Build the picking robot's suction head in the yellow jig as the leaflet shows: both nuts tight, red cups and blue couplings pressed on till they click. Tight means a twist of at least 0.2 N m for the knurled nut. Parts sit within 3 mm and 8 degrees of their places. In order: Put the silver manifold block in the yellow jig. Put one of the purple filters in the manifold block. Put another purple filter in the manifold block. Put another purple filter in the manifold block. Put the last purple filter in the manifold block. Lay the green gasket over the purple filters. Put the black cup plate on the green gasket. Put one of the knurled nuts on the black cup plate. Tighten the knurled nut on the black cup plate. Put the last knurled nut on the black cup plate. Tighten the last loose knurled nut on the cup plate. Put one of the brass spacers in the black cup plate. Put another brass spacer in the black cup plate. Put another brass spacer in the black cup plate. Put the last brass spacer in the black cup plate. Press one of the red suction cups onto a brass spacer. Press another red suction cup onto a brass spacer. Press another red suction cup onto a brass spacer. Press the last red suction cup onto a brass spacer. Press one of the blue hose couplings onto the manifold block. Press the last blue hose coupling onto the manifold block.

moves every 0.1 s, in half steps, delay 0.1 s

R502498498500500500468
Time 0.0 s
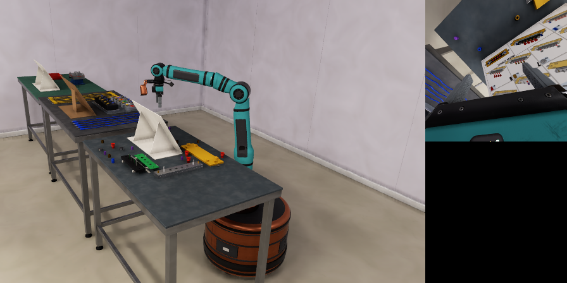C521 R418669846500600500524500403110

R507498493
R517500487
R534504471500498500500
R554508451500496500500
R573514432500494500500
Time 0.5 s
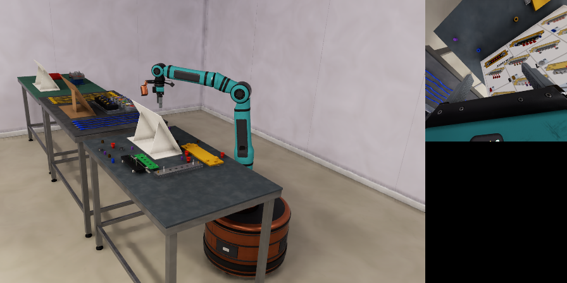C521 R419669844500600500524500403096

R587516417500494502500
R595518408500492502500
R596520404500492500500
R594520402500490500500
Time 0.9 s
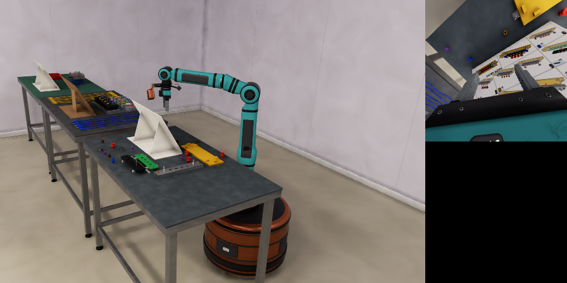C521 R433673831500600500528500404078

R592520400498492500500
R588520396498490500500
R586520395498492500500
R581522391500490498500
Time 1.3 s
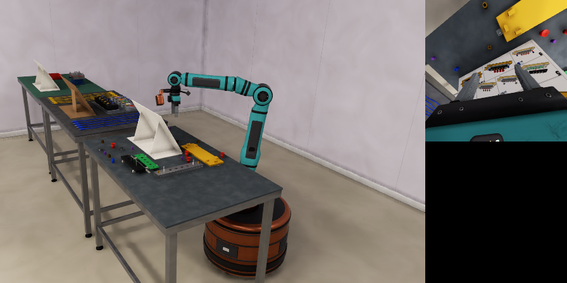C521 R448676814500600500533501406078

R577522389498490498500
R571524386498490500500
R565524382498490500500
R556524377498490500500
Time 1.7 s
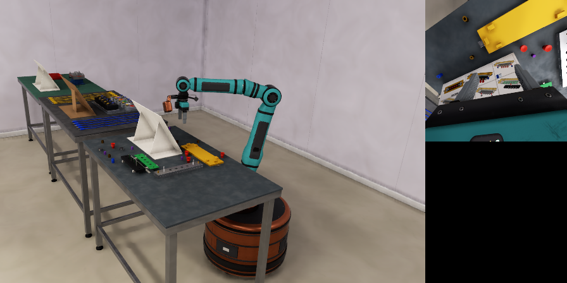C521 R462681796500600501539501408078

R548524374498490500500
R535524371498490498500
R525524369498490498500
R509524367498490498500
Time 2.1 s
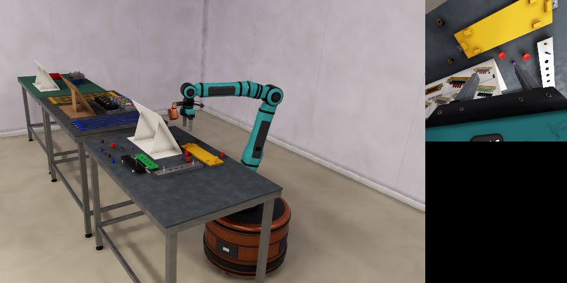C521 R470685775499600501544501410078

R495524366498490500500
R483524367498490500500
R477524367498490500500
R473524368498490500500
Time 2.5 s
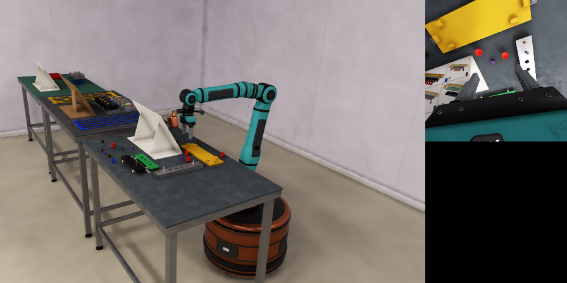C521 R471690752500600501549501413078

R471526368498492500500
R472538374498492500500
R472556384498492500500
R478574405498492500500
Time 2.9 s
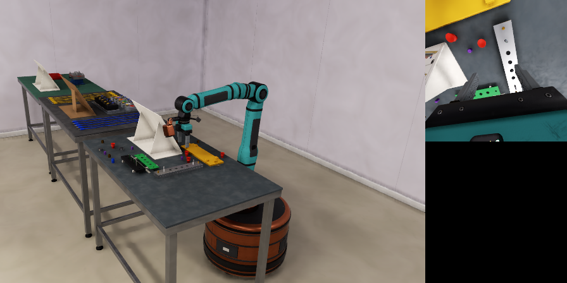C521 R466695730500600501554501416078

R484586433498494500500
R491580463498496500500
R495562484
R498536496
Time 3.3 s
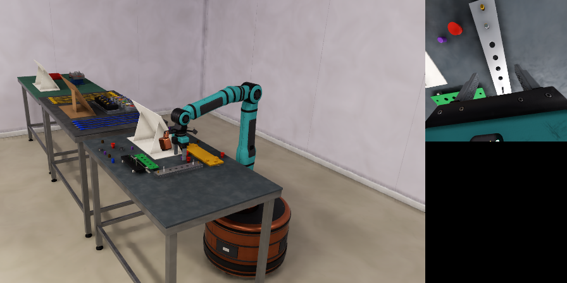C521 R463708717500600501557501418078

R500516500
hold
hold
hold
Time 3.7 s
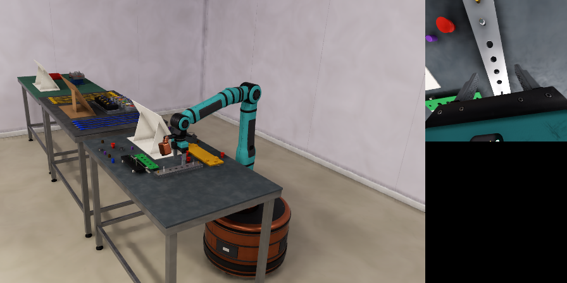C521 R463713716500600500558500418078

hold
hold
R502496502
R502494504
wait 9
R500512502
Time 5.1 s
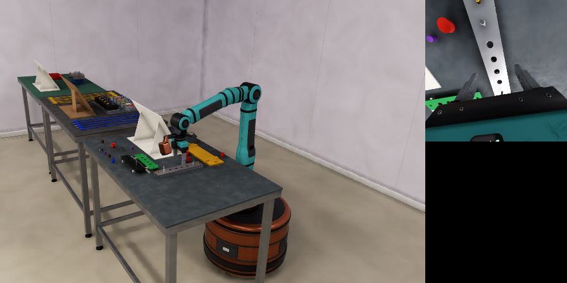C521 R463713716500600500558500418078

R500526504
R498544504
R500552504
R500552504
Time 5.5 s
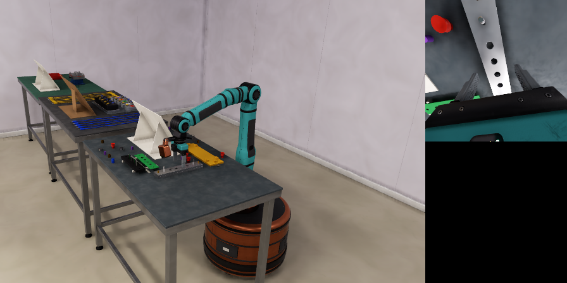C521 R463718717500600500558500418078

R502546504
R500532502
R502520502
hold
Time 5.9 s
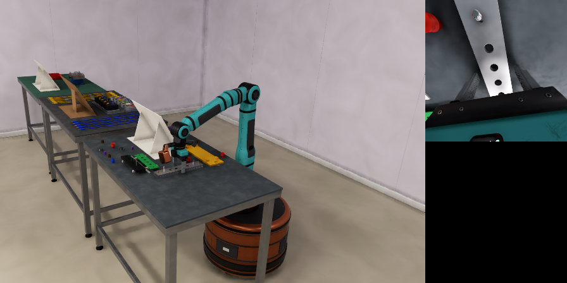C521 R463726717500600500558500418078

R502502502
hold
R500498502500500500464
hold
hold
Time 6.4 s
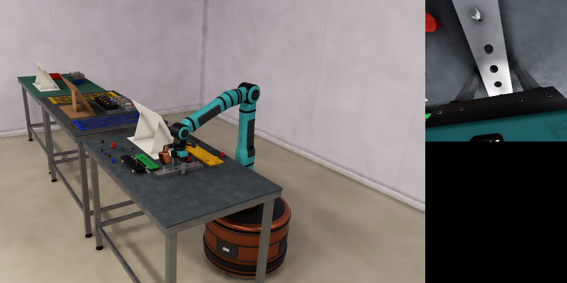C521 R463727717500600500558500418070

R502498502
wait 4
R502488502
R502476506
R507456515
R515436531498498500500
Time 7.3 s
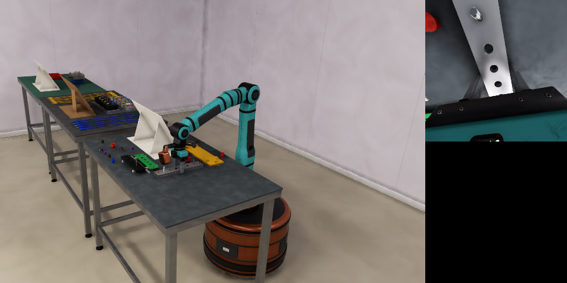C521 R463726717500600500558500418054

R529428558498494500500
R541436583500490500500
R551458602500488500500
R553476608500488500500
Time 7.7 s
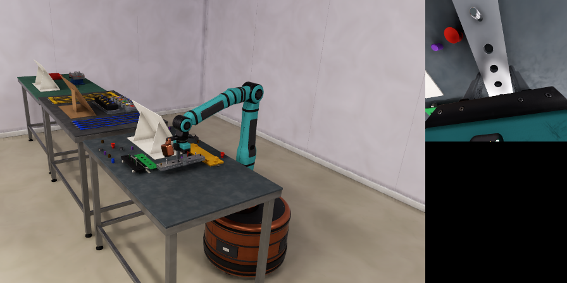C521 R465718723500600500559500419054

R555490612500488500500
R555492610500488500500
R551494602500488500500
R543492587500490500500
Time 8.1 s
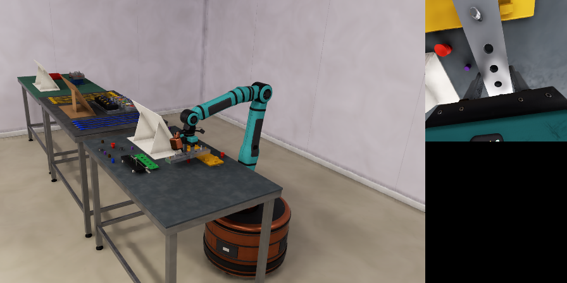C521 R475715743500600500566500425054

R531494564
R522494542
R512494523502498500500
hold
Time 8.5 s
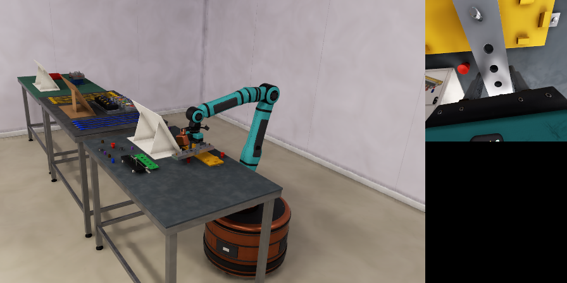C521 R481715756500600499569499428054

hold
hold
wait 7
R502492504500496500500
R505492508500492500500
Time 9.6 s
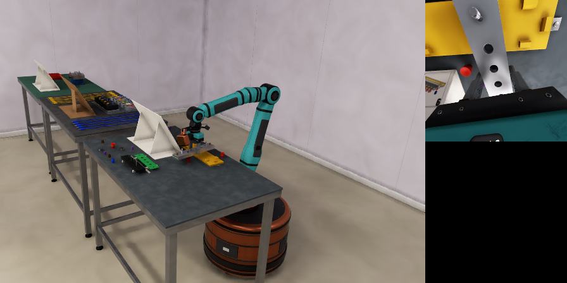C521 R482715757500600500570500428054

R507494513500480500500
R512494519500472500500
R514494523500462500500
R514492527500458500500
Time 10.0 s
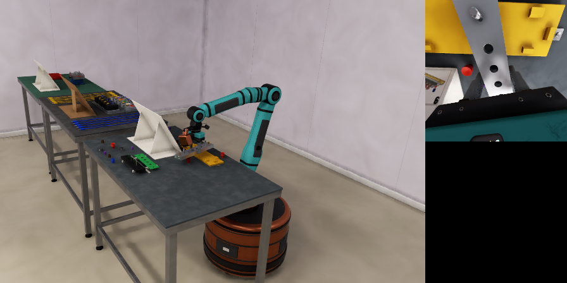C521 R483715759500600500578500438054

R514492527500456500500
R512492527500456500500
R512492525500456500500
R512494523500454500500
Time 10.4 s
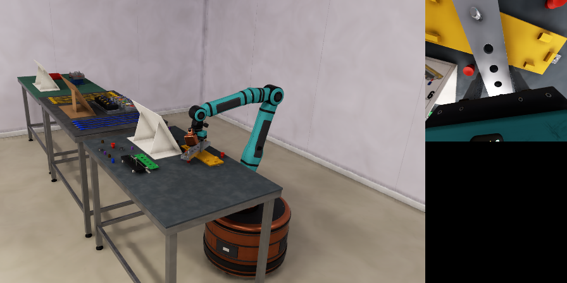C521 R485714764500600500592500461054

R512494523500454500500
R512494523500454500500
R512494523500456500500
R514494523500456500500
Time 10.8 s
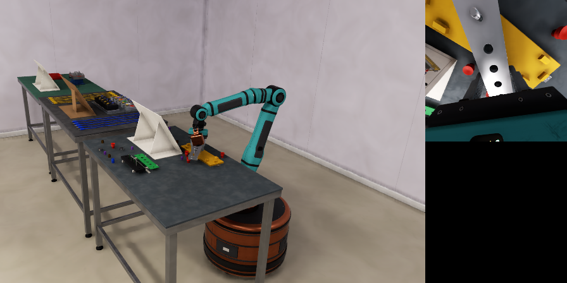C521 R487715767500600500599500488054

R514496523500454500500
R512496523500454500500
R512496523500454500500
R512496523500456500500
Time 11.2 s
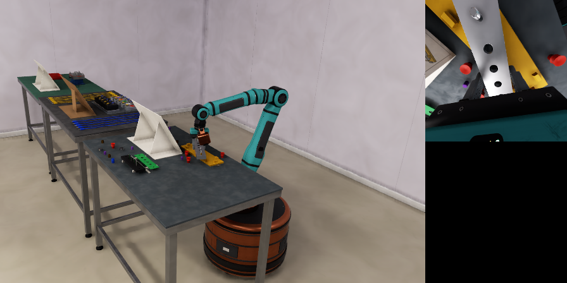C521 R489715771500600500599500517054

R514498525500454500500
R514500527500456500500
R514502525500458500500
R514504523500464500500
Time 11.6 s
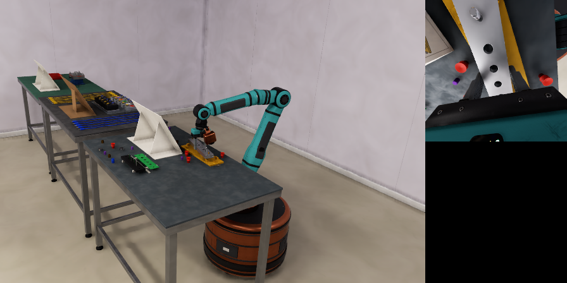C521 R491716776500600500590500543054

R512508519500474500500
R509512515500486500500
R505508508
hold
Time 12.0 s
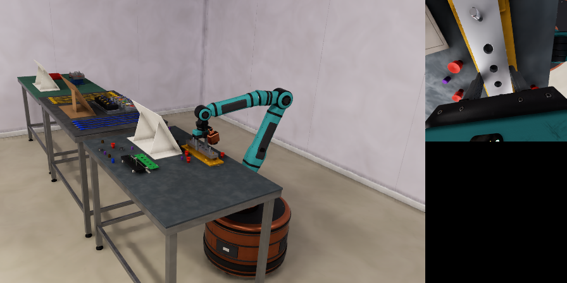C521 R492719779500600500583500556054

hold
R502494500500498500500
hold
hold
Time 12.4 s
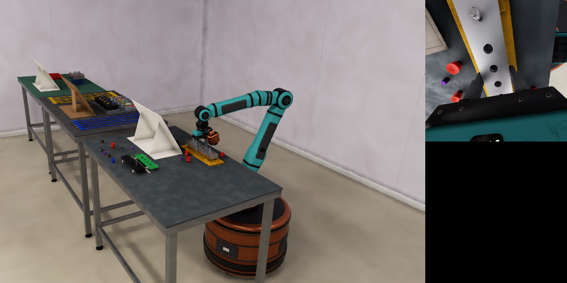C521 R492719779500600500582500557054

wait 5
R500496502
R500498500
R500504500
R502508500
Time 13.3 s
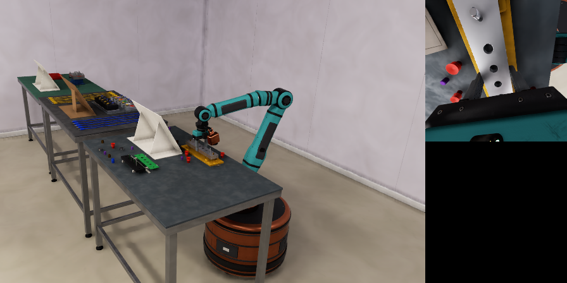C521 R492720779500600500582500557054

R502514502
R502516502
R502510502
R502504500
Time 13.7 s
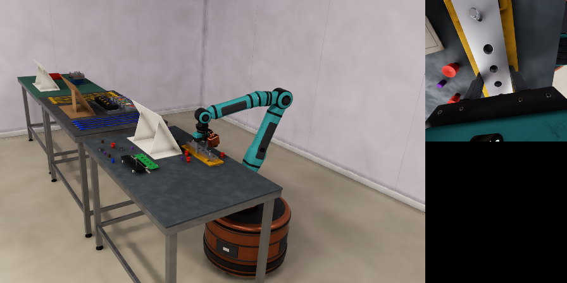C521 R492723779500600500582500557054

R500502502500500500500
hold
hold
R500500502502500502515
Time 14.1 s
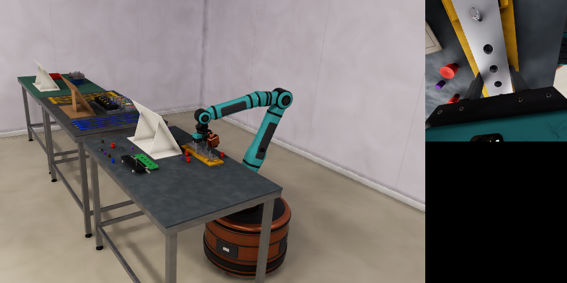C521 R492724779501600499582500557054

R500500502502500502510
hold
hold
R502498500
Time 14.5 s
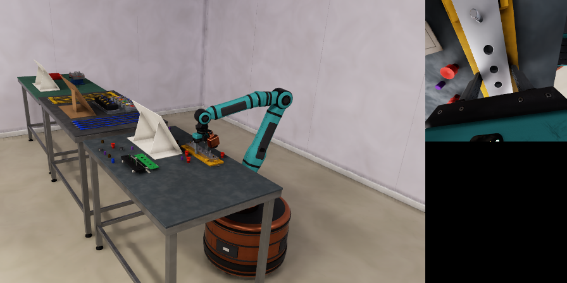C521 R492724779500600500582500557064

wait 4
R502500498
hold
hold
hold
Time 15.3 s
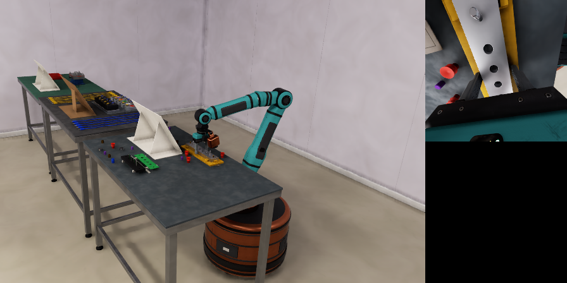C521 R492724779500600500582500557064

R500486502
R498472504
R493444515
R486426529500500500472
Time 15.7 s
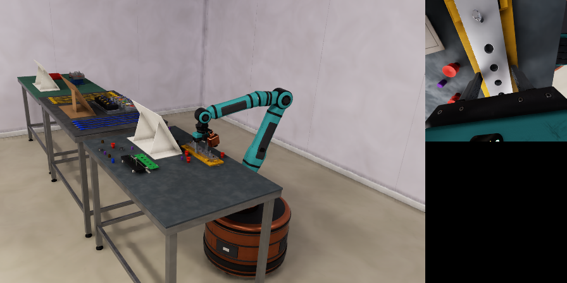C521 R492722779500600500582500557064

R471422559
R455436584
R443460607
R437480618
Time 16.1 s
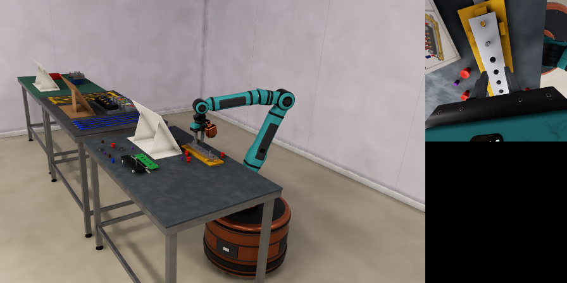C521 R487710789500600499582500557036

R436494624
R436498626
R434500626
R434500626
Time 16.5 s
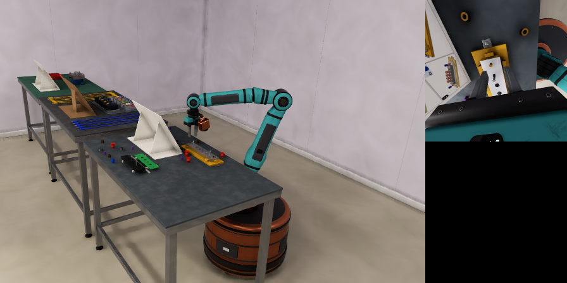C521 R475708809500600499582501557036

R434500626
R436500626
R436500626
R436500626
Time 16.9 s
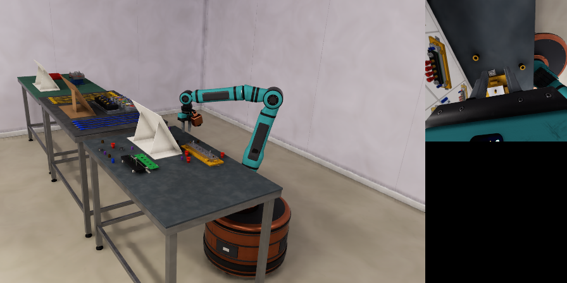C521 R464708830500600499582501557036

R436500626
R436500626
R436500626
R436500626
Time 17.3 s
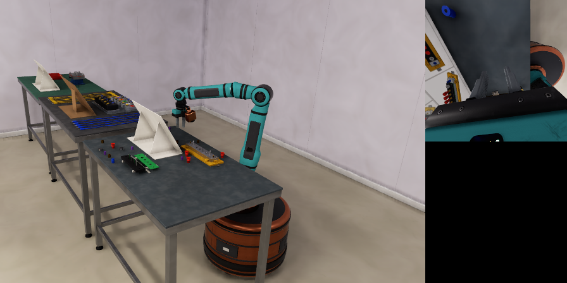C521 R453708851500600499582501557036

R436500626
R436500624
R436504624
R438512620
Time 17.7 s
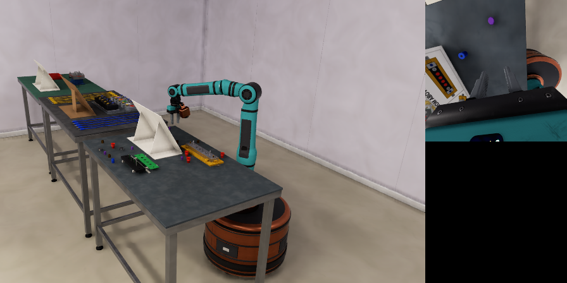C521 R441708872500600499582500557036

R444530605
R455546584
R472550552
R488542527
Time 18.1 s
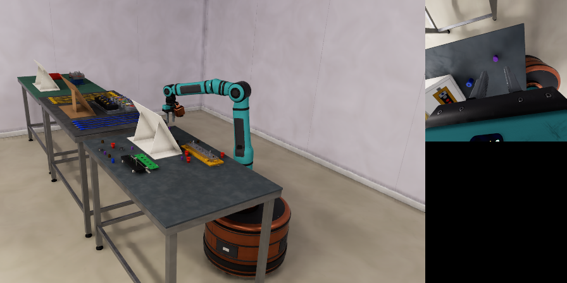C521 R432714889500600499582500557036

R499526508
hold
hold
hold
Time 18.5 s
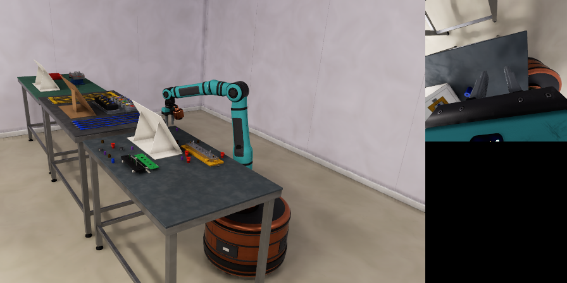C521 R431718892500600500582500557036

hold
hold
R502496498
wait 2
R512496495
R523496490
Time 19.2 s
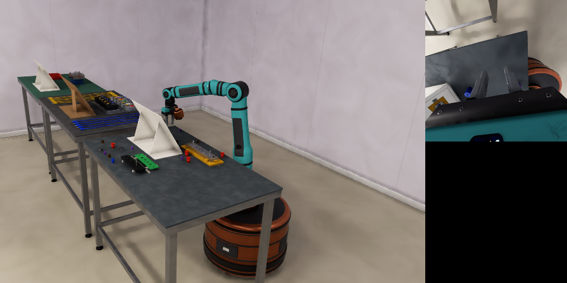C521 R431718892500600500582500557036

R549496480
R570496470
R583498465
R585496465
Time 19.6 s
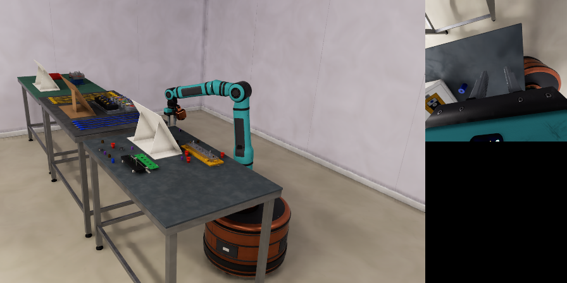C521 R437718889500600500582500557036

R568496472
R549496480
R525498488
hold
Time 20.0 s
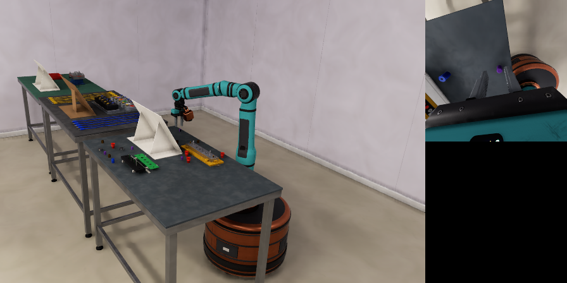C521 R449718884500600500582500557036

R506498498
hold
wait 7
R502506500
R504514500
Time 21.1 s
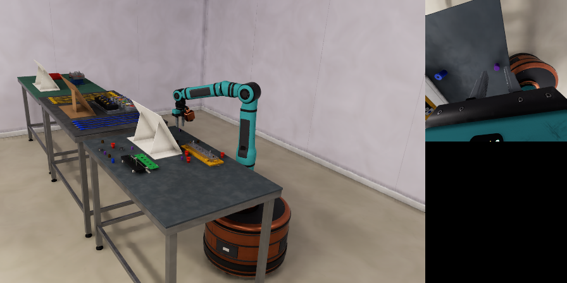C521 R451718884500600500582500557036

R504526500
R504528500
R502524500
R502516500
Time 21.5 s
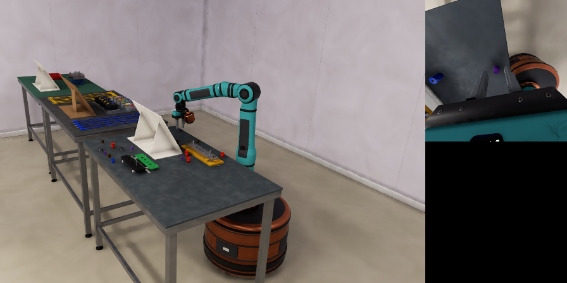C521 R451723884500600500582500557036

hold
hold
R502498500
R502498500500500500472
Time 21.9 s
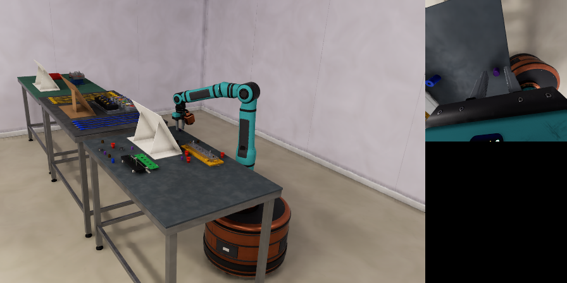C521 R451724884500600500582500557036

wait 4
R502498498500500500494
hold
hold
R504486498
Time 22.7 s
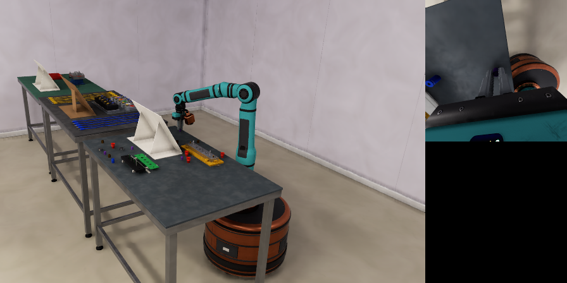C521 R451724884500600500582500557013

R504472496
R507444487
R514426473
R525420444
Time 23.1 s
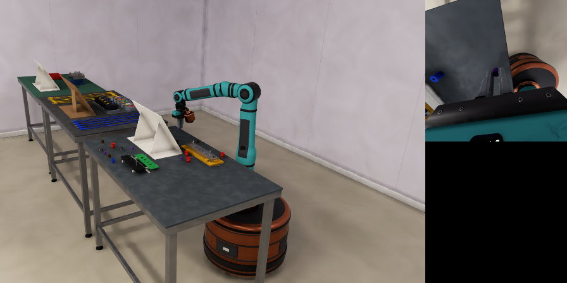C521 R451719883500600500582500557013

R537430415
R547452390
R550474379
R552490375
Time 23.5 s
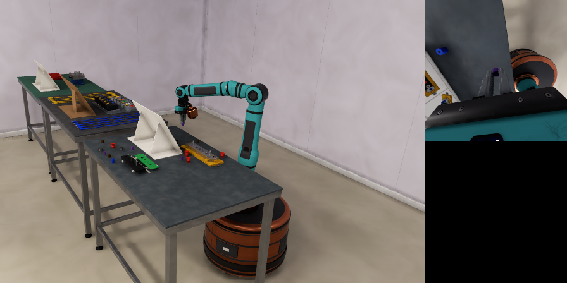C521 R457708869500600500582500557013

R554498373
R554500373
R556498373
R554498373
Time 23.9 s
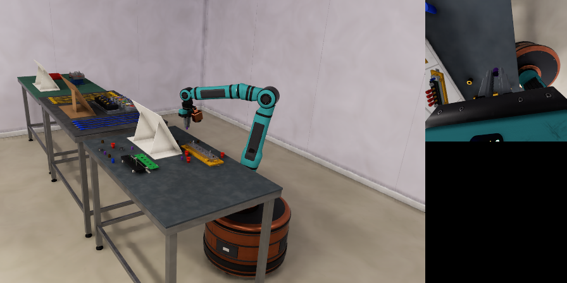C521 R466708848500600501582499557013

R554498373
R554500373
R554500375498500500500
R554500375
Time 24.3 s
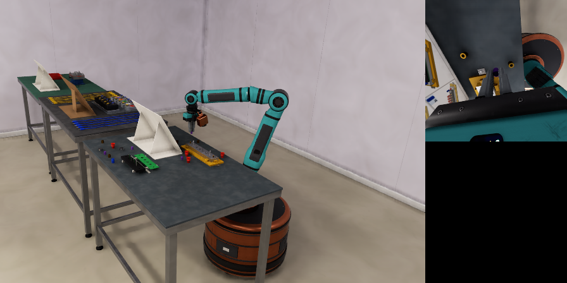C521 R475708826500600501582499557013

R552498375
R554500373
R554498373
R554500375
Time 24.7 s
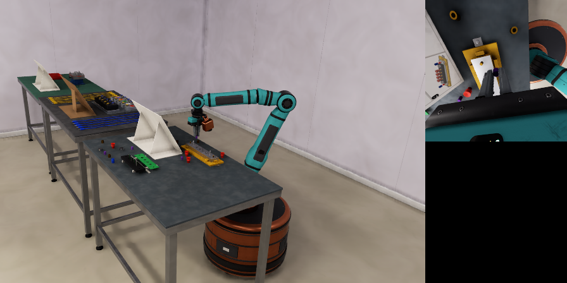C521 R483708808500600501582499557013

R552500377
R548502382
R549504384
R545512392
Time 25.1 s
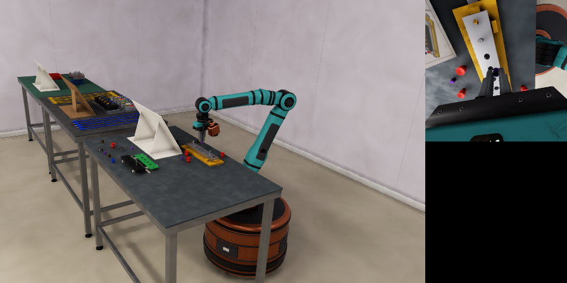C521 R493708784500600501582500557013

R540524400
R530532427
R518534454
R510526479
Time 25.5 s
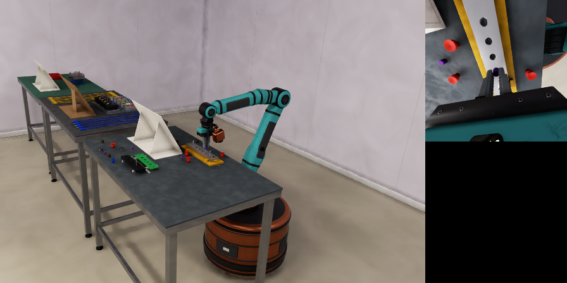C521 R499712769500600501582500557013

R503514492
hold
hold
hold
hold
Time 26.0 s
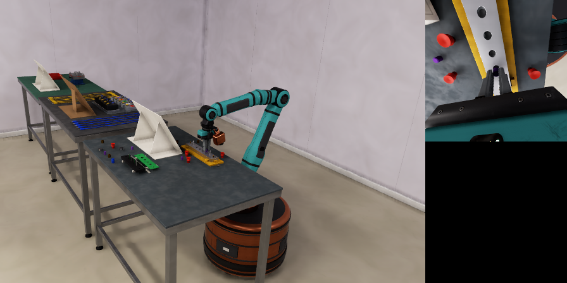C521 R500715767500600500582500557013

hold
R500500502
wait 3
R500502500
R500504500
R500510500
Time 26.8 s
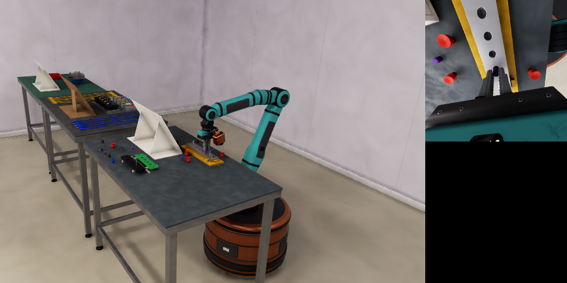C521 R500715768500600500582500557013

R502514500
R502518500
R502518500
R500514500
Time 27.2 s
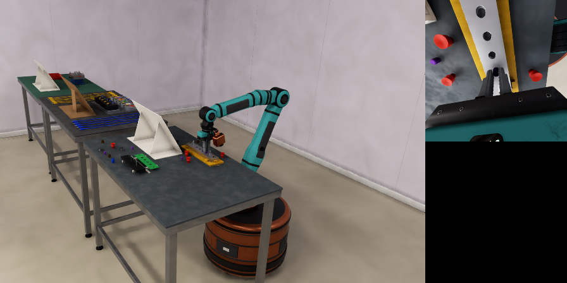C521 R500717768500600500582500557013

hold
hold
hold
R502500500500500500514
R502500500500500500511
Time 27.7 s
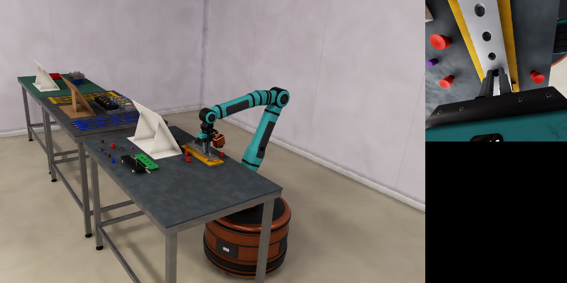C521 R500719768500600500582500557013

hold
hold
hold
hold
R496490498
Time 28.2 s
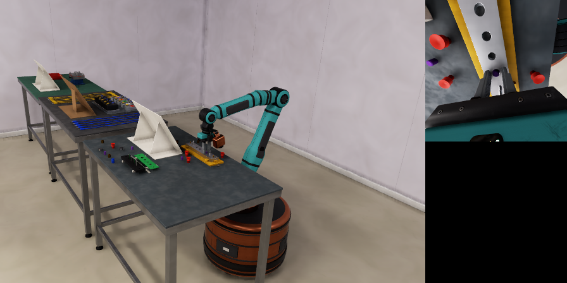C521 R500719768500600500582500557024

R490482497
R467474491500502500500
R445472485500504500512
R416476475500508500500
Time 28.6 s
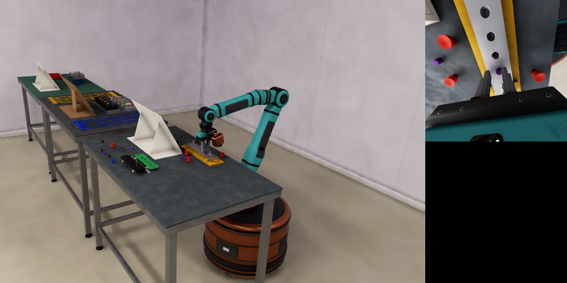C521 R497716767500600500582500557026

R397484470500512502500
R385494467500514502500
R383502468500514502500
R393510471500512500500
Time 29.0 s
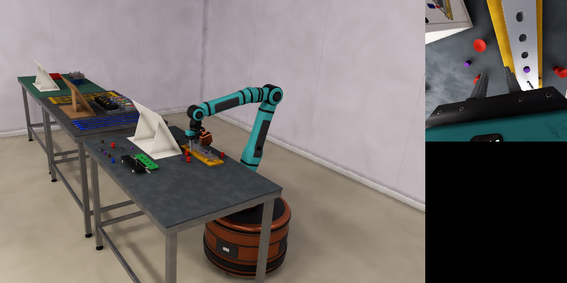C521 R480714762500600500586500551036

R412516475500510500500
R440520483
R467518491500504502500
R488512497
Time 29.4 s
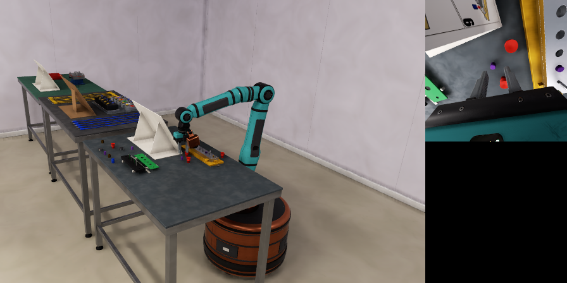C521 R465717757501600500589499546036

hold
hold
hold
R500508502
R500516502
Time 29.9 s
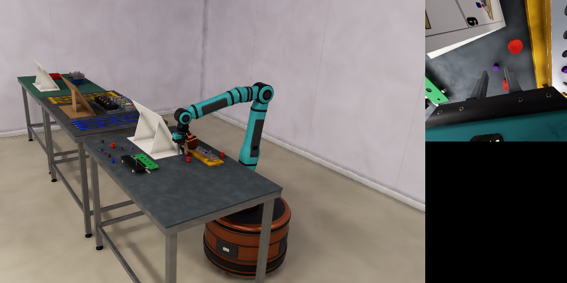C521 R464718757500600500589500546036

R498526502
R500528502
R500524502
R502516500
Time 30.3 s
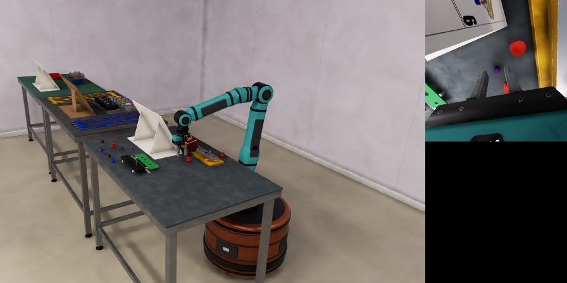C521 R463722757500600500589500546036

R502508500
hold
hold
R502498502500500500472
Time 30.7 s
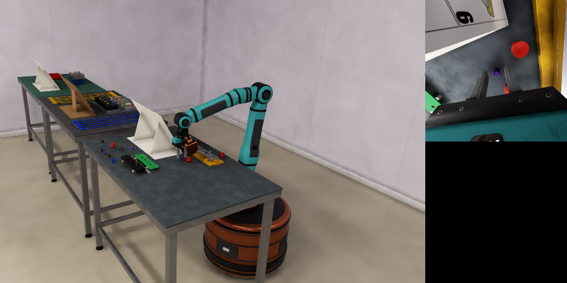C521 R463725757500600500589500546036

hold
hold
hold
hold
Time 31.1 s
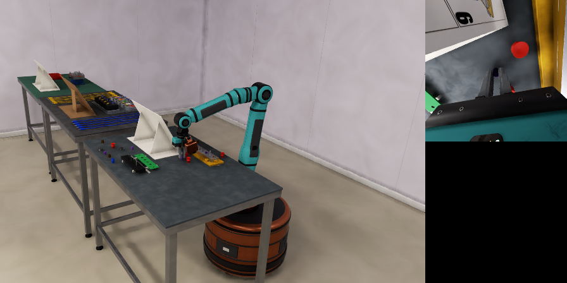C521 R464725757500600500589500546013

R502498500500500500494
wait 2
R502488502
R504474504
R517450509500498500500
R532434517500496500500
R561434533500492500500
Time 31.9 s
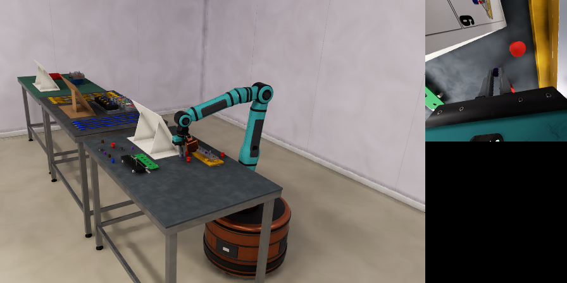C521 R464721758500600500589500546013

R586446549500488500500
R605468560500486500500
R612486563500486500500
R605504560500488500500
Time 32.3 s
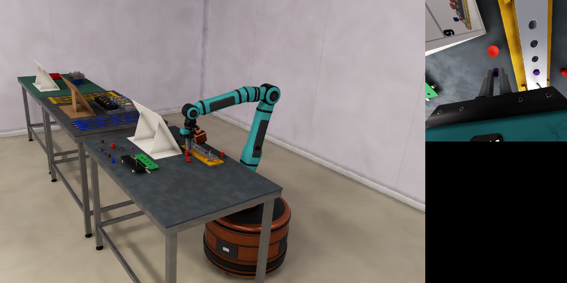C521 R477712765500600500586500551013

R592512551500490500500
R565516537
R540518523
R519514510
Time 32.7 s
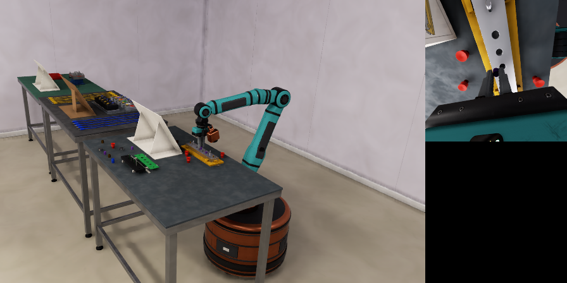C521 R493713774499600499582501557013

hold
hold
hold
R500502500
R500504500
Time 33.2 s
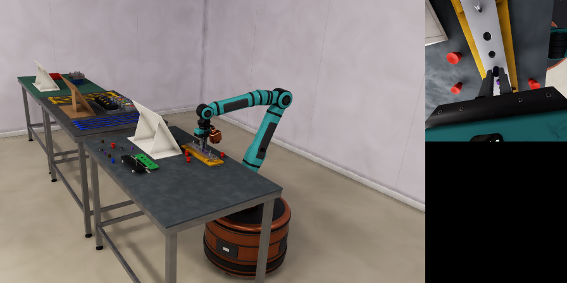C521 R495715775500600500582500557013

R500510500
R500512500
R502518500
R502518500500498500500
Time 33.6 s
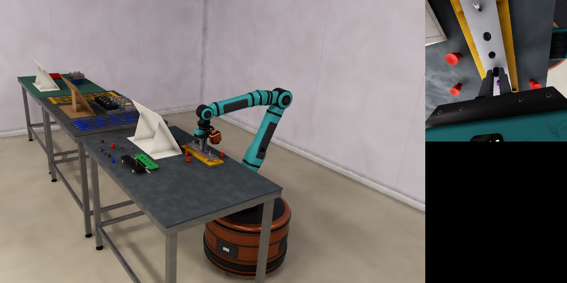C521 R495717775500600500582500557013

R502514500
hold
hold
hold
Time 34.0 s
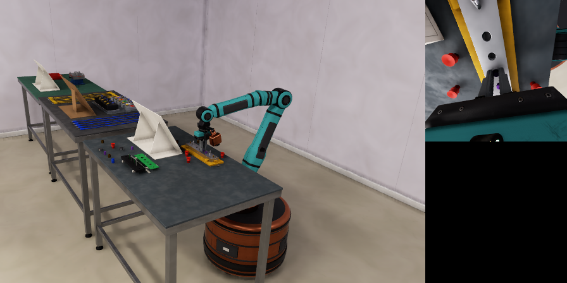C521 R495719775500600500582500557013

R500500502500500500515
R500500502500500500511
hold
R502498500
hold
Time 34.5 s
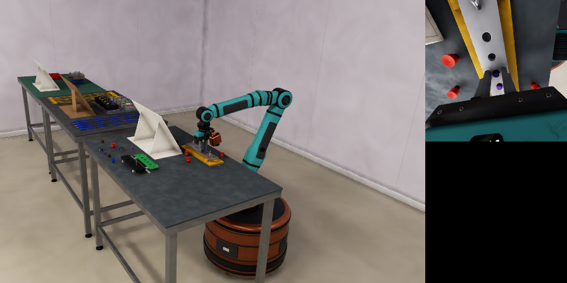C521 R495719775500600500582500557024

hold
R502486498
R502472496500502500500
R504448480500508500500
R507432459500518500500
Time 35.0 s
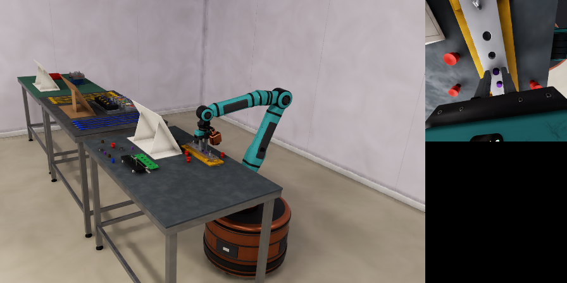C521 R495717775500600500582500557024

R514432425500528500500
R517448396500538500500
R522472378500542500500
R523490370500546500500
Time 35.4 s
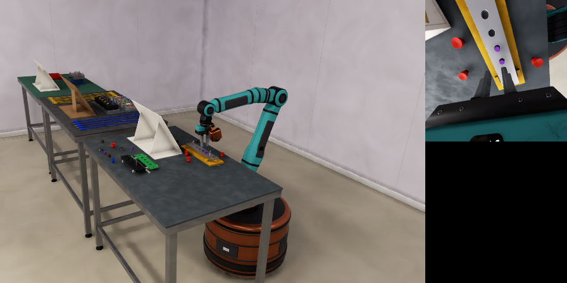C521 R497706762500600500591500542024

R523502372498546500500
R524508374498548500500
R522512376498548498500
R524514374498548498500
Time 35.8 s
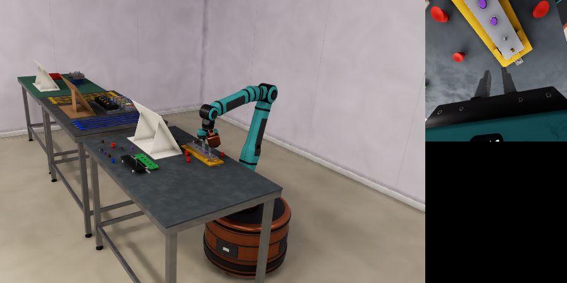C521 R501706740499600501599501516024

R523516370498546500500
R525518369498544500500
R524518376498540500500
R521518388498536500500
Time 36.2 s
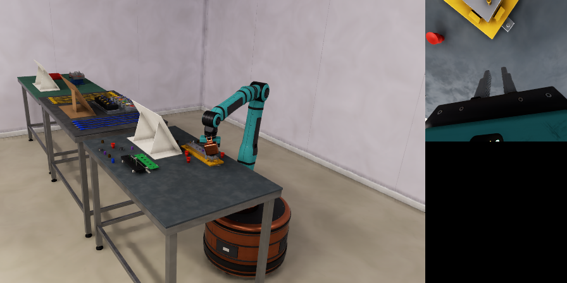C521 R505709718500600501599501488024

R515514414498526500500
R511510443498516500500
R506504471
hold
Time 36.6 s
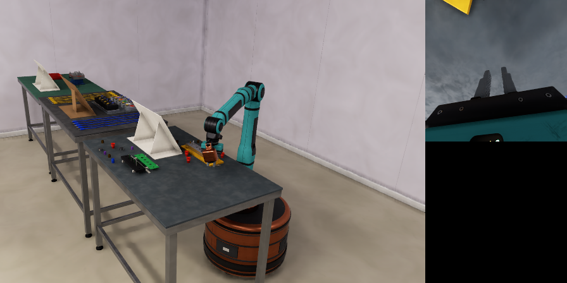C521 R507712704500600501597501474024

hold
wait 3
R502496504
hold
hold
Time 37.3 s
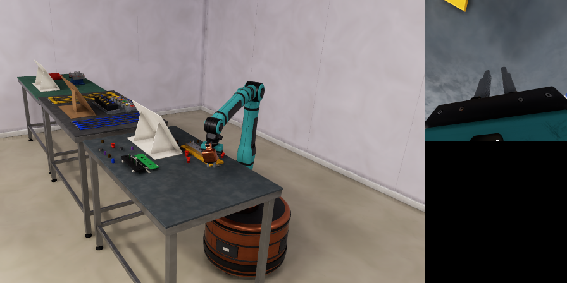C521 R507712703500600500596500474024

B499502501
R500498502 B496506503
B492513507
B487521510
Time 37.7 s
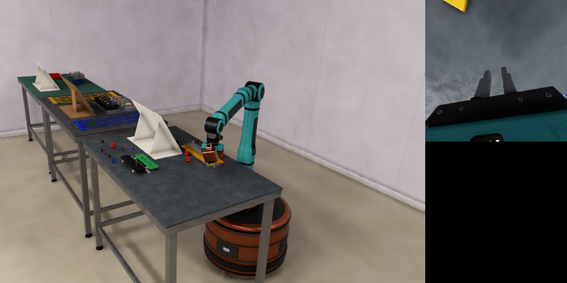C521 R508712703500600500597500474024

B482529514
B477536517
B473542521
B469547524
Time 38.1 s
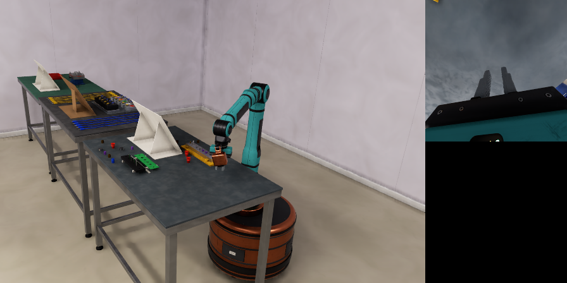C521 R521712692500600500597500477024

B466552527
B463556528
B461560530
B459562531
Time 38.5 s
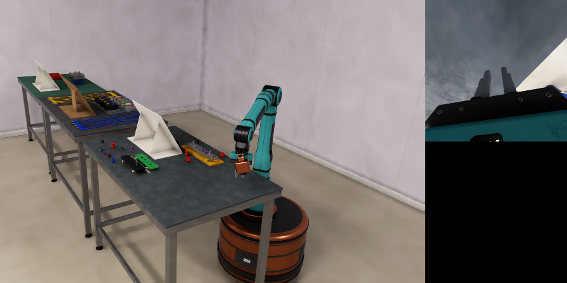C521 R548712672500600500599500484024

B458564533
B457565533
B457565533
B458563532
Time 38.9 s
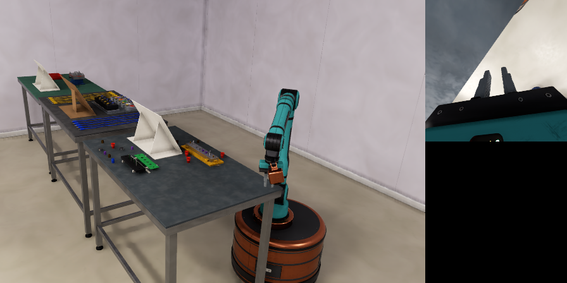C521 R583712649500600500600500493024

B460561531
B462559530
B464556528
B467551526
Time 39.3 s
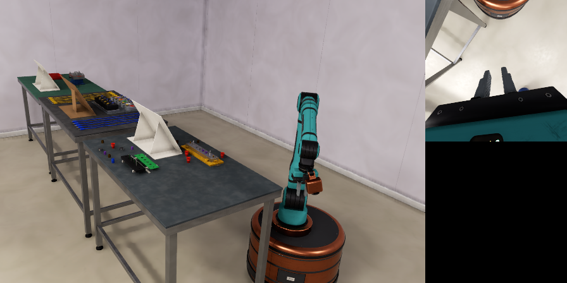C521 R619712631500600500600500502024

B470545523
B474540520
B478534516
B483527513
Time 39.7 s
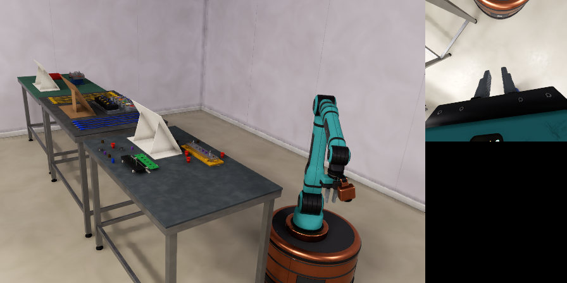C521 R644712620500600500600500508024

B488519510
B493512506
hold
B500503499
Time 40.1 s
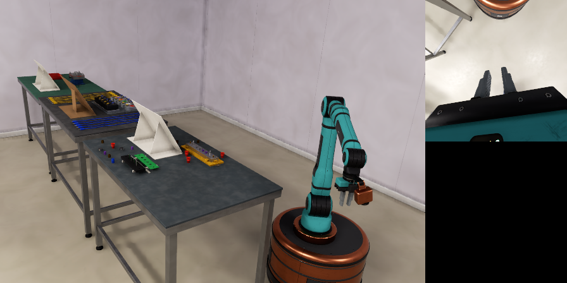C521 R660712614500600500599500511024

B503504496
B505509493
B507513490
B508517488
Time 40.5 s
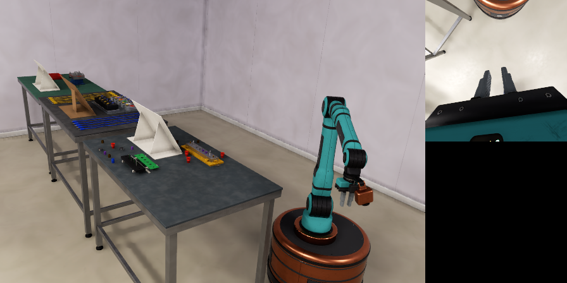C521 R659712612500600500599500510024

B509520485
B511524483
B513527480
B515531478
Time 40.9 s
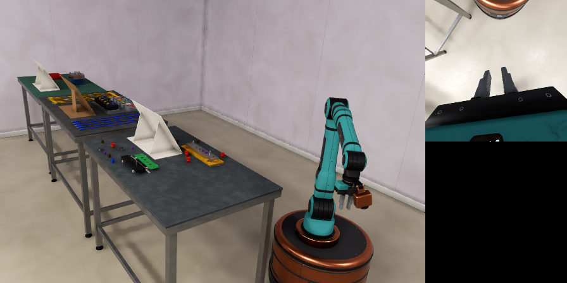C521 R656712605500600500600500507024

B517534475
B519537472
B521540470
B522543468
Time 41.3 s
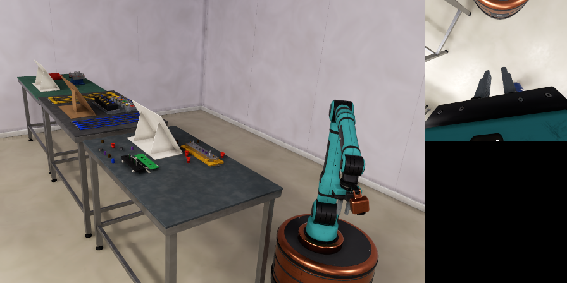C521 R649712593500600500600500500024

B523546466
B524549464
B526552462
B528555460
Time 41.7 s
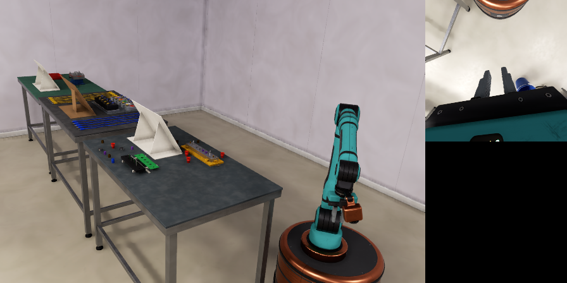C521 R638712577500600500600500491024

B530557458
B531559456
B531561454
B532563453
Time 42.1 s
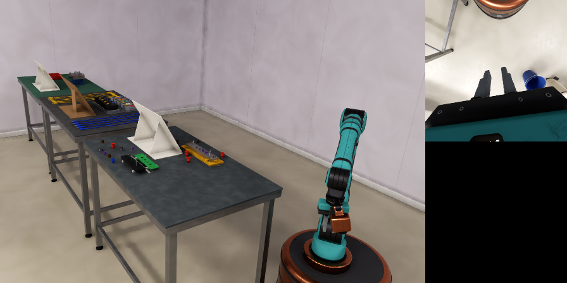C521 R623712558500600500598500479024

B534565452
B535566451
B536568449
B536569448
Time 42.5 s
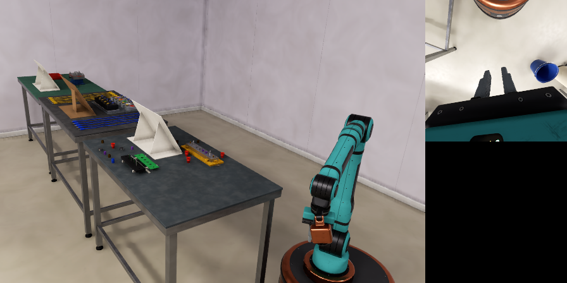C521 R603712540500600500594500466024

B537571447
B538571447
B539572446
B539573445
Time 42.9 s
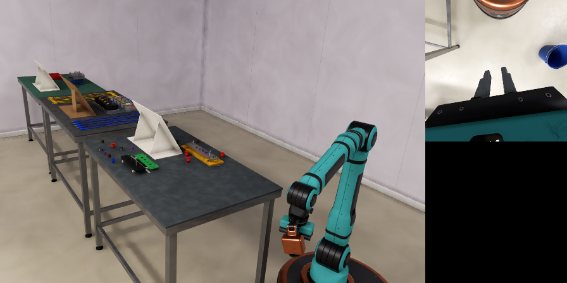C521 R578712523500600500588500453024

B539574445
B539574445
B539574445
B539574445
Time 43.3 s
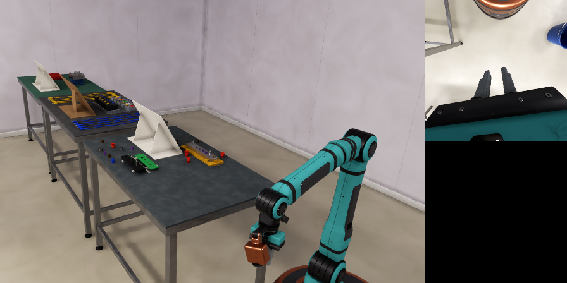C521 R550712509500600500580500440024

B539574445
B539573445
B538572445
B538572446
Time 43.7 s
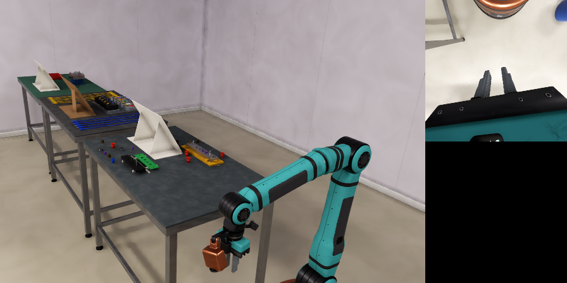C521 R520712499500600500570500429024

B537571447
B537570448
B536568449
B535567450
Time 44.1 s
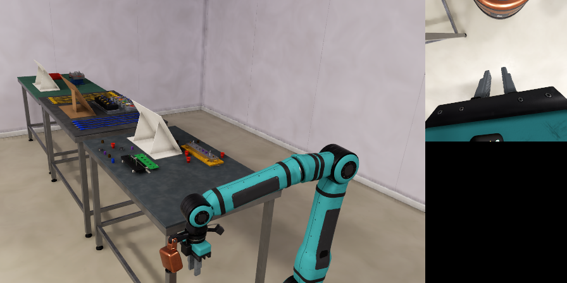C521 R490712495500600500559500419024

B534566451
B533564452
B533562454
B531560455
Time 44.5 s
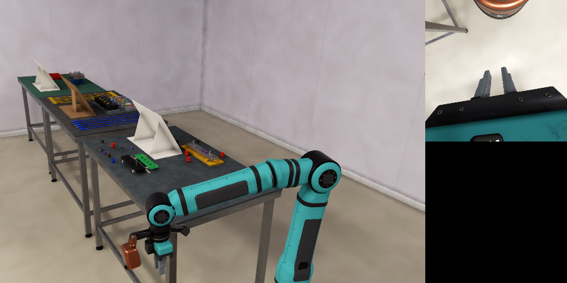C521 R461712494500600500547500412024

B530558457
B528556459
B527553461
B526551463
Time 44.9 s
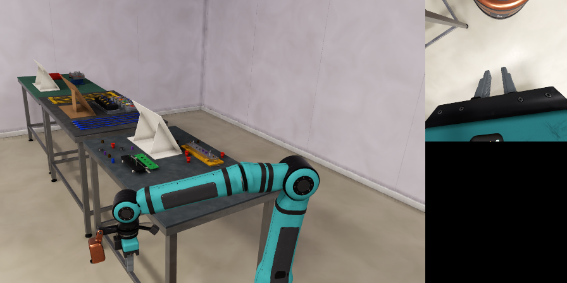C521 R437712497500600500536500407024

B525548465
B523545467
B521541469
B519538471
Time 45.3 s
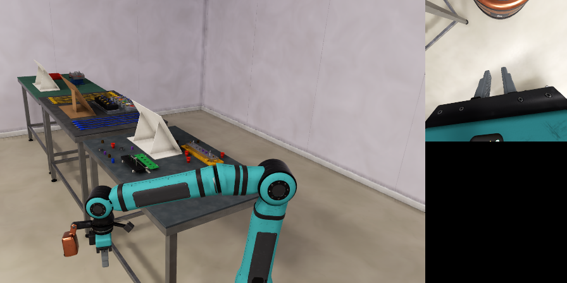C521 R416712502500600500527500404024

B517536473
B516533476
B514529479
B513525481
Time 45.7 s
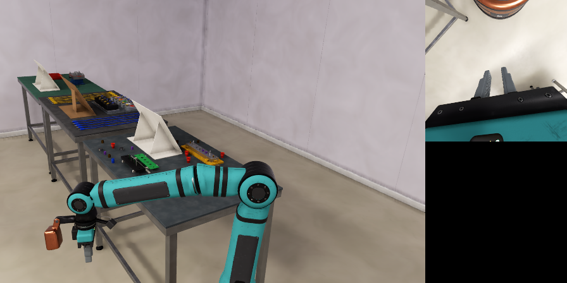C521 R402712506500600500519500402024

B511522484
B509519486
B507515489
B505511492
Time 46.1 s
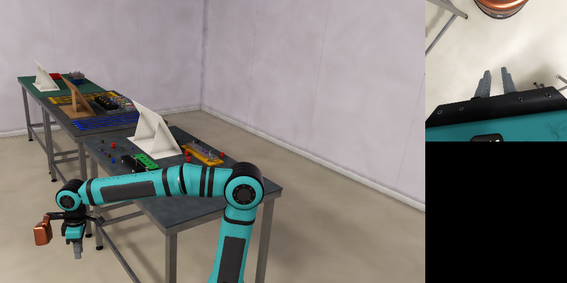C521 R392712510500600500515500401024

B504507495
B502504497
hold
hold
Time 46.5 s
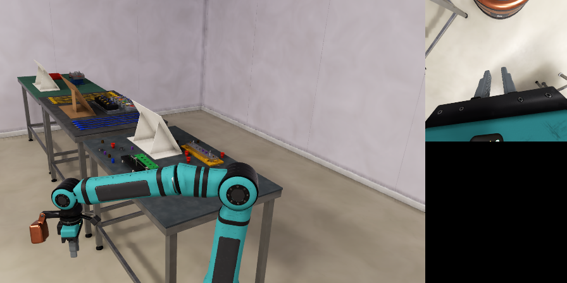C521 R389712512500600500513500401024

hold
hold
hold
B501503496
B503508490
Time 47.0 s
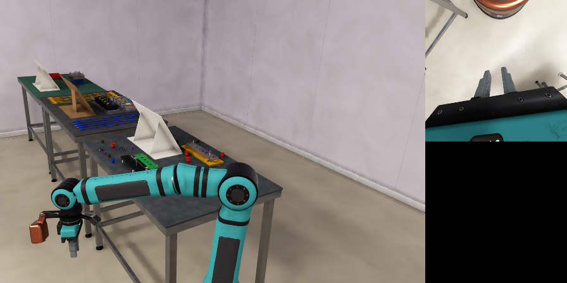C521 R389712512500600500513500401024

B506514484
B509520478
B511525471
B513530465
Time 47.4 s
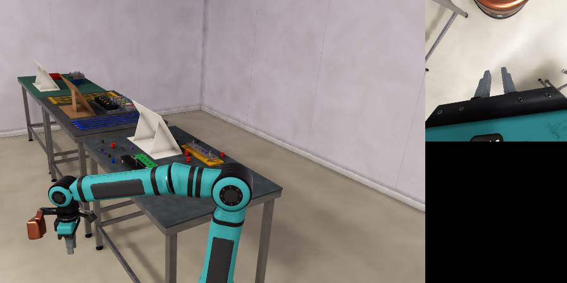C521 R384712516500600500508500400024

B515535459
B518540453
B520545447
B522549443
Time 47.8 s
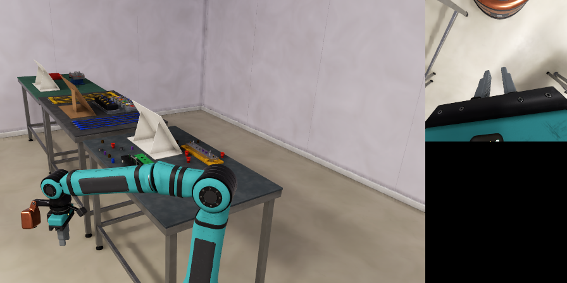C521 R373712529500600500496500400024

B524553438
B526556434
B528559429
B530562426
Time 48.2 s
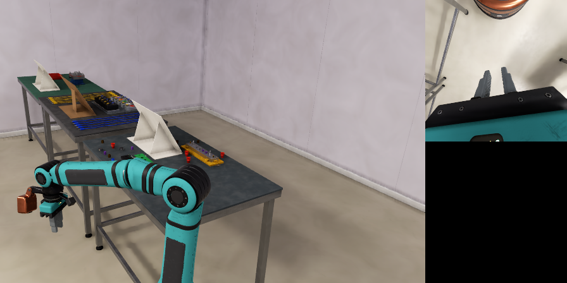C521 R361712546500600500481500402024

B531565422
B533568420
B534570417
B535571415
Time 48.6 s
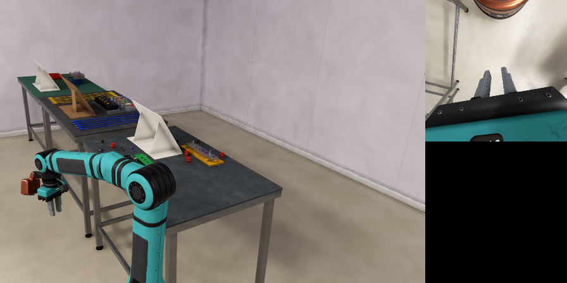C521 R347712577500600500458500409024

B535571414
B535572413
B536573413
B536573412
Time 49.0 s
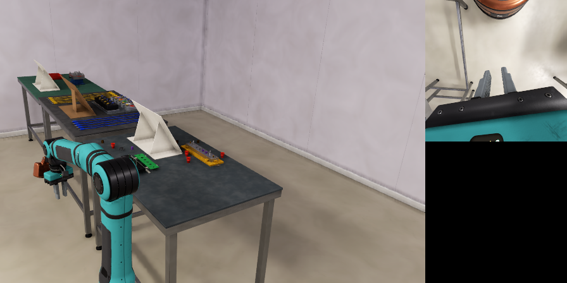C521 R342712610500600500438500422024

B536573413
B535572414
B534571416
B533569418
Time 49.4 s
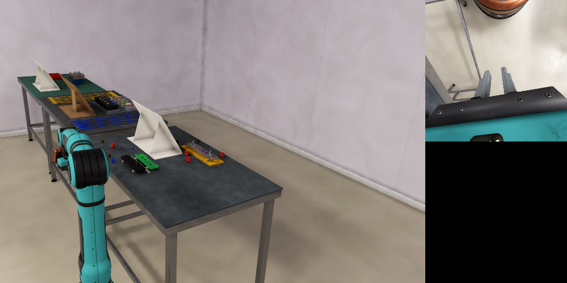C521 R344712644500600500421500439024

B532567420
B531564423
B530561427
B528558431
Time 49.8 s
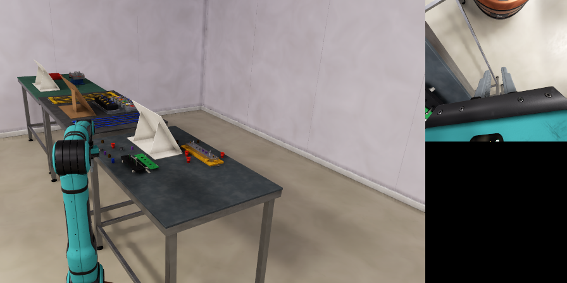C521 R353712673500600500410500457024

B526555435
B523552439
B521548444
B519543449
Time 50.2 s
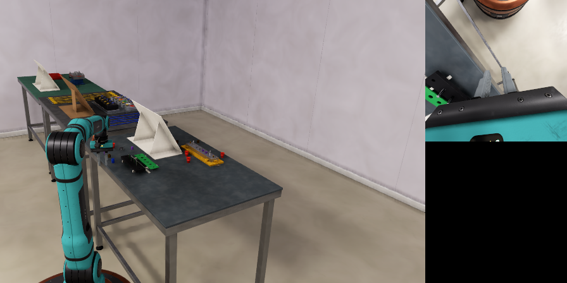C521 R365712695500600500403500474024

B518538454
B515533460
B512529466
B510524473
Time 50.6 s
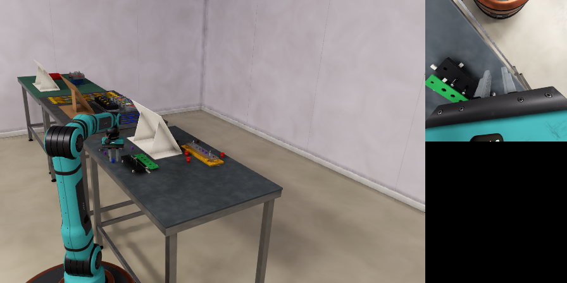C521 R376712709500600500401500486024

B508518479
B505512486
B502507492
hold
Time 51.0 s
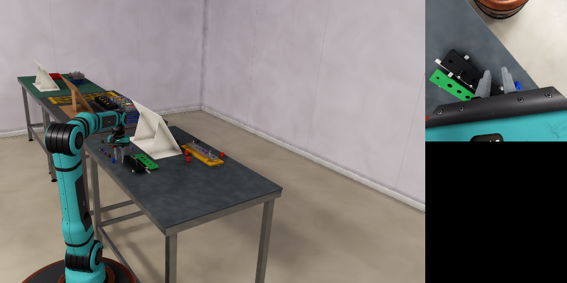C521 R381712714500600500400500491024

hold
hold
R493498507500504500512
R485498517500508500500
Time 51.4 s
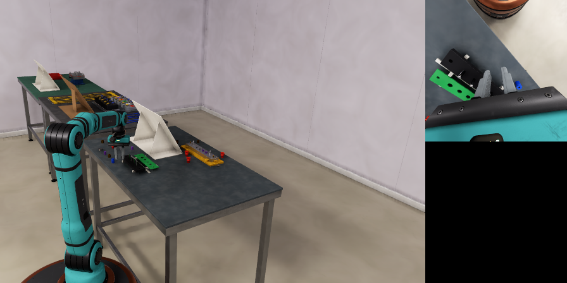C521 R381712714500600500400500492024

R471498539500516500500
R460498555500524500500
R450498570500534500500
R446498577500540500500
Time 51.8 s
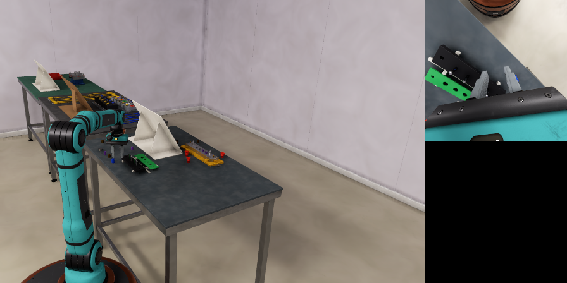C521 R376712721500600500400500502036

R444498579500544500500
R444498577502544500500
R446498575502544500500
R448498573502544500500
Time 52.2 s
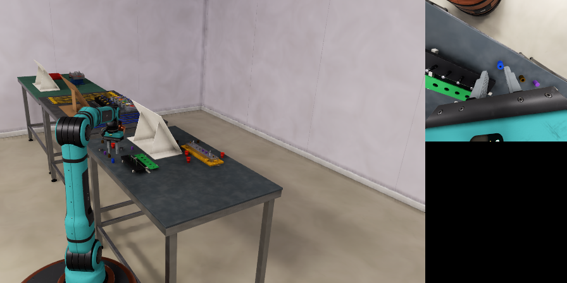C521 R367712735501600499404501527036

R448498573502544502500
R446498575502544502500
R444500577500544502500
R442504579500544500500
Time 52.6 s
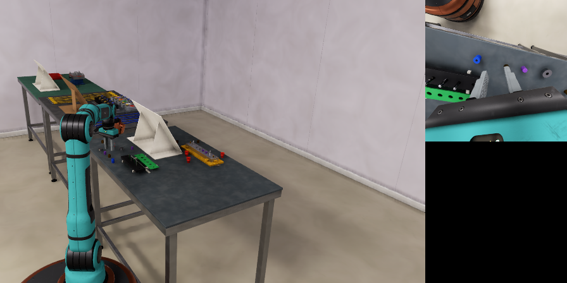C521 R358712748500600500414500551036

R446514577500540500500
R451524568502534500500
R466528547502522500500
R480528526500512500500
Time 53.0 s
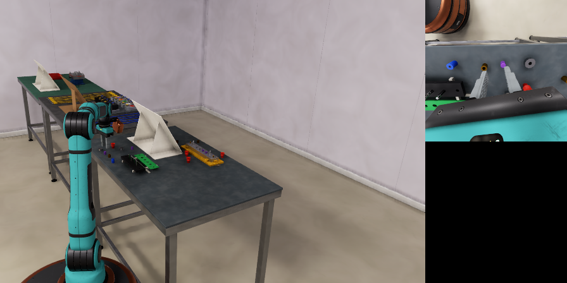C521 R349715761500600500428500570036

R493516509
hold
R500500498
hold
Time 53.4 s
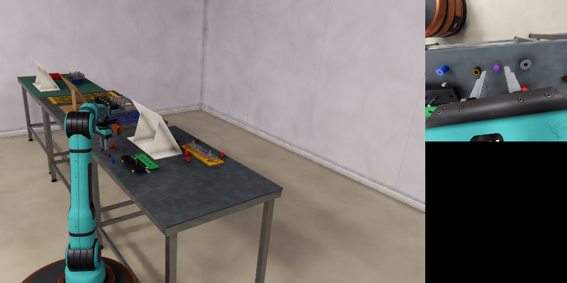C521 R347718763500600499431501572036

hold
R498506498
R498514498
R498524498
R498528498
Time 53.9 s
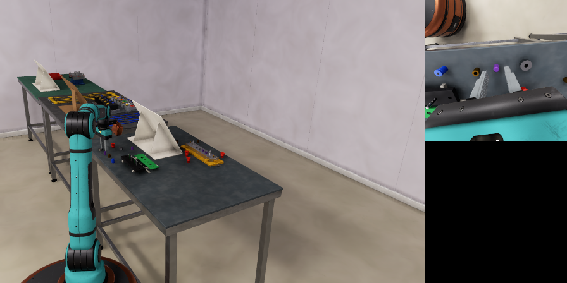C521 R347720764500600499431501572036

R498524498
R498516498
R500506496
hold
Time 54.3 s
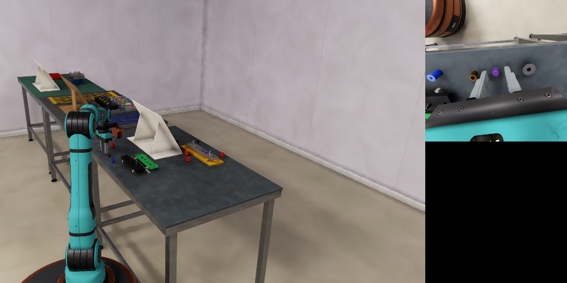C521 R347724764500600499431501572036

hold
R500498498502500500472
hold
hold
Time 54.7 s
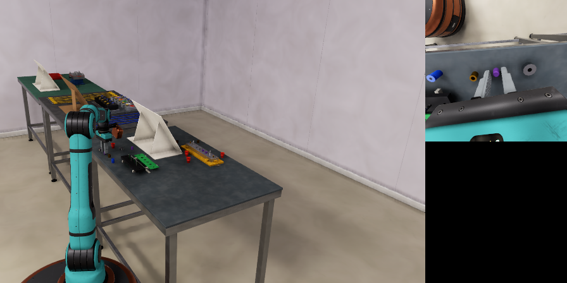C521 R347725763500600500431500572014

hold
hold
R500496498500500500495
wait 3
R500486496
R504470496500502500500
R519446488500506500500
R540428477500512500500
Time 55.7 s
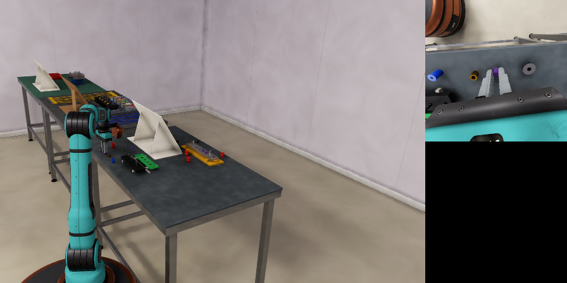C521 R347723763500600500431500572013

R571428462500520500500
R594436448500526500500
R611454441500530500500
R619466436500532500500
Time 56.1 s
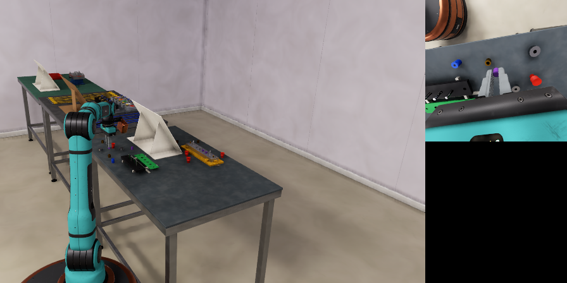C521 R357712759500600500438500579013

R623476436500534498500
R623476436500536498500
R623478434500538498500
R623476434500538498500
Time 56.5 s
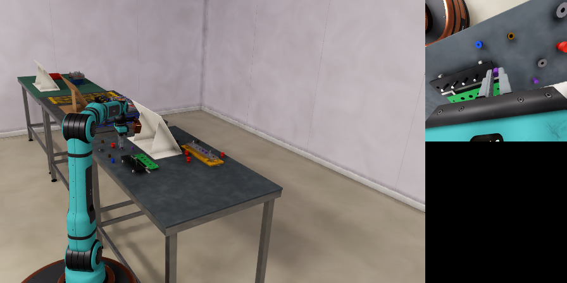C521 R377707748499600500455499589013

R625476435498540498500
R627476437498540498500
R628478443498542498500
R630478447500542498500
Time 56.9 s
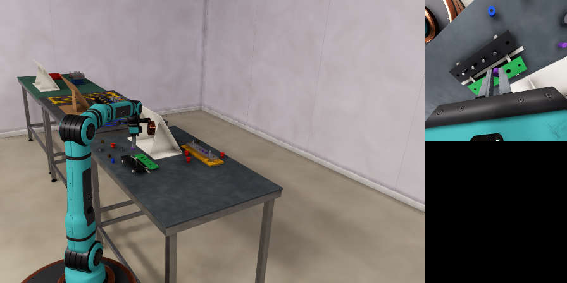C521 R396704739499600500474500597013

R633478455500542498500
R635478461500542498500
R636480473500542498500
R639480482500544498500
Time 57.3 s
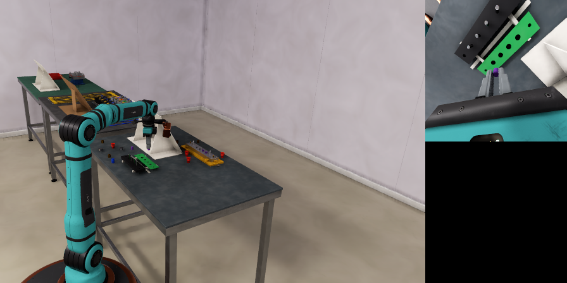C521 R421700730499600500502500600013

R639482501498544498500
R638482519498542498500
R630486541498542498500
R623490560500540498500
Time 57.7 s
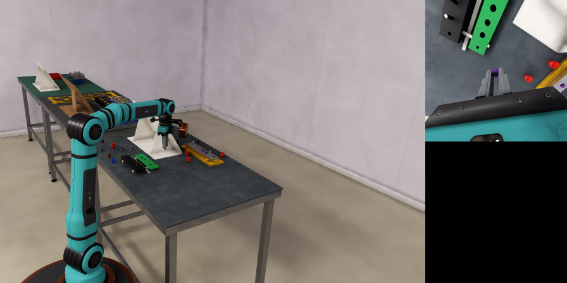C521 R444697729499600500527500596013

R615496577500542498500
R608500587500540500500
R600506596500540500500
R593514603502538500500
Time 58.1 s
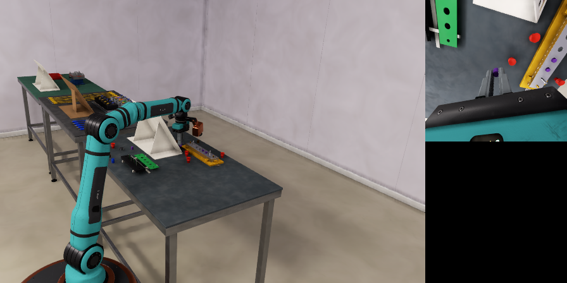C521 R465696741500600499550501587013

R583524606502536498500
R575532610502536498500
R564544613500534498500
R553552612500532500500
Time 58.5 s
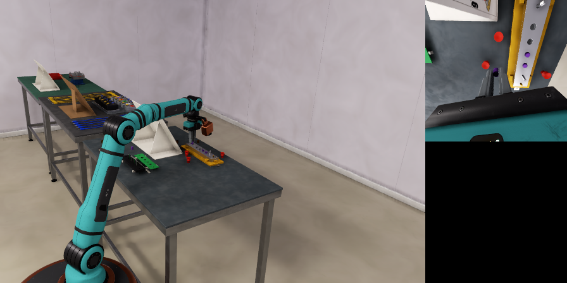C521 R480699760500600500568500574013

R543560603500528500500
R533560586502524500500
R521552556502516500500
R511540531
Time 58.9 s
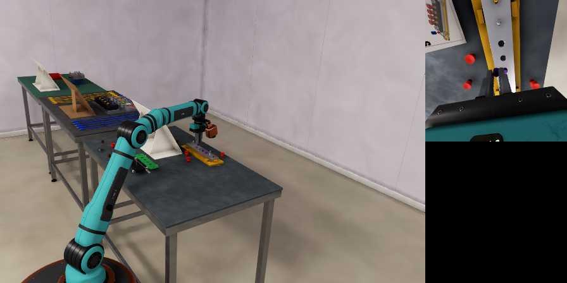C521 R488709778500600499580501560013

R505522510502504500500
hold
hold
hold
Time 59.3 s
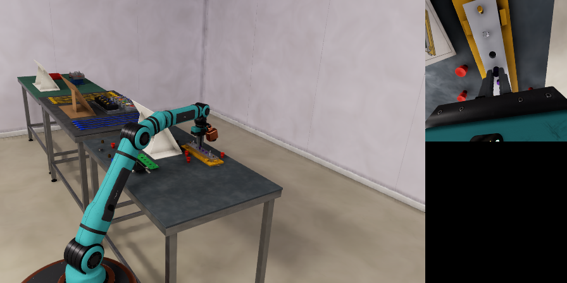C521 R489715782500600500582500557013

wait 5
R500500498
R500502498
R500508498
R498512498
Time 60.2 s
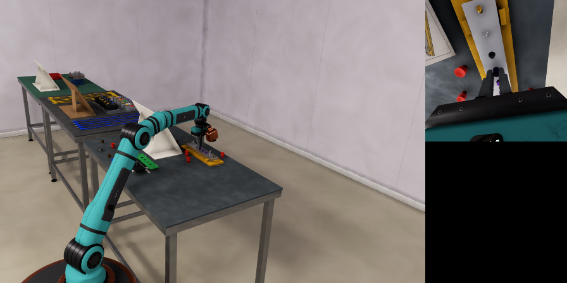C521 R490715782500600500582500557013

R498516496
R498516496
R500512496
R500504498
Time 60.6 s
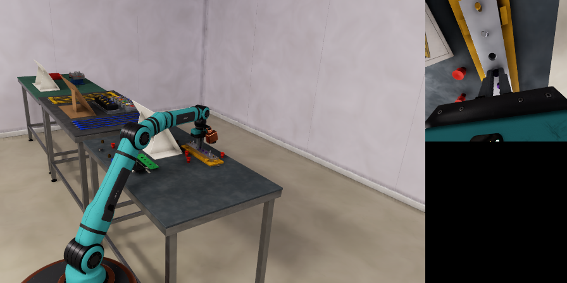C521 R489719782500600500582500557013

hold
hold
R500498498500500500514
R500498498500500500512
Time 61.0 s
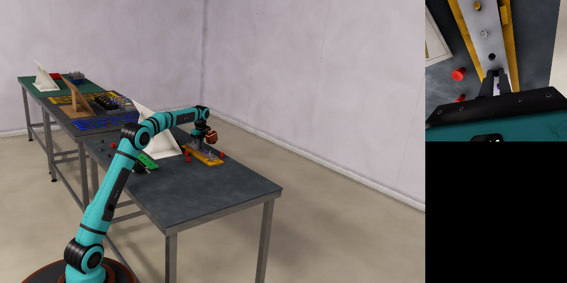C521 R489719782500600500582500557014

hold
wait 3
R498484494
R493472485
R479460462
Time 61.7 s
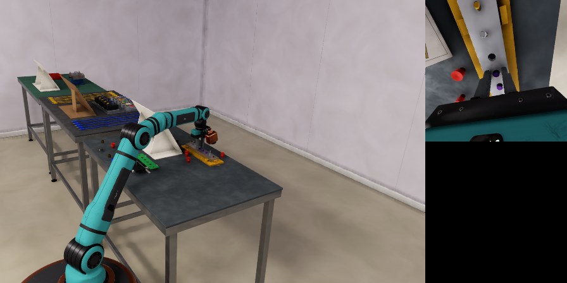C521 R489719782500600500582500557025

R464456435500500500512
R448460406
R436466387
R430474377
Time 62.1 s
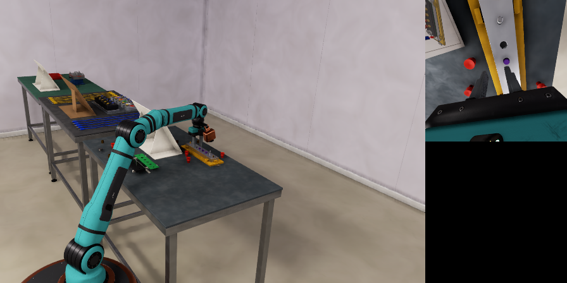C521 R485713774500600500582500557037

R427480376
R426482380
R422482382
R414482387
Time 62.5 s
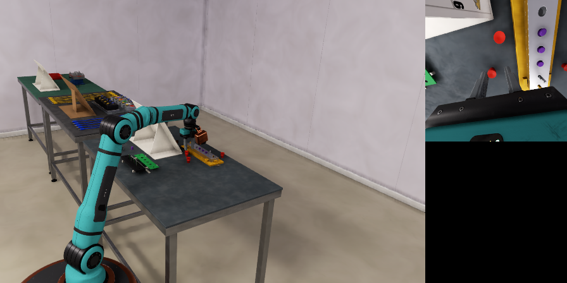C521 R473709753500600500582500557037

R409482391
R399482400
R390482411
R380484434
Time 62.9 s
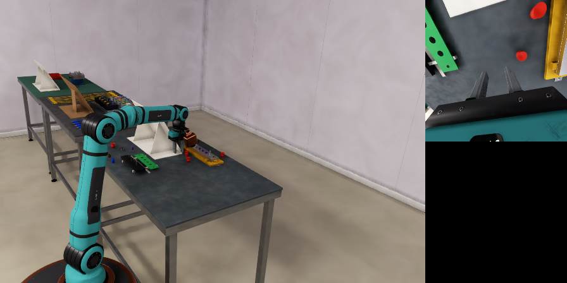C521 R458707734500600500582500557037

R372488462
R370494505
R373500539
R383506570
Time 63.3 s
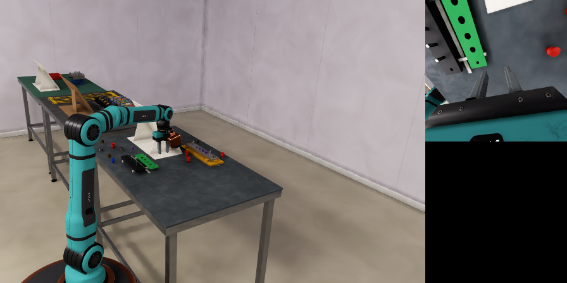C521 R437705726500600500582500557037

R391510587
R400512601
R407512608
R413514612
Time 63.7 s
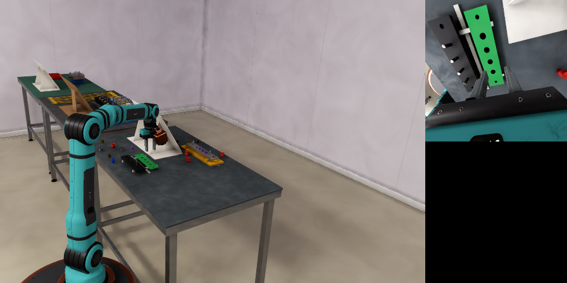C521 R418707739500600499582500557037

R417514615
R417514615
R419514617
R419514617
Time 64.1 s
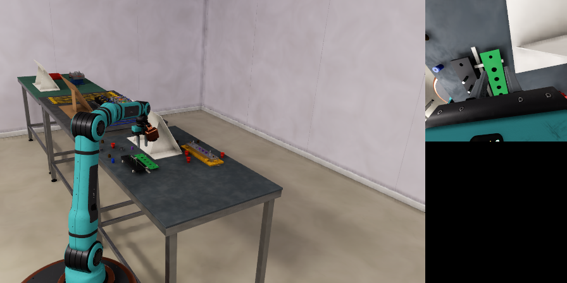C521 R403709759500600499582500557037

R421516617
R425522609
R434528594
R453530566
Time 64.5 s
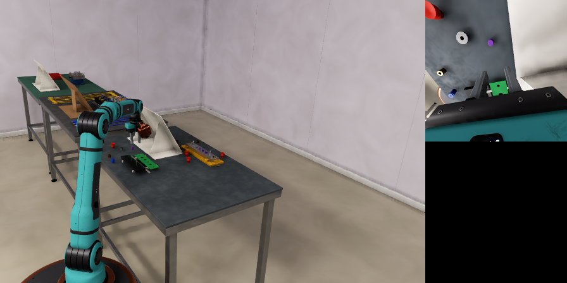C521 R389713778500600499582500557037

R473528538
R489518515
hold
hold
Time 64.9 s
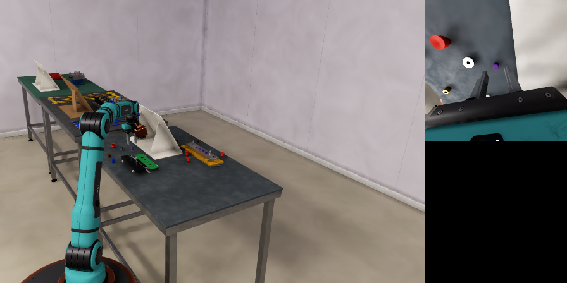C521 R383718787500600499582500557037

hold
R498506500
R496514502
R496526502
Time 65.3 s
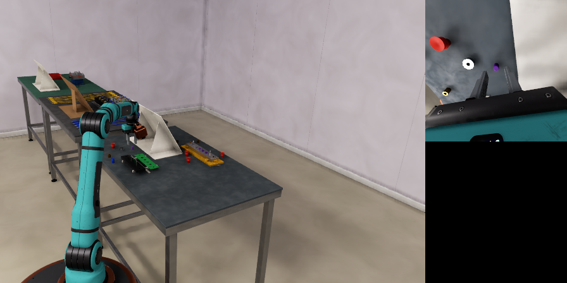C521 R383719787500600500582500557037

R498528500
R500524498
R500514498
R500506498
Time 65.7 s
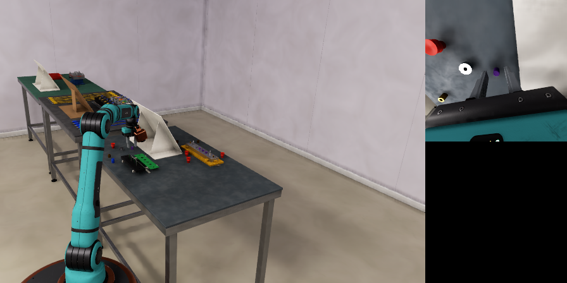C521 R383724788500600499582501557037

hold
hold
R500496498500500500472
hold
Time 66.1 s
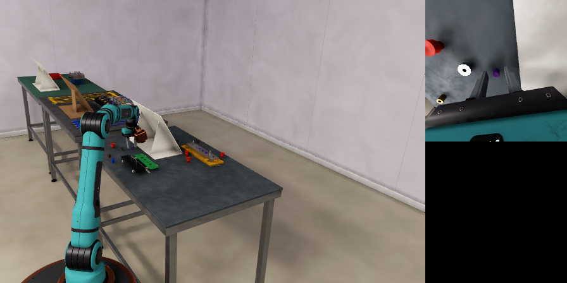C521 R383725788500600500582500557036

hold
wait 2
R498496498502500500494
hold
hold
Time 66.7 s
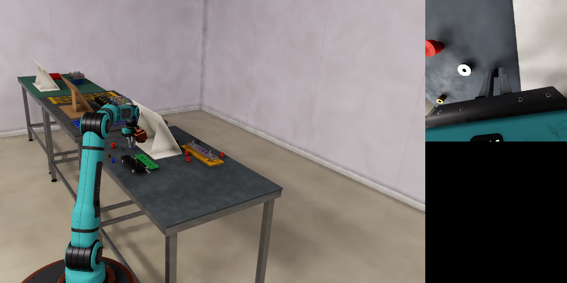C521 R383724788500600500582500557013

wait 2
R502486496
R503472492
R512446481
R525430464
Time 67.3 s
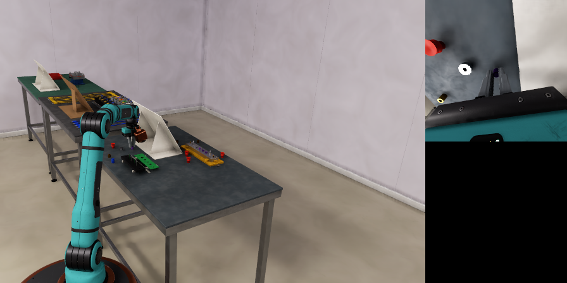C521 R383723788500600500582500557013

R547432438
R565448412
R578468395
R581482389
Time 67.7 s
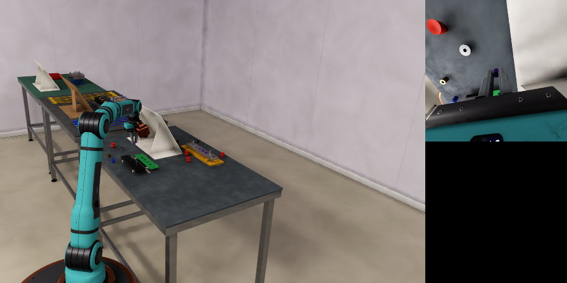C521 R389713780500600500582500557013

R583492389
R583494389498500498500
R583494389
R583494389
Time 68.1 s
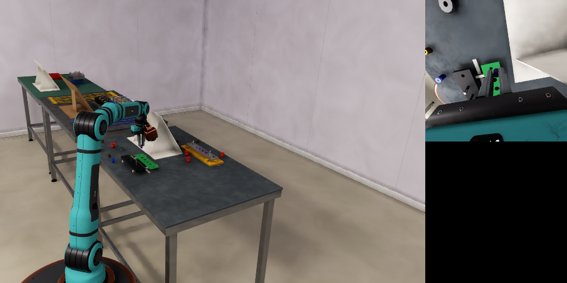C521 R404711761499600500582500557013

R587494390
R590494394
R594492398
R598492404
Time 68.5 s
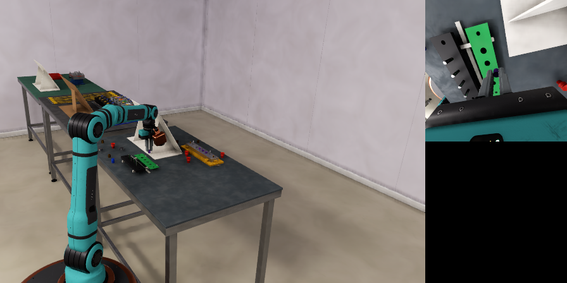C521 R417710745499600500582500557013

R607492415
R615490432
R622490468
R623488508
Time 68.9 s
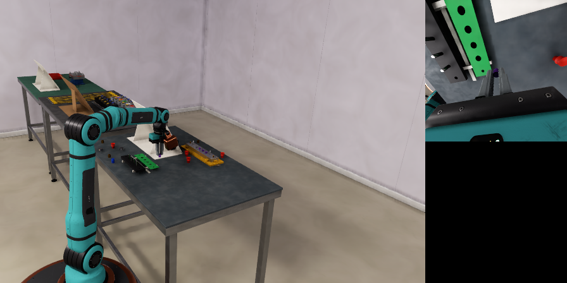C521 R436709728499600500582501557013

R613490553
R599490586
R583492606
R576494614
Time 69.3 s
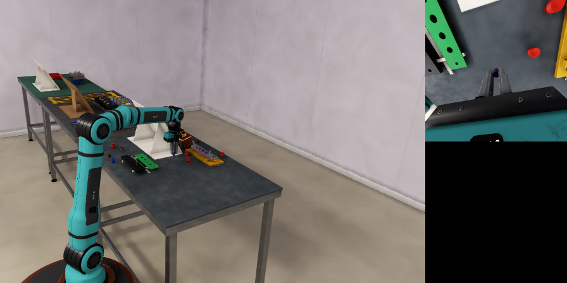C521 R454708732499600500582501557013

R570496617
R566500619
R562504619
R560508621
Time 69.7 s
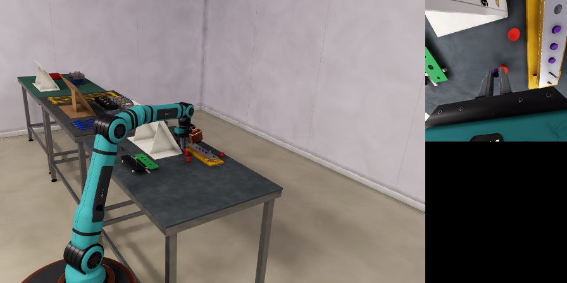C521 R468707754500600499582501557013

R556512622
R552514622
R546520615
R538522599
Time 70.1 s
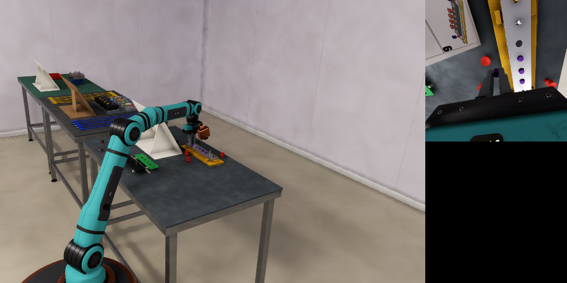C521 R478709775500600499582501557013

R528524570
R517522541
R507514517
hold
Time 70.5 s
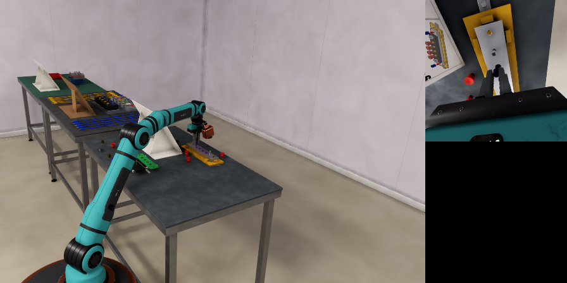C521 R483713789500600499582501557013

hold
hold
R500500496
R500502496
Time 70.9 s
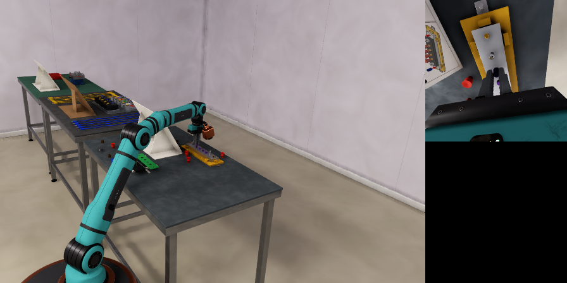C521 R484715790500600500582500557013

R500508496
R500510498
R500516498
R500516498
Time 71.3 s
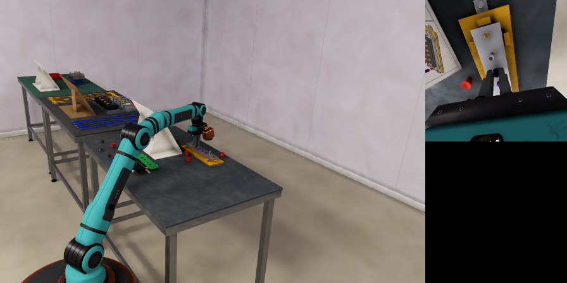C521 R484717790500600500582500557013

R500512498
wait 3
R500498498500500500515
R500498498500500500511
hold
hold
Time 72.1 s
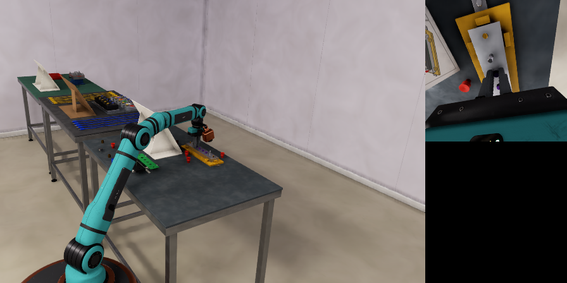C521 R484719790500600499582500557013

hold
hold
hold
R498496496
hold
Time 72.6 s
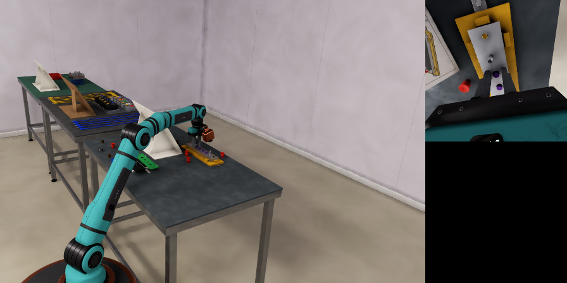C521 R484719790500600499582500557024

hold
hold
hold
R500484498
R500468496
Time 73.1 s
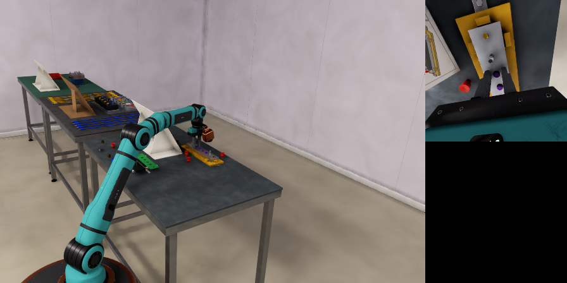C521 R484719790500600499582500557024

R498438496
R495412492502500500540
R489386489502500500540
R482372481500500500540
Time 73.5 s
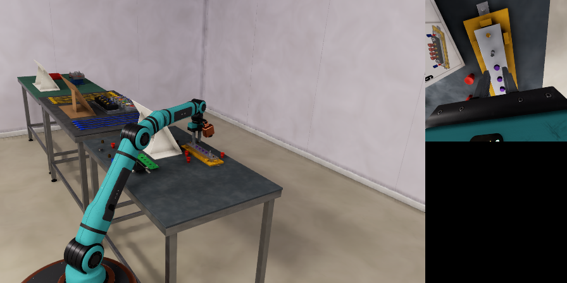C521 R484709790500600500582500557038

R471370468500500500521
R456380453
R436408433
R419438416
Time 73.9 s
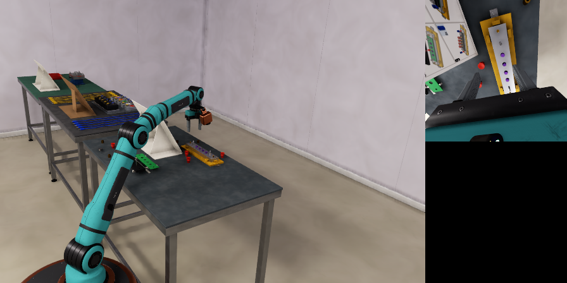C521 R479688784500600500582500557070

R408468405
R401484400
R401494398
R399496398
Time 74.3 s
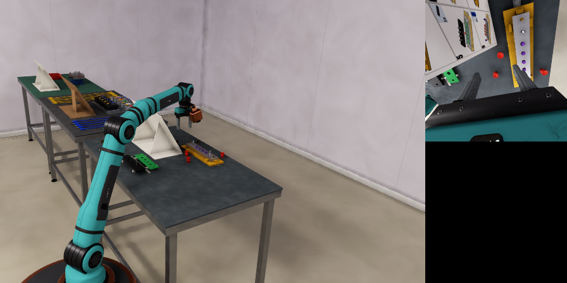C521 R463683769500600500582500557070

R400496402
R396496406
R392496411
R387498417
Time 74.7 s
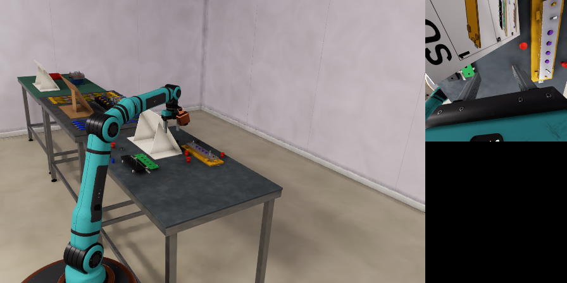C521 R446683753500600500582500557070

R378498430
R375506446
R387536463
R406572478
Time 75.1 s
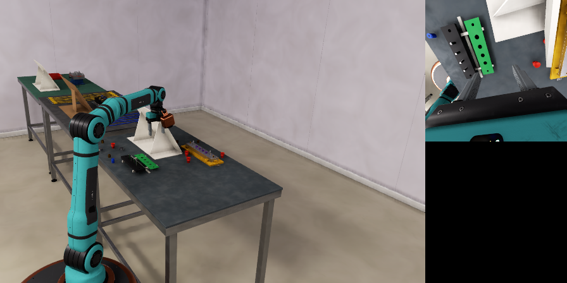C521 R425683741501600500582500557070

R435606487
R457620492
R475620494
R488610495
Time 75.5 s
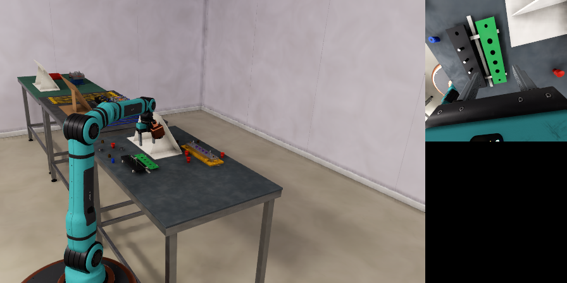C521 R414701739500600500582500557070

R494584497
R498556496
R498526496
hold
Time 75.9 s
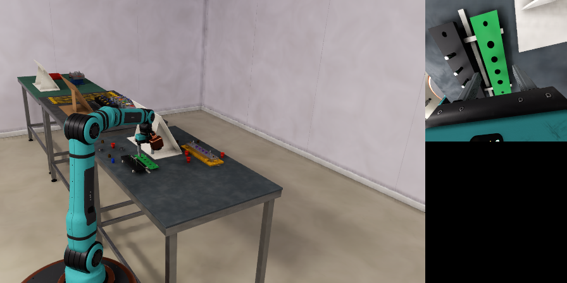C521 R413716739500600500582500557070

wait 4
R500498498
hold
hold
R500508498
R500520498
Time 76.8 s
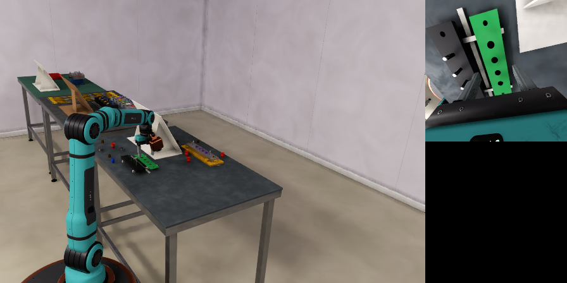C521 R413716739500600500582500557070

R500534498
R500540498
R500534496
R500522498
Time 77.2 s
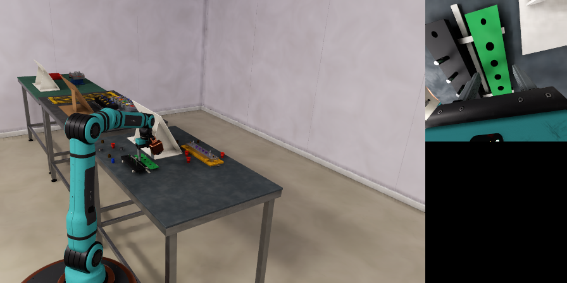C521 R413722739500600500582500557070

hold
R500502498
hold
R500498496500500500479
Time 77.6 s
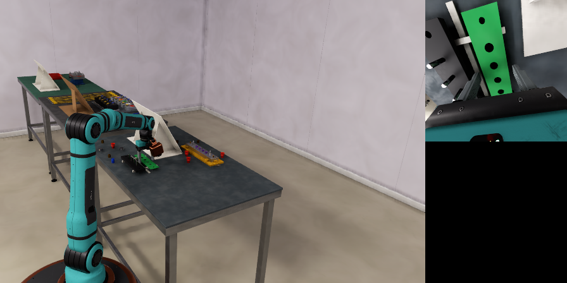C521 R413725739500600500582500557070

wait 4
R500498498500500500494
hold
hold
R502486498
R508474495
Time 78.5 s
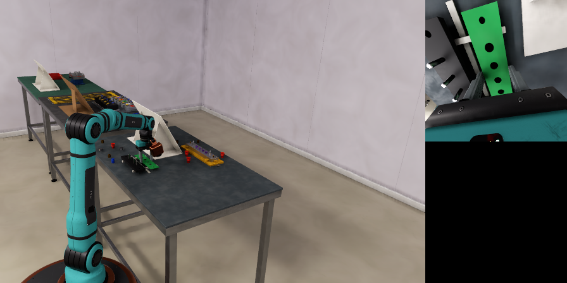C521 R413725739500600500582500557054

R531458485
R556450475
R587450465
R607456457
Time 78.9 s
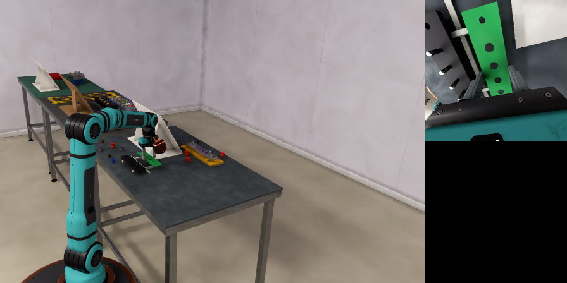C521 R419718737500600500582500557054

R618464452
R624470452
R627474457
R630474471
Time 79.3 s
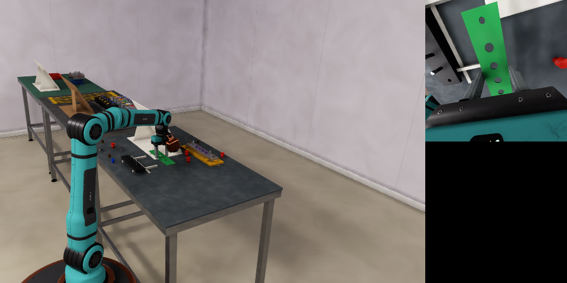C521 R439713729499600500582501557054

R630476493
R628478518
R620482546
R610484571
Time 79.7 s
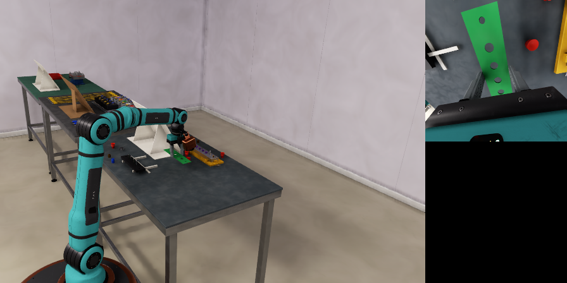C521 R461709729499600500582501557054

R592488593
R579490606
R566494615
R560494619
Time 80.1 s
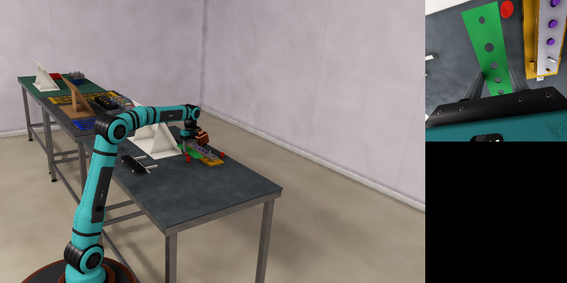C521 R477707745500600499582501557054

R556496622
R554498622
R547504612
R542510599
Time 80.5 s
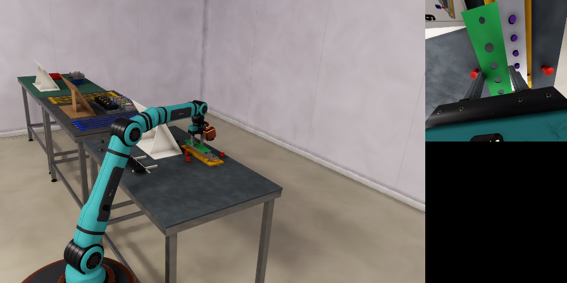C521 R487707766500600499582501557054

R530514570
R518516543
R507512517
hold
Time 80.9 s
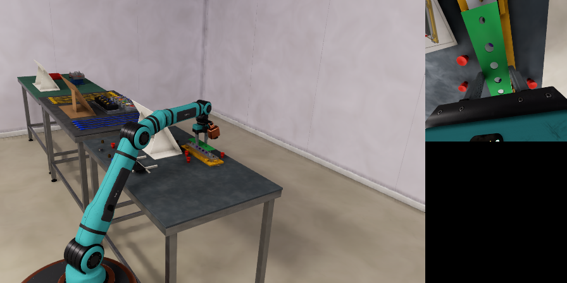C521 R492710778500600499582500557054

hold
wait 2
R500498498
R500502498
R500508498
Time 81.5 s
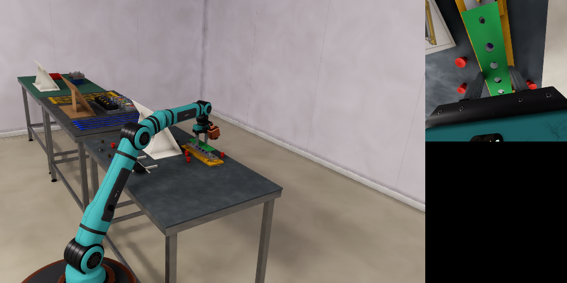C521 R492710779500600500582500557054

R498516496
R498520496
R498520496
R500516498
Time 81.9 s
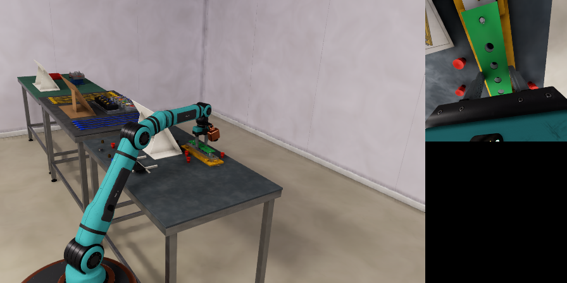C521 R492714779500600500582500557054

R500512498
hold
hold
hold
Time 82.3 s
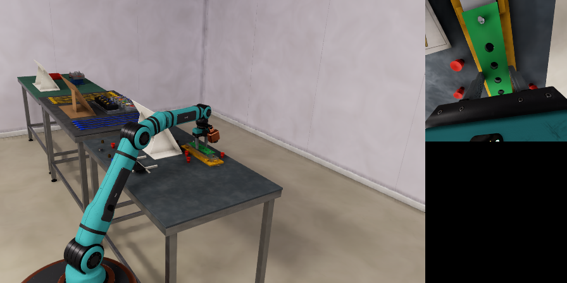C521 R492716779500600499582500557054

hold
R498498500
R496498502
R494498502
R494498499
R496498494
R497498492
R500498494
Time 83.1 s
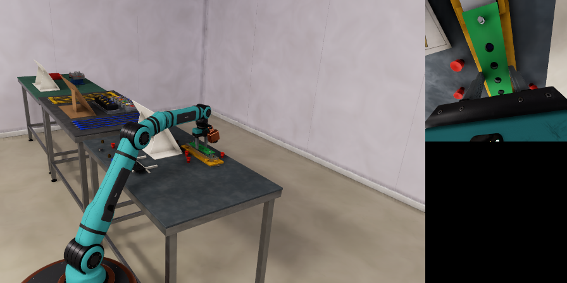C521 R492716779501600499582500557054

R504498496
R504498498
R506498500
R502498504
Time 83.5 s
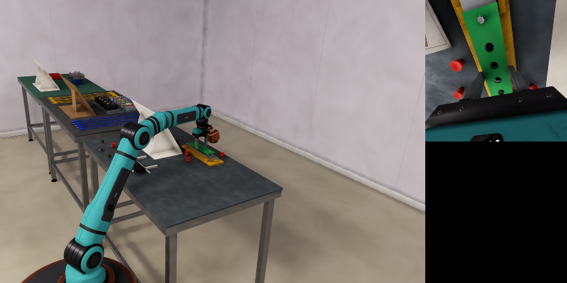C521 R492716779500600499582500557054

R500496504
R496496500
R496496498
R496496496
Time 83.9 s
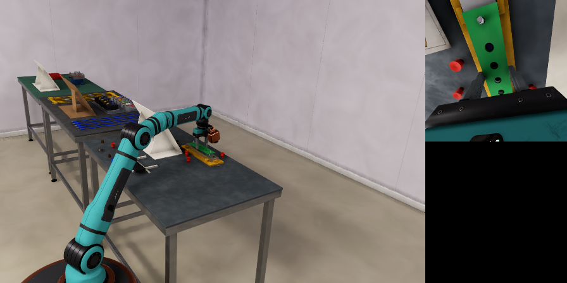C521 R492716779500600499582501557054

hold
hold
hold
R498504498
R498512498
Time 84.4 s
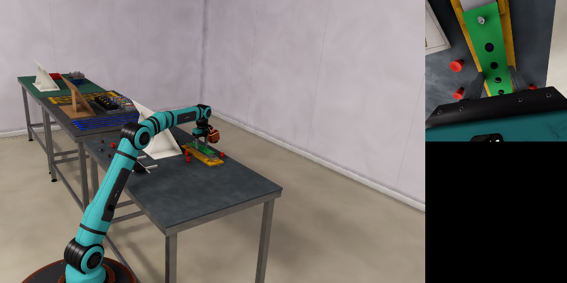C521 R492716779500600500582500557054

R498516498
R498516498
hold
hold
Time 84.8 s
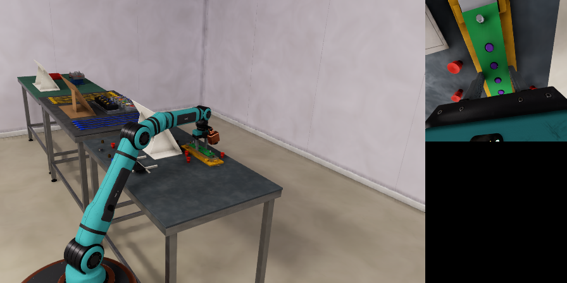C521 R492718779500600500582500557054

hold
R498494498
R498484498
R500466498500500500500
R500450496
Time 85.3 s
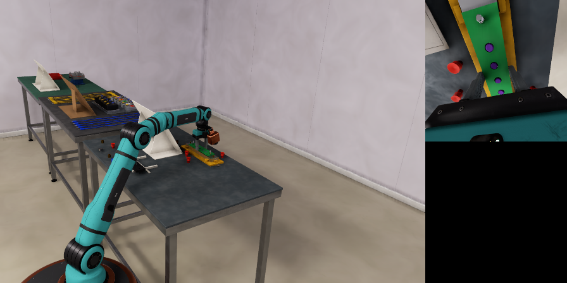C521 R492718779500600500582500557054

R500450496
R500462496
R500478498
hold
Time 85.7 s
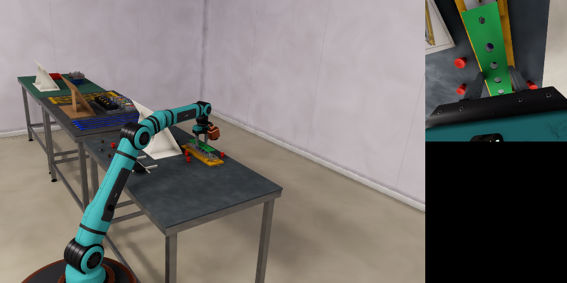C521 R492711779500600500582500557054

hold
hold
R500500496
R500502496
R500508496
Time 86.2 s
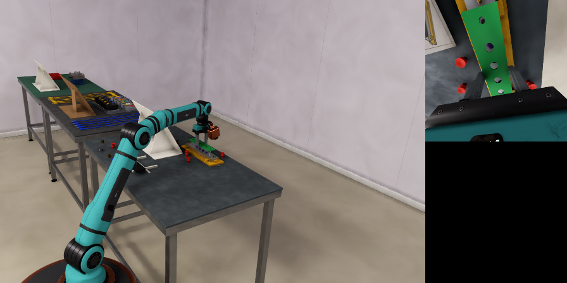C521 R492710779500600500582500557054

R498514498
R498520498
R498522498
R500518498
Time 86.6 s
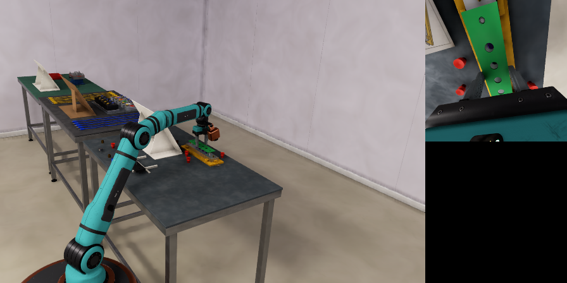C521 R492713779500600500582500557054

R500512496
hold
hold
hold
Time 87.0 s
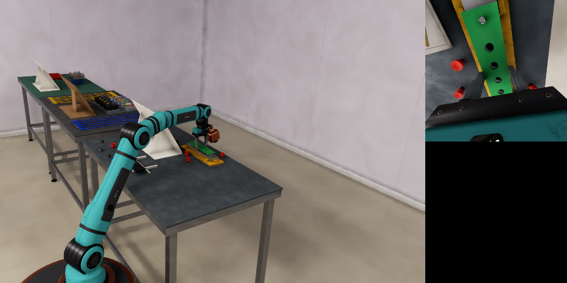C521 R492715779500600500582500557054

R496504500
R494504500
R492504499
R494504497
R496504494
R499504492
R501504494
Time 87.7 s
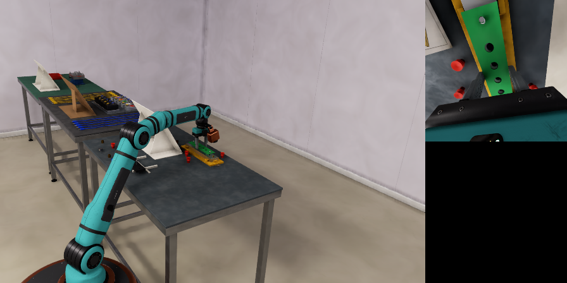C521 R492715779501600500582499557054

R504504496
R504504500
R504504502
R500504504
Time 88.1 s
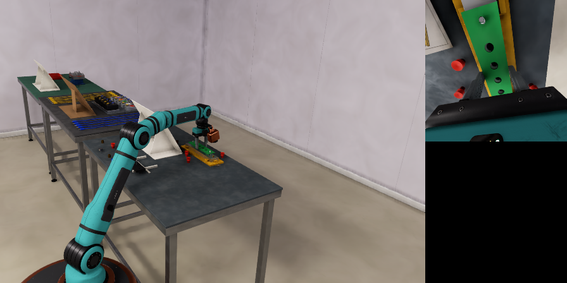C521 R492715779500600500582500557054

R498504504
R496504500
R498504498
R498504496
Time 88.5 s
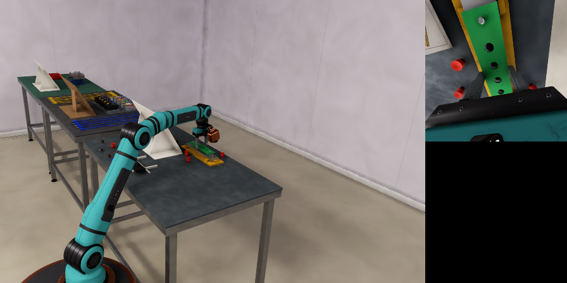C521 R492715779500600500582500557054

hold
hold
R502504498
R504504498
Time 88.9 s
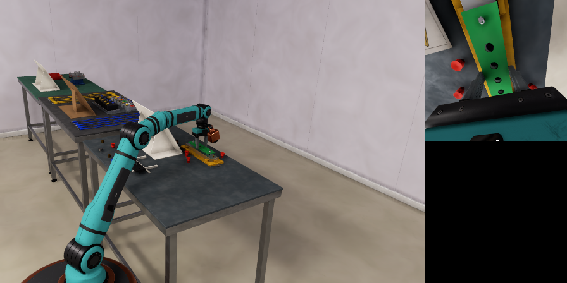C521 R492715779500600500582500557054

R504504496
R501504492
R497504492
R493504493
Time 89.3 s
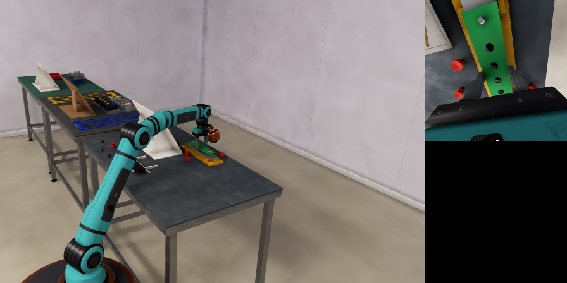C521 R492715779500600500582500557054

R492504497
R490496501
R492494505
R495494506
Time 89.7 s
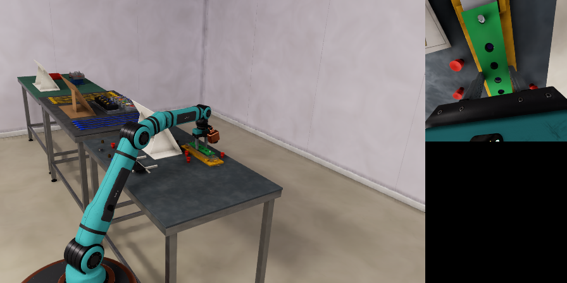C521 R492716778501600500582499557054

R500496506
R502496504
R502496502
R498496498
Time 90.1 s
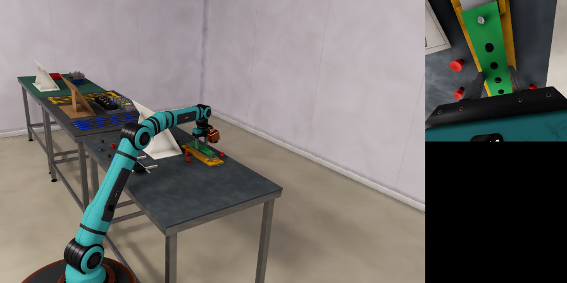C521 R492716779500600499582501557054

hold
hold
hold
R496504498
R498510498
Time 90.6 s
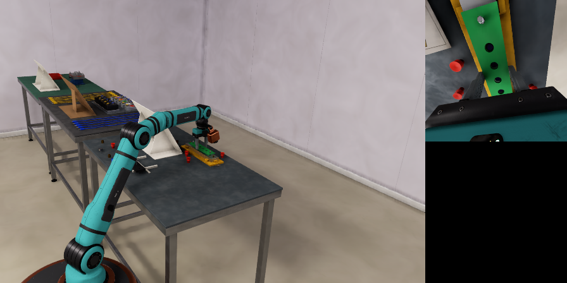C521 R492716779501600499582500557054

R498516498
R498514498
hold
hold
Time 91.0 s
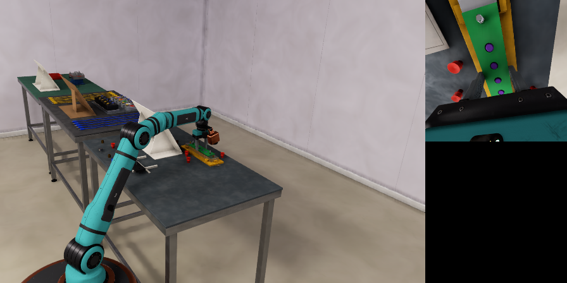C521 R492719779500600500582500557054

R498502498
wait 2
R498494498
R498484498
R500466498
R500450498
R500448496
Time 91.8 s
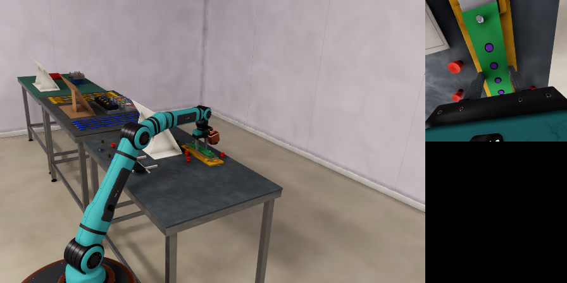C521 R492717779500600500582500557054

R500462496
R500478498
R500488498
hold
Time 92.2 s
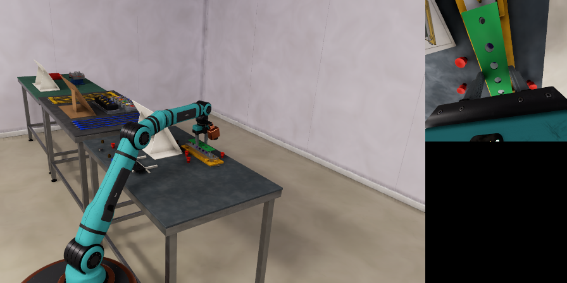C521 R492710779500600500582500557054

hold
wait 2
R500500498
R500504498
R500510498
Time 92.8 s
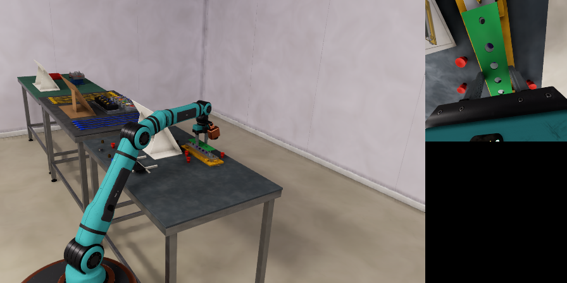C521 R492710779500600500582500557054

R500514496
R500518496
R500520496
R500516498
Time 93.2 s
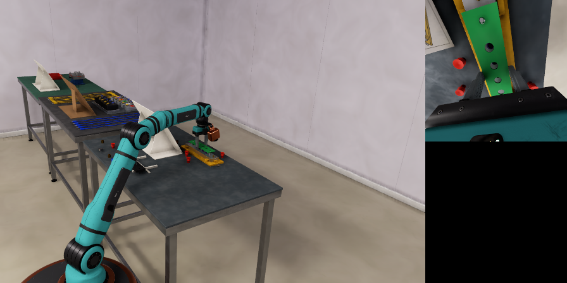C521 R492714778500600500582500557054

R500512498
hold
hold
hold
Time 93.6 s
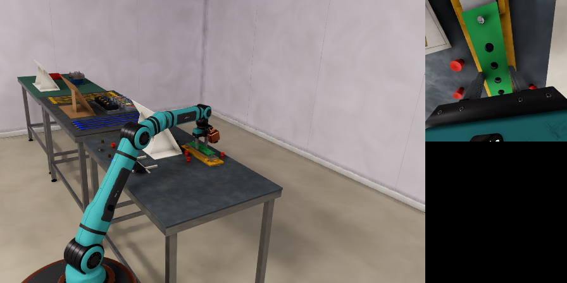C521 R492716779500600500582500557054

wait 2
R498506498
R498512498
R498516498
R500512498
R500508496
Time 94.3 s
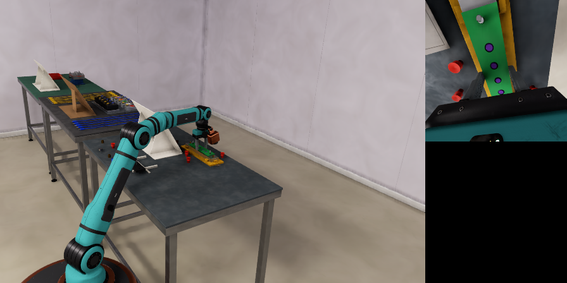C521 R492718779500600500582500557054

hold
hold
hold
R500498498500500500514
R500498498500500500511
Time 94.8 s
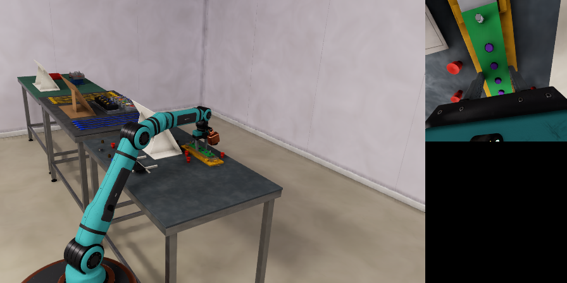C521 R492719779500600500582500557054

hold
hold
hold
hold
hold
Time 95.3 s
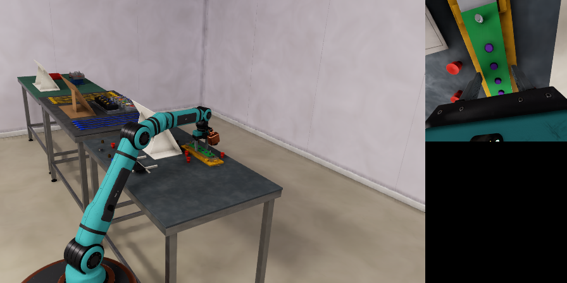C521 R492719779500600500582500557065

R500484496
R500470496
R498440496
R496416494500500500506
R489388493
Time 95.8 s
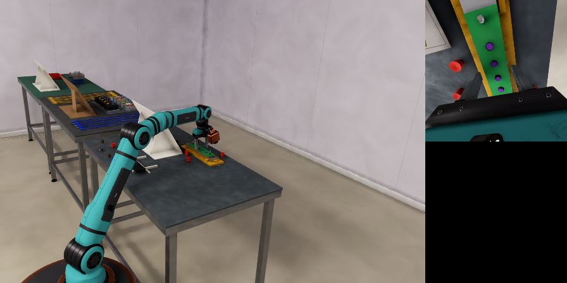C521 R492716778500600500582500557065

R485374487
R472368480
R459374471
R438394455
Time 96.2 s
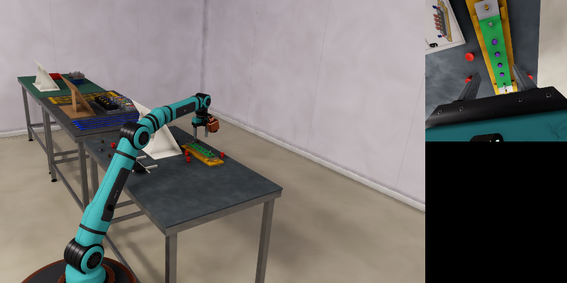C521 R490696777500600500582500557071

R417418443
R400450430
R391474425
R389492421
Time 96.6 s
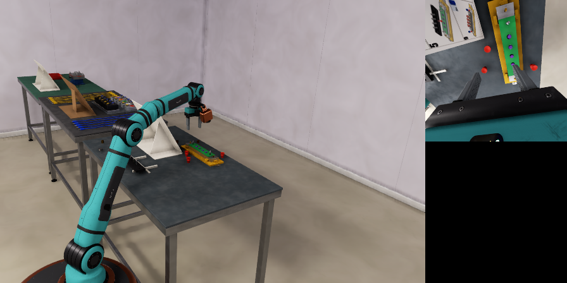C521 R477681769500600500582500557071

R387496421
R383496421
R383496423
R382496428
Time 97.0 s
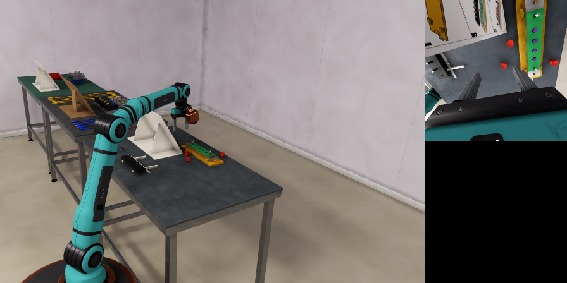C521 R458680756500600500582500557071

R382496430
R378496434
R376496436
R375496440
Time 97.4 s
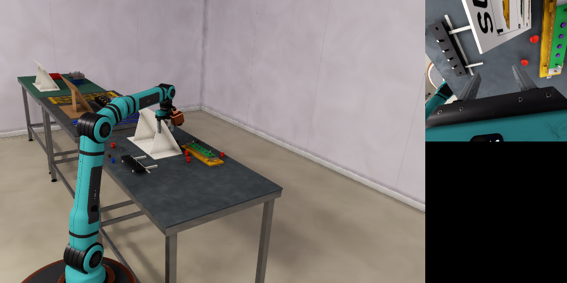C521 R438680744500600500582500557071

R373498444
R373504448
R376514452
R388542459
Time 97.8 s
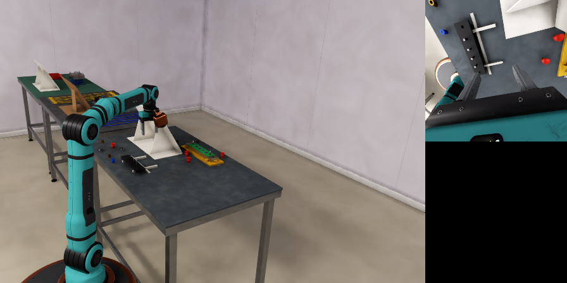C521 R417680734500600500582500557071

R407572466
R432602476
R452618482
R471618488
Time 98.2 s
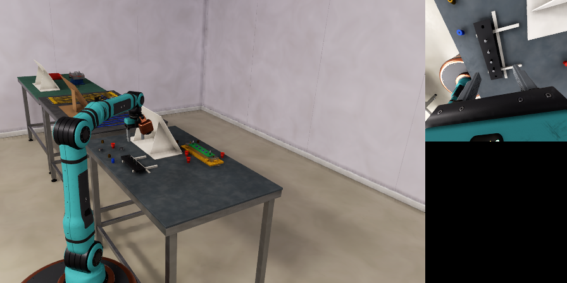C521 R400691728500600500582500557071

R483606491500502500500
R494580495
R498554496
R500526498
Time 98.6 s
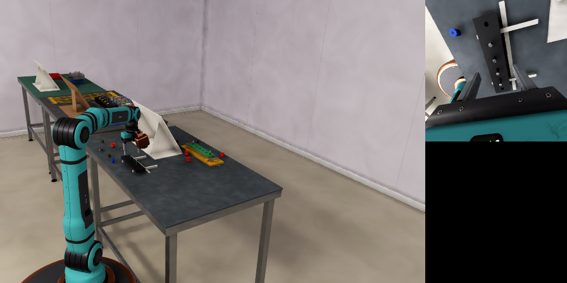C521 R396710727500600500583500556071

hold
hold
hold
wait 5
R500512498
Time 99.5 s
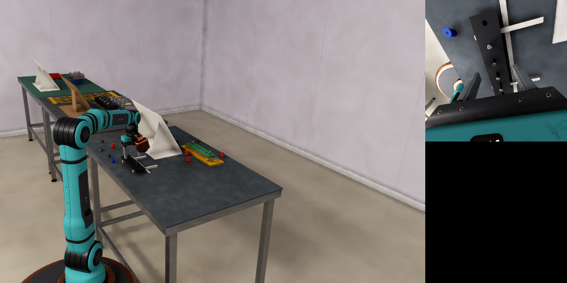C521 R396714727500600500583500556071

R500526498
R500544498
R500550496
R498544496
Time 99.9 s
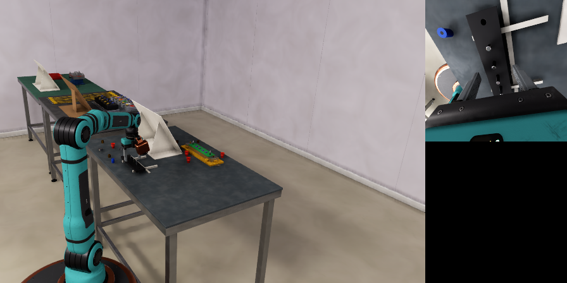C521 R396718727500600500583500556071

R498530498
hold
R500502498
hold
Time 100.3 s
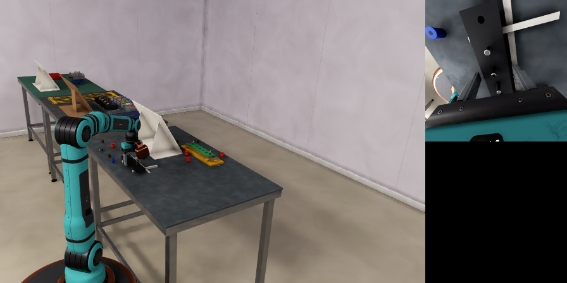C521 R396724727500600500583500556071

R500498496500500500474
R500498498
hold
hold
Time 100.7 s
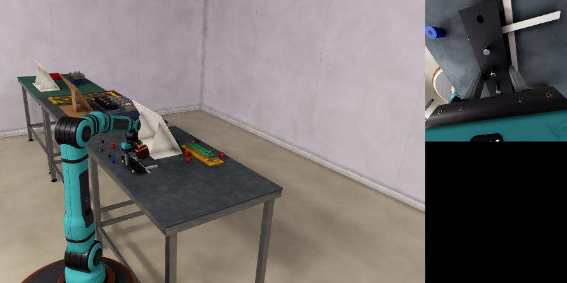C521 R396724727500600500583500556054

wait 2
R502486498
R506470498
R522444496
R544428492
R577428490
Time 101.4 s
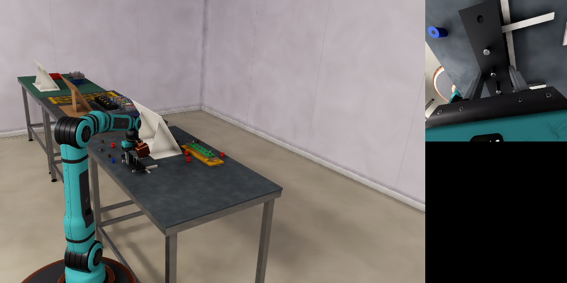C521 R397721727500600500583500556054

R607442489
R629462487
R637476487
R640482488
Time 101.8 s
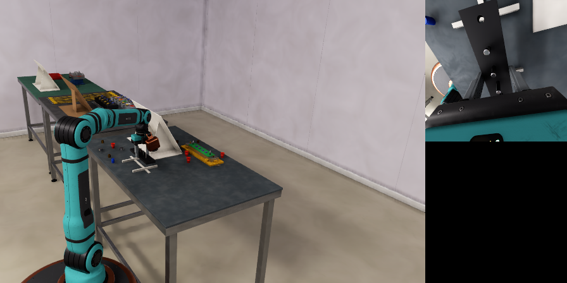C521 R413711726499600500583501556054

R640484494
R639486505
R638486517
R635486531
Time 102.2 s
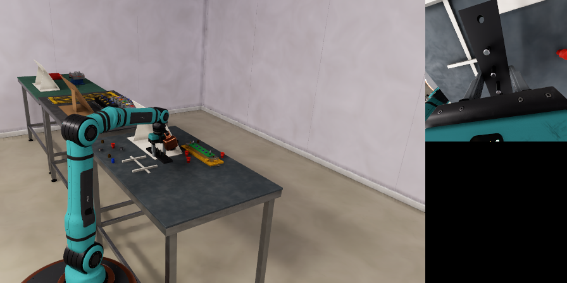C521 R437708725499600500583501556054

R632486543
R625484560500498498500
R616484573
R608484587
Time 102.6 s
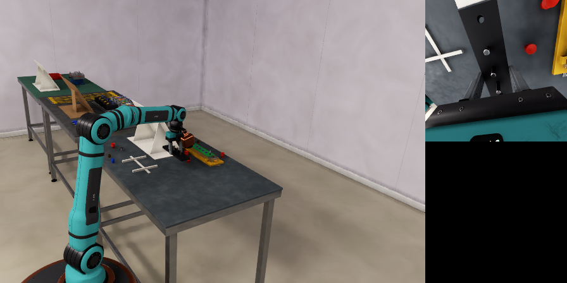C521 R459706732499600499582501557054

R600486594
R595488603
R587492607
R576498614502500500500
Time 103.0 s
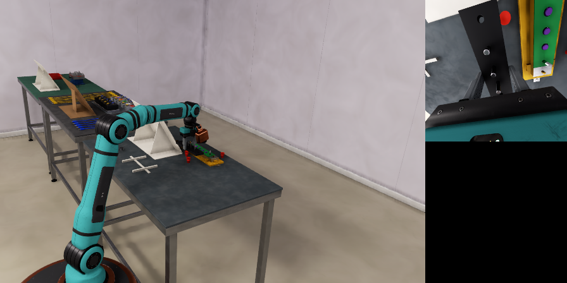C521 R477704748500600499582501557054

R564504617
R549512612
R536520601
R522524572
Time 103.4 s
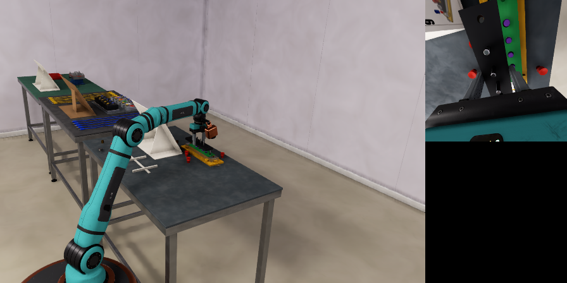C521 R489705768500600499582501557054

R514524543
R505514518
hold
hold
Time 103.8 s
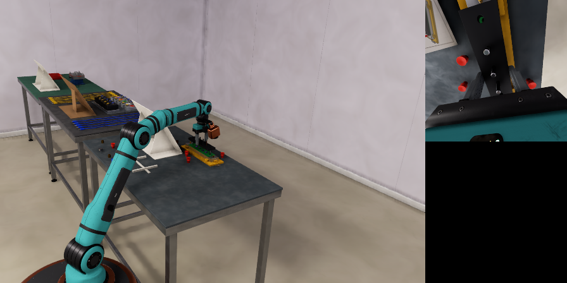C521 R492709778500600500582500557054

hold
hold
R500498496
R500502496
R500508496
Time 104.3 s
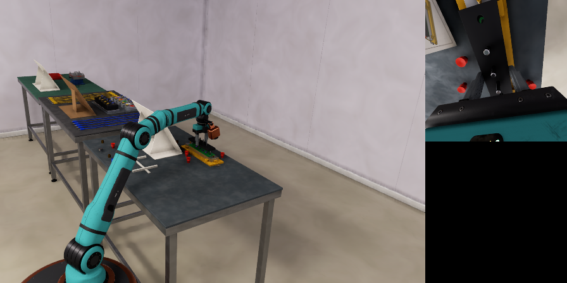C521 R492710779500600500582500557054

R500514498
R500518498
R500520498
R500516498
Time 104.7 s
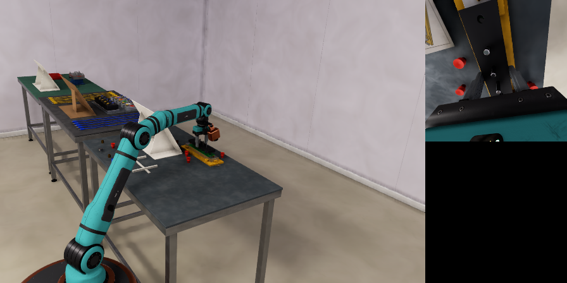C521 R492713779500600500582500557054

R500510496
hold
R498498496
hold
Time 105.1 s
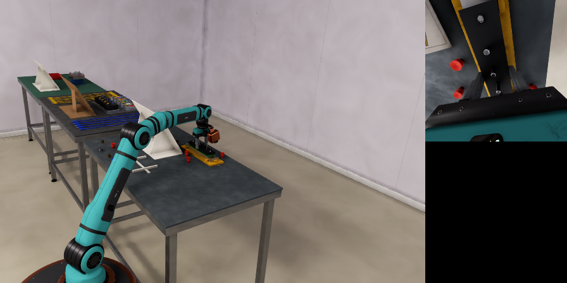C521 R492716778500600500582500557054

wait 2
R500502498
R500508498
R500512498
R500508498
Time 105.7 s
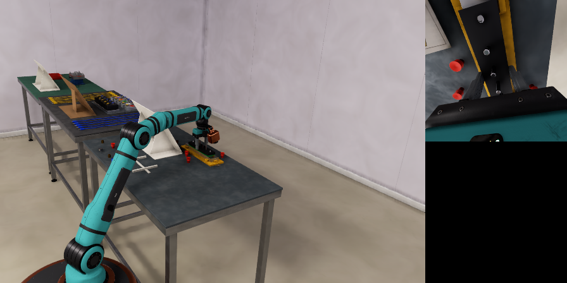C521 R492717779500600500582500557054

hold
R500498496
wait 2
R500500498500500500514
R500500498500500500510
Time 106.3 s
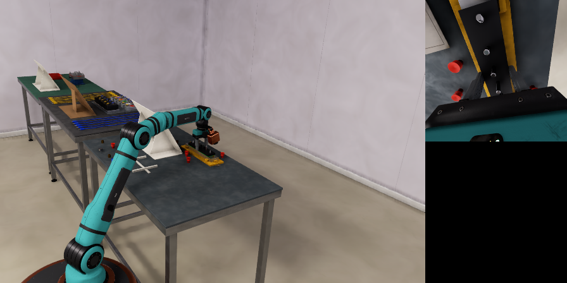C521 R492718779500600500582500557054

hold
hold
hold
hold
R498484496
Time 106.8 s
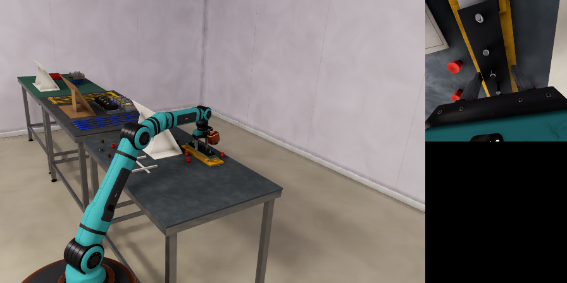C521 R492718779500600500582500557064

R498468496
R496436498500494500500
R492410499500486500484
R480386502500476500500
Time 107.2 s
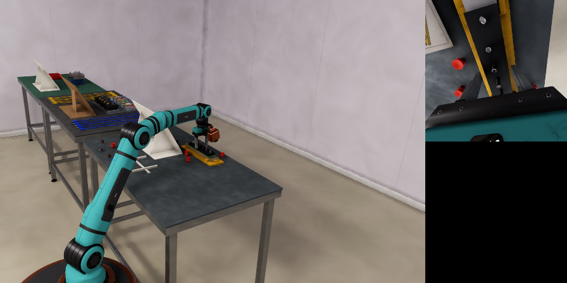C521 R492712778500600500581500559063

R466374501500470500500
R444372505500466500500
R424382506500462500500
R402400510500460500500
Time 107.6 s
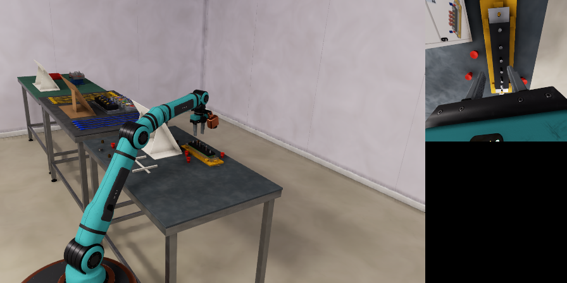C521 R486692779500600499570500572048

R389418511500458500500
R378426510502458502500
R376430506500456502500
R378430502500456502500
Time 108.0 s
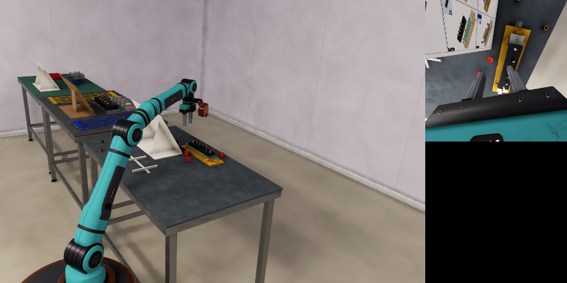C521 R467678781500600500550500587048

R377428498500454500500
R377428496500454500500
R379426492500452502500
R381428490500452502500
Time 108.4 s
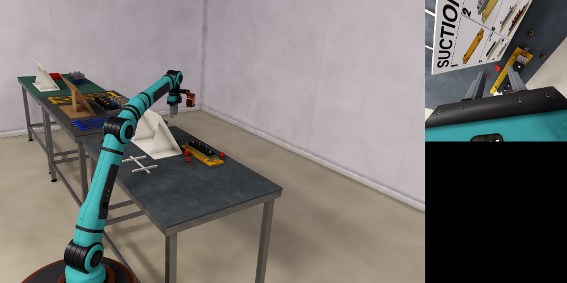C521 R446666781501600499524500597048

R381432488500452502500
R376444486502452500500
R370462487502452500500
R369488489500454502500
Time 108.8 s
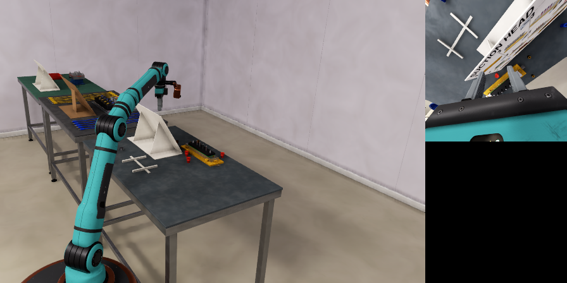C521 R428656780500600499499501600048

R369508491500454502500
R371528493500454502500
R373540492500452500500
R377554492500452500500
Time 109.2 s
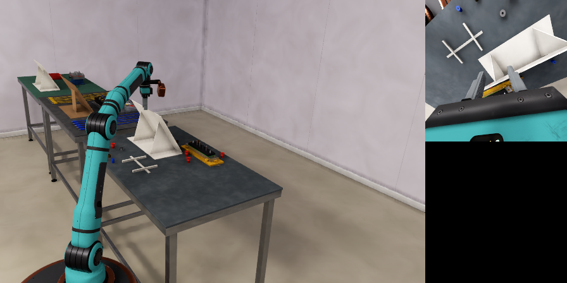C521 R406657779500600500472500596048

R381564494500452502500
R385574493500452502500
R389578495502454502500
R391584495502454502500
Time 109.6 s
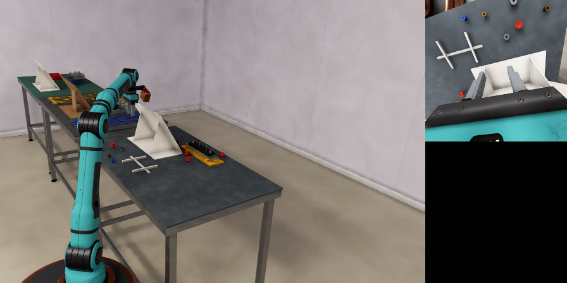C521 R383669778500600499442501582048

R393586495502456502500
R393590495500456502500
R393590497500458500500
R393590497500458500500
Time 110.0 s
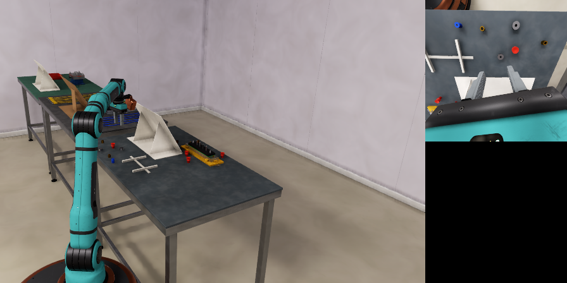C521 R364685778500600500423500564048

R395590497500460500500
R399594496500462502500
R405596496502464502500
R419598497502468502500
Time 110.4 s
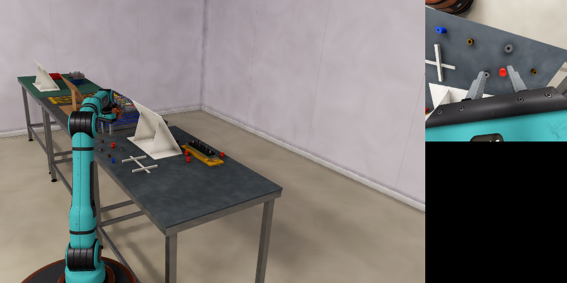C521 R347701777501600499410501543048

R437594495502472502500
R462576497500480502500
R482554497
R494526499500496500500
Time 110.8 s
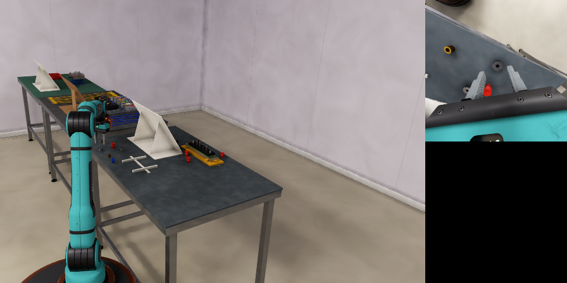C521 R337717777500600500404500529048

hold
hold
hold
R498506496
R496518494
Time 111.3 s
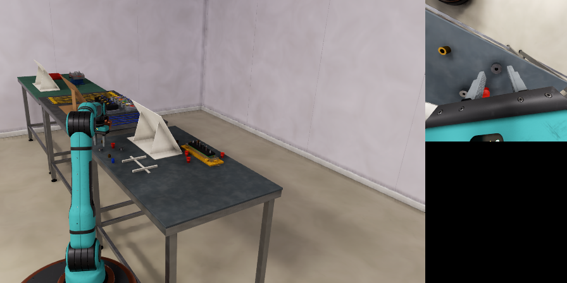C521 R336719777500600500404500528048

R496530494
R498534496
R500528498
R500518498
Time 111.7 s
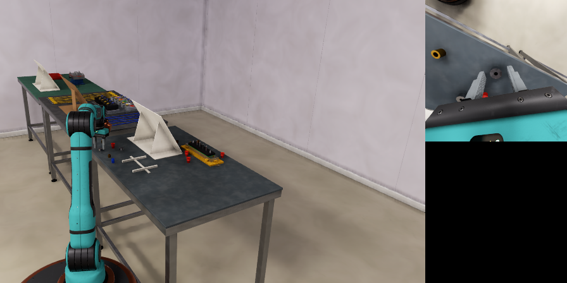C521 R336724777500600500404500528048

hold
hold
hold
R500498498500500500464
hold
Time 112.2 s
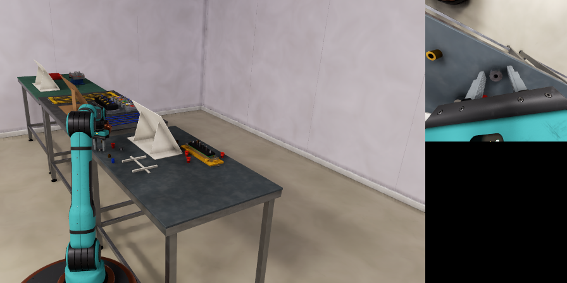C521 R336726777500600500404500528048

hold
hold
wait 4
R504486496
R511474491
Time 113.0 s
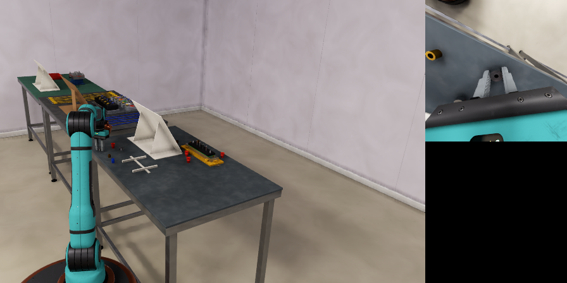C521 R336727777500600500404500528026

R534460479502492500500
R561454465502482500500
R592458452500470500500
R612466443500462500500
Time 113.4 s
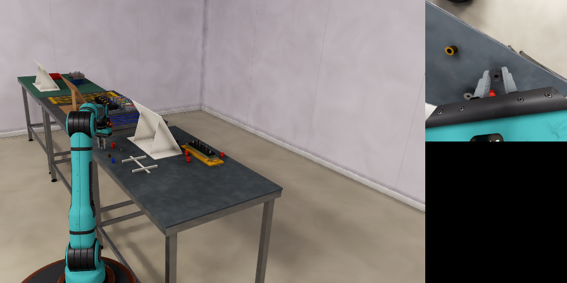C521 R342721773500600500402500522026

R619474440500456500500
R621478438500454500500
R617480440500454498500
R613482440500454498500
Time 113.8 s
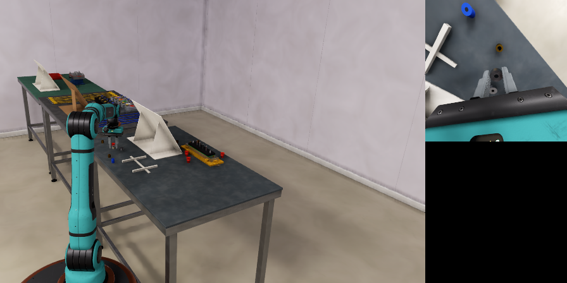C521 R363717764499600500400499496026

R610482443500452498500
R608484445500452498500
R604484447500452498500
R602484449500452498500
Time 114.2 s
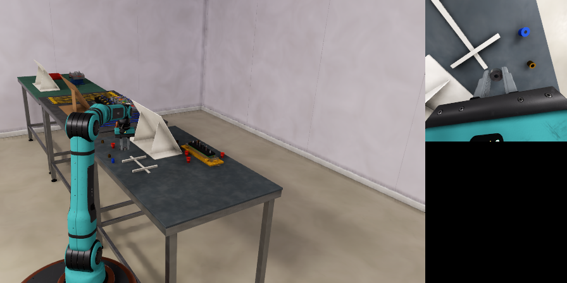C521 R382714755500600501405500468026

R600484452500452500500
R601482454500454500500
R601484456498454500500
R601486458498454498500
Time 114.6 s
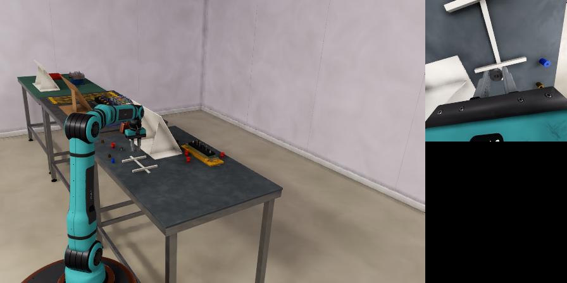C521 R399712747499600501418500443026

R601486462500452498500
R601486464500452498500
R602486468500452498500
R604488471500452498500
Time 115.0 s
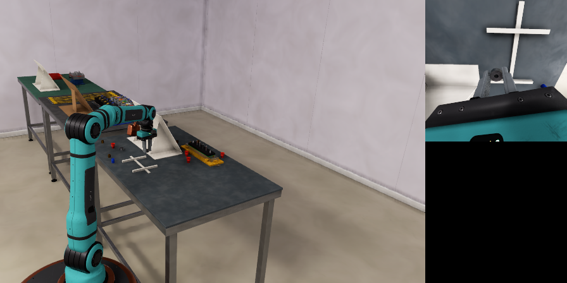C521 R416710741500600500437500422026

R604490475500454500500
R605490479500454500500
R607490485500454500500
R608492493500452498500
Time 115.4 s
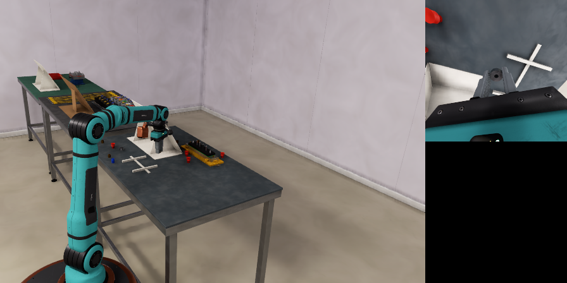C521 R434709737499600500461500408026

R610492501500452498500
R609494509500452498500
R610496519500454498500
R611498529500454498500
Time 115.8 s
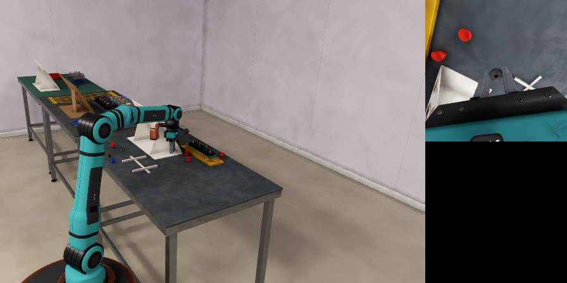C521 R453708738499600500489500401026

R611498535500454498500
R614498539500452498500
R616496543500452500500
R620496544500452500500
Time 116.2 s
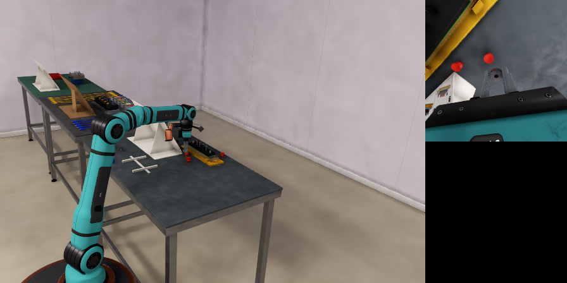C521 R472708744500600500517500401026

R623494550500454500500
R625492552500456498500
R617492553502460498500
R602498546502464498500
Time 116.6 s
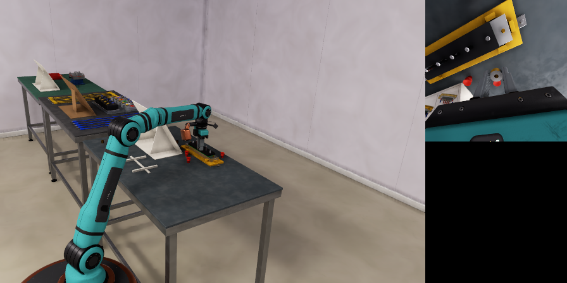C521 R491707752499600500541500409026

R573508534502476498500
R544514520500486498500
R521510508
hold
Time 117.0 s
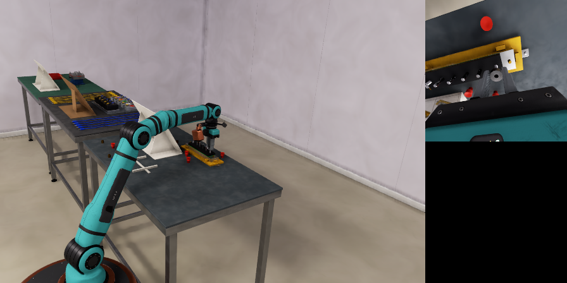C521 R506709759500600500556500417026

R502498498
hold
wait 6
R500498498
R500502498
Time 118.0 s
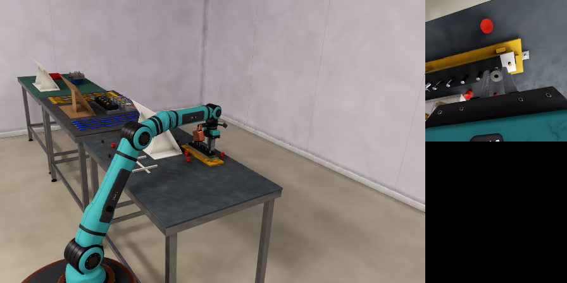C521 R506709759500600500556500417026

R500508498
R498512498
R498514496
R498514496
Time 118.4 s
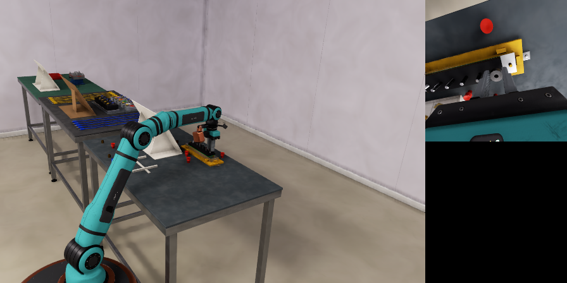C521 R506711760500600500556500417026

R500510496
hold
R500502498
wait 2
R500502498500524500500
R500502498502550500500
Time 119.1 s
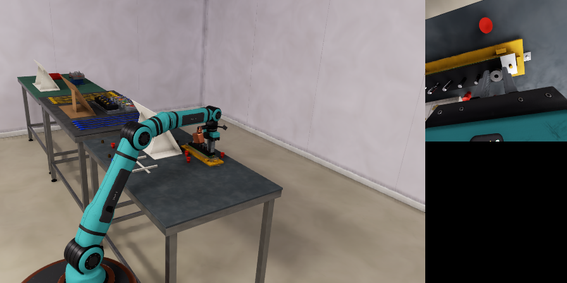C521 R506713759500600500556500417026

R500502496502584500500
R500502496502604500500
R500502496500616500500
R500502496500620500500
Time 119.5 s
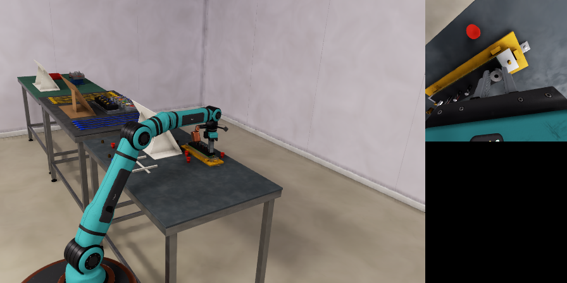C521 R506713759500600500520500402026

R498502496502622500500
R498502496502624500500
R498502496502624500500
R498502496500622500500
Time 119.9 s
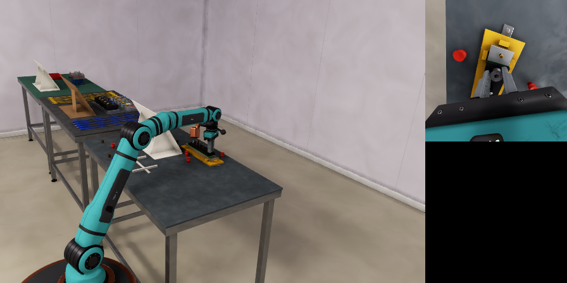C521 R506713759500600500451500413026

R498502496500622500500
R496502496500622500500
R496502496502622500500
R496502496500622500500
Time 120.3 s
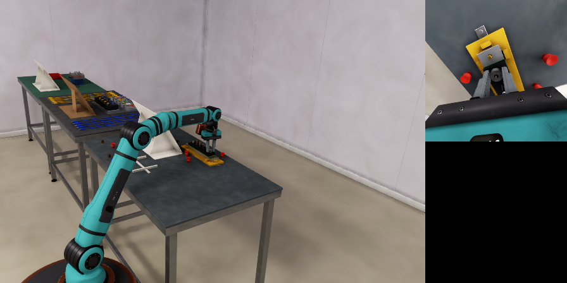C521 R506713758500600500405500467026

R496502498500622500500
R496502498500622500500
R496502498500622500500
R496502498500622500500
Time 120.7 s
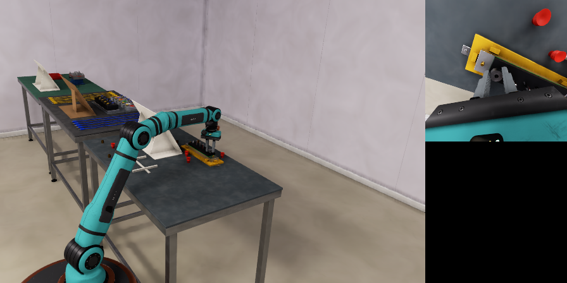C521 R506713758500600500407500538026

R496500500500622500500
R498500500500622500500
R498500500500622500500
R498500500500624500500
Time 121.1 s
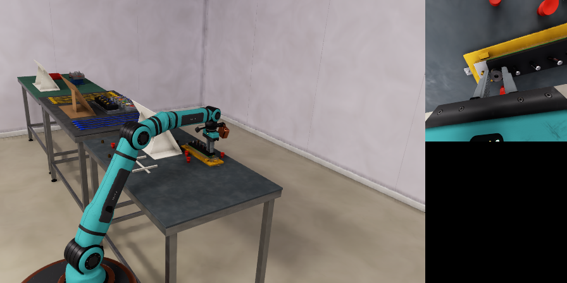C521 R505713759500600500455500589026

R498500500500624500500
R498500500500622500500
R500500500500622500500
R500500500500622500500
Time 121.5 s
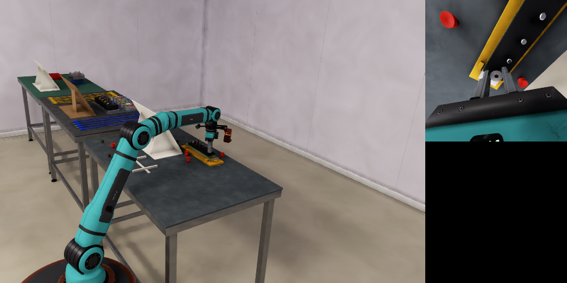C521 R505713759500600500526500597026

R500500500500622500500
R500500500500622500500
R500500498500622500500
R502500498500622500500
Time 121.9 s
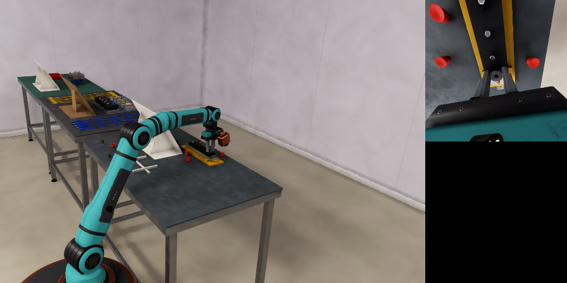C521 R505713759500600500583500556026

R502500498500622502500
R502500498500620502500
R502500498500608500500
R500500498500588500515
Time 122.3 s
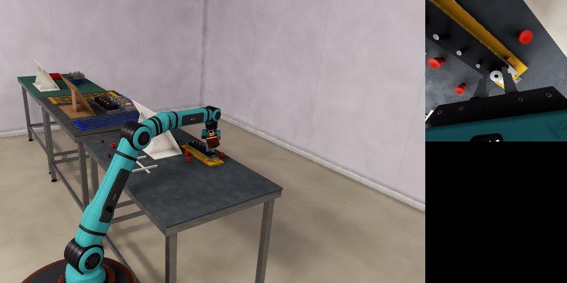C521 R506713760500600500600500496026

R500500498500554500507
R500500498500526502500
hold
hold
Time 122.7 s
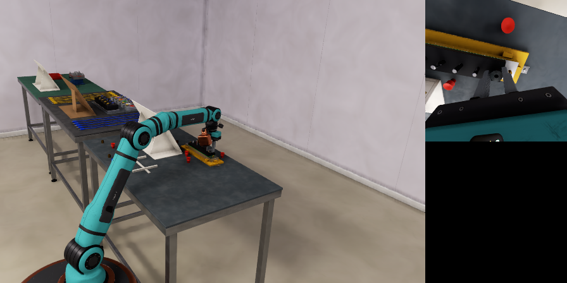C521 R506713759500600500587500450026

hold
R500498498500494500500
R500496496500464500500
R498496496500428500500
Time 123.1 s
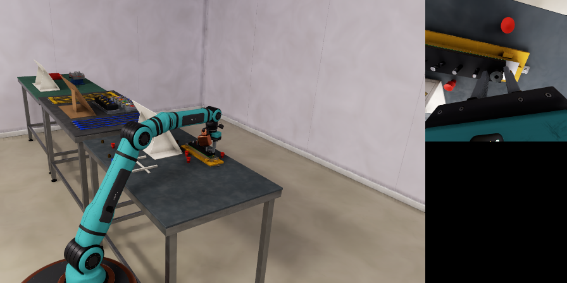C521 R506714760500600500587500450033

R498496496502392500500
R498496498502374500500
R500496498502364500500
R500496498500360500500
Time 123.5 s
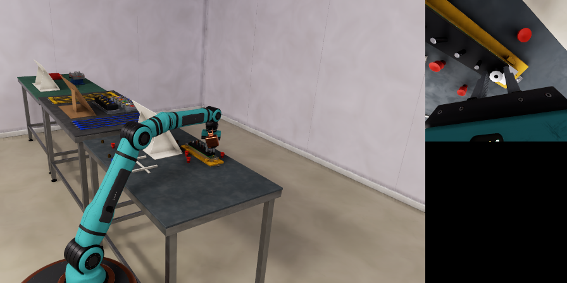C521 R506713759500600500600500500033

R500496496500358500500
R500496496500358498500
R500496496502360500500
R498496496502360500500
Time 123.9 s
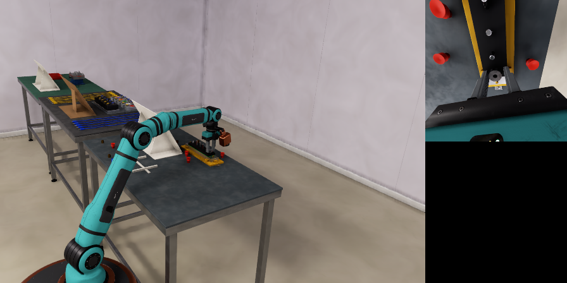C521 R506713759499600499567501575033

R500496498502360500500
R500496498500360500500
R500496498500360500500
R500498496500360500500
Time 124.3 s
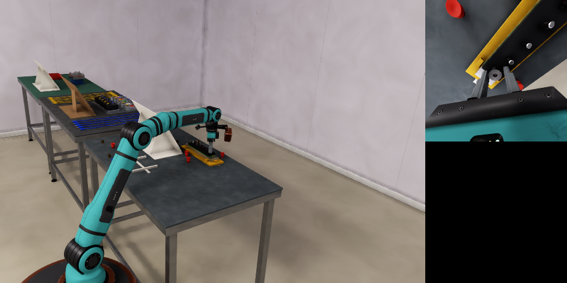C521 R506713759500600500489500599033

R498498496502360500500
R498496496502360500500
R500496496502360500500
R500496498500360500500
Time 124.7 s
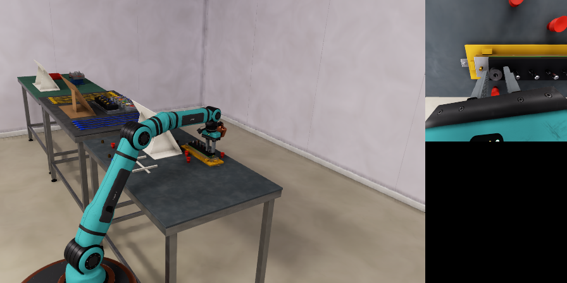C521 R506713759500600500419500559033

R500496496500360500500
R500496498500358502500
R500496496500358502500
R500498498500360502500
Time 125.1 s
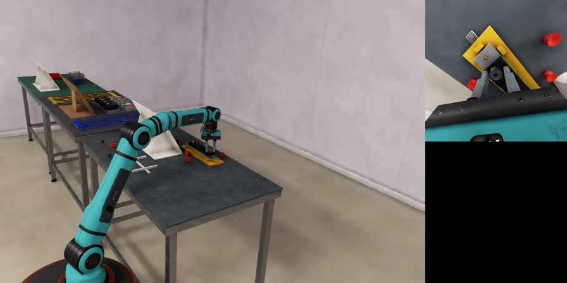C521 R506713759501600500402501480033

R500498498500360500500
R498496498500360500500
R500496496500360500500
R500496496500362500500
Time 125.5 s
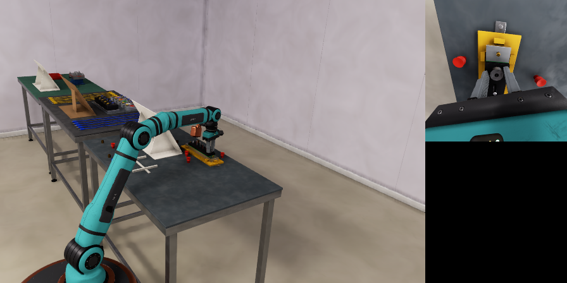C521 R506713759500600500450500413033

R500496496500370500500
R498496498500386500500
R498496498500424500500
R500498498500462500500
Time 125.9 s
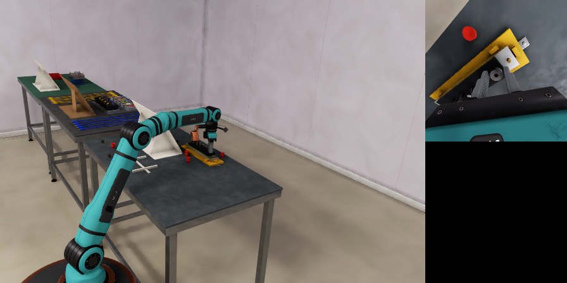C521 R506713759500600500525500403033

hold
R500498496500500500479
hold
hold
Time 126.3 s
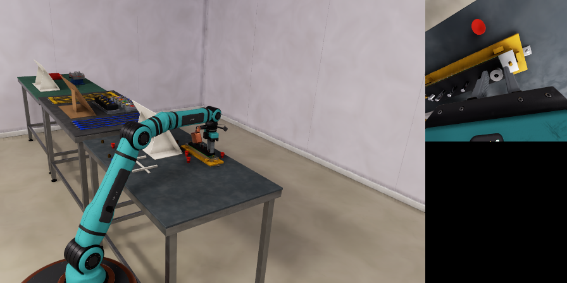C521 R506713759500600500541500409032

R498496498500500500500
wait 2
R498496498500536500500
R498496498500574500500
R498496498500612500500
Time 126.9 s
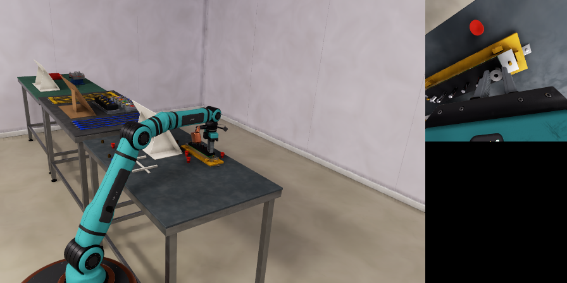C521 R506713759500600500532500405026

R498496498500628500500
R498496498500638500500
R500496498500640500500
R498496498502642500500
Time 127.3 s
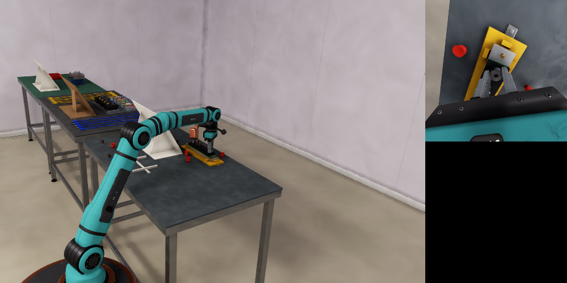C521 R506713759500600500459500409026

R500496498502642500500
R498496500502642500500
R500496500502642500500
R500496500502640500500
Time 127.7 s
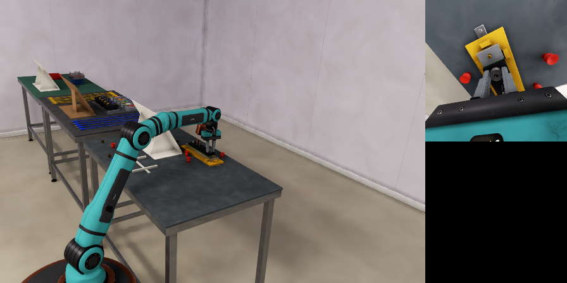C521 R506713759500600499405500469026

R500496500502640500500
R500496500502640500500
R498496498500642498500
R498496498500642498500
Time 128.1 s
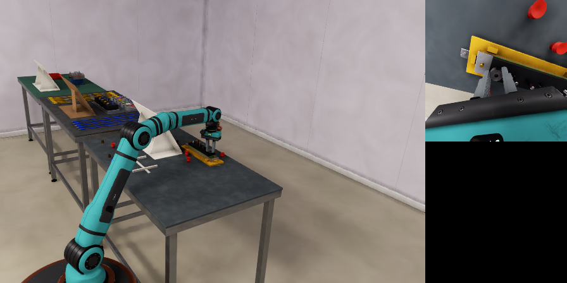C521 R506713759500600500413500550026

R498496498500642498500
R500496498500642498500
R500496498500642500500
R500496498500640500500
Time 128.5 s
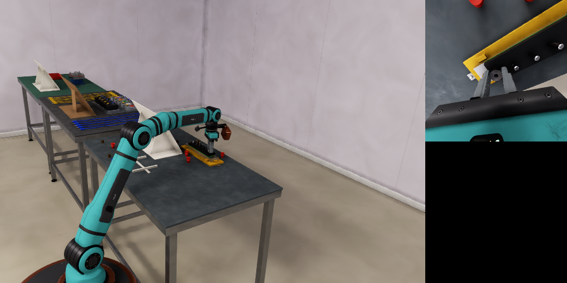C521 R506713759500600500469500595026

R500496498500640500500
R500496498500640500500
R500496498500640500500
R500496498500640500500
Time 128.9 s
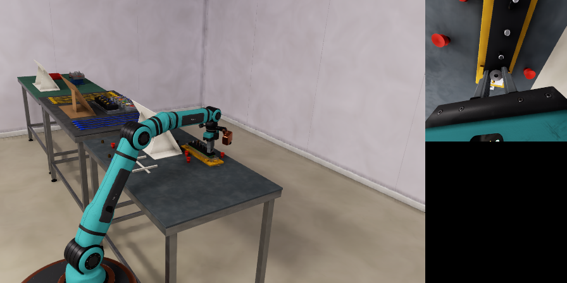C521 R506713759500600500559500581026

R498496498498640500500
R498496498498642500500
R498496496500640500500
R498496496500630500500
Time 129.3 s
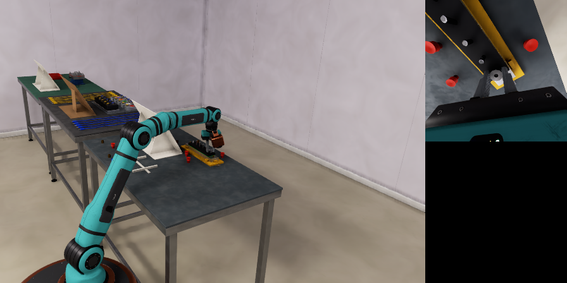C521 R506714759500600500599500510026

R500496496500614500514
R500496498500576500508
hold
hold
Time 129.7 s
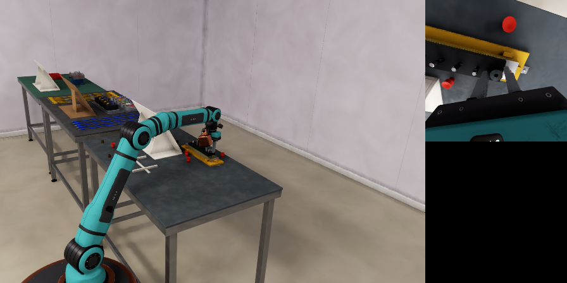C521 R506713759500600500587500451033

R500498498500494500500
R500498496500464500500
R500498496500428500500
R500496496500392502500
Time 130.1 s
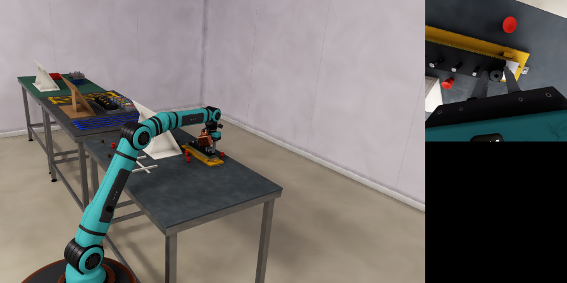C521 R506714759500600500591500458034

R500496498500372500500
R500496498500362500500
R498496498502360500500
R498496498500360500500
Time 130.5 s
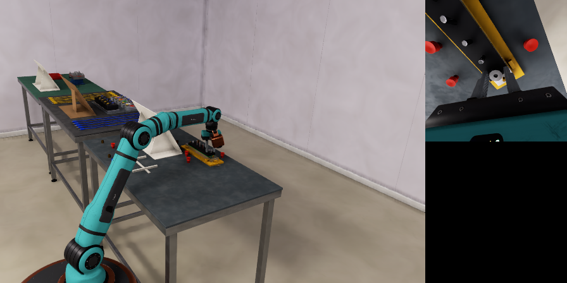C521 R506713759500600500595500531034

R500498498500360500500
R500498498500360500500
R500498496502360500500
R500496496502360500500
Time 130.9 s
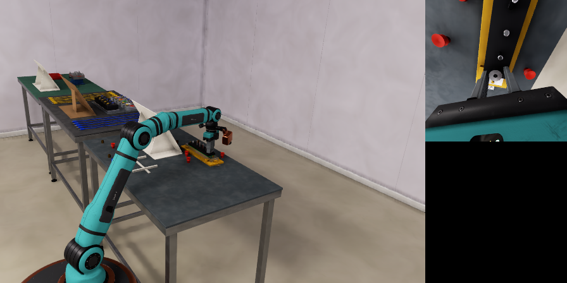C521 R506714759500600499550501587034

R500496496502358500500
R500496498500358500500
R500496498500360500500
R500496498502360500500
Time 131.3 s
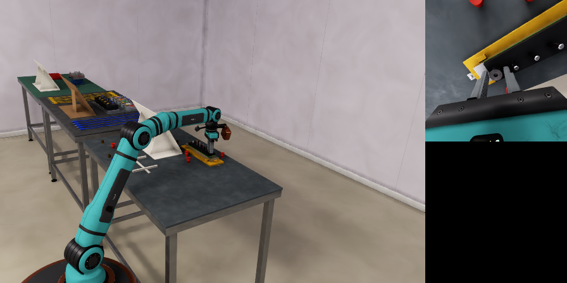C521 R506714759500600499459501591034

R500496496502360500500
R500496496502360500500
R500498496500360500500
R500498498500360500500
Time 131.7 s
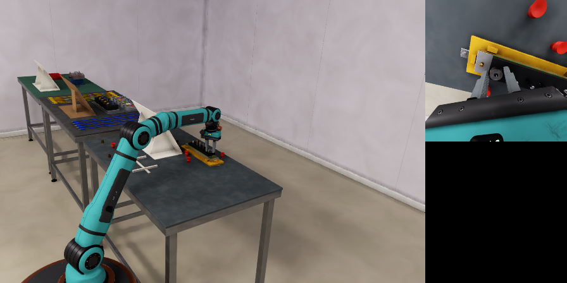C521 R506713759501600500405501531034

R500498498500360502500
R498496498500360502500
R500496498500360502500
R500496498500358500500
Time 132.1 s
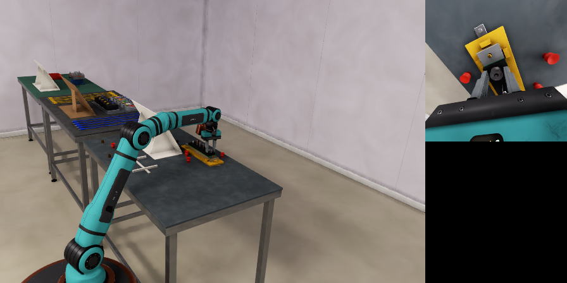C521 R506713759500600500413500450034

R500498498500358500500
R500498496500360500500
R498498496500362500500
R500496496500370500500
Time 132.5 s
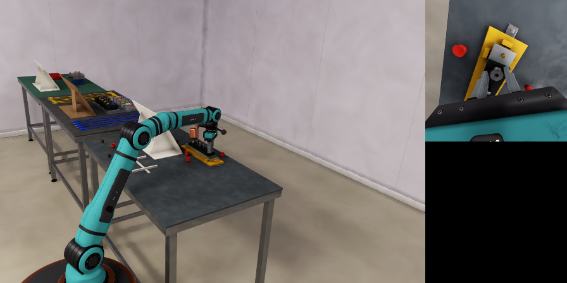C521 R506714759500600500479500402034

R500496498500386500500
R500496498500424500500
hold
hold
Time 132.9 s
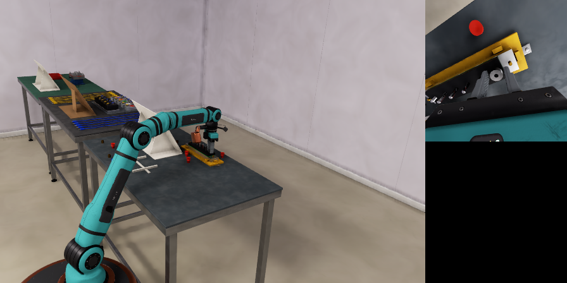C521 R506713759500600500540500408034

R498496498500500500479
hold
R500498498500500500500
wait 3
R500498498500536500500
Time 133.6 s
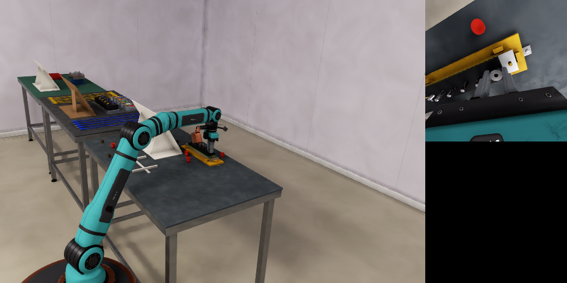C521 R506713759500600500541500409026

R500498498500574500500
R500498498500612500500
R498498498500628500500
R498498498500636500500
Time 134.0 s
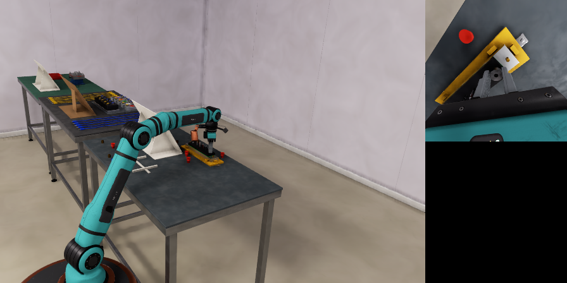C521 R506713759500600500499500400026

R498498498500640500500
R500498498500640500500
R500498500500640500500
R500498500500640500500
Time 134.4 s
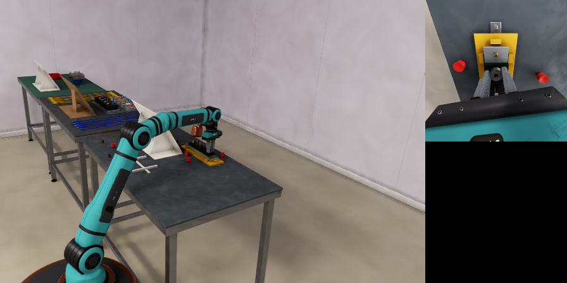C521 R506713759500600500425500433026

R500498500502640500500
R498498498502642498500
R498498498502642498500
R500498498500642498500
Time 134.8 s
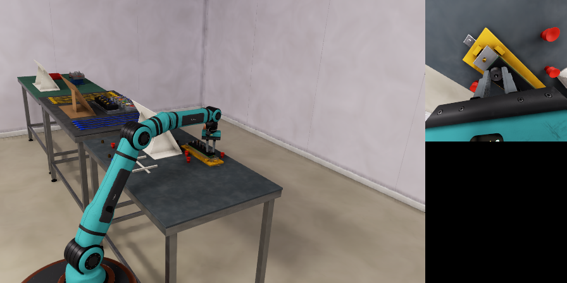C521 R506714759500600500401500511026

R500498498500640500500
R500498498500640500500
R500498498500640498500
R500498498500640498500
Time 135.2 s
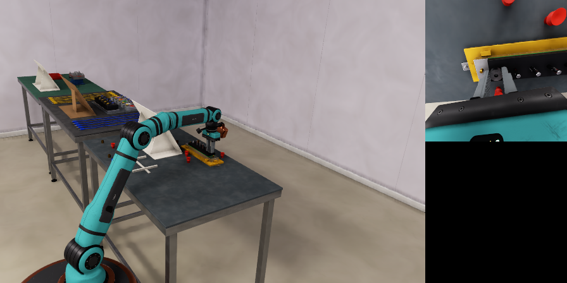C521 R506714759499600500433500575026

R500498498500640498500
R500498498500640498500
R500498498500640500500
R500498498500640500500
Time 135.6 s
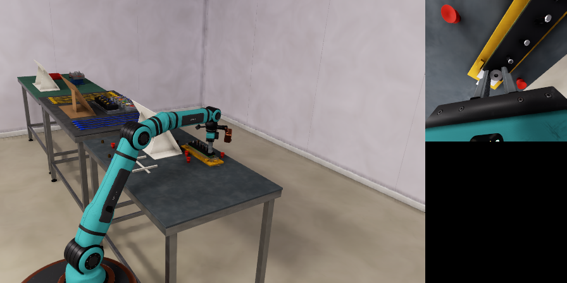C521 R506714759500600500521500598025

R500498498500642500500
R500498498500642500500
R500498498500642500500
R500498498500640500500
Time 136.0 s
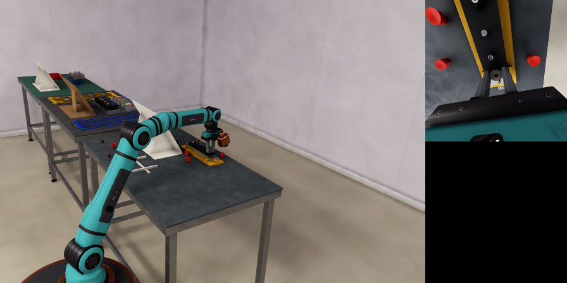C521 R506714759500600500587500550025

R500498498500638500500
R500498498500630500500
R500498498500614500515
R498498496500576500508
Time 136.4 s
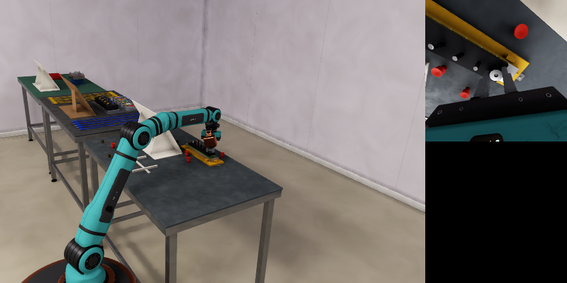C521 R506714759500600500598500481025

hold
hold
R500496498500496500500
R500496498500464500500
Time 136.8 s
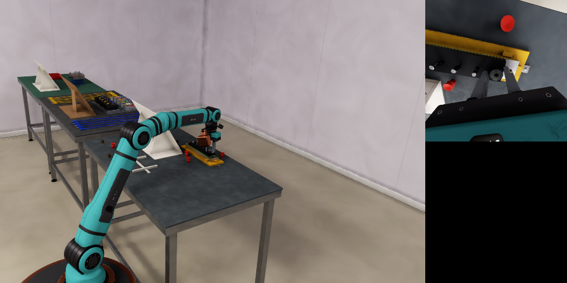C521 R506714759500600500586500449033

R500498498500428500500
R500496498500392500500
R500496496500372500500
R500496498500362500500
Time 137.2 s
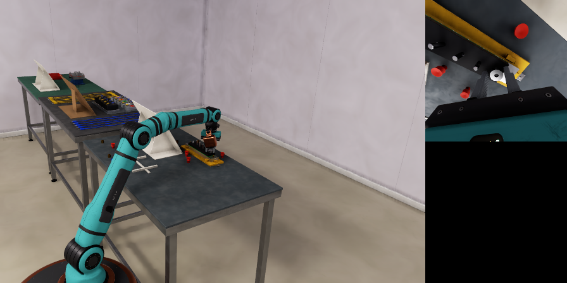C521 R506714759500600500599500490033

R500496496500360500500
R500496498500360500500
R500498498500360500500
R500498498500358500500
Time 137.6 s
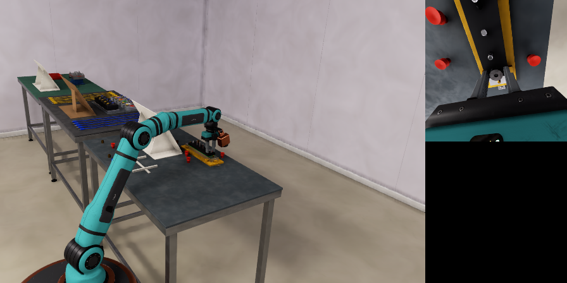C521 R506714759500600500575501567033

R500498498502358500500
R500496496502360500500
R500496496502360500500
R498496496500360500500
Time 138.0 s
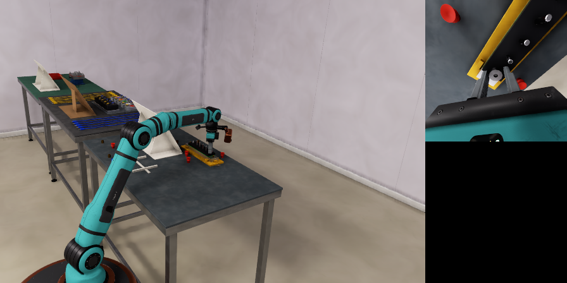C521 R506714759500600500500500600033

R498496498500360500500
R500496498500360500500
R500496498502360500500
R500498496502360500500
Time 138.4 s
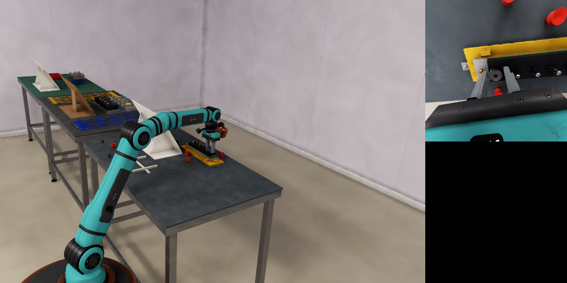C521 R506714759500600499426501567033

R500498496500360502500
R500498496500360502500
R500498498500358502500
R500496498500358500500
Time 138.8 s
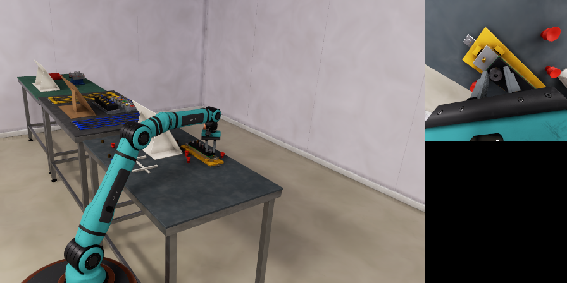C521 R506714759500600500400500490033

R500496498500360500500
R500496498500360500500
R500498498500360502500
R500496498500360500500
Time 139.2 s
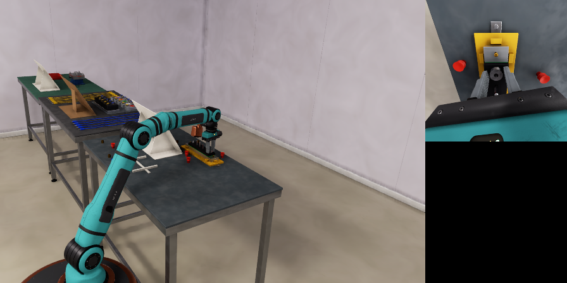C521 R506714759500600500433500426033

R498496498500362500500
R498496498500370500500
R498498496500386500500
R500498496500424500500
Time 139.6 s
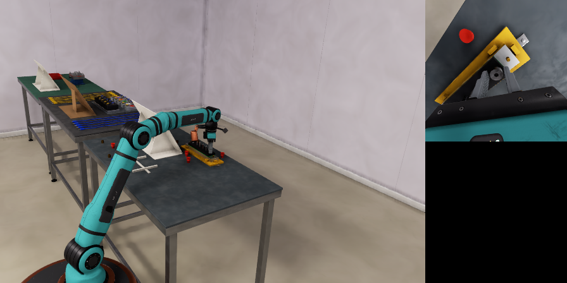C521 R506714759500600500517500402033

R500498496500462500500
R500496498
R500496498500498500479
hold
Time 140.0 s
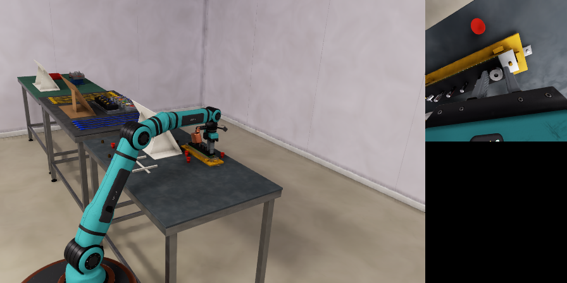C521 R506714759500600500541500409033

hold
R500496498500502500500
hold
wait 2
R500496498500536500500
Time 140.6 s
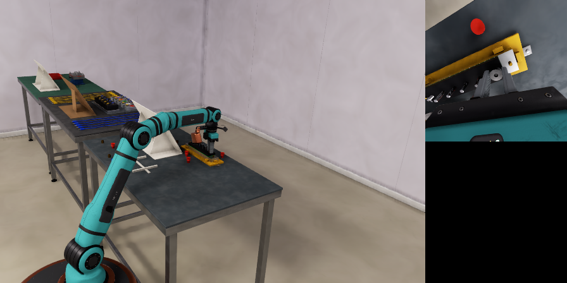C521 R506714759500600500541500409025

R500496498500574500500
R500496498500612500500
R500496498500628500500
R500496498500636500500
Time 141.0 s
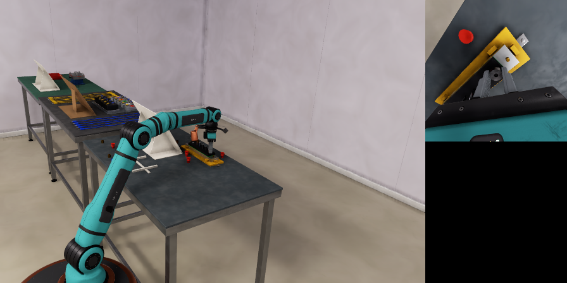C521 R506714759500600500498500400025

R500496498500638500500
R498496498500640500500
R498496498500640500500
R498496498500642500500
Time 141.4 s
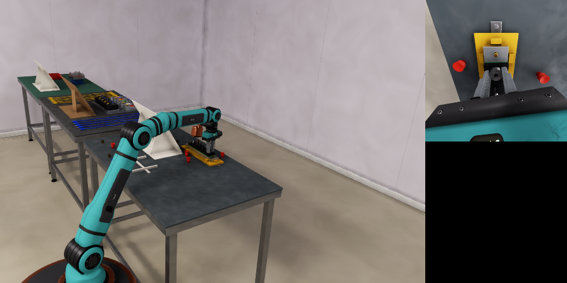C521 R506714759500600500426500433025

R500496498502640500500
R500496498502640500500
R500496496500640498500
R498496496500642498500
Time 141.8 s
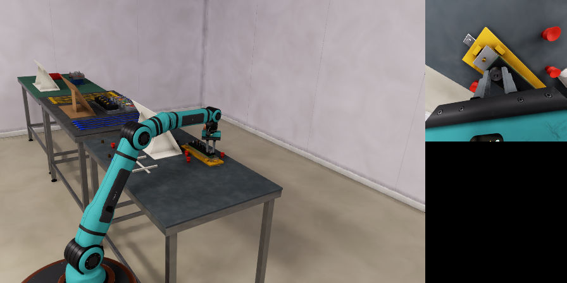C521 R506714759500600500401500510025

R498498496500642500500
R498496498500640500500
R500498498500640500500
R500498498500640500500
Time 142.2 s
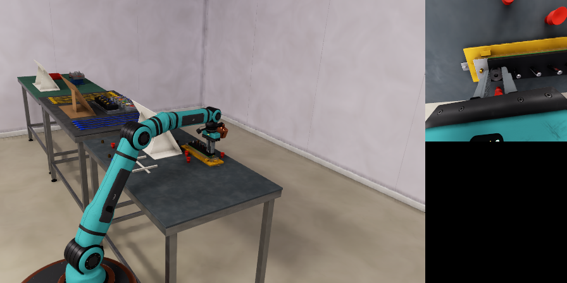C521 R506714759500600500441500581025

R500498498500640498500
R498498498500640498500
R498498498500640500500
R498498498500642500500
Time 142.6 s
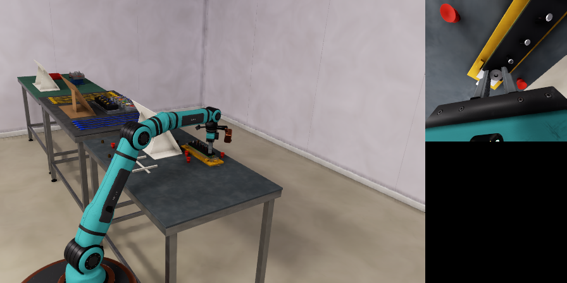C521 R506714759500600500521500598025

R498498498500642500500
R500498498500640500500
R500498498500640500500
R500498498500640502500
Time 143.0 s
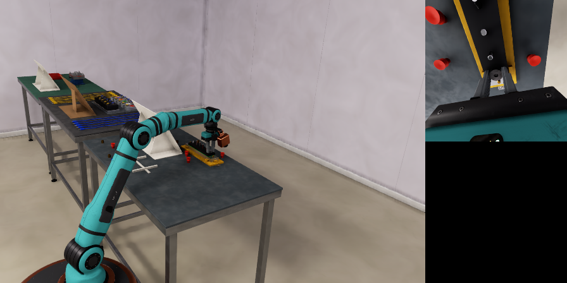C521 R506714759500600500587500550025

R500498498500640502500
R498498498500630500500
R500498498500614500514
R498498498500576500508
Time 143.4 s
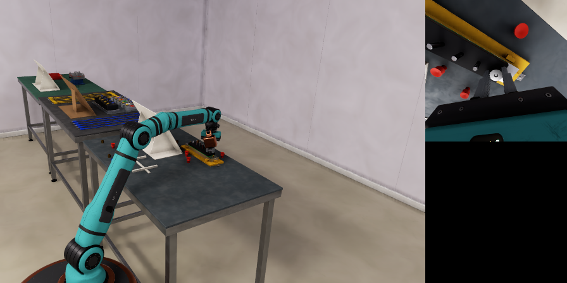C521 R506714759500600500596500472025

hold
R500496498
R500496498500494500500
R500496498500464500500
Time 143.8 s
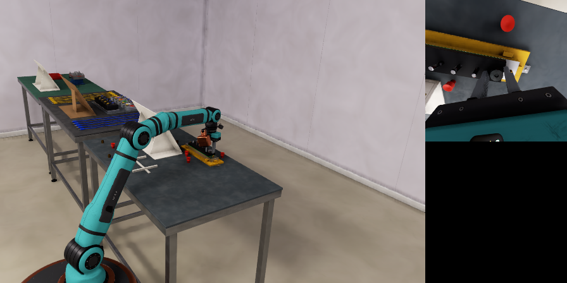C521 R506714759500600500586500449033

R500496498500428500500
R500496496500392500500
R500496496500372500500
R500498496500362500500
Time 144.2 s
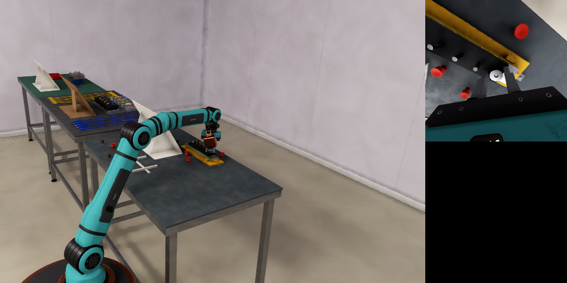C521 R506714759500600500600500490033

R500496498500360500500
R500498498500360500500
R500496498500360500500
R498496498502360500500
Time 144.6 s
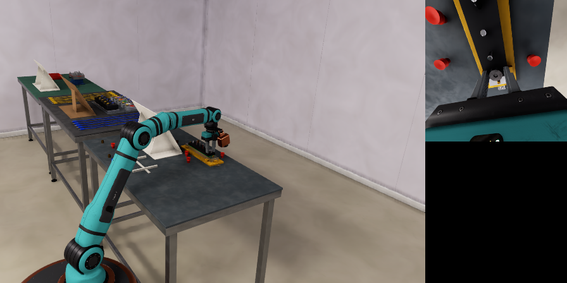C521 R506714759500600499574500567033

R498496498502358500500
R500496496502358500500
R500498496500360500500
R500498496500360500500
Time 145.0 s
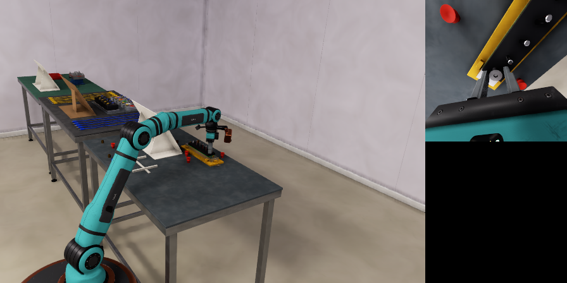C521 R506714759500600500500500600033

R500498498500360500500
R500496498502360500500
R500496498502360500500
R500496496500360500500
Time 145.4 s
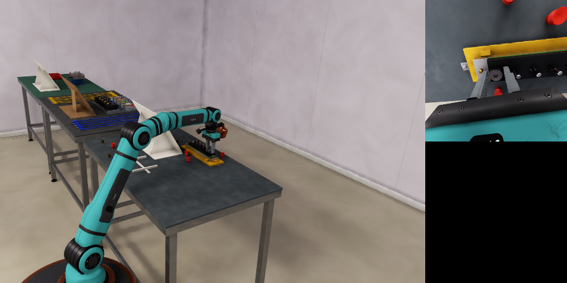C521 R506714759500600500426500567033

R500496496500360500500
R500498498500360500500
R500498498500360502500
R500498498500358502500
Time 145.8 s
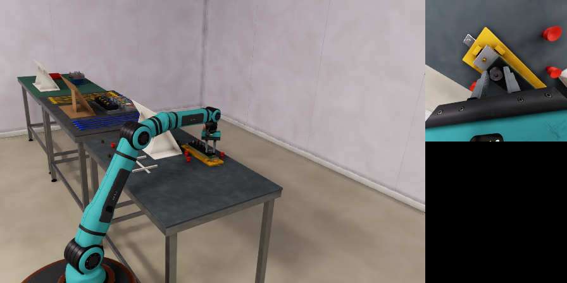C521 R506714759501600500400501490033

R500496498500358502500
R500496496500360500500
R498496496500360500500
R498496496500360500500
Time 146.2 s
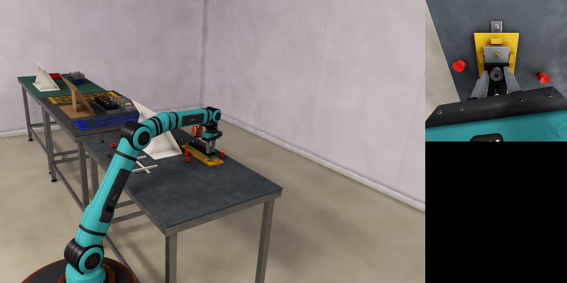C521 R506714759500600500441500419033

R498498498500362500500
R500498498500370500500
R500498498500386500500
R500496498500424500500
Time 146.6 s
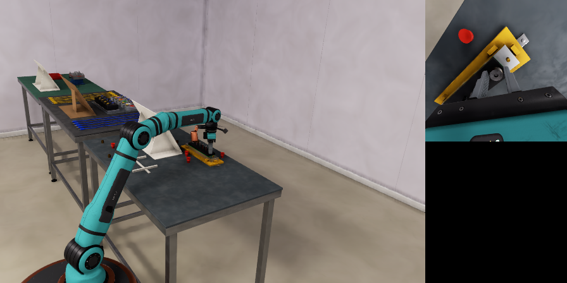C521 R506714759500600500517500402033

R500496498500462500500
hold
R500496498500498500479
hold
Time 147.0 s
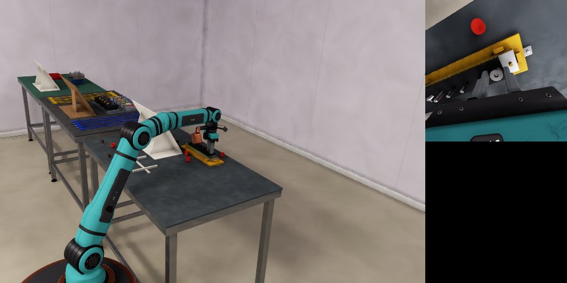C521 R506714759500600500541500409033

hold
R498498498500502500500
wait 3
R498498498500544500500
R498498498500590500500
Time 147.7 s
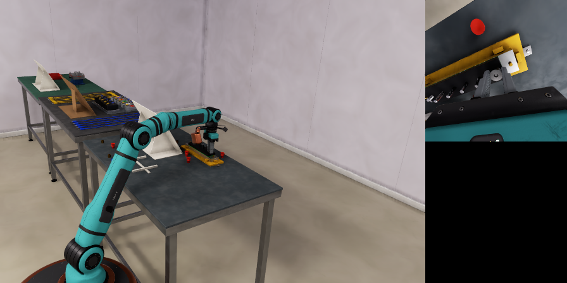C521 R506714759500600500541500409024

R498498498500628500500
R498498498500638500500
R498498498500642500500
R498498498500642500500
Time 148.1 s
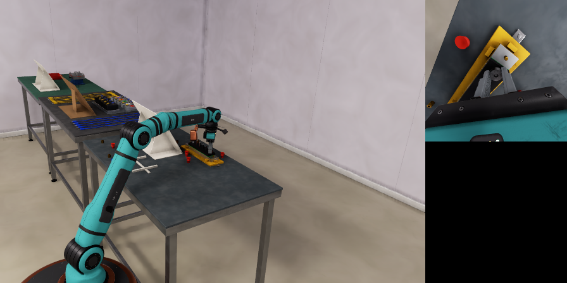C521 R506714759500600500482500402024

R498498498500642500500
R498498498500642500500
R498498498500642500500
R498498498500642500500
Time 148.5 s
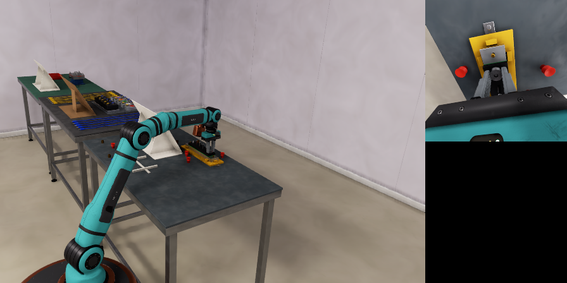C521 R506714759500600500415500448024

R498498498500642500500
R498498498500642500500
R498498498500642500500
R498498498500642500500
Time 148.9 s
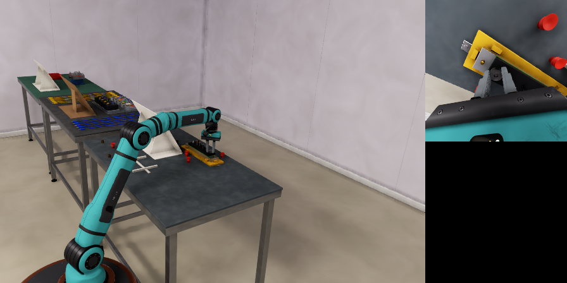C521 R506714759500600500404500528024

R498498498500642500500
R498498498500642500500
R498498498500642500500
R500498498500634500500
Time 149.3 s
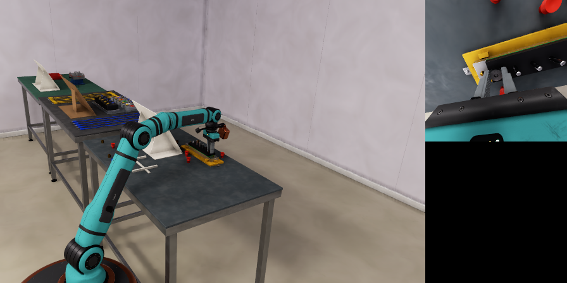C521 R506714759500600500456500590024

R500498498500598500500
hold
hold
hold
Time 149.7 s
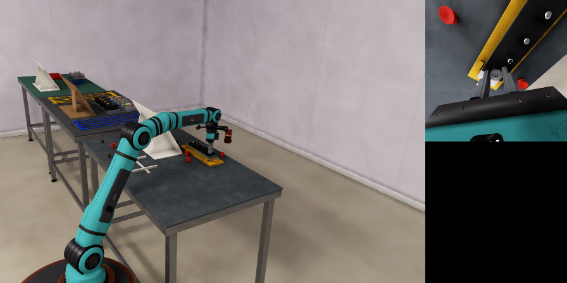C521 R506714759500600500516500599026

hold
R498498498500502500515
R498498498500502500511
hold
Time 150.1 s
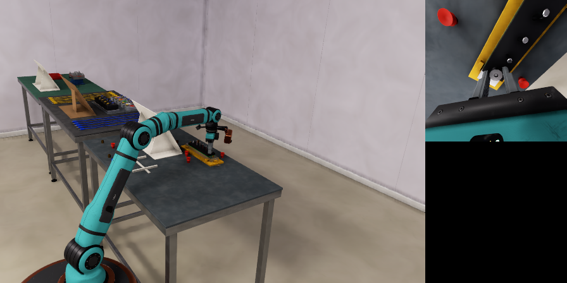C521 R506714759500600500517500599038

R500496498
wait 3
R496486494
R487474489500498500500
R464462475500492500500
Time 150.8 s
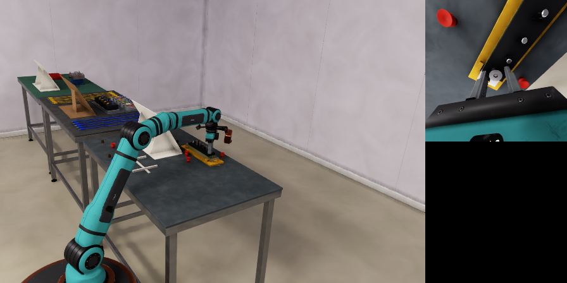C521 R506714759500600499518501598037

R438460459502482500512
R411470441502472500500
R392478429502462500500
R383490423500456500500
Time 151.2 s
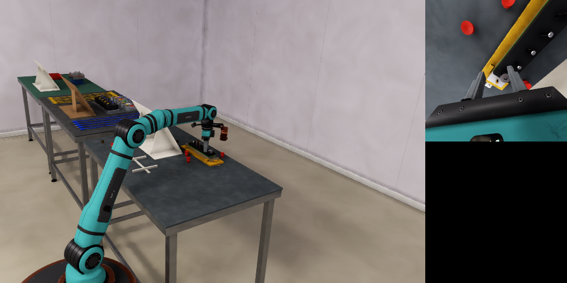C521 R497709754500600500509500600049

R381494424500454500500
R385494425500454500500
R390494427500452500500
R392496431500452500500
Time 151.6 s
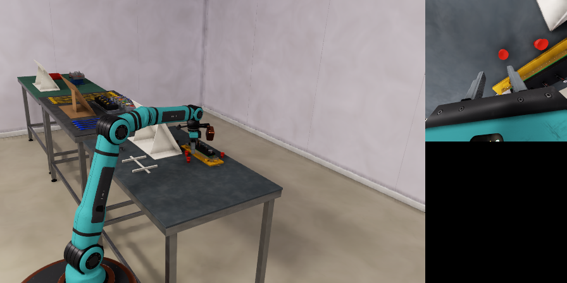C521 R477708741500600500483500599049

R394496433498452500500
R396496436500454500500
R395496442500452502500
R395498448500452502500
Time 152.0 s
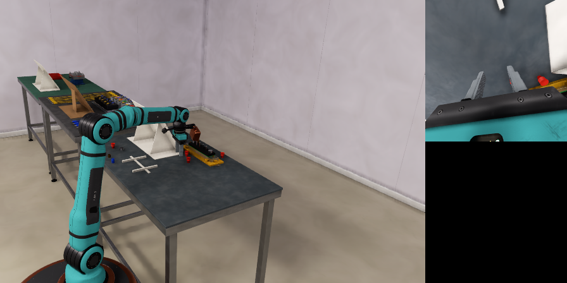C521 R459707729501600500456500590049

R392498457500452502500
R391500469500454500500
R390500479500454500500
R389502491500452500500
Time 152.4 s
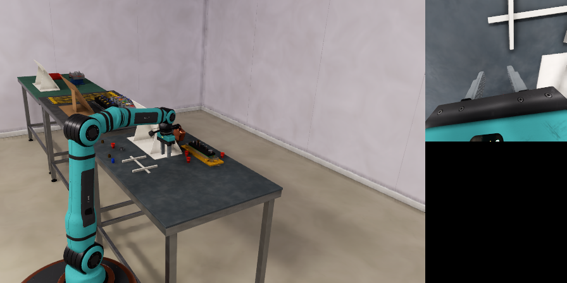C521 R443708722500600500435500576049

R390502501500452502500
R391502517500452502500
R394504531500454502500
R399506544500454502500
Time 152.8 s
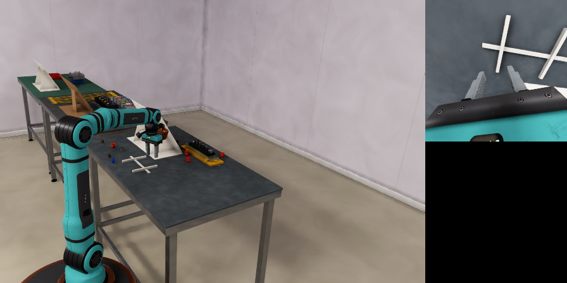C521 R422708721501600500414501551049

R404508556500452502500
R409508568500452502500
R414508577500452502500
R421508585500454502500
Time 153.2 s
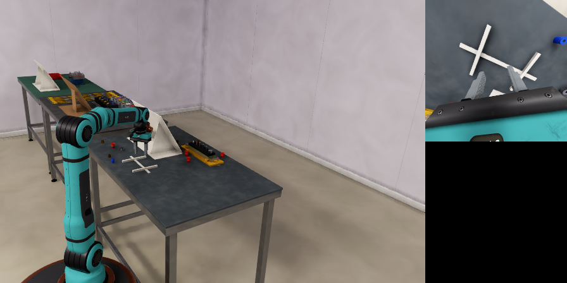C521 R408710729501600500404501529049

R425508592500454502500
R430508598502452500500
R430508602502452500500
R429508606502452502500
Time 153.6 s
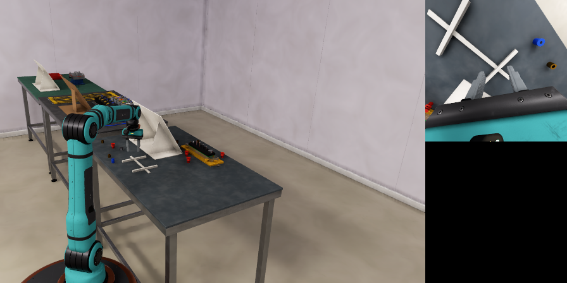C521 R392712745500600499400500497049

R425510611500454502500
R423512613500454502500
R423514613500456500500
R428516604502460500500
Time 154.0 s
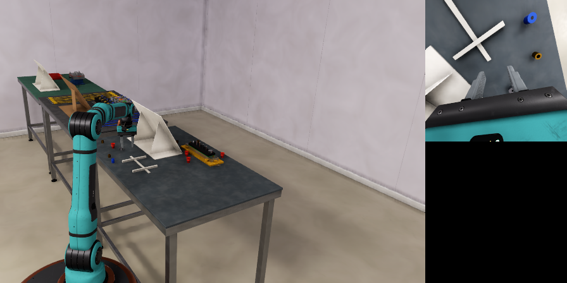C521 R380714764500600500405500469049

R437520593502466502500
R455522566502476502500
R471522541
R487514517
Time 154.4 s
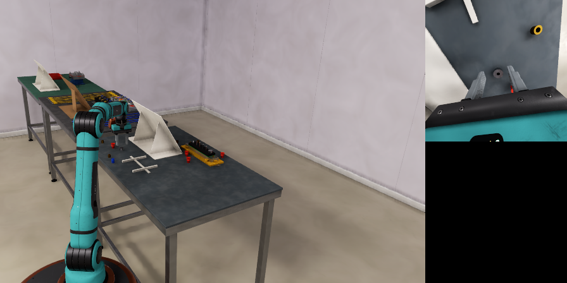C521 R369717781500600500414500449049

hold
R498500500500500500500
R500498498
hold
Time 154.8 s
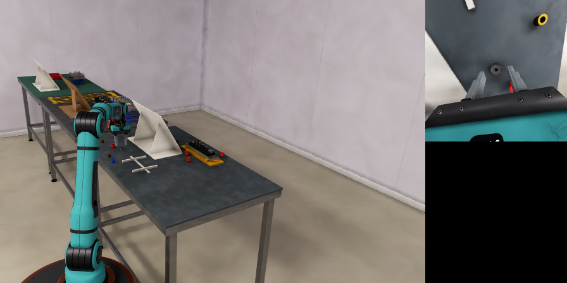C521 R367720783500600500415500448049

R500498498
R498506498
R498516500
R498528500
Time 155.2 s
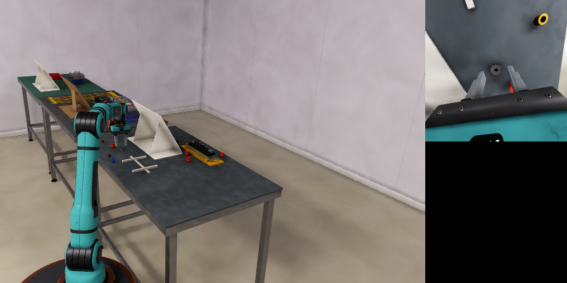C521 R367720783500600500415500448049

R498534500
R500530498
R500518498
R500506498
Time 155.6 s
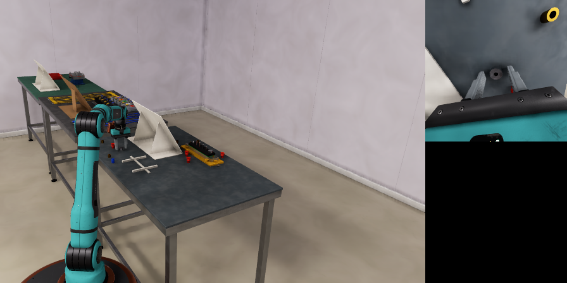C521 R367726784500600500415500448049

hold
hold
R500496496500500500464
hold
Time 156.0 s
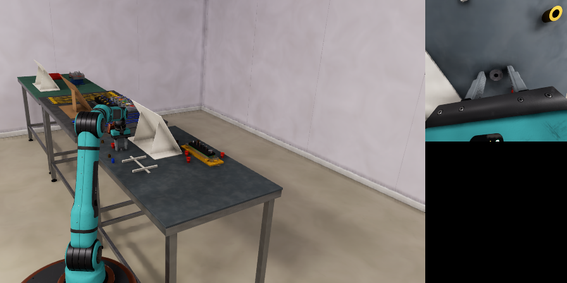C521 R367727784500600500415500448049

hold
R500498498
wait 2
R500486498
R500470498502498500500
R500438498502494500500
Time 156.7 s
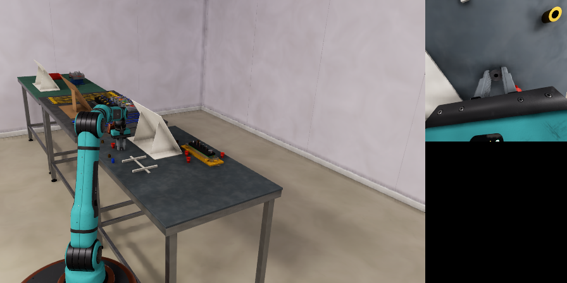C521 R367727784500600500415500448024

R502410498500488500500
R504384498500480500500
R508370499500472500500
R512362499500468500500
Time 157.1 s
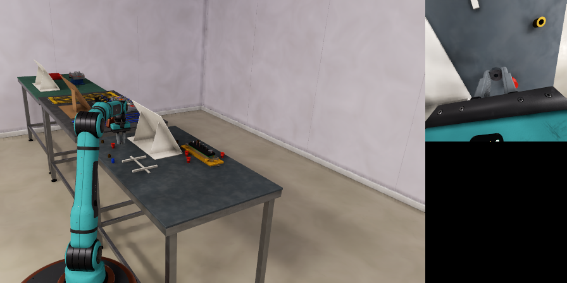C521 R367714784500600500418500443024

R518360499500466500500
R526362498500464500500
R536364499500462500500
R552370500498462500500
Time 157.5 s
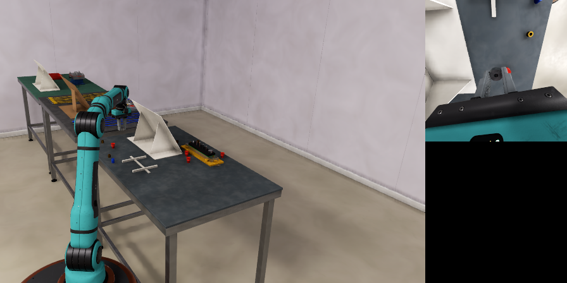C521 R370691784500600501431500427024

R566378501498460500500
R585392503498458500500
R598404502500458500500
R611416505500458498500
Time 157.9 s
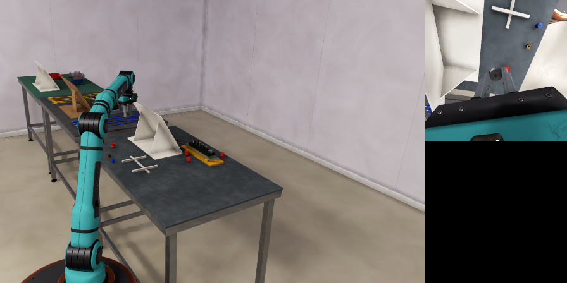C521 R380670785499600500450500413024

R617428508500456498500
R624442514500456498500
R630460519500456498500
R633484525500456498500
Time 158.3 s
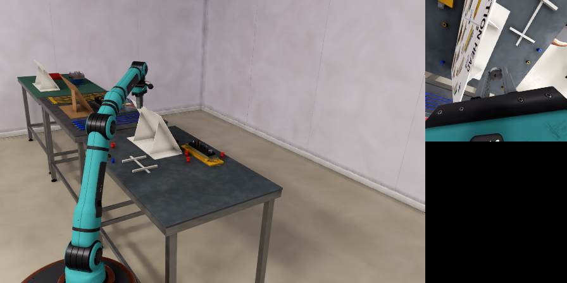C521 R399657786500600500474500403024

R633506529500456498500
R629528529500456500500
R627544528500456500500
R624554522500456500500
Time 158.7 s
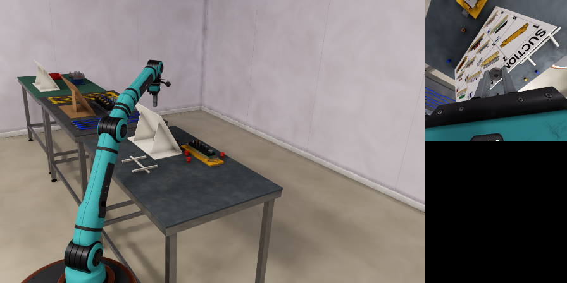C521 R422656792500600500501500400024

R624560516500456498500
R621564512500458498500
R619568508500458498500
R617570506500460500500
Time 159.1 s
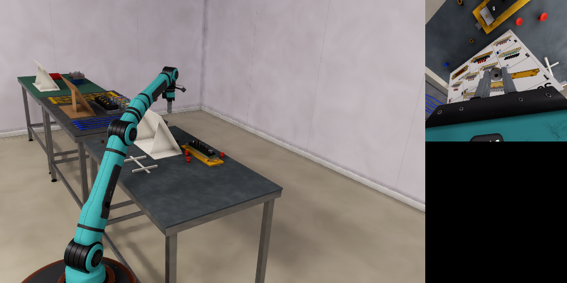C521 R443667796499600500527500404024

R615572505500460500500
R611578503500462500500
R605586503502462498500
R589598503502464498500
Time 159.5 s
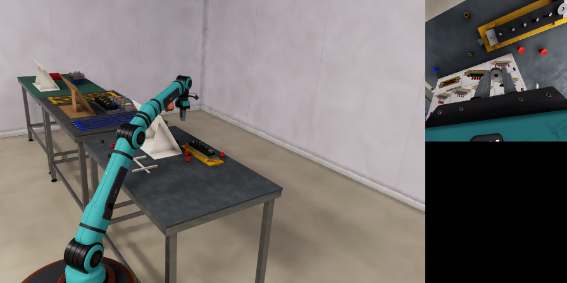C521 R461678797499600500546500411024

R572606500502466498500
R548610498500472498500
R530604498500476500500
R514580499500484500500
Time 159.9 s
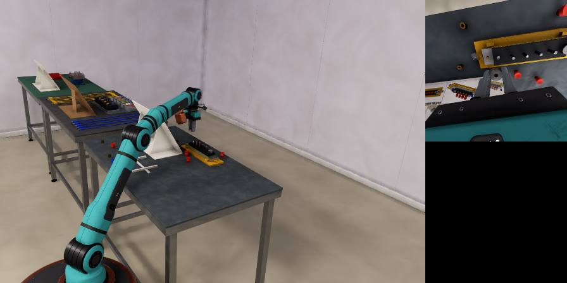C521 R477698798500600500566500425024

R506554498500490500500
R502526498
hold
hold
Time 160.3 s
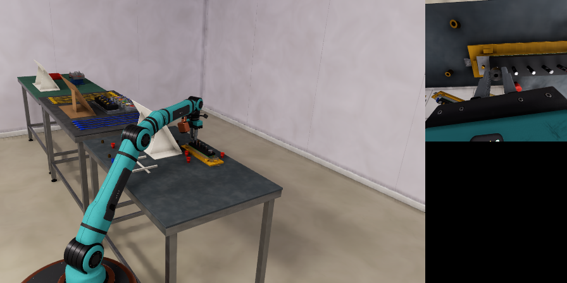C521 R479710798500600500571500430024

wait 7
R500498496
R500502496
R500508496
R500512496
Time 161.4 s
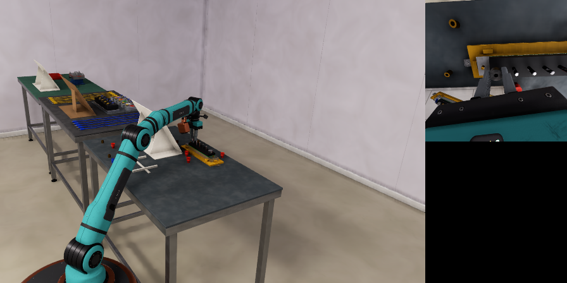C521 R479710798500600500571500430024

R500514496
R500516498
hold
R498504498
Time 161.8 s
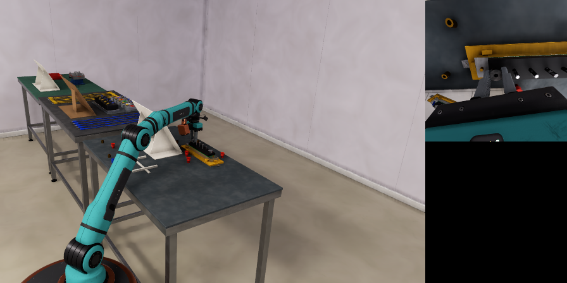C521 R479713798500600500571500430024

hold
hold
R500504498500546500500
R500504498500590500500
R500504498500630500500
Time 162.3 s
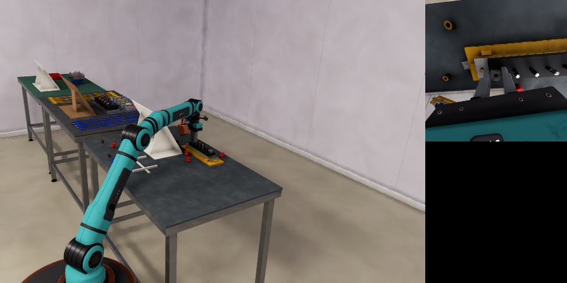C521 R479713798500600500563500422024

R500504498500638500500
R500504498500642500500
R498504498500642500500
R498504496500642500500
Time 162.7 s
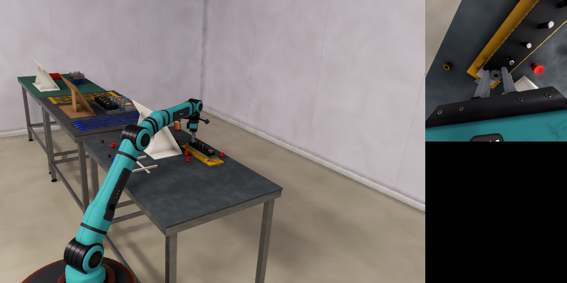C521 R479713798500600500487500401024

R498504496500642500500
R498504496500642500500
R498504496500642500500
R498504496500642500500
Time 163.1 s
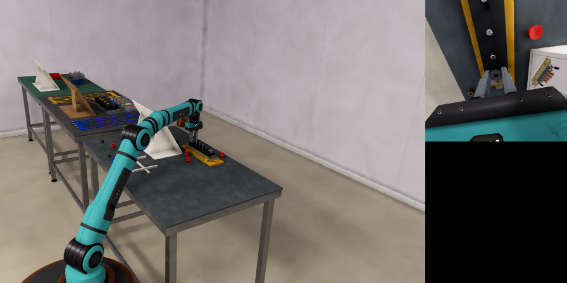C521 R479713798500600500418500443024

R498504496500642500500
R498504496500642500500
R498504496500642500500
R498504496500642500500
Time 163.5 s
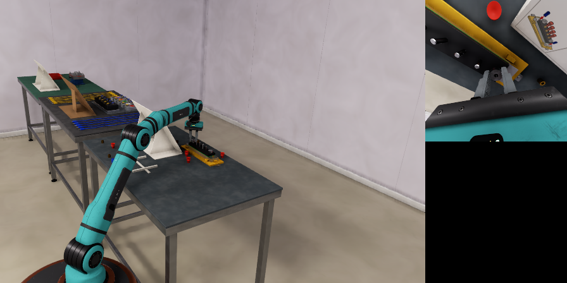C521 R479713798500600500403500523024

R498504496500642500500
R498504498500642500500
R498502498498642500500
R498502498498642500500
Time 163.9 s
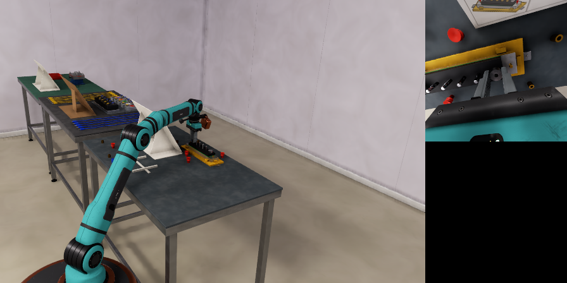C521 R479713798500600500452500588024

R498502498500642500500
R498502498500642500500
R498502498500642500500
R498502498500642500500
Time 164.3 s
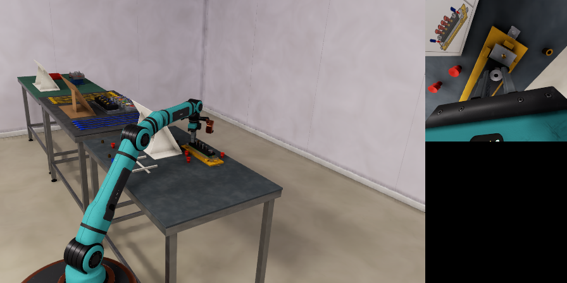C521 R479713798500600500533500594024

R498502498500642500500
R498502498500642502500
R498502498500642502500
R498502498500640500500
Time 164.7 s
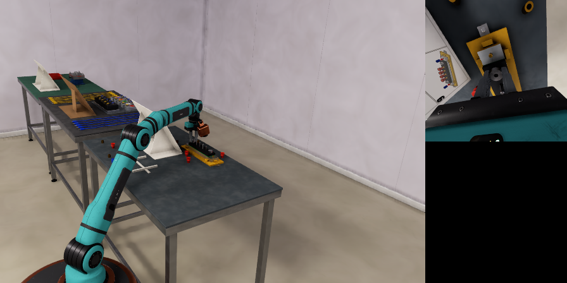C521 R479713798500600500592500538024

R498502498500632500514
R498502498500594500509
hold
hold
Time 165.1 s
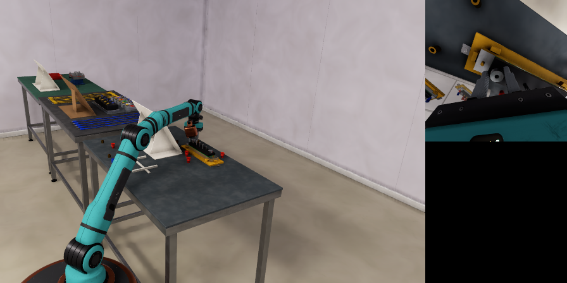C521 R479714798500600500595499470033

R500496496500496502500
R500496496500464502500
R500496496500428500500
R500496496500392500500
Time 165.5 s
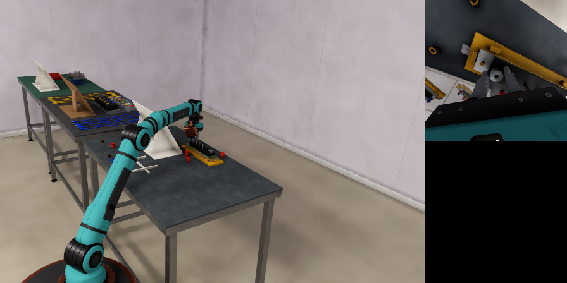C521 R479714798500600500597500477033

R500496498500372500500
R500496498500362500500
R500496498502360500500
R498494496502360500500
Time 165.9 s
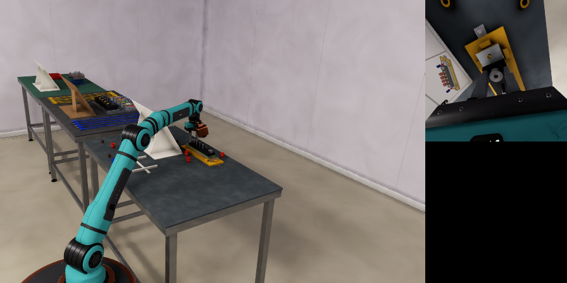C521 R479714798500600499587501549033

R498494496502360500500
R500496498500360500500
R500496498500360500500
R500496498500360500500
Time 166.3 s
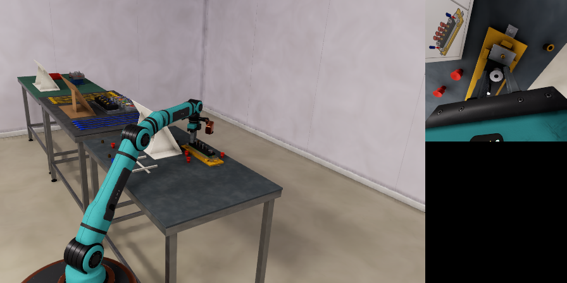C521 R479714798500600500532500595033

R500496496502358500500
R500496496502358500500
R500496498502360500500
R500496498500360500500
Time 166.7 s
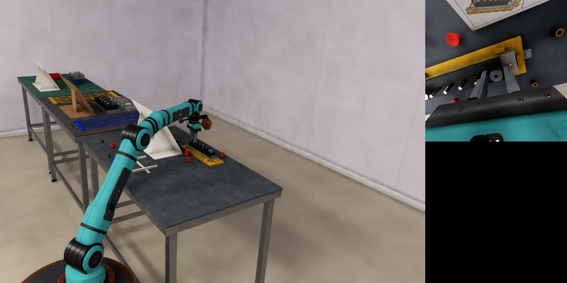C521 R479714798500600500442500581033

R500496498500360500500
R500496496500360500500
R500496496500360502500
R498496496500360502500
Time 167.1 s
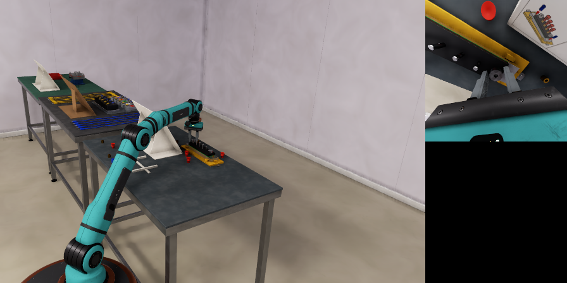C521 R479714798501600500401501512033

R500496498500360502500
R500496498500360500500
R500494498500358500500
R500496498500358500500
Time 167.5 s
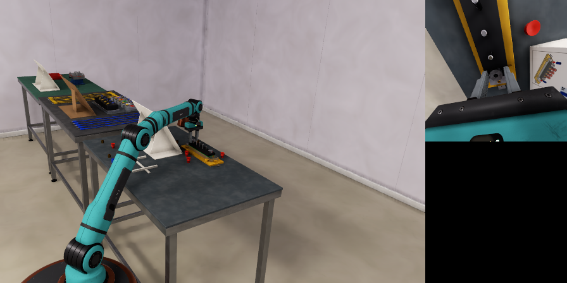C521 R479714798500600500425500434033

R498496498500360502500
R500496498500360502500
R500496496500362500500
R500496496500370500500
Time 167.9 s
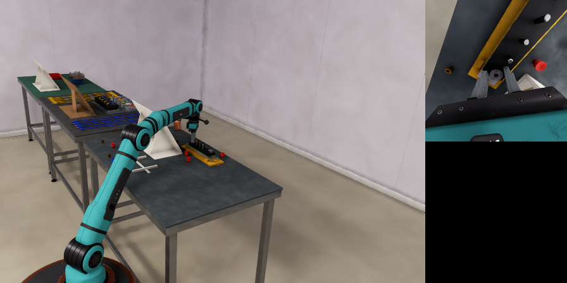C521 R479713798500600500499500400033

R498496496500386500500
R498496498500424500500
R500496498500462500500
R500496498
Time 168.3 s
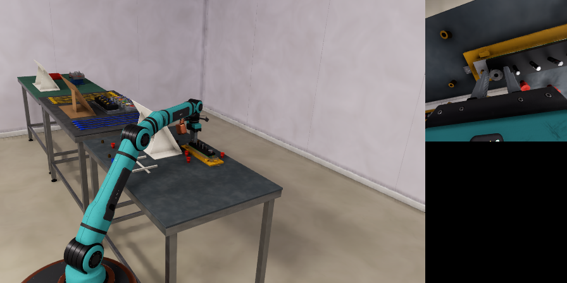C521 R479713798500600500557500418033

R500496498500500500479
hold
hold
hold
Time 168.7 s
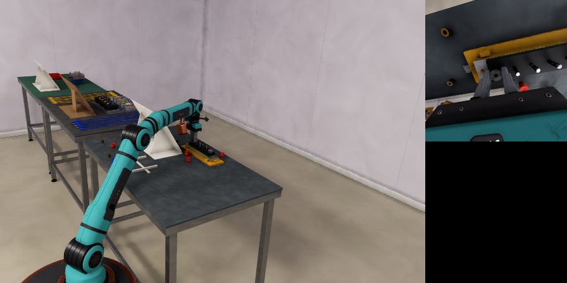C521 R479713798500600500558500419025

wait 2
R500496496500536500500
R500496496500574500500
R500498496500612500500
R500498496500628500500
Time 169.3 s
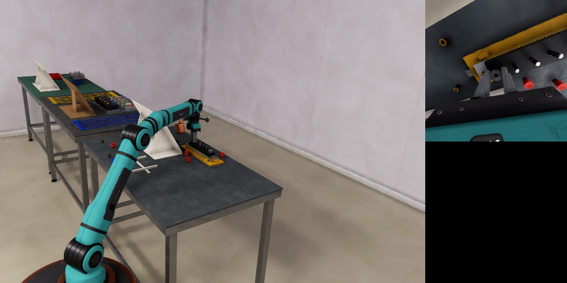C521 R479713798500600500536500407024

R500498498500636500500
R500498496500638500500
R500498496500640500500
R500498496500640500500
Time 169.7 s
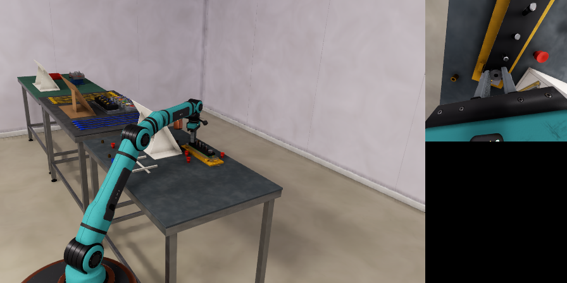C521 R479713798500600500458500409024

R500498496500642500500
R500498496500640500500
R500498496500640500500
R500498496500640500500
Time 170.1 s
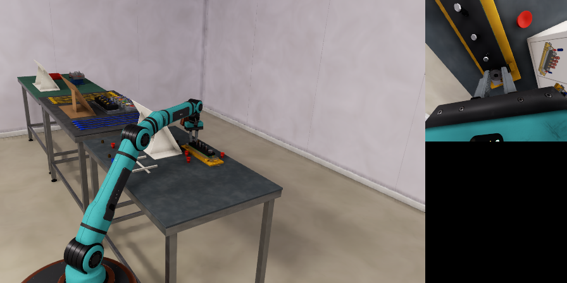C521 R479713798500600500405500470024

R498498496500642500500
R498498496500642500500
R498498496500640500500
R500498496500640500500
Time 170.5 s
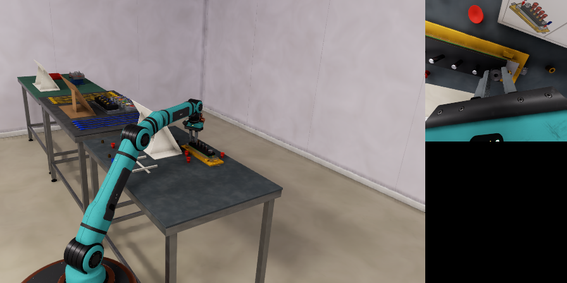C521 R479713798500600500414500551024

R500498496500640500500
R500498496500640500500
R500498496500640500500
R498498496500640500500
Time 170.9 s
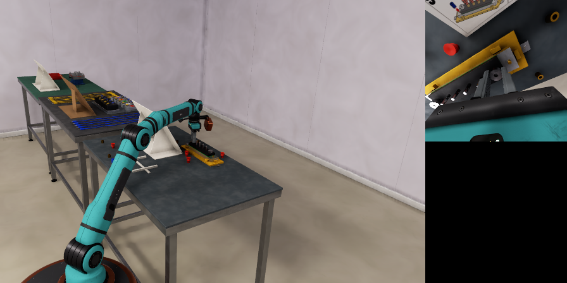C521 R479713798500600500480500598024

R498498496500642500500
R498498496500642500500
R500498498500640500500
R500498498500640500500
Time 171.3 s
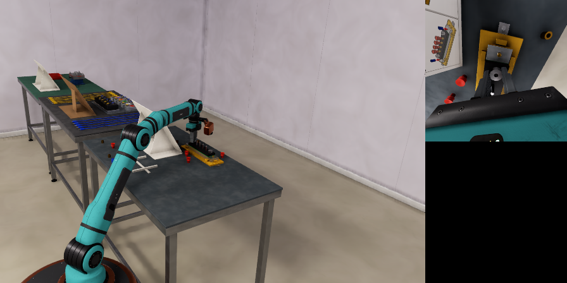C521 R479713798500600500560500580024

R500498498500640500500
R500498498500640500500
R500498498500630500500
R500498498500614500515
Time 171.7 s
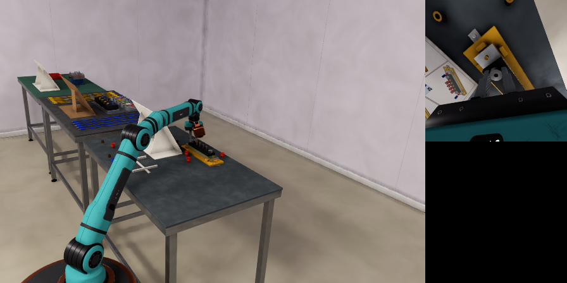C521 R479714798500600500600500510024

R500498498500576500509
hold
hold
R498494496500494500500
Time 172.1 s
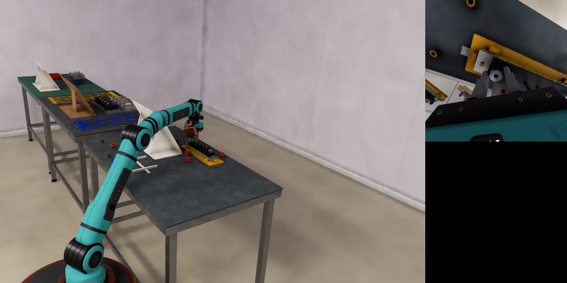C521 R479714798500600500594500467033

R498496496500464500500
R500496496500428500500
R500496498500392500500
R500496498500372500500
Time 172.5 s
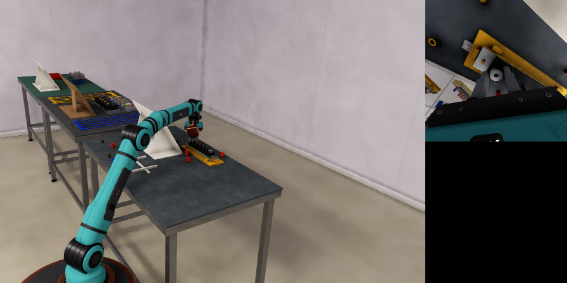C521 R479714798500600500600500492033

R500496498500362500500
R500496496502360500500
R500496496502360500500
R498496496502360500500
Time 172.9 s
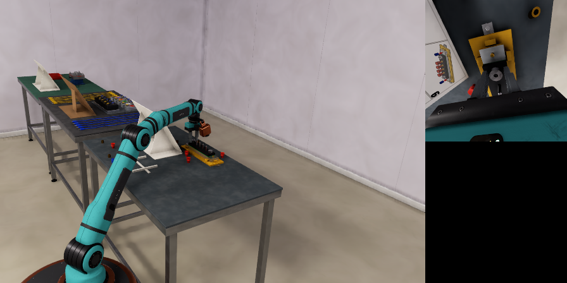C521 R479714798500600500575500566033

R498496498500360500500
R500498498500358500500
R500498498500358500500
R500496498500360500500
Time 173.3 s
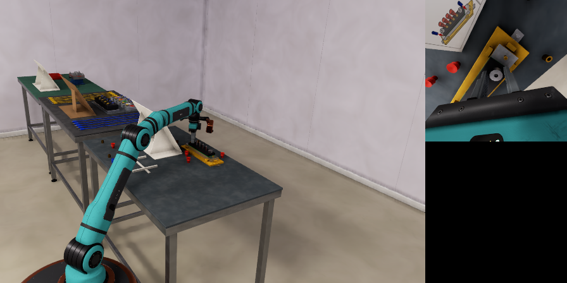C521 R479714798500600499501501600033

R500496496502360500500
R500496498502360500500
R500496496502360500500
R500496498500360500500
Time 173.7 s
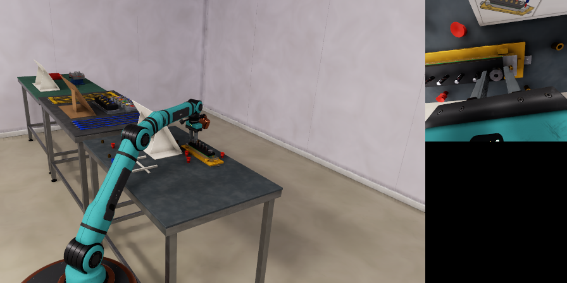C521 R479714798500600500426500568033

R500496496500360500500
R500498498500360500500
R500496496500360502500
R498496498500360502500
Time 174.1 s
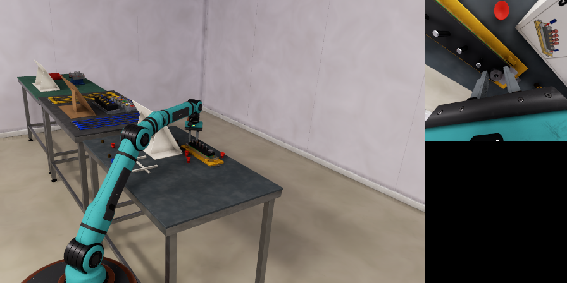C521 R479714798501600500400501491033

R500496498500358502500
R500498498500358500500
R500496496500360500500
R500496496500360500500
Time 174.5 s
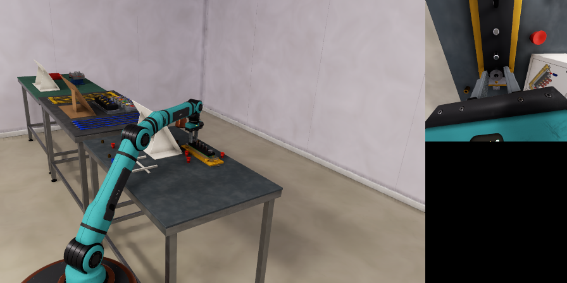C521 R479714798500600500441500420033

R498496498500360500500
R500498498500362500500
R500498498500370500500
R500496498500386500500
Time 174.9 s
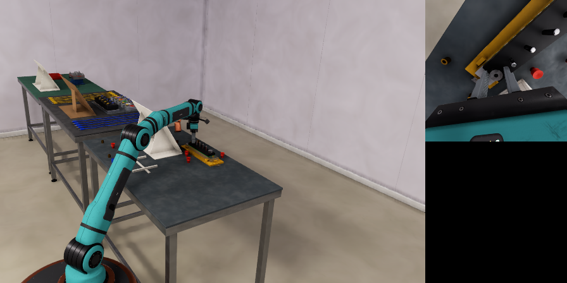C521 R479714798500600500519500402033

R500496498500424500500
R498496498500462500500
hold
R500496496500500500479
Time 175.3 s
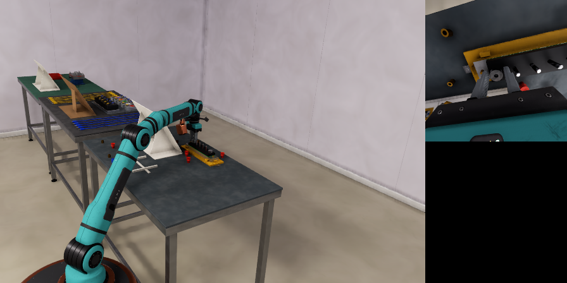C521 R479714798500600500559500419033

R500496496
hold
hold
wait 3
R500496496500536500500
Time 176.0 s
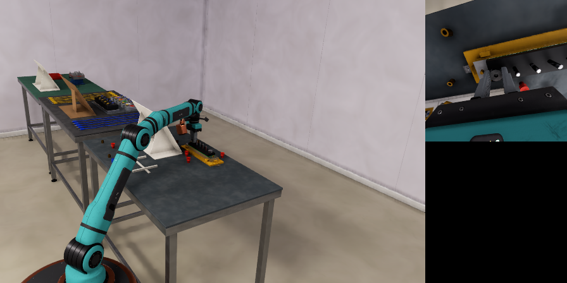C521 R479714798500600500558500419024

R500496496500572500500
R500496496500610500500
R500496496500628500500
R500496496500638500500
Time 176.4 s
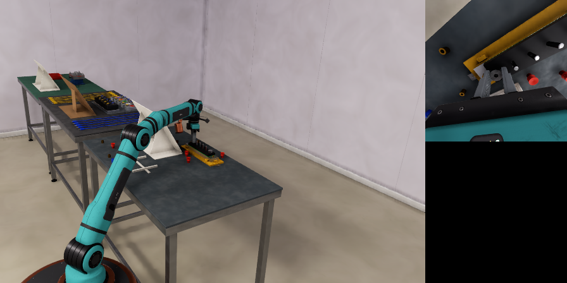C521 R479714798500600500519500402024

R500496496500642500500
R500496496500642500500
R500496496500642500500
R500496496500642500500
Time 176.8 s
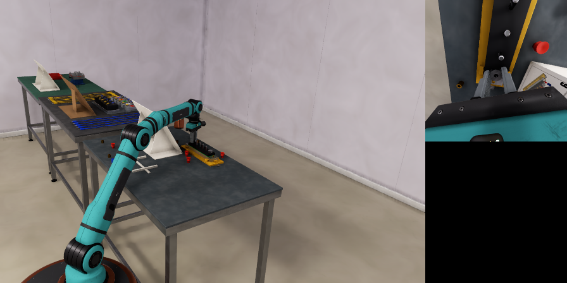C521 R479714798500600500441500420024

R500496496500642500500
R500496496500642500500
R500496496500642500500
R500496496500642500500
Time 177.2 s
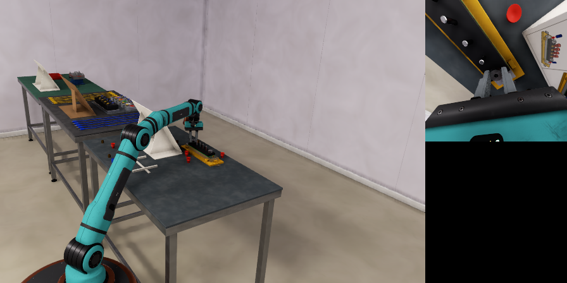C521 R479714798500600500400500490024

R500496496500642500500
R500496496500640500500
R500496496500640500500
R500496496500642500500
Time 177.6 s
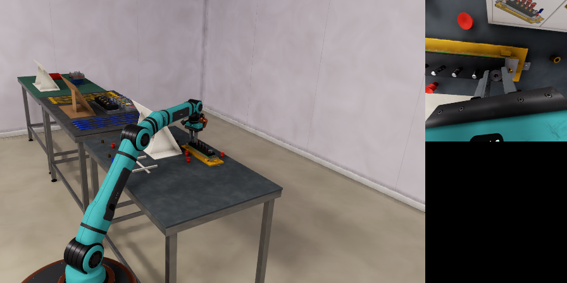C521 R479714798500600500426500567024

R500496496500642500500
R500496496500642500500
R500496496500642500500
R500496496500642500500
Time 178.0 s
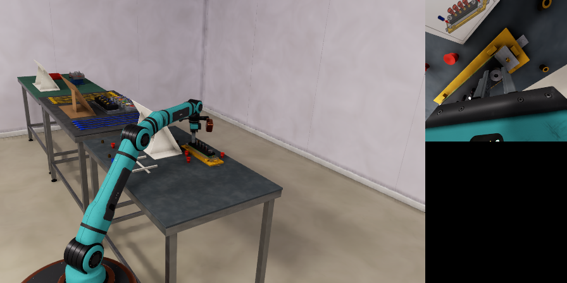C521 R479714798500600500501500600024

R500496496500642500500
R500496496500640500500
R500496496500642500500
R500498496500642500500
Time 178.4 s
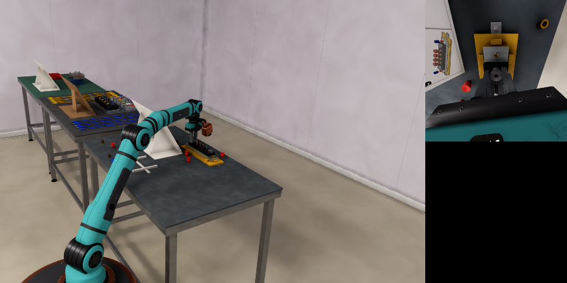C521 R479714798500600500567500574024

R500498496500640500500
R500498496500630500500
R500498496500614500514
R500496496500576500509
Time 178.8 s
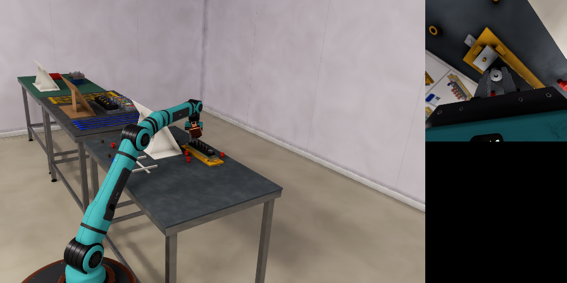C521 R479714798500600500600500492026

R500496498500540500500
hold
R500498498500496500500
R500498498500462500500
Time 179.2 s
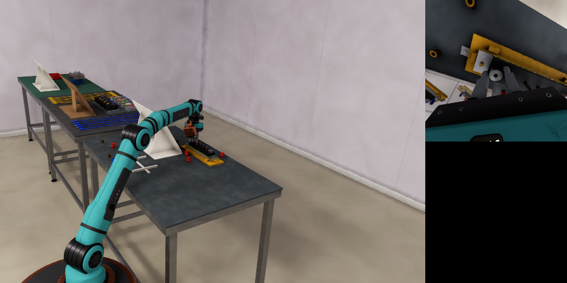C521 R479714798500600500594500467033

R500496496500426500500
R500496498500392500500
R498496498500372500500
R498496498500364500500
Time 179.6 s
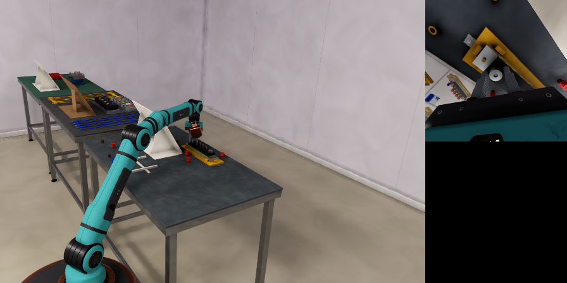C521 R479714798500600500599500510033

R498496496500360500500
R500496496500360500500
R500496496502358500500
R500498498502360500500
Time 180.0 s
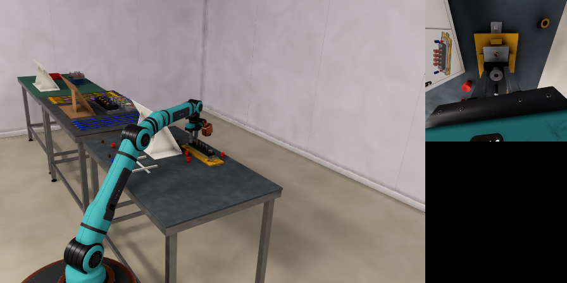C521 R479714798500600499560501580033

R500498498502360500500
R500496498500360500500
R500496498500360500500
R500496496500360500500
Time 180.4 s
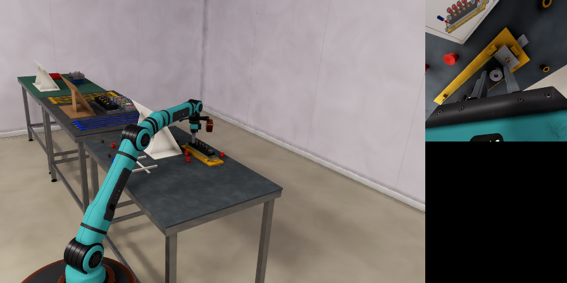C521 R479714798500600499480501598033

R500496496502360500500
R500496496502358500500
R500496498502358500500
R500496498500360500500
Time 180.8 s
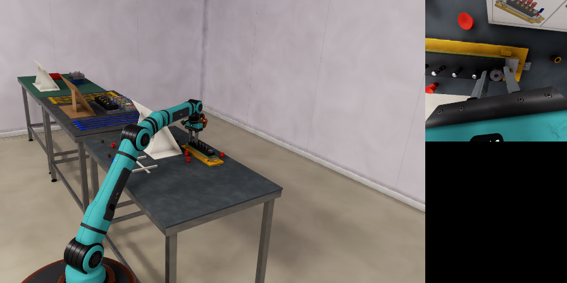C521 R479714798500600500414500551033

R498496498500360502500
R498496498500360502500
R500498496500360502500
R500498496500360500500
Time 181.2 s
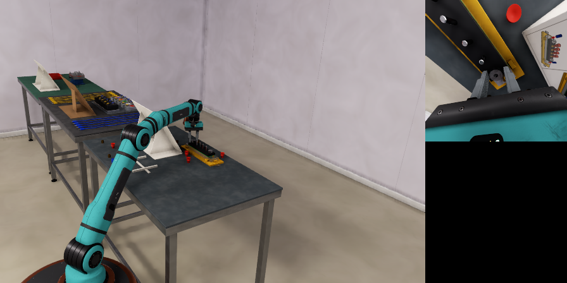C521 R479714798500600500405500470033

R500496496500360500500
R500496498500360500500
R500496498500360500500
R500498498500360500500
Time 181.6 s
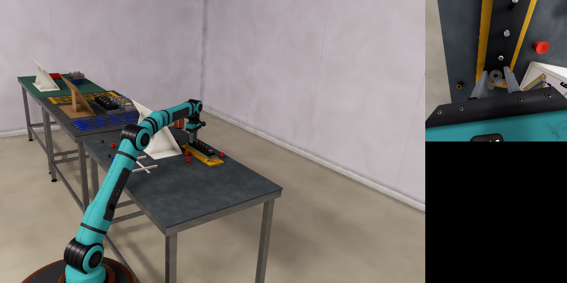C521 R479714798500600500458500409033

R500496498500360500500
R500496498500370500500
R500496498500386500500
R498498498500424500500
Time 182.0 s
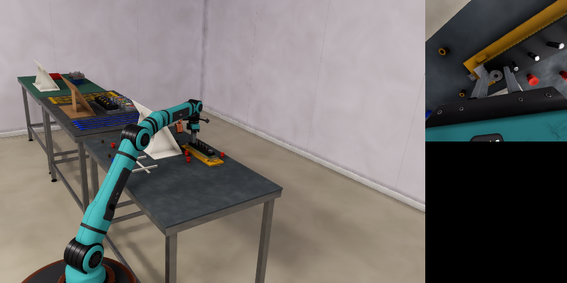C521 R479714798500600500528500404033

hold
hold
R500496496500500500479
hold
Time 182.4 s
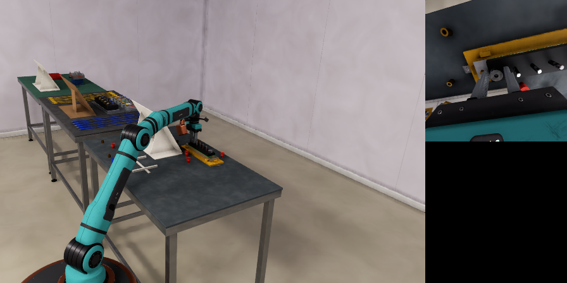C521 R479714798500600500559500419032

hold
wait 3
R500496496500536500500
R500496496500574500500
R500496496500612500500
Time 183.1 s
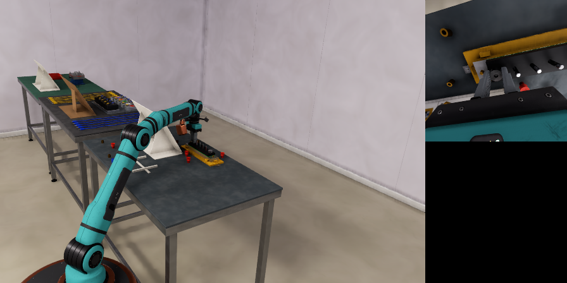C521 R479714798500600500556500417024

R500496496500628500500
R500496496500636500500
R500496496500640500500
R500496496500642500500
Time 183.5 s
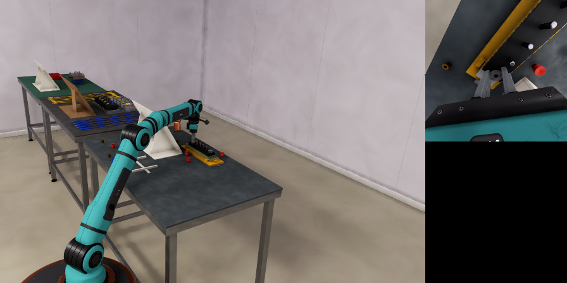C521 R479714798500600500489500401024

R500496496500642500500
R500496496500642500500
R500496496500642500500
R500496496500642500500
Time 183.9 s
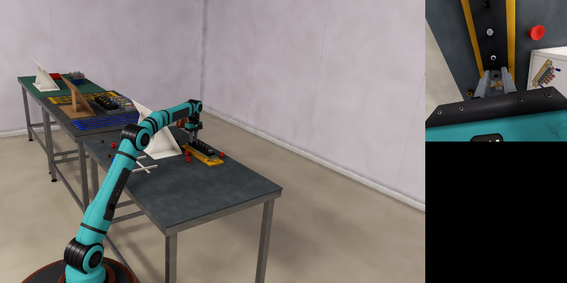C521 R479714798500600500419500442024

R500496496500642500500
R500496496500642500500
R500496496500642500500
R500496496500642500500
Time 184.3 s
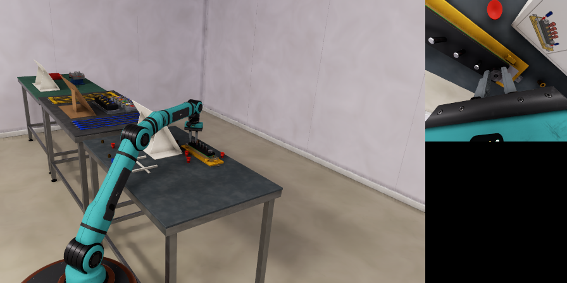C521 R479714798500600500402500522024

R500496496500642500500
R500496496500642500500
R500496496500640500500
R500496496500640500500
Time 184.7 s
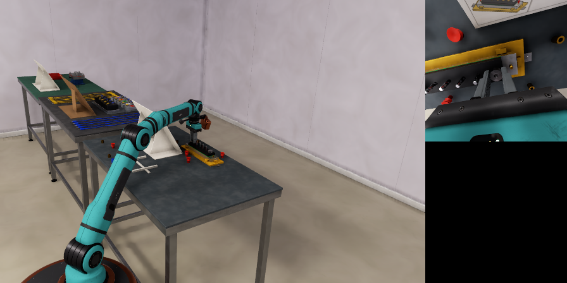C521 R479714798500600500451500587024

R500496496500642500500
R500496496500642500500
R500496496500642500500
R500496496500640500500
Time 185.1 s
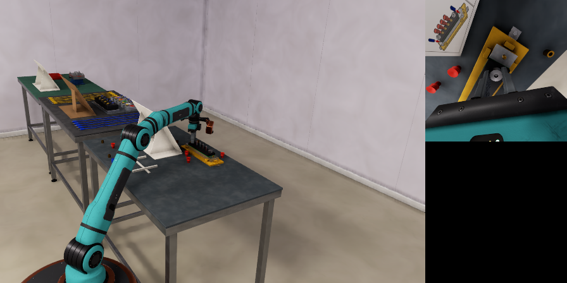C521 R479714798500600500532500595024

R500496498500642500500
R500496498500642500500
R500496498500640500500
R500496496500630500500
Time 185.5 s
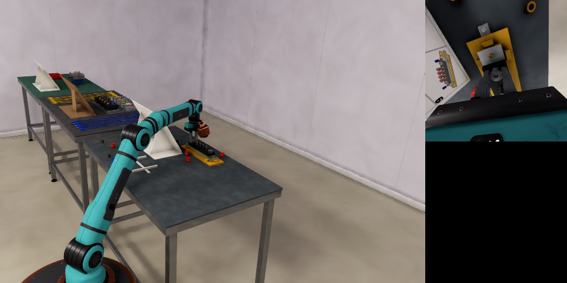C521 R479714798500600500592500540024

R500496496500614500515
R500496496500576500509
hold
hold
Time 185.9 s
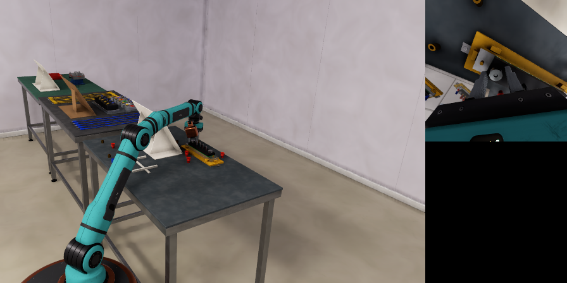C521 R479714798500600500596500472033

R500498498500494500500
R500496498500460500500
R500496498500422500500
R500496498500388500500
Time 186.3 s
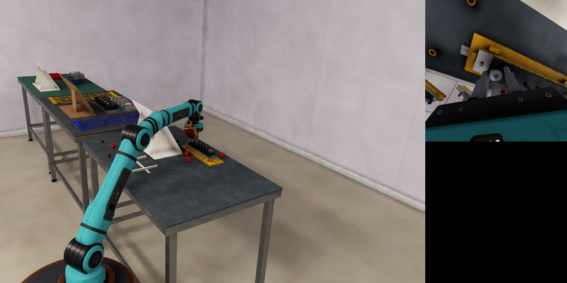C521 R479714798500600500596500472033

R500498498500370500500
R500498498500362500500
R498496496500360500500
R498496496500360500500
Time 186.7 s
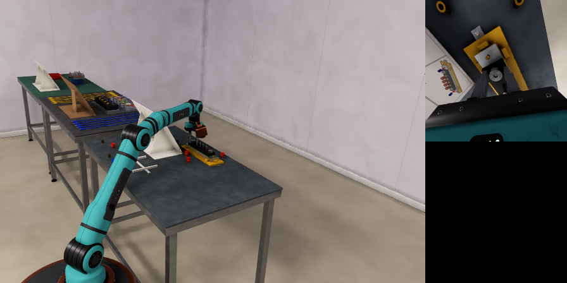C521 R479714798500600500595500532033

R498496496502360500500
R500496498502358500500
R500496498502358500500
R500496498500360500500
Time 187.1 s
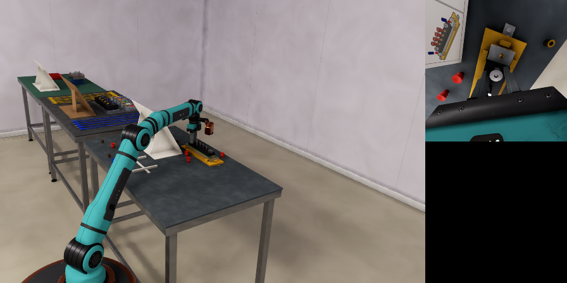C521 R479714798500600500529500596033

R500498496500360500500
R500498496500360500500
R500496496502360500500
R500496498502360500500
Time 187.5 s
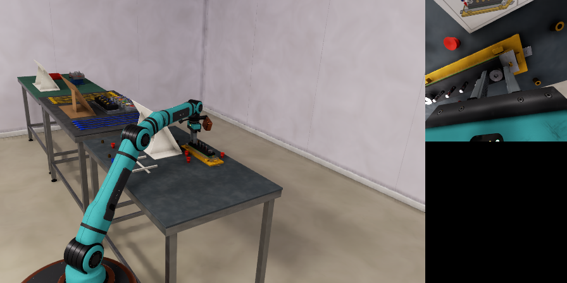C521 R479715798500600499449501586033

R500496498502360500500
R500496498500360500500
R500496498500360500500
R500496498500358502500
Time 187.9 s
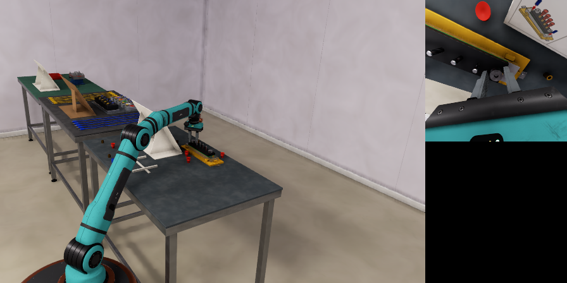C521 R479714798501600500402501520033

R500496498500358502500
R500496496500360502500
R498496496500362500500
R498496496500368500500
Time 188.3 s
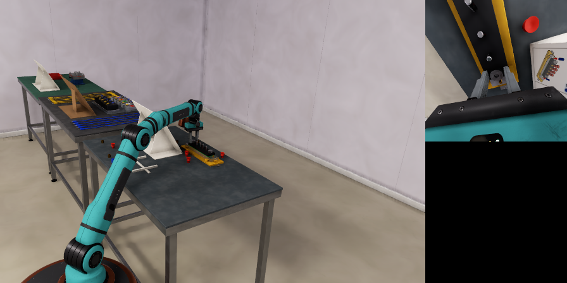C521 R479714798500600500420500440033

R500496498500380500500
R500498498500418500500
hold
hold
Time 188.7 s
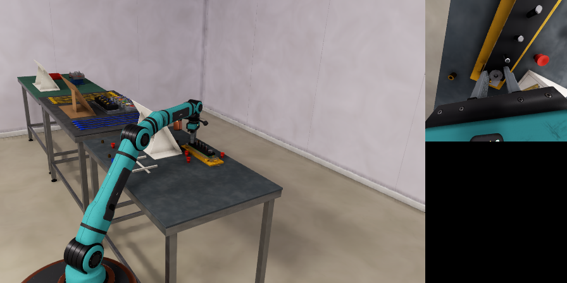C521 R479714798500600500479500402033

R500496498500500500479
hold
hold
hold
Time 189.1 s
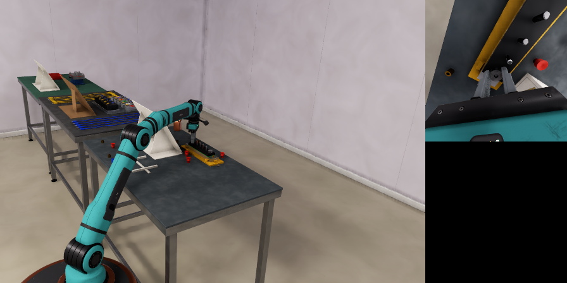C521 R479714798500600500484500401025

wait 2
R500496498500544500500
R500496498500590500500
R500496498500628500500
R500496496500638500500
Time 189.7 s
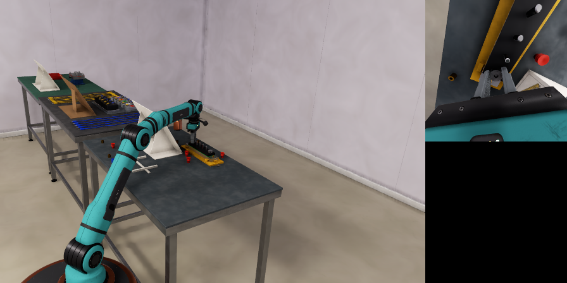C521 R479714798500600500464500407024

R500496496500640500500
R500496496500640500500
R500496496500640500500
R500496496500640500500
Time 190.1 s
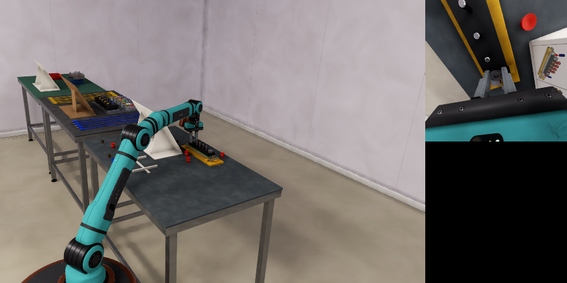C521 R479715798500600500407500463024

R500496496500640500500
R500496496500640500500
R500496498500640500500
R500496498500642500500
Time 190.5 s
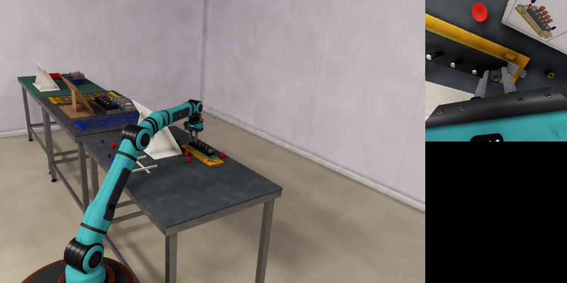C521 R479715798500600500410500544024

R500496496500642500500
R500496496500642500500
R500496496500640500500
R500496496500640500500
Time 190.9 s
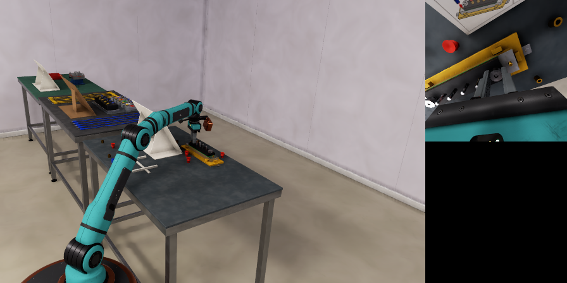C521 R479715798500600500473500596024

R500496496500638500500
R500496496500630500500
R500496496500592500500
R498496496498550500500
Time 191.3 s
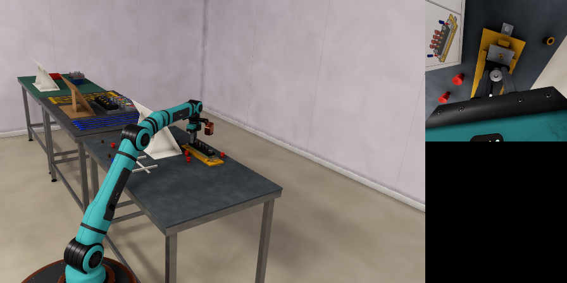C521 R479715798500600500551500586024

hold
R498496498
hold
R498496498500502500514
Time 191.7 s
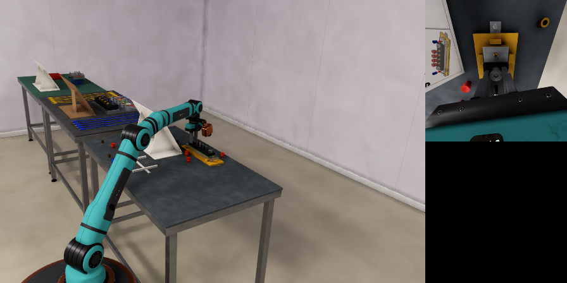C521 R479715798500600500568500573025

R498496498500502500511
hold
hold
hold
hold
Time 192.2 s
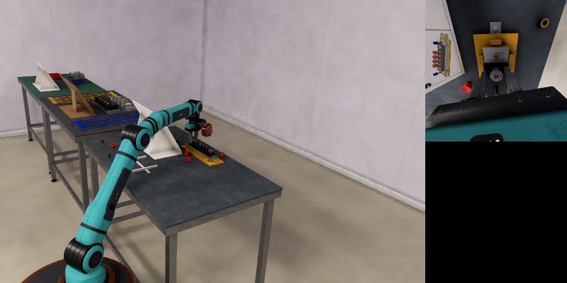C521 R479715798500600500569500573036

R500484496
R500470496
R496438496500496500500
R492412497500492500503
R480386496500486500500
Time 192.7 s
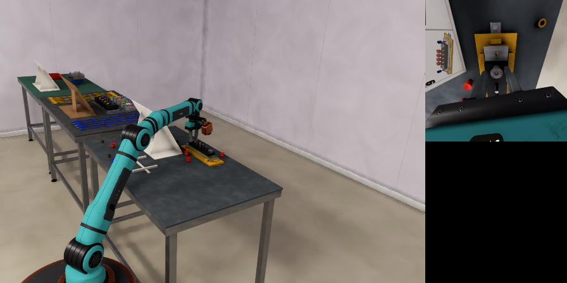C521 R478711798500600499568500573036

R465376493500480500500
R445376491500478500500
R427382486500476500500
R408398484500474500500
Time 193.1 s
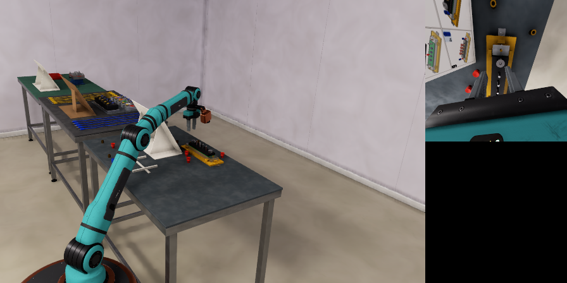C521 R474691797500600499561500579039

R394410481500474502500
R382420482500472502500
R380426482500472502500
R378428482500470500500
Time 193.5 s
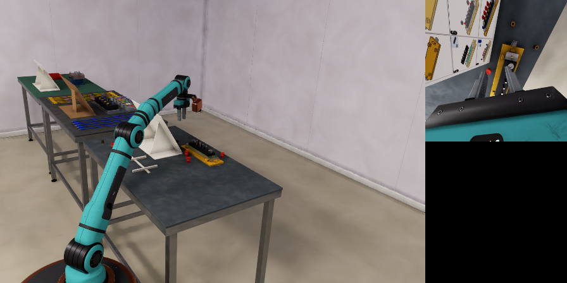C521 R457675795500600499548500588039

R378430482502472500500
R376432482502472500500
R374434482500470502500
R372440484500468502500
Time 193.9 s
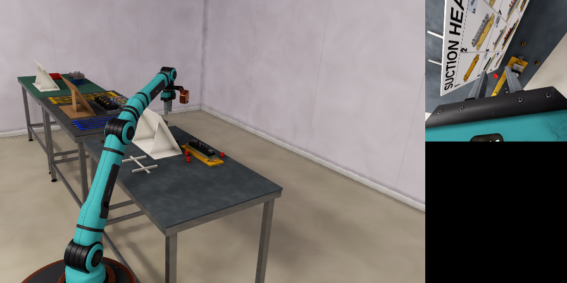C521 R436664792501600500532500595039

R371448491500468502500
R367468497500468500500
R364488505500470500500
R365512513500470500500
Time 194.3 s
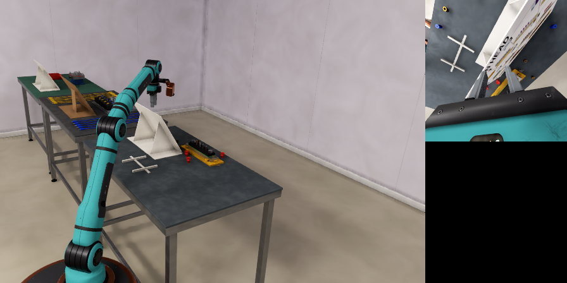C521 R414655790500600500514500599039

R367526519500468502500
R370538525500468502500
R372546527500468502500
R374550528500470500500
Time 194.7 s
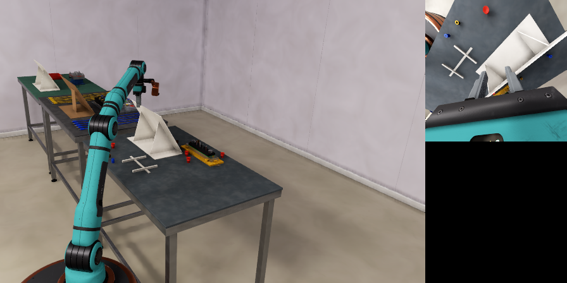C521 R391659794500600499495501600039

R376554528500470500500
R378556530502470502500
R380560532502470502500
R380560532502470502500
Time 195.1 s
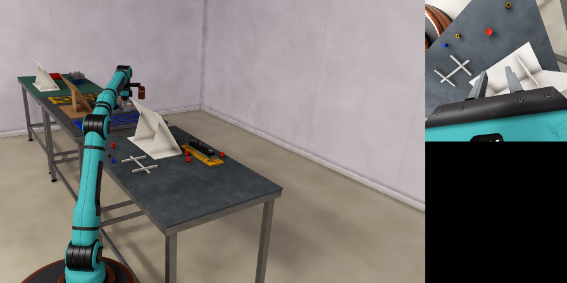C521 R370668799501600499477501597039

R380560532500470500500
R382564530500472500500
R386568530500474502500
R400584524500474502500
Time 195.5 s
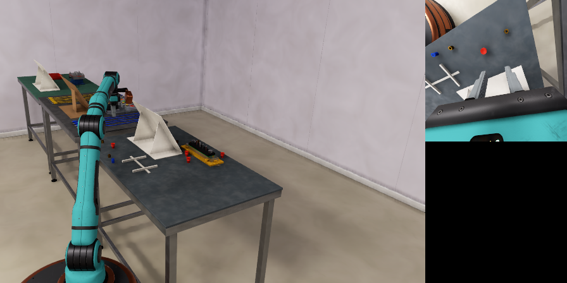C521 R349679805501600499460501592039

R415600521500474502500
R439616515500476500500
R457622510502478500500
R472620504502480500500
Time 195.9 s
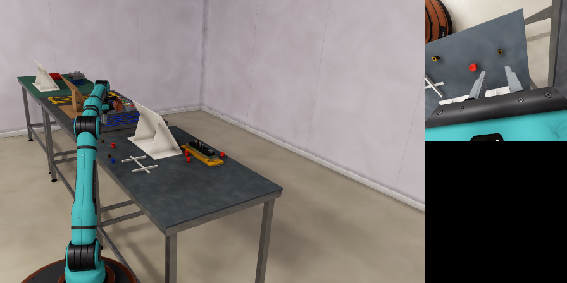C521 R334696809500600499446501584039

R482610501502482502500
R492582499
R498554498500494502500
R500526498500498500500
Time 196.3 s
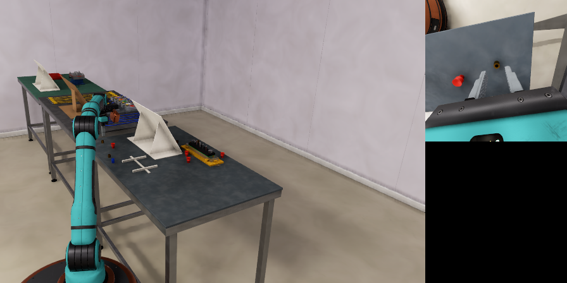C521 R330716810500600500438500578039

hold
hold
hold
hold
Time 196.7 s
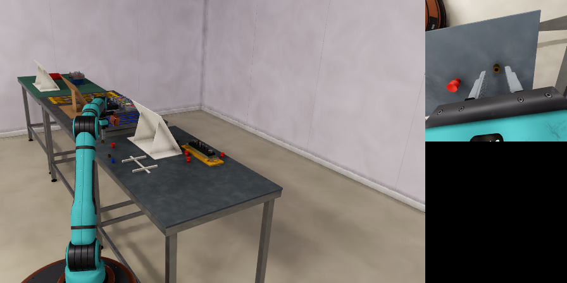C521 R330719810500600500437500578039

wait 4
R500506498
R502516500
R502530500
R502534500
R500530498
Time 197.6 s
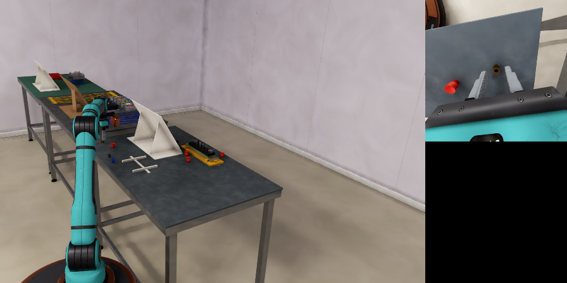C521 R330722811500600500437500578039

R498520498
hold
hold
hold
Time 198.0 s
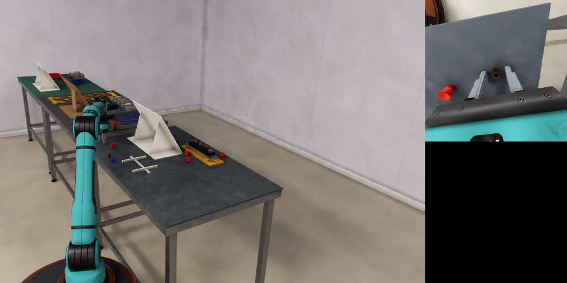C521 R330727811500600499437500578039

R500496496500500500468
hold
hold
R500498498
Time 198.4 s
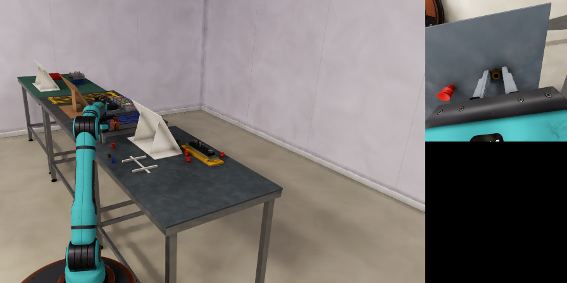C521 R330727810500600499437501578016

hold
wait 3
R500486498
R500470498
R502440498502496500500
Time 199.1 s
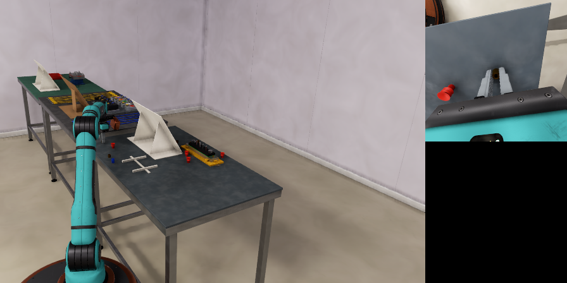C521 R330726811500600499437501578015

R502414496502492500500
R504388496502486500500
R507372493500482500500
R513364493500478500500
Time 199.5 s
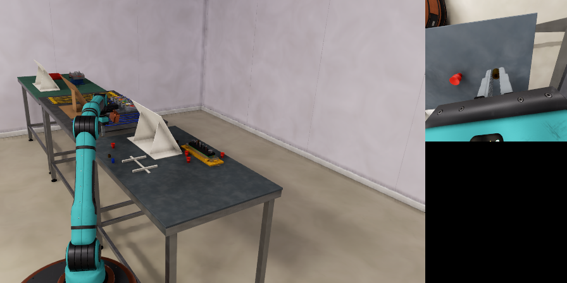C521 R331712810500600500433500574015

R519362492500476500500
R525364490500476500500
R535368487498474500500
R553376482498474500500
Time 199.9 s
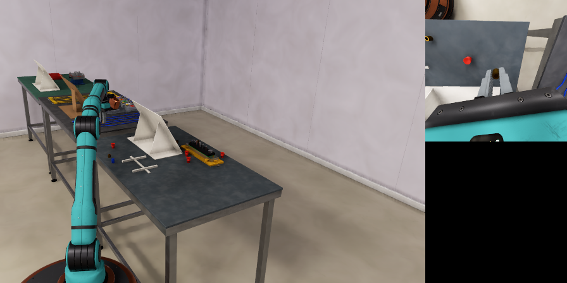C521 R334689809500600500423500564015

R570388476500472500500
R592408470500472500500
R605426465500472500500
R617440462500472500500
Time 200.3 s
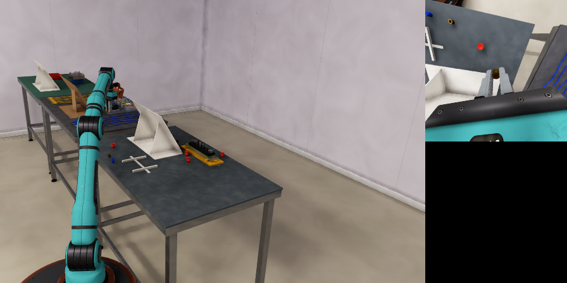C521 R347671806500600500414500550015

R621446462500472500500
R623448462500470498500
R623452464500470498500
R626456468500470498500
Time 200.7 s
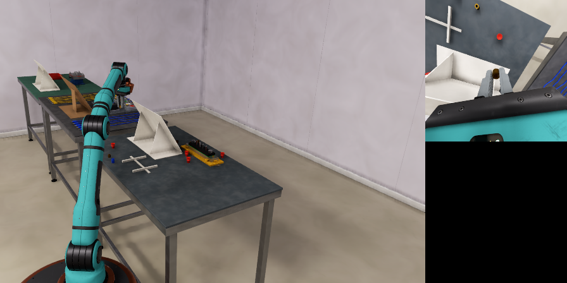C521 R367662800500600500406500535015

R626458468500470500500
R628464471500470500500
R630472475500468500500
R633480481500468498500
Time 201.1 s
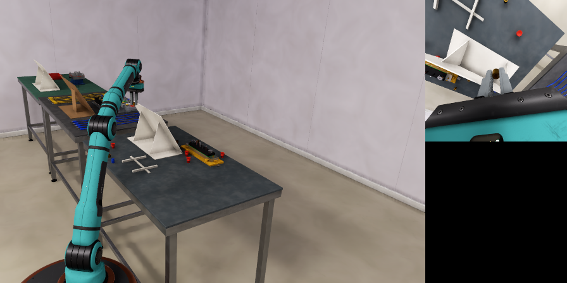C521 R389656795499600500402499517015

R635490487500468498500
R634504493500470498500
R632518499500470500500
R628532499500470500500
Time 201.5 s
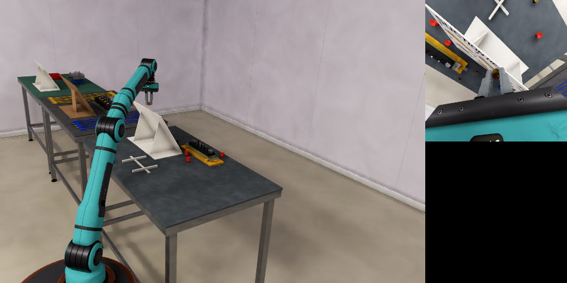C521 R412655794500600500400500499015

R626542498500470500500
R622554496500470498500
R620562492500472498500
R614568491502472498500
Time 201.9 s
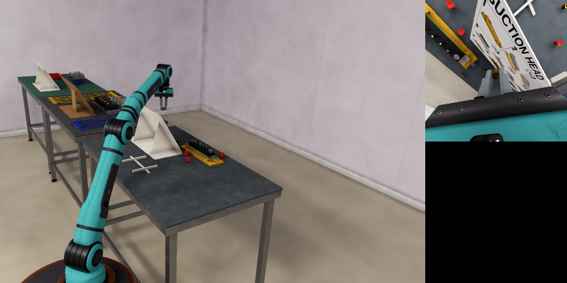C521 R434663794500600500402499481015

R611572489500472500500
R609576487500472500500
R607580487500474500500
R605582485502476498500
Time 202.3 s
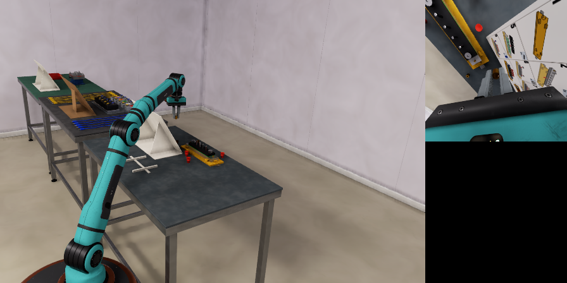C521 R453676793499600499407499464015

R603582483502476498500
R601582484502476498500
R601582484500476500500
R591580486500480500500
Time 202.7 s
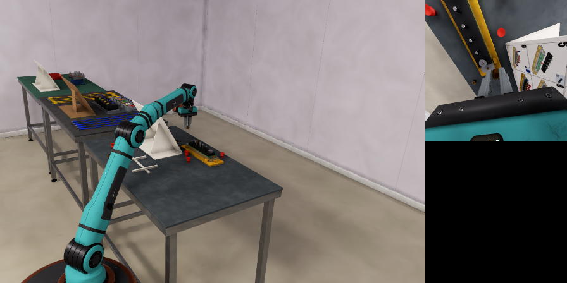C521 R471691791500600500413500451015

R577574488500484500500
R551560492500490500500
R530540494500494498500
R512520495
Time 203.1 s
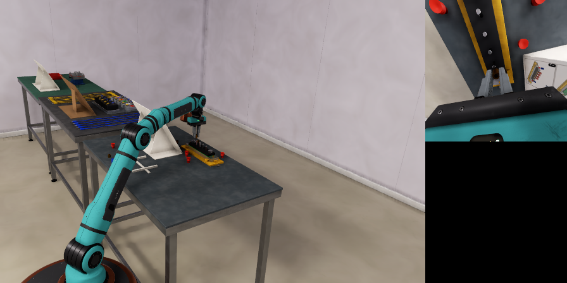C521 R484703790499600500417500444015

hold
hold
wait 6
R500500498
R500504498
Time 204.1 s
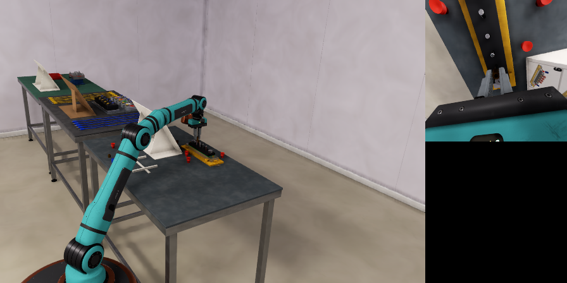C521 R485705790500600500418500443015

R500510498
R500514496
R498518496
R500524498
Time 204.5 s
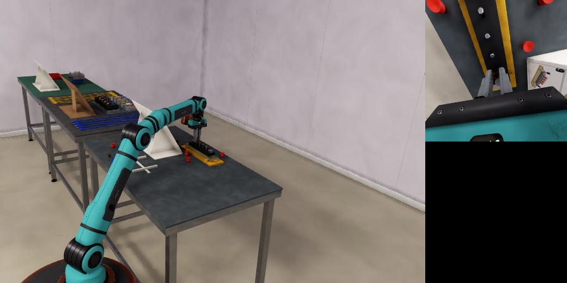C521 R485707790500600500418500443015

R500526498
R500524498
R500522498
R500516498
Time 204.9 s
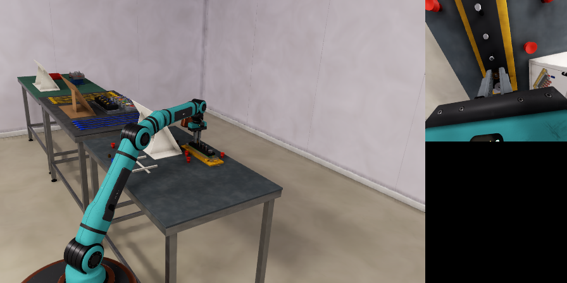C521 R485712790500600500418500443015

hold
hold
R500498498
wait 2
R500498498500500500514
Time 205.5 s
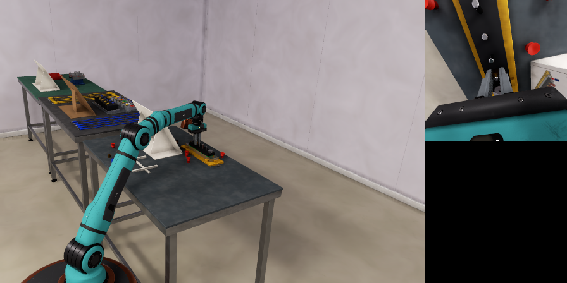C521 R485714790500600500418500443015

R500498498500500500511
hold
hold
hold
hold
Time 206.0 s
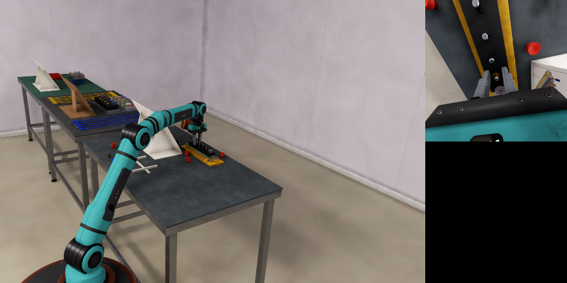C521 R485714790500600500418500443026

R498486496
R497470492
R494444480
R491426463502500500512
R482422431
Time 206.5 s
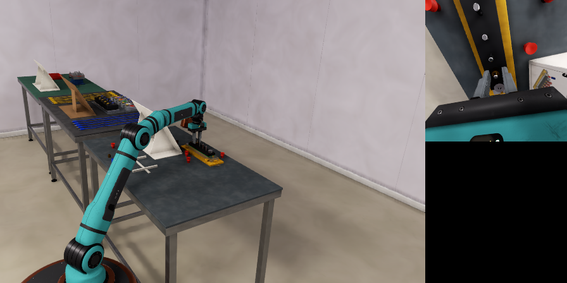C521 R484712789500600499418500443026

R476430402
R470448380
R465464370
R463476369
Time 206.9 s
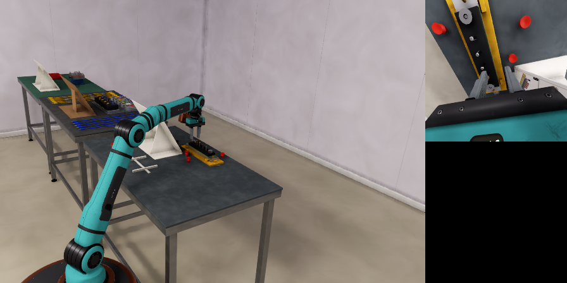C521 R481699775500600500418501443038

R463478369
R457478369
R449478372
R438478377
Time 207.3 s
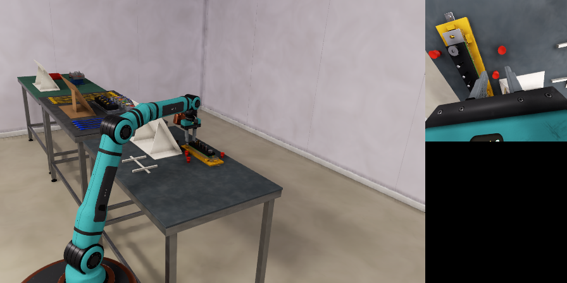C521 R475696753500600501418501443038

R428478384
R413478395
R400480408
R387482425
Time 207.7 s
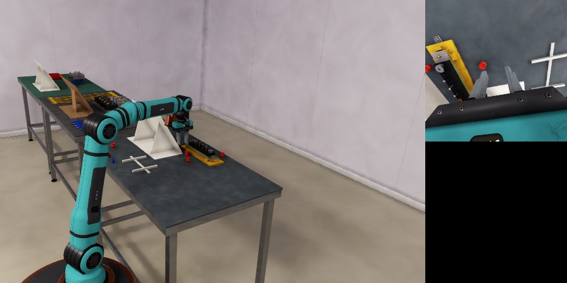C521 R463693733501600501418501443038

R379484442
R372488462
R366494479
R363500497
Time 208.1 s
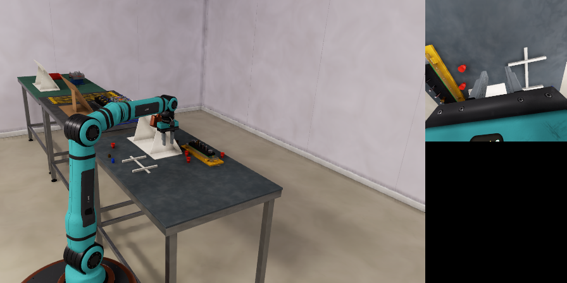C521 R446690723501600500418501443038

R364506511
R368512525
R368516535
R371520543
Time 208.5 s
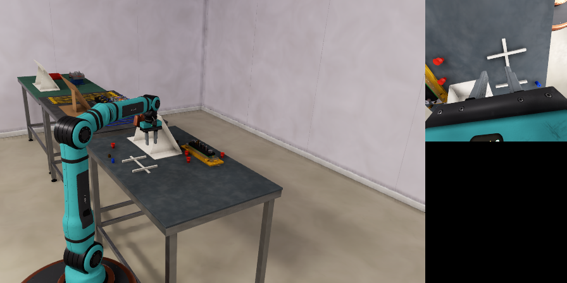C521 R421691723501600500418501443038

R374522549
R376522556
R379524560
R379526564
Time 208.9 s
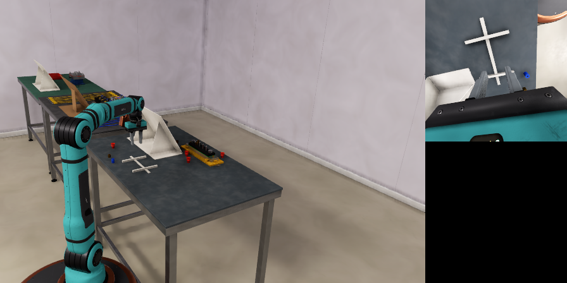C521 R399695730501600500418501443038

R381528564
R383528564
R383530566
R385538564
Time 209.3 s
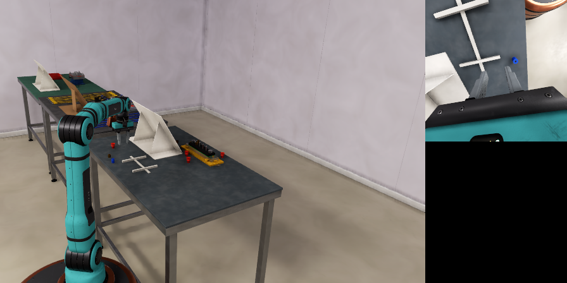C521 R379700741501600500418501443038

R393550559
R412566547
R437574535
R463568519
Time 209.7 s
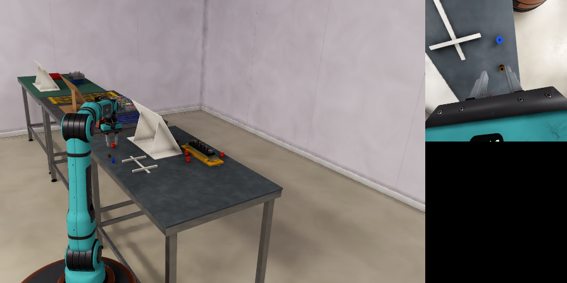C521 R360708751501600500418501443038

R483550509
R494524500
R498510498
hold
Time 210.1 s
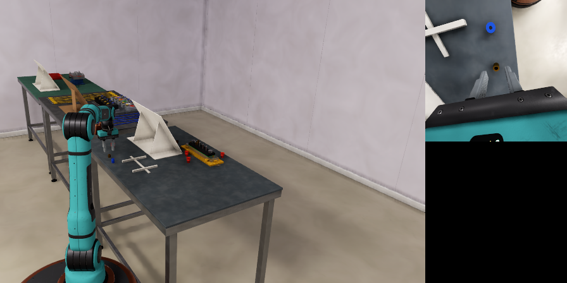C521 R356718754501600500418500443038

hold
hold
R500508498
R500520498
R500532498
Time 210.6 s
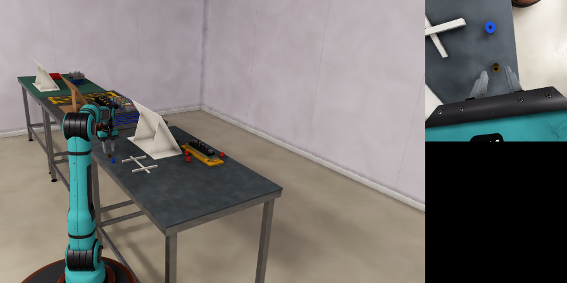C521 R356719754500600500418500443038

R500538498
R500532498
R500522498
R500508498
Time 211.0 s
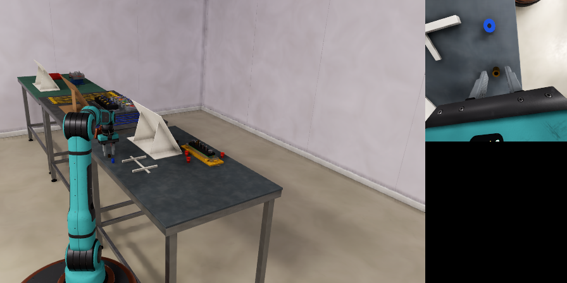C521 R356725754500600500418500443038

hold
hold
R500498498500500500470
hold
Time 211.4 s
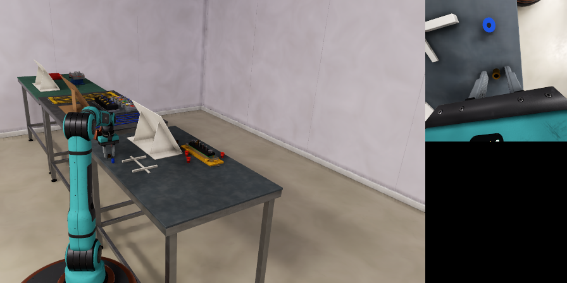C521 R356727754500600500418500443038

hold
hold
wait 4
R502484496
R507470493
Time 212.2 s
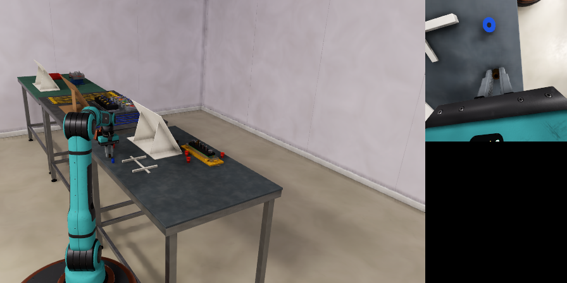C521 R356727754500600500418500443015

R527452484
R552442472
R585446457
R608458445
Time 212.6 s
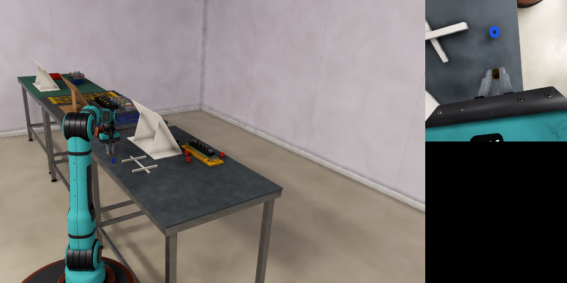C521 R359721752500600500418500443015

R621472438
R625480437
R627482437
R627484437
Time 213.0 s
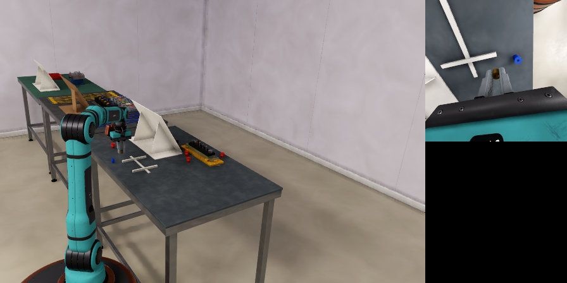C521 R379715743499600500418500443015

R627484435
R627484437
R629482439
R630482443
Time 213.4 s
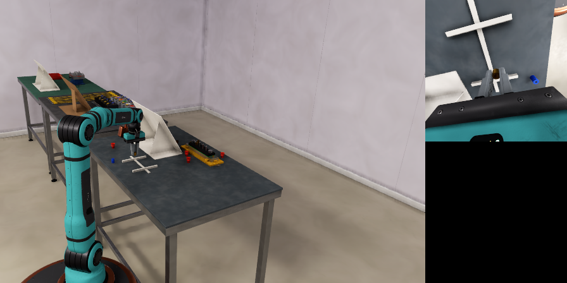C521 R400713733499600500418500443015

R632484449
R635484455
R638482465
R639480476
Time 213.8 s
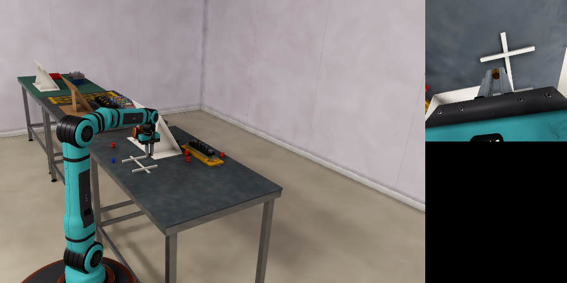C521 R420710725499600500418500443015

R640480492
R637478509
R631480535
R623480558
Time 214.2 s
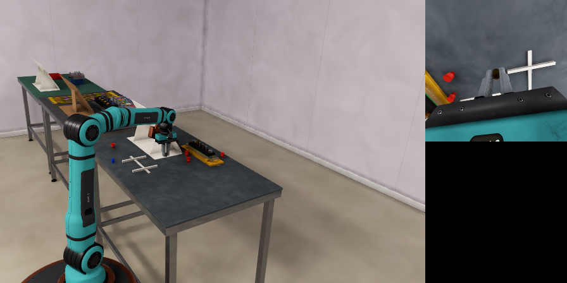C521 R446707723499600500418500443015

R611480581
R602482594
R591484603
R583486611
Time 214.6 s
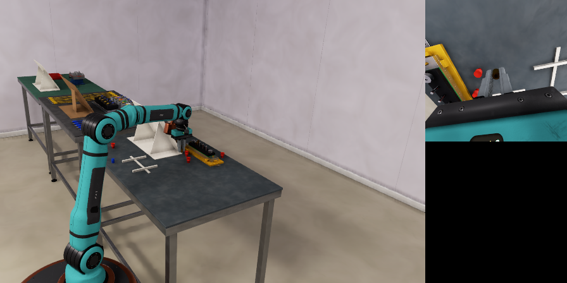C521 R466703735500600500418500443015

R574490616
R566492623
R557496626
R551498628
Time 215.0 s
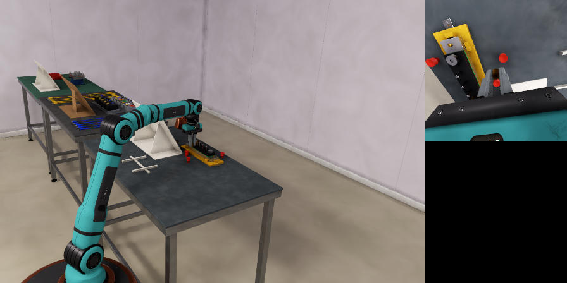C521 R480702754500600500418500443015

R542506621
R535512607
R525518578
R514518549
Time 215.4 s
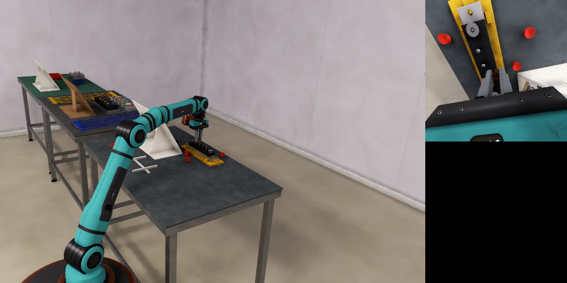C521 R488703776500600500418500443015

R506512522
R502504506
hold
hold
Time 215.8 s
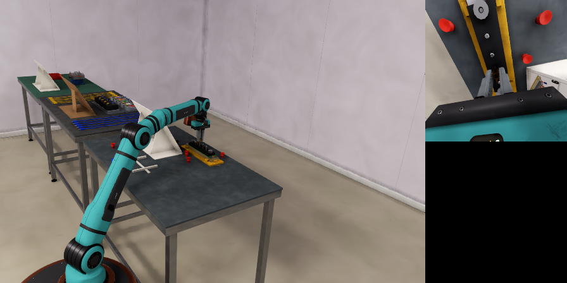C521 R490706782500600500418500443015

hold
R500500498
R498502496
R498508496
R498514496
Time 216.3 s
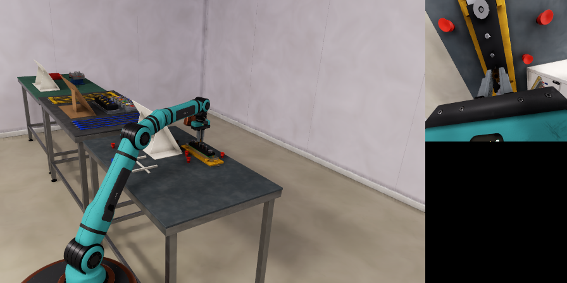C521 R490706782500600500418500443015

R500518498
R500522498
R500524498
R500526498
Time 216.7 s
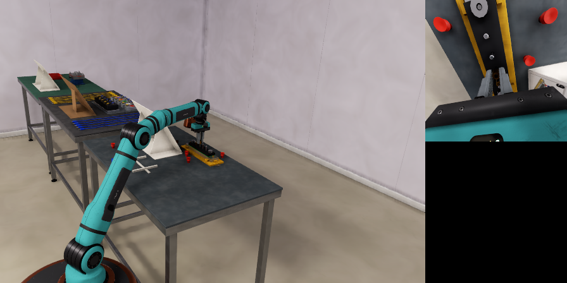C521 R490710782500600500418500443015

R500522498
R500516496
R500508496
hold
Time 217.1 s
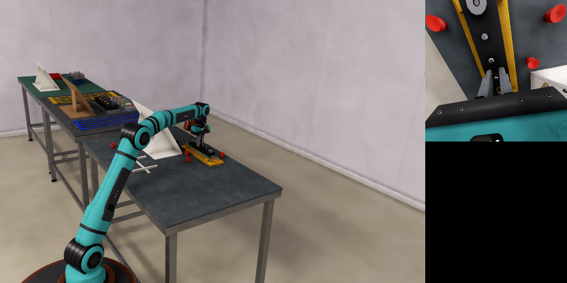C521 R490714782500600500418500443015

hold
R500498498500500500514
R500498498500500500511
hold
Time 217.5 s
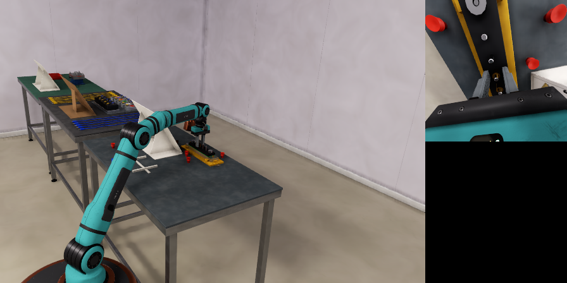C521 R490715782500600500418500443029

hold
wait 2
R498484498
R498468498
R496442500
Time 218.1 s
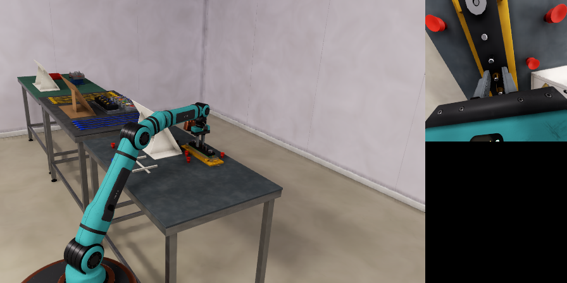C521 R490714782500600500418500443026

R494428504
R491432509
R489450513
hold
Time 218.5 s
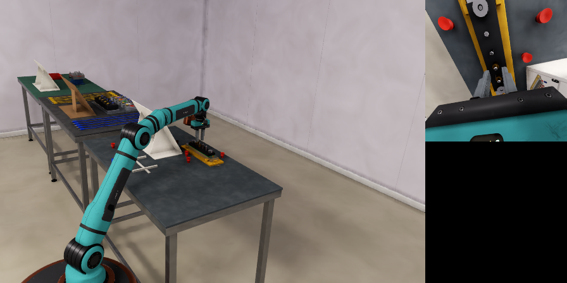C521 R489704783500600500418500443026

hold
hold
hold
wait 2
B501492500
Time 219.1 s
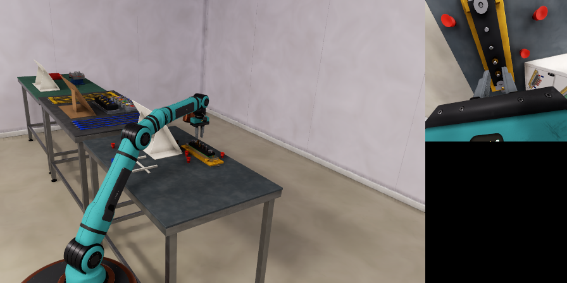C521 R488701785500600500418500443026

B503478499
R501494494 B505461500
B507449500
B508441500
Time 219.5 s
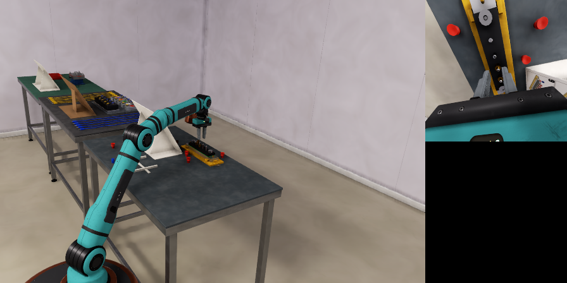C521 R493701779500600500418500443026

B508440499
B507443499
B506453499
B505466499
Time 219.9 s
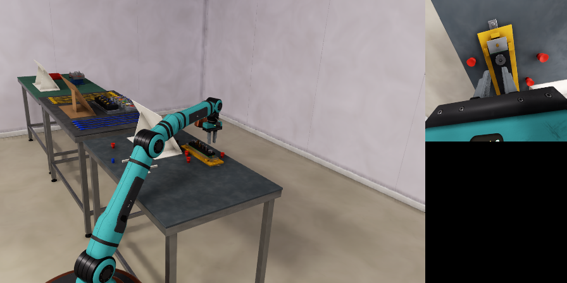C521 R509701761500600500418500443026

B503483499
hold
hold
hold
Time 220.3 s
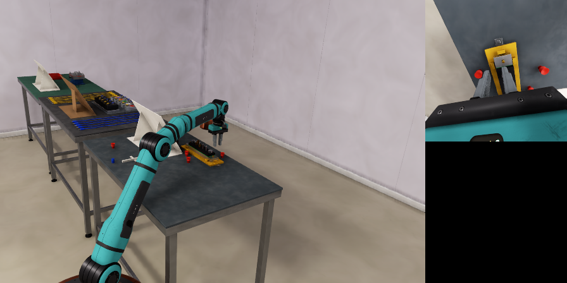C521 R515701754500600500418500443026

hold
R492496505502500502512
R481498516504500502500
R463500537506502503500
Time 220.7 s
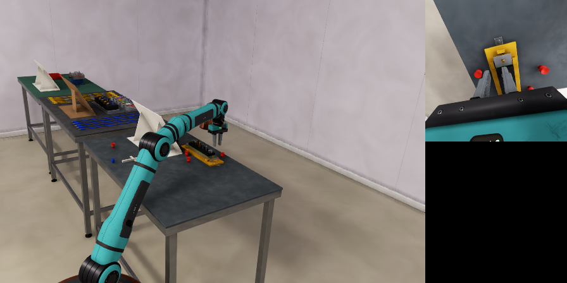C521 R515701754500600500418500443034

R446500555511502507500
R428500576515504509500
R417502589519504512500
R410502596521506514500
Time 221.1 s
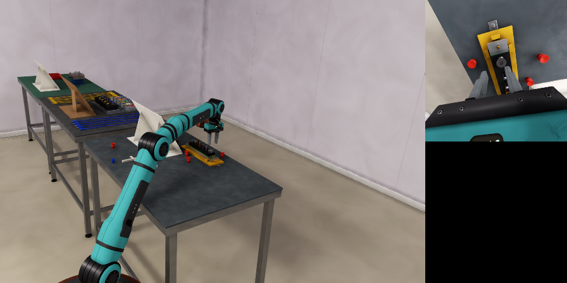C521 R507702763497600505417500444038

R406502600523504514500
R406500600525504516500
R406500602525506516500
R408500600527506516500
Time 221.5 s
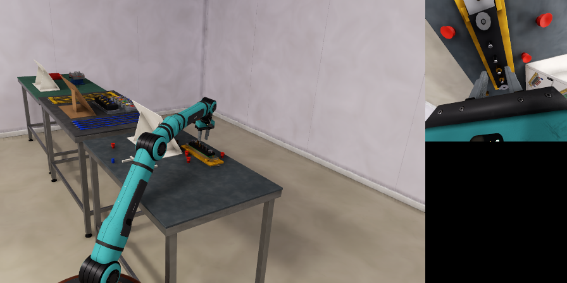C521 R491702780489598518415500447038

R408500600527506516500
R406500600527506516500
R406500600527506516500
R408500602527506514500
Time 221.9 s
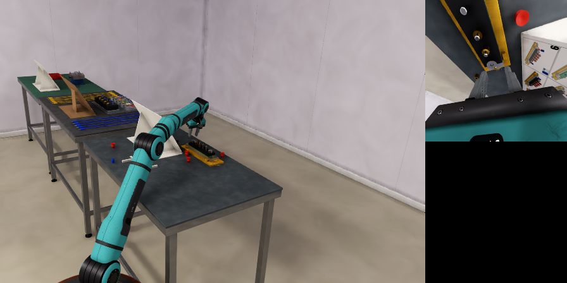C521 R475703798481593532413500450038

R408502600527504514500
R412512598525504514500
R417530591525504512500
R434552572521504510500
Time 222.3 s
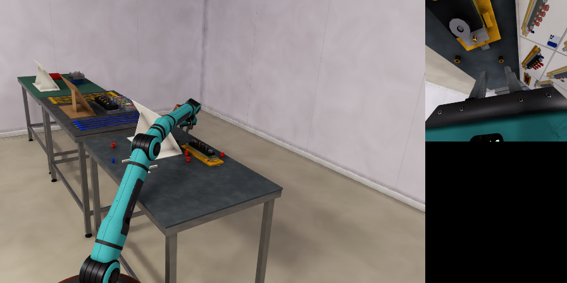C521 R460704815475585546412500452038

R452562548519504508500
R476556524
R489542509
R496522502
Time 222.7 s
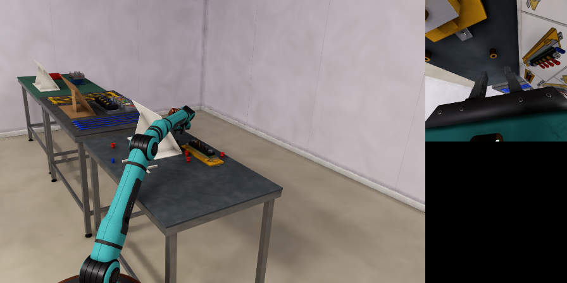C521 R450714825472579555411500454038

hold
R500500498502500500500
hold
hold
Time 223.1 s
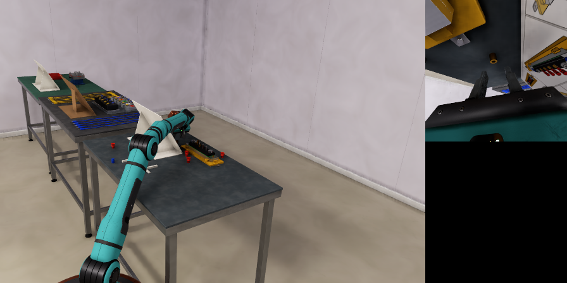C521 R450717826471578556411500454038

hold
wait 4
R500506498
R500518498
R502532498
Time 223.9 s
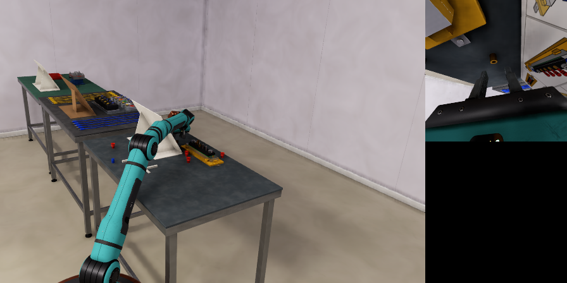C521 R450718826471578556411500454038

R502538498
R500532498
R500520498
R498508496
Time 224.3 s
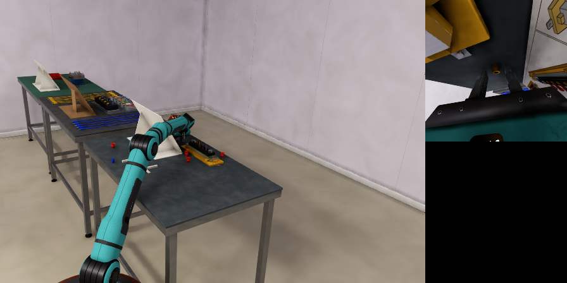C521 R450724826471578556411500454038

hold
hold
R500496498500500500470
hold
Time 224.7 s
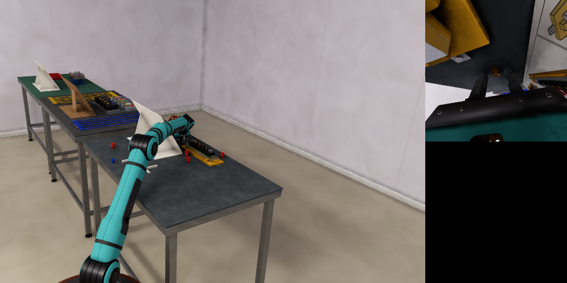C521 R450725826471578556411500454037

hold
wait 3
R500484496
R500470494
R505442486
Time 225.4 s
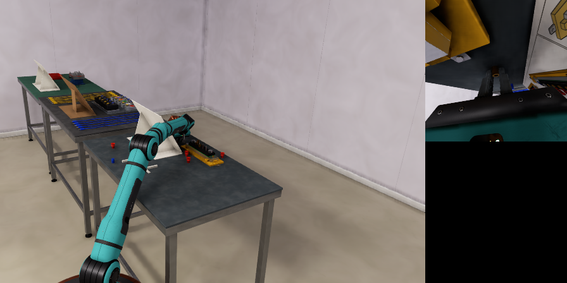C521 R450725826471578556411500454014

R510422473
R524412446
R536418421500498500500
R550440396
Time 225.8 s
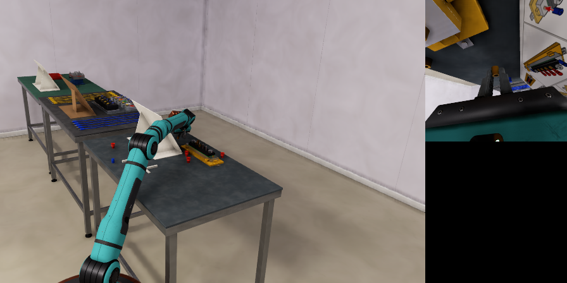C521 R452714823471578556411500454014

R557458385500496500500
R560474381
R567480382500496500500
R575480389
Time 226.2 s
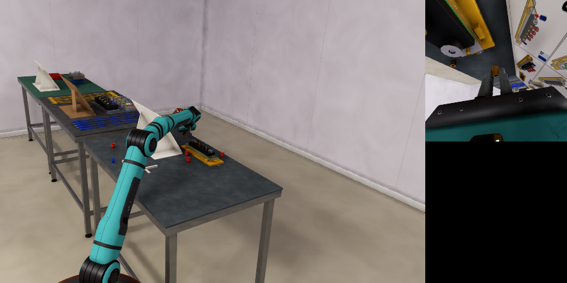C521 R461706805470577556412500453014

R586480397498496500500
R599480410
R606480419498496500500
R603486433
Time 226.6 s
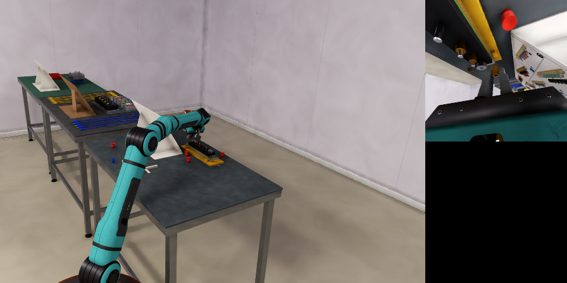C521 R475703787469577555413500451014

R594494446
R567504462
R542512476
R519510488
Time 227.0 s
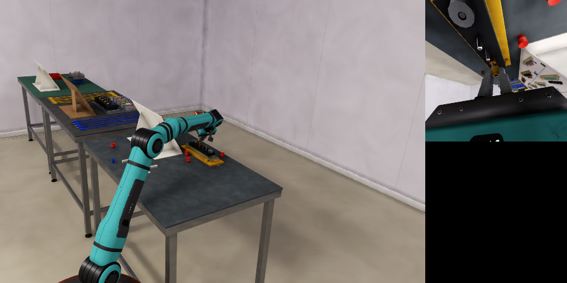C521 R491703777468577555413500450014

R507504493
hold
hold
hold
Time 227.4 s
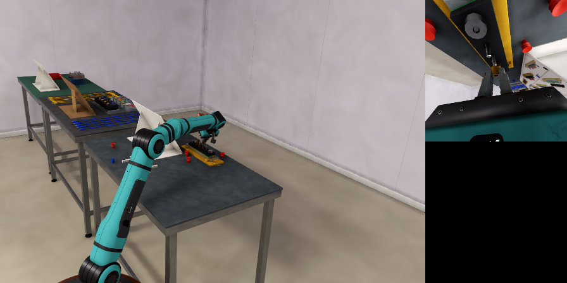C521 R494704776469578555413500450014

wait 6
R498498498
R498502498
R498508498
R500514498
R500520496
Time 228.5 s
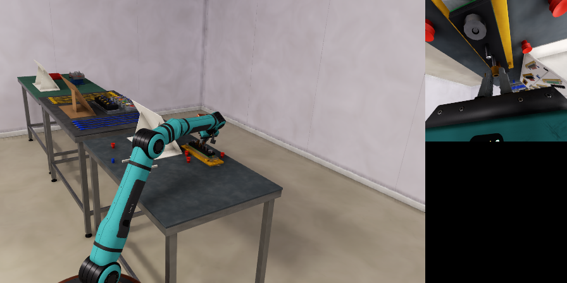C521 R494705776469578555413500450014

R500522496
R500524496
R500524498
R500522498
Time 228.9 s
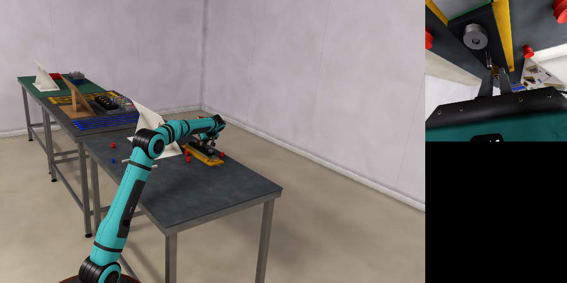C521 R494710776469578555413500450014

R500516498
hold
hold
hold
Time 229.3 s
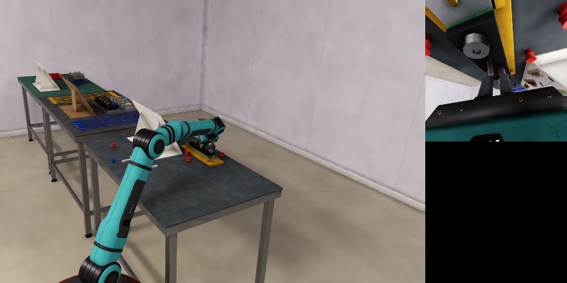C521 R494713776468578555413500450014

R500498498500500500514
R500498498500500500512
hold
hold
hold
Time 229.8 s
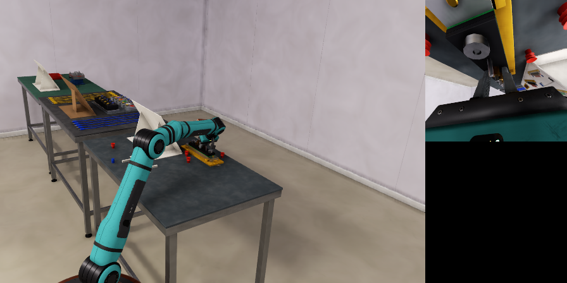C521 R494713776468578554413500450026

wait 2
R500486496
R500474496
R506448498
R516432499
R546436502
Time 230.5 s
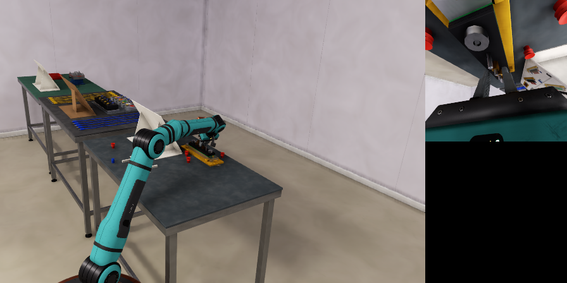C521 R494710776469578554413500450026

R577456504
R595486506
R593506506
R569510504
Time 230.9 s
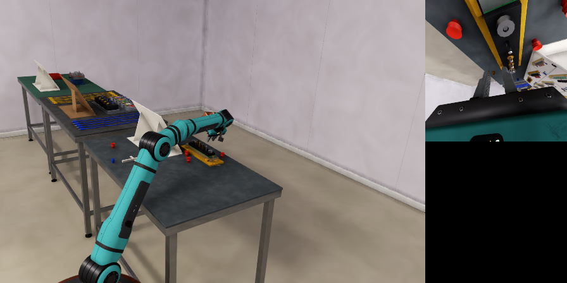C521 R505702777469578554413500450026

R546506500
R524502498
hold
hold
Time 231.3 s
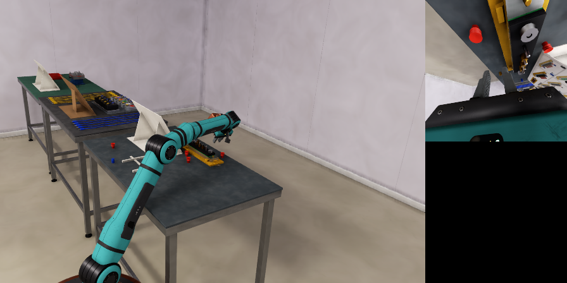C521 R515704778468578554413500450026

hold
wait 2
B500503500
B499511500
B498524500
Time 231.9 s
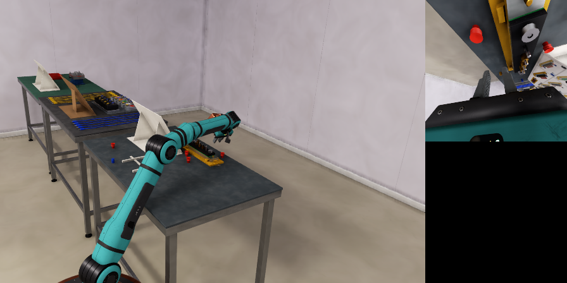C521 R515704778468578555413500450026

B496538500
B495550499
B494559499
B494565500
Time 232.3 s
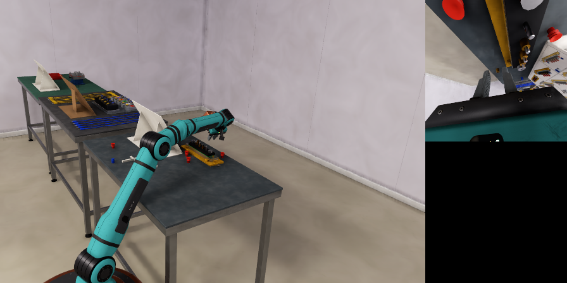C521 R505704790469578555413500450026

B493569500
B493570500
B493567500
B494562500
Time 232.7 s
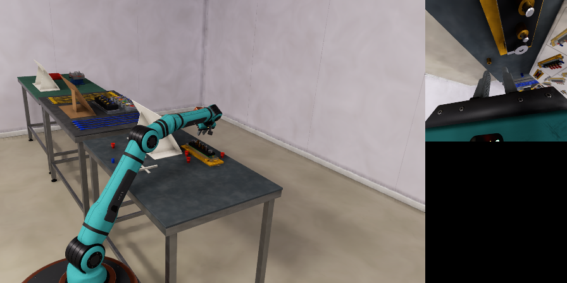C521 R487704812469578554413500450026

B495554500
B496545500
B497533500
B498519500
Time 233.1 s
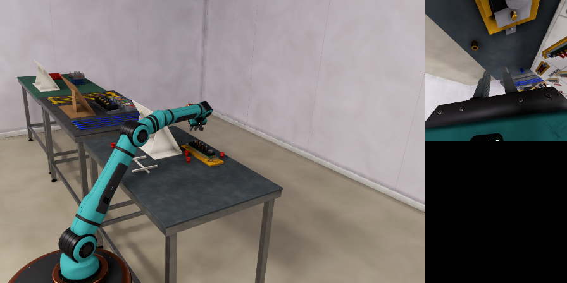C521 R474704828469578554413500450026

hold
hold
hold
hold
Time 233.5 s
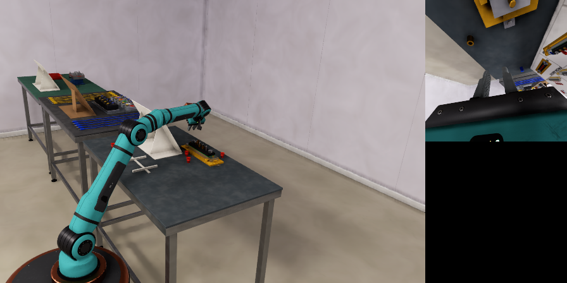C521 R473704829469578555413500450026

R504504500498502498512
R514514501496504496500
R528530504489508493500
R541544507483512491500
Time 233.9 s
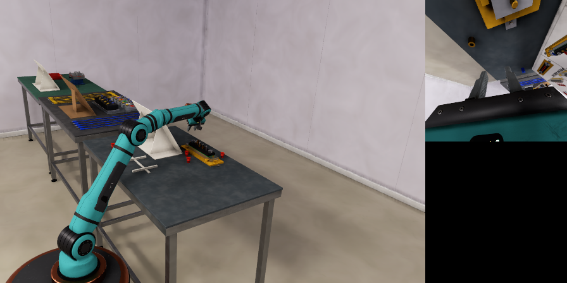C521 R474705830470579554412500452038

R547552510479514490500
R547552508479516490500
R539544507483512491500
R528530504489510493500
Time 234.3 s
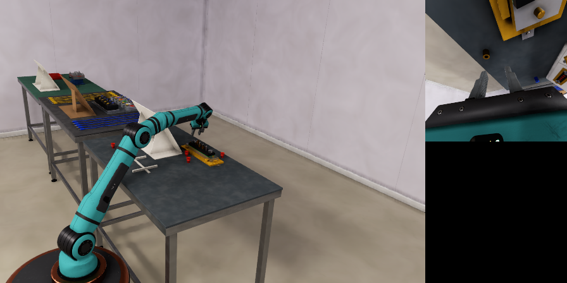C521 R482715832479586546409500459038

R516514501
R506504498498502498500
hold
hold
R500496498
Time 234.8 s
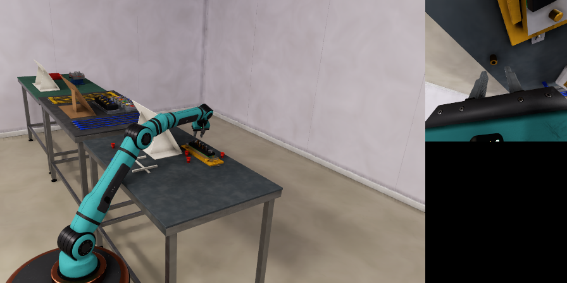C521 R484718832482588543408500462038

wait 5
R502508496
R502520496
R502532496
R500536496
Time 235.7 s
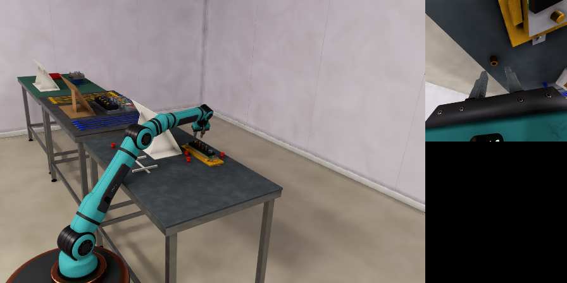C521 R485719832482588543408500462038

R500530496
R500522496
R500508498
hold
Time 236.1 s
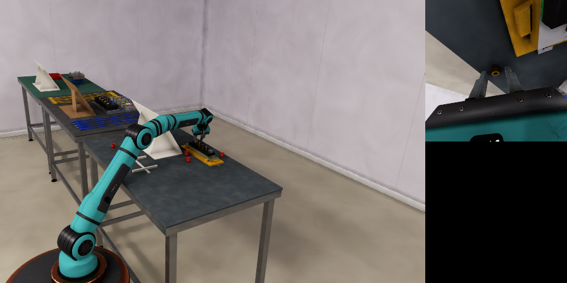C521 R485725832482588543408500462038

hold
R500496498500500500469
hold
hold
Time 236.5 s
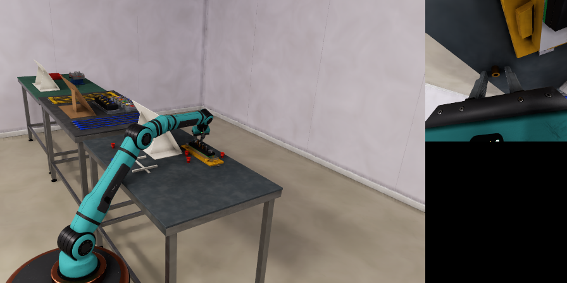C521 R485726832482588543408500462028

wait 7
R498496496
hold
hold
hold
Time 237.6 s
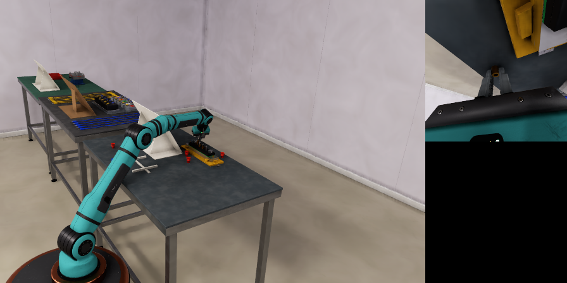C521 R485726832482588543408500462014

hold
R500486496
R500472494
R501448488
R504428476
R510414451
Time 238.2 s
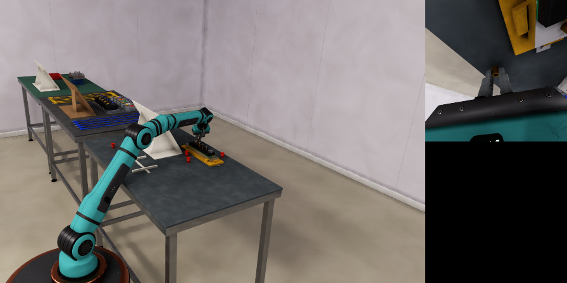C521 R485723832482588543408500462014

R516416422500498500500
R520432398
R524454382500496500500
R526470375
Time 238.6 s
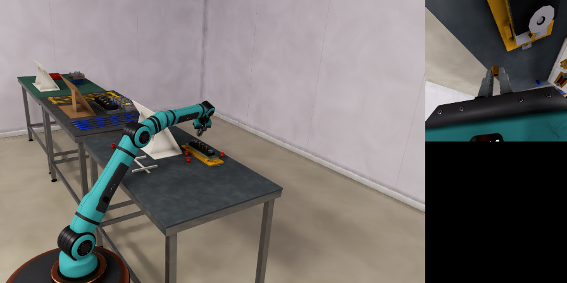C521 R487709821482588543408500461014

R527478371
R525478371498498500500
R525480371
R525480371500496500500
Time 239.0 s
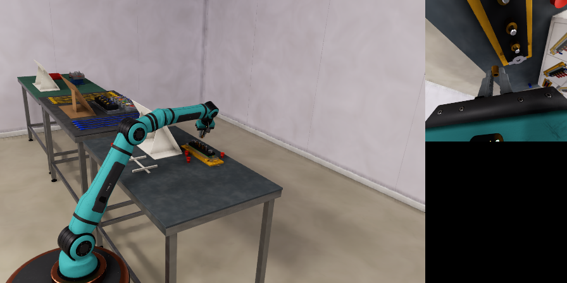C521 R492705800481588543408500460014

R526484373
R524488382
R522496398
R514506429
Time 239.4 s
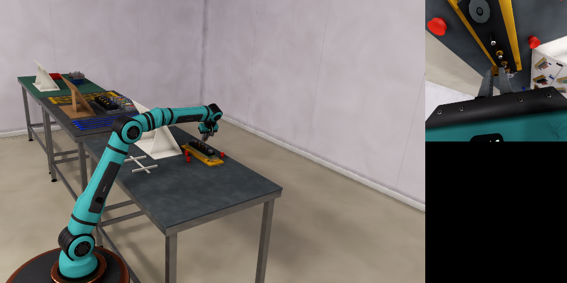C521 R497702779480588544409500458014

R508512455
R502510480
hold
hold
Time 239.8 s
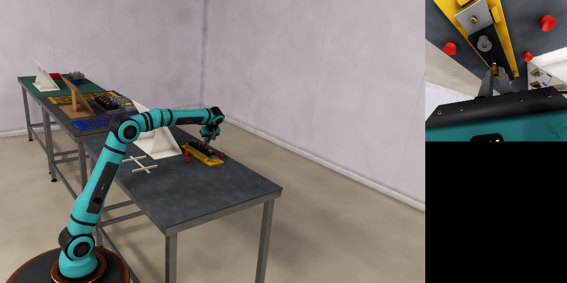C521 R499704769480588543409500458014

hold
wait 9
R500502498
R500504498
R500510498
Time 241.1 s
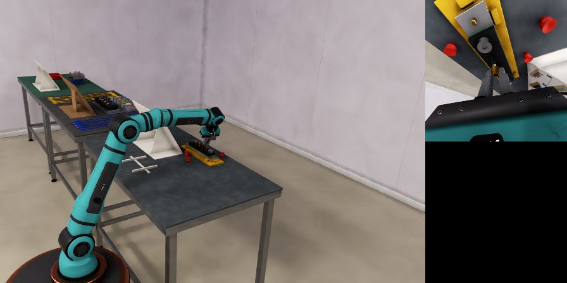C521 R499705769480588543409500458014

R500514498
R498520498
R498524498
R498526498
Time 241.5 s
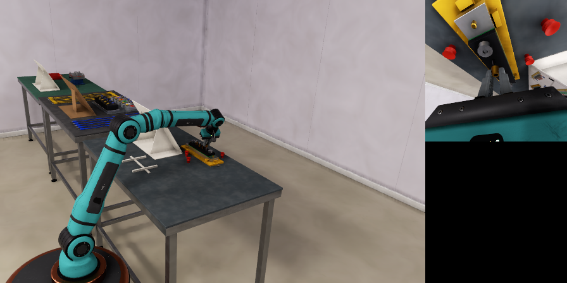C521 R499708769480588543409500458014

R498526498
R498522498
R498516498
R498508498
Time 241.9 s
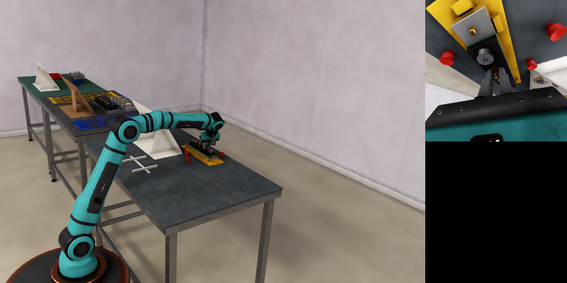C521 R499712769480588543409500458014

hold
hold
R498500498500500500514
R498500498500500500512
hold
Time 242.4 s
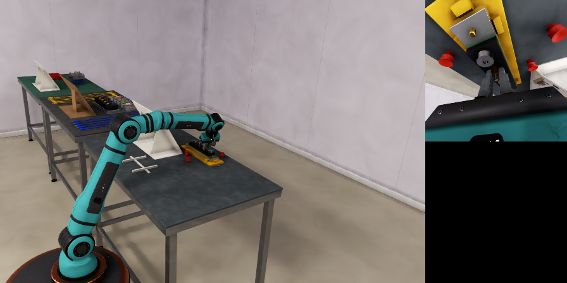C521 R499713769480588543409500458018

R500496500
hold
hold
hold
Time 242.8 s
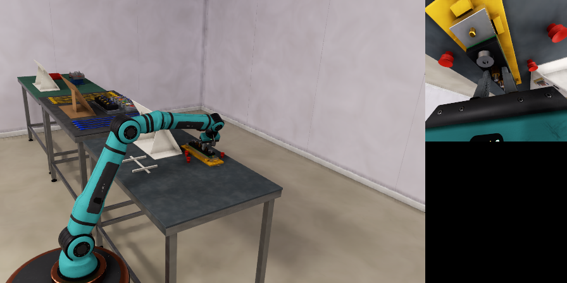C521 R499714769480588543409500458026

R498486496
R495470492
R488446479
R477430462500500500521
R453434438
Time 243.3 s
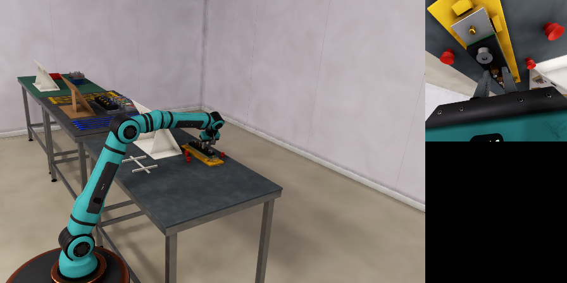C521 R499711769480588543409500458026

R425452422
R399476418
R385490423
R378498430498498500500
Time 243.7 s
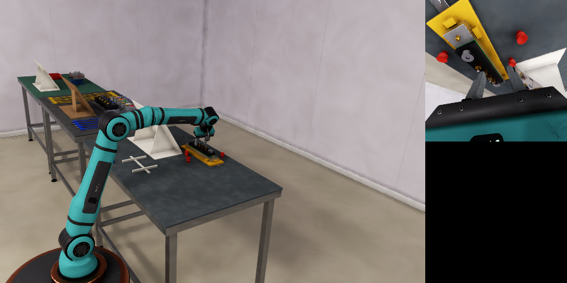C521 R488701757481588543409500458047

R376504434
R374506436494498499500
R374508438492498497500
R373508440490498495500
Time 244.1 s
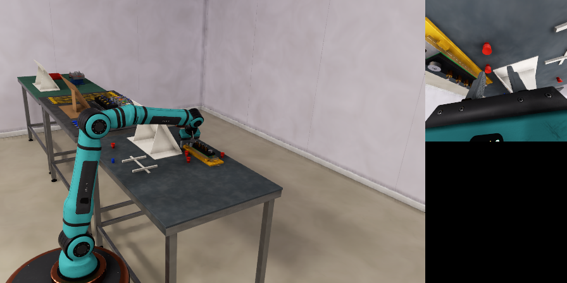C521 R467702745481588542409500458047

R371508444490498495500
R370508455488498495500
R367510465488498495500
R364510479486496495500
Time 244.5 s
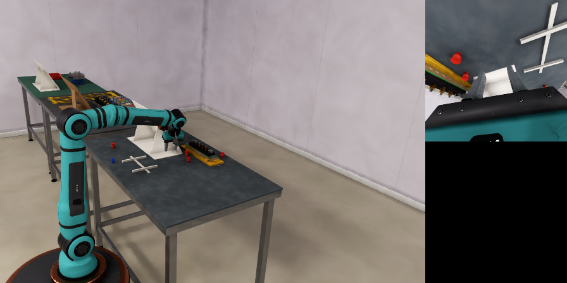C521 R445704736483591537410501457047

R363510493488496495500
R364510509488496495500
R368510525488498495500
R371508541486498495500
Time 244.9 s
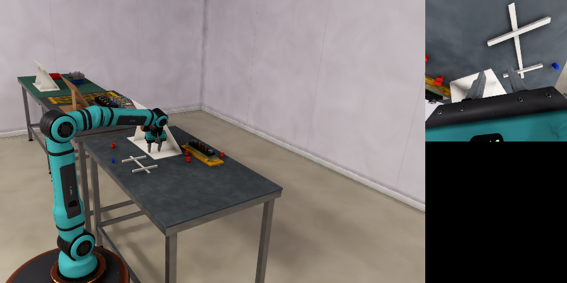C521 R422706734486595529411501455047

R376508554485498493500
R381506566485496493500
R388506576487496493500
R395504585488496495500
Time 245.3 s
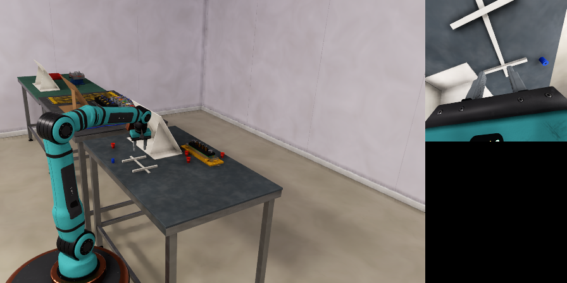C521 R401708742490597520411501454047

R399506591488496495500
R402506596488498495500
R404504598488498495500
R406504600490498495500
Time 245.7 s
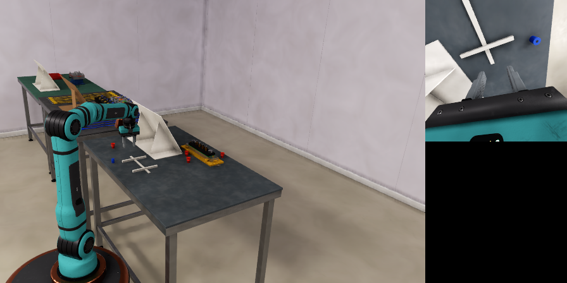C521 R383709756494599512412501452047

R408504598490496495500
R408504600490496495500
R408506598490498495500
R413512591492498497500
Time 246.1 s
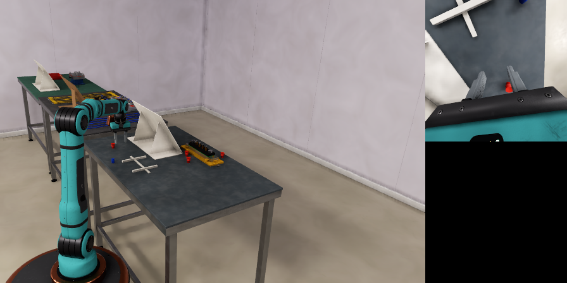C521 R367710773498600505413501451047

R424518579494498497500
R446520555
R467520533498500500500
R485514513
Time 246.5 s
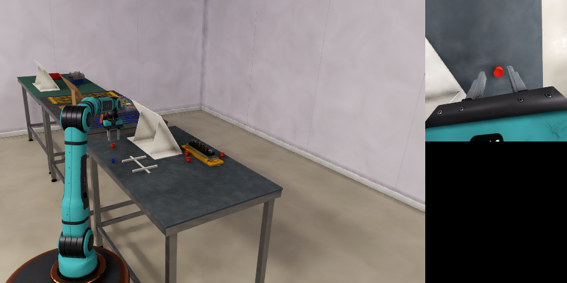C521 R354713788500600500414501450047

hold
hold
hold
hold
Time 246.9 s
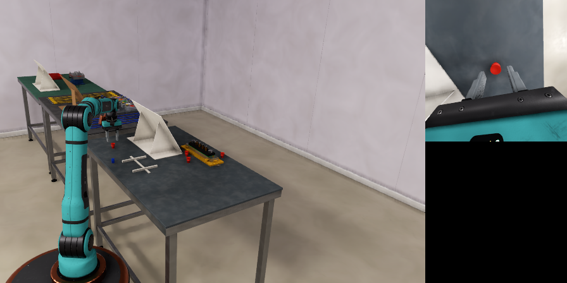C521 R352716790500600500414500450047

hold
R500496496
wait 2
R500510500
R500526502
R500542504
R498546502
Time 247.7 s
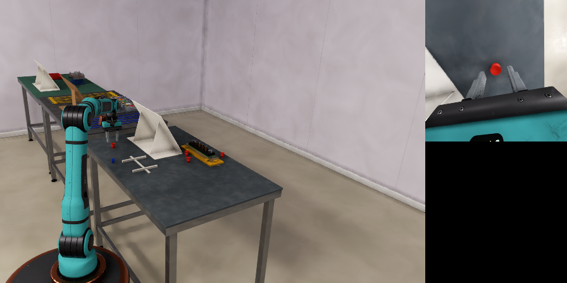C521 R352717790500600500414500450047

R498538500
R498528498
hold
hold
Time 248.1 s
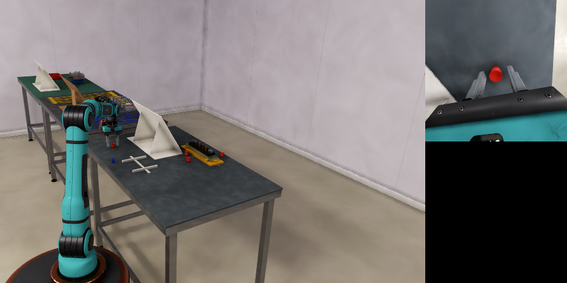C521 R352724791500600500414500450047

hold
R500498498500500500466
hold
hold
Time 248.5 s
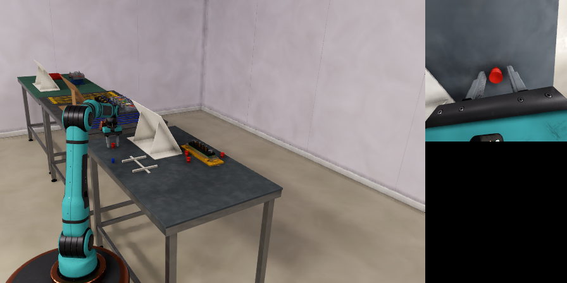C521 R352725791500600500414500450041

hold
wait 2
R500484496
R502468496
R504438496
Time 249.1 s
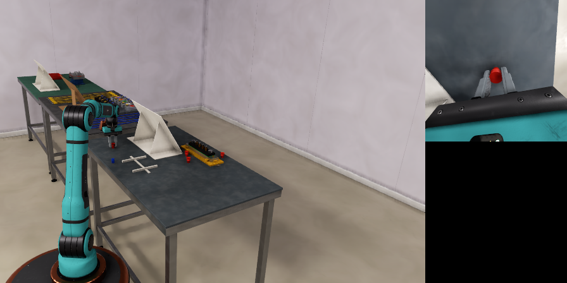C521 R352725791500600500414500450023

R506410496
R514384495
R523370492500498500500
R541368489
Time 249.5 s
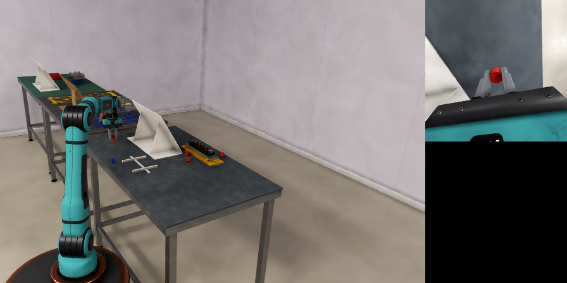C521 R354710790500600500414500450023

R557372483
R577386480
R592398474500498498500
R604410471
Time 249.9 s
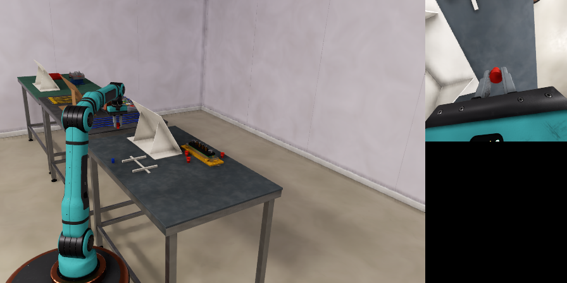C521 R364689788499600500414500449023

R610416471500498498500
R612418471
R612416473500498500500
R610414475
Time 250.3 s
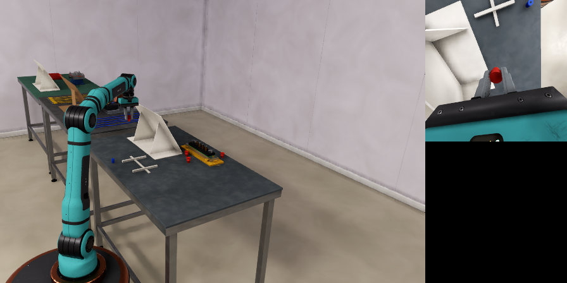C521 R383674784500600500415500448023

R608410477
R605406483500498498500
R603406489
R610428497
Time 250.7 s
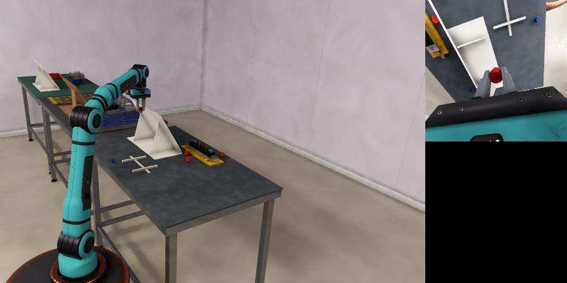C521 R399661781499600501415500447023

R621464504498498498500
R627506508
R627538512
R623560510500498500500
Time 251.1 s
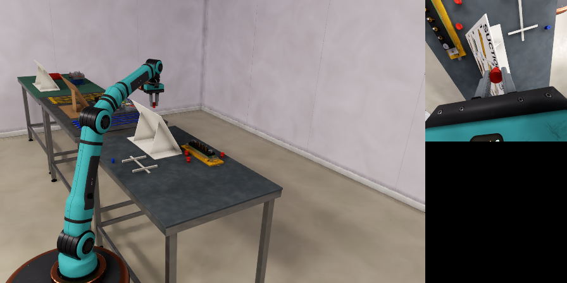C521 R421654782500600500416500446023

R619570510
R615578511
R611580511500498498500
R609584511
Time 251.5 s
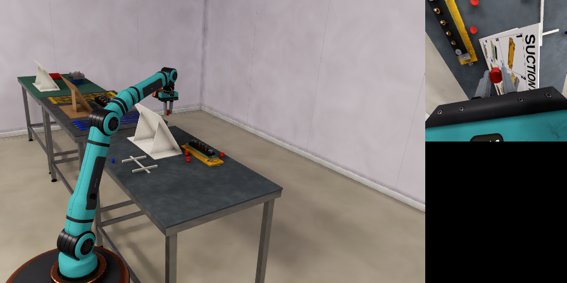C521 R442666784499600500416499445023

R609584509500498498500
R609586509
R609586509502498500500
R607586511
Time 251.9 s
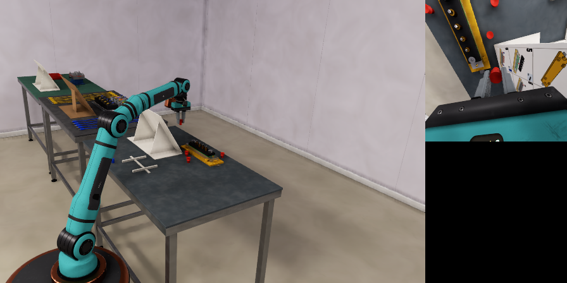C521 R461681786500600499417499444023

R605586511
R595582510500498498500
R581578507
R556562503
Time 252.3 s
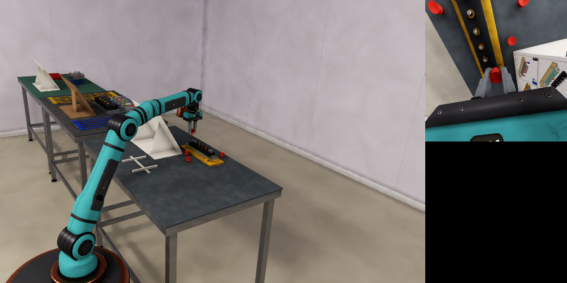C521 R478696789499600500417499444023

R534544499
R514522499
R502508498
hold
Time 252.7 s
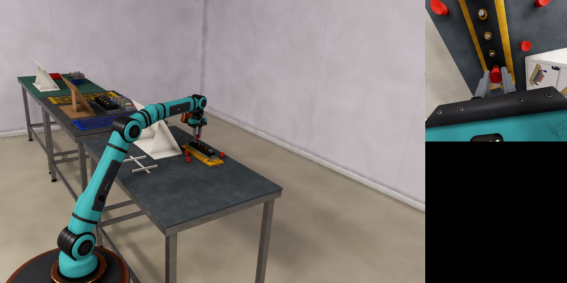C521 R484704790500600500418500443023

hold
R500496498
hold
hold
hold
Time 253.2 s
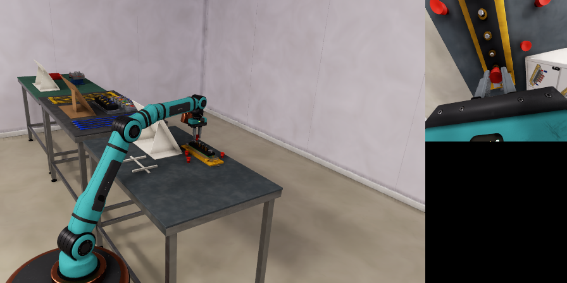C521 R484704790500600500418500443023

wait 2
R500500498
R500504498
R500510498
R500514496
R500514496
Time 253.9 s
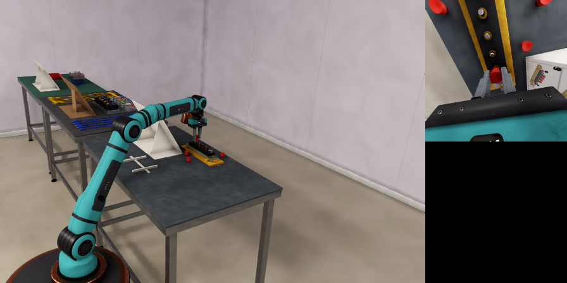C521 R484705790500600500418500443023

R500516498
R500514498
R500514498
hold
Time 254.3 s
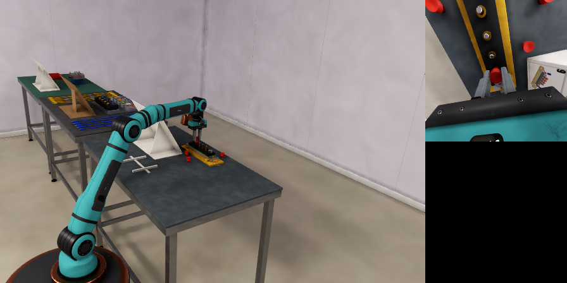C521 R484708790500600500418500443023

hold
hold
R500502498
R500496498
R500494498
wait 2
R500496496502500500515
R500496496502500500512
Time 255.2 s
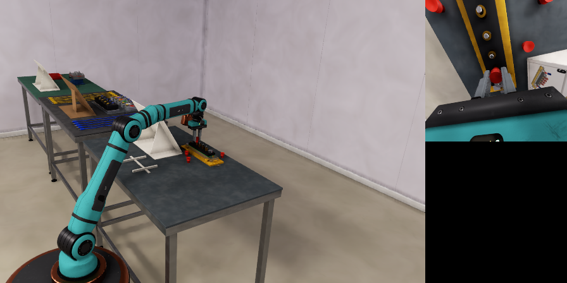C521 R484708790500600500418500443025

R500498496
hold
hold
hold
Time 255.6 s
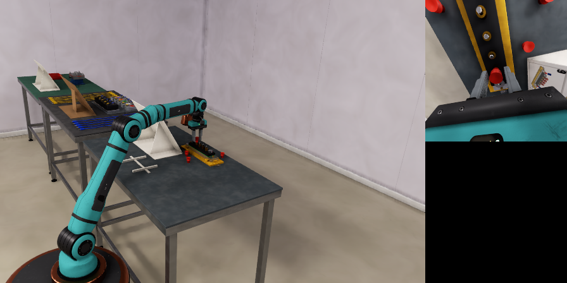C521 R484708790500600500418500443035

hold
R500484498
R498470496
R496454494500506500500
R493446491500514500512
R493448491500528500500
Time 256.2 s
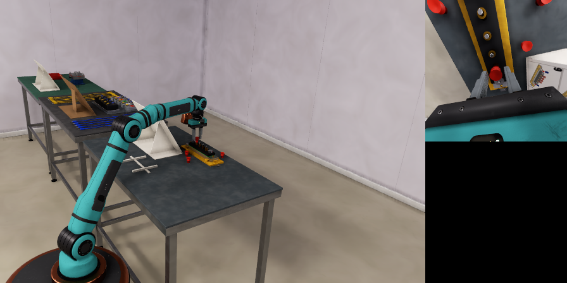C521 R484705789500600500417500444035

R493458489500538500500
R493468489500546500500
R491472487500548500500
R489474485500548500500
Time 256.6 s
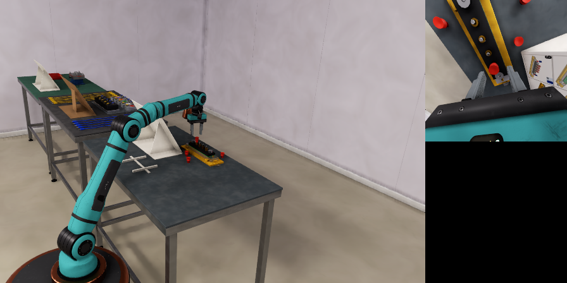C521 R483697788500600500408500461047

R489476483500546500500
R486480481500546500500
R486482481500546500500
R484486481500548500500
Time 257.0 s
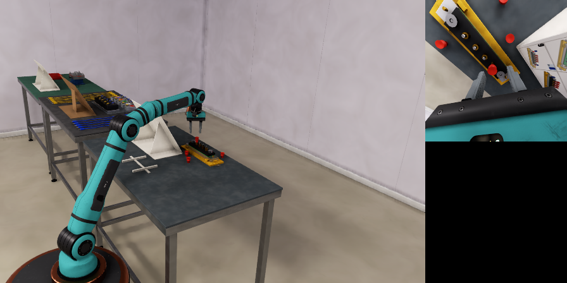C521 R481694786500600500401500488047

R486488481500548500500
R486490481500548500500
R486492479500546500500
R484492479500546500500
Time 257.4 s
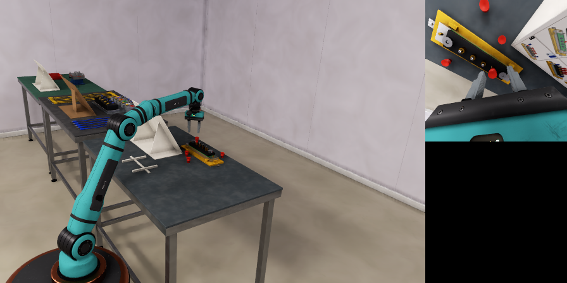C521 R479692783500600500401500513047

R484496479500546498500
R484498481500548498500
R484498481500548500500
R484500481500548500500
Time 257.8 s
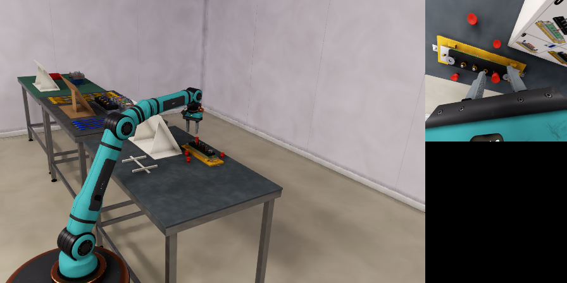C521 R477692780500600500410500543047

R486504481500546500500
R486506481500546500500
R488508481500546500500
R489508483500548500500
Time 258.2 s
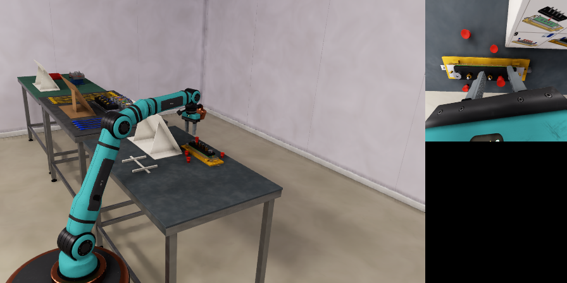C521 R474693777500600500426500567047

R489510485500548500500
R489514487500546500500
R491514487500546500500
R493516489500546500500
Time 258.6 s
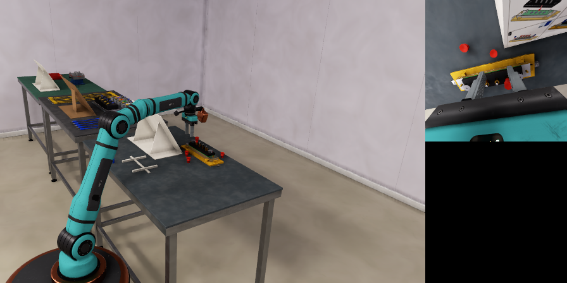C521 R472695775500600500448500585047

R493514489500548498500
R493516491500548498500
R493518491500546500500
R493518493502546500500
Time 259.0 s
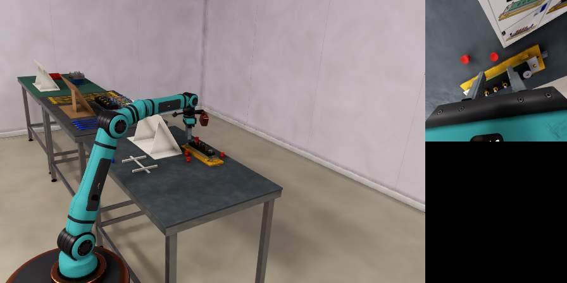C521 R471698773500600499474501596047

R495520492500546500500
R495520492500548500500
R495520492500548500500
R495522492500548500500
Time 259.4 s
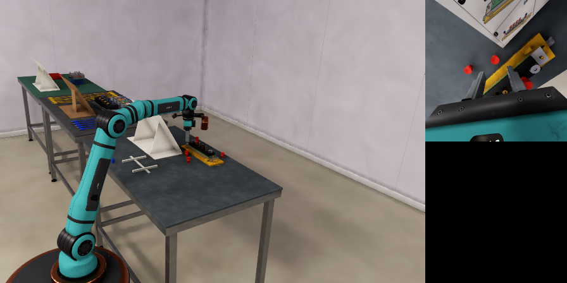C521 R470702772500600500501500600047

R495520492500546500500
R498522494500546500500
R498522496500546500500
R498526496500546500500
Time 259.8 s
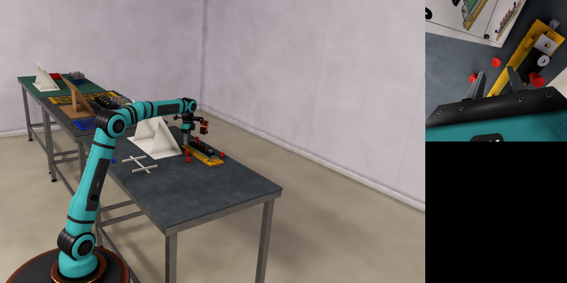C521 R470706772500600500529500596047

R498524496500546500500
R498524496500544500500
R498524496500538500500
R500524496500528500500
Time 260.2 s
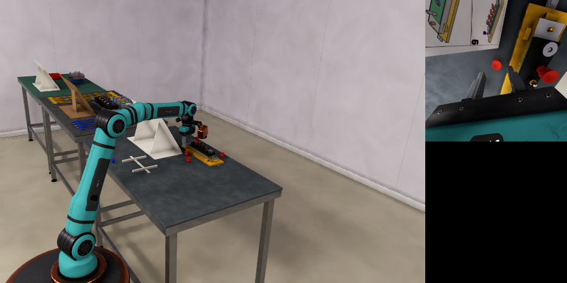C521 R470711771500600500554501584047

R500522496
R500514496500506500500
hold
hold
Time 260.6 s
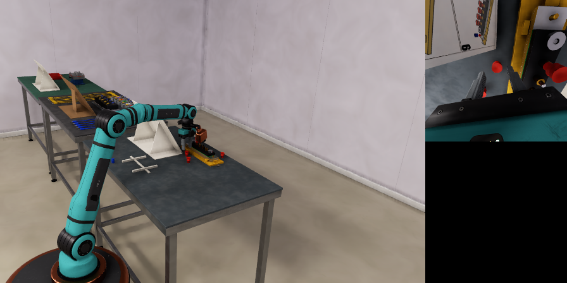C521 R470715771499600500564501577047

hold
R500510500
R500524502
R500542502
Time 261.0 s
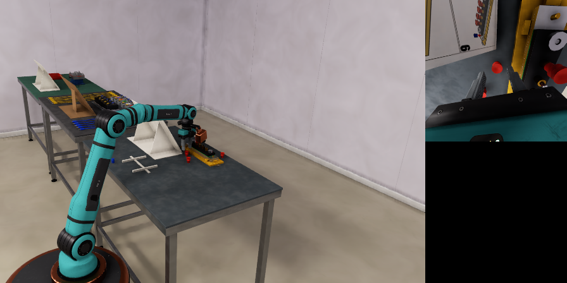C521 R470716771500600500564501576047

R500546500
R500540498
R500526498
R500512498
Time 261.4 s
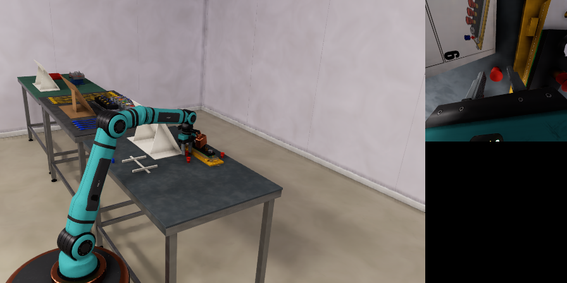C521 R470724772499600500564501577047

hold
hold
R500498498500500498466
hold
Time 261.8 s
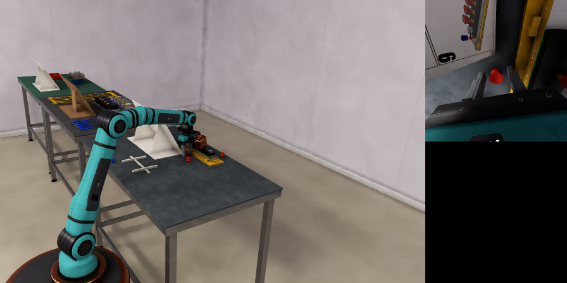C521 R470725772500600500564501577047

hold
R498496496
hold
hold
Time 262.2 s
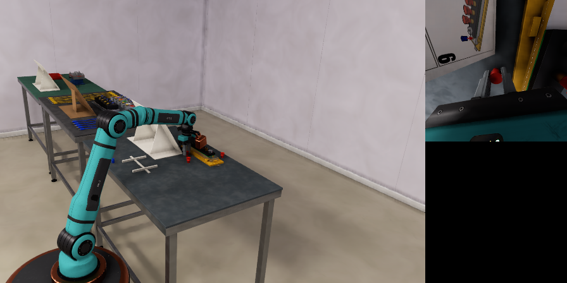C521 R470725772500600499564500577023

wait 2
R500486498
R502474498
R502462500502492500500
R504460500502480500500
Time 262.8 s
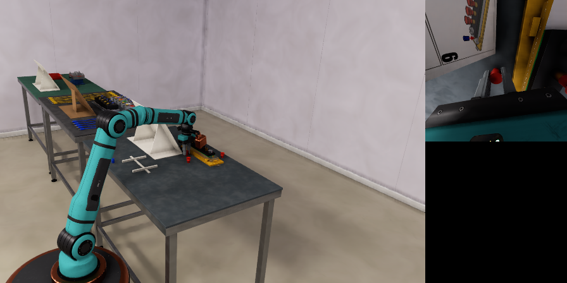C521 R470724772500600499564500577023

R502464500500468502500
R504470500500460500500
R504476500500456500500
R504478500500454500500
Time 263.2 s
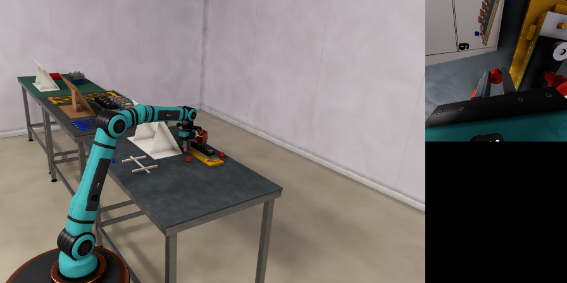C521 R470718772500600500552500585023

R504478500500452500500
R504480500500452500500
R504480500500454500500
R506480500502454500500
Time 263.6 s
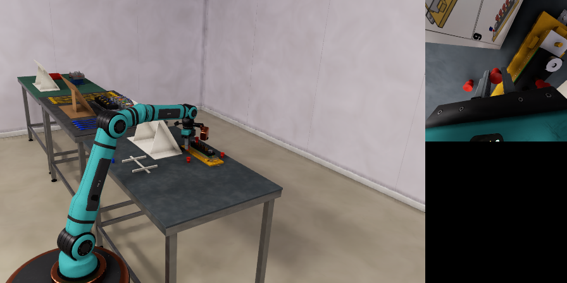C521 R471715773500600499526500597023

R506482501502454500500
R506482501500452500500
R506484501500454500500
R506482501500454500500
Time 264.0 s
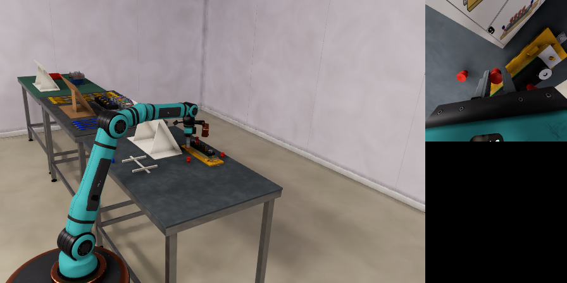C521 R472712773500600500502500600023

R508484501500454500500
R508484501500454500500
R508486501500454500500
R508484501502454500500
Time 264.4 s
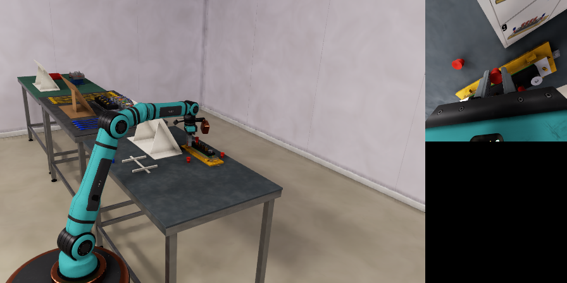C521 R473710774500600500474500597023

R508484501502452500500
R510486501500452500500
R510488501500454500500
R510488503500454500500
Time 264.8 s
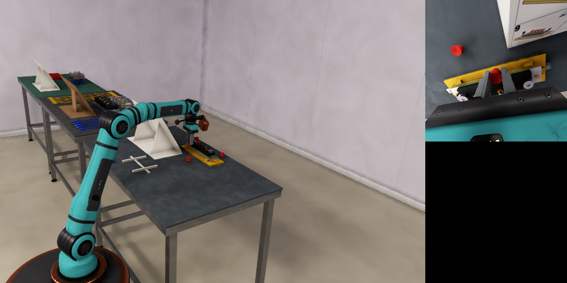C521 R475708774500600500445500584023

R510488503500454500500
R510488503500454500500
R512490503500454500500
R512490503500454500500
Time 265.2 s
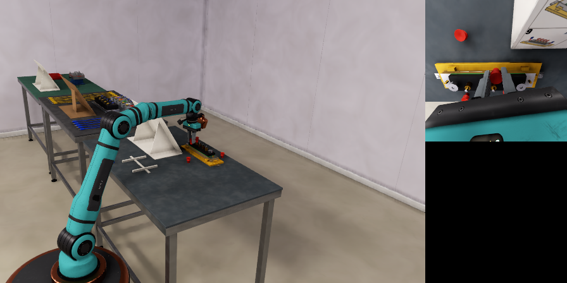C521 R477706775500600500424501565023

R512490503500452500500
R512490503500452500500
R512492503500454502500
R512492503500454502500
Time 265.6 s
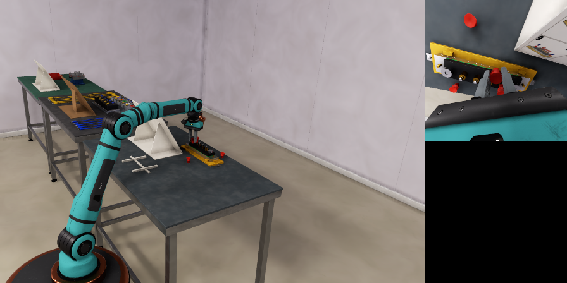C521 R479705776501600500409501541023

R512492505500454500500
R512492505500454500500
R512490505500454500500
R514490505500454500500
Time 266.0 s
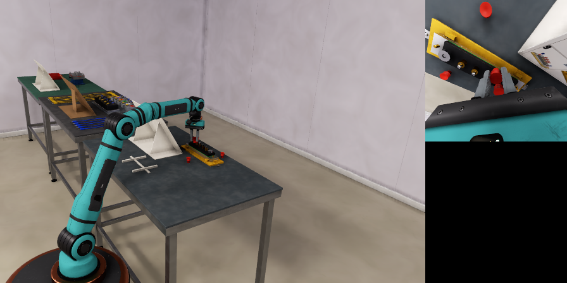C521 R481704778500600500401500515023

R514490505502452500500
R514492505502452500500
R514494505500452500500
R516494505500454500500
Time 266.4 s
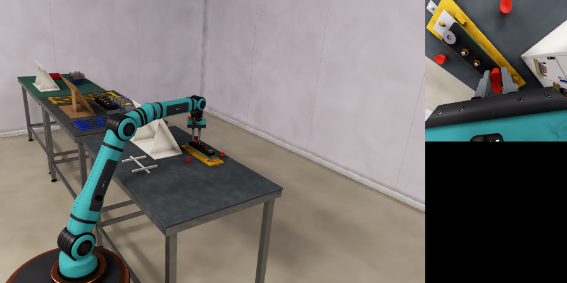C521 R484703779500600500401500487023

R517494507500454500500
R517494507500454500500
R517494507500458500500
R516498505500462500500
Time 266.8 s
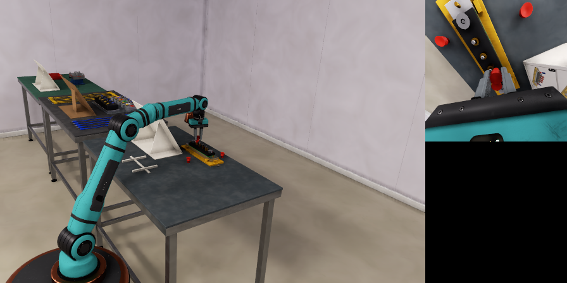C521 R487703780500600500408500460023

R514506505500474500500
R512510503500484500500
hold
hold
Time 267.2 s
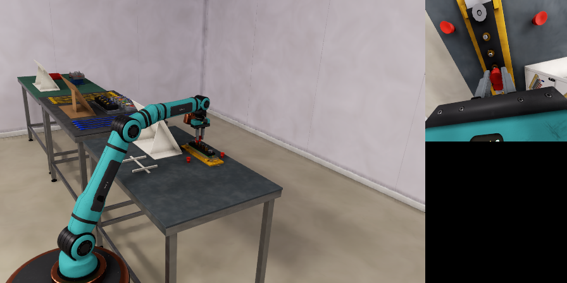C521 R489704782500600500417500444023

hold
hold
R502500498
R502504498
R502510498
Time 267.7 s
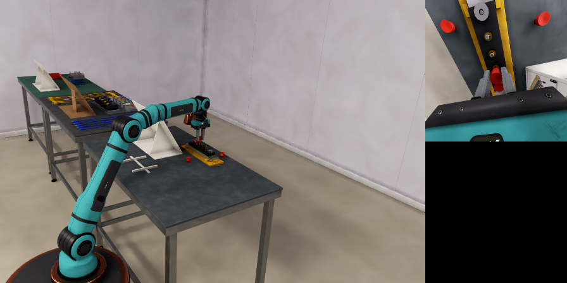C521 R490704782500600500418500443023

R500514498
R498516498
R500520498
R500520498
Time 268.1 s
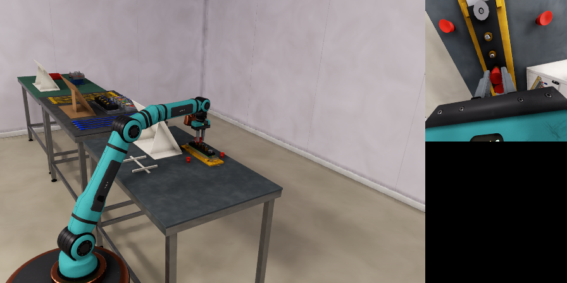C521 R490706782500600500418500443023

R500514496
hold
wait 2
R500502498
R500496498
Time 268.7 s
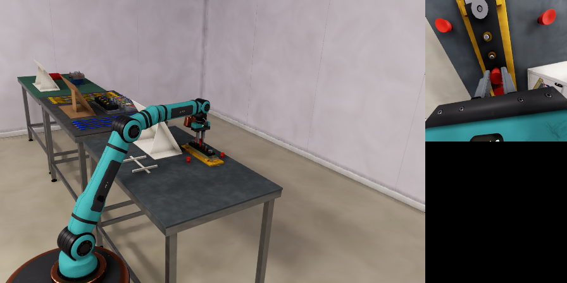C521 R490708782500600500418500443023

R500494498
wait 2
R500496496502500500515
R500496496502500500512
R500498496
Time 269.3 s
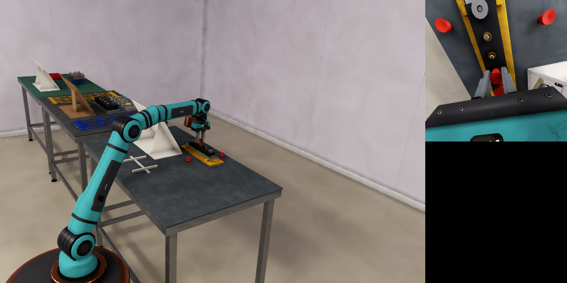C521 R490708782500600500418500443031

R500498498
hold
hold
hold
R500486496
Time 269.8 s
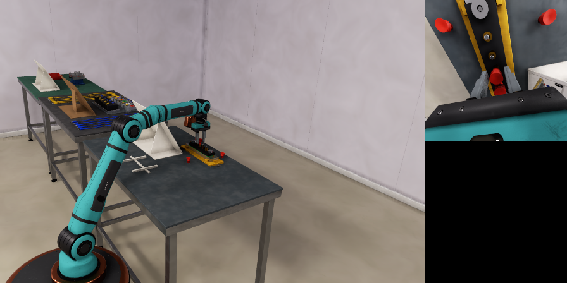C521 R490708782500600500418500443035

R500474494
R495448488500502500500
R490430479500506500512
R478420454500516500500
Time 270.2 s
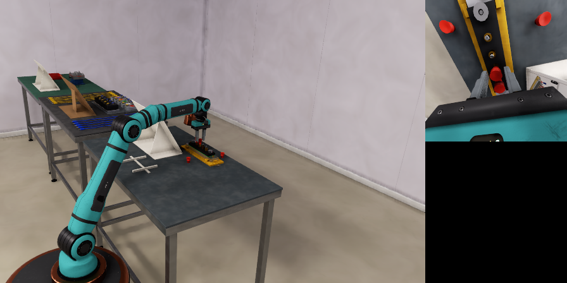C521 R490704781500600500417500444035

R466424427500524500500
R454448403500532500500
R449470392500536500500
R447502390500538500500
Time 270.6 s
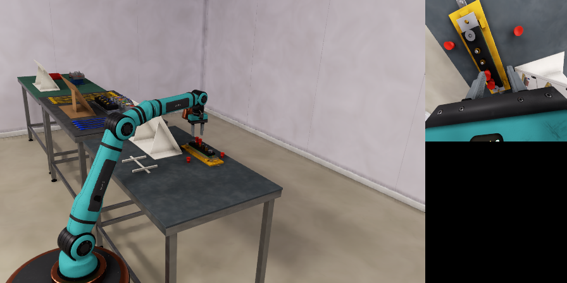C521 R484692769500600500410500456047

R449528392500538500500
R458560407500538500500
R468584428498536500500
R478596456498532500500
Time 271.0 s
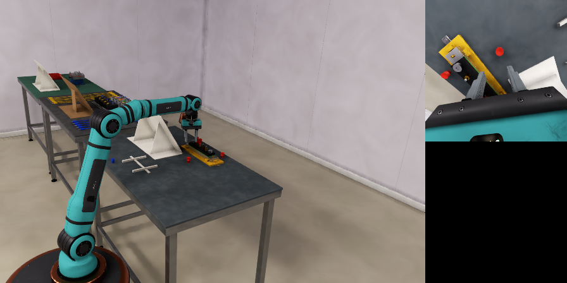C521 R476698752500600501403500478047

R486590475498524500500
R493568487500516500500
R495544492
R498522496
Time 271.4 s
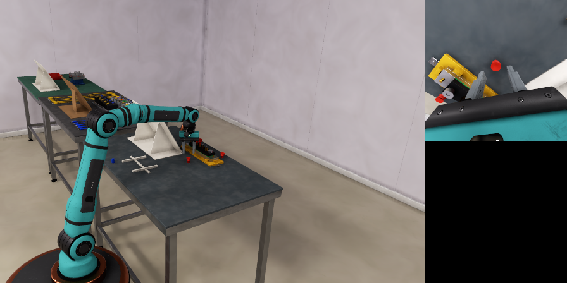C521 R474713748500600500400500491047

hold
hold
hold
R500510498
R500526498
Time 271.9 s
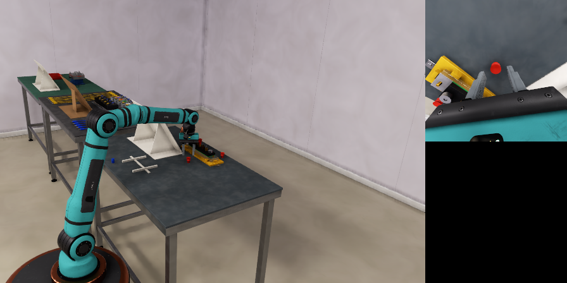C521 R474715747500600500400500492047

R500542498
R500548498
R500538498
R500526498
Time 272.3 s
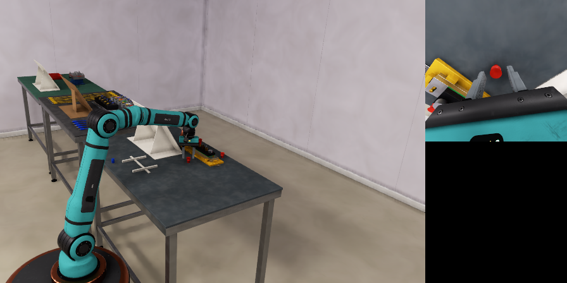C521 R474721748500600500400500492047

R500512498
hold
hold
R498498498500500500466
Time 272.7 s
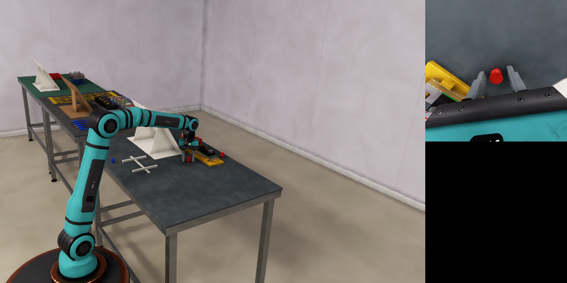C521 R474725747500600500400500492047

hold
hold
R500496498
hold
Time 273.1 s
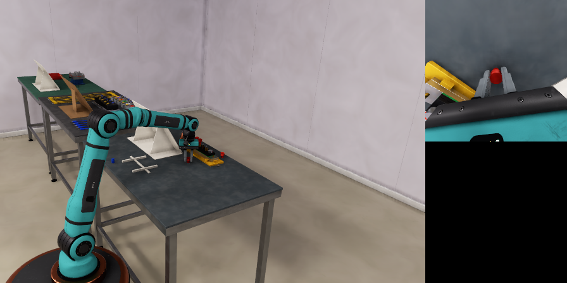C521 R474725747500600500400500492023

hold
R500488498
R500476500
R504452506502494500500
R511432513502486500500
R522418526500476500500
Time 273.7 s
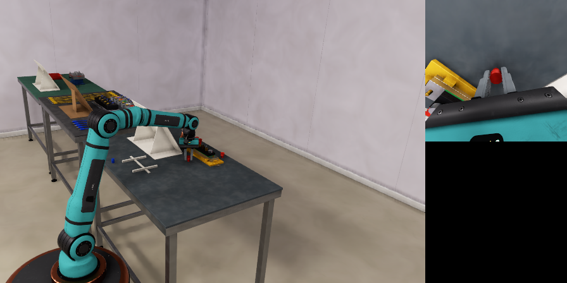C521 R474722748500600500400500491023

R534416541500466500500
R545430556500460500500
R552446566500458500500
R558460573500458500500
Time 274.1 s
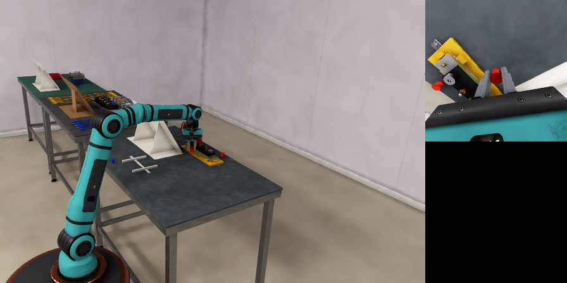C521 R479709754500600500403500474023

R561470577500458500500
R560480575500462500500
R554490568500468500500
R540500551500480500500
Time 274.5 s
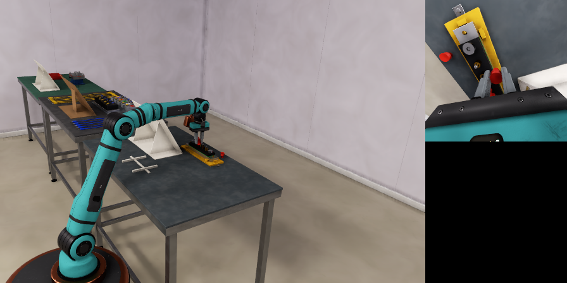C521 R489703767500600500413500451023

R525508530500488500500
R511508513
hold
hold
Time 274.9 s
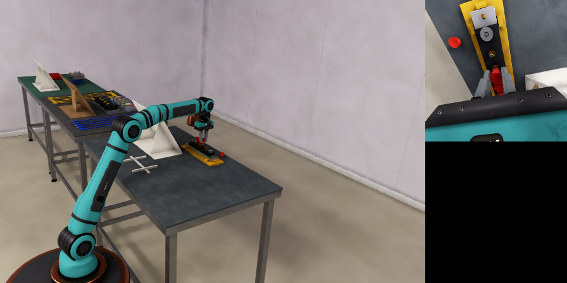C521 R495704774500600500418499443023

hold
R502502498
R502504498
R502510498
R500512498
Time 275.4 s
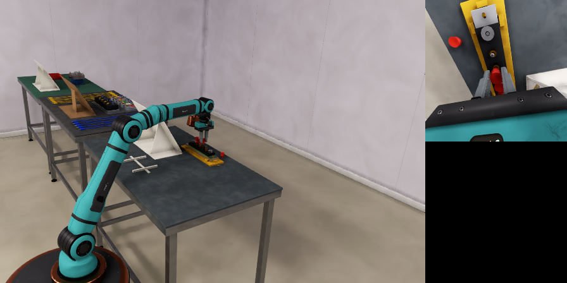C521 R495705775500600500418500443023

R498516496
R500522496
R500524498
R500514498
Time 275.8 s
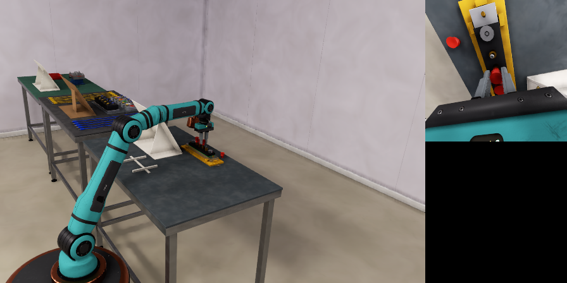C521 R495708775499600500418499443023

hold
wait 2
R502502498
R502496498
R500494498
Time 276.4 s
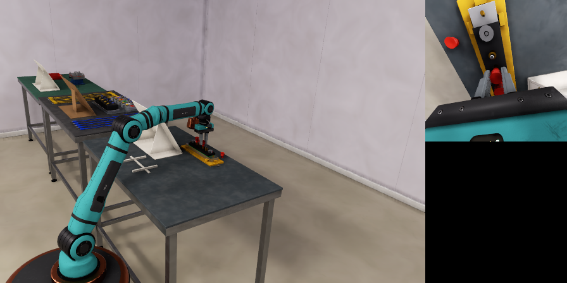C521 R495708775499600500418499443023

R500494498502500498500
hold
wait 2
R500496498502500498514
R500496498502500498512
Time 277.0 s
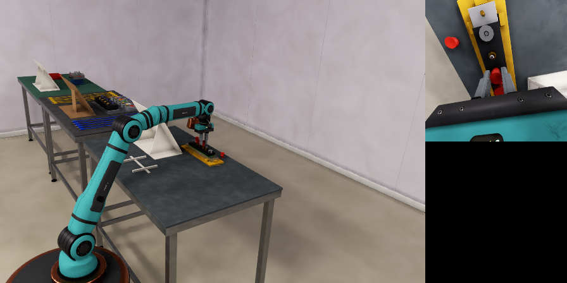C521 R495708775500600500418499443023

R500498498
hold
hold
R500498496
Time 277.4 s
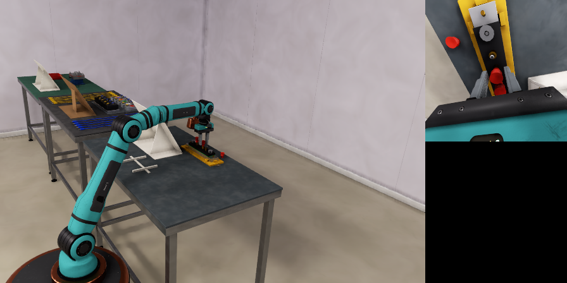C521 R495708775500600500418500443035

hold
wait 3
R500486498
R501474494500502500500
R507456483500506500500
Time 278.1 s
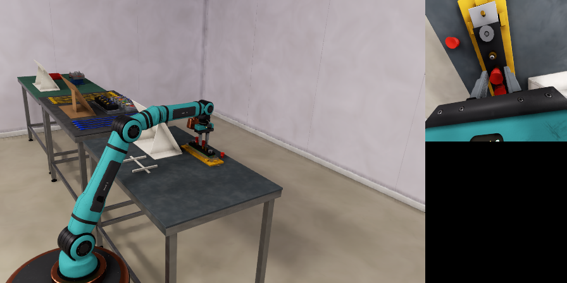C521 R495708775500600500418500443035

R517448468500510500512
R536458455500522500500
R556478451500532500500
R571498466500540500500
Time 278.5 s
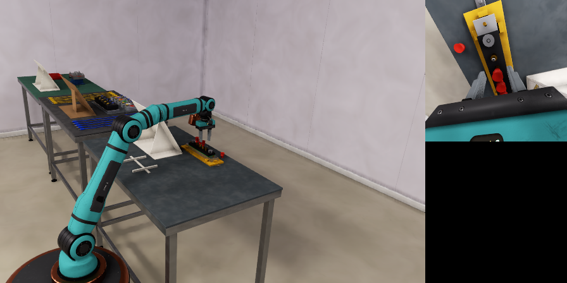C521 R498701771500600500415500447047

R579504487500542500500
R579506506500542500500
R577508514500544500500
R572522516500544500500
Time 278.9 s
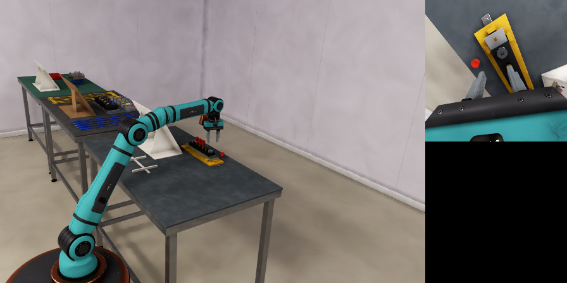C521 R511701767500600500405500470047

R564538517500542500500
R549554512500538498500
R533562507500532498500
R516552503500522498500
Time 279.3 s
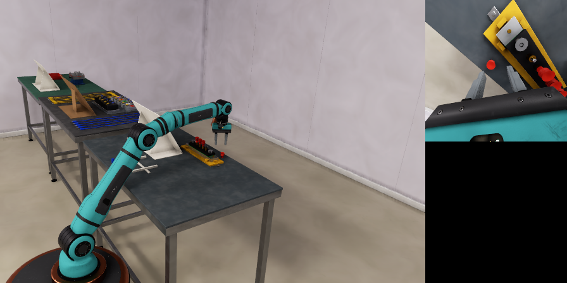C521 R522707771500600500400500494047

R506540501500512500500
R502520500
hold
R498500498
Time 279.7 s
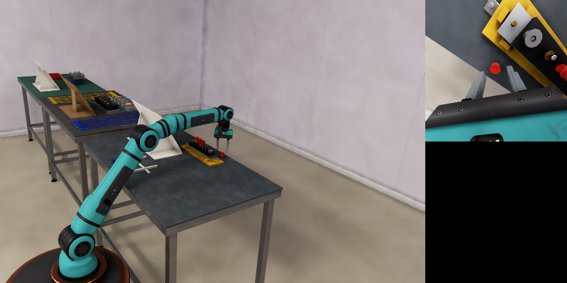C521 R524715771500600500400500505047

hold
hold
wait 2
R502510500
R504524502
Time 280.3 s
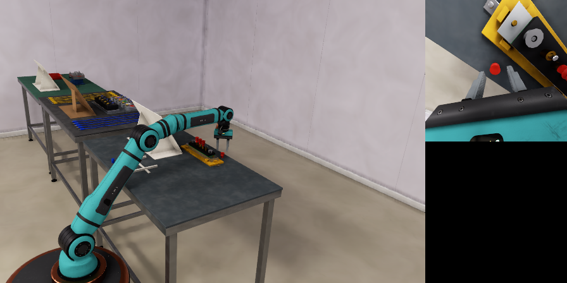C521 R524716771500600500400500505047

R504542502
R502546500
R500538498
R498526498
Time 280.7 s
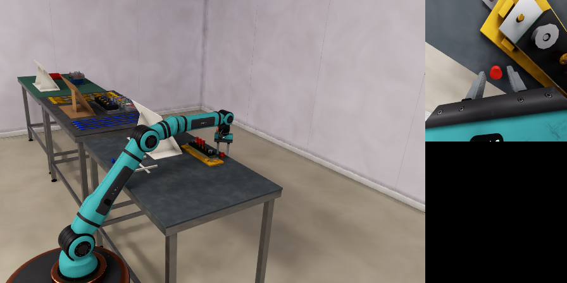C521 R525722772500600500400500505047

hold
hold
hold
R500496498502500500466
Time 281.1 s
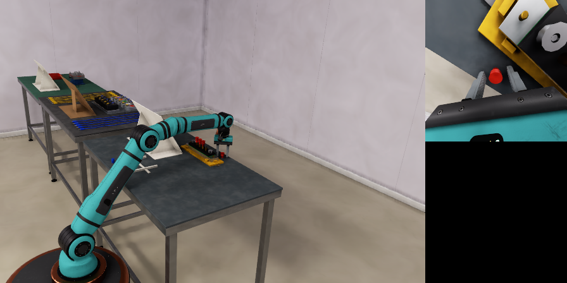C521 R525725772500600500400500505047

hold
hold
hold
hold
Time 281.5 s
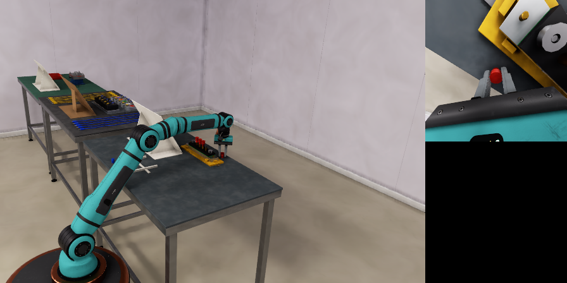C521 R525725772500600500400500505023

hold
R498484498
R498470498
R492446497500490500500
R484430495500478500500
R473422494500466500500
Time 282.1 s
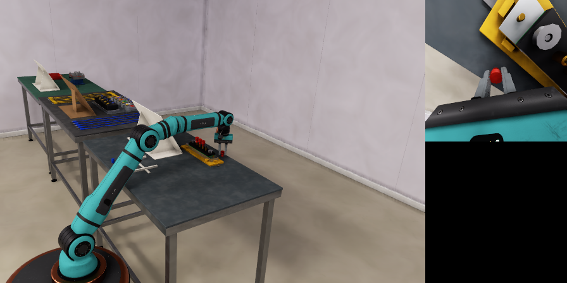C521 R525721772500600500400500504023

R463424491500458500500
R453438490500454500500
R445448487500452500500
R437460487500452500500
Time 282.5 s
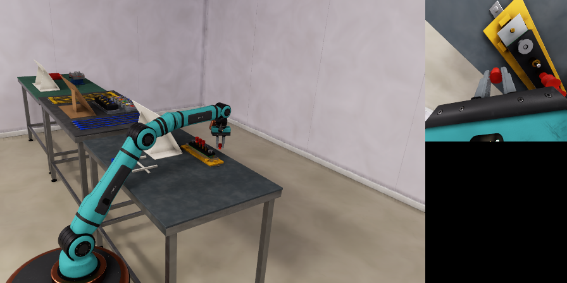C521 R520711771500600500401500484023

R431466486500454500500
R427476486500456500500
R429482486500460500500
R443496487500472500500
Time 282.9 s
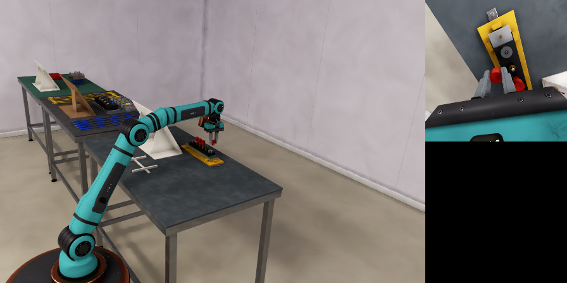C521 R508704769500600500411501455023

R461506489500484502500
R479508494
hold
R496498498500500500500
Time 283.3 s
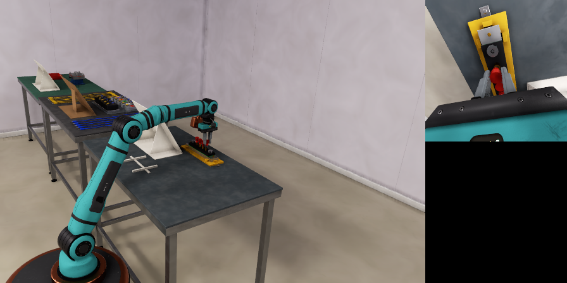C521 R500704767500600500418500443023

hold
hold
hold
R500500498
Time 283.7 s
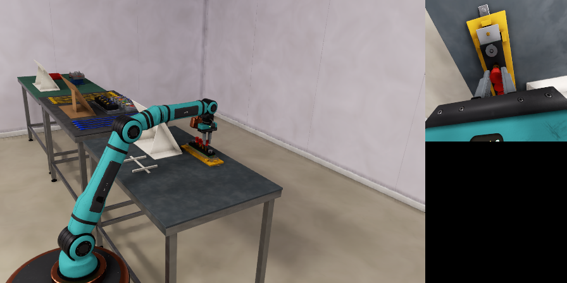C521 R500704767500600500418500443023

R502502498
R502508498
R500512498
R498516498
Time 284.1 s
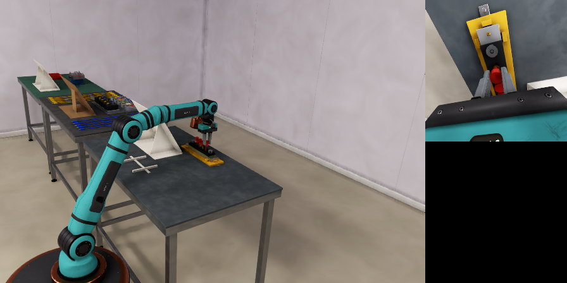C521 R500705767500600500418500443023

R498520498
R500520498
R500514498
hold
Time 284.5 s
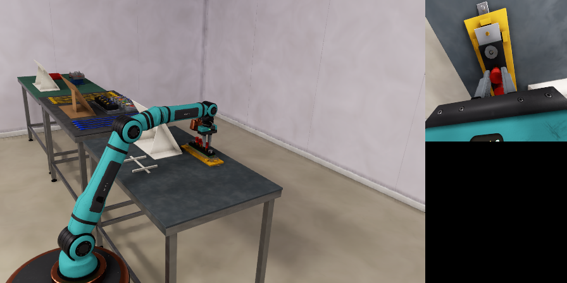C521 R500708767500600500418500443023

hold
hold
R500502498
R500496498
R500494498
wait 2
R500496496500500498515
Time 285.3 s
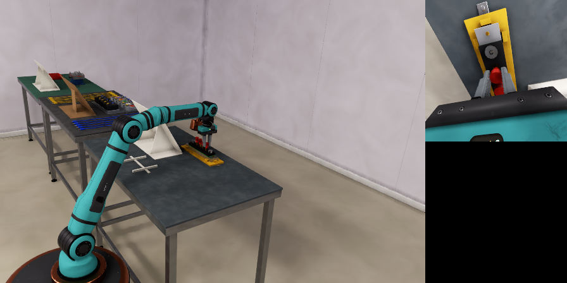C521 R500708767499600500418500443023

R500496496500500498512
hold
R500498498
hold
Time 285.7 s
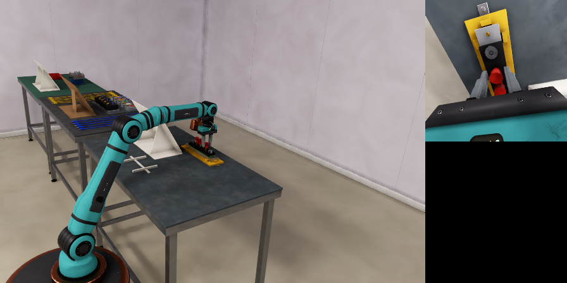C521 R500708767500600500418500443035

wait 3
R498486498
R498470498
R496440496
R494414497500500500504
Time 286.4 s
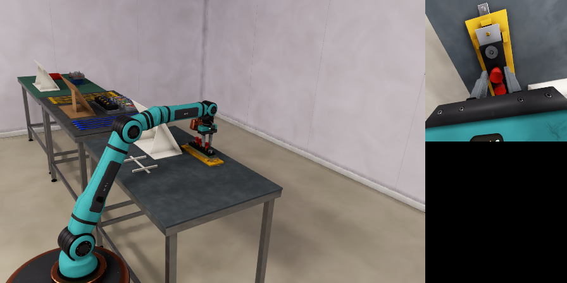C521 R500707767500600500418500443035

R487390493
R477378490
R458376483
R438384475
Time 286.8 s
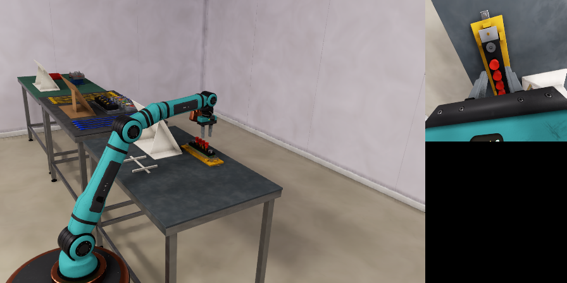C521 R498690767500600500418500443039

R413412467
R392442459
R378472456
R372488454
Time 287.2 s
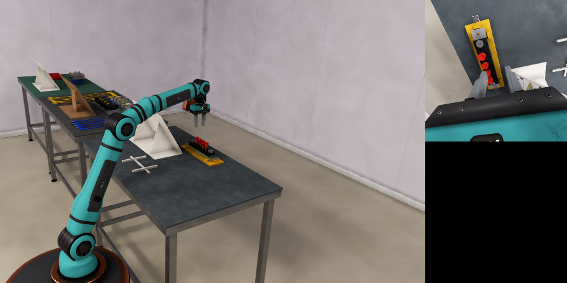C521 R486674762500600500418500443039

R372496452
R372498452
R370496453
R370496455
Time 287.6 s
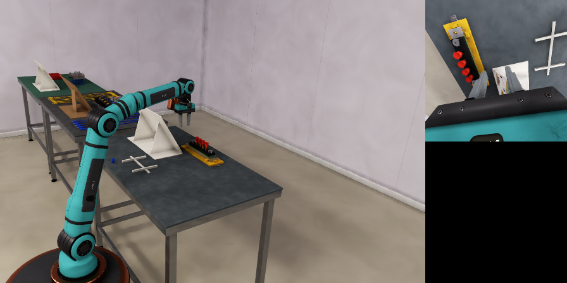C521 R464673754501600500418500443039

R370496459
R368496461
R368496463
R366496463
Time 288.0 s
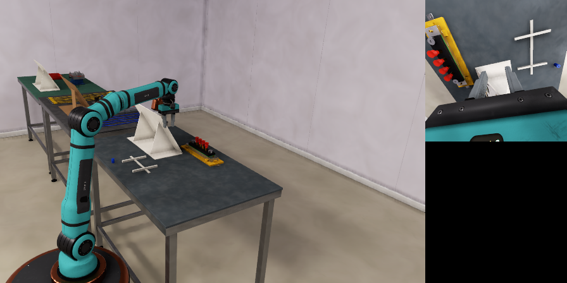C521 R442673747501600500418500443039

R367498467
R365498469
R365496473
R366496477
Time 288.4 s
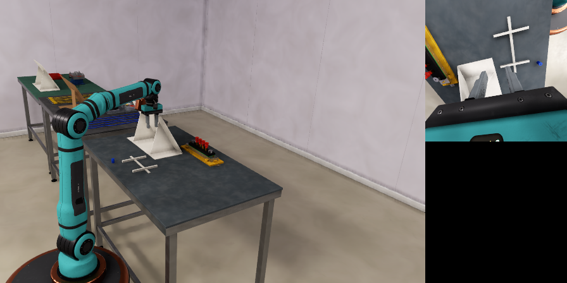C521 R419673742501600499418500443039

R364496481
R364498485
R364500485
R366508487
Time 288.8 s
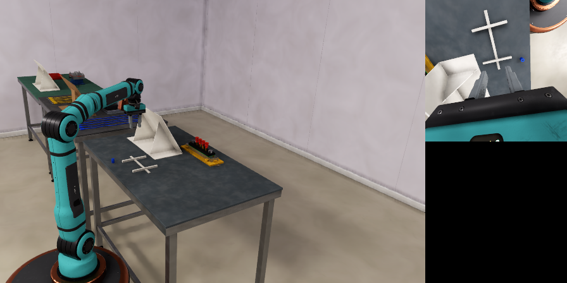C521 R396673738501600499418500443039

R379536488
R395566491
R421598492
R443616495
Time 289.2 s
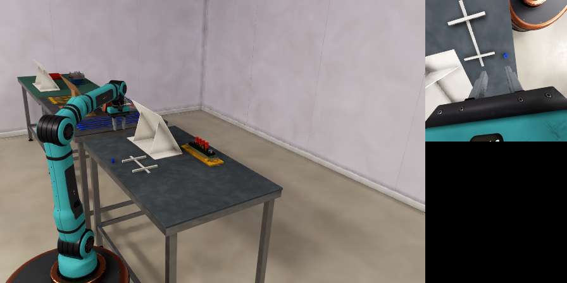C521 R375678736501600499418501443039

R463626495
R476630496
R484622497
R490608497
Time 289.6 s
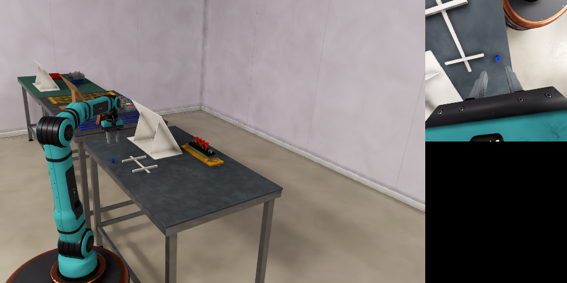C521 R367699736501600499418500443039

R494580499
R498552498
R500524498
R500510496
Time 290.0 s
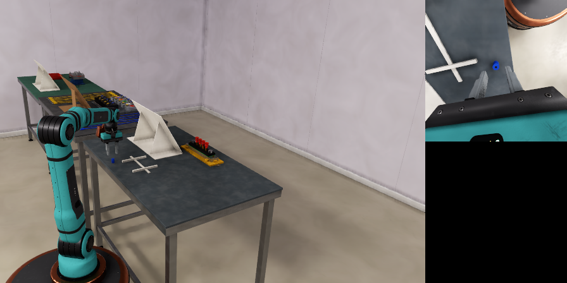C521 R366715736500600499418500443039

hold
hold
hold
R500508498
R500518498
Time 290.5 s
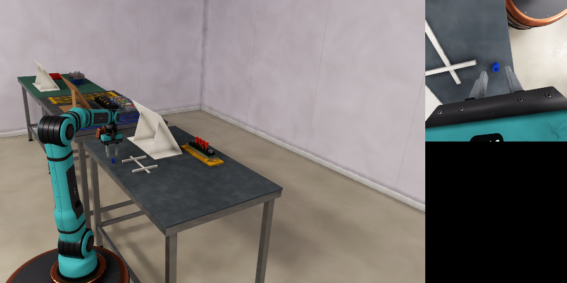C521 R366717735500600500418500443039

R500532496
R500538496
R500534496
R500522498
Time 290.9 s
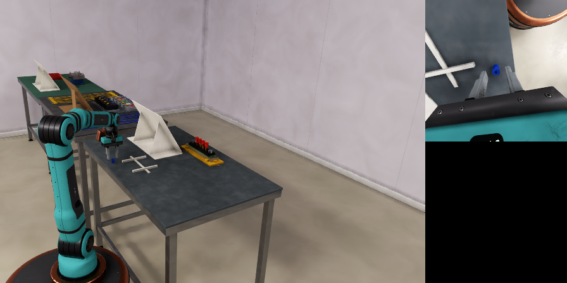C521 R366722735500600499418500443039

hold
hold
hold
R500498498502498500469
hold
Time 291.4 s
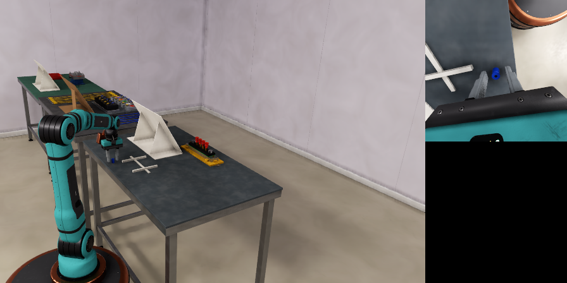C521 R366725735500600500418500443039

hold
hold
hold
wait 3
R500486498
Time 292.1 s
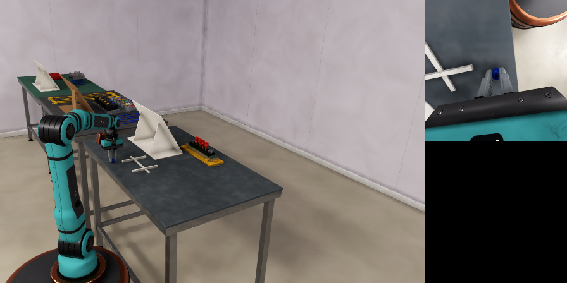C521 R366725735500600500418500442016

R502472496
R511444491
R527424484
R556418469
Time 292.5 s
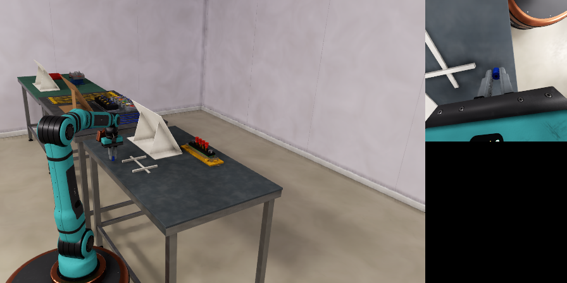C521 R367720735500600500418500442016

R583432455
R606456443
R617478440
R626492441
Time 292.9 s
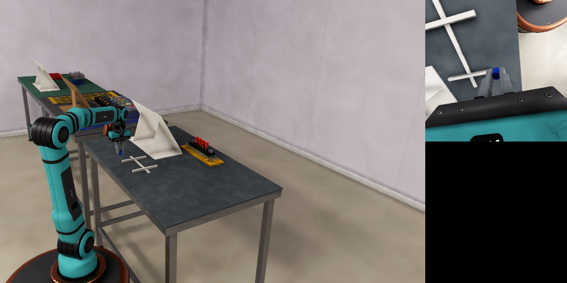C521 R381709728499600501418500442016

R628498447
R633500459
R634500473
R638500489
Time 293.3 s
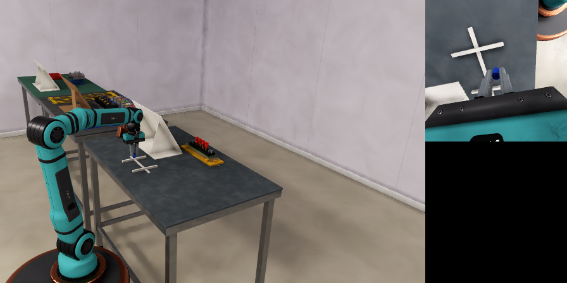C521 R403708720499600501418500442016

R638498499
R639500511
R638498519
R637500527
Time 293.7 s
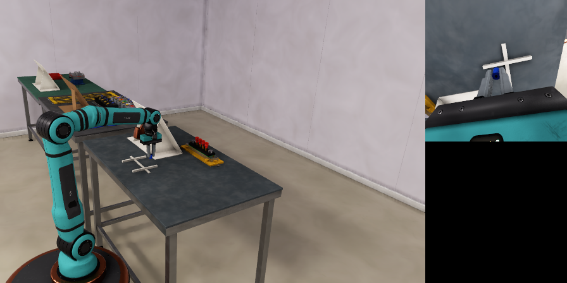C521 R426708720499600501418500442016

R635500533
R634500539
R632500543
R630500547
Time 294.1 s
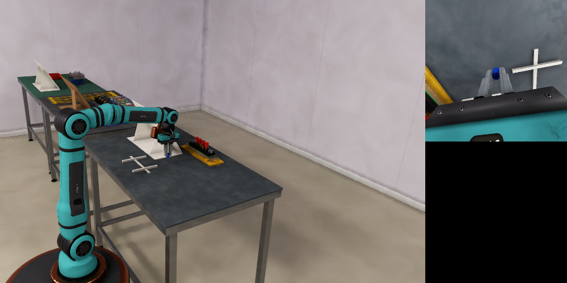C521 R449708726500600500418500442016

R628500548
R627498550
R627498550
R627498552
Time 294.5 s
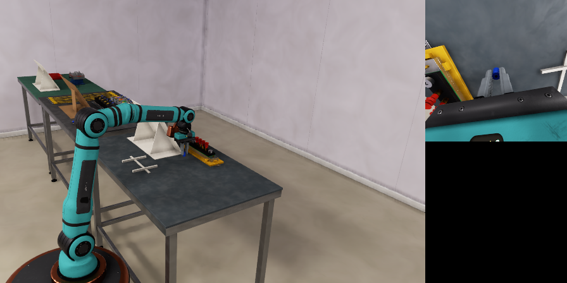C521 R471708735500600500418500442016

R627500552
R627500552
R625500550
R616504547
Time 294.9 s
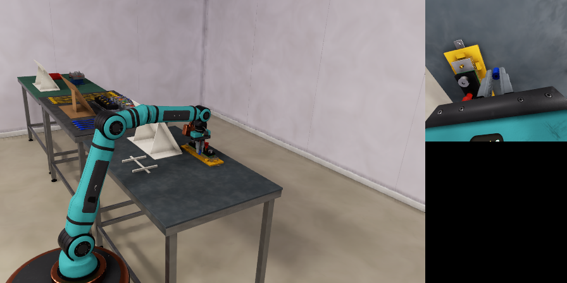C521 R493708744500600500418500443016

R602510542
R573516528
R544518516
R519512506
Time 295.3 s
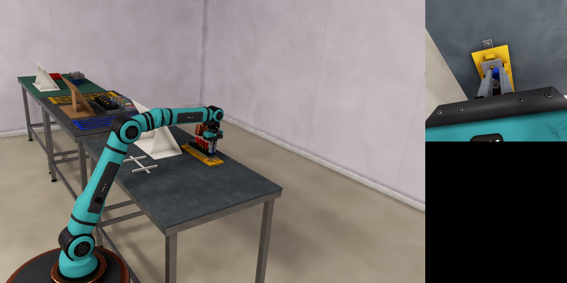C521 R510711751500600500418500443016

hold
hold
hold
R498498498
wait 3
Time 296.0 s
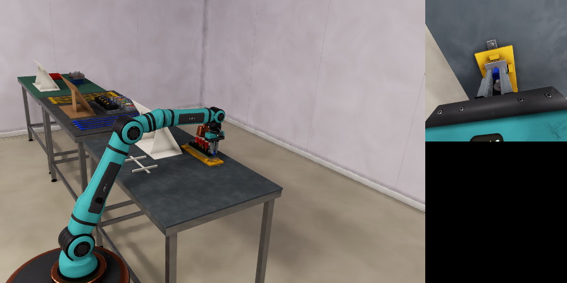C521 R511712751500600500418500442016

R498498500
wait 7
R500500498
R500504498
R500510498
R500514498
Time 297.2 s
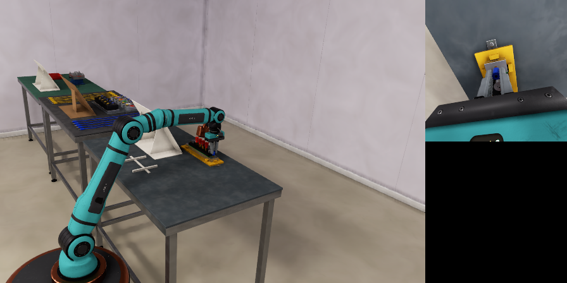C521 R511713752500600500418500442016

R498518498
R498520498
R498524498
R498524498
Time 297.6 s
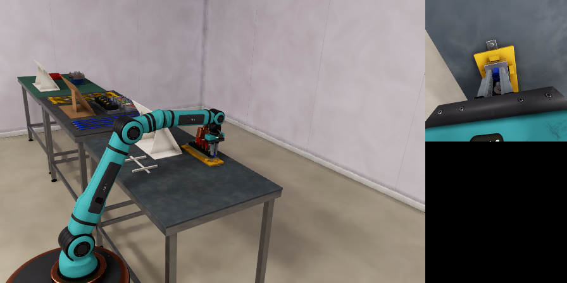C521 R511715752501600501418501442016

hold
hold
hold
R498504498
R498496498
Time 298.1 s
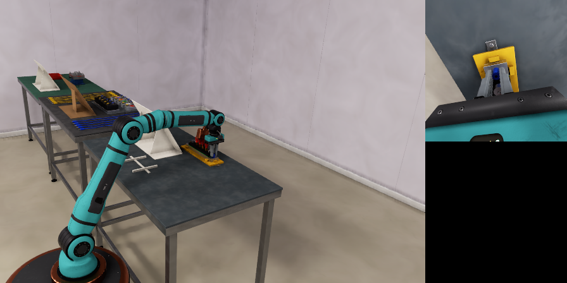C521 R511716752501600501418501442016

R498494498
hold
hold
R498496498500500500515
R498496498500500500511
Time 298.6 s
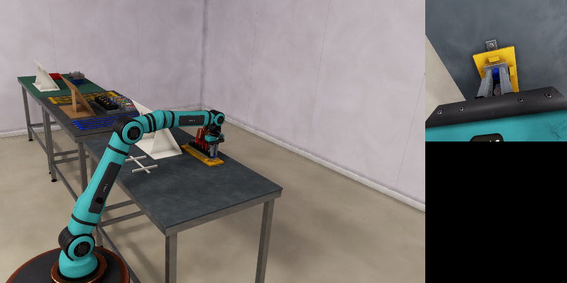C521 R511716752500600500418500442016

hold
R500498498
hold
hold
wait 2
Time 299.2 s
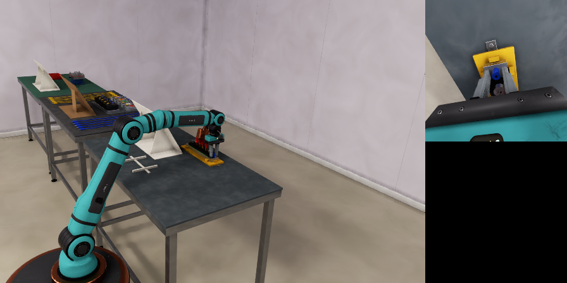C521 R511716751500600500418500442027

R498486498
R498470496
R493442487
R486422473
R471416446
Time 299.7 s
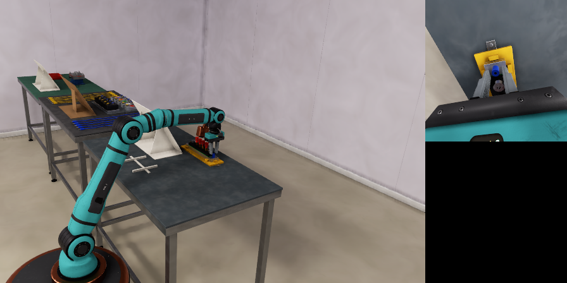C521 R511711751500600500418500442027

R457422419
R445444394
R440466383
R438484377
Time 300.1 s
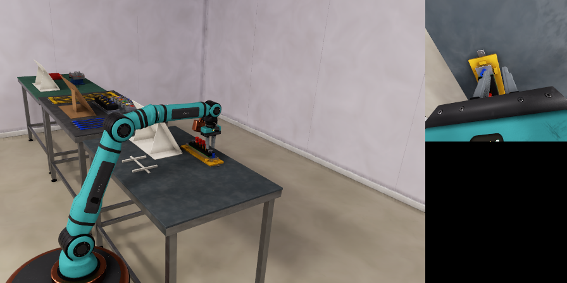C521 R505700740500600500418501442027

R436490377
R436490377
R436490377
R436490377
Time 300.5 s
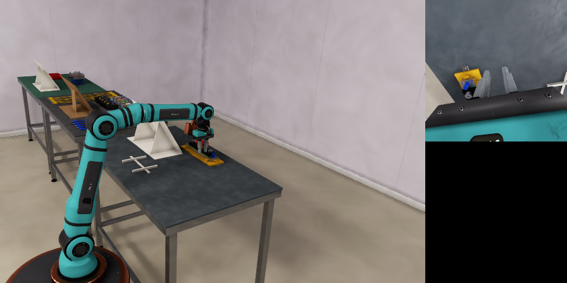C521 R493698716500600501418501442027

R436492377
R436490377
R436492377
R436490377
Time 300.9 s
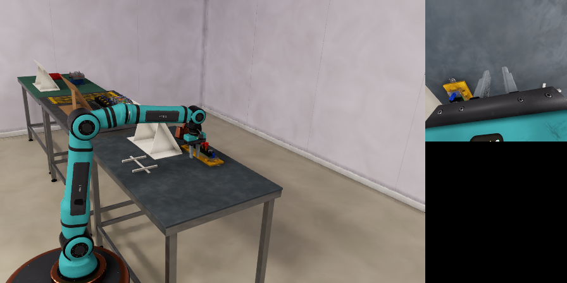C521 R483697695500600501418501442027

R436492377
R440492387
R445492398
R460494425
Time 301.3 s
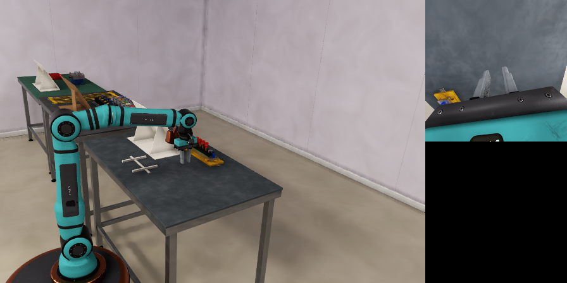C521 R472696675501600501418501442027

R472494448
R486496473
hold
hold
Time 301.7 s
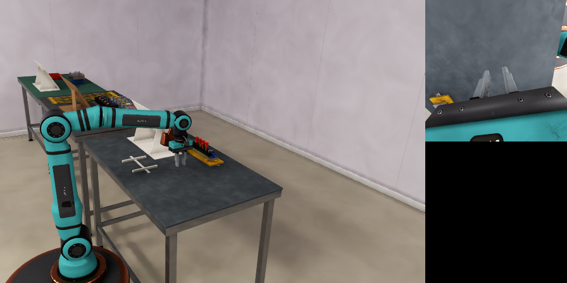C521 R468695666500600501418501442027

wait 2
R498498500
B500499501
B498496504
B496492508
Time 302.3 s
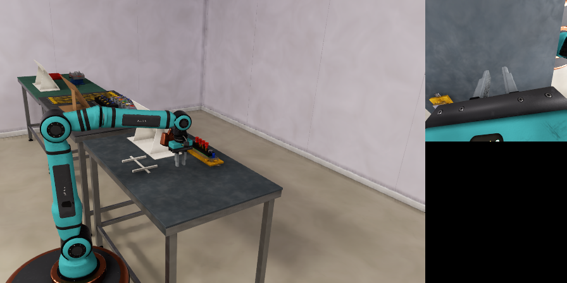C521 R468695666500600500418500442027

B494486513
B493481518
B491476523
B489472528
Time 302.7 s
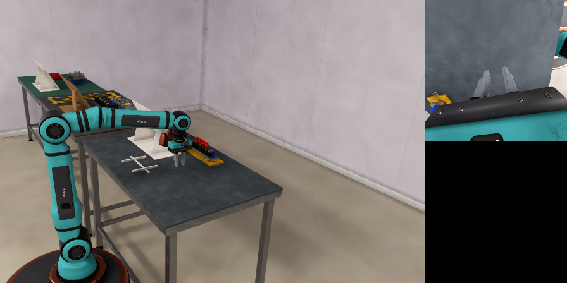C521 R467695665500600500420500440027

B487468532
B485463536
B483459540
B482454544
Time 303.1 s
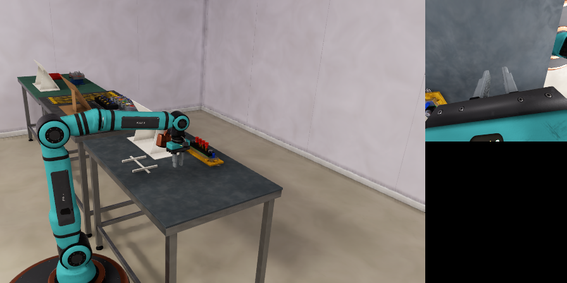C521 R465695663500600500426500433027

B481450548
B480446552
B479443555
B478440558
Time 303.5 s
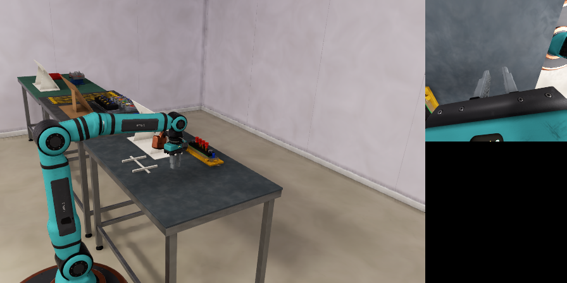C521 R462695659500600500435500424027

B477437561
B476434563
B475431566
B474429568
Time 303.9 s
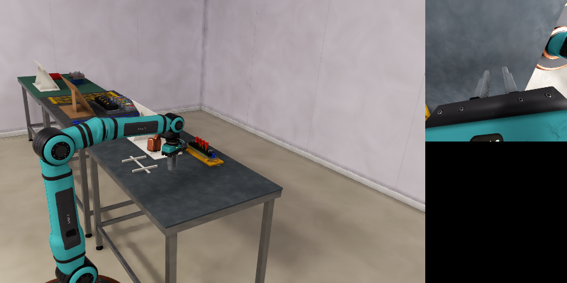C521 R459695654500600500448500414027

B474427570
B474426571
B473424573
B473424574
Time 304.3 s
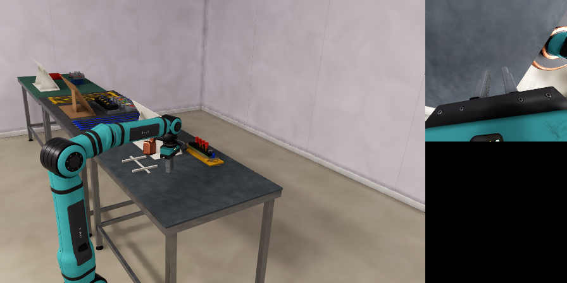C521 R457695648500600500466500406027

B472423574
B473423574
B472422574
B473423574
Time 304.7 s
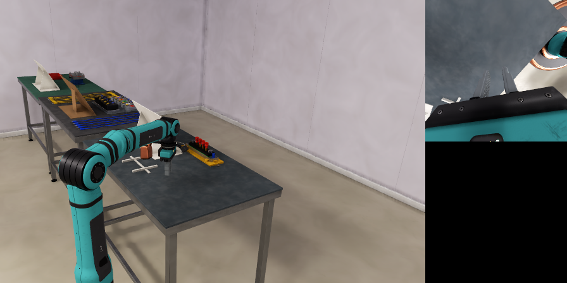C521 R456695640500600500486500401027

B473423573
B474425572
B474426571
B474428570
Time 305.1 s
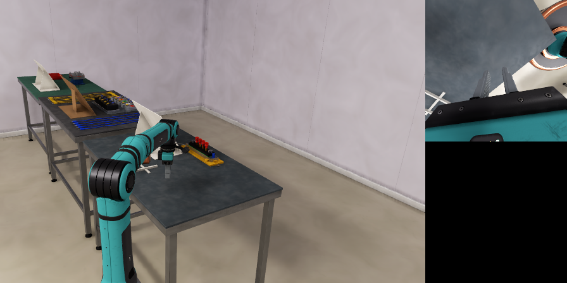C521 R456695633500600500506500400027

B474429568
B475432565
B476435563
B477438560
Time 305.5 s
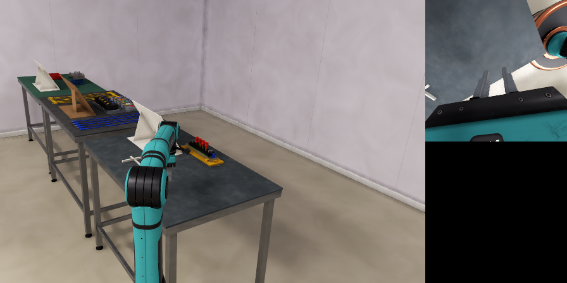C521 R458695627500600500525500403027

B478440557
B479444554
B480447551
B482452547
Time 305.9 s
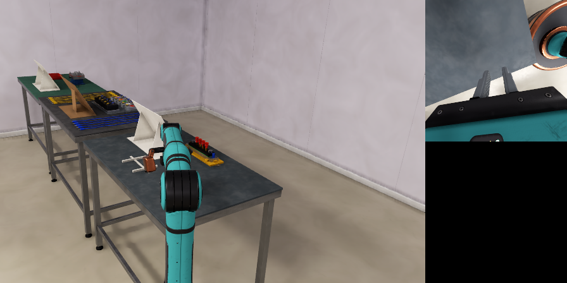C521 R461695622500600500540500408027

B483455543
B485460539
B486464535
B487469531
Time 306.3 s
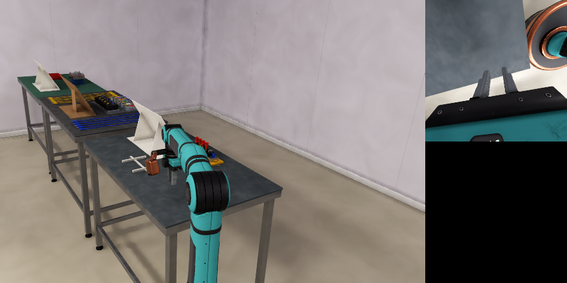C521 R463695618500600500551500414027

B489473526
B491478521
B493483517
B495488512
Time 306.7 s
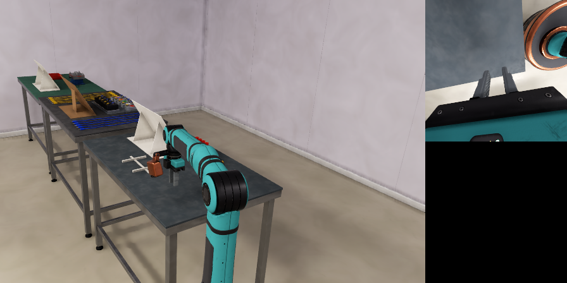C521 R465695616500600500557500418027

B497492508
hold
B500495501
B500490499
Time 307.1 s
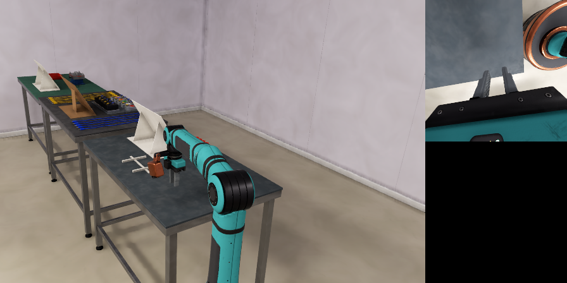C521 R465695615500600500559500419027

B500482500
B500476500
B500469500
B500462500
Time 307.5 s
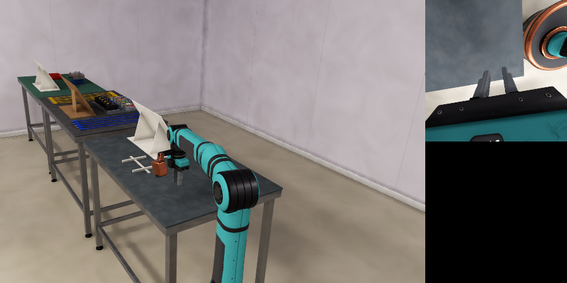C521 R470695619500600500559500419027

B500456501
B500450501
B500445501
B500440501
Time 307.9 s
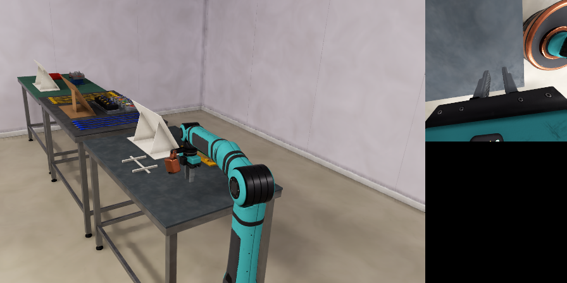C521 R483695628500600500559500420027

B500435501
B500431500
B500428500
B500425501
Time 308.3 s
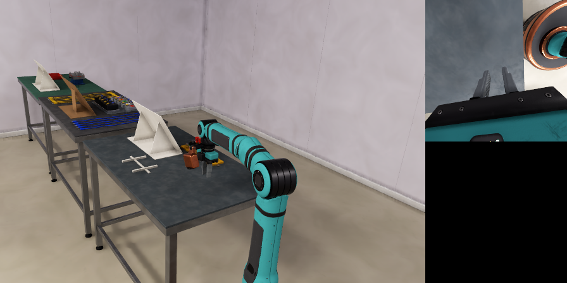C521 R504695642500600500560500420027

B500423501
B500421501
B500420501
B500420501
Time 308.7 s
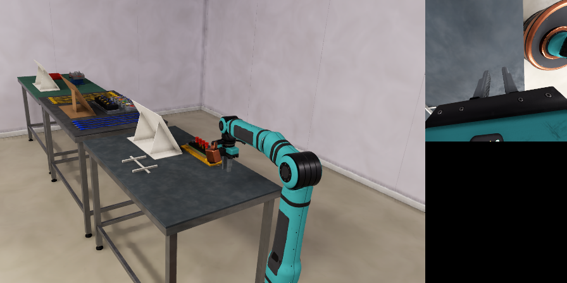C521 R528695660500600500560500420027

B500420501
B500421501
B500422501
B500425501
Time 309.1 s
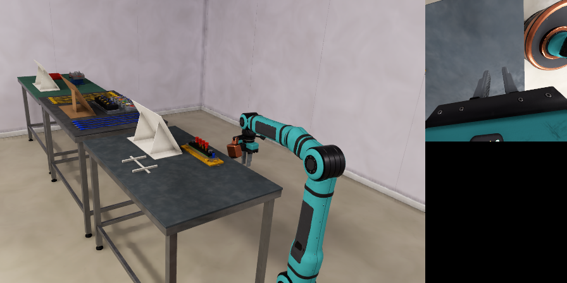C521 R554695678500600500560500420027

B500428501
B500431501
B500434501
B500439501
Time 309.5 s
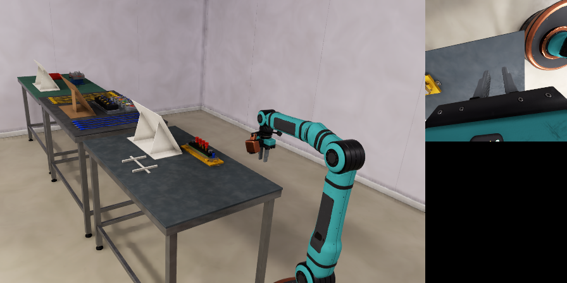C521 R577695695500600500560500420027

B500444500
B500450500
B500455501
B500461501
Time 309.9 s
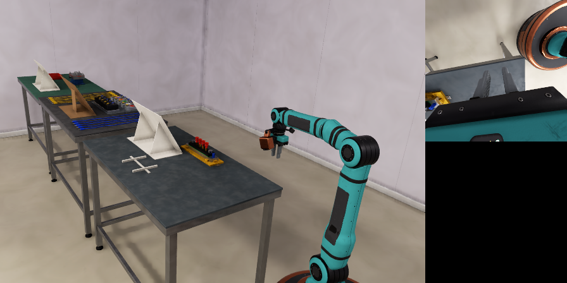C521 R596695708500600500560500420027

B500468500
B500475500
B500482500
B500488500
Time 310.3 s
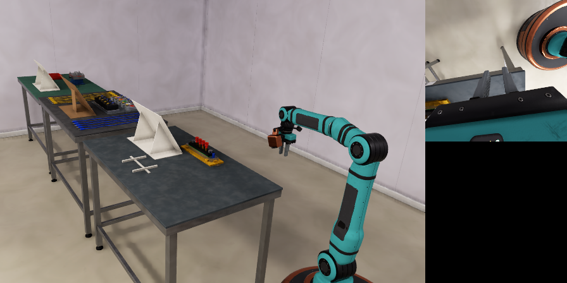C521 R607695716500600500560500420027

hold
hold
hold
hold
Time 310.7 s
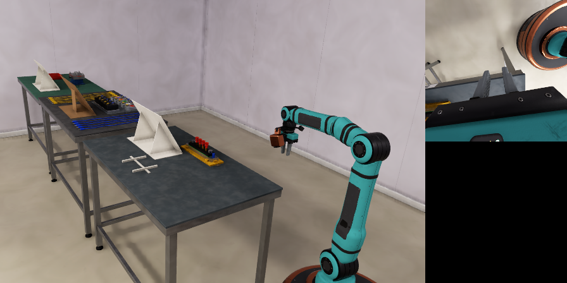C521 R609695718500600500560500420027

hold
hold
B501497503
B503492508
B505486515
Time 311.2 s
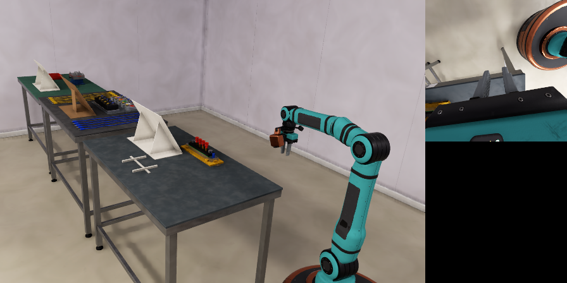C521 R609695718500600500561500421027

B506480521
B508475527
B511470532
B513465538
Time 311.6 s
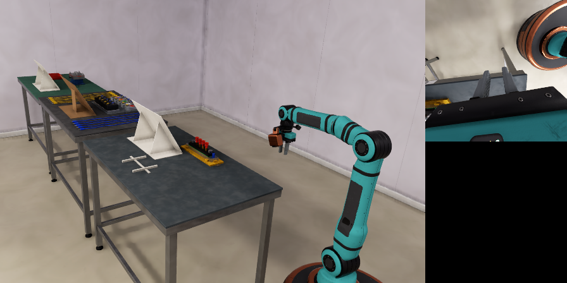C521 R606695721500600500566500424027

B515459544
B516454549
B518450554
B520447558
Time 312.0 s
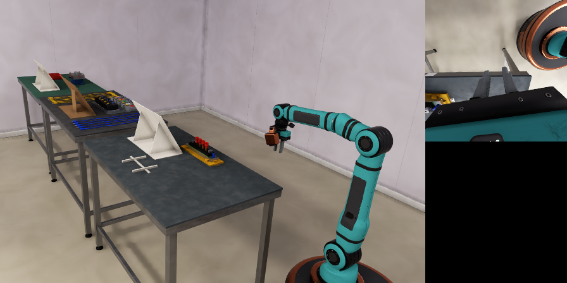C521 R599695727500600500574500433027

B522443562
B524439566
B525435570
B526433573
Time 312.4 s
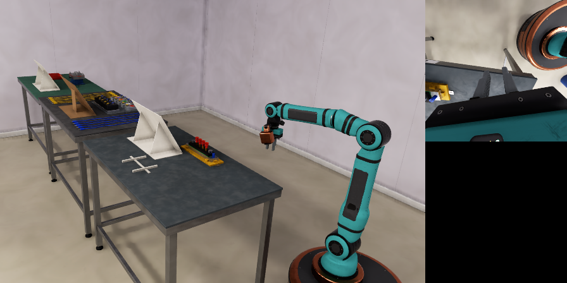C521 R589695734500600500585500447027

B527431576
B529429578
B530427580
B530425581
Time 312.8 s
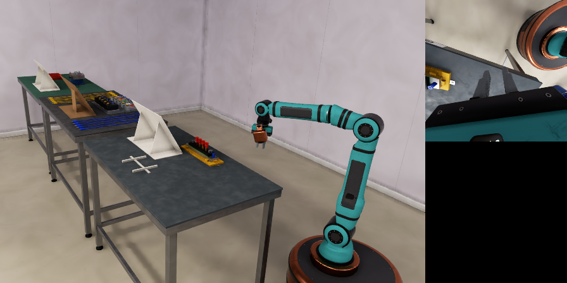C521 R575695739500600500594500466027

B530425582
B530424582
B530425582
B530425582
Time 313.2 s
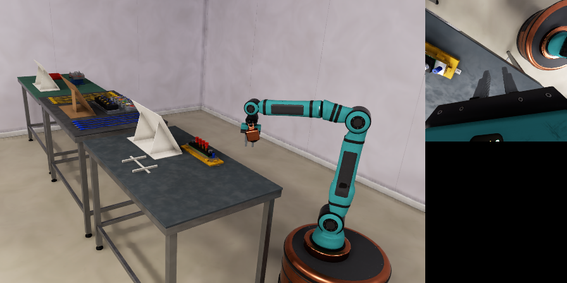C521 R559695742500600500599500488027

B530426581
B530427580
B529429578
B528431576
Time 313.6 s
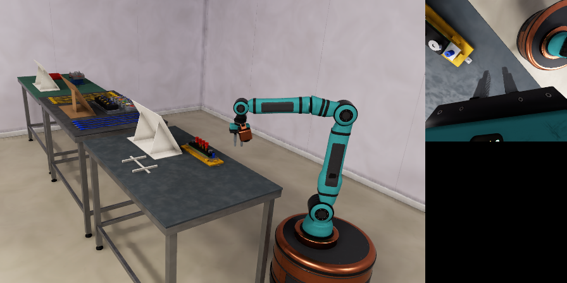C521 R543695741500600500599500511027

B526433573
B525436570
B523439566
B522443562
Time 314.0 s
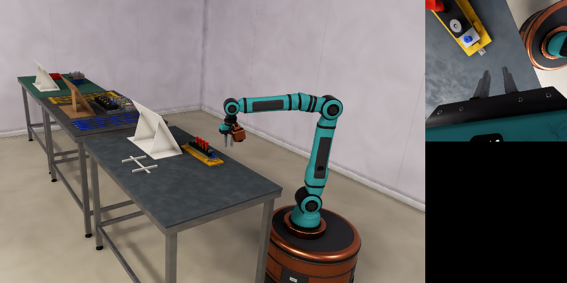C521 R530695737500600500595500530027

B520447558
B518451553
B516455548
B515460543
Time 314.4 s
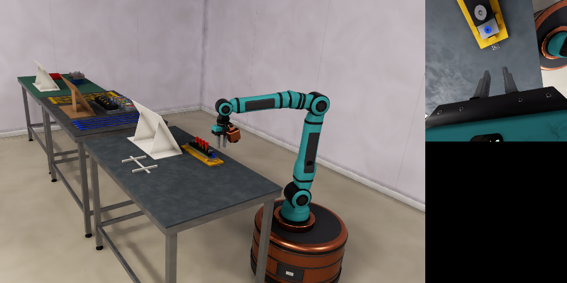C521 R520695732500600500589500545027

B513465538
B511470533
B508475527
B506481520
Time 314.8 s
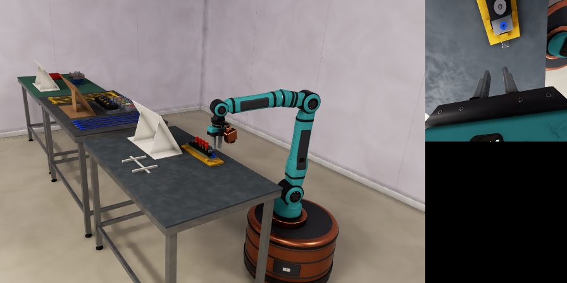C521 R514695728500600500584500554027

B504487514
B503492508
hold
hold
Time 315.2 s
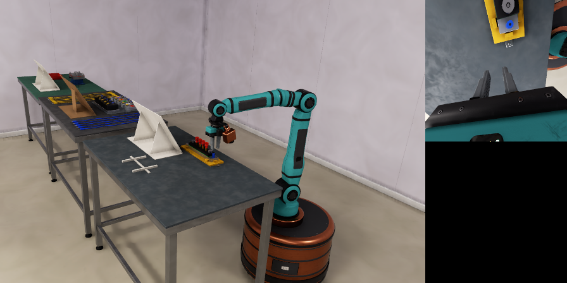C521 R512695727500600500582500557027

hold
R497498510500500500512
R488500523
R472500546
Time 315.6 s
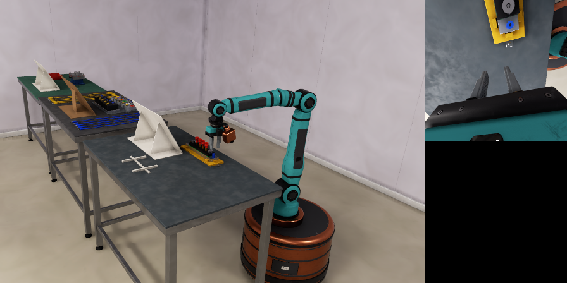C521 R511695728500600500582500557039

R457502568
R441502591
R433504606
R429504612
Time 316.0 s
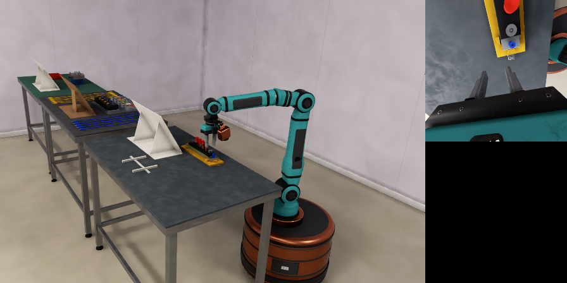C521 R503696739500600499582500557039

R427506616
R427504616
R427504616
R427504614
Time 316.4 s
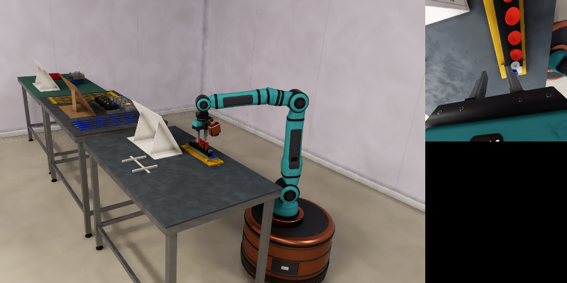C521 R491697759500600499582500557039

R429504614
R427504614
R429504616
R427504616
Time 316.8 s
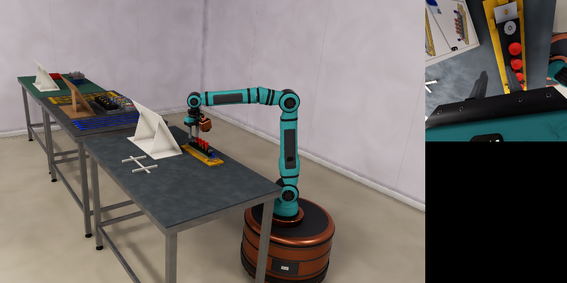C521 R478698778500600499582500557039

R429504614
R427504614
R427504614
R427504614
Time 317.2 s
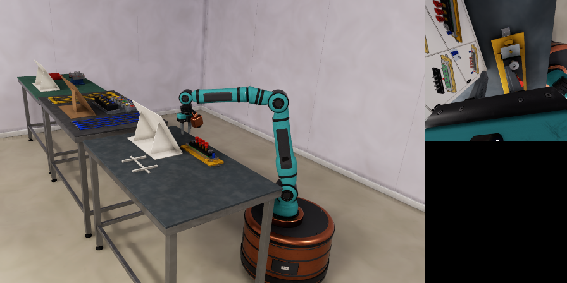C521 R465699797500600499582500557039

R427504614
R429504612
R429504614
R429504614
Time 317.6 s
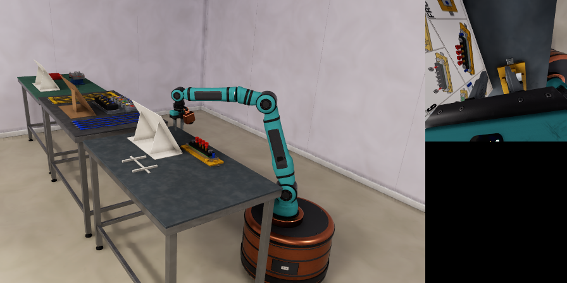C521 R452700817500600499582500557039

R427504614
R427504612
R429504612
R429504612
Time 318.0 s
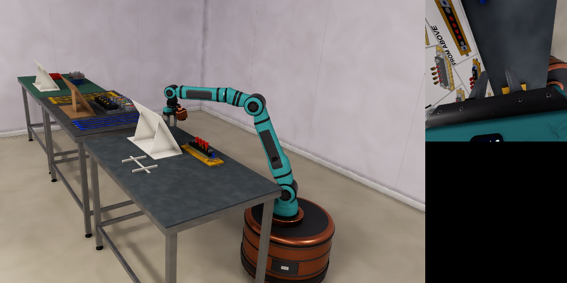C521 R439701836500600499582500557039

R429506614
R429518610
R434534604
R447554583
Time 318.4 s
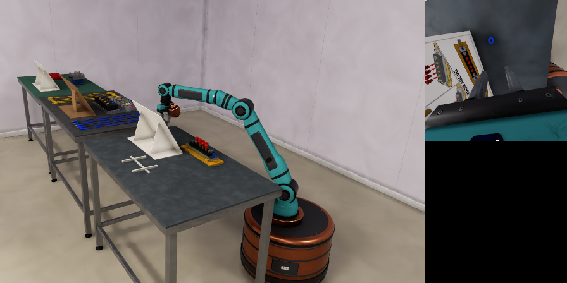C521 R426704856500600499582500557039

R465568561
R483562532
R493546515
R500522504
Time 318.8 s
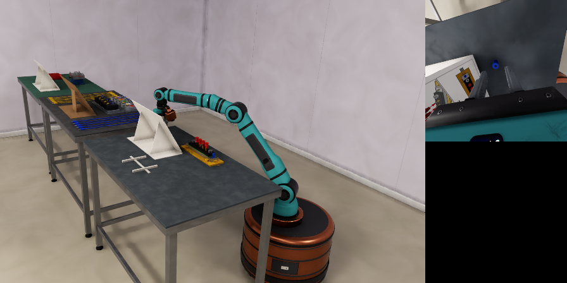C521 R420715866500600499582500557039

hold
R502500500
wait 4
R502496498
hold
hold
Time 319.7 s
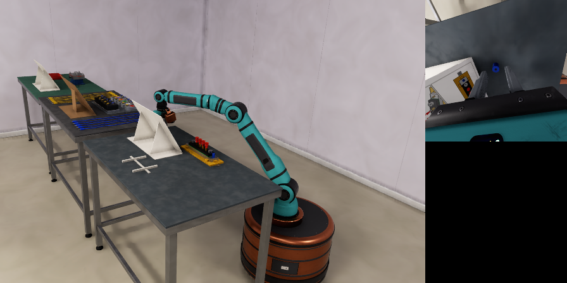C521 R419717866500600500582500557039

R502506498
R504518498
R504532498
R504536498
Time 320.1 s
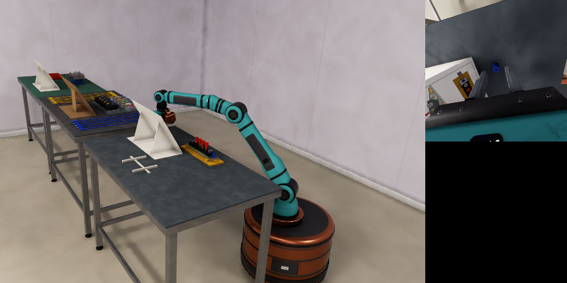C521 R419718866500600500582500557039

R502530498
R502520498
hold
hold
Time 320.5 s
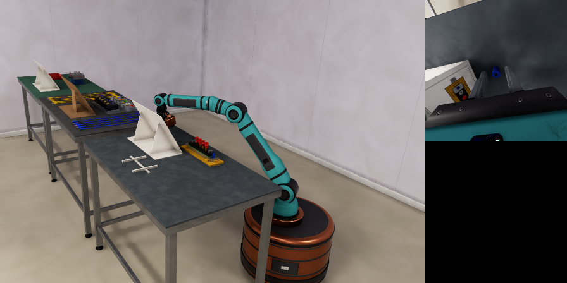C521 R419724865500600500582500557039

hold
R502496500500498500469
hold
hold
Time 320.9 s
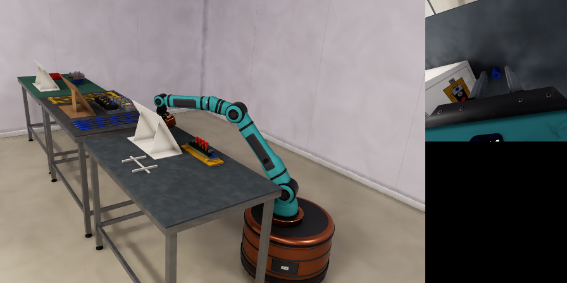C521 R419725865500600500582500557033

hold
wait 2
R504486500
R506472498
R511444489
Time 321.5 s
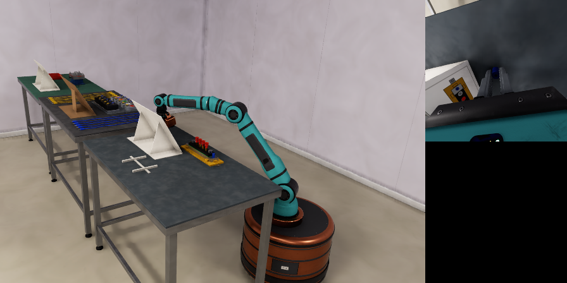C521 R419724865500600500582500557016

R522424478
R542418454
R563428433
R579452411
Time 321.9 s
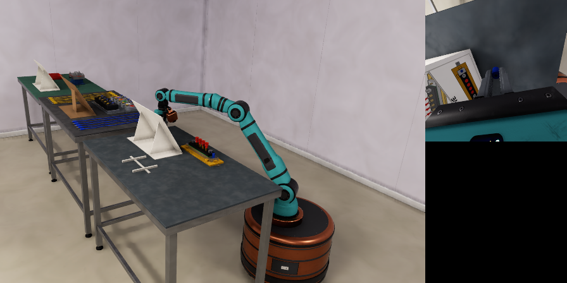C521 R423713861500600500582500557016

R586472403
R590488400500500500500
R592494400
R592496398
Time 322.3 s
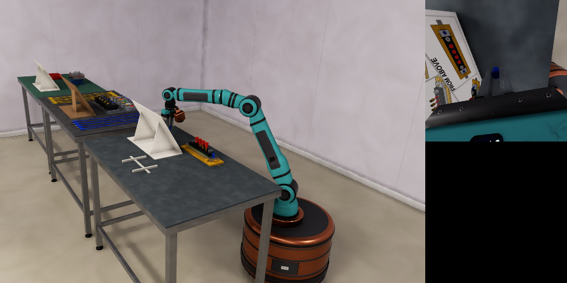C521 R438708845500600500582500557016

R592496398
R592496398
R592496398
R592496398
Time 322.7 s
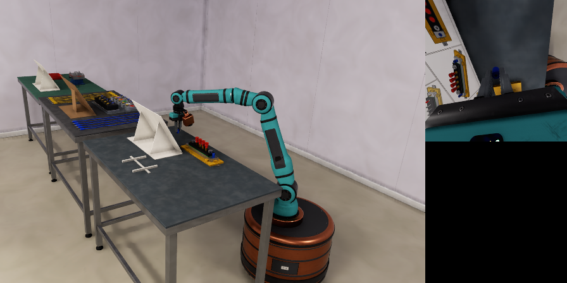C521 R453708828500600501582500557016

R592498398
R585502407
R574508420
R554514443
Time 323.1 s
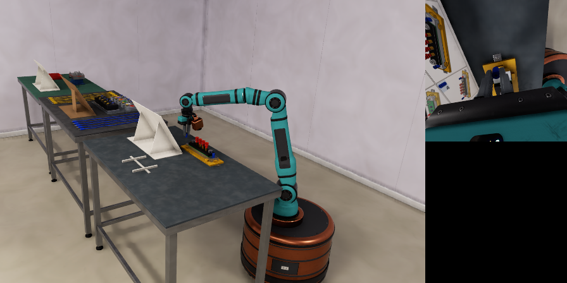C521 R468709811500600501582500557016

R533518465
R517512483
hold
hold
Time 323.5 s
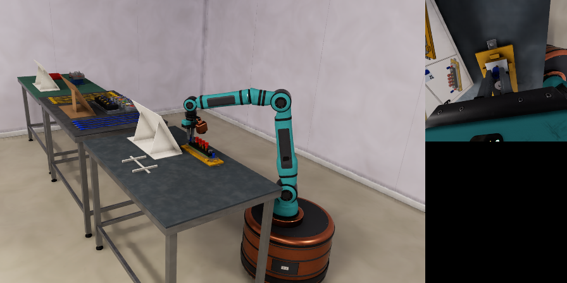C521 R474712805500600500582500557016

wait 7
R502500502
R504504502
R504510502
R504514500
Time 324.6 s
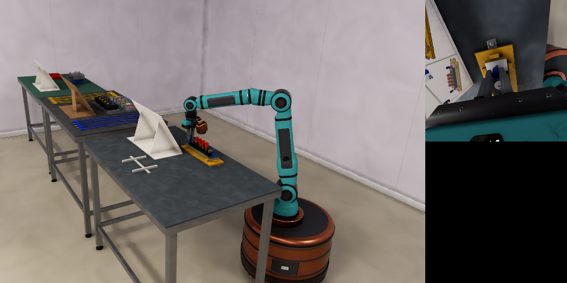C521 R474712805500600500582500557016

R502518500
R502520500
R502522500
R502522500
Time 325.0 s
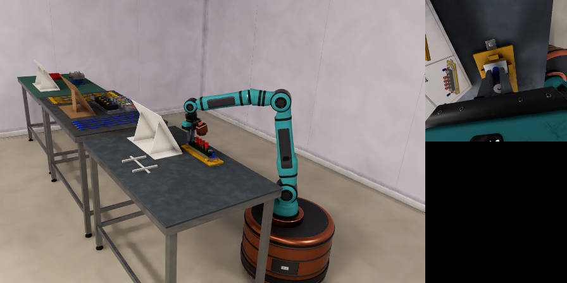C521 R474715805500600500582500557016

R502520500
hold
hold
R502502500
R502494500
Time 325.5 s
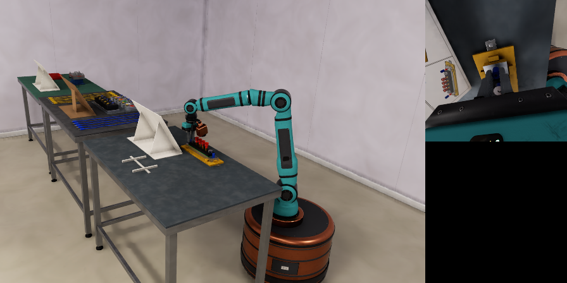C521 R474716805500600500582500557016

R502492500
hold
hold
R502494500500500502515
R502496500500500502511
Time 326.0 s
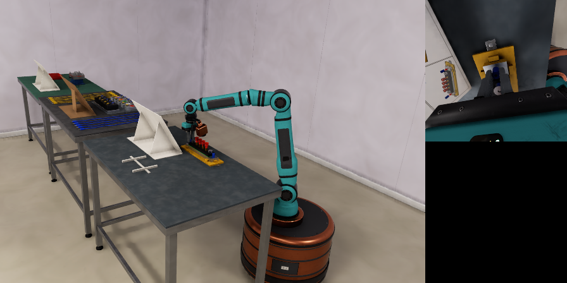C521 R474716805500600500582500557016

hold
R502500498500500500500
R502498498
hold
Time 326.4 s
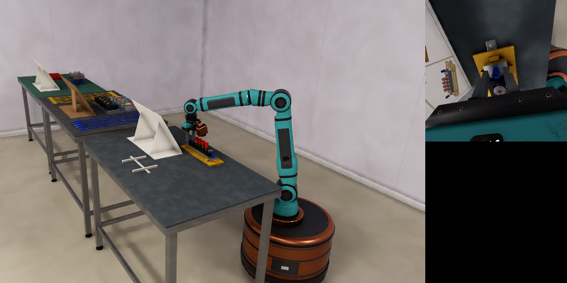C521 R474716805500600500582500557027

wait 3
R504486500
R504472500
R504446498
R506422496
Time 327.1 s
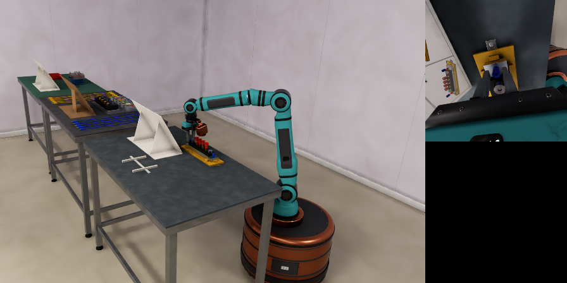C521 R474715805500600500582500557027

R509398489
R516388481500500500540
R525396468500500500540
R531416457500500500540
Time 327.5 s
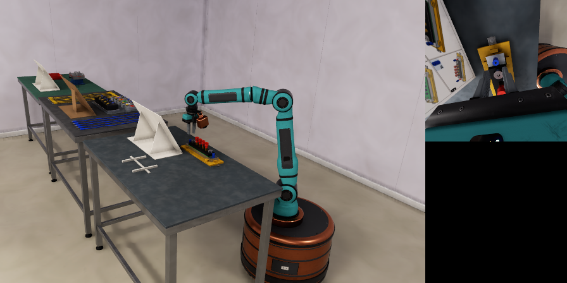C521 R475700804500600500582500557028

R531446457500500500520
R525472466
R516490481
hold
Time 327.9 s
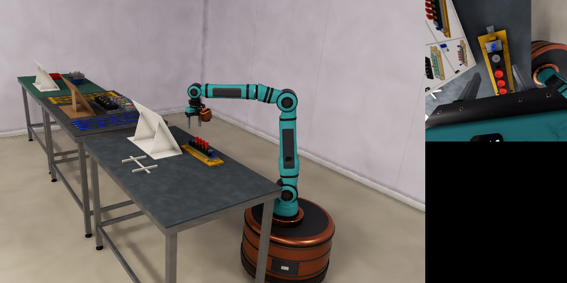C521 R479689797500600500582500557070

hold
hold
hold
hold
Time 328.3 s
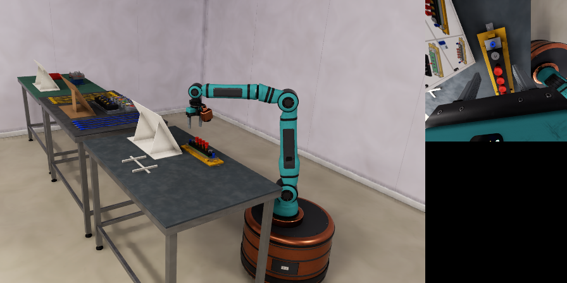C521 R480689796500600500582500557070

hold
hold
hold
hold
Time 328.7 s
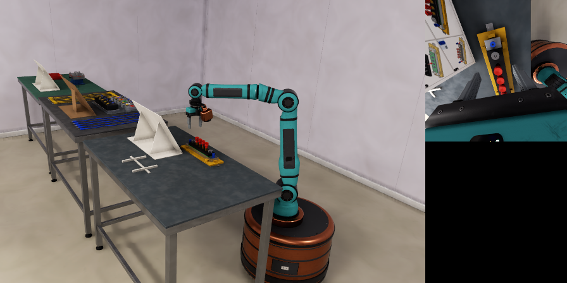C521 R480689796500600500582500557070

hold
hold
hold
hold
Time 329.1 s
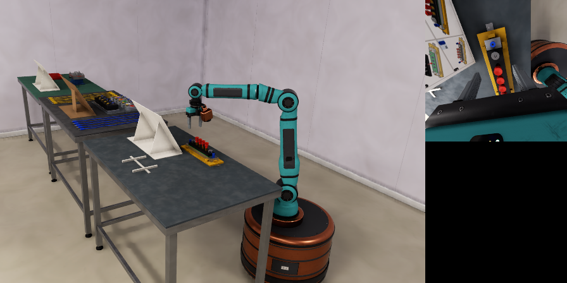C521 R480689796500600500582500557070

done
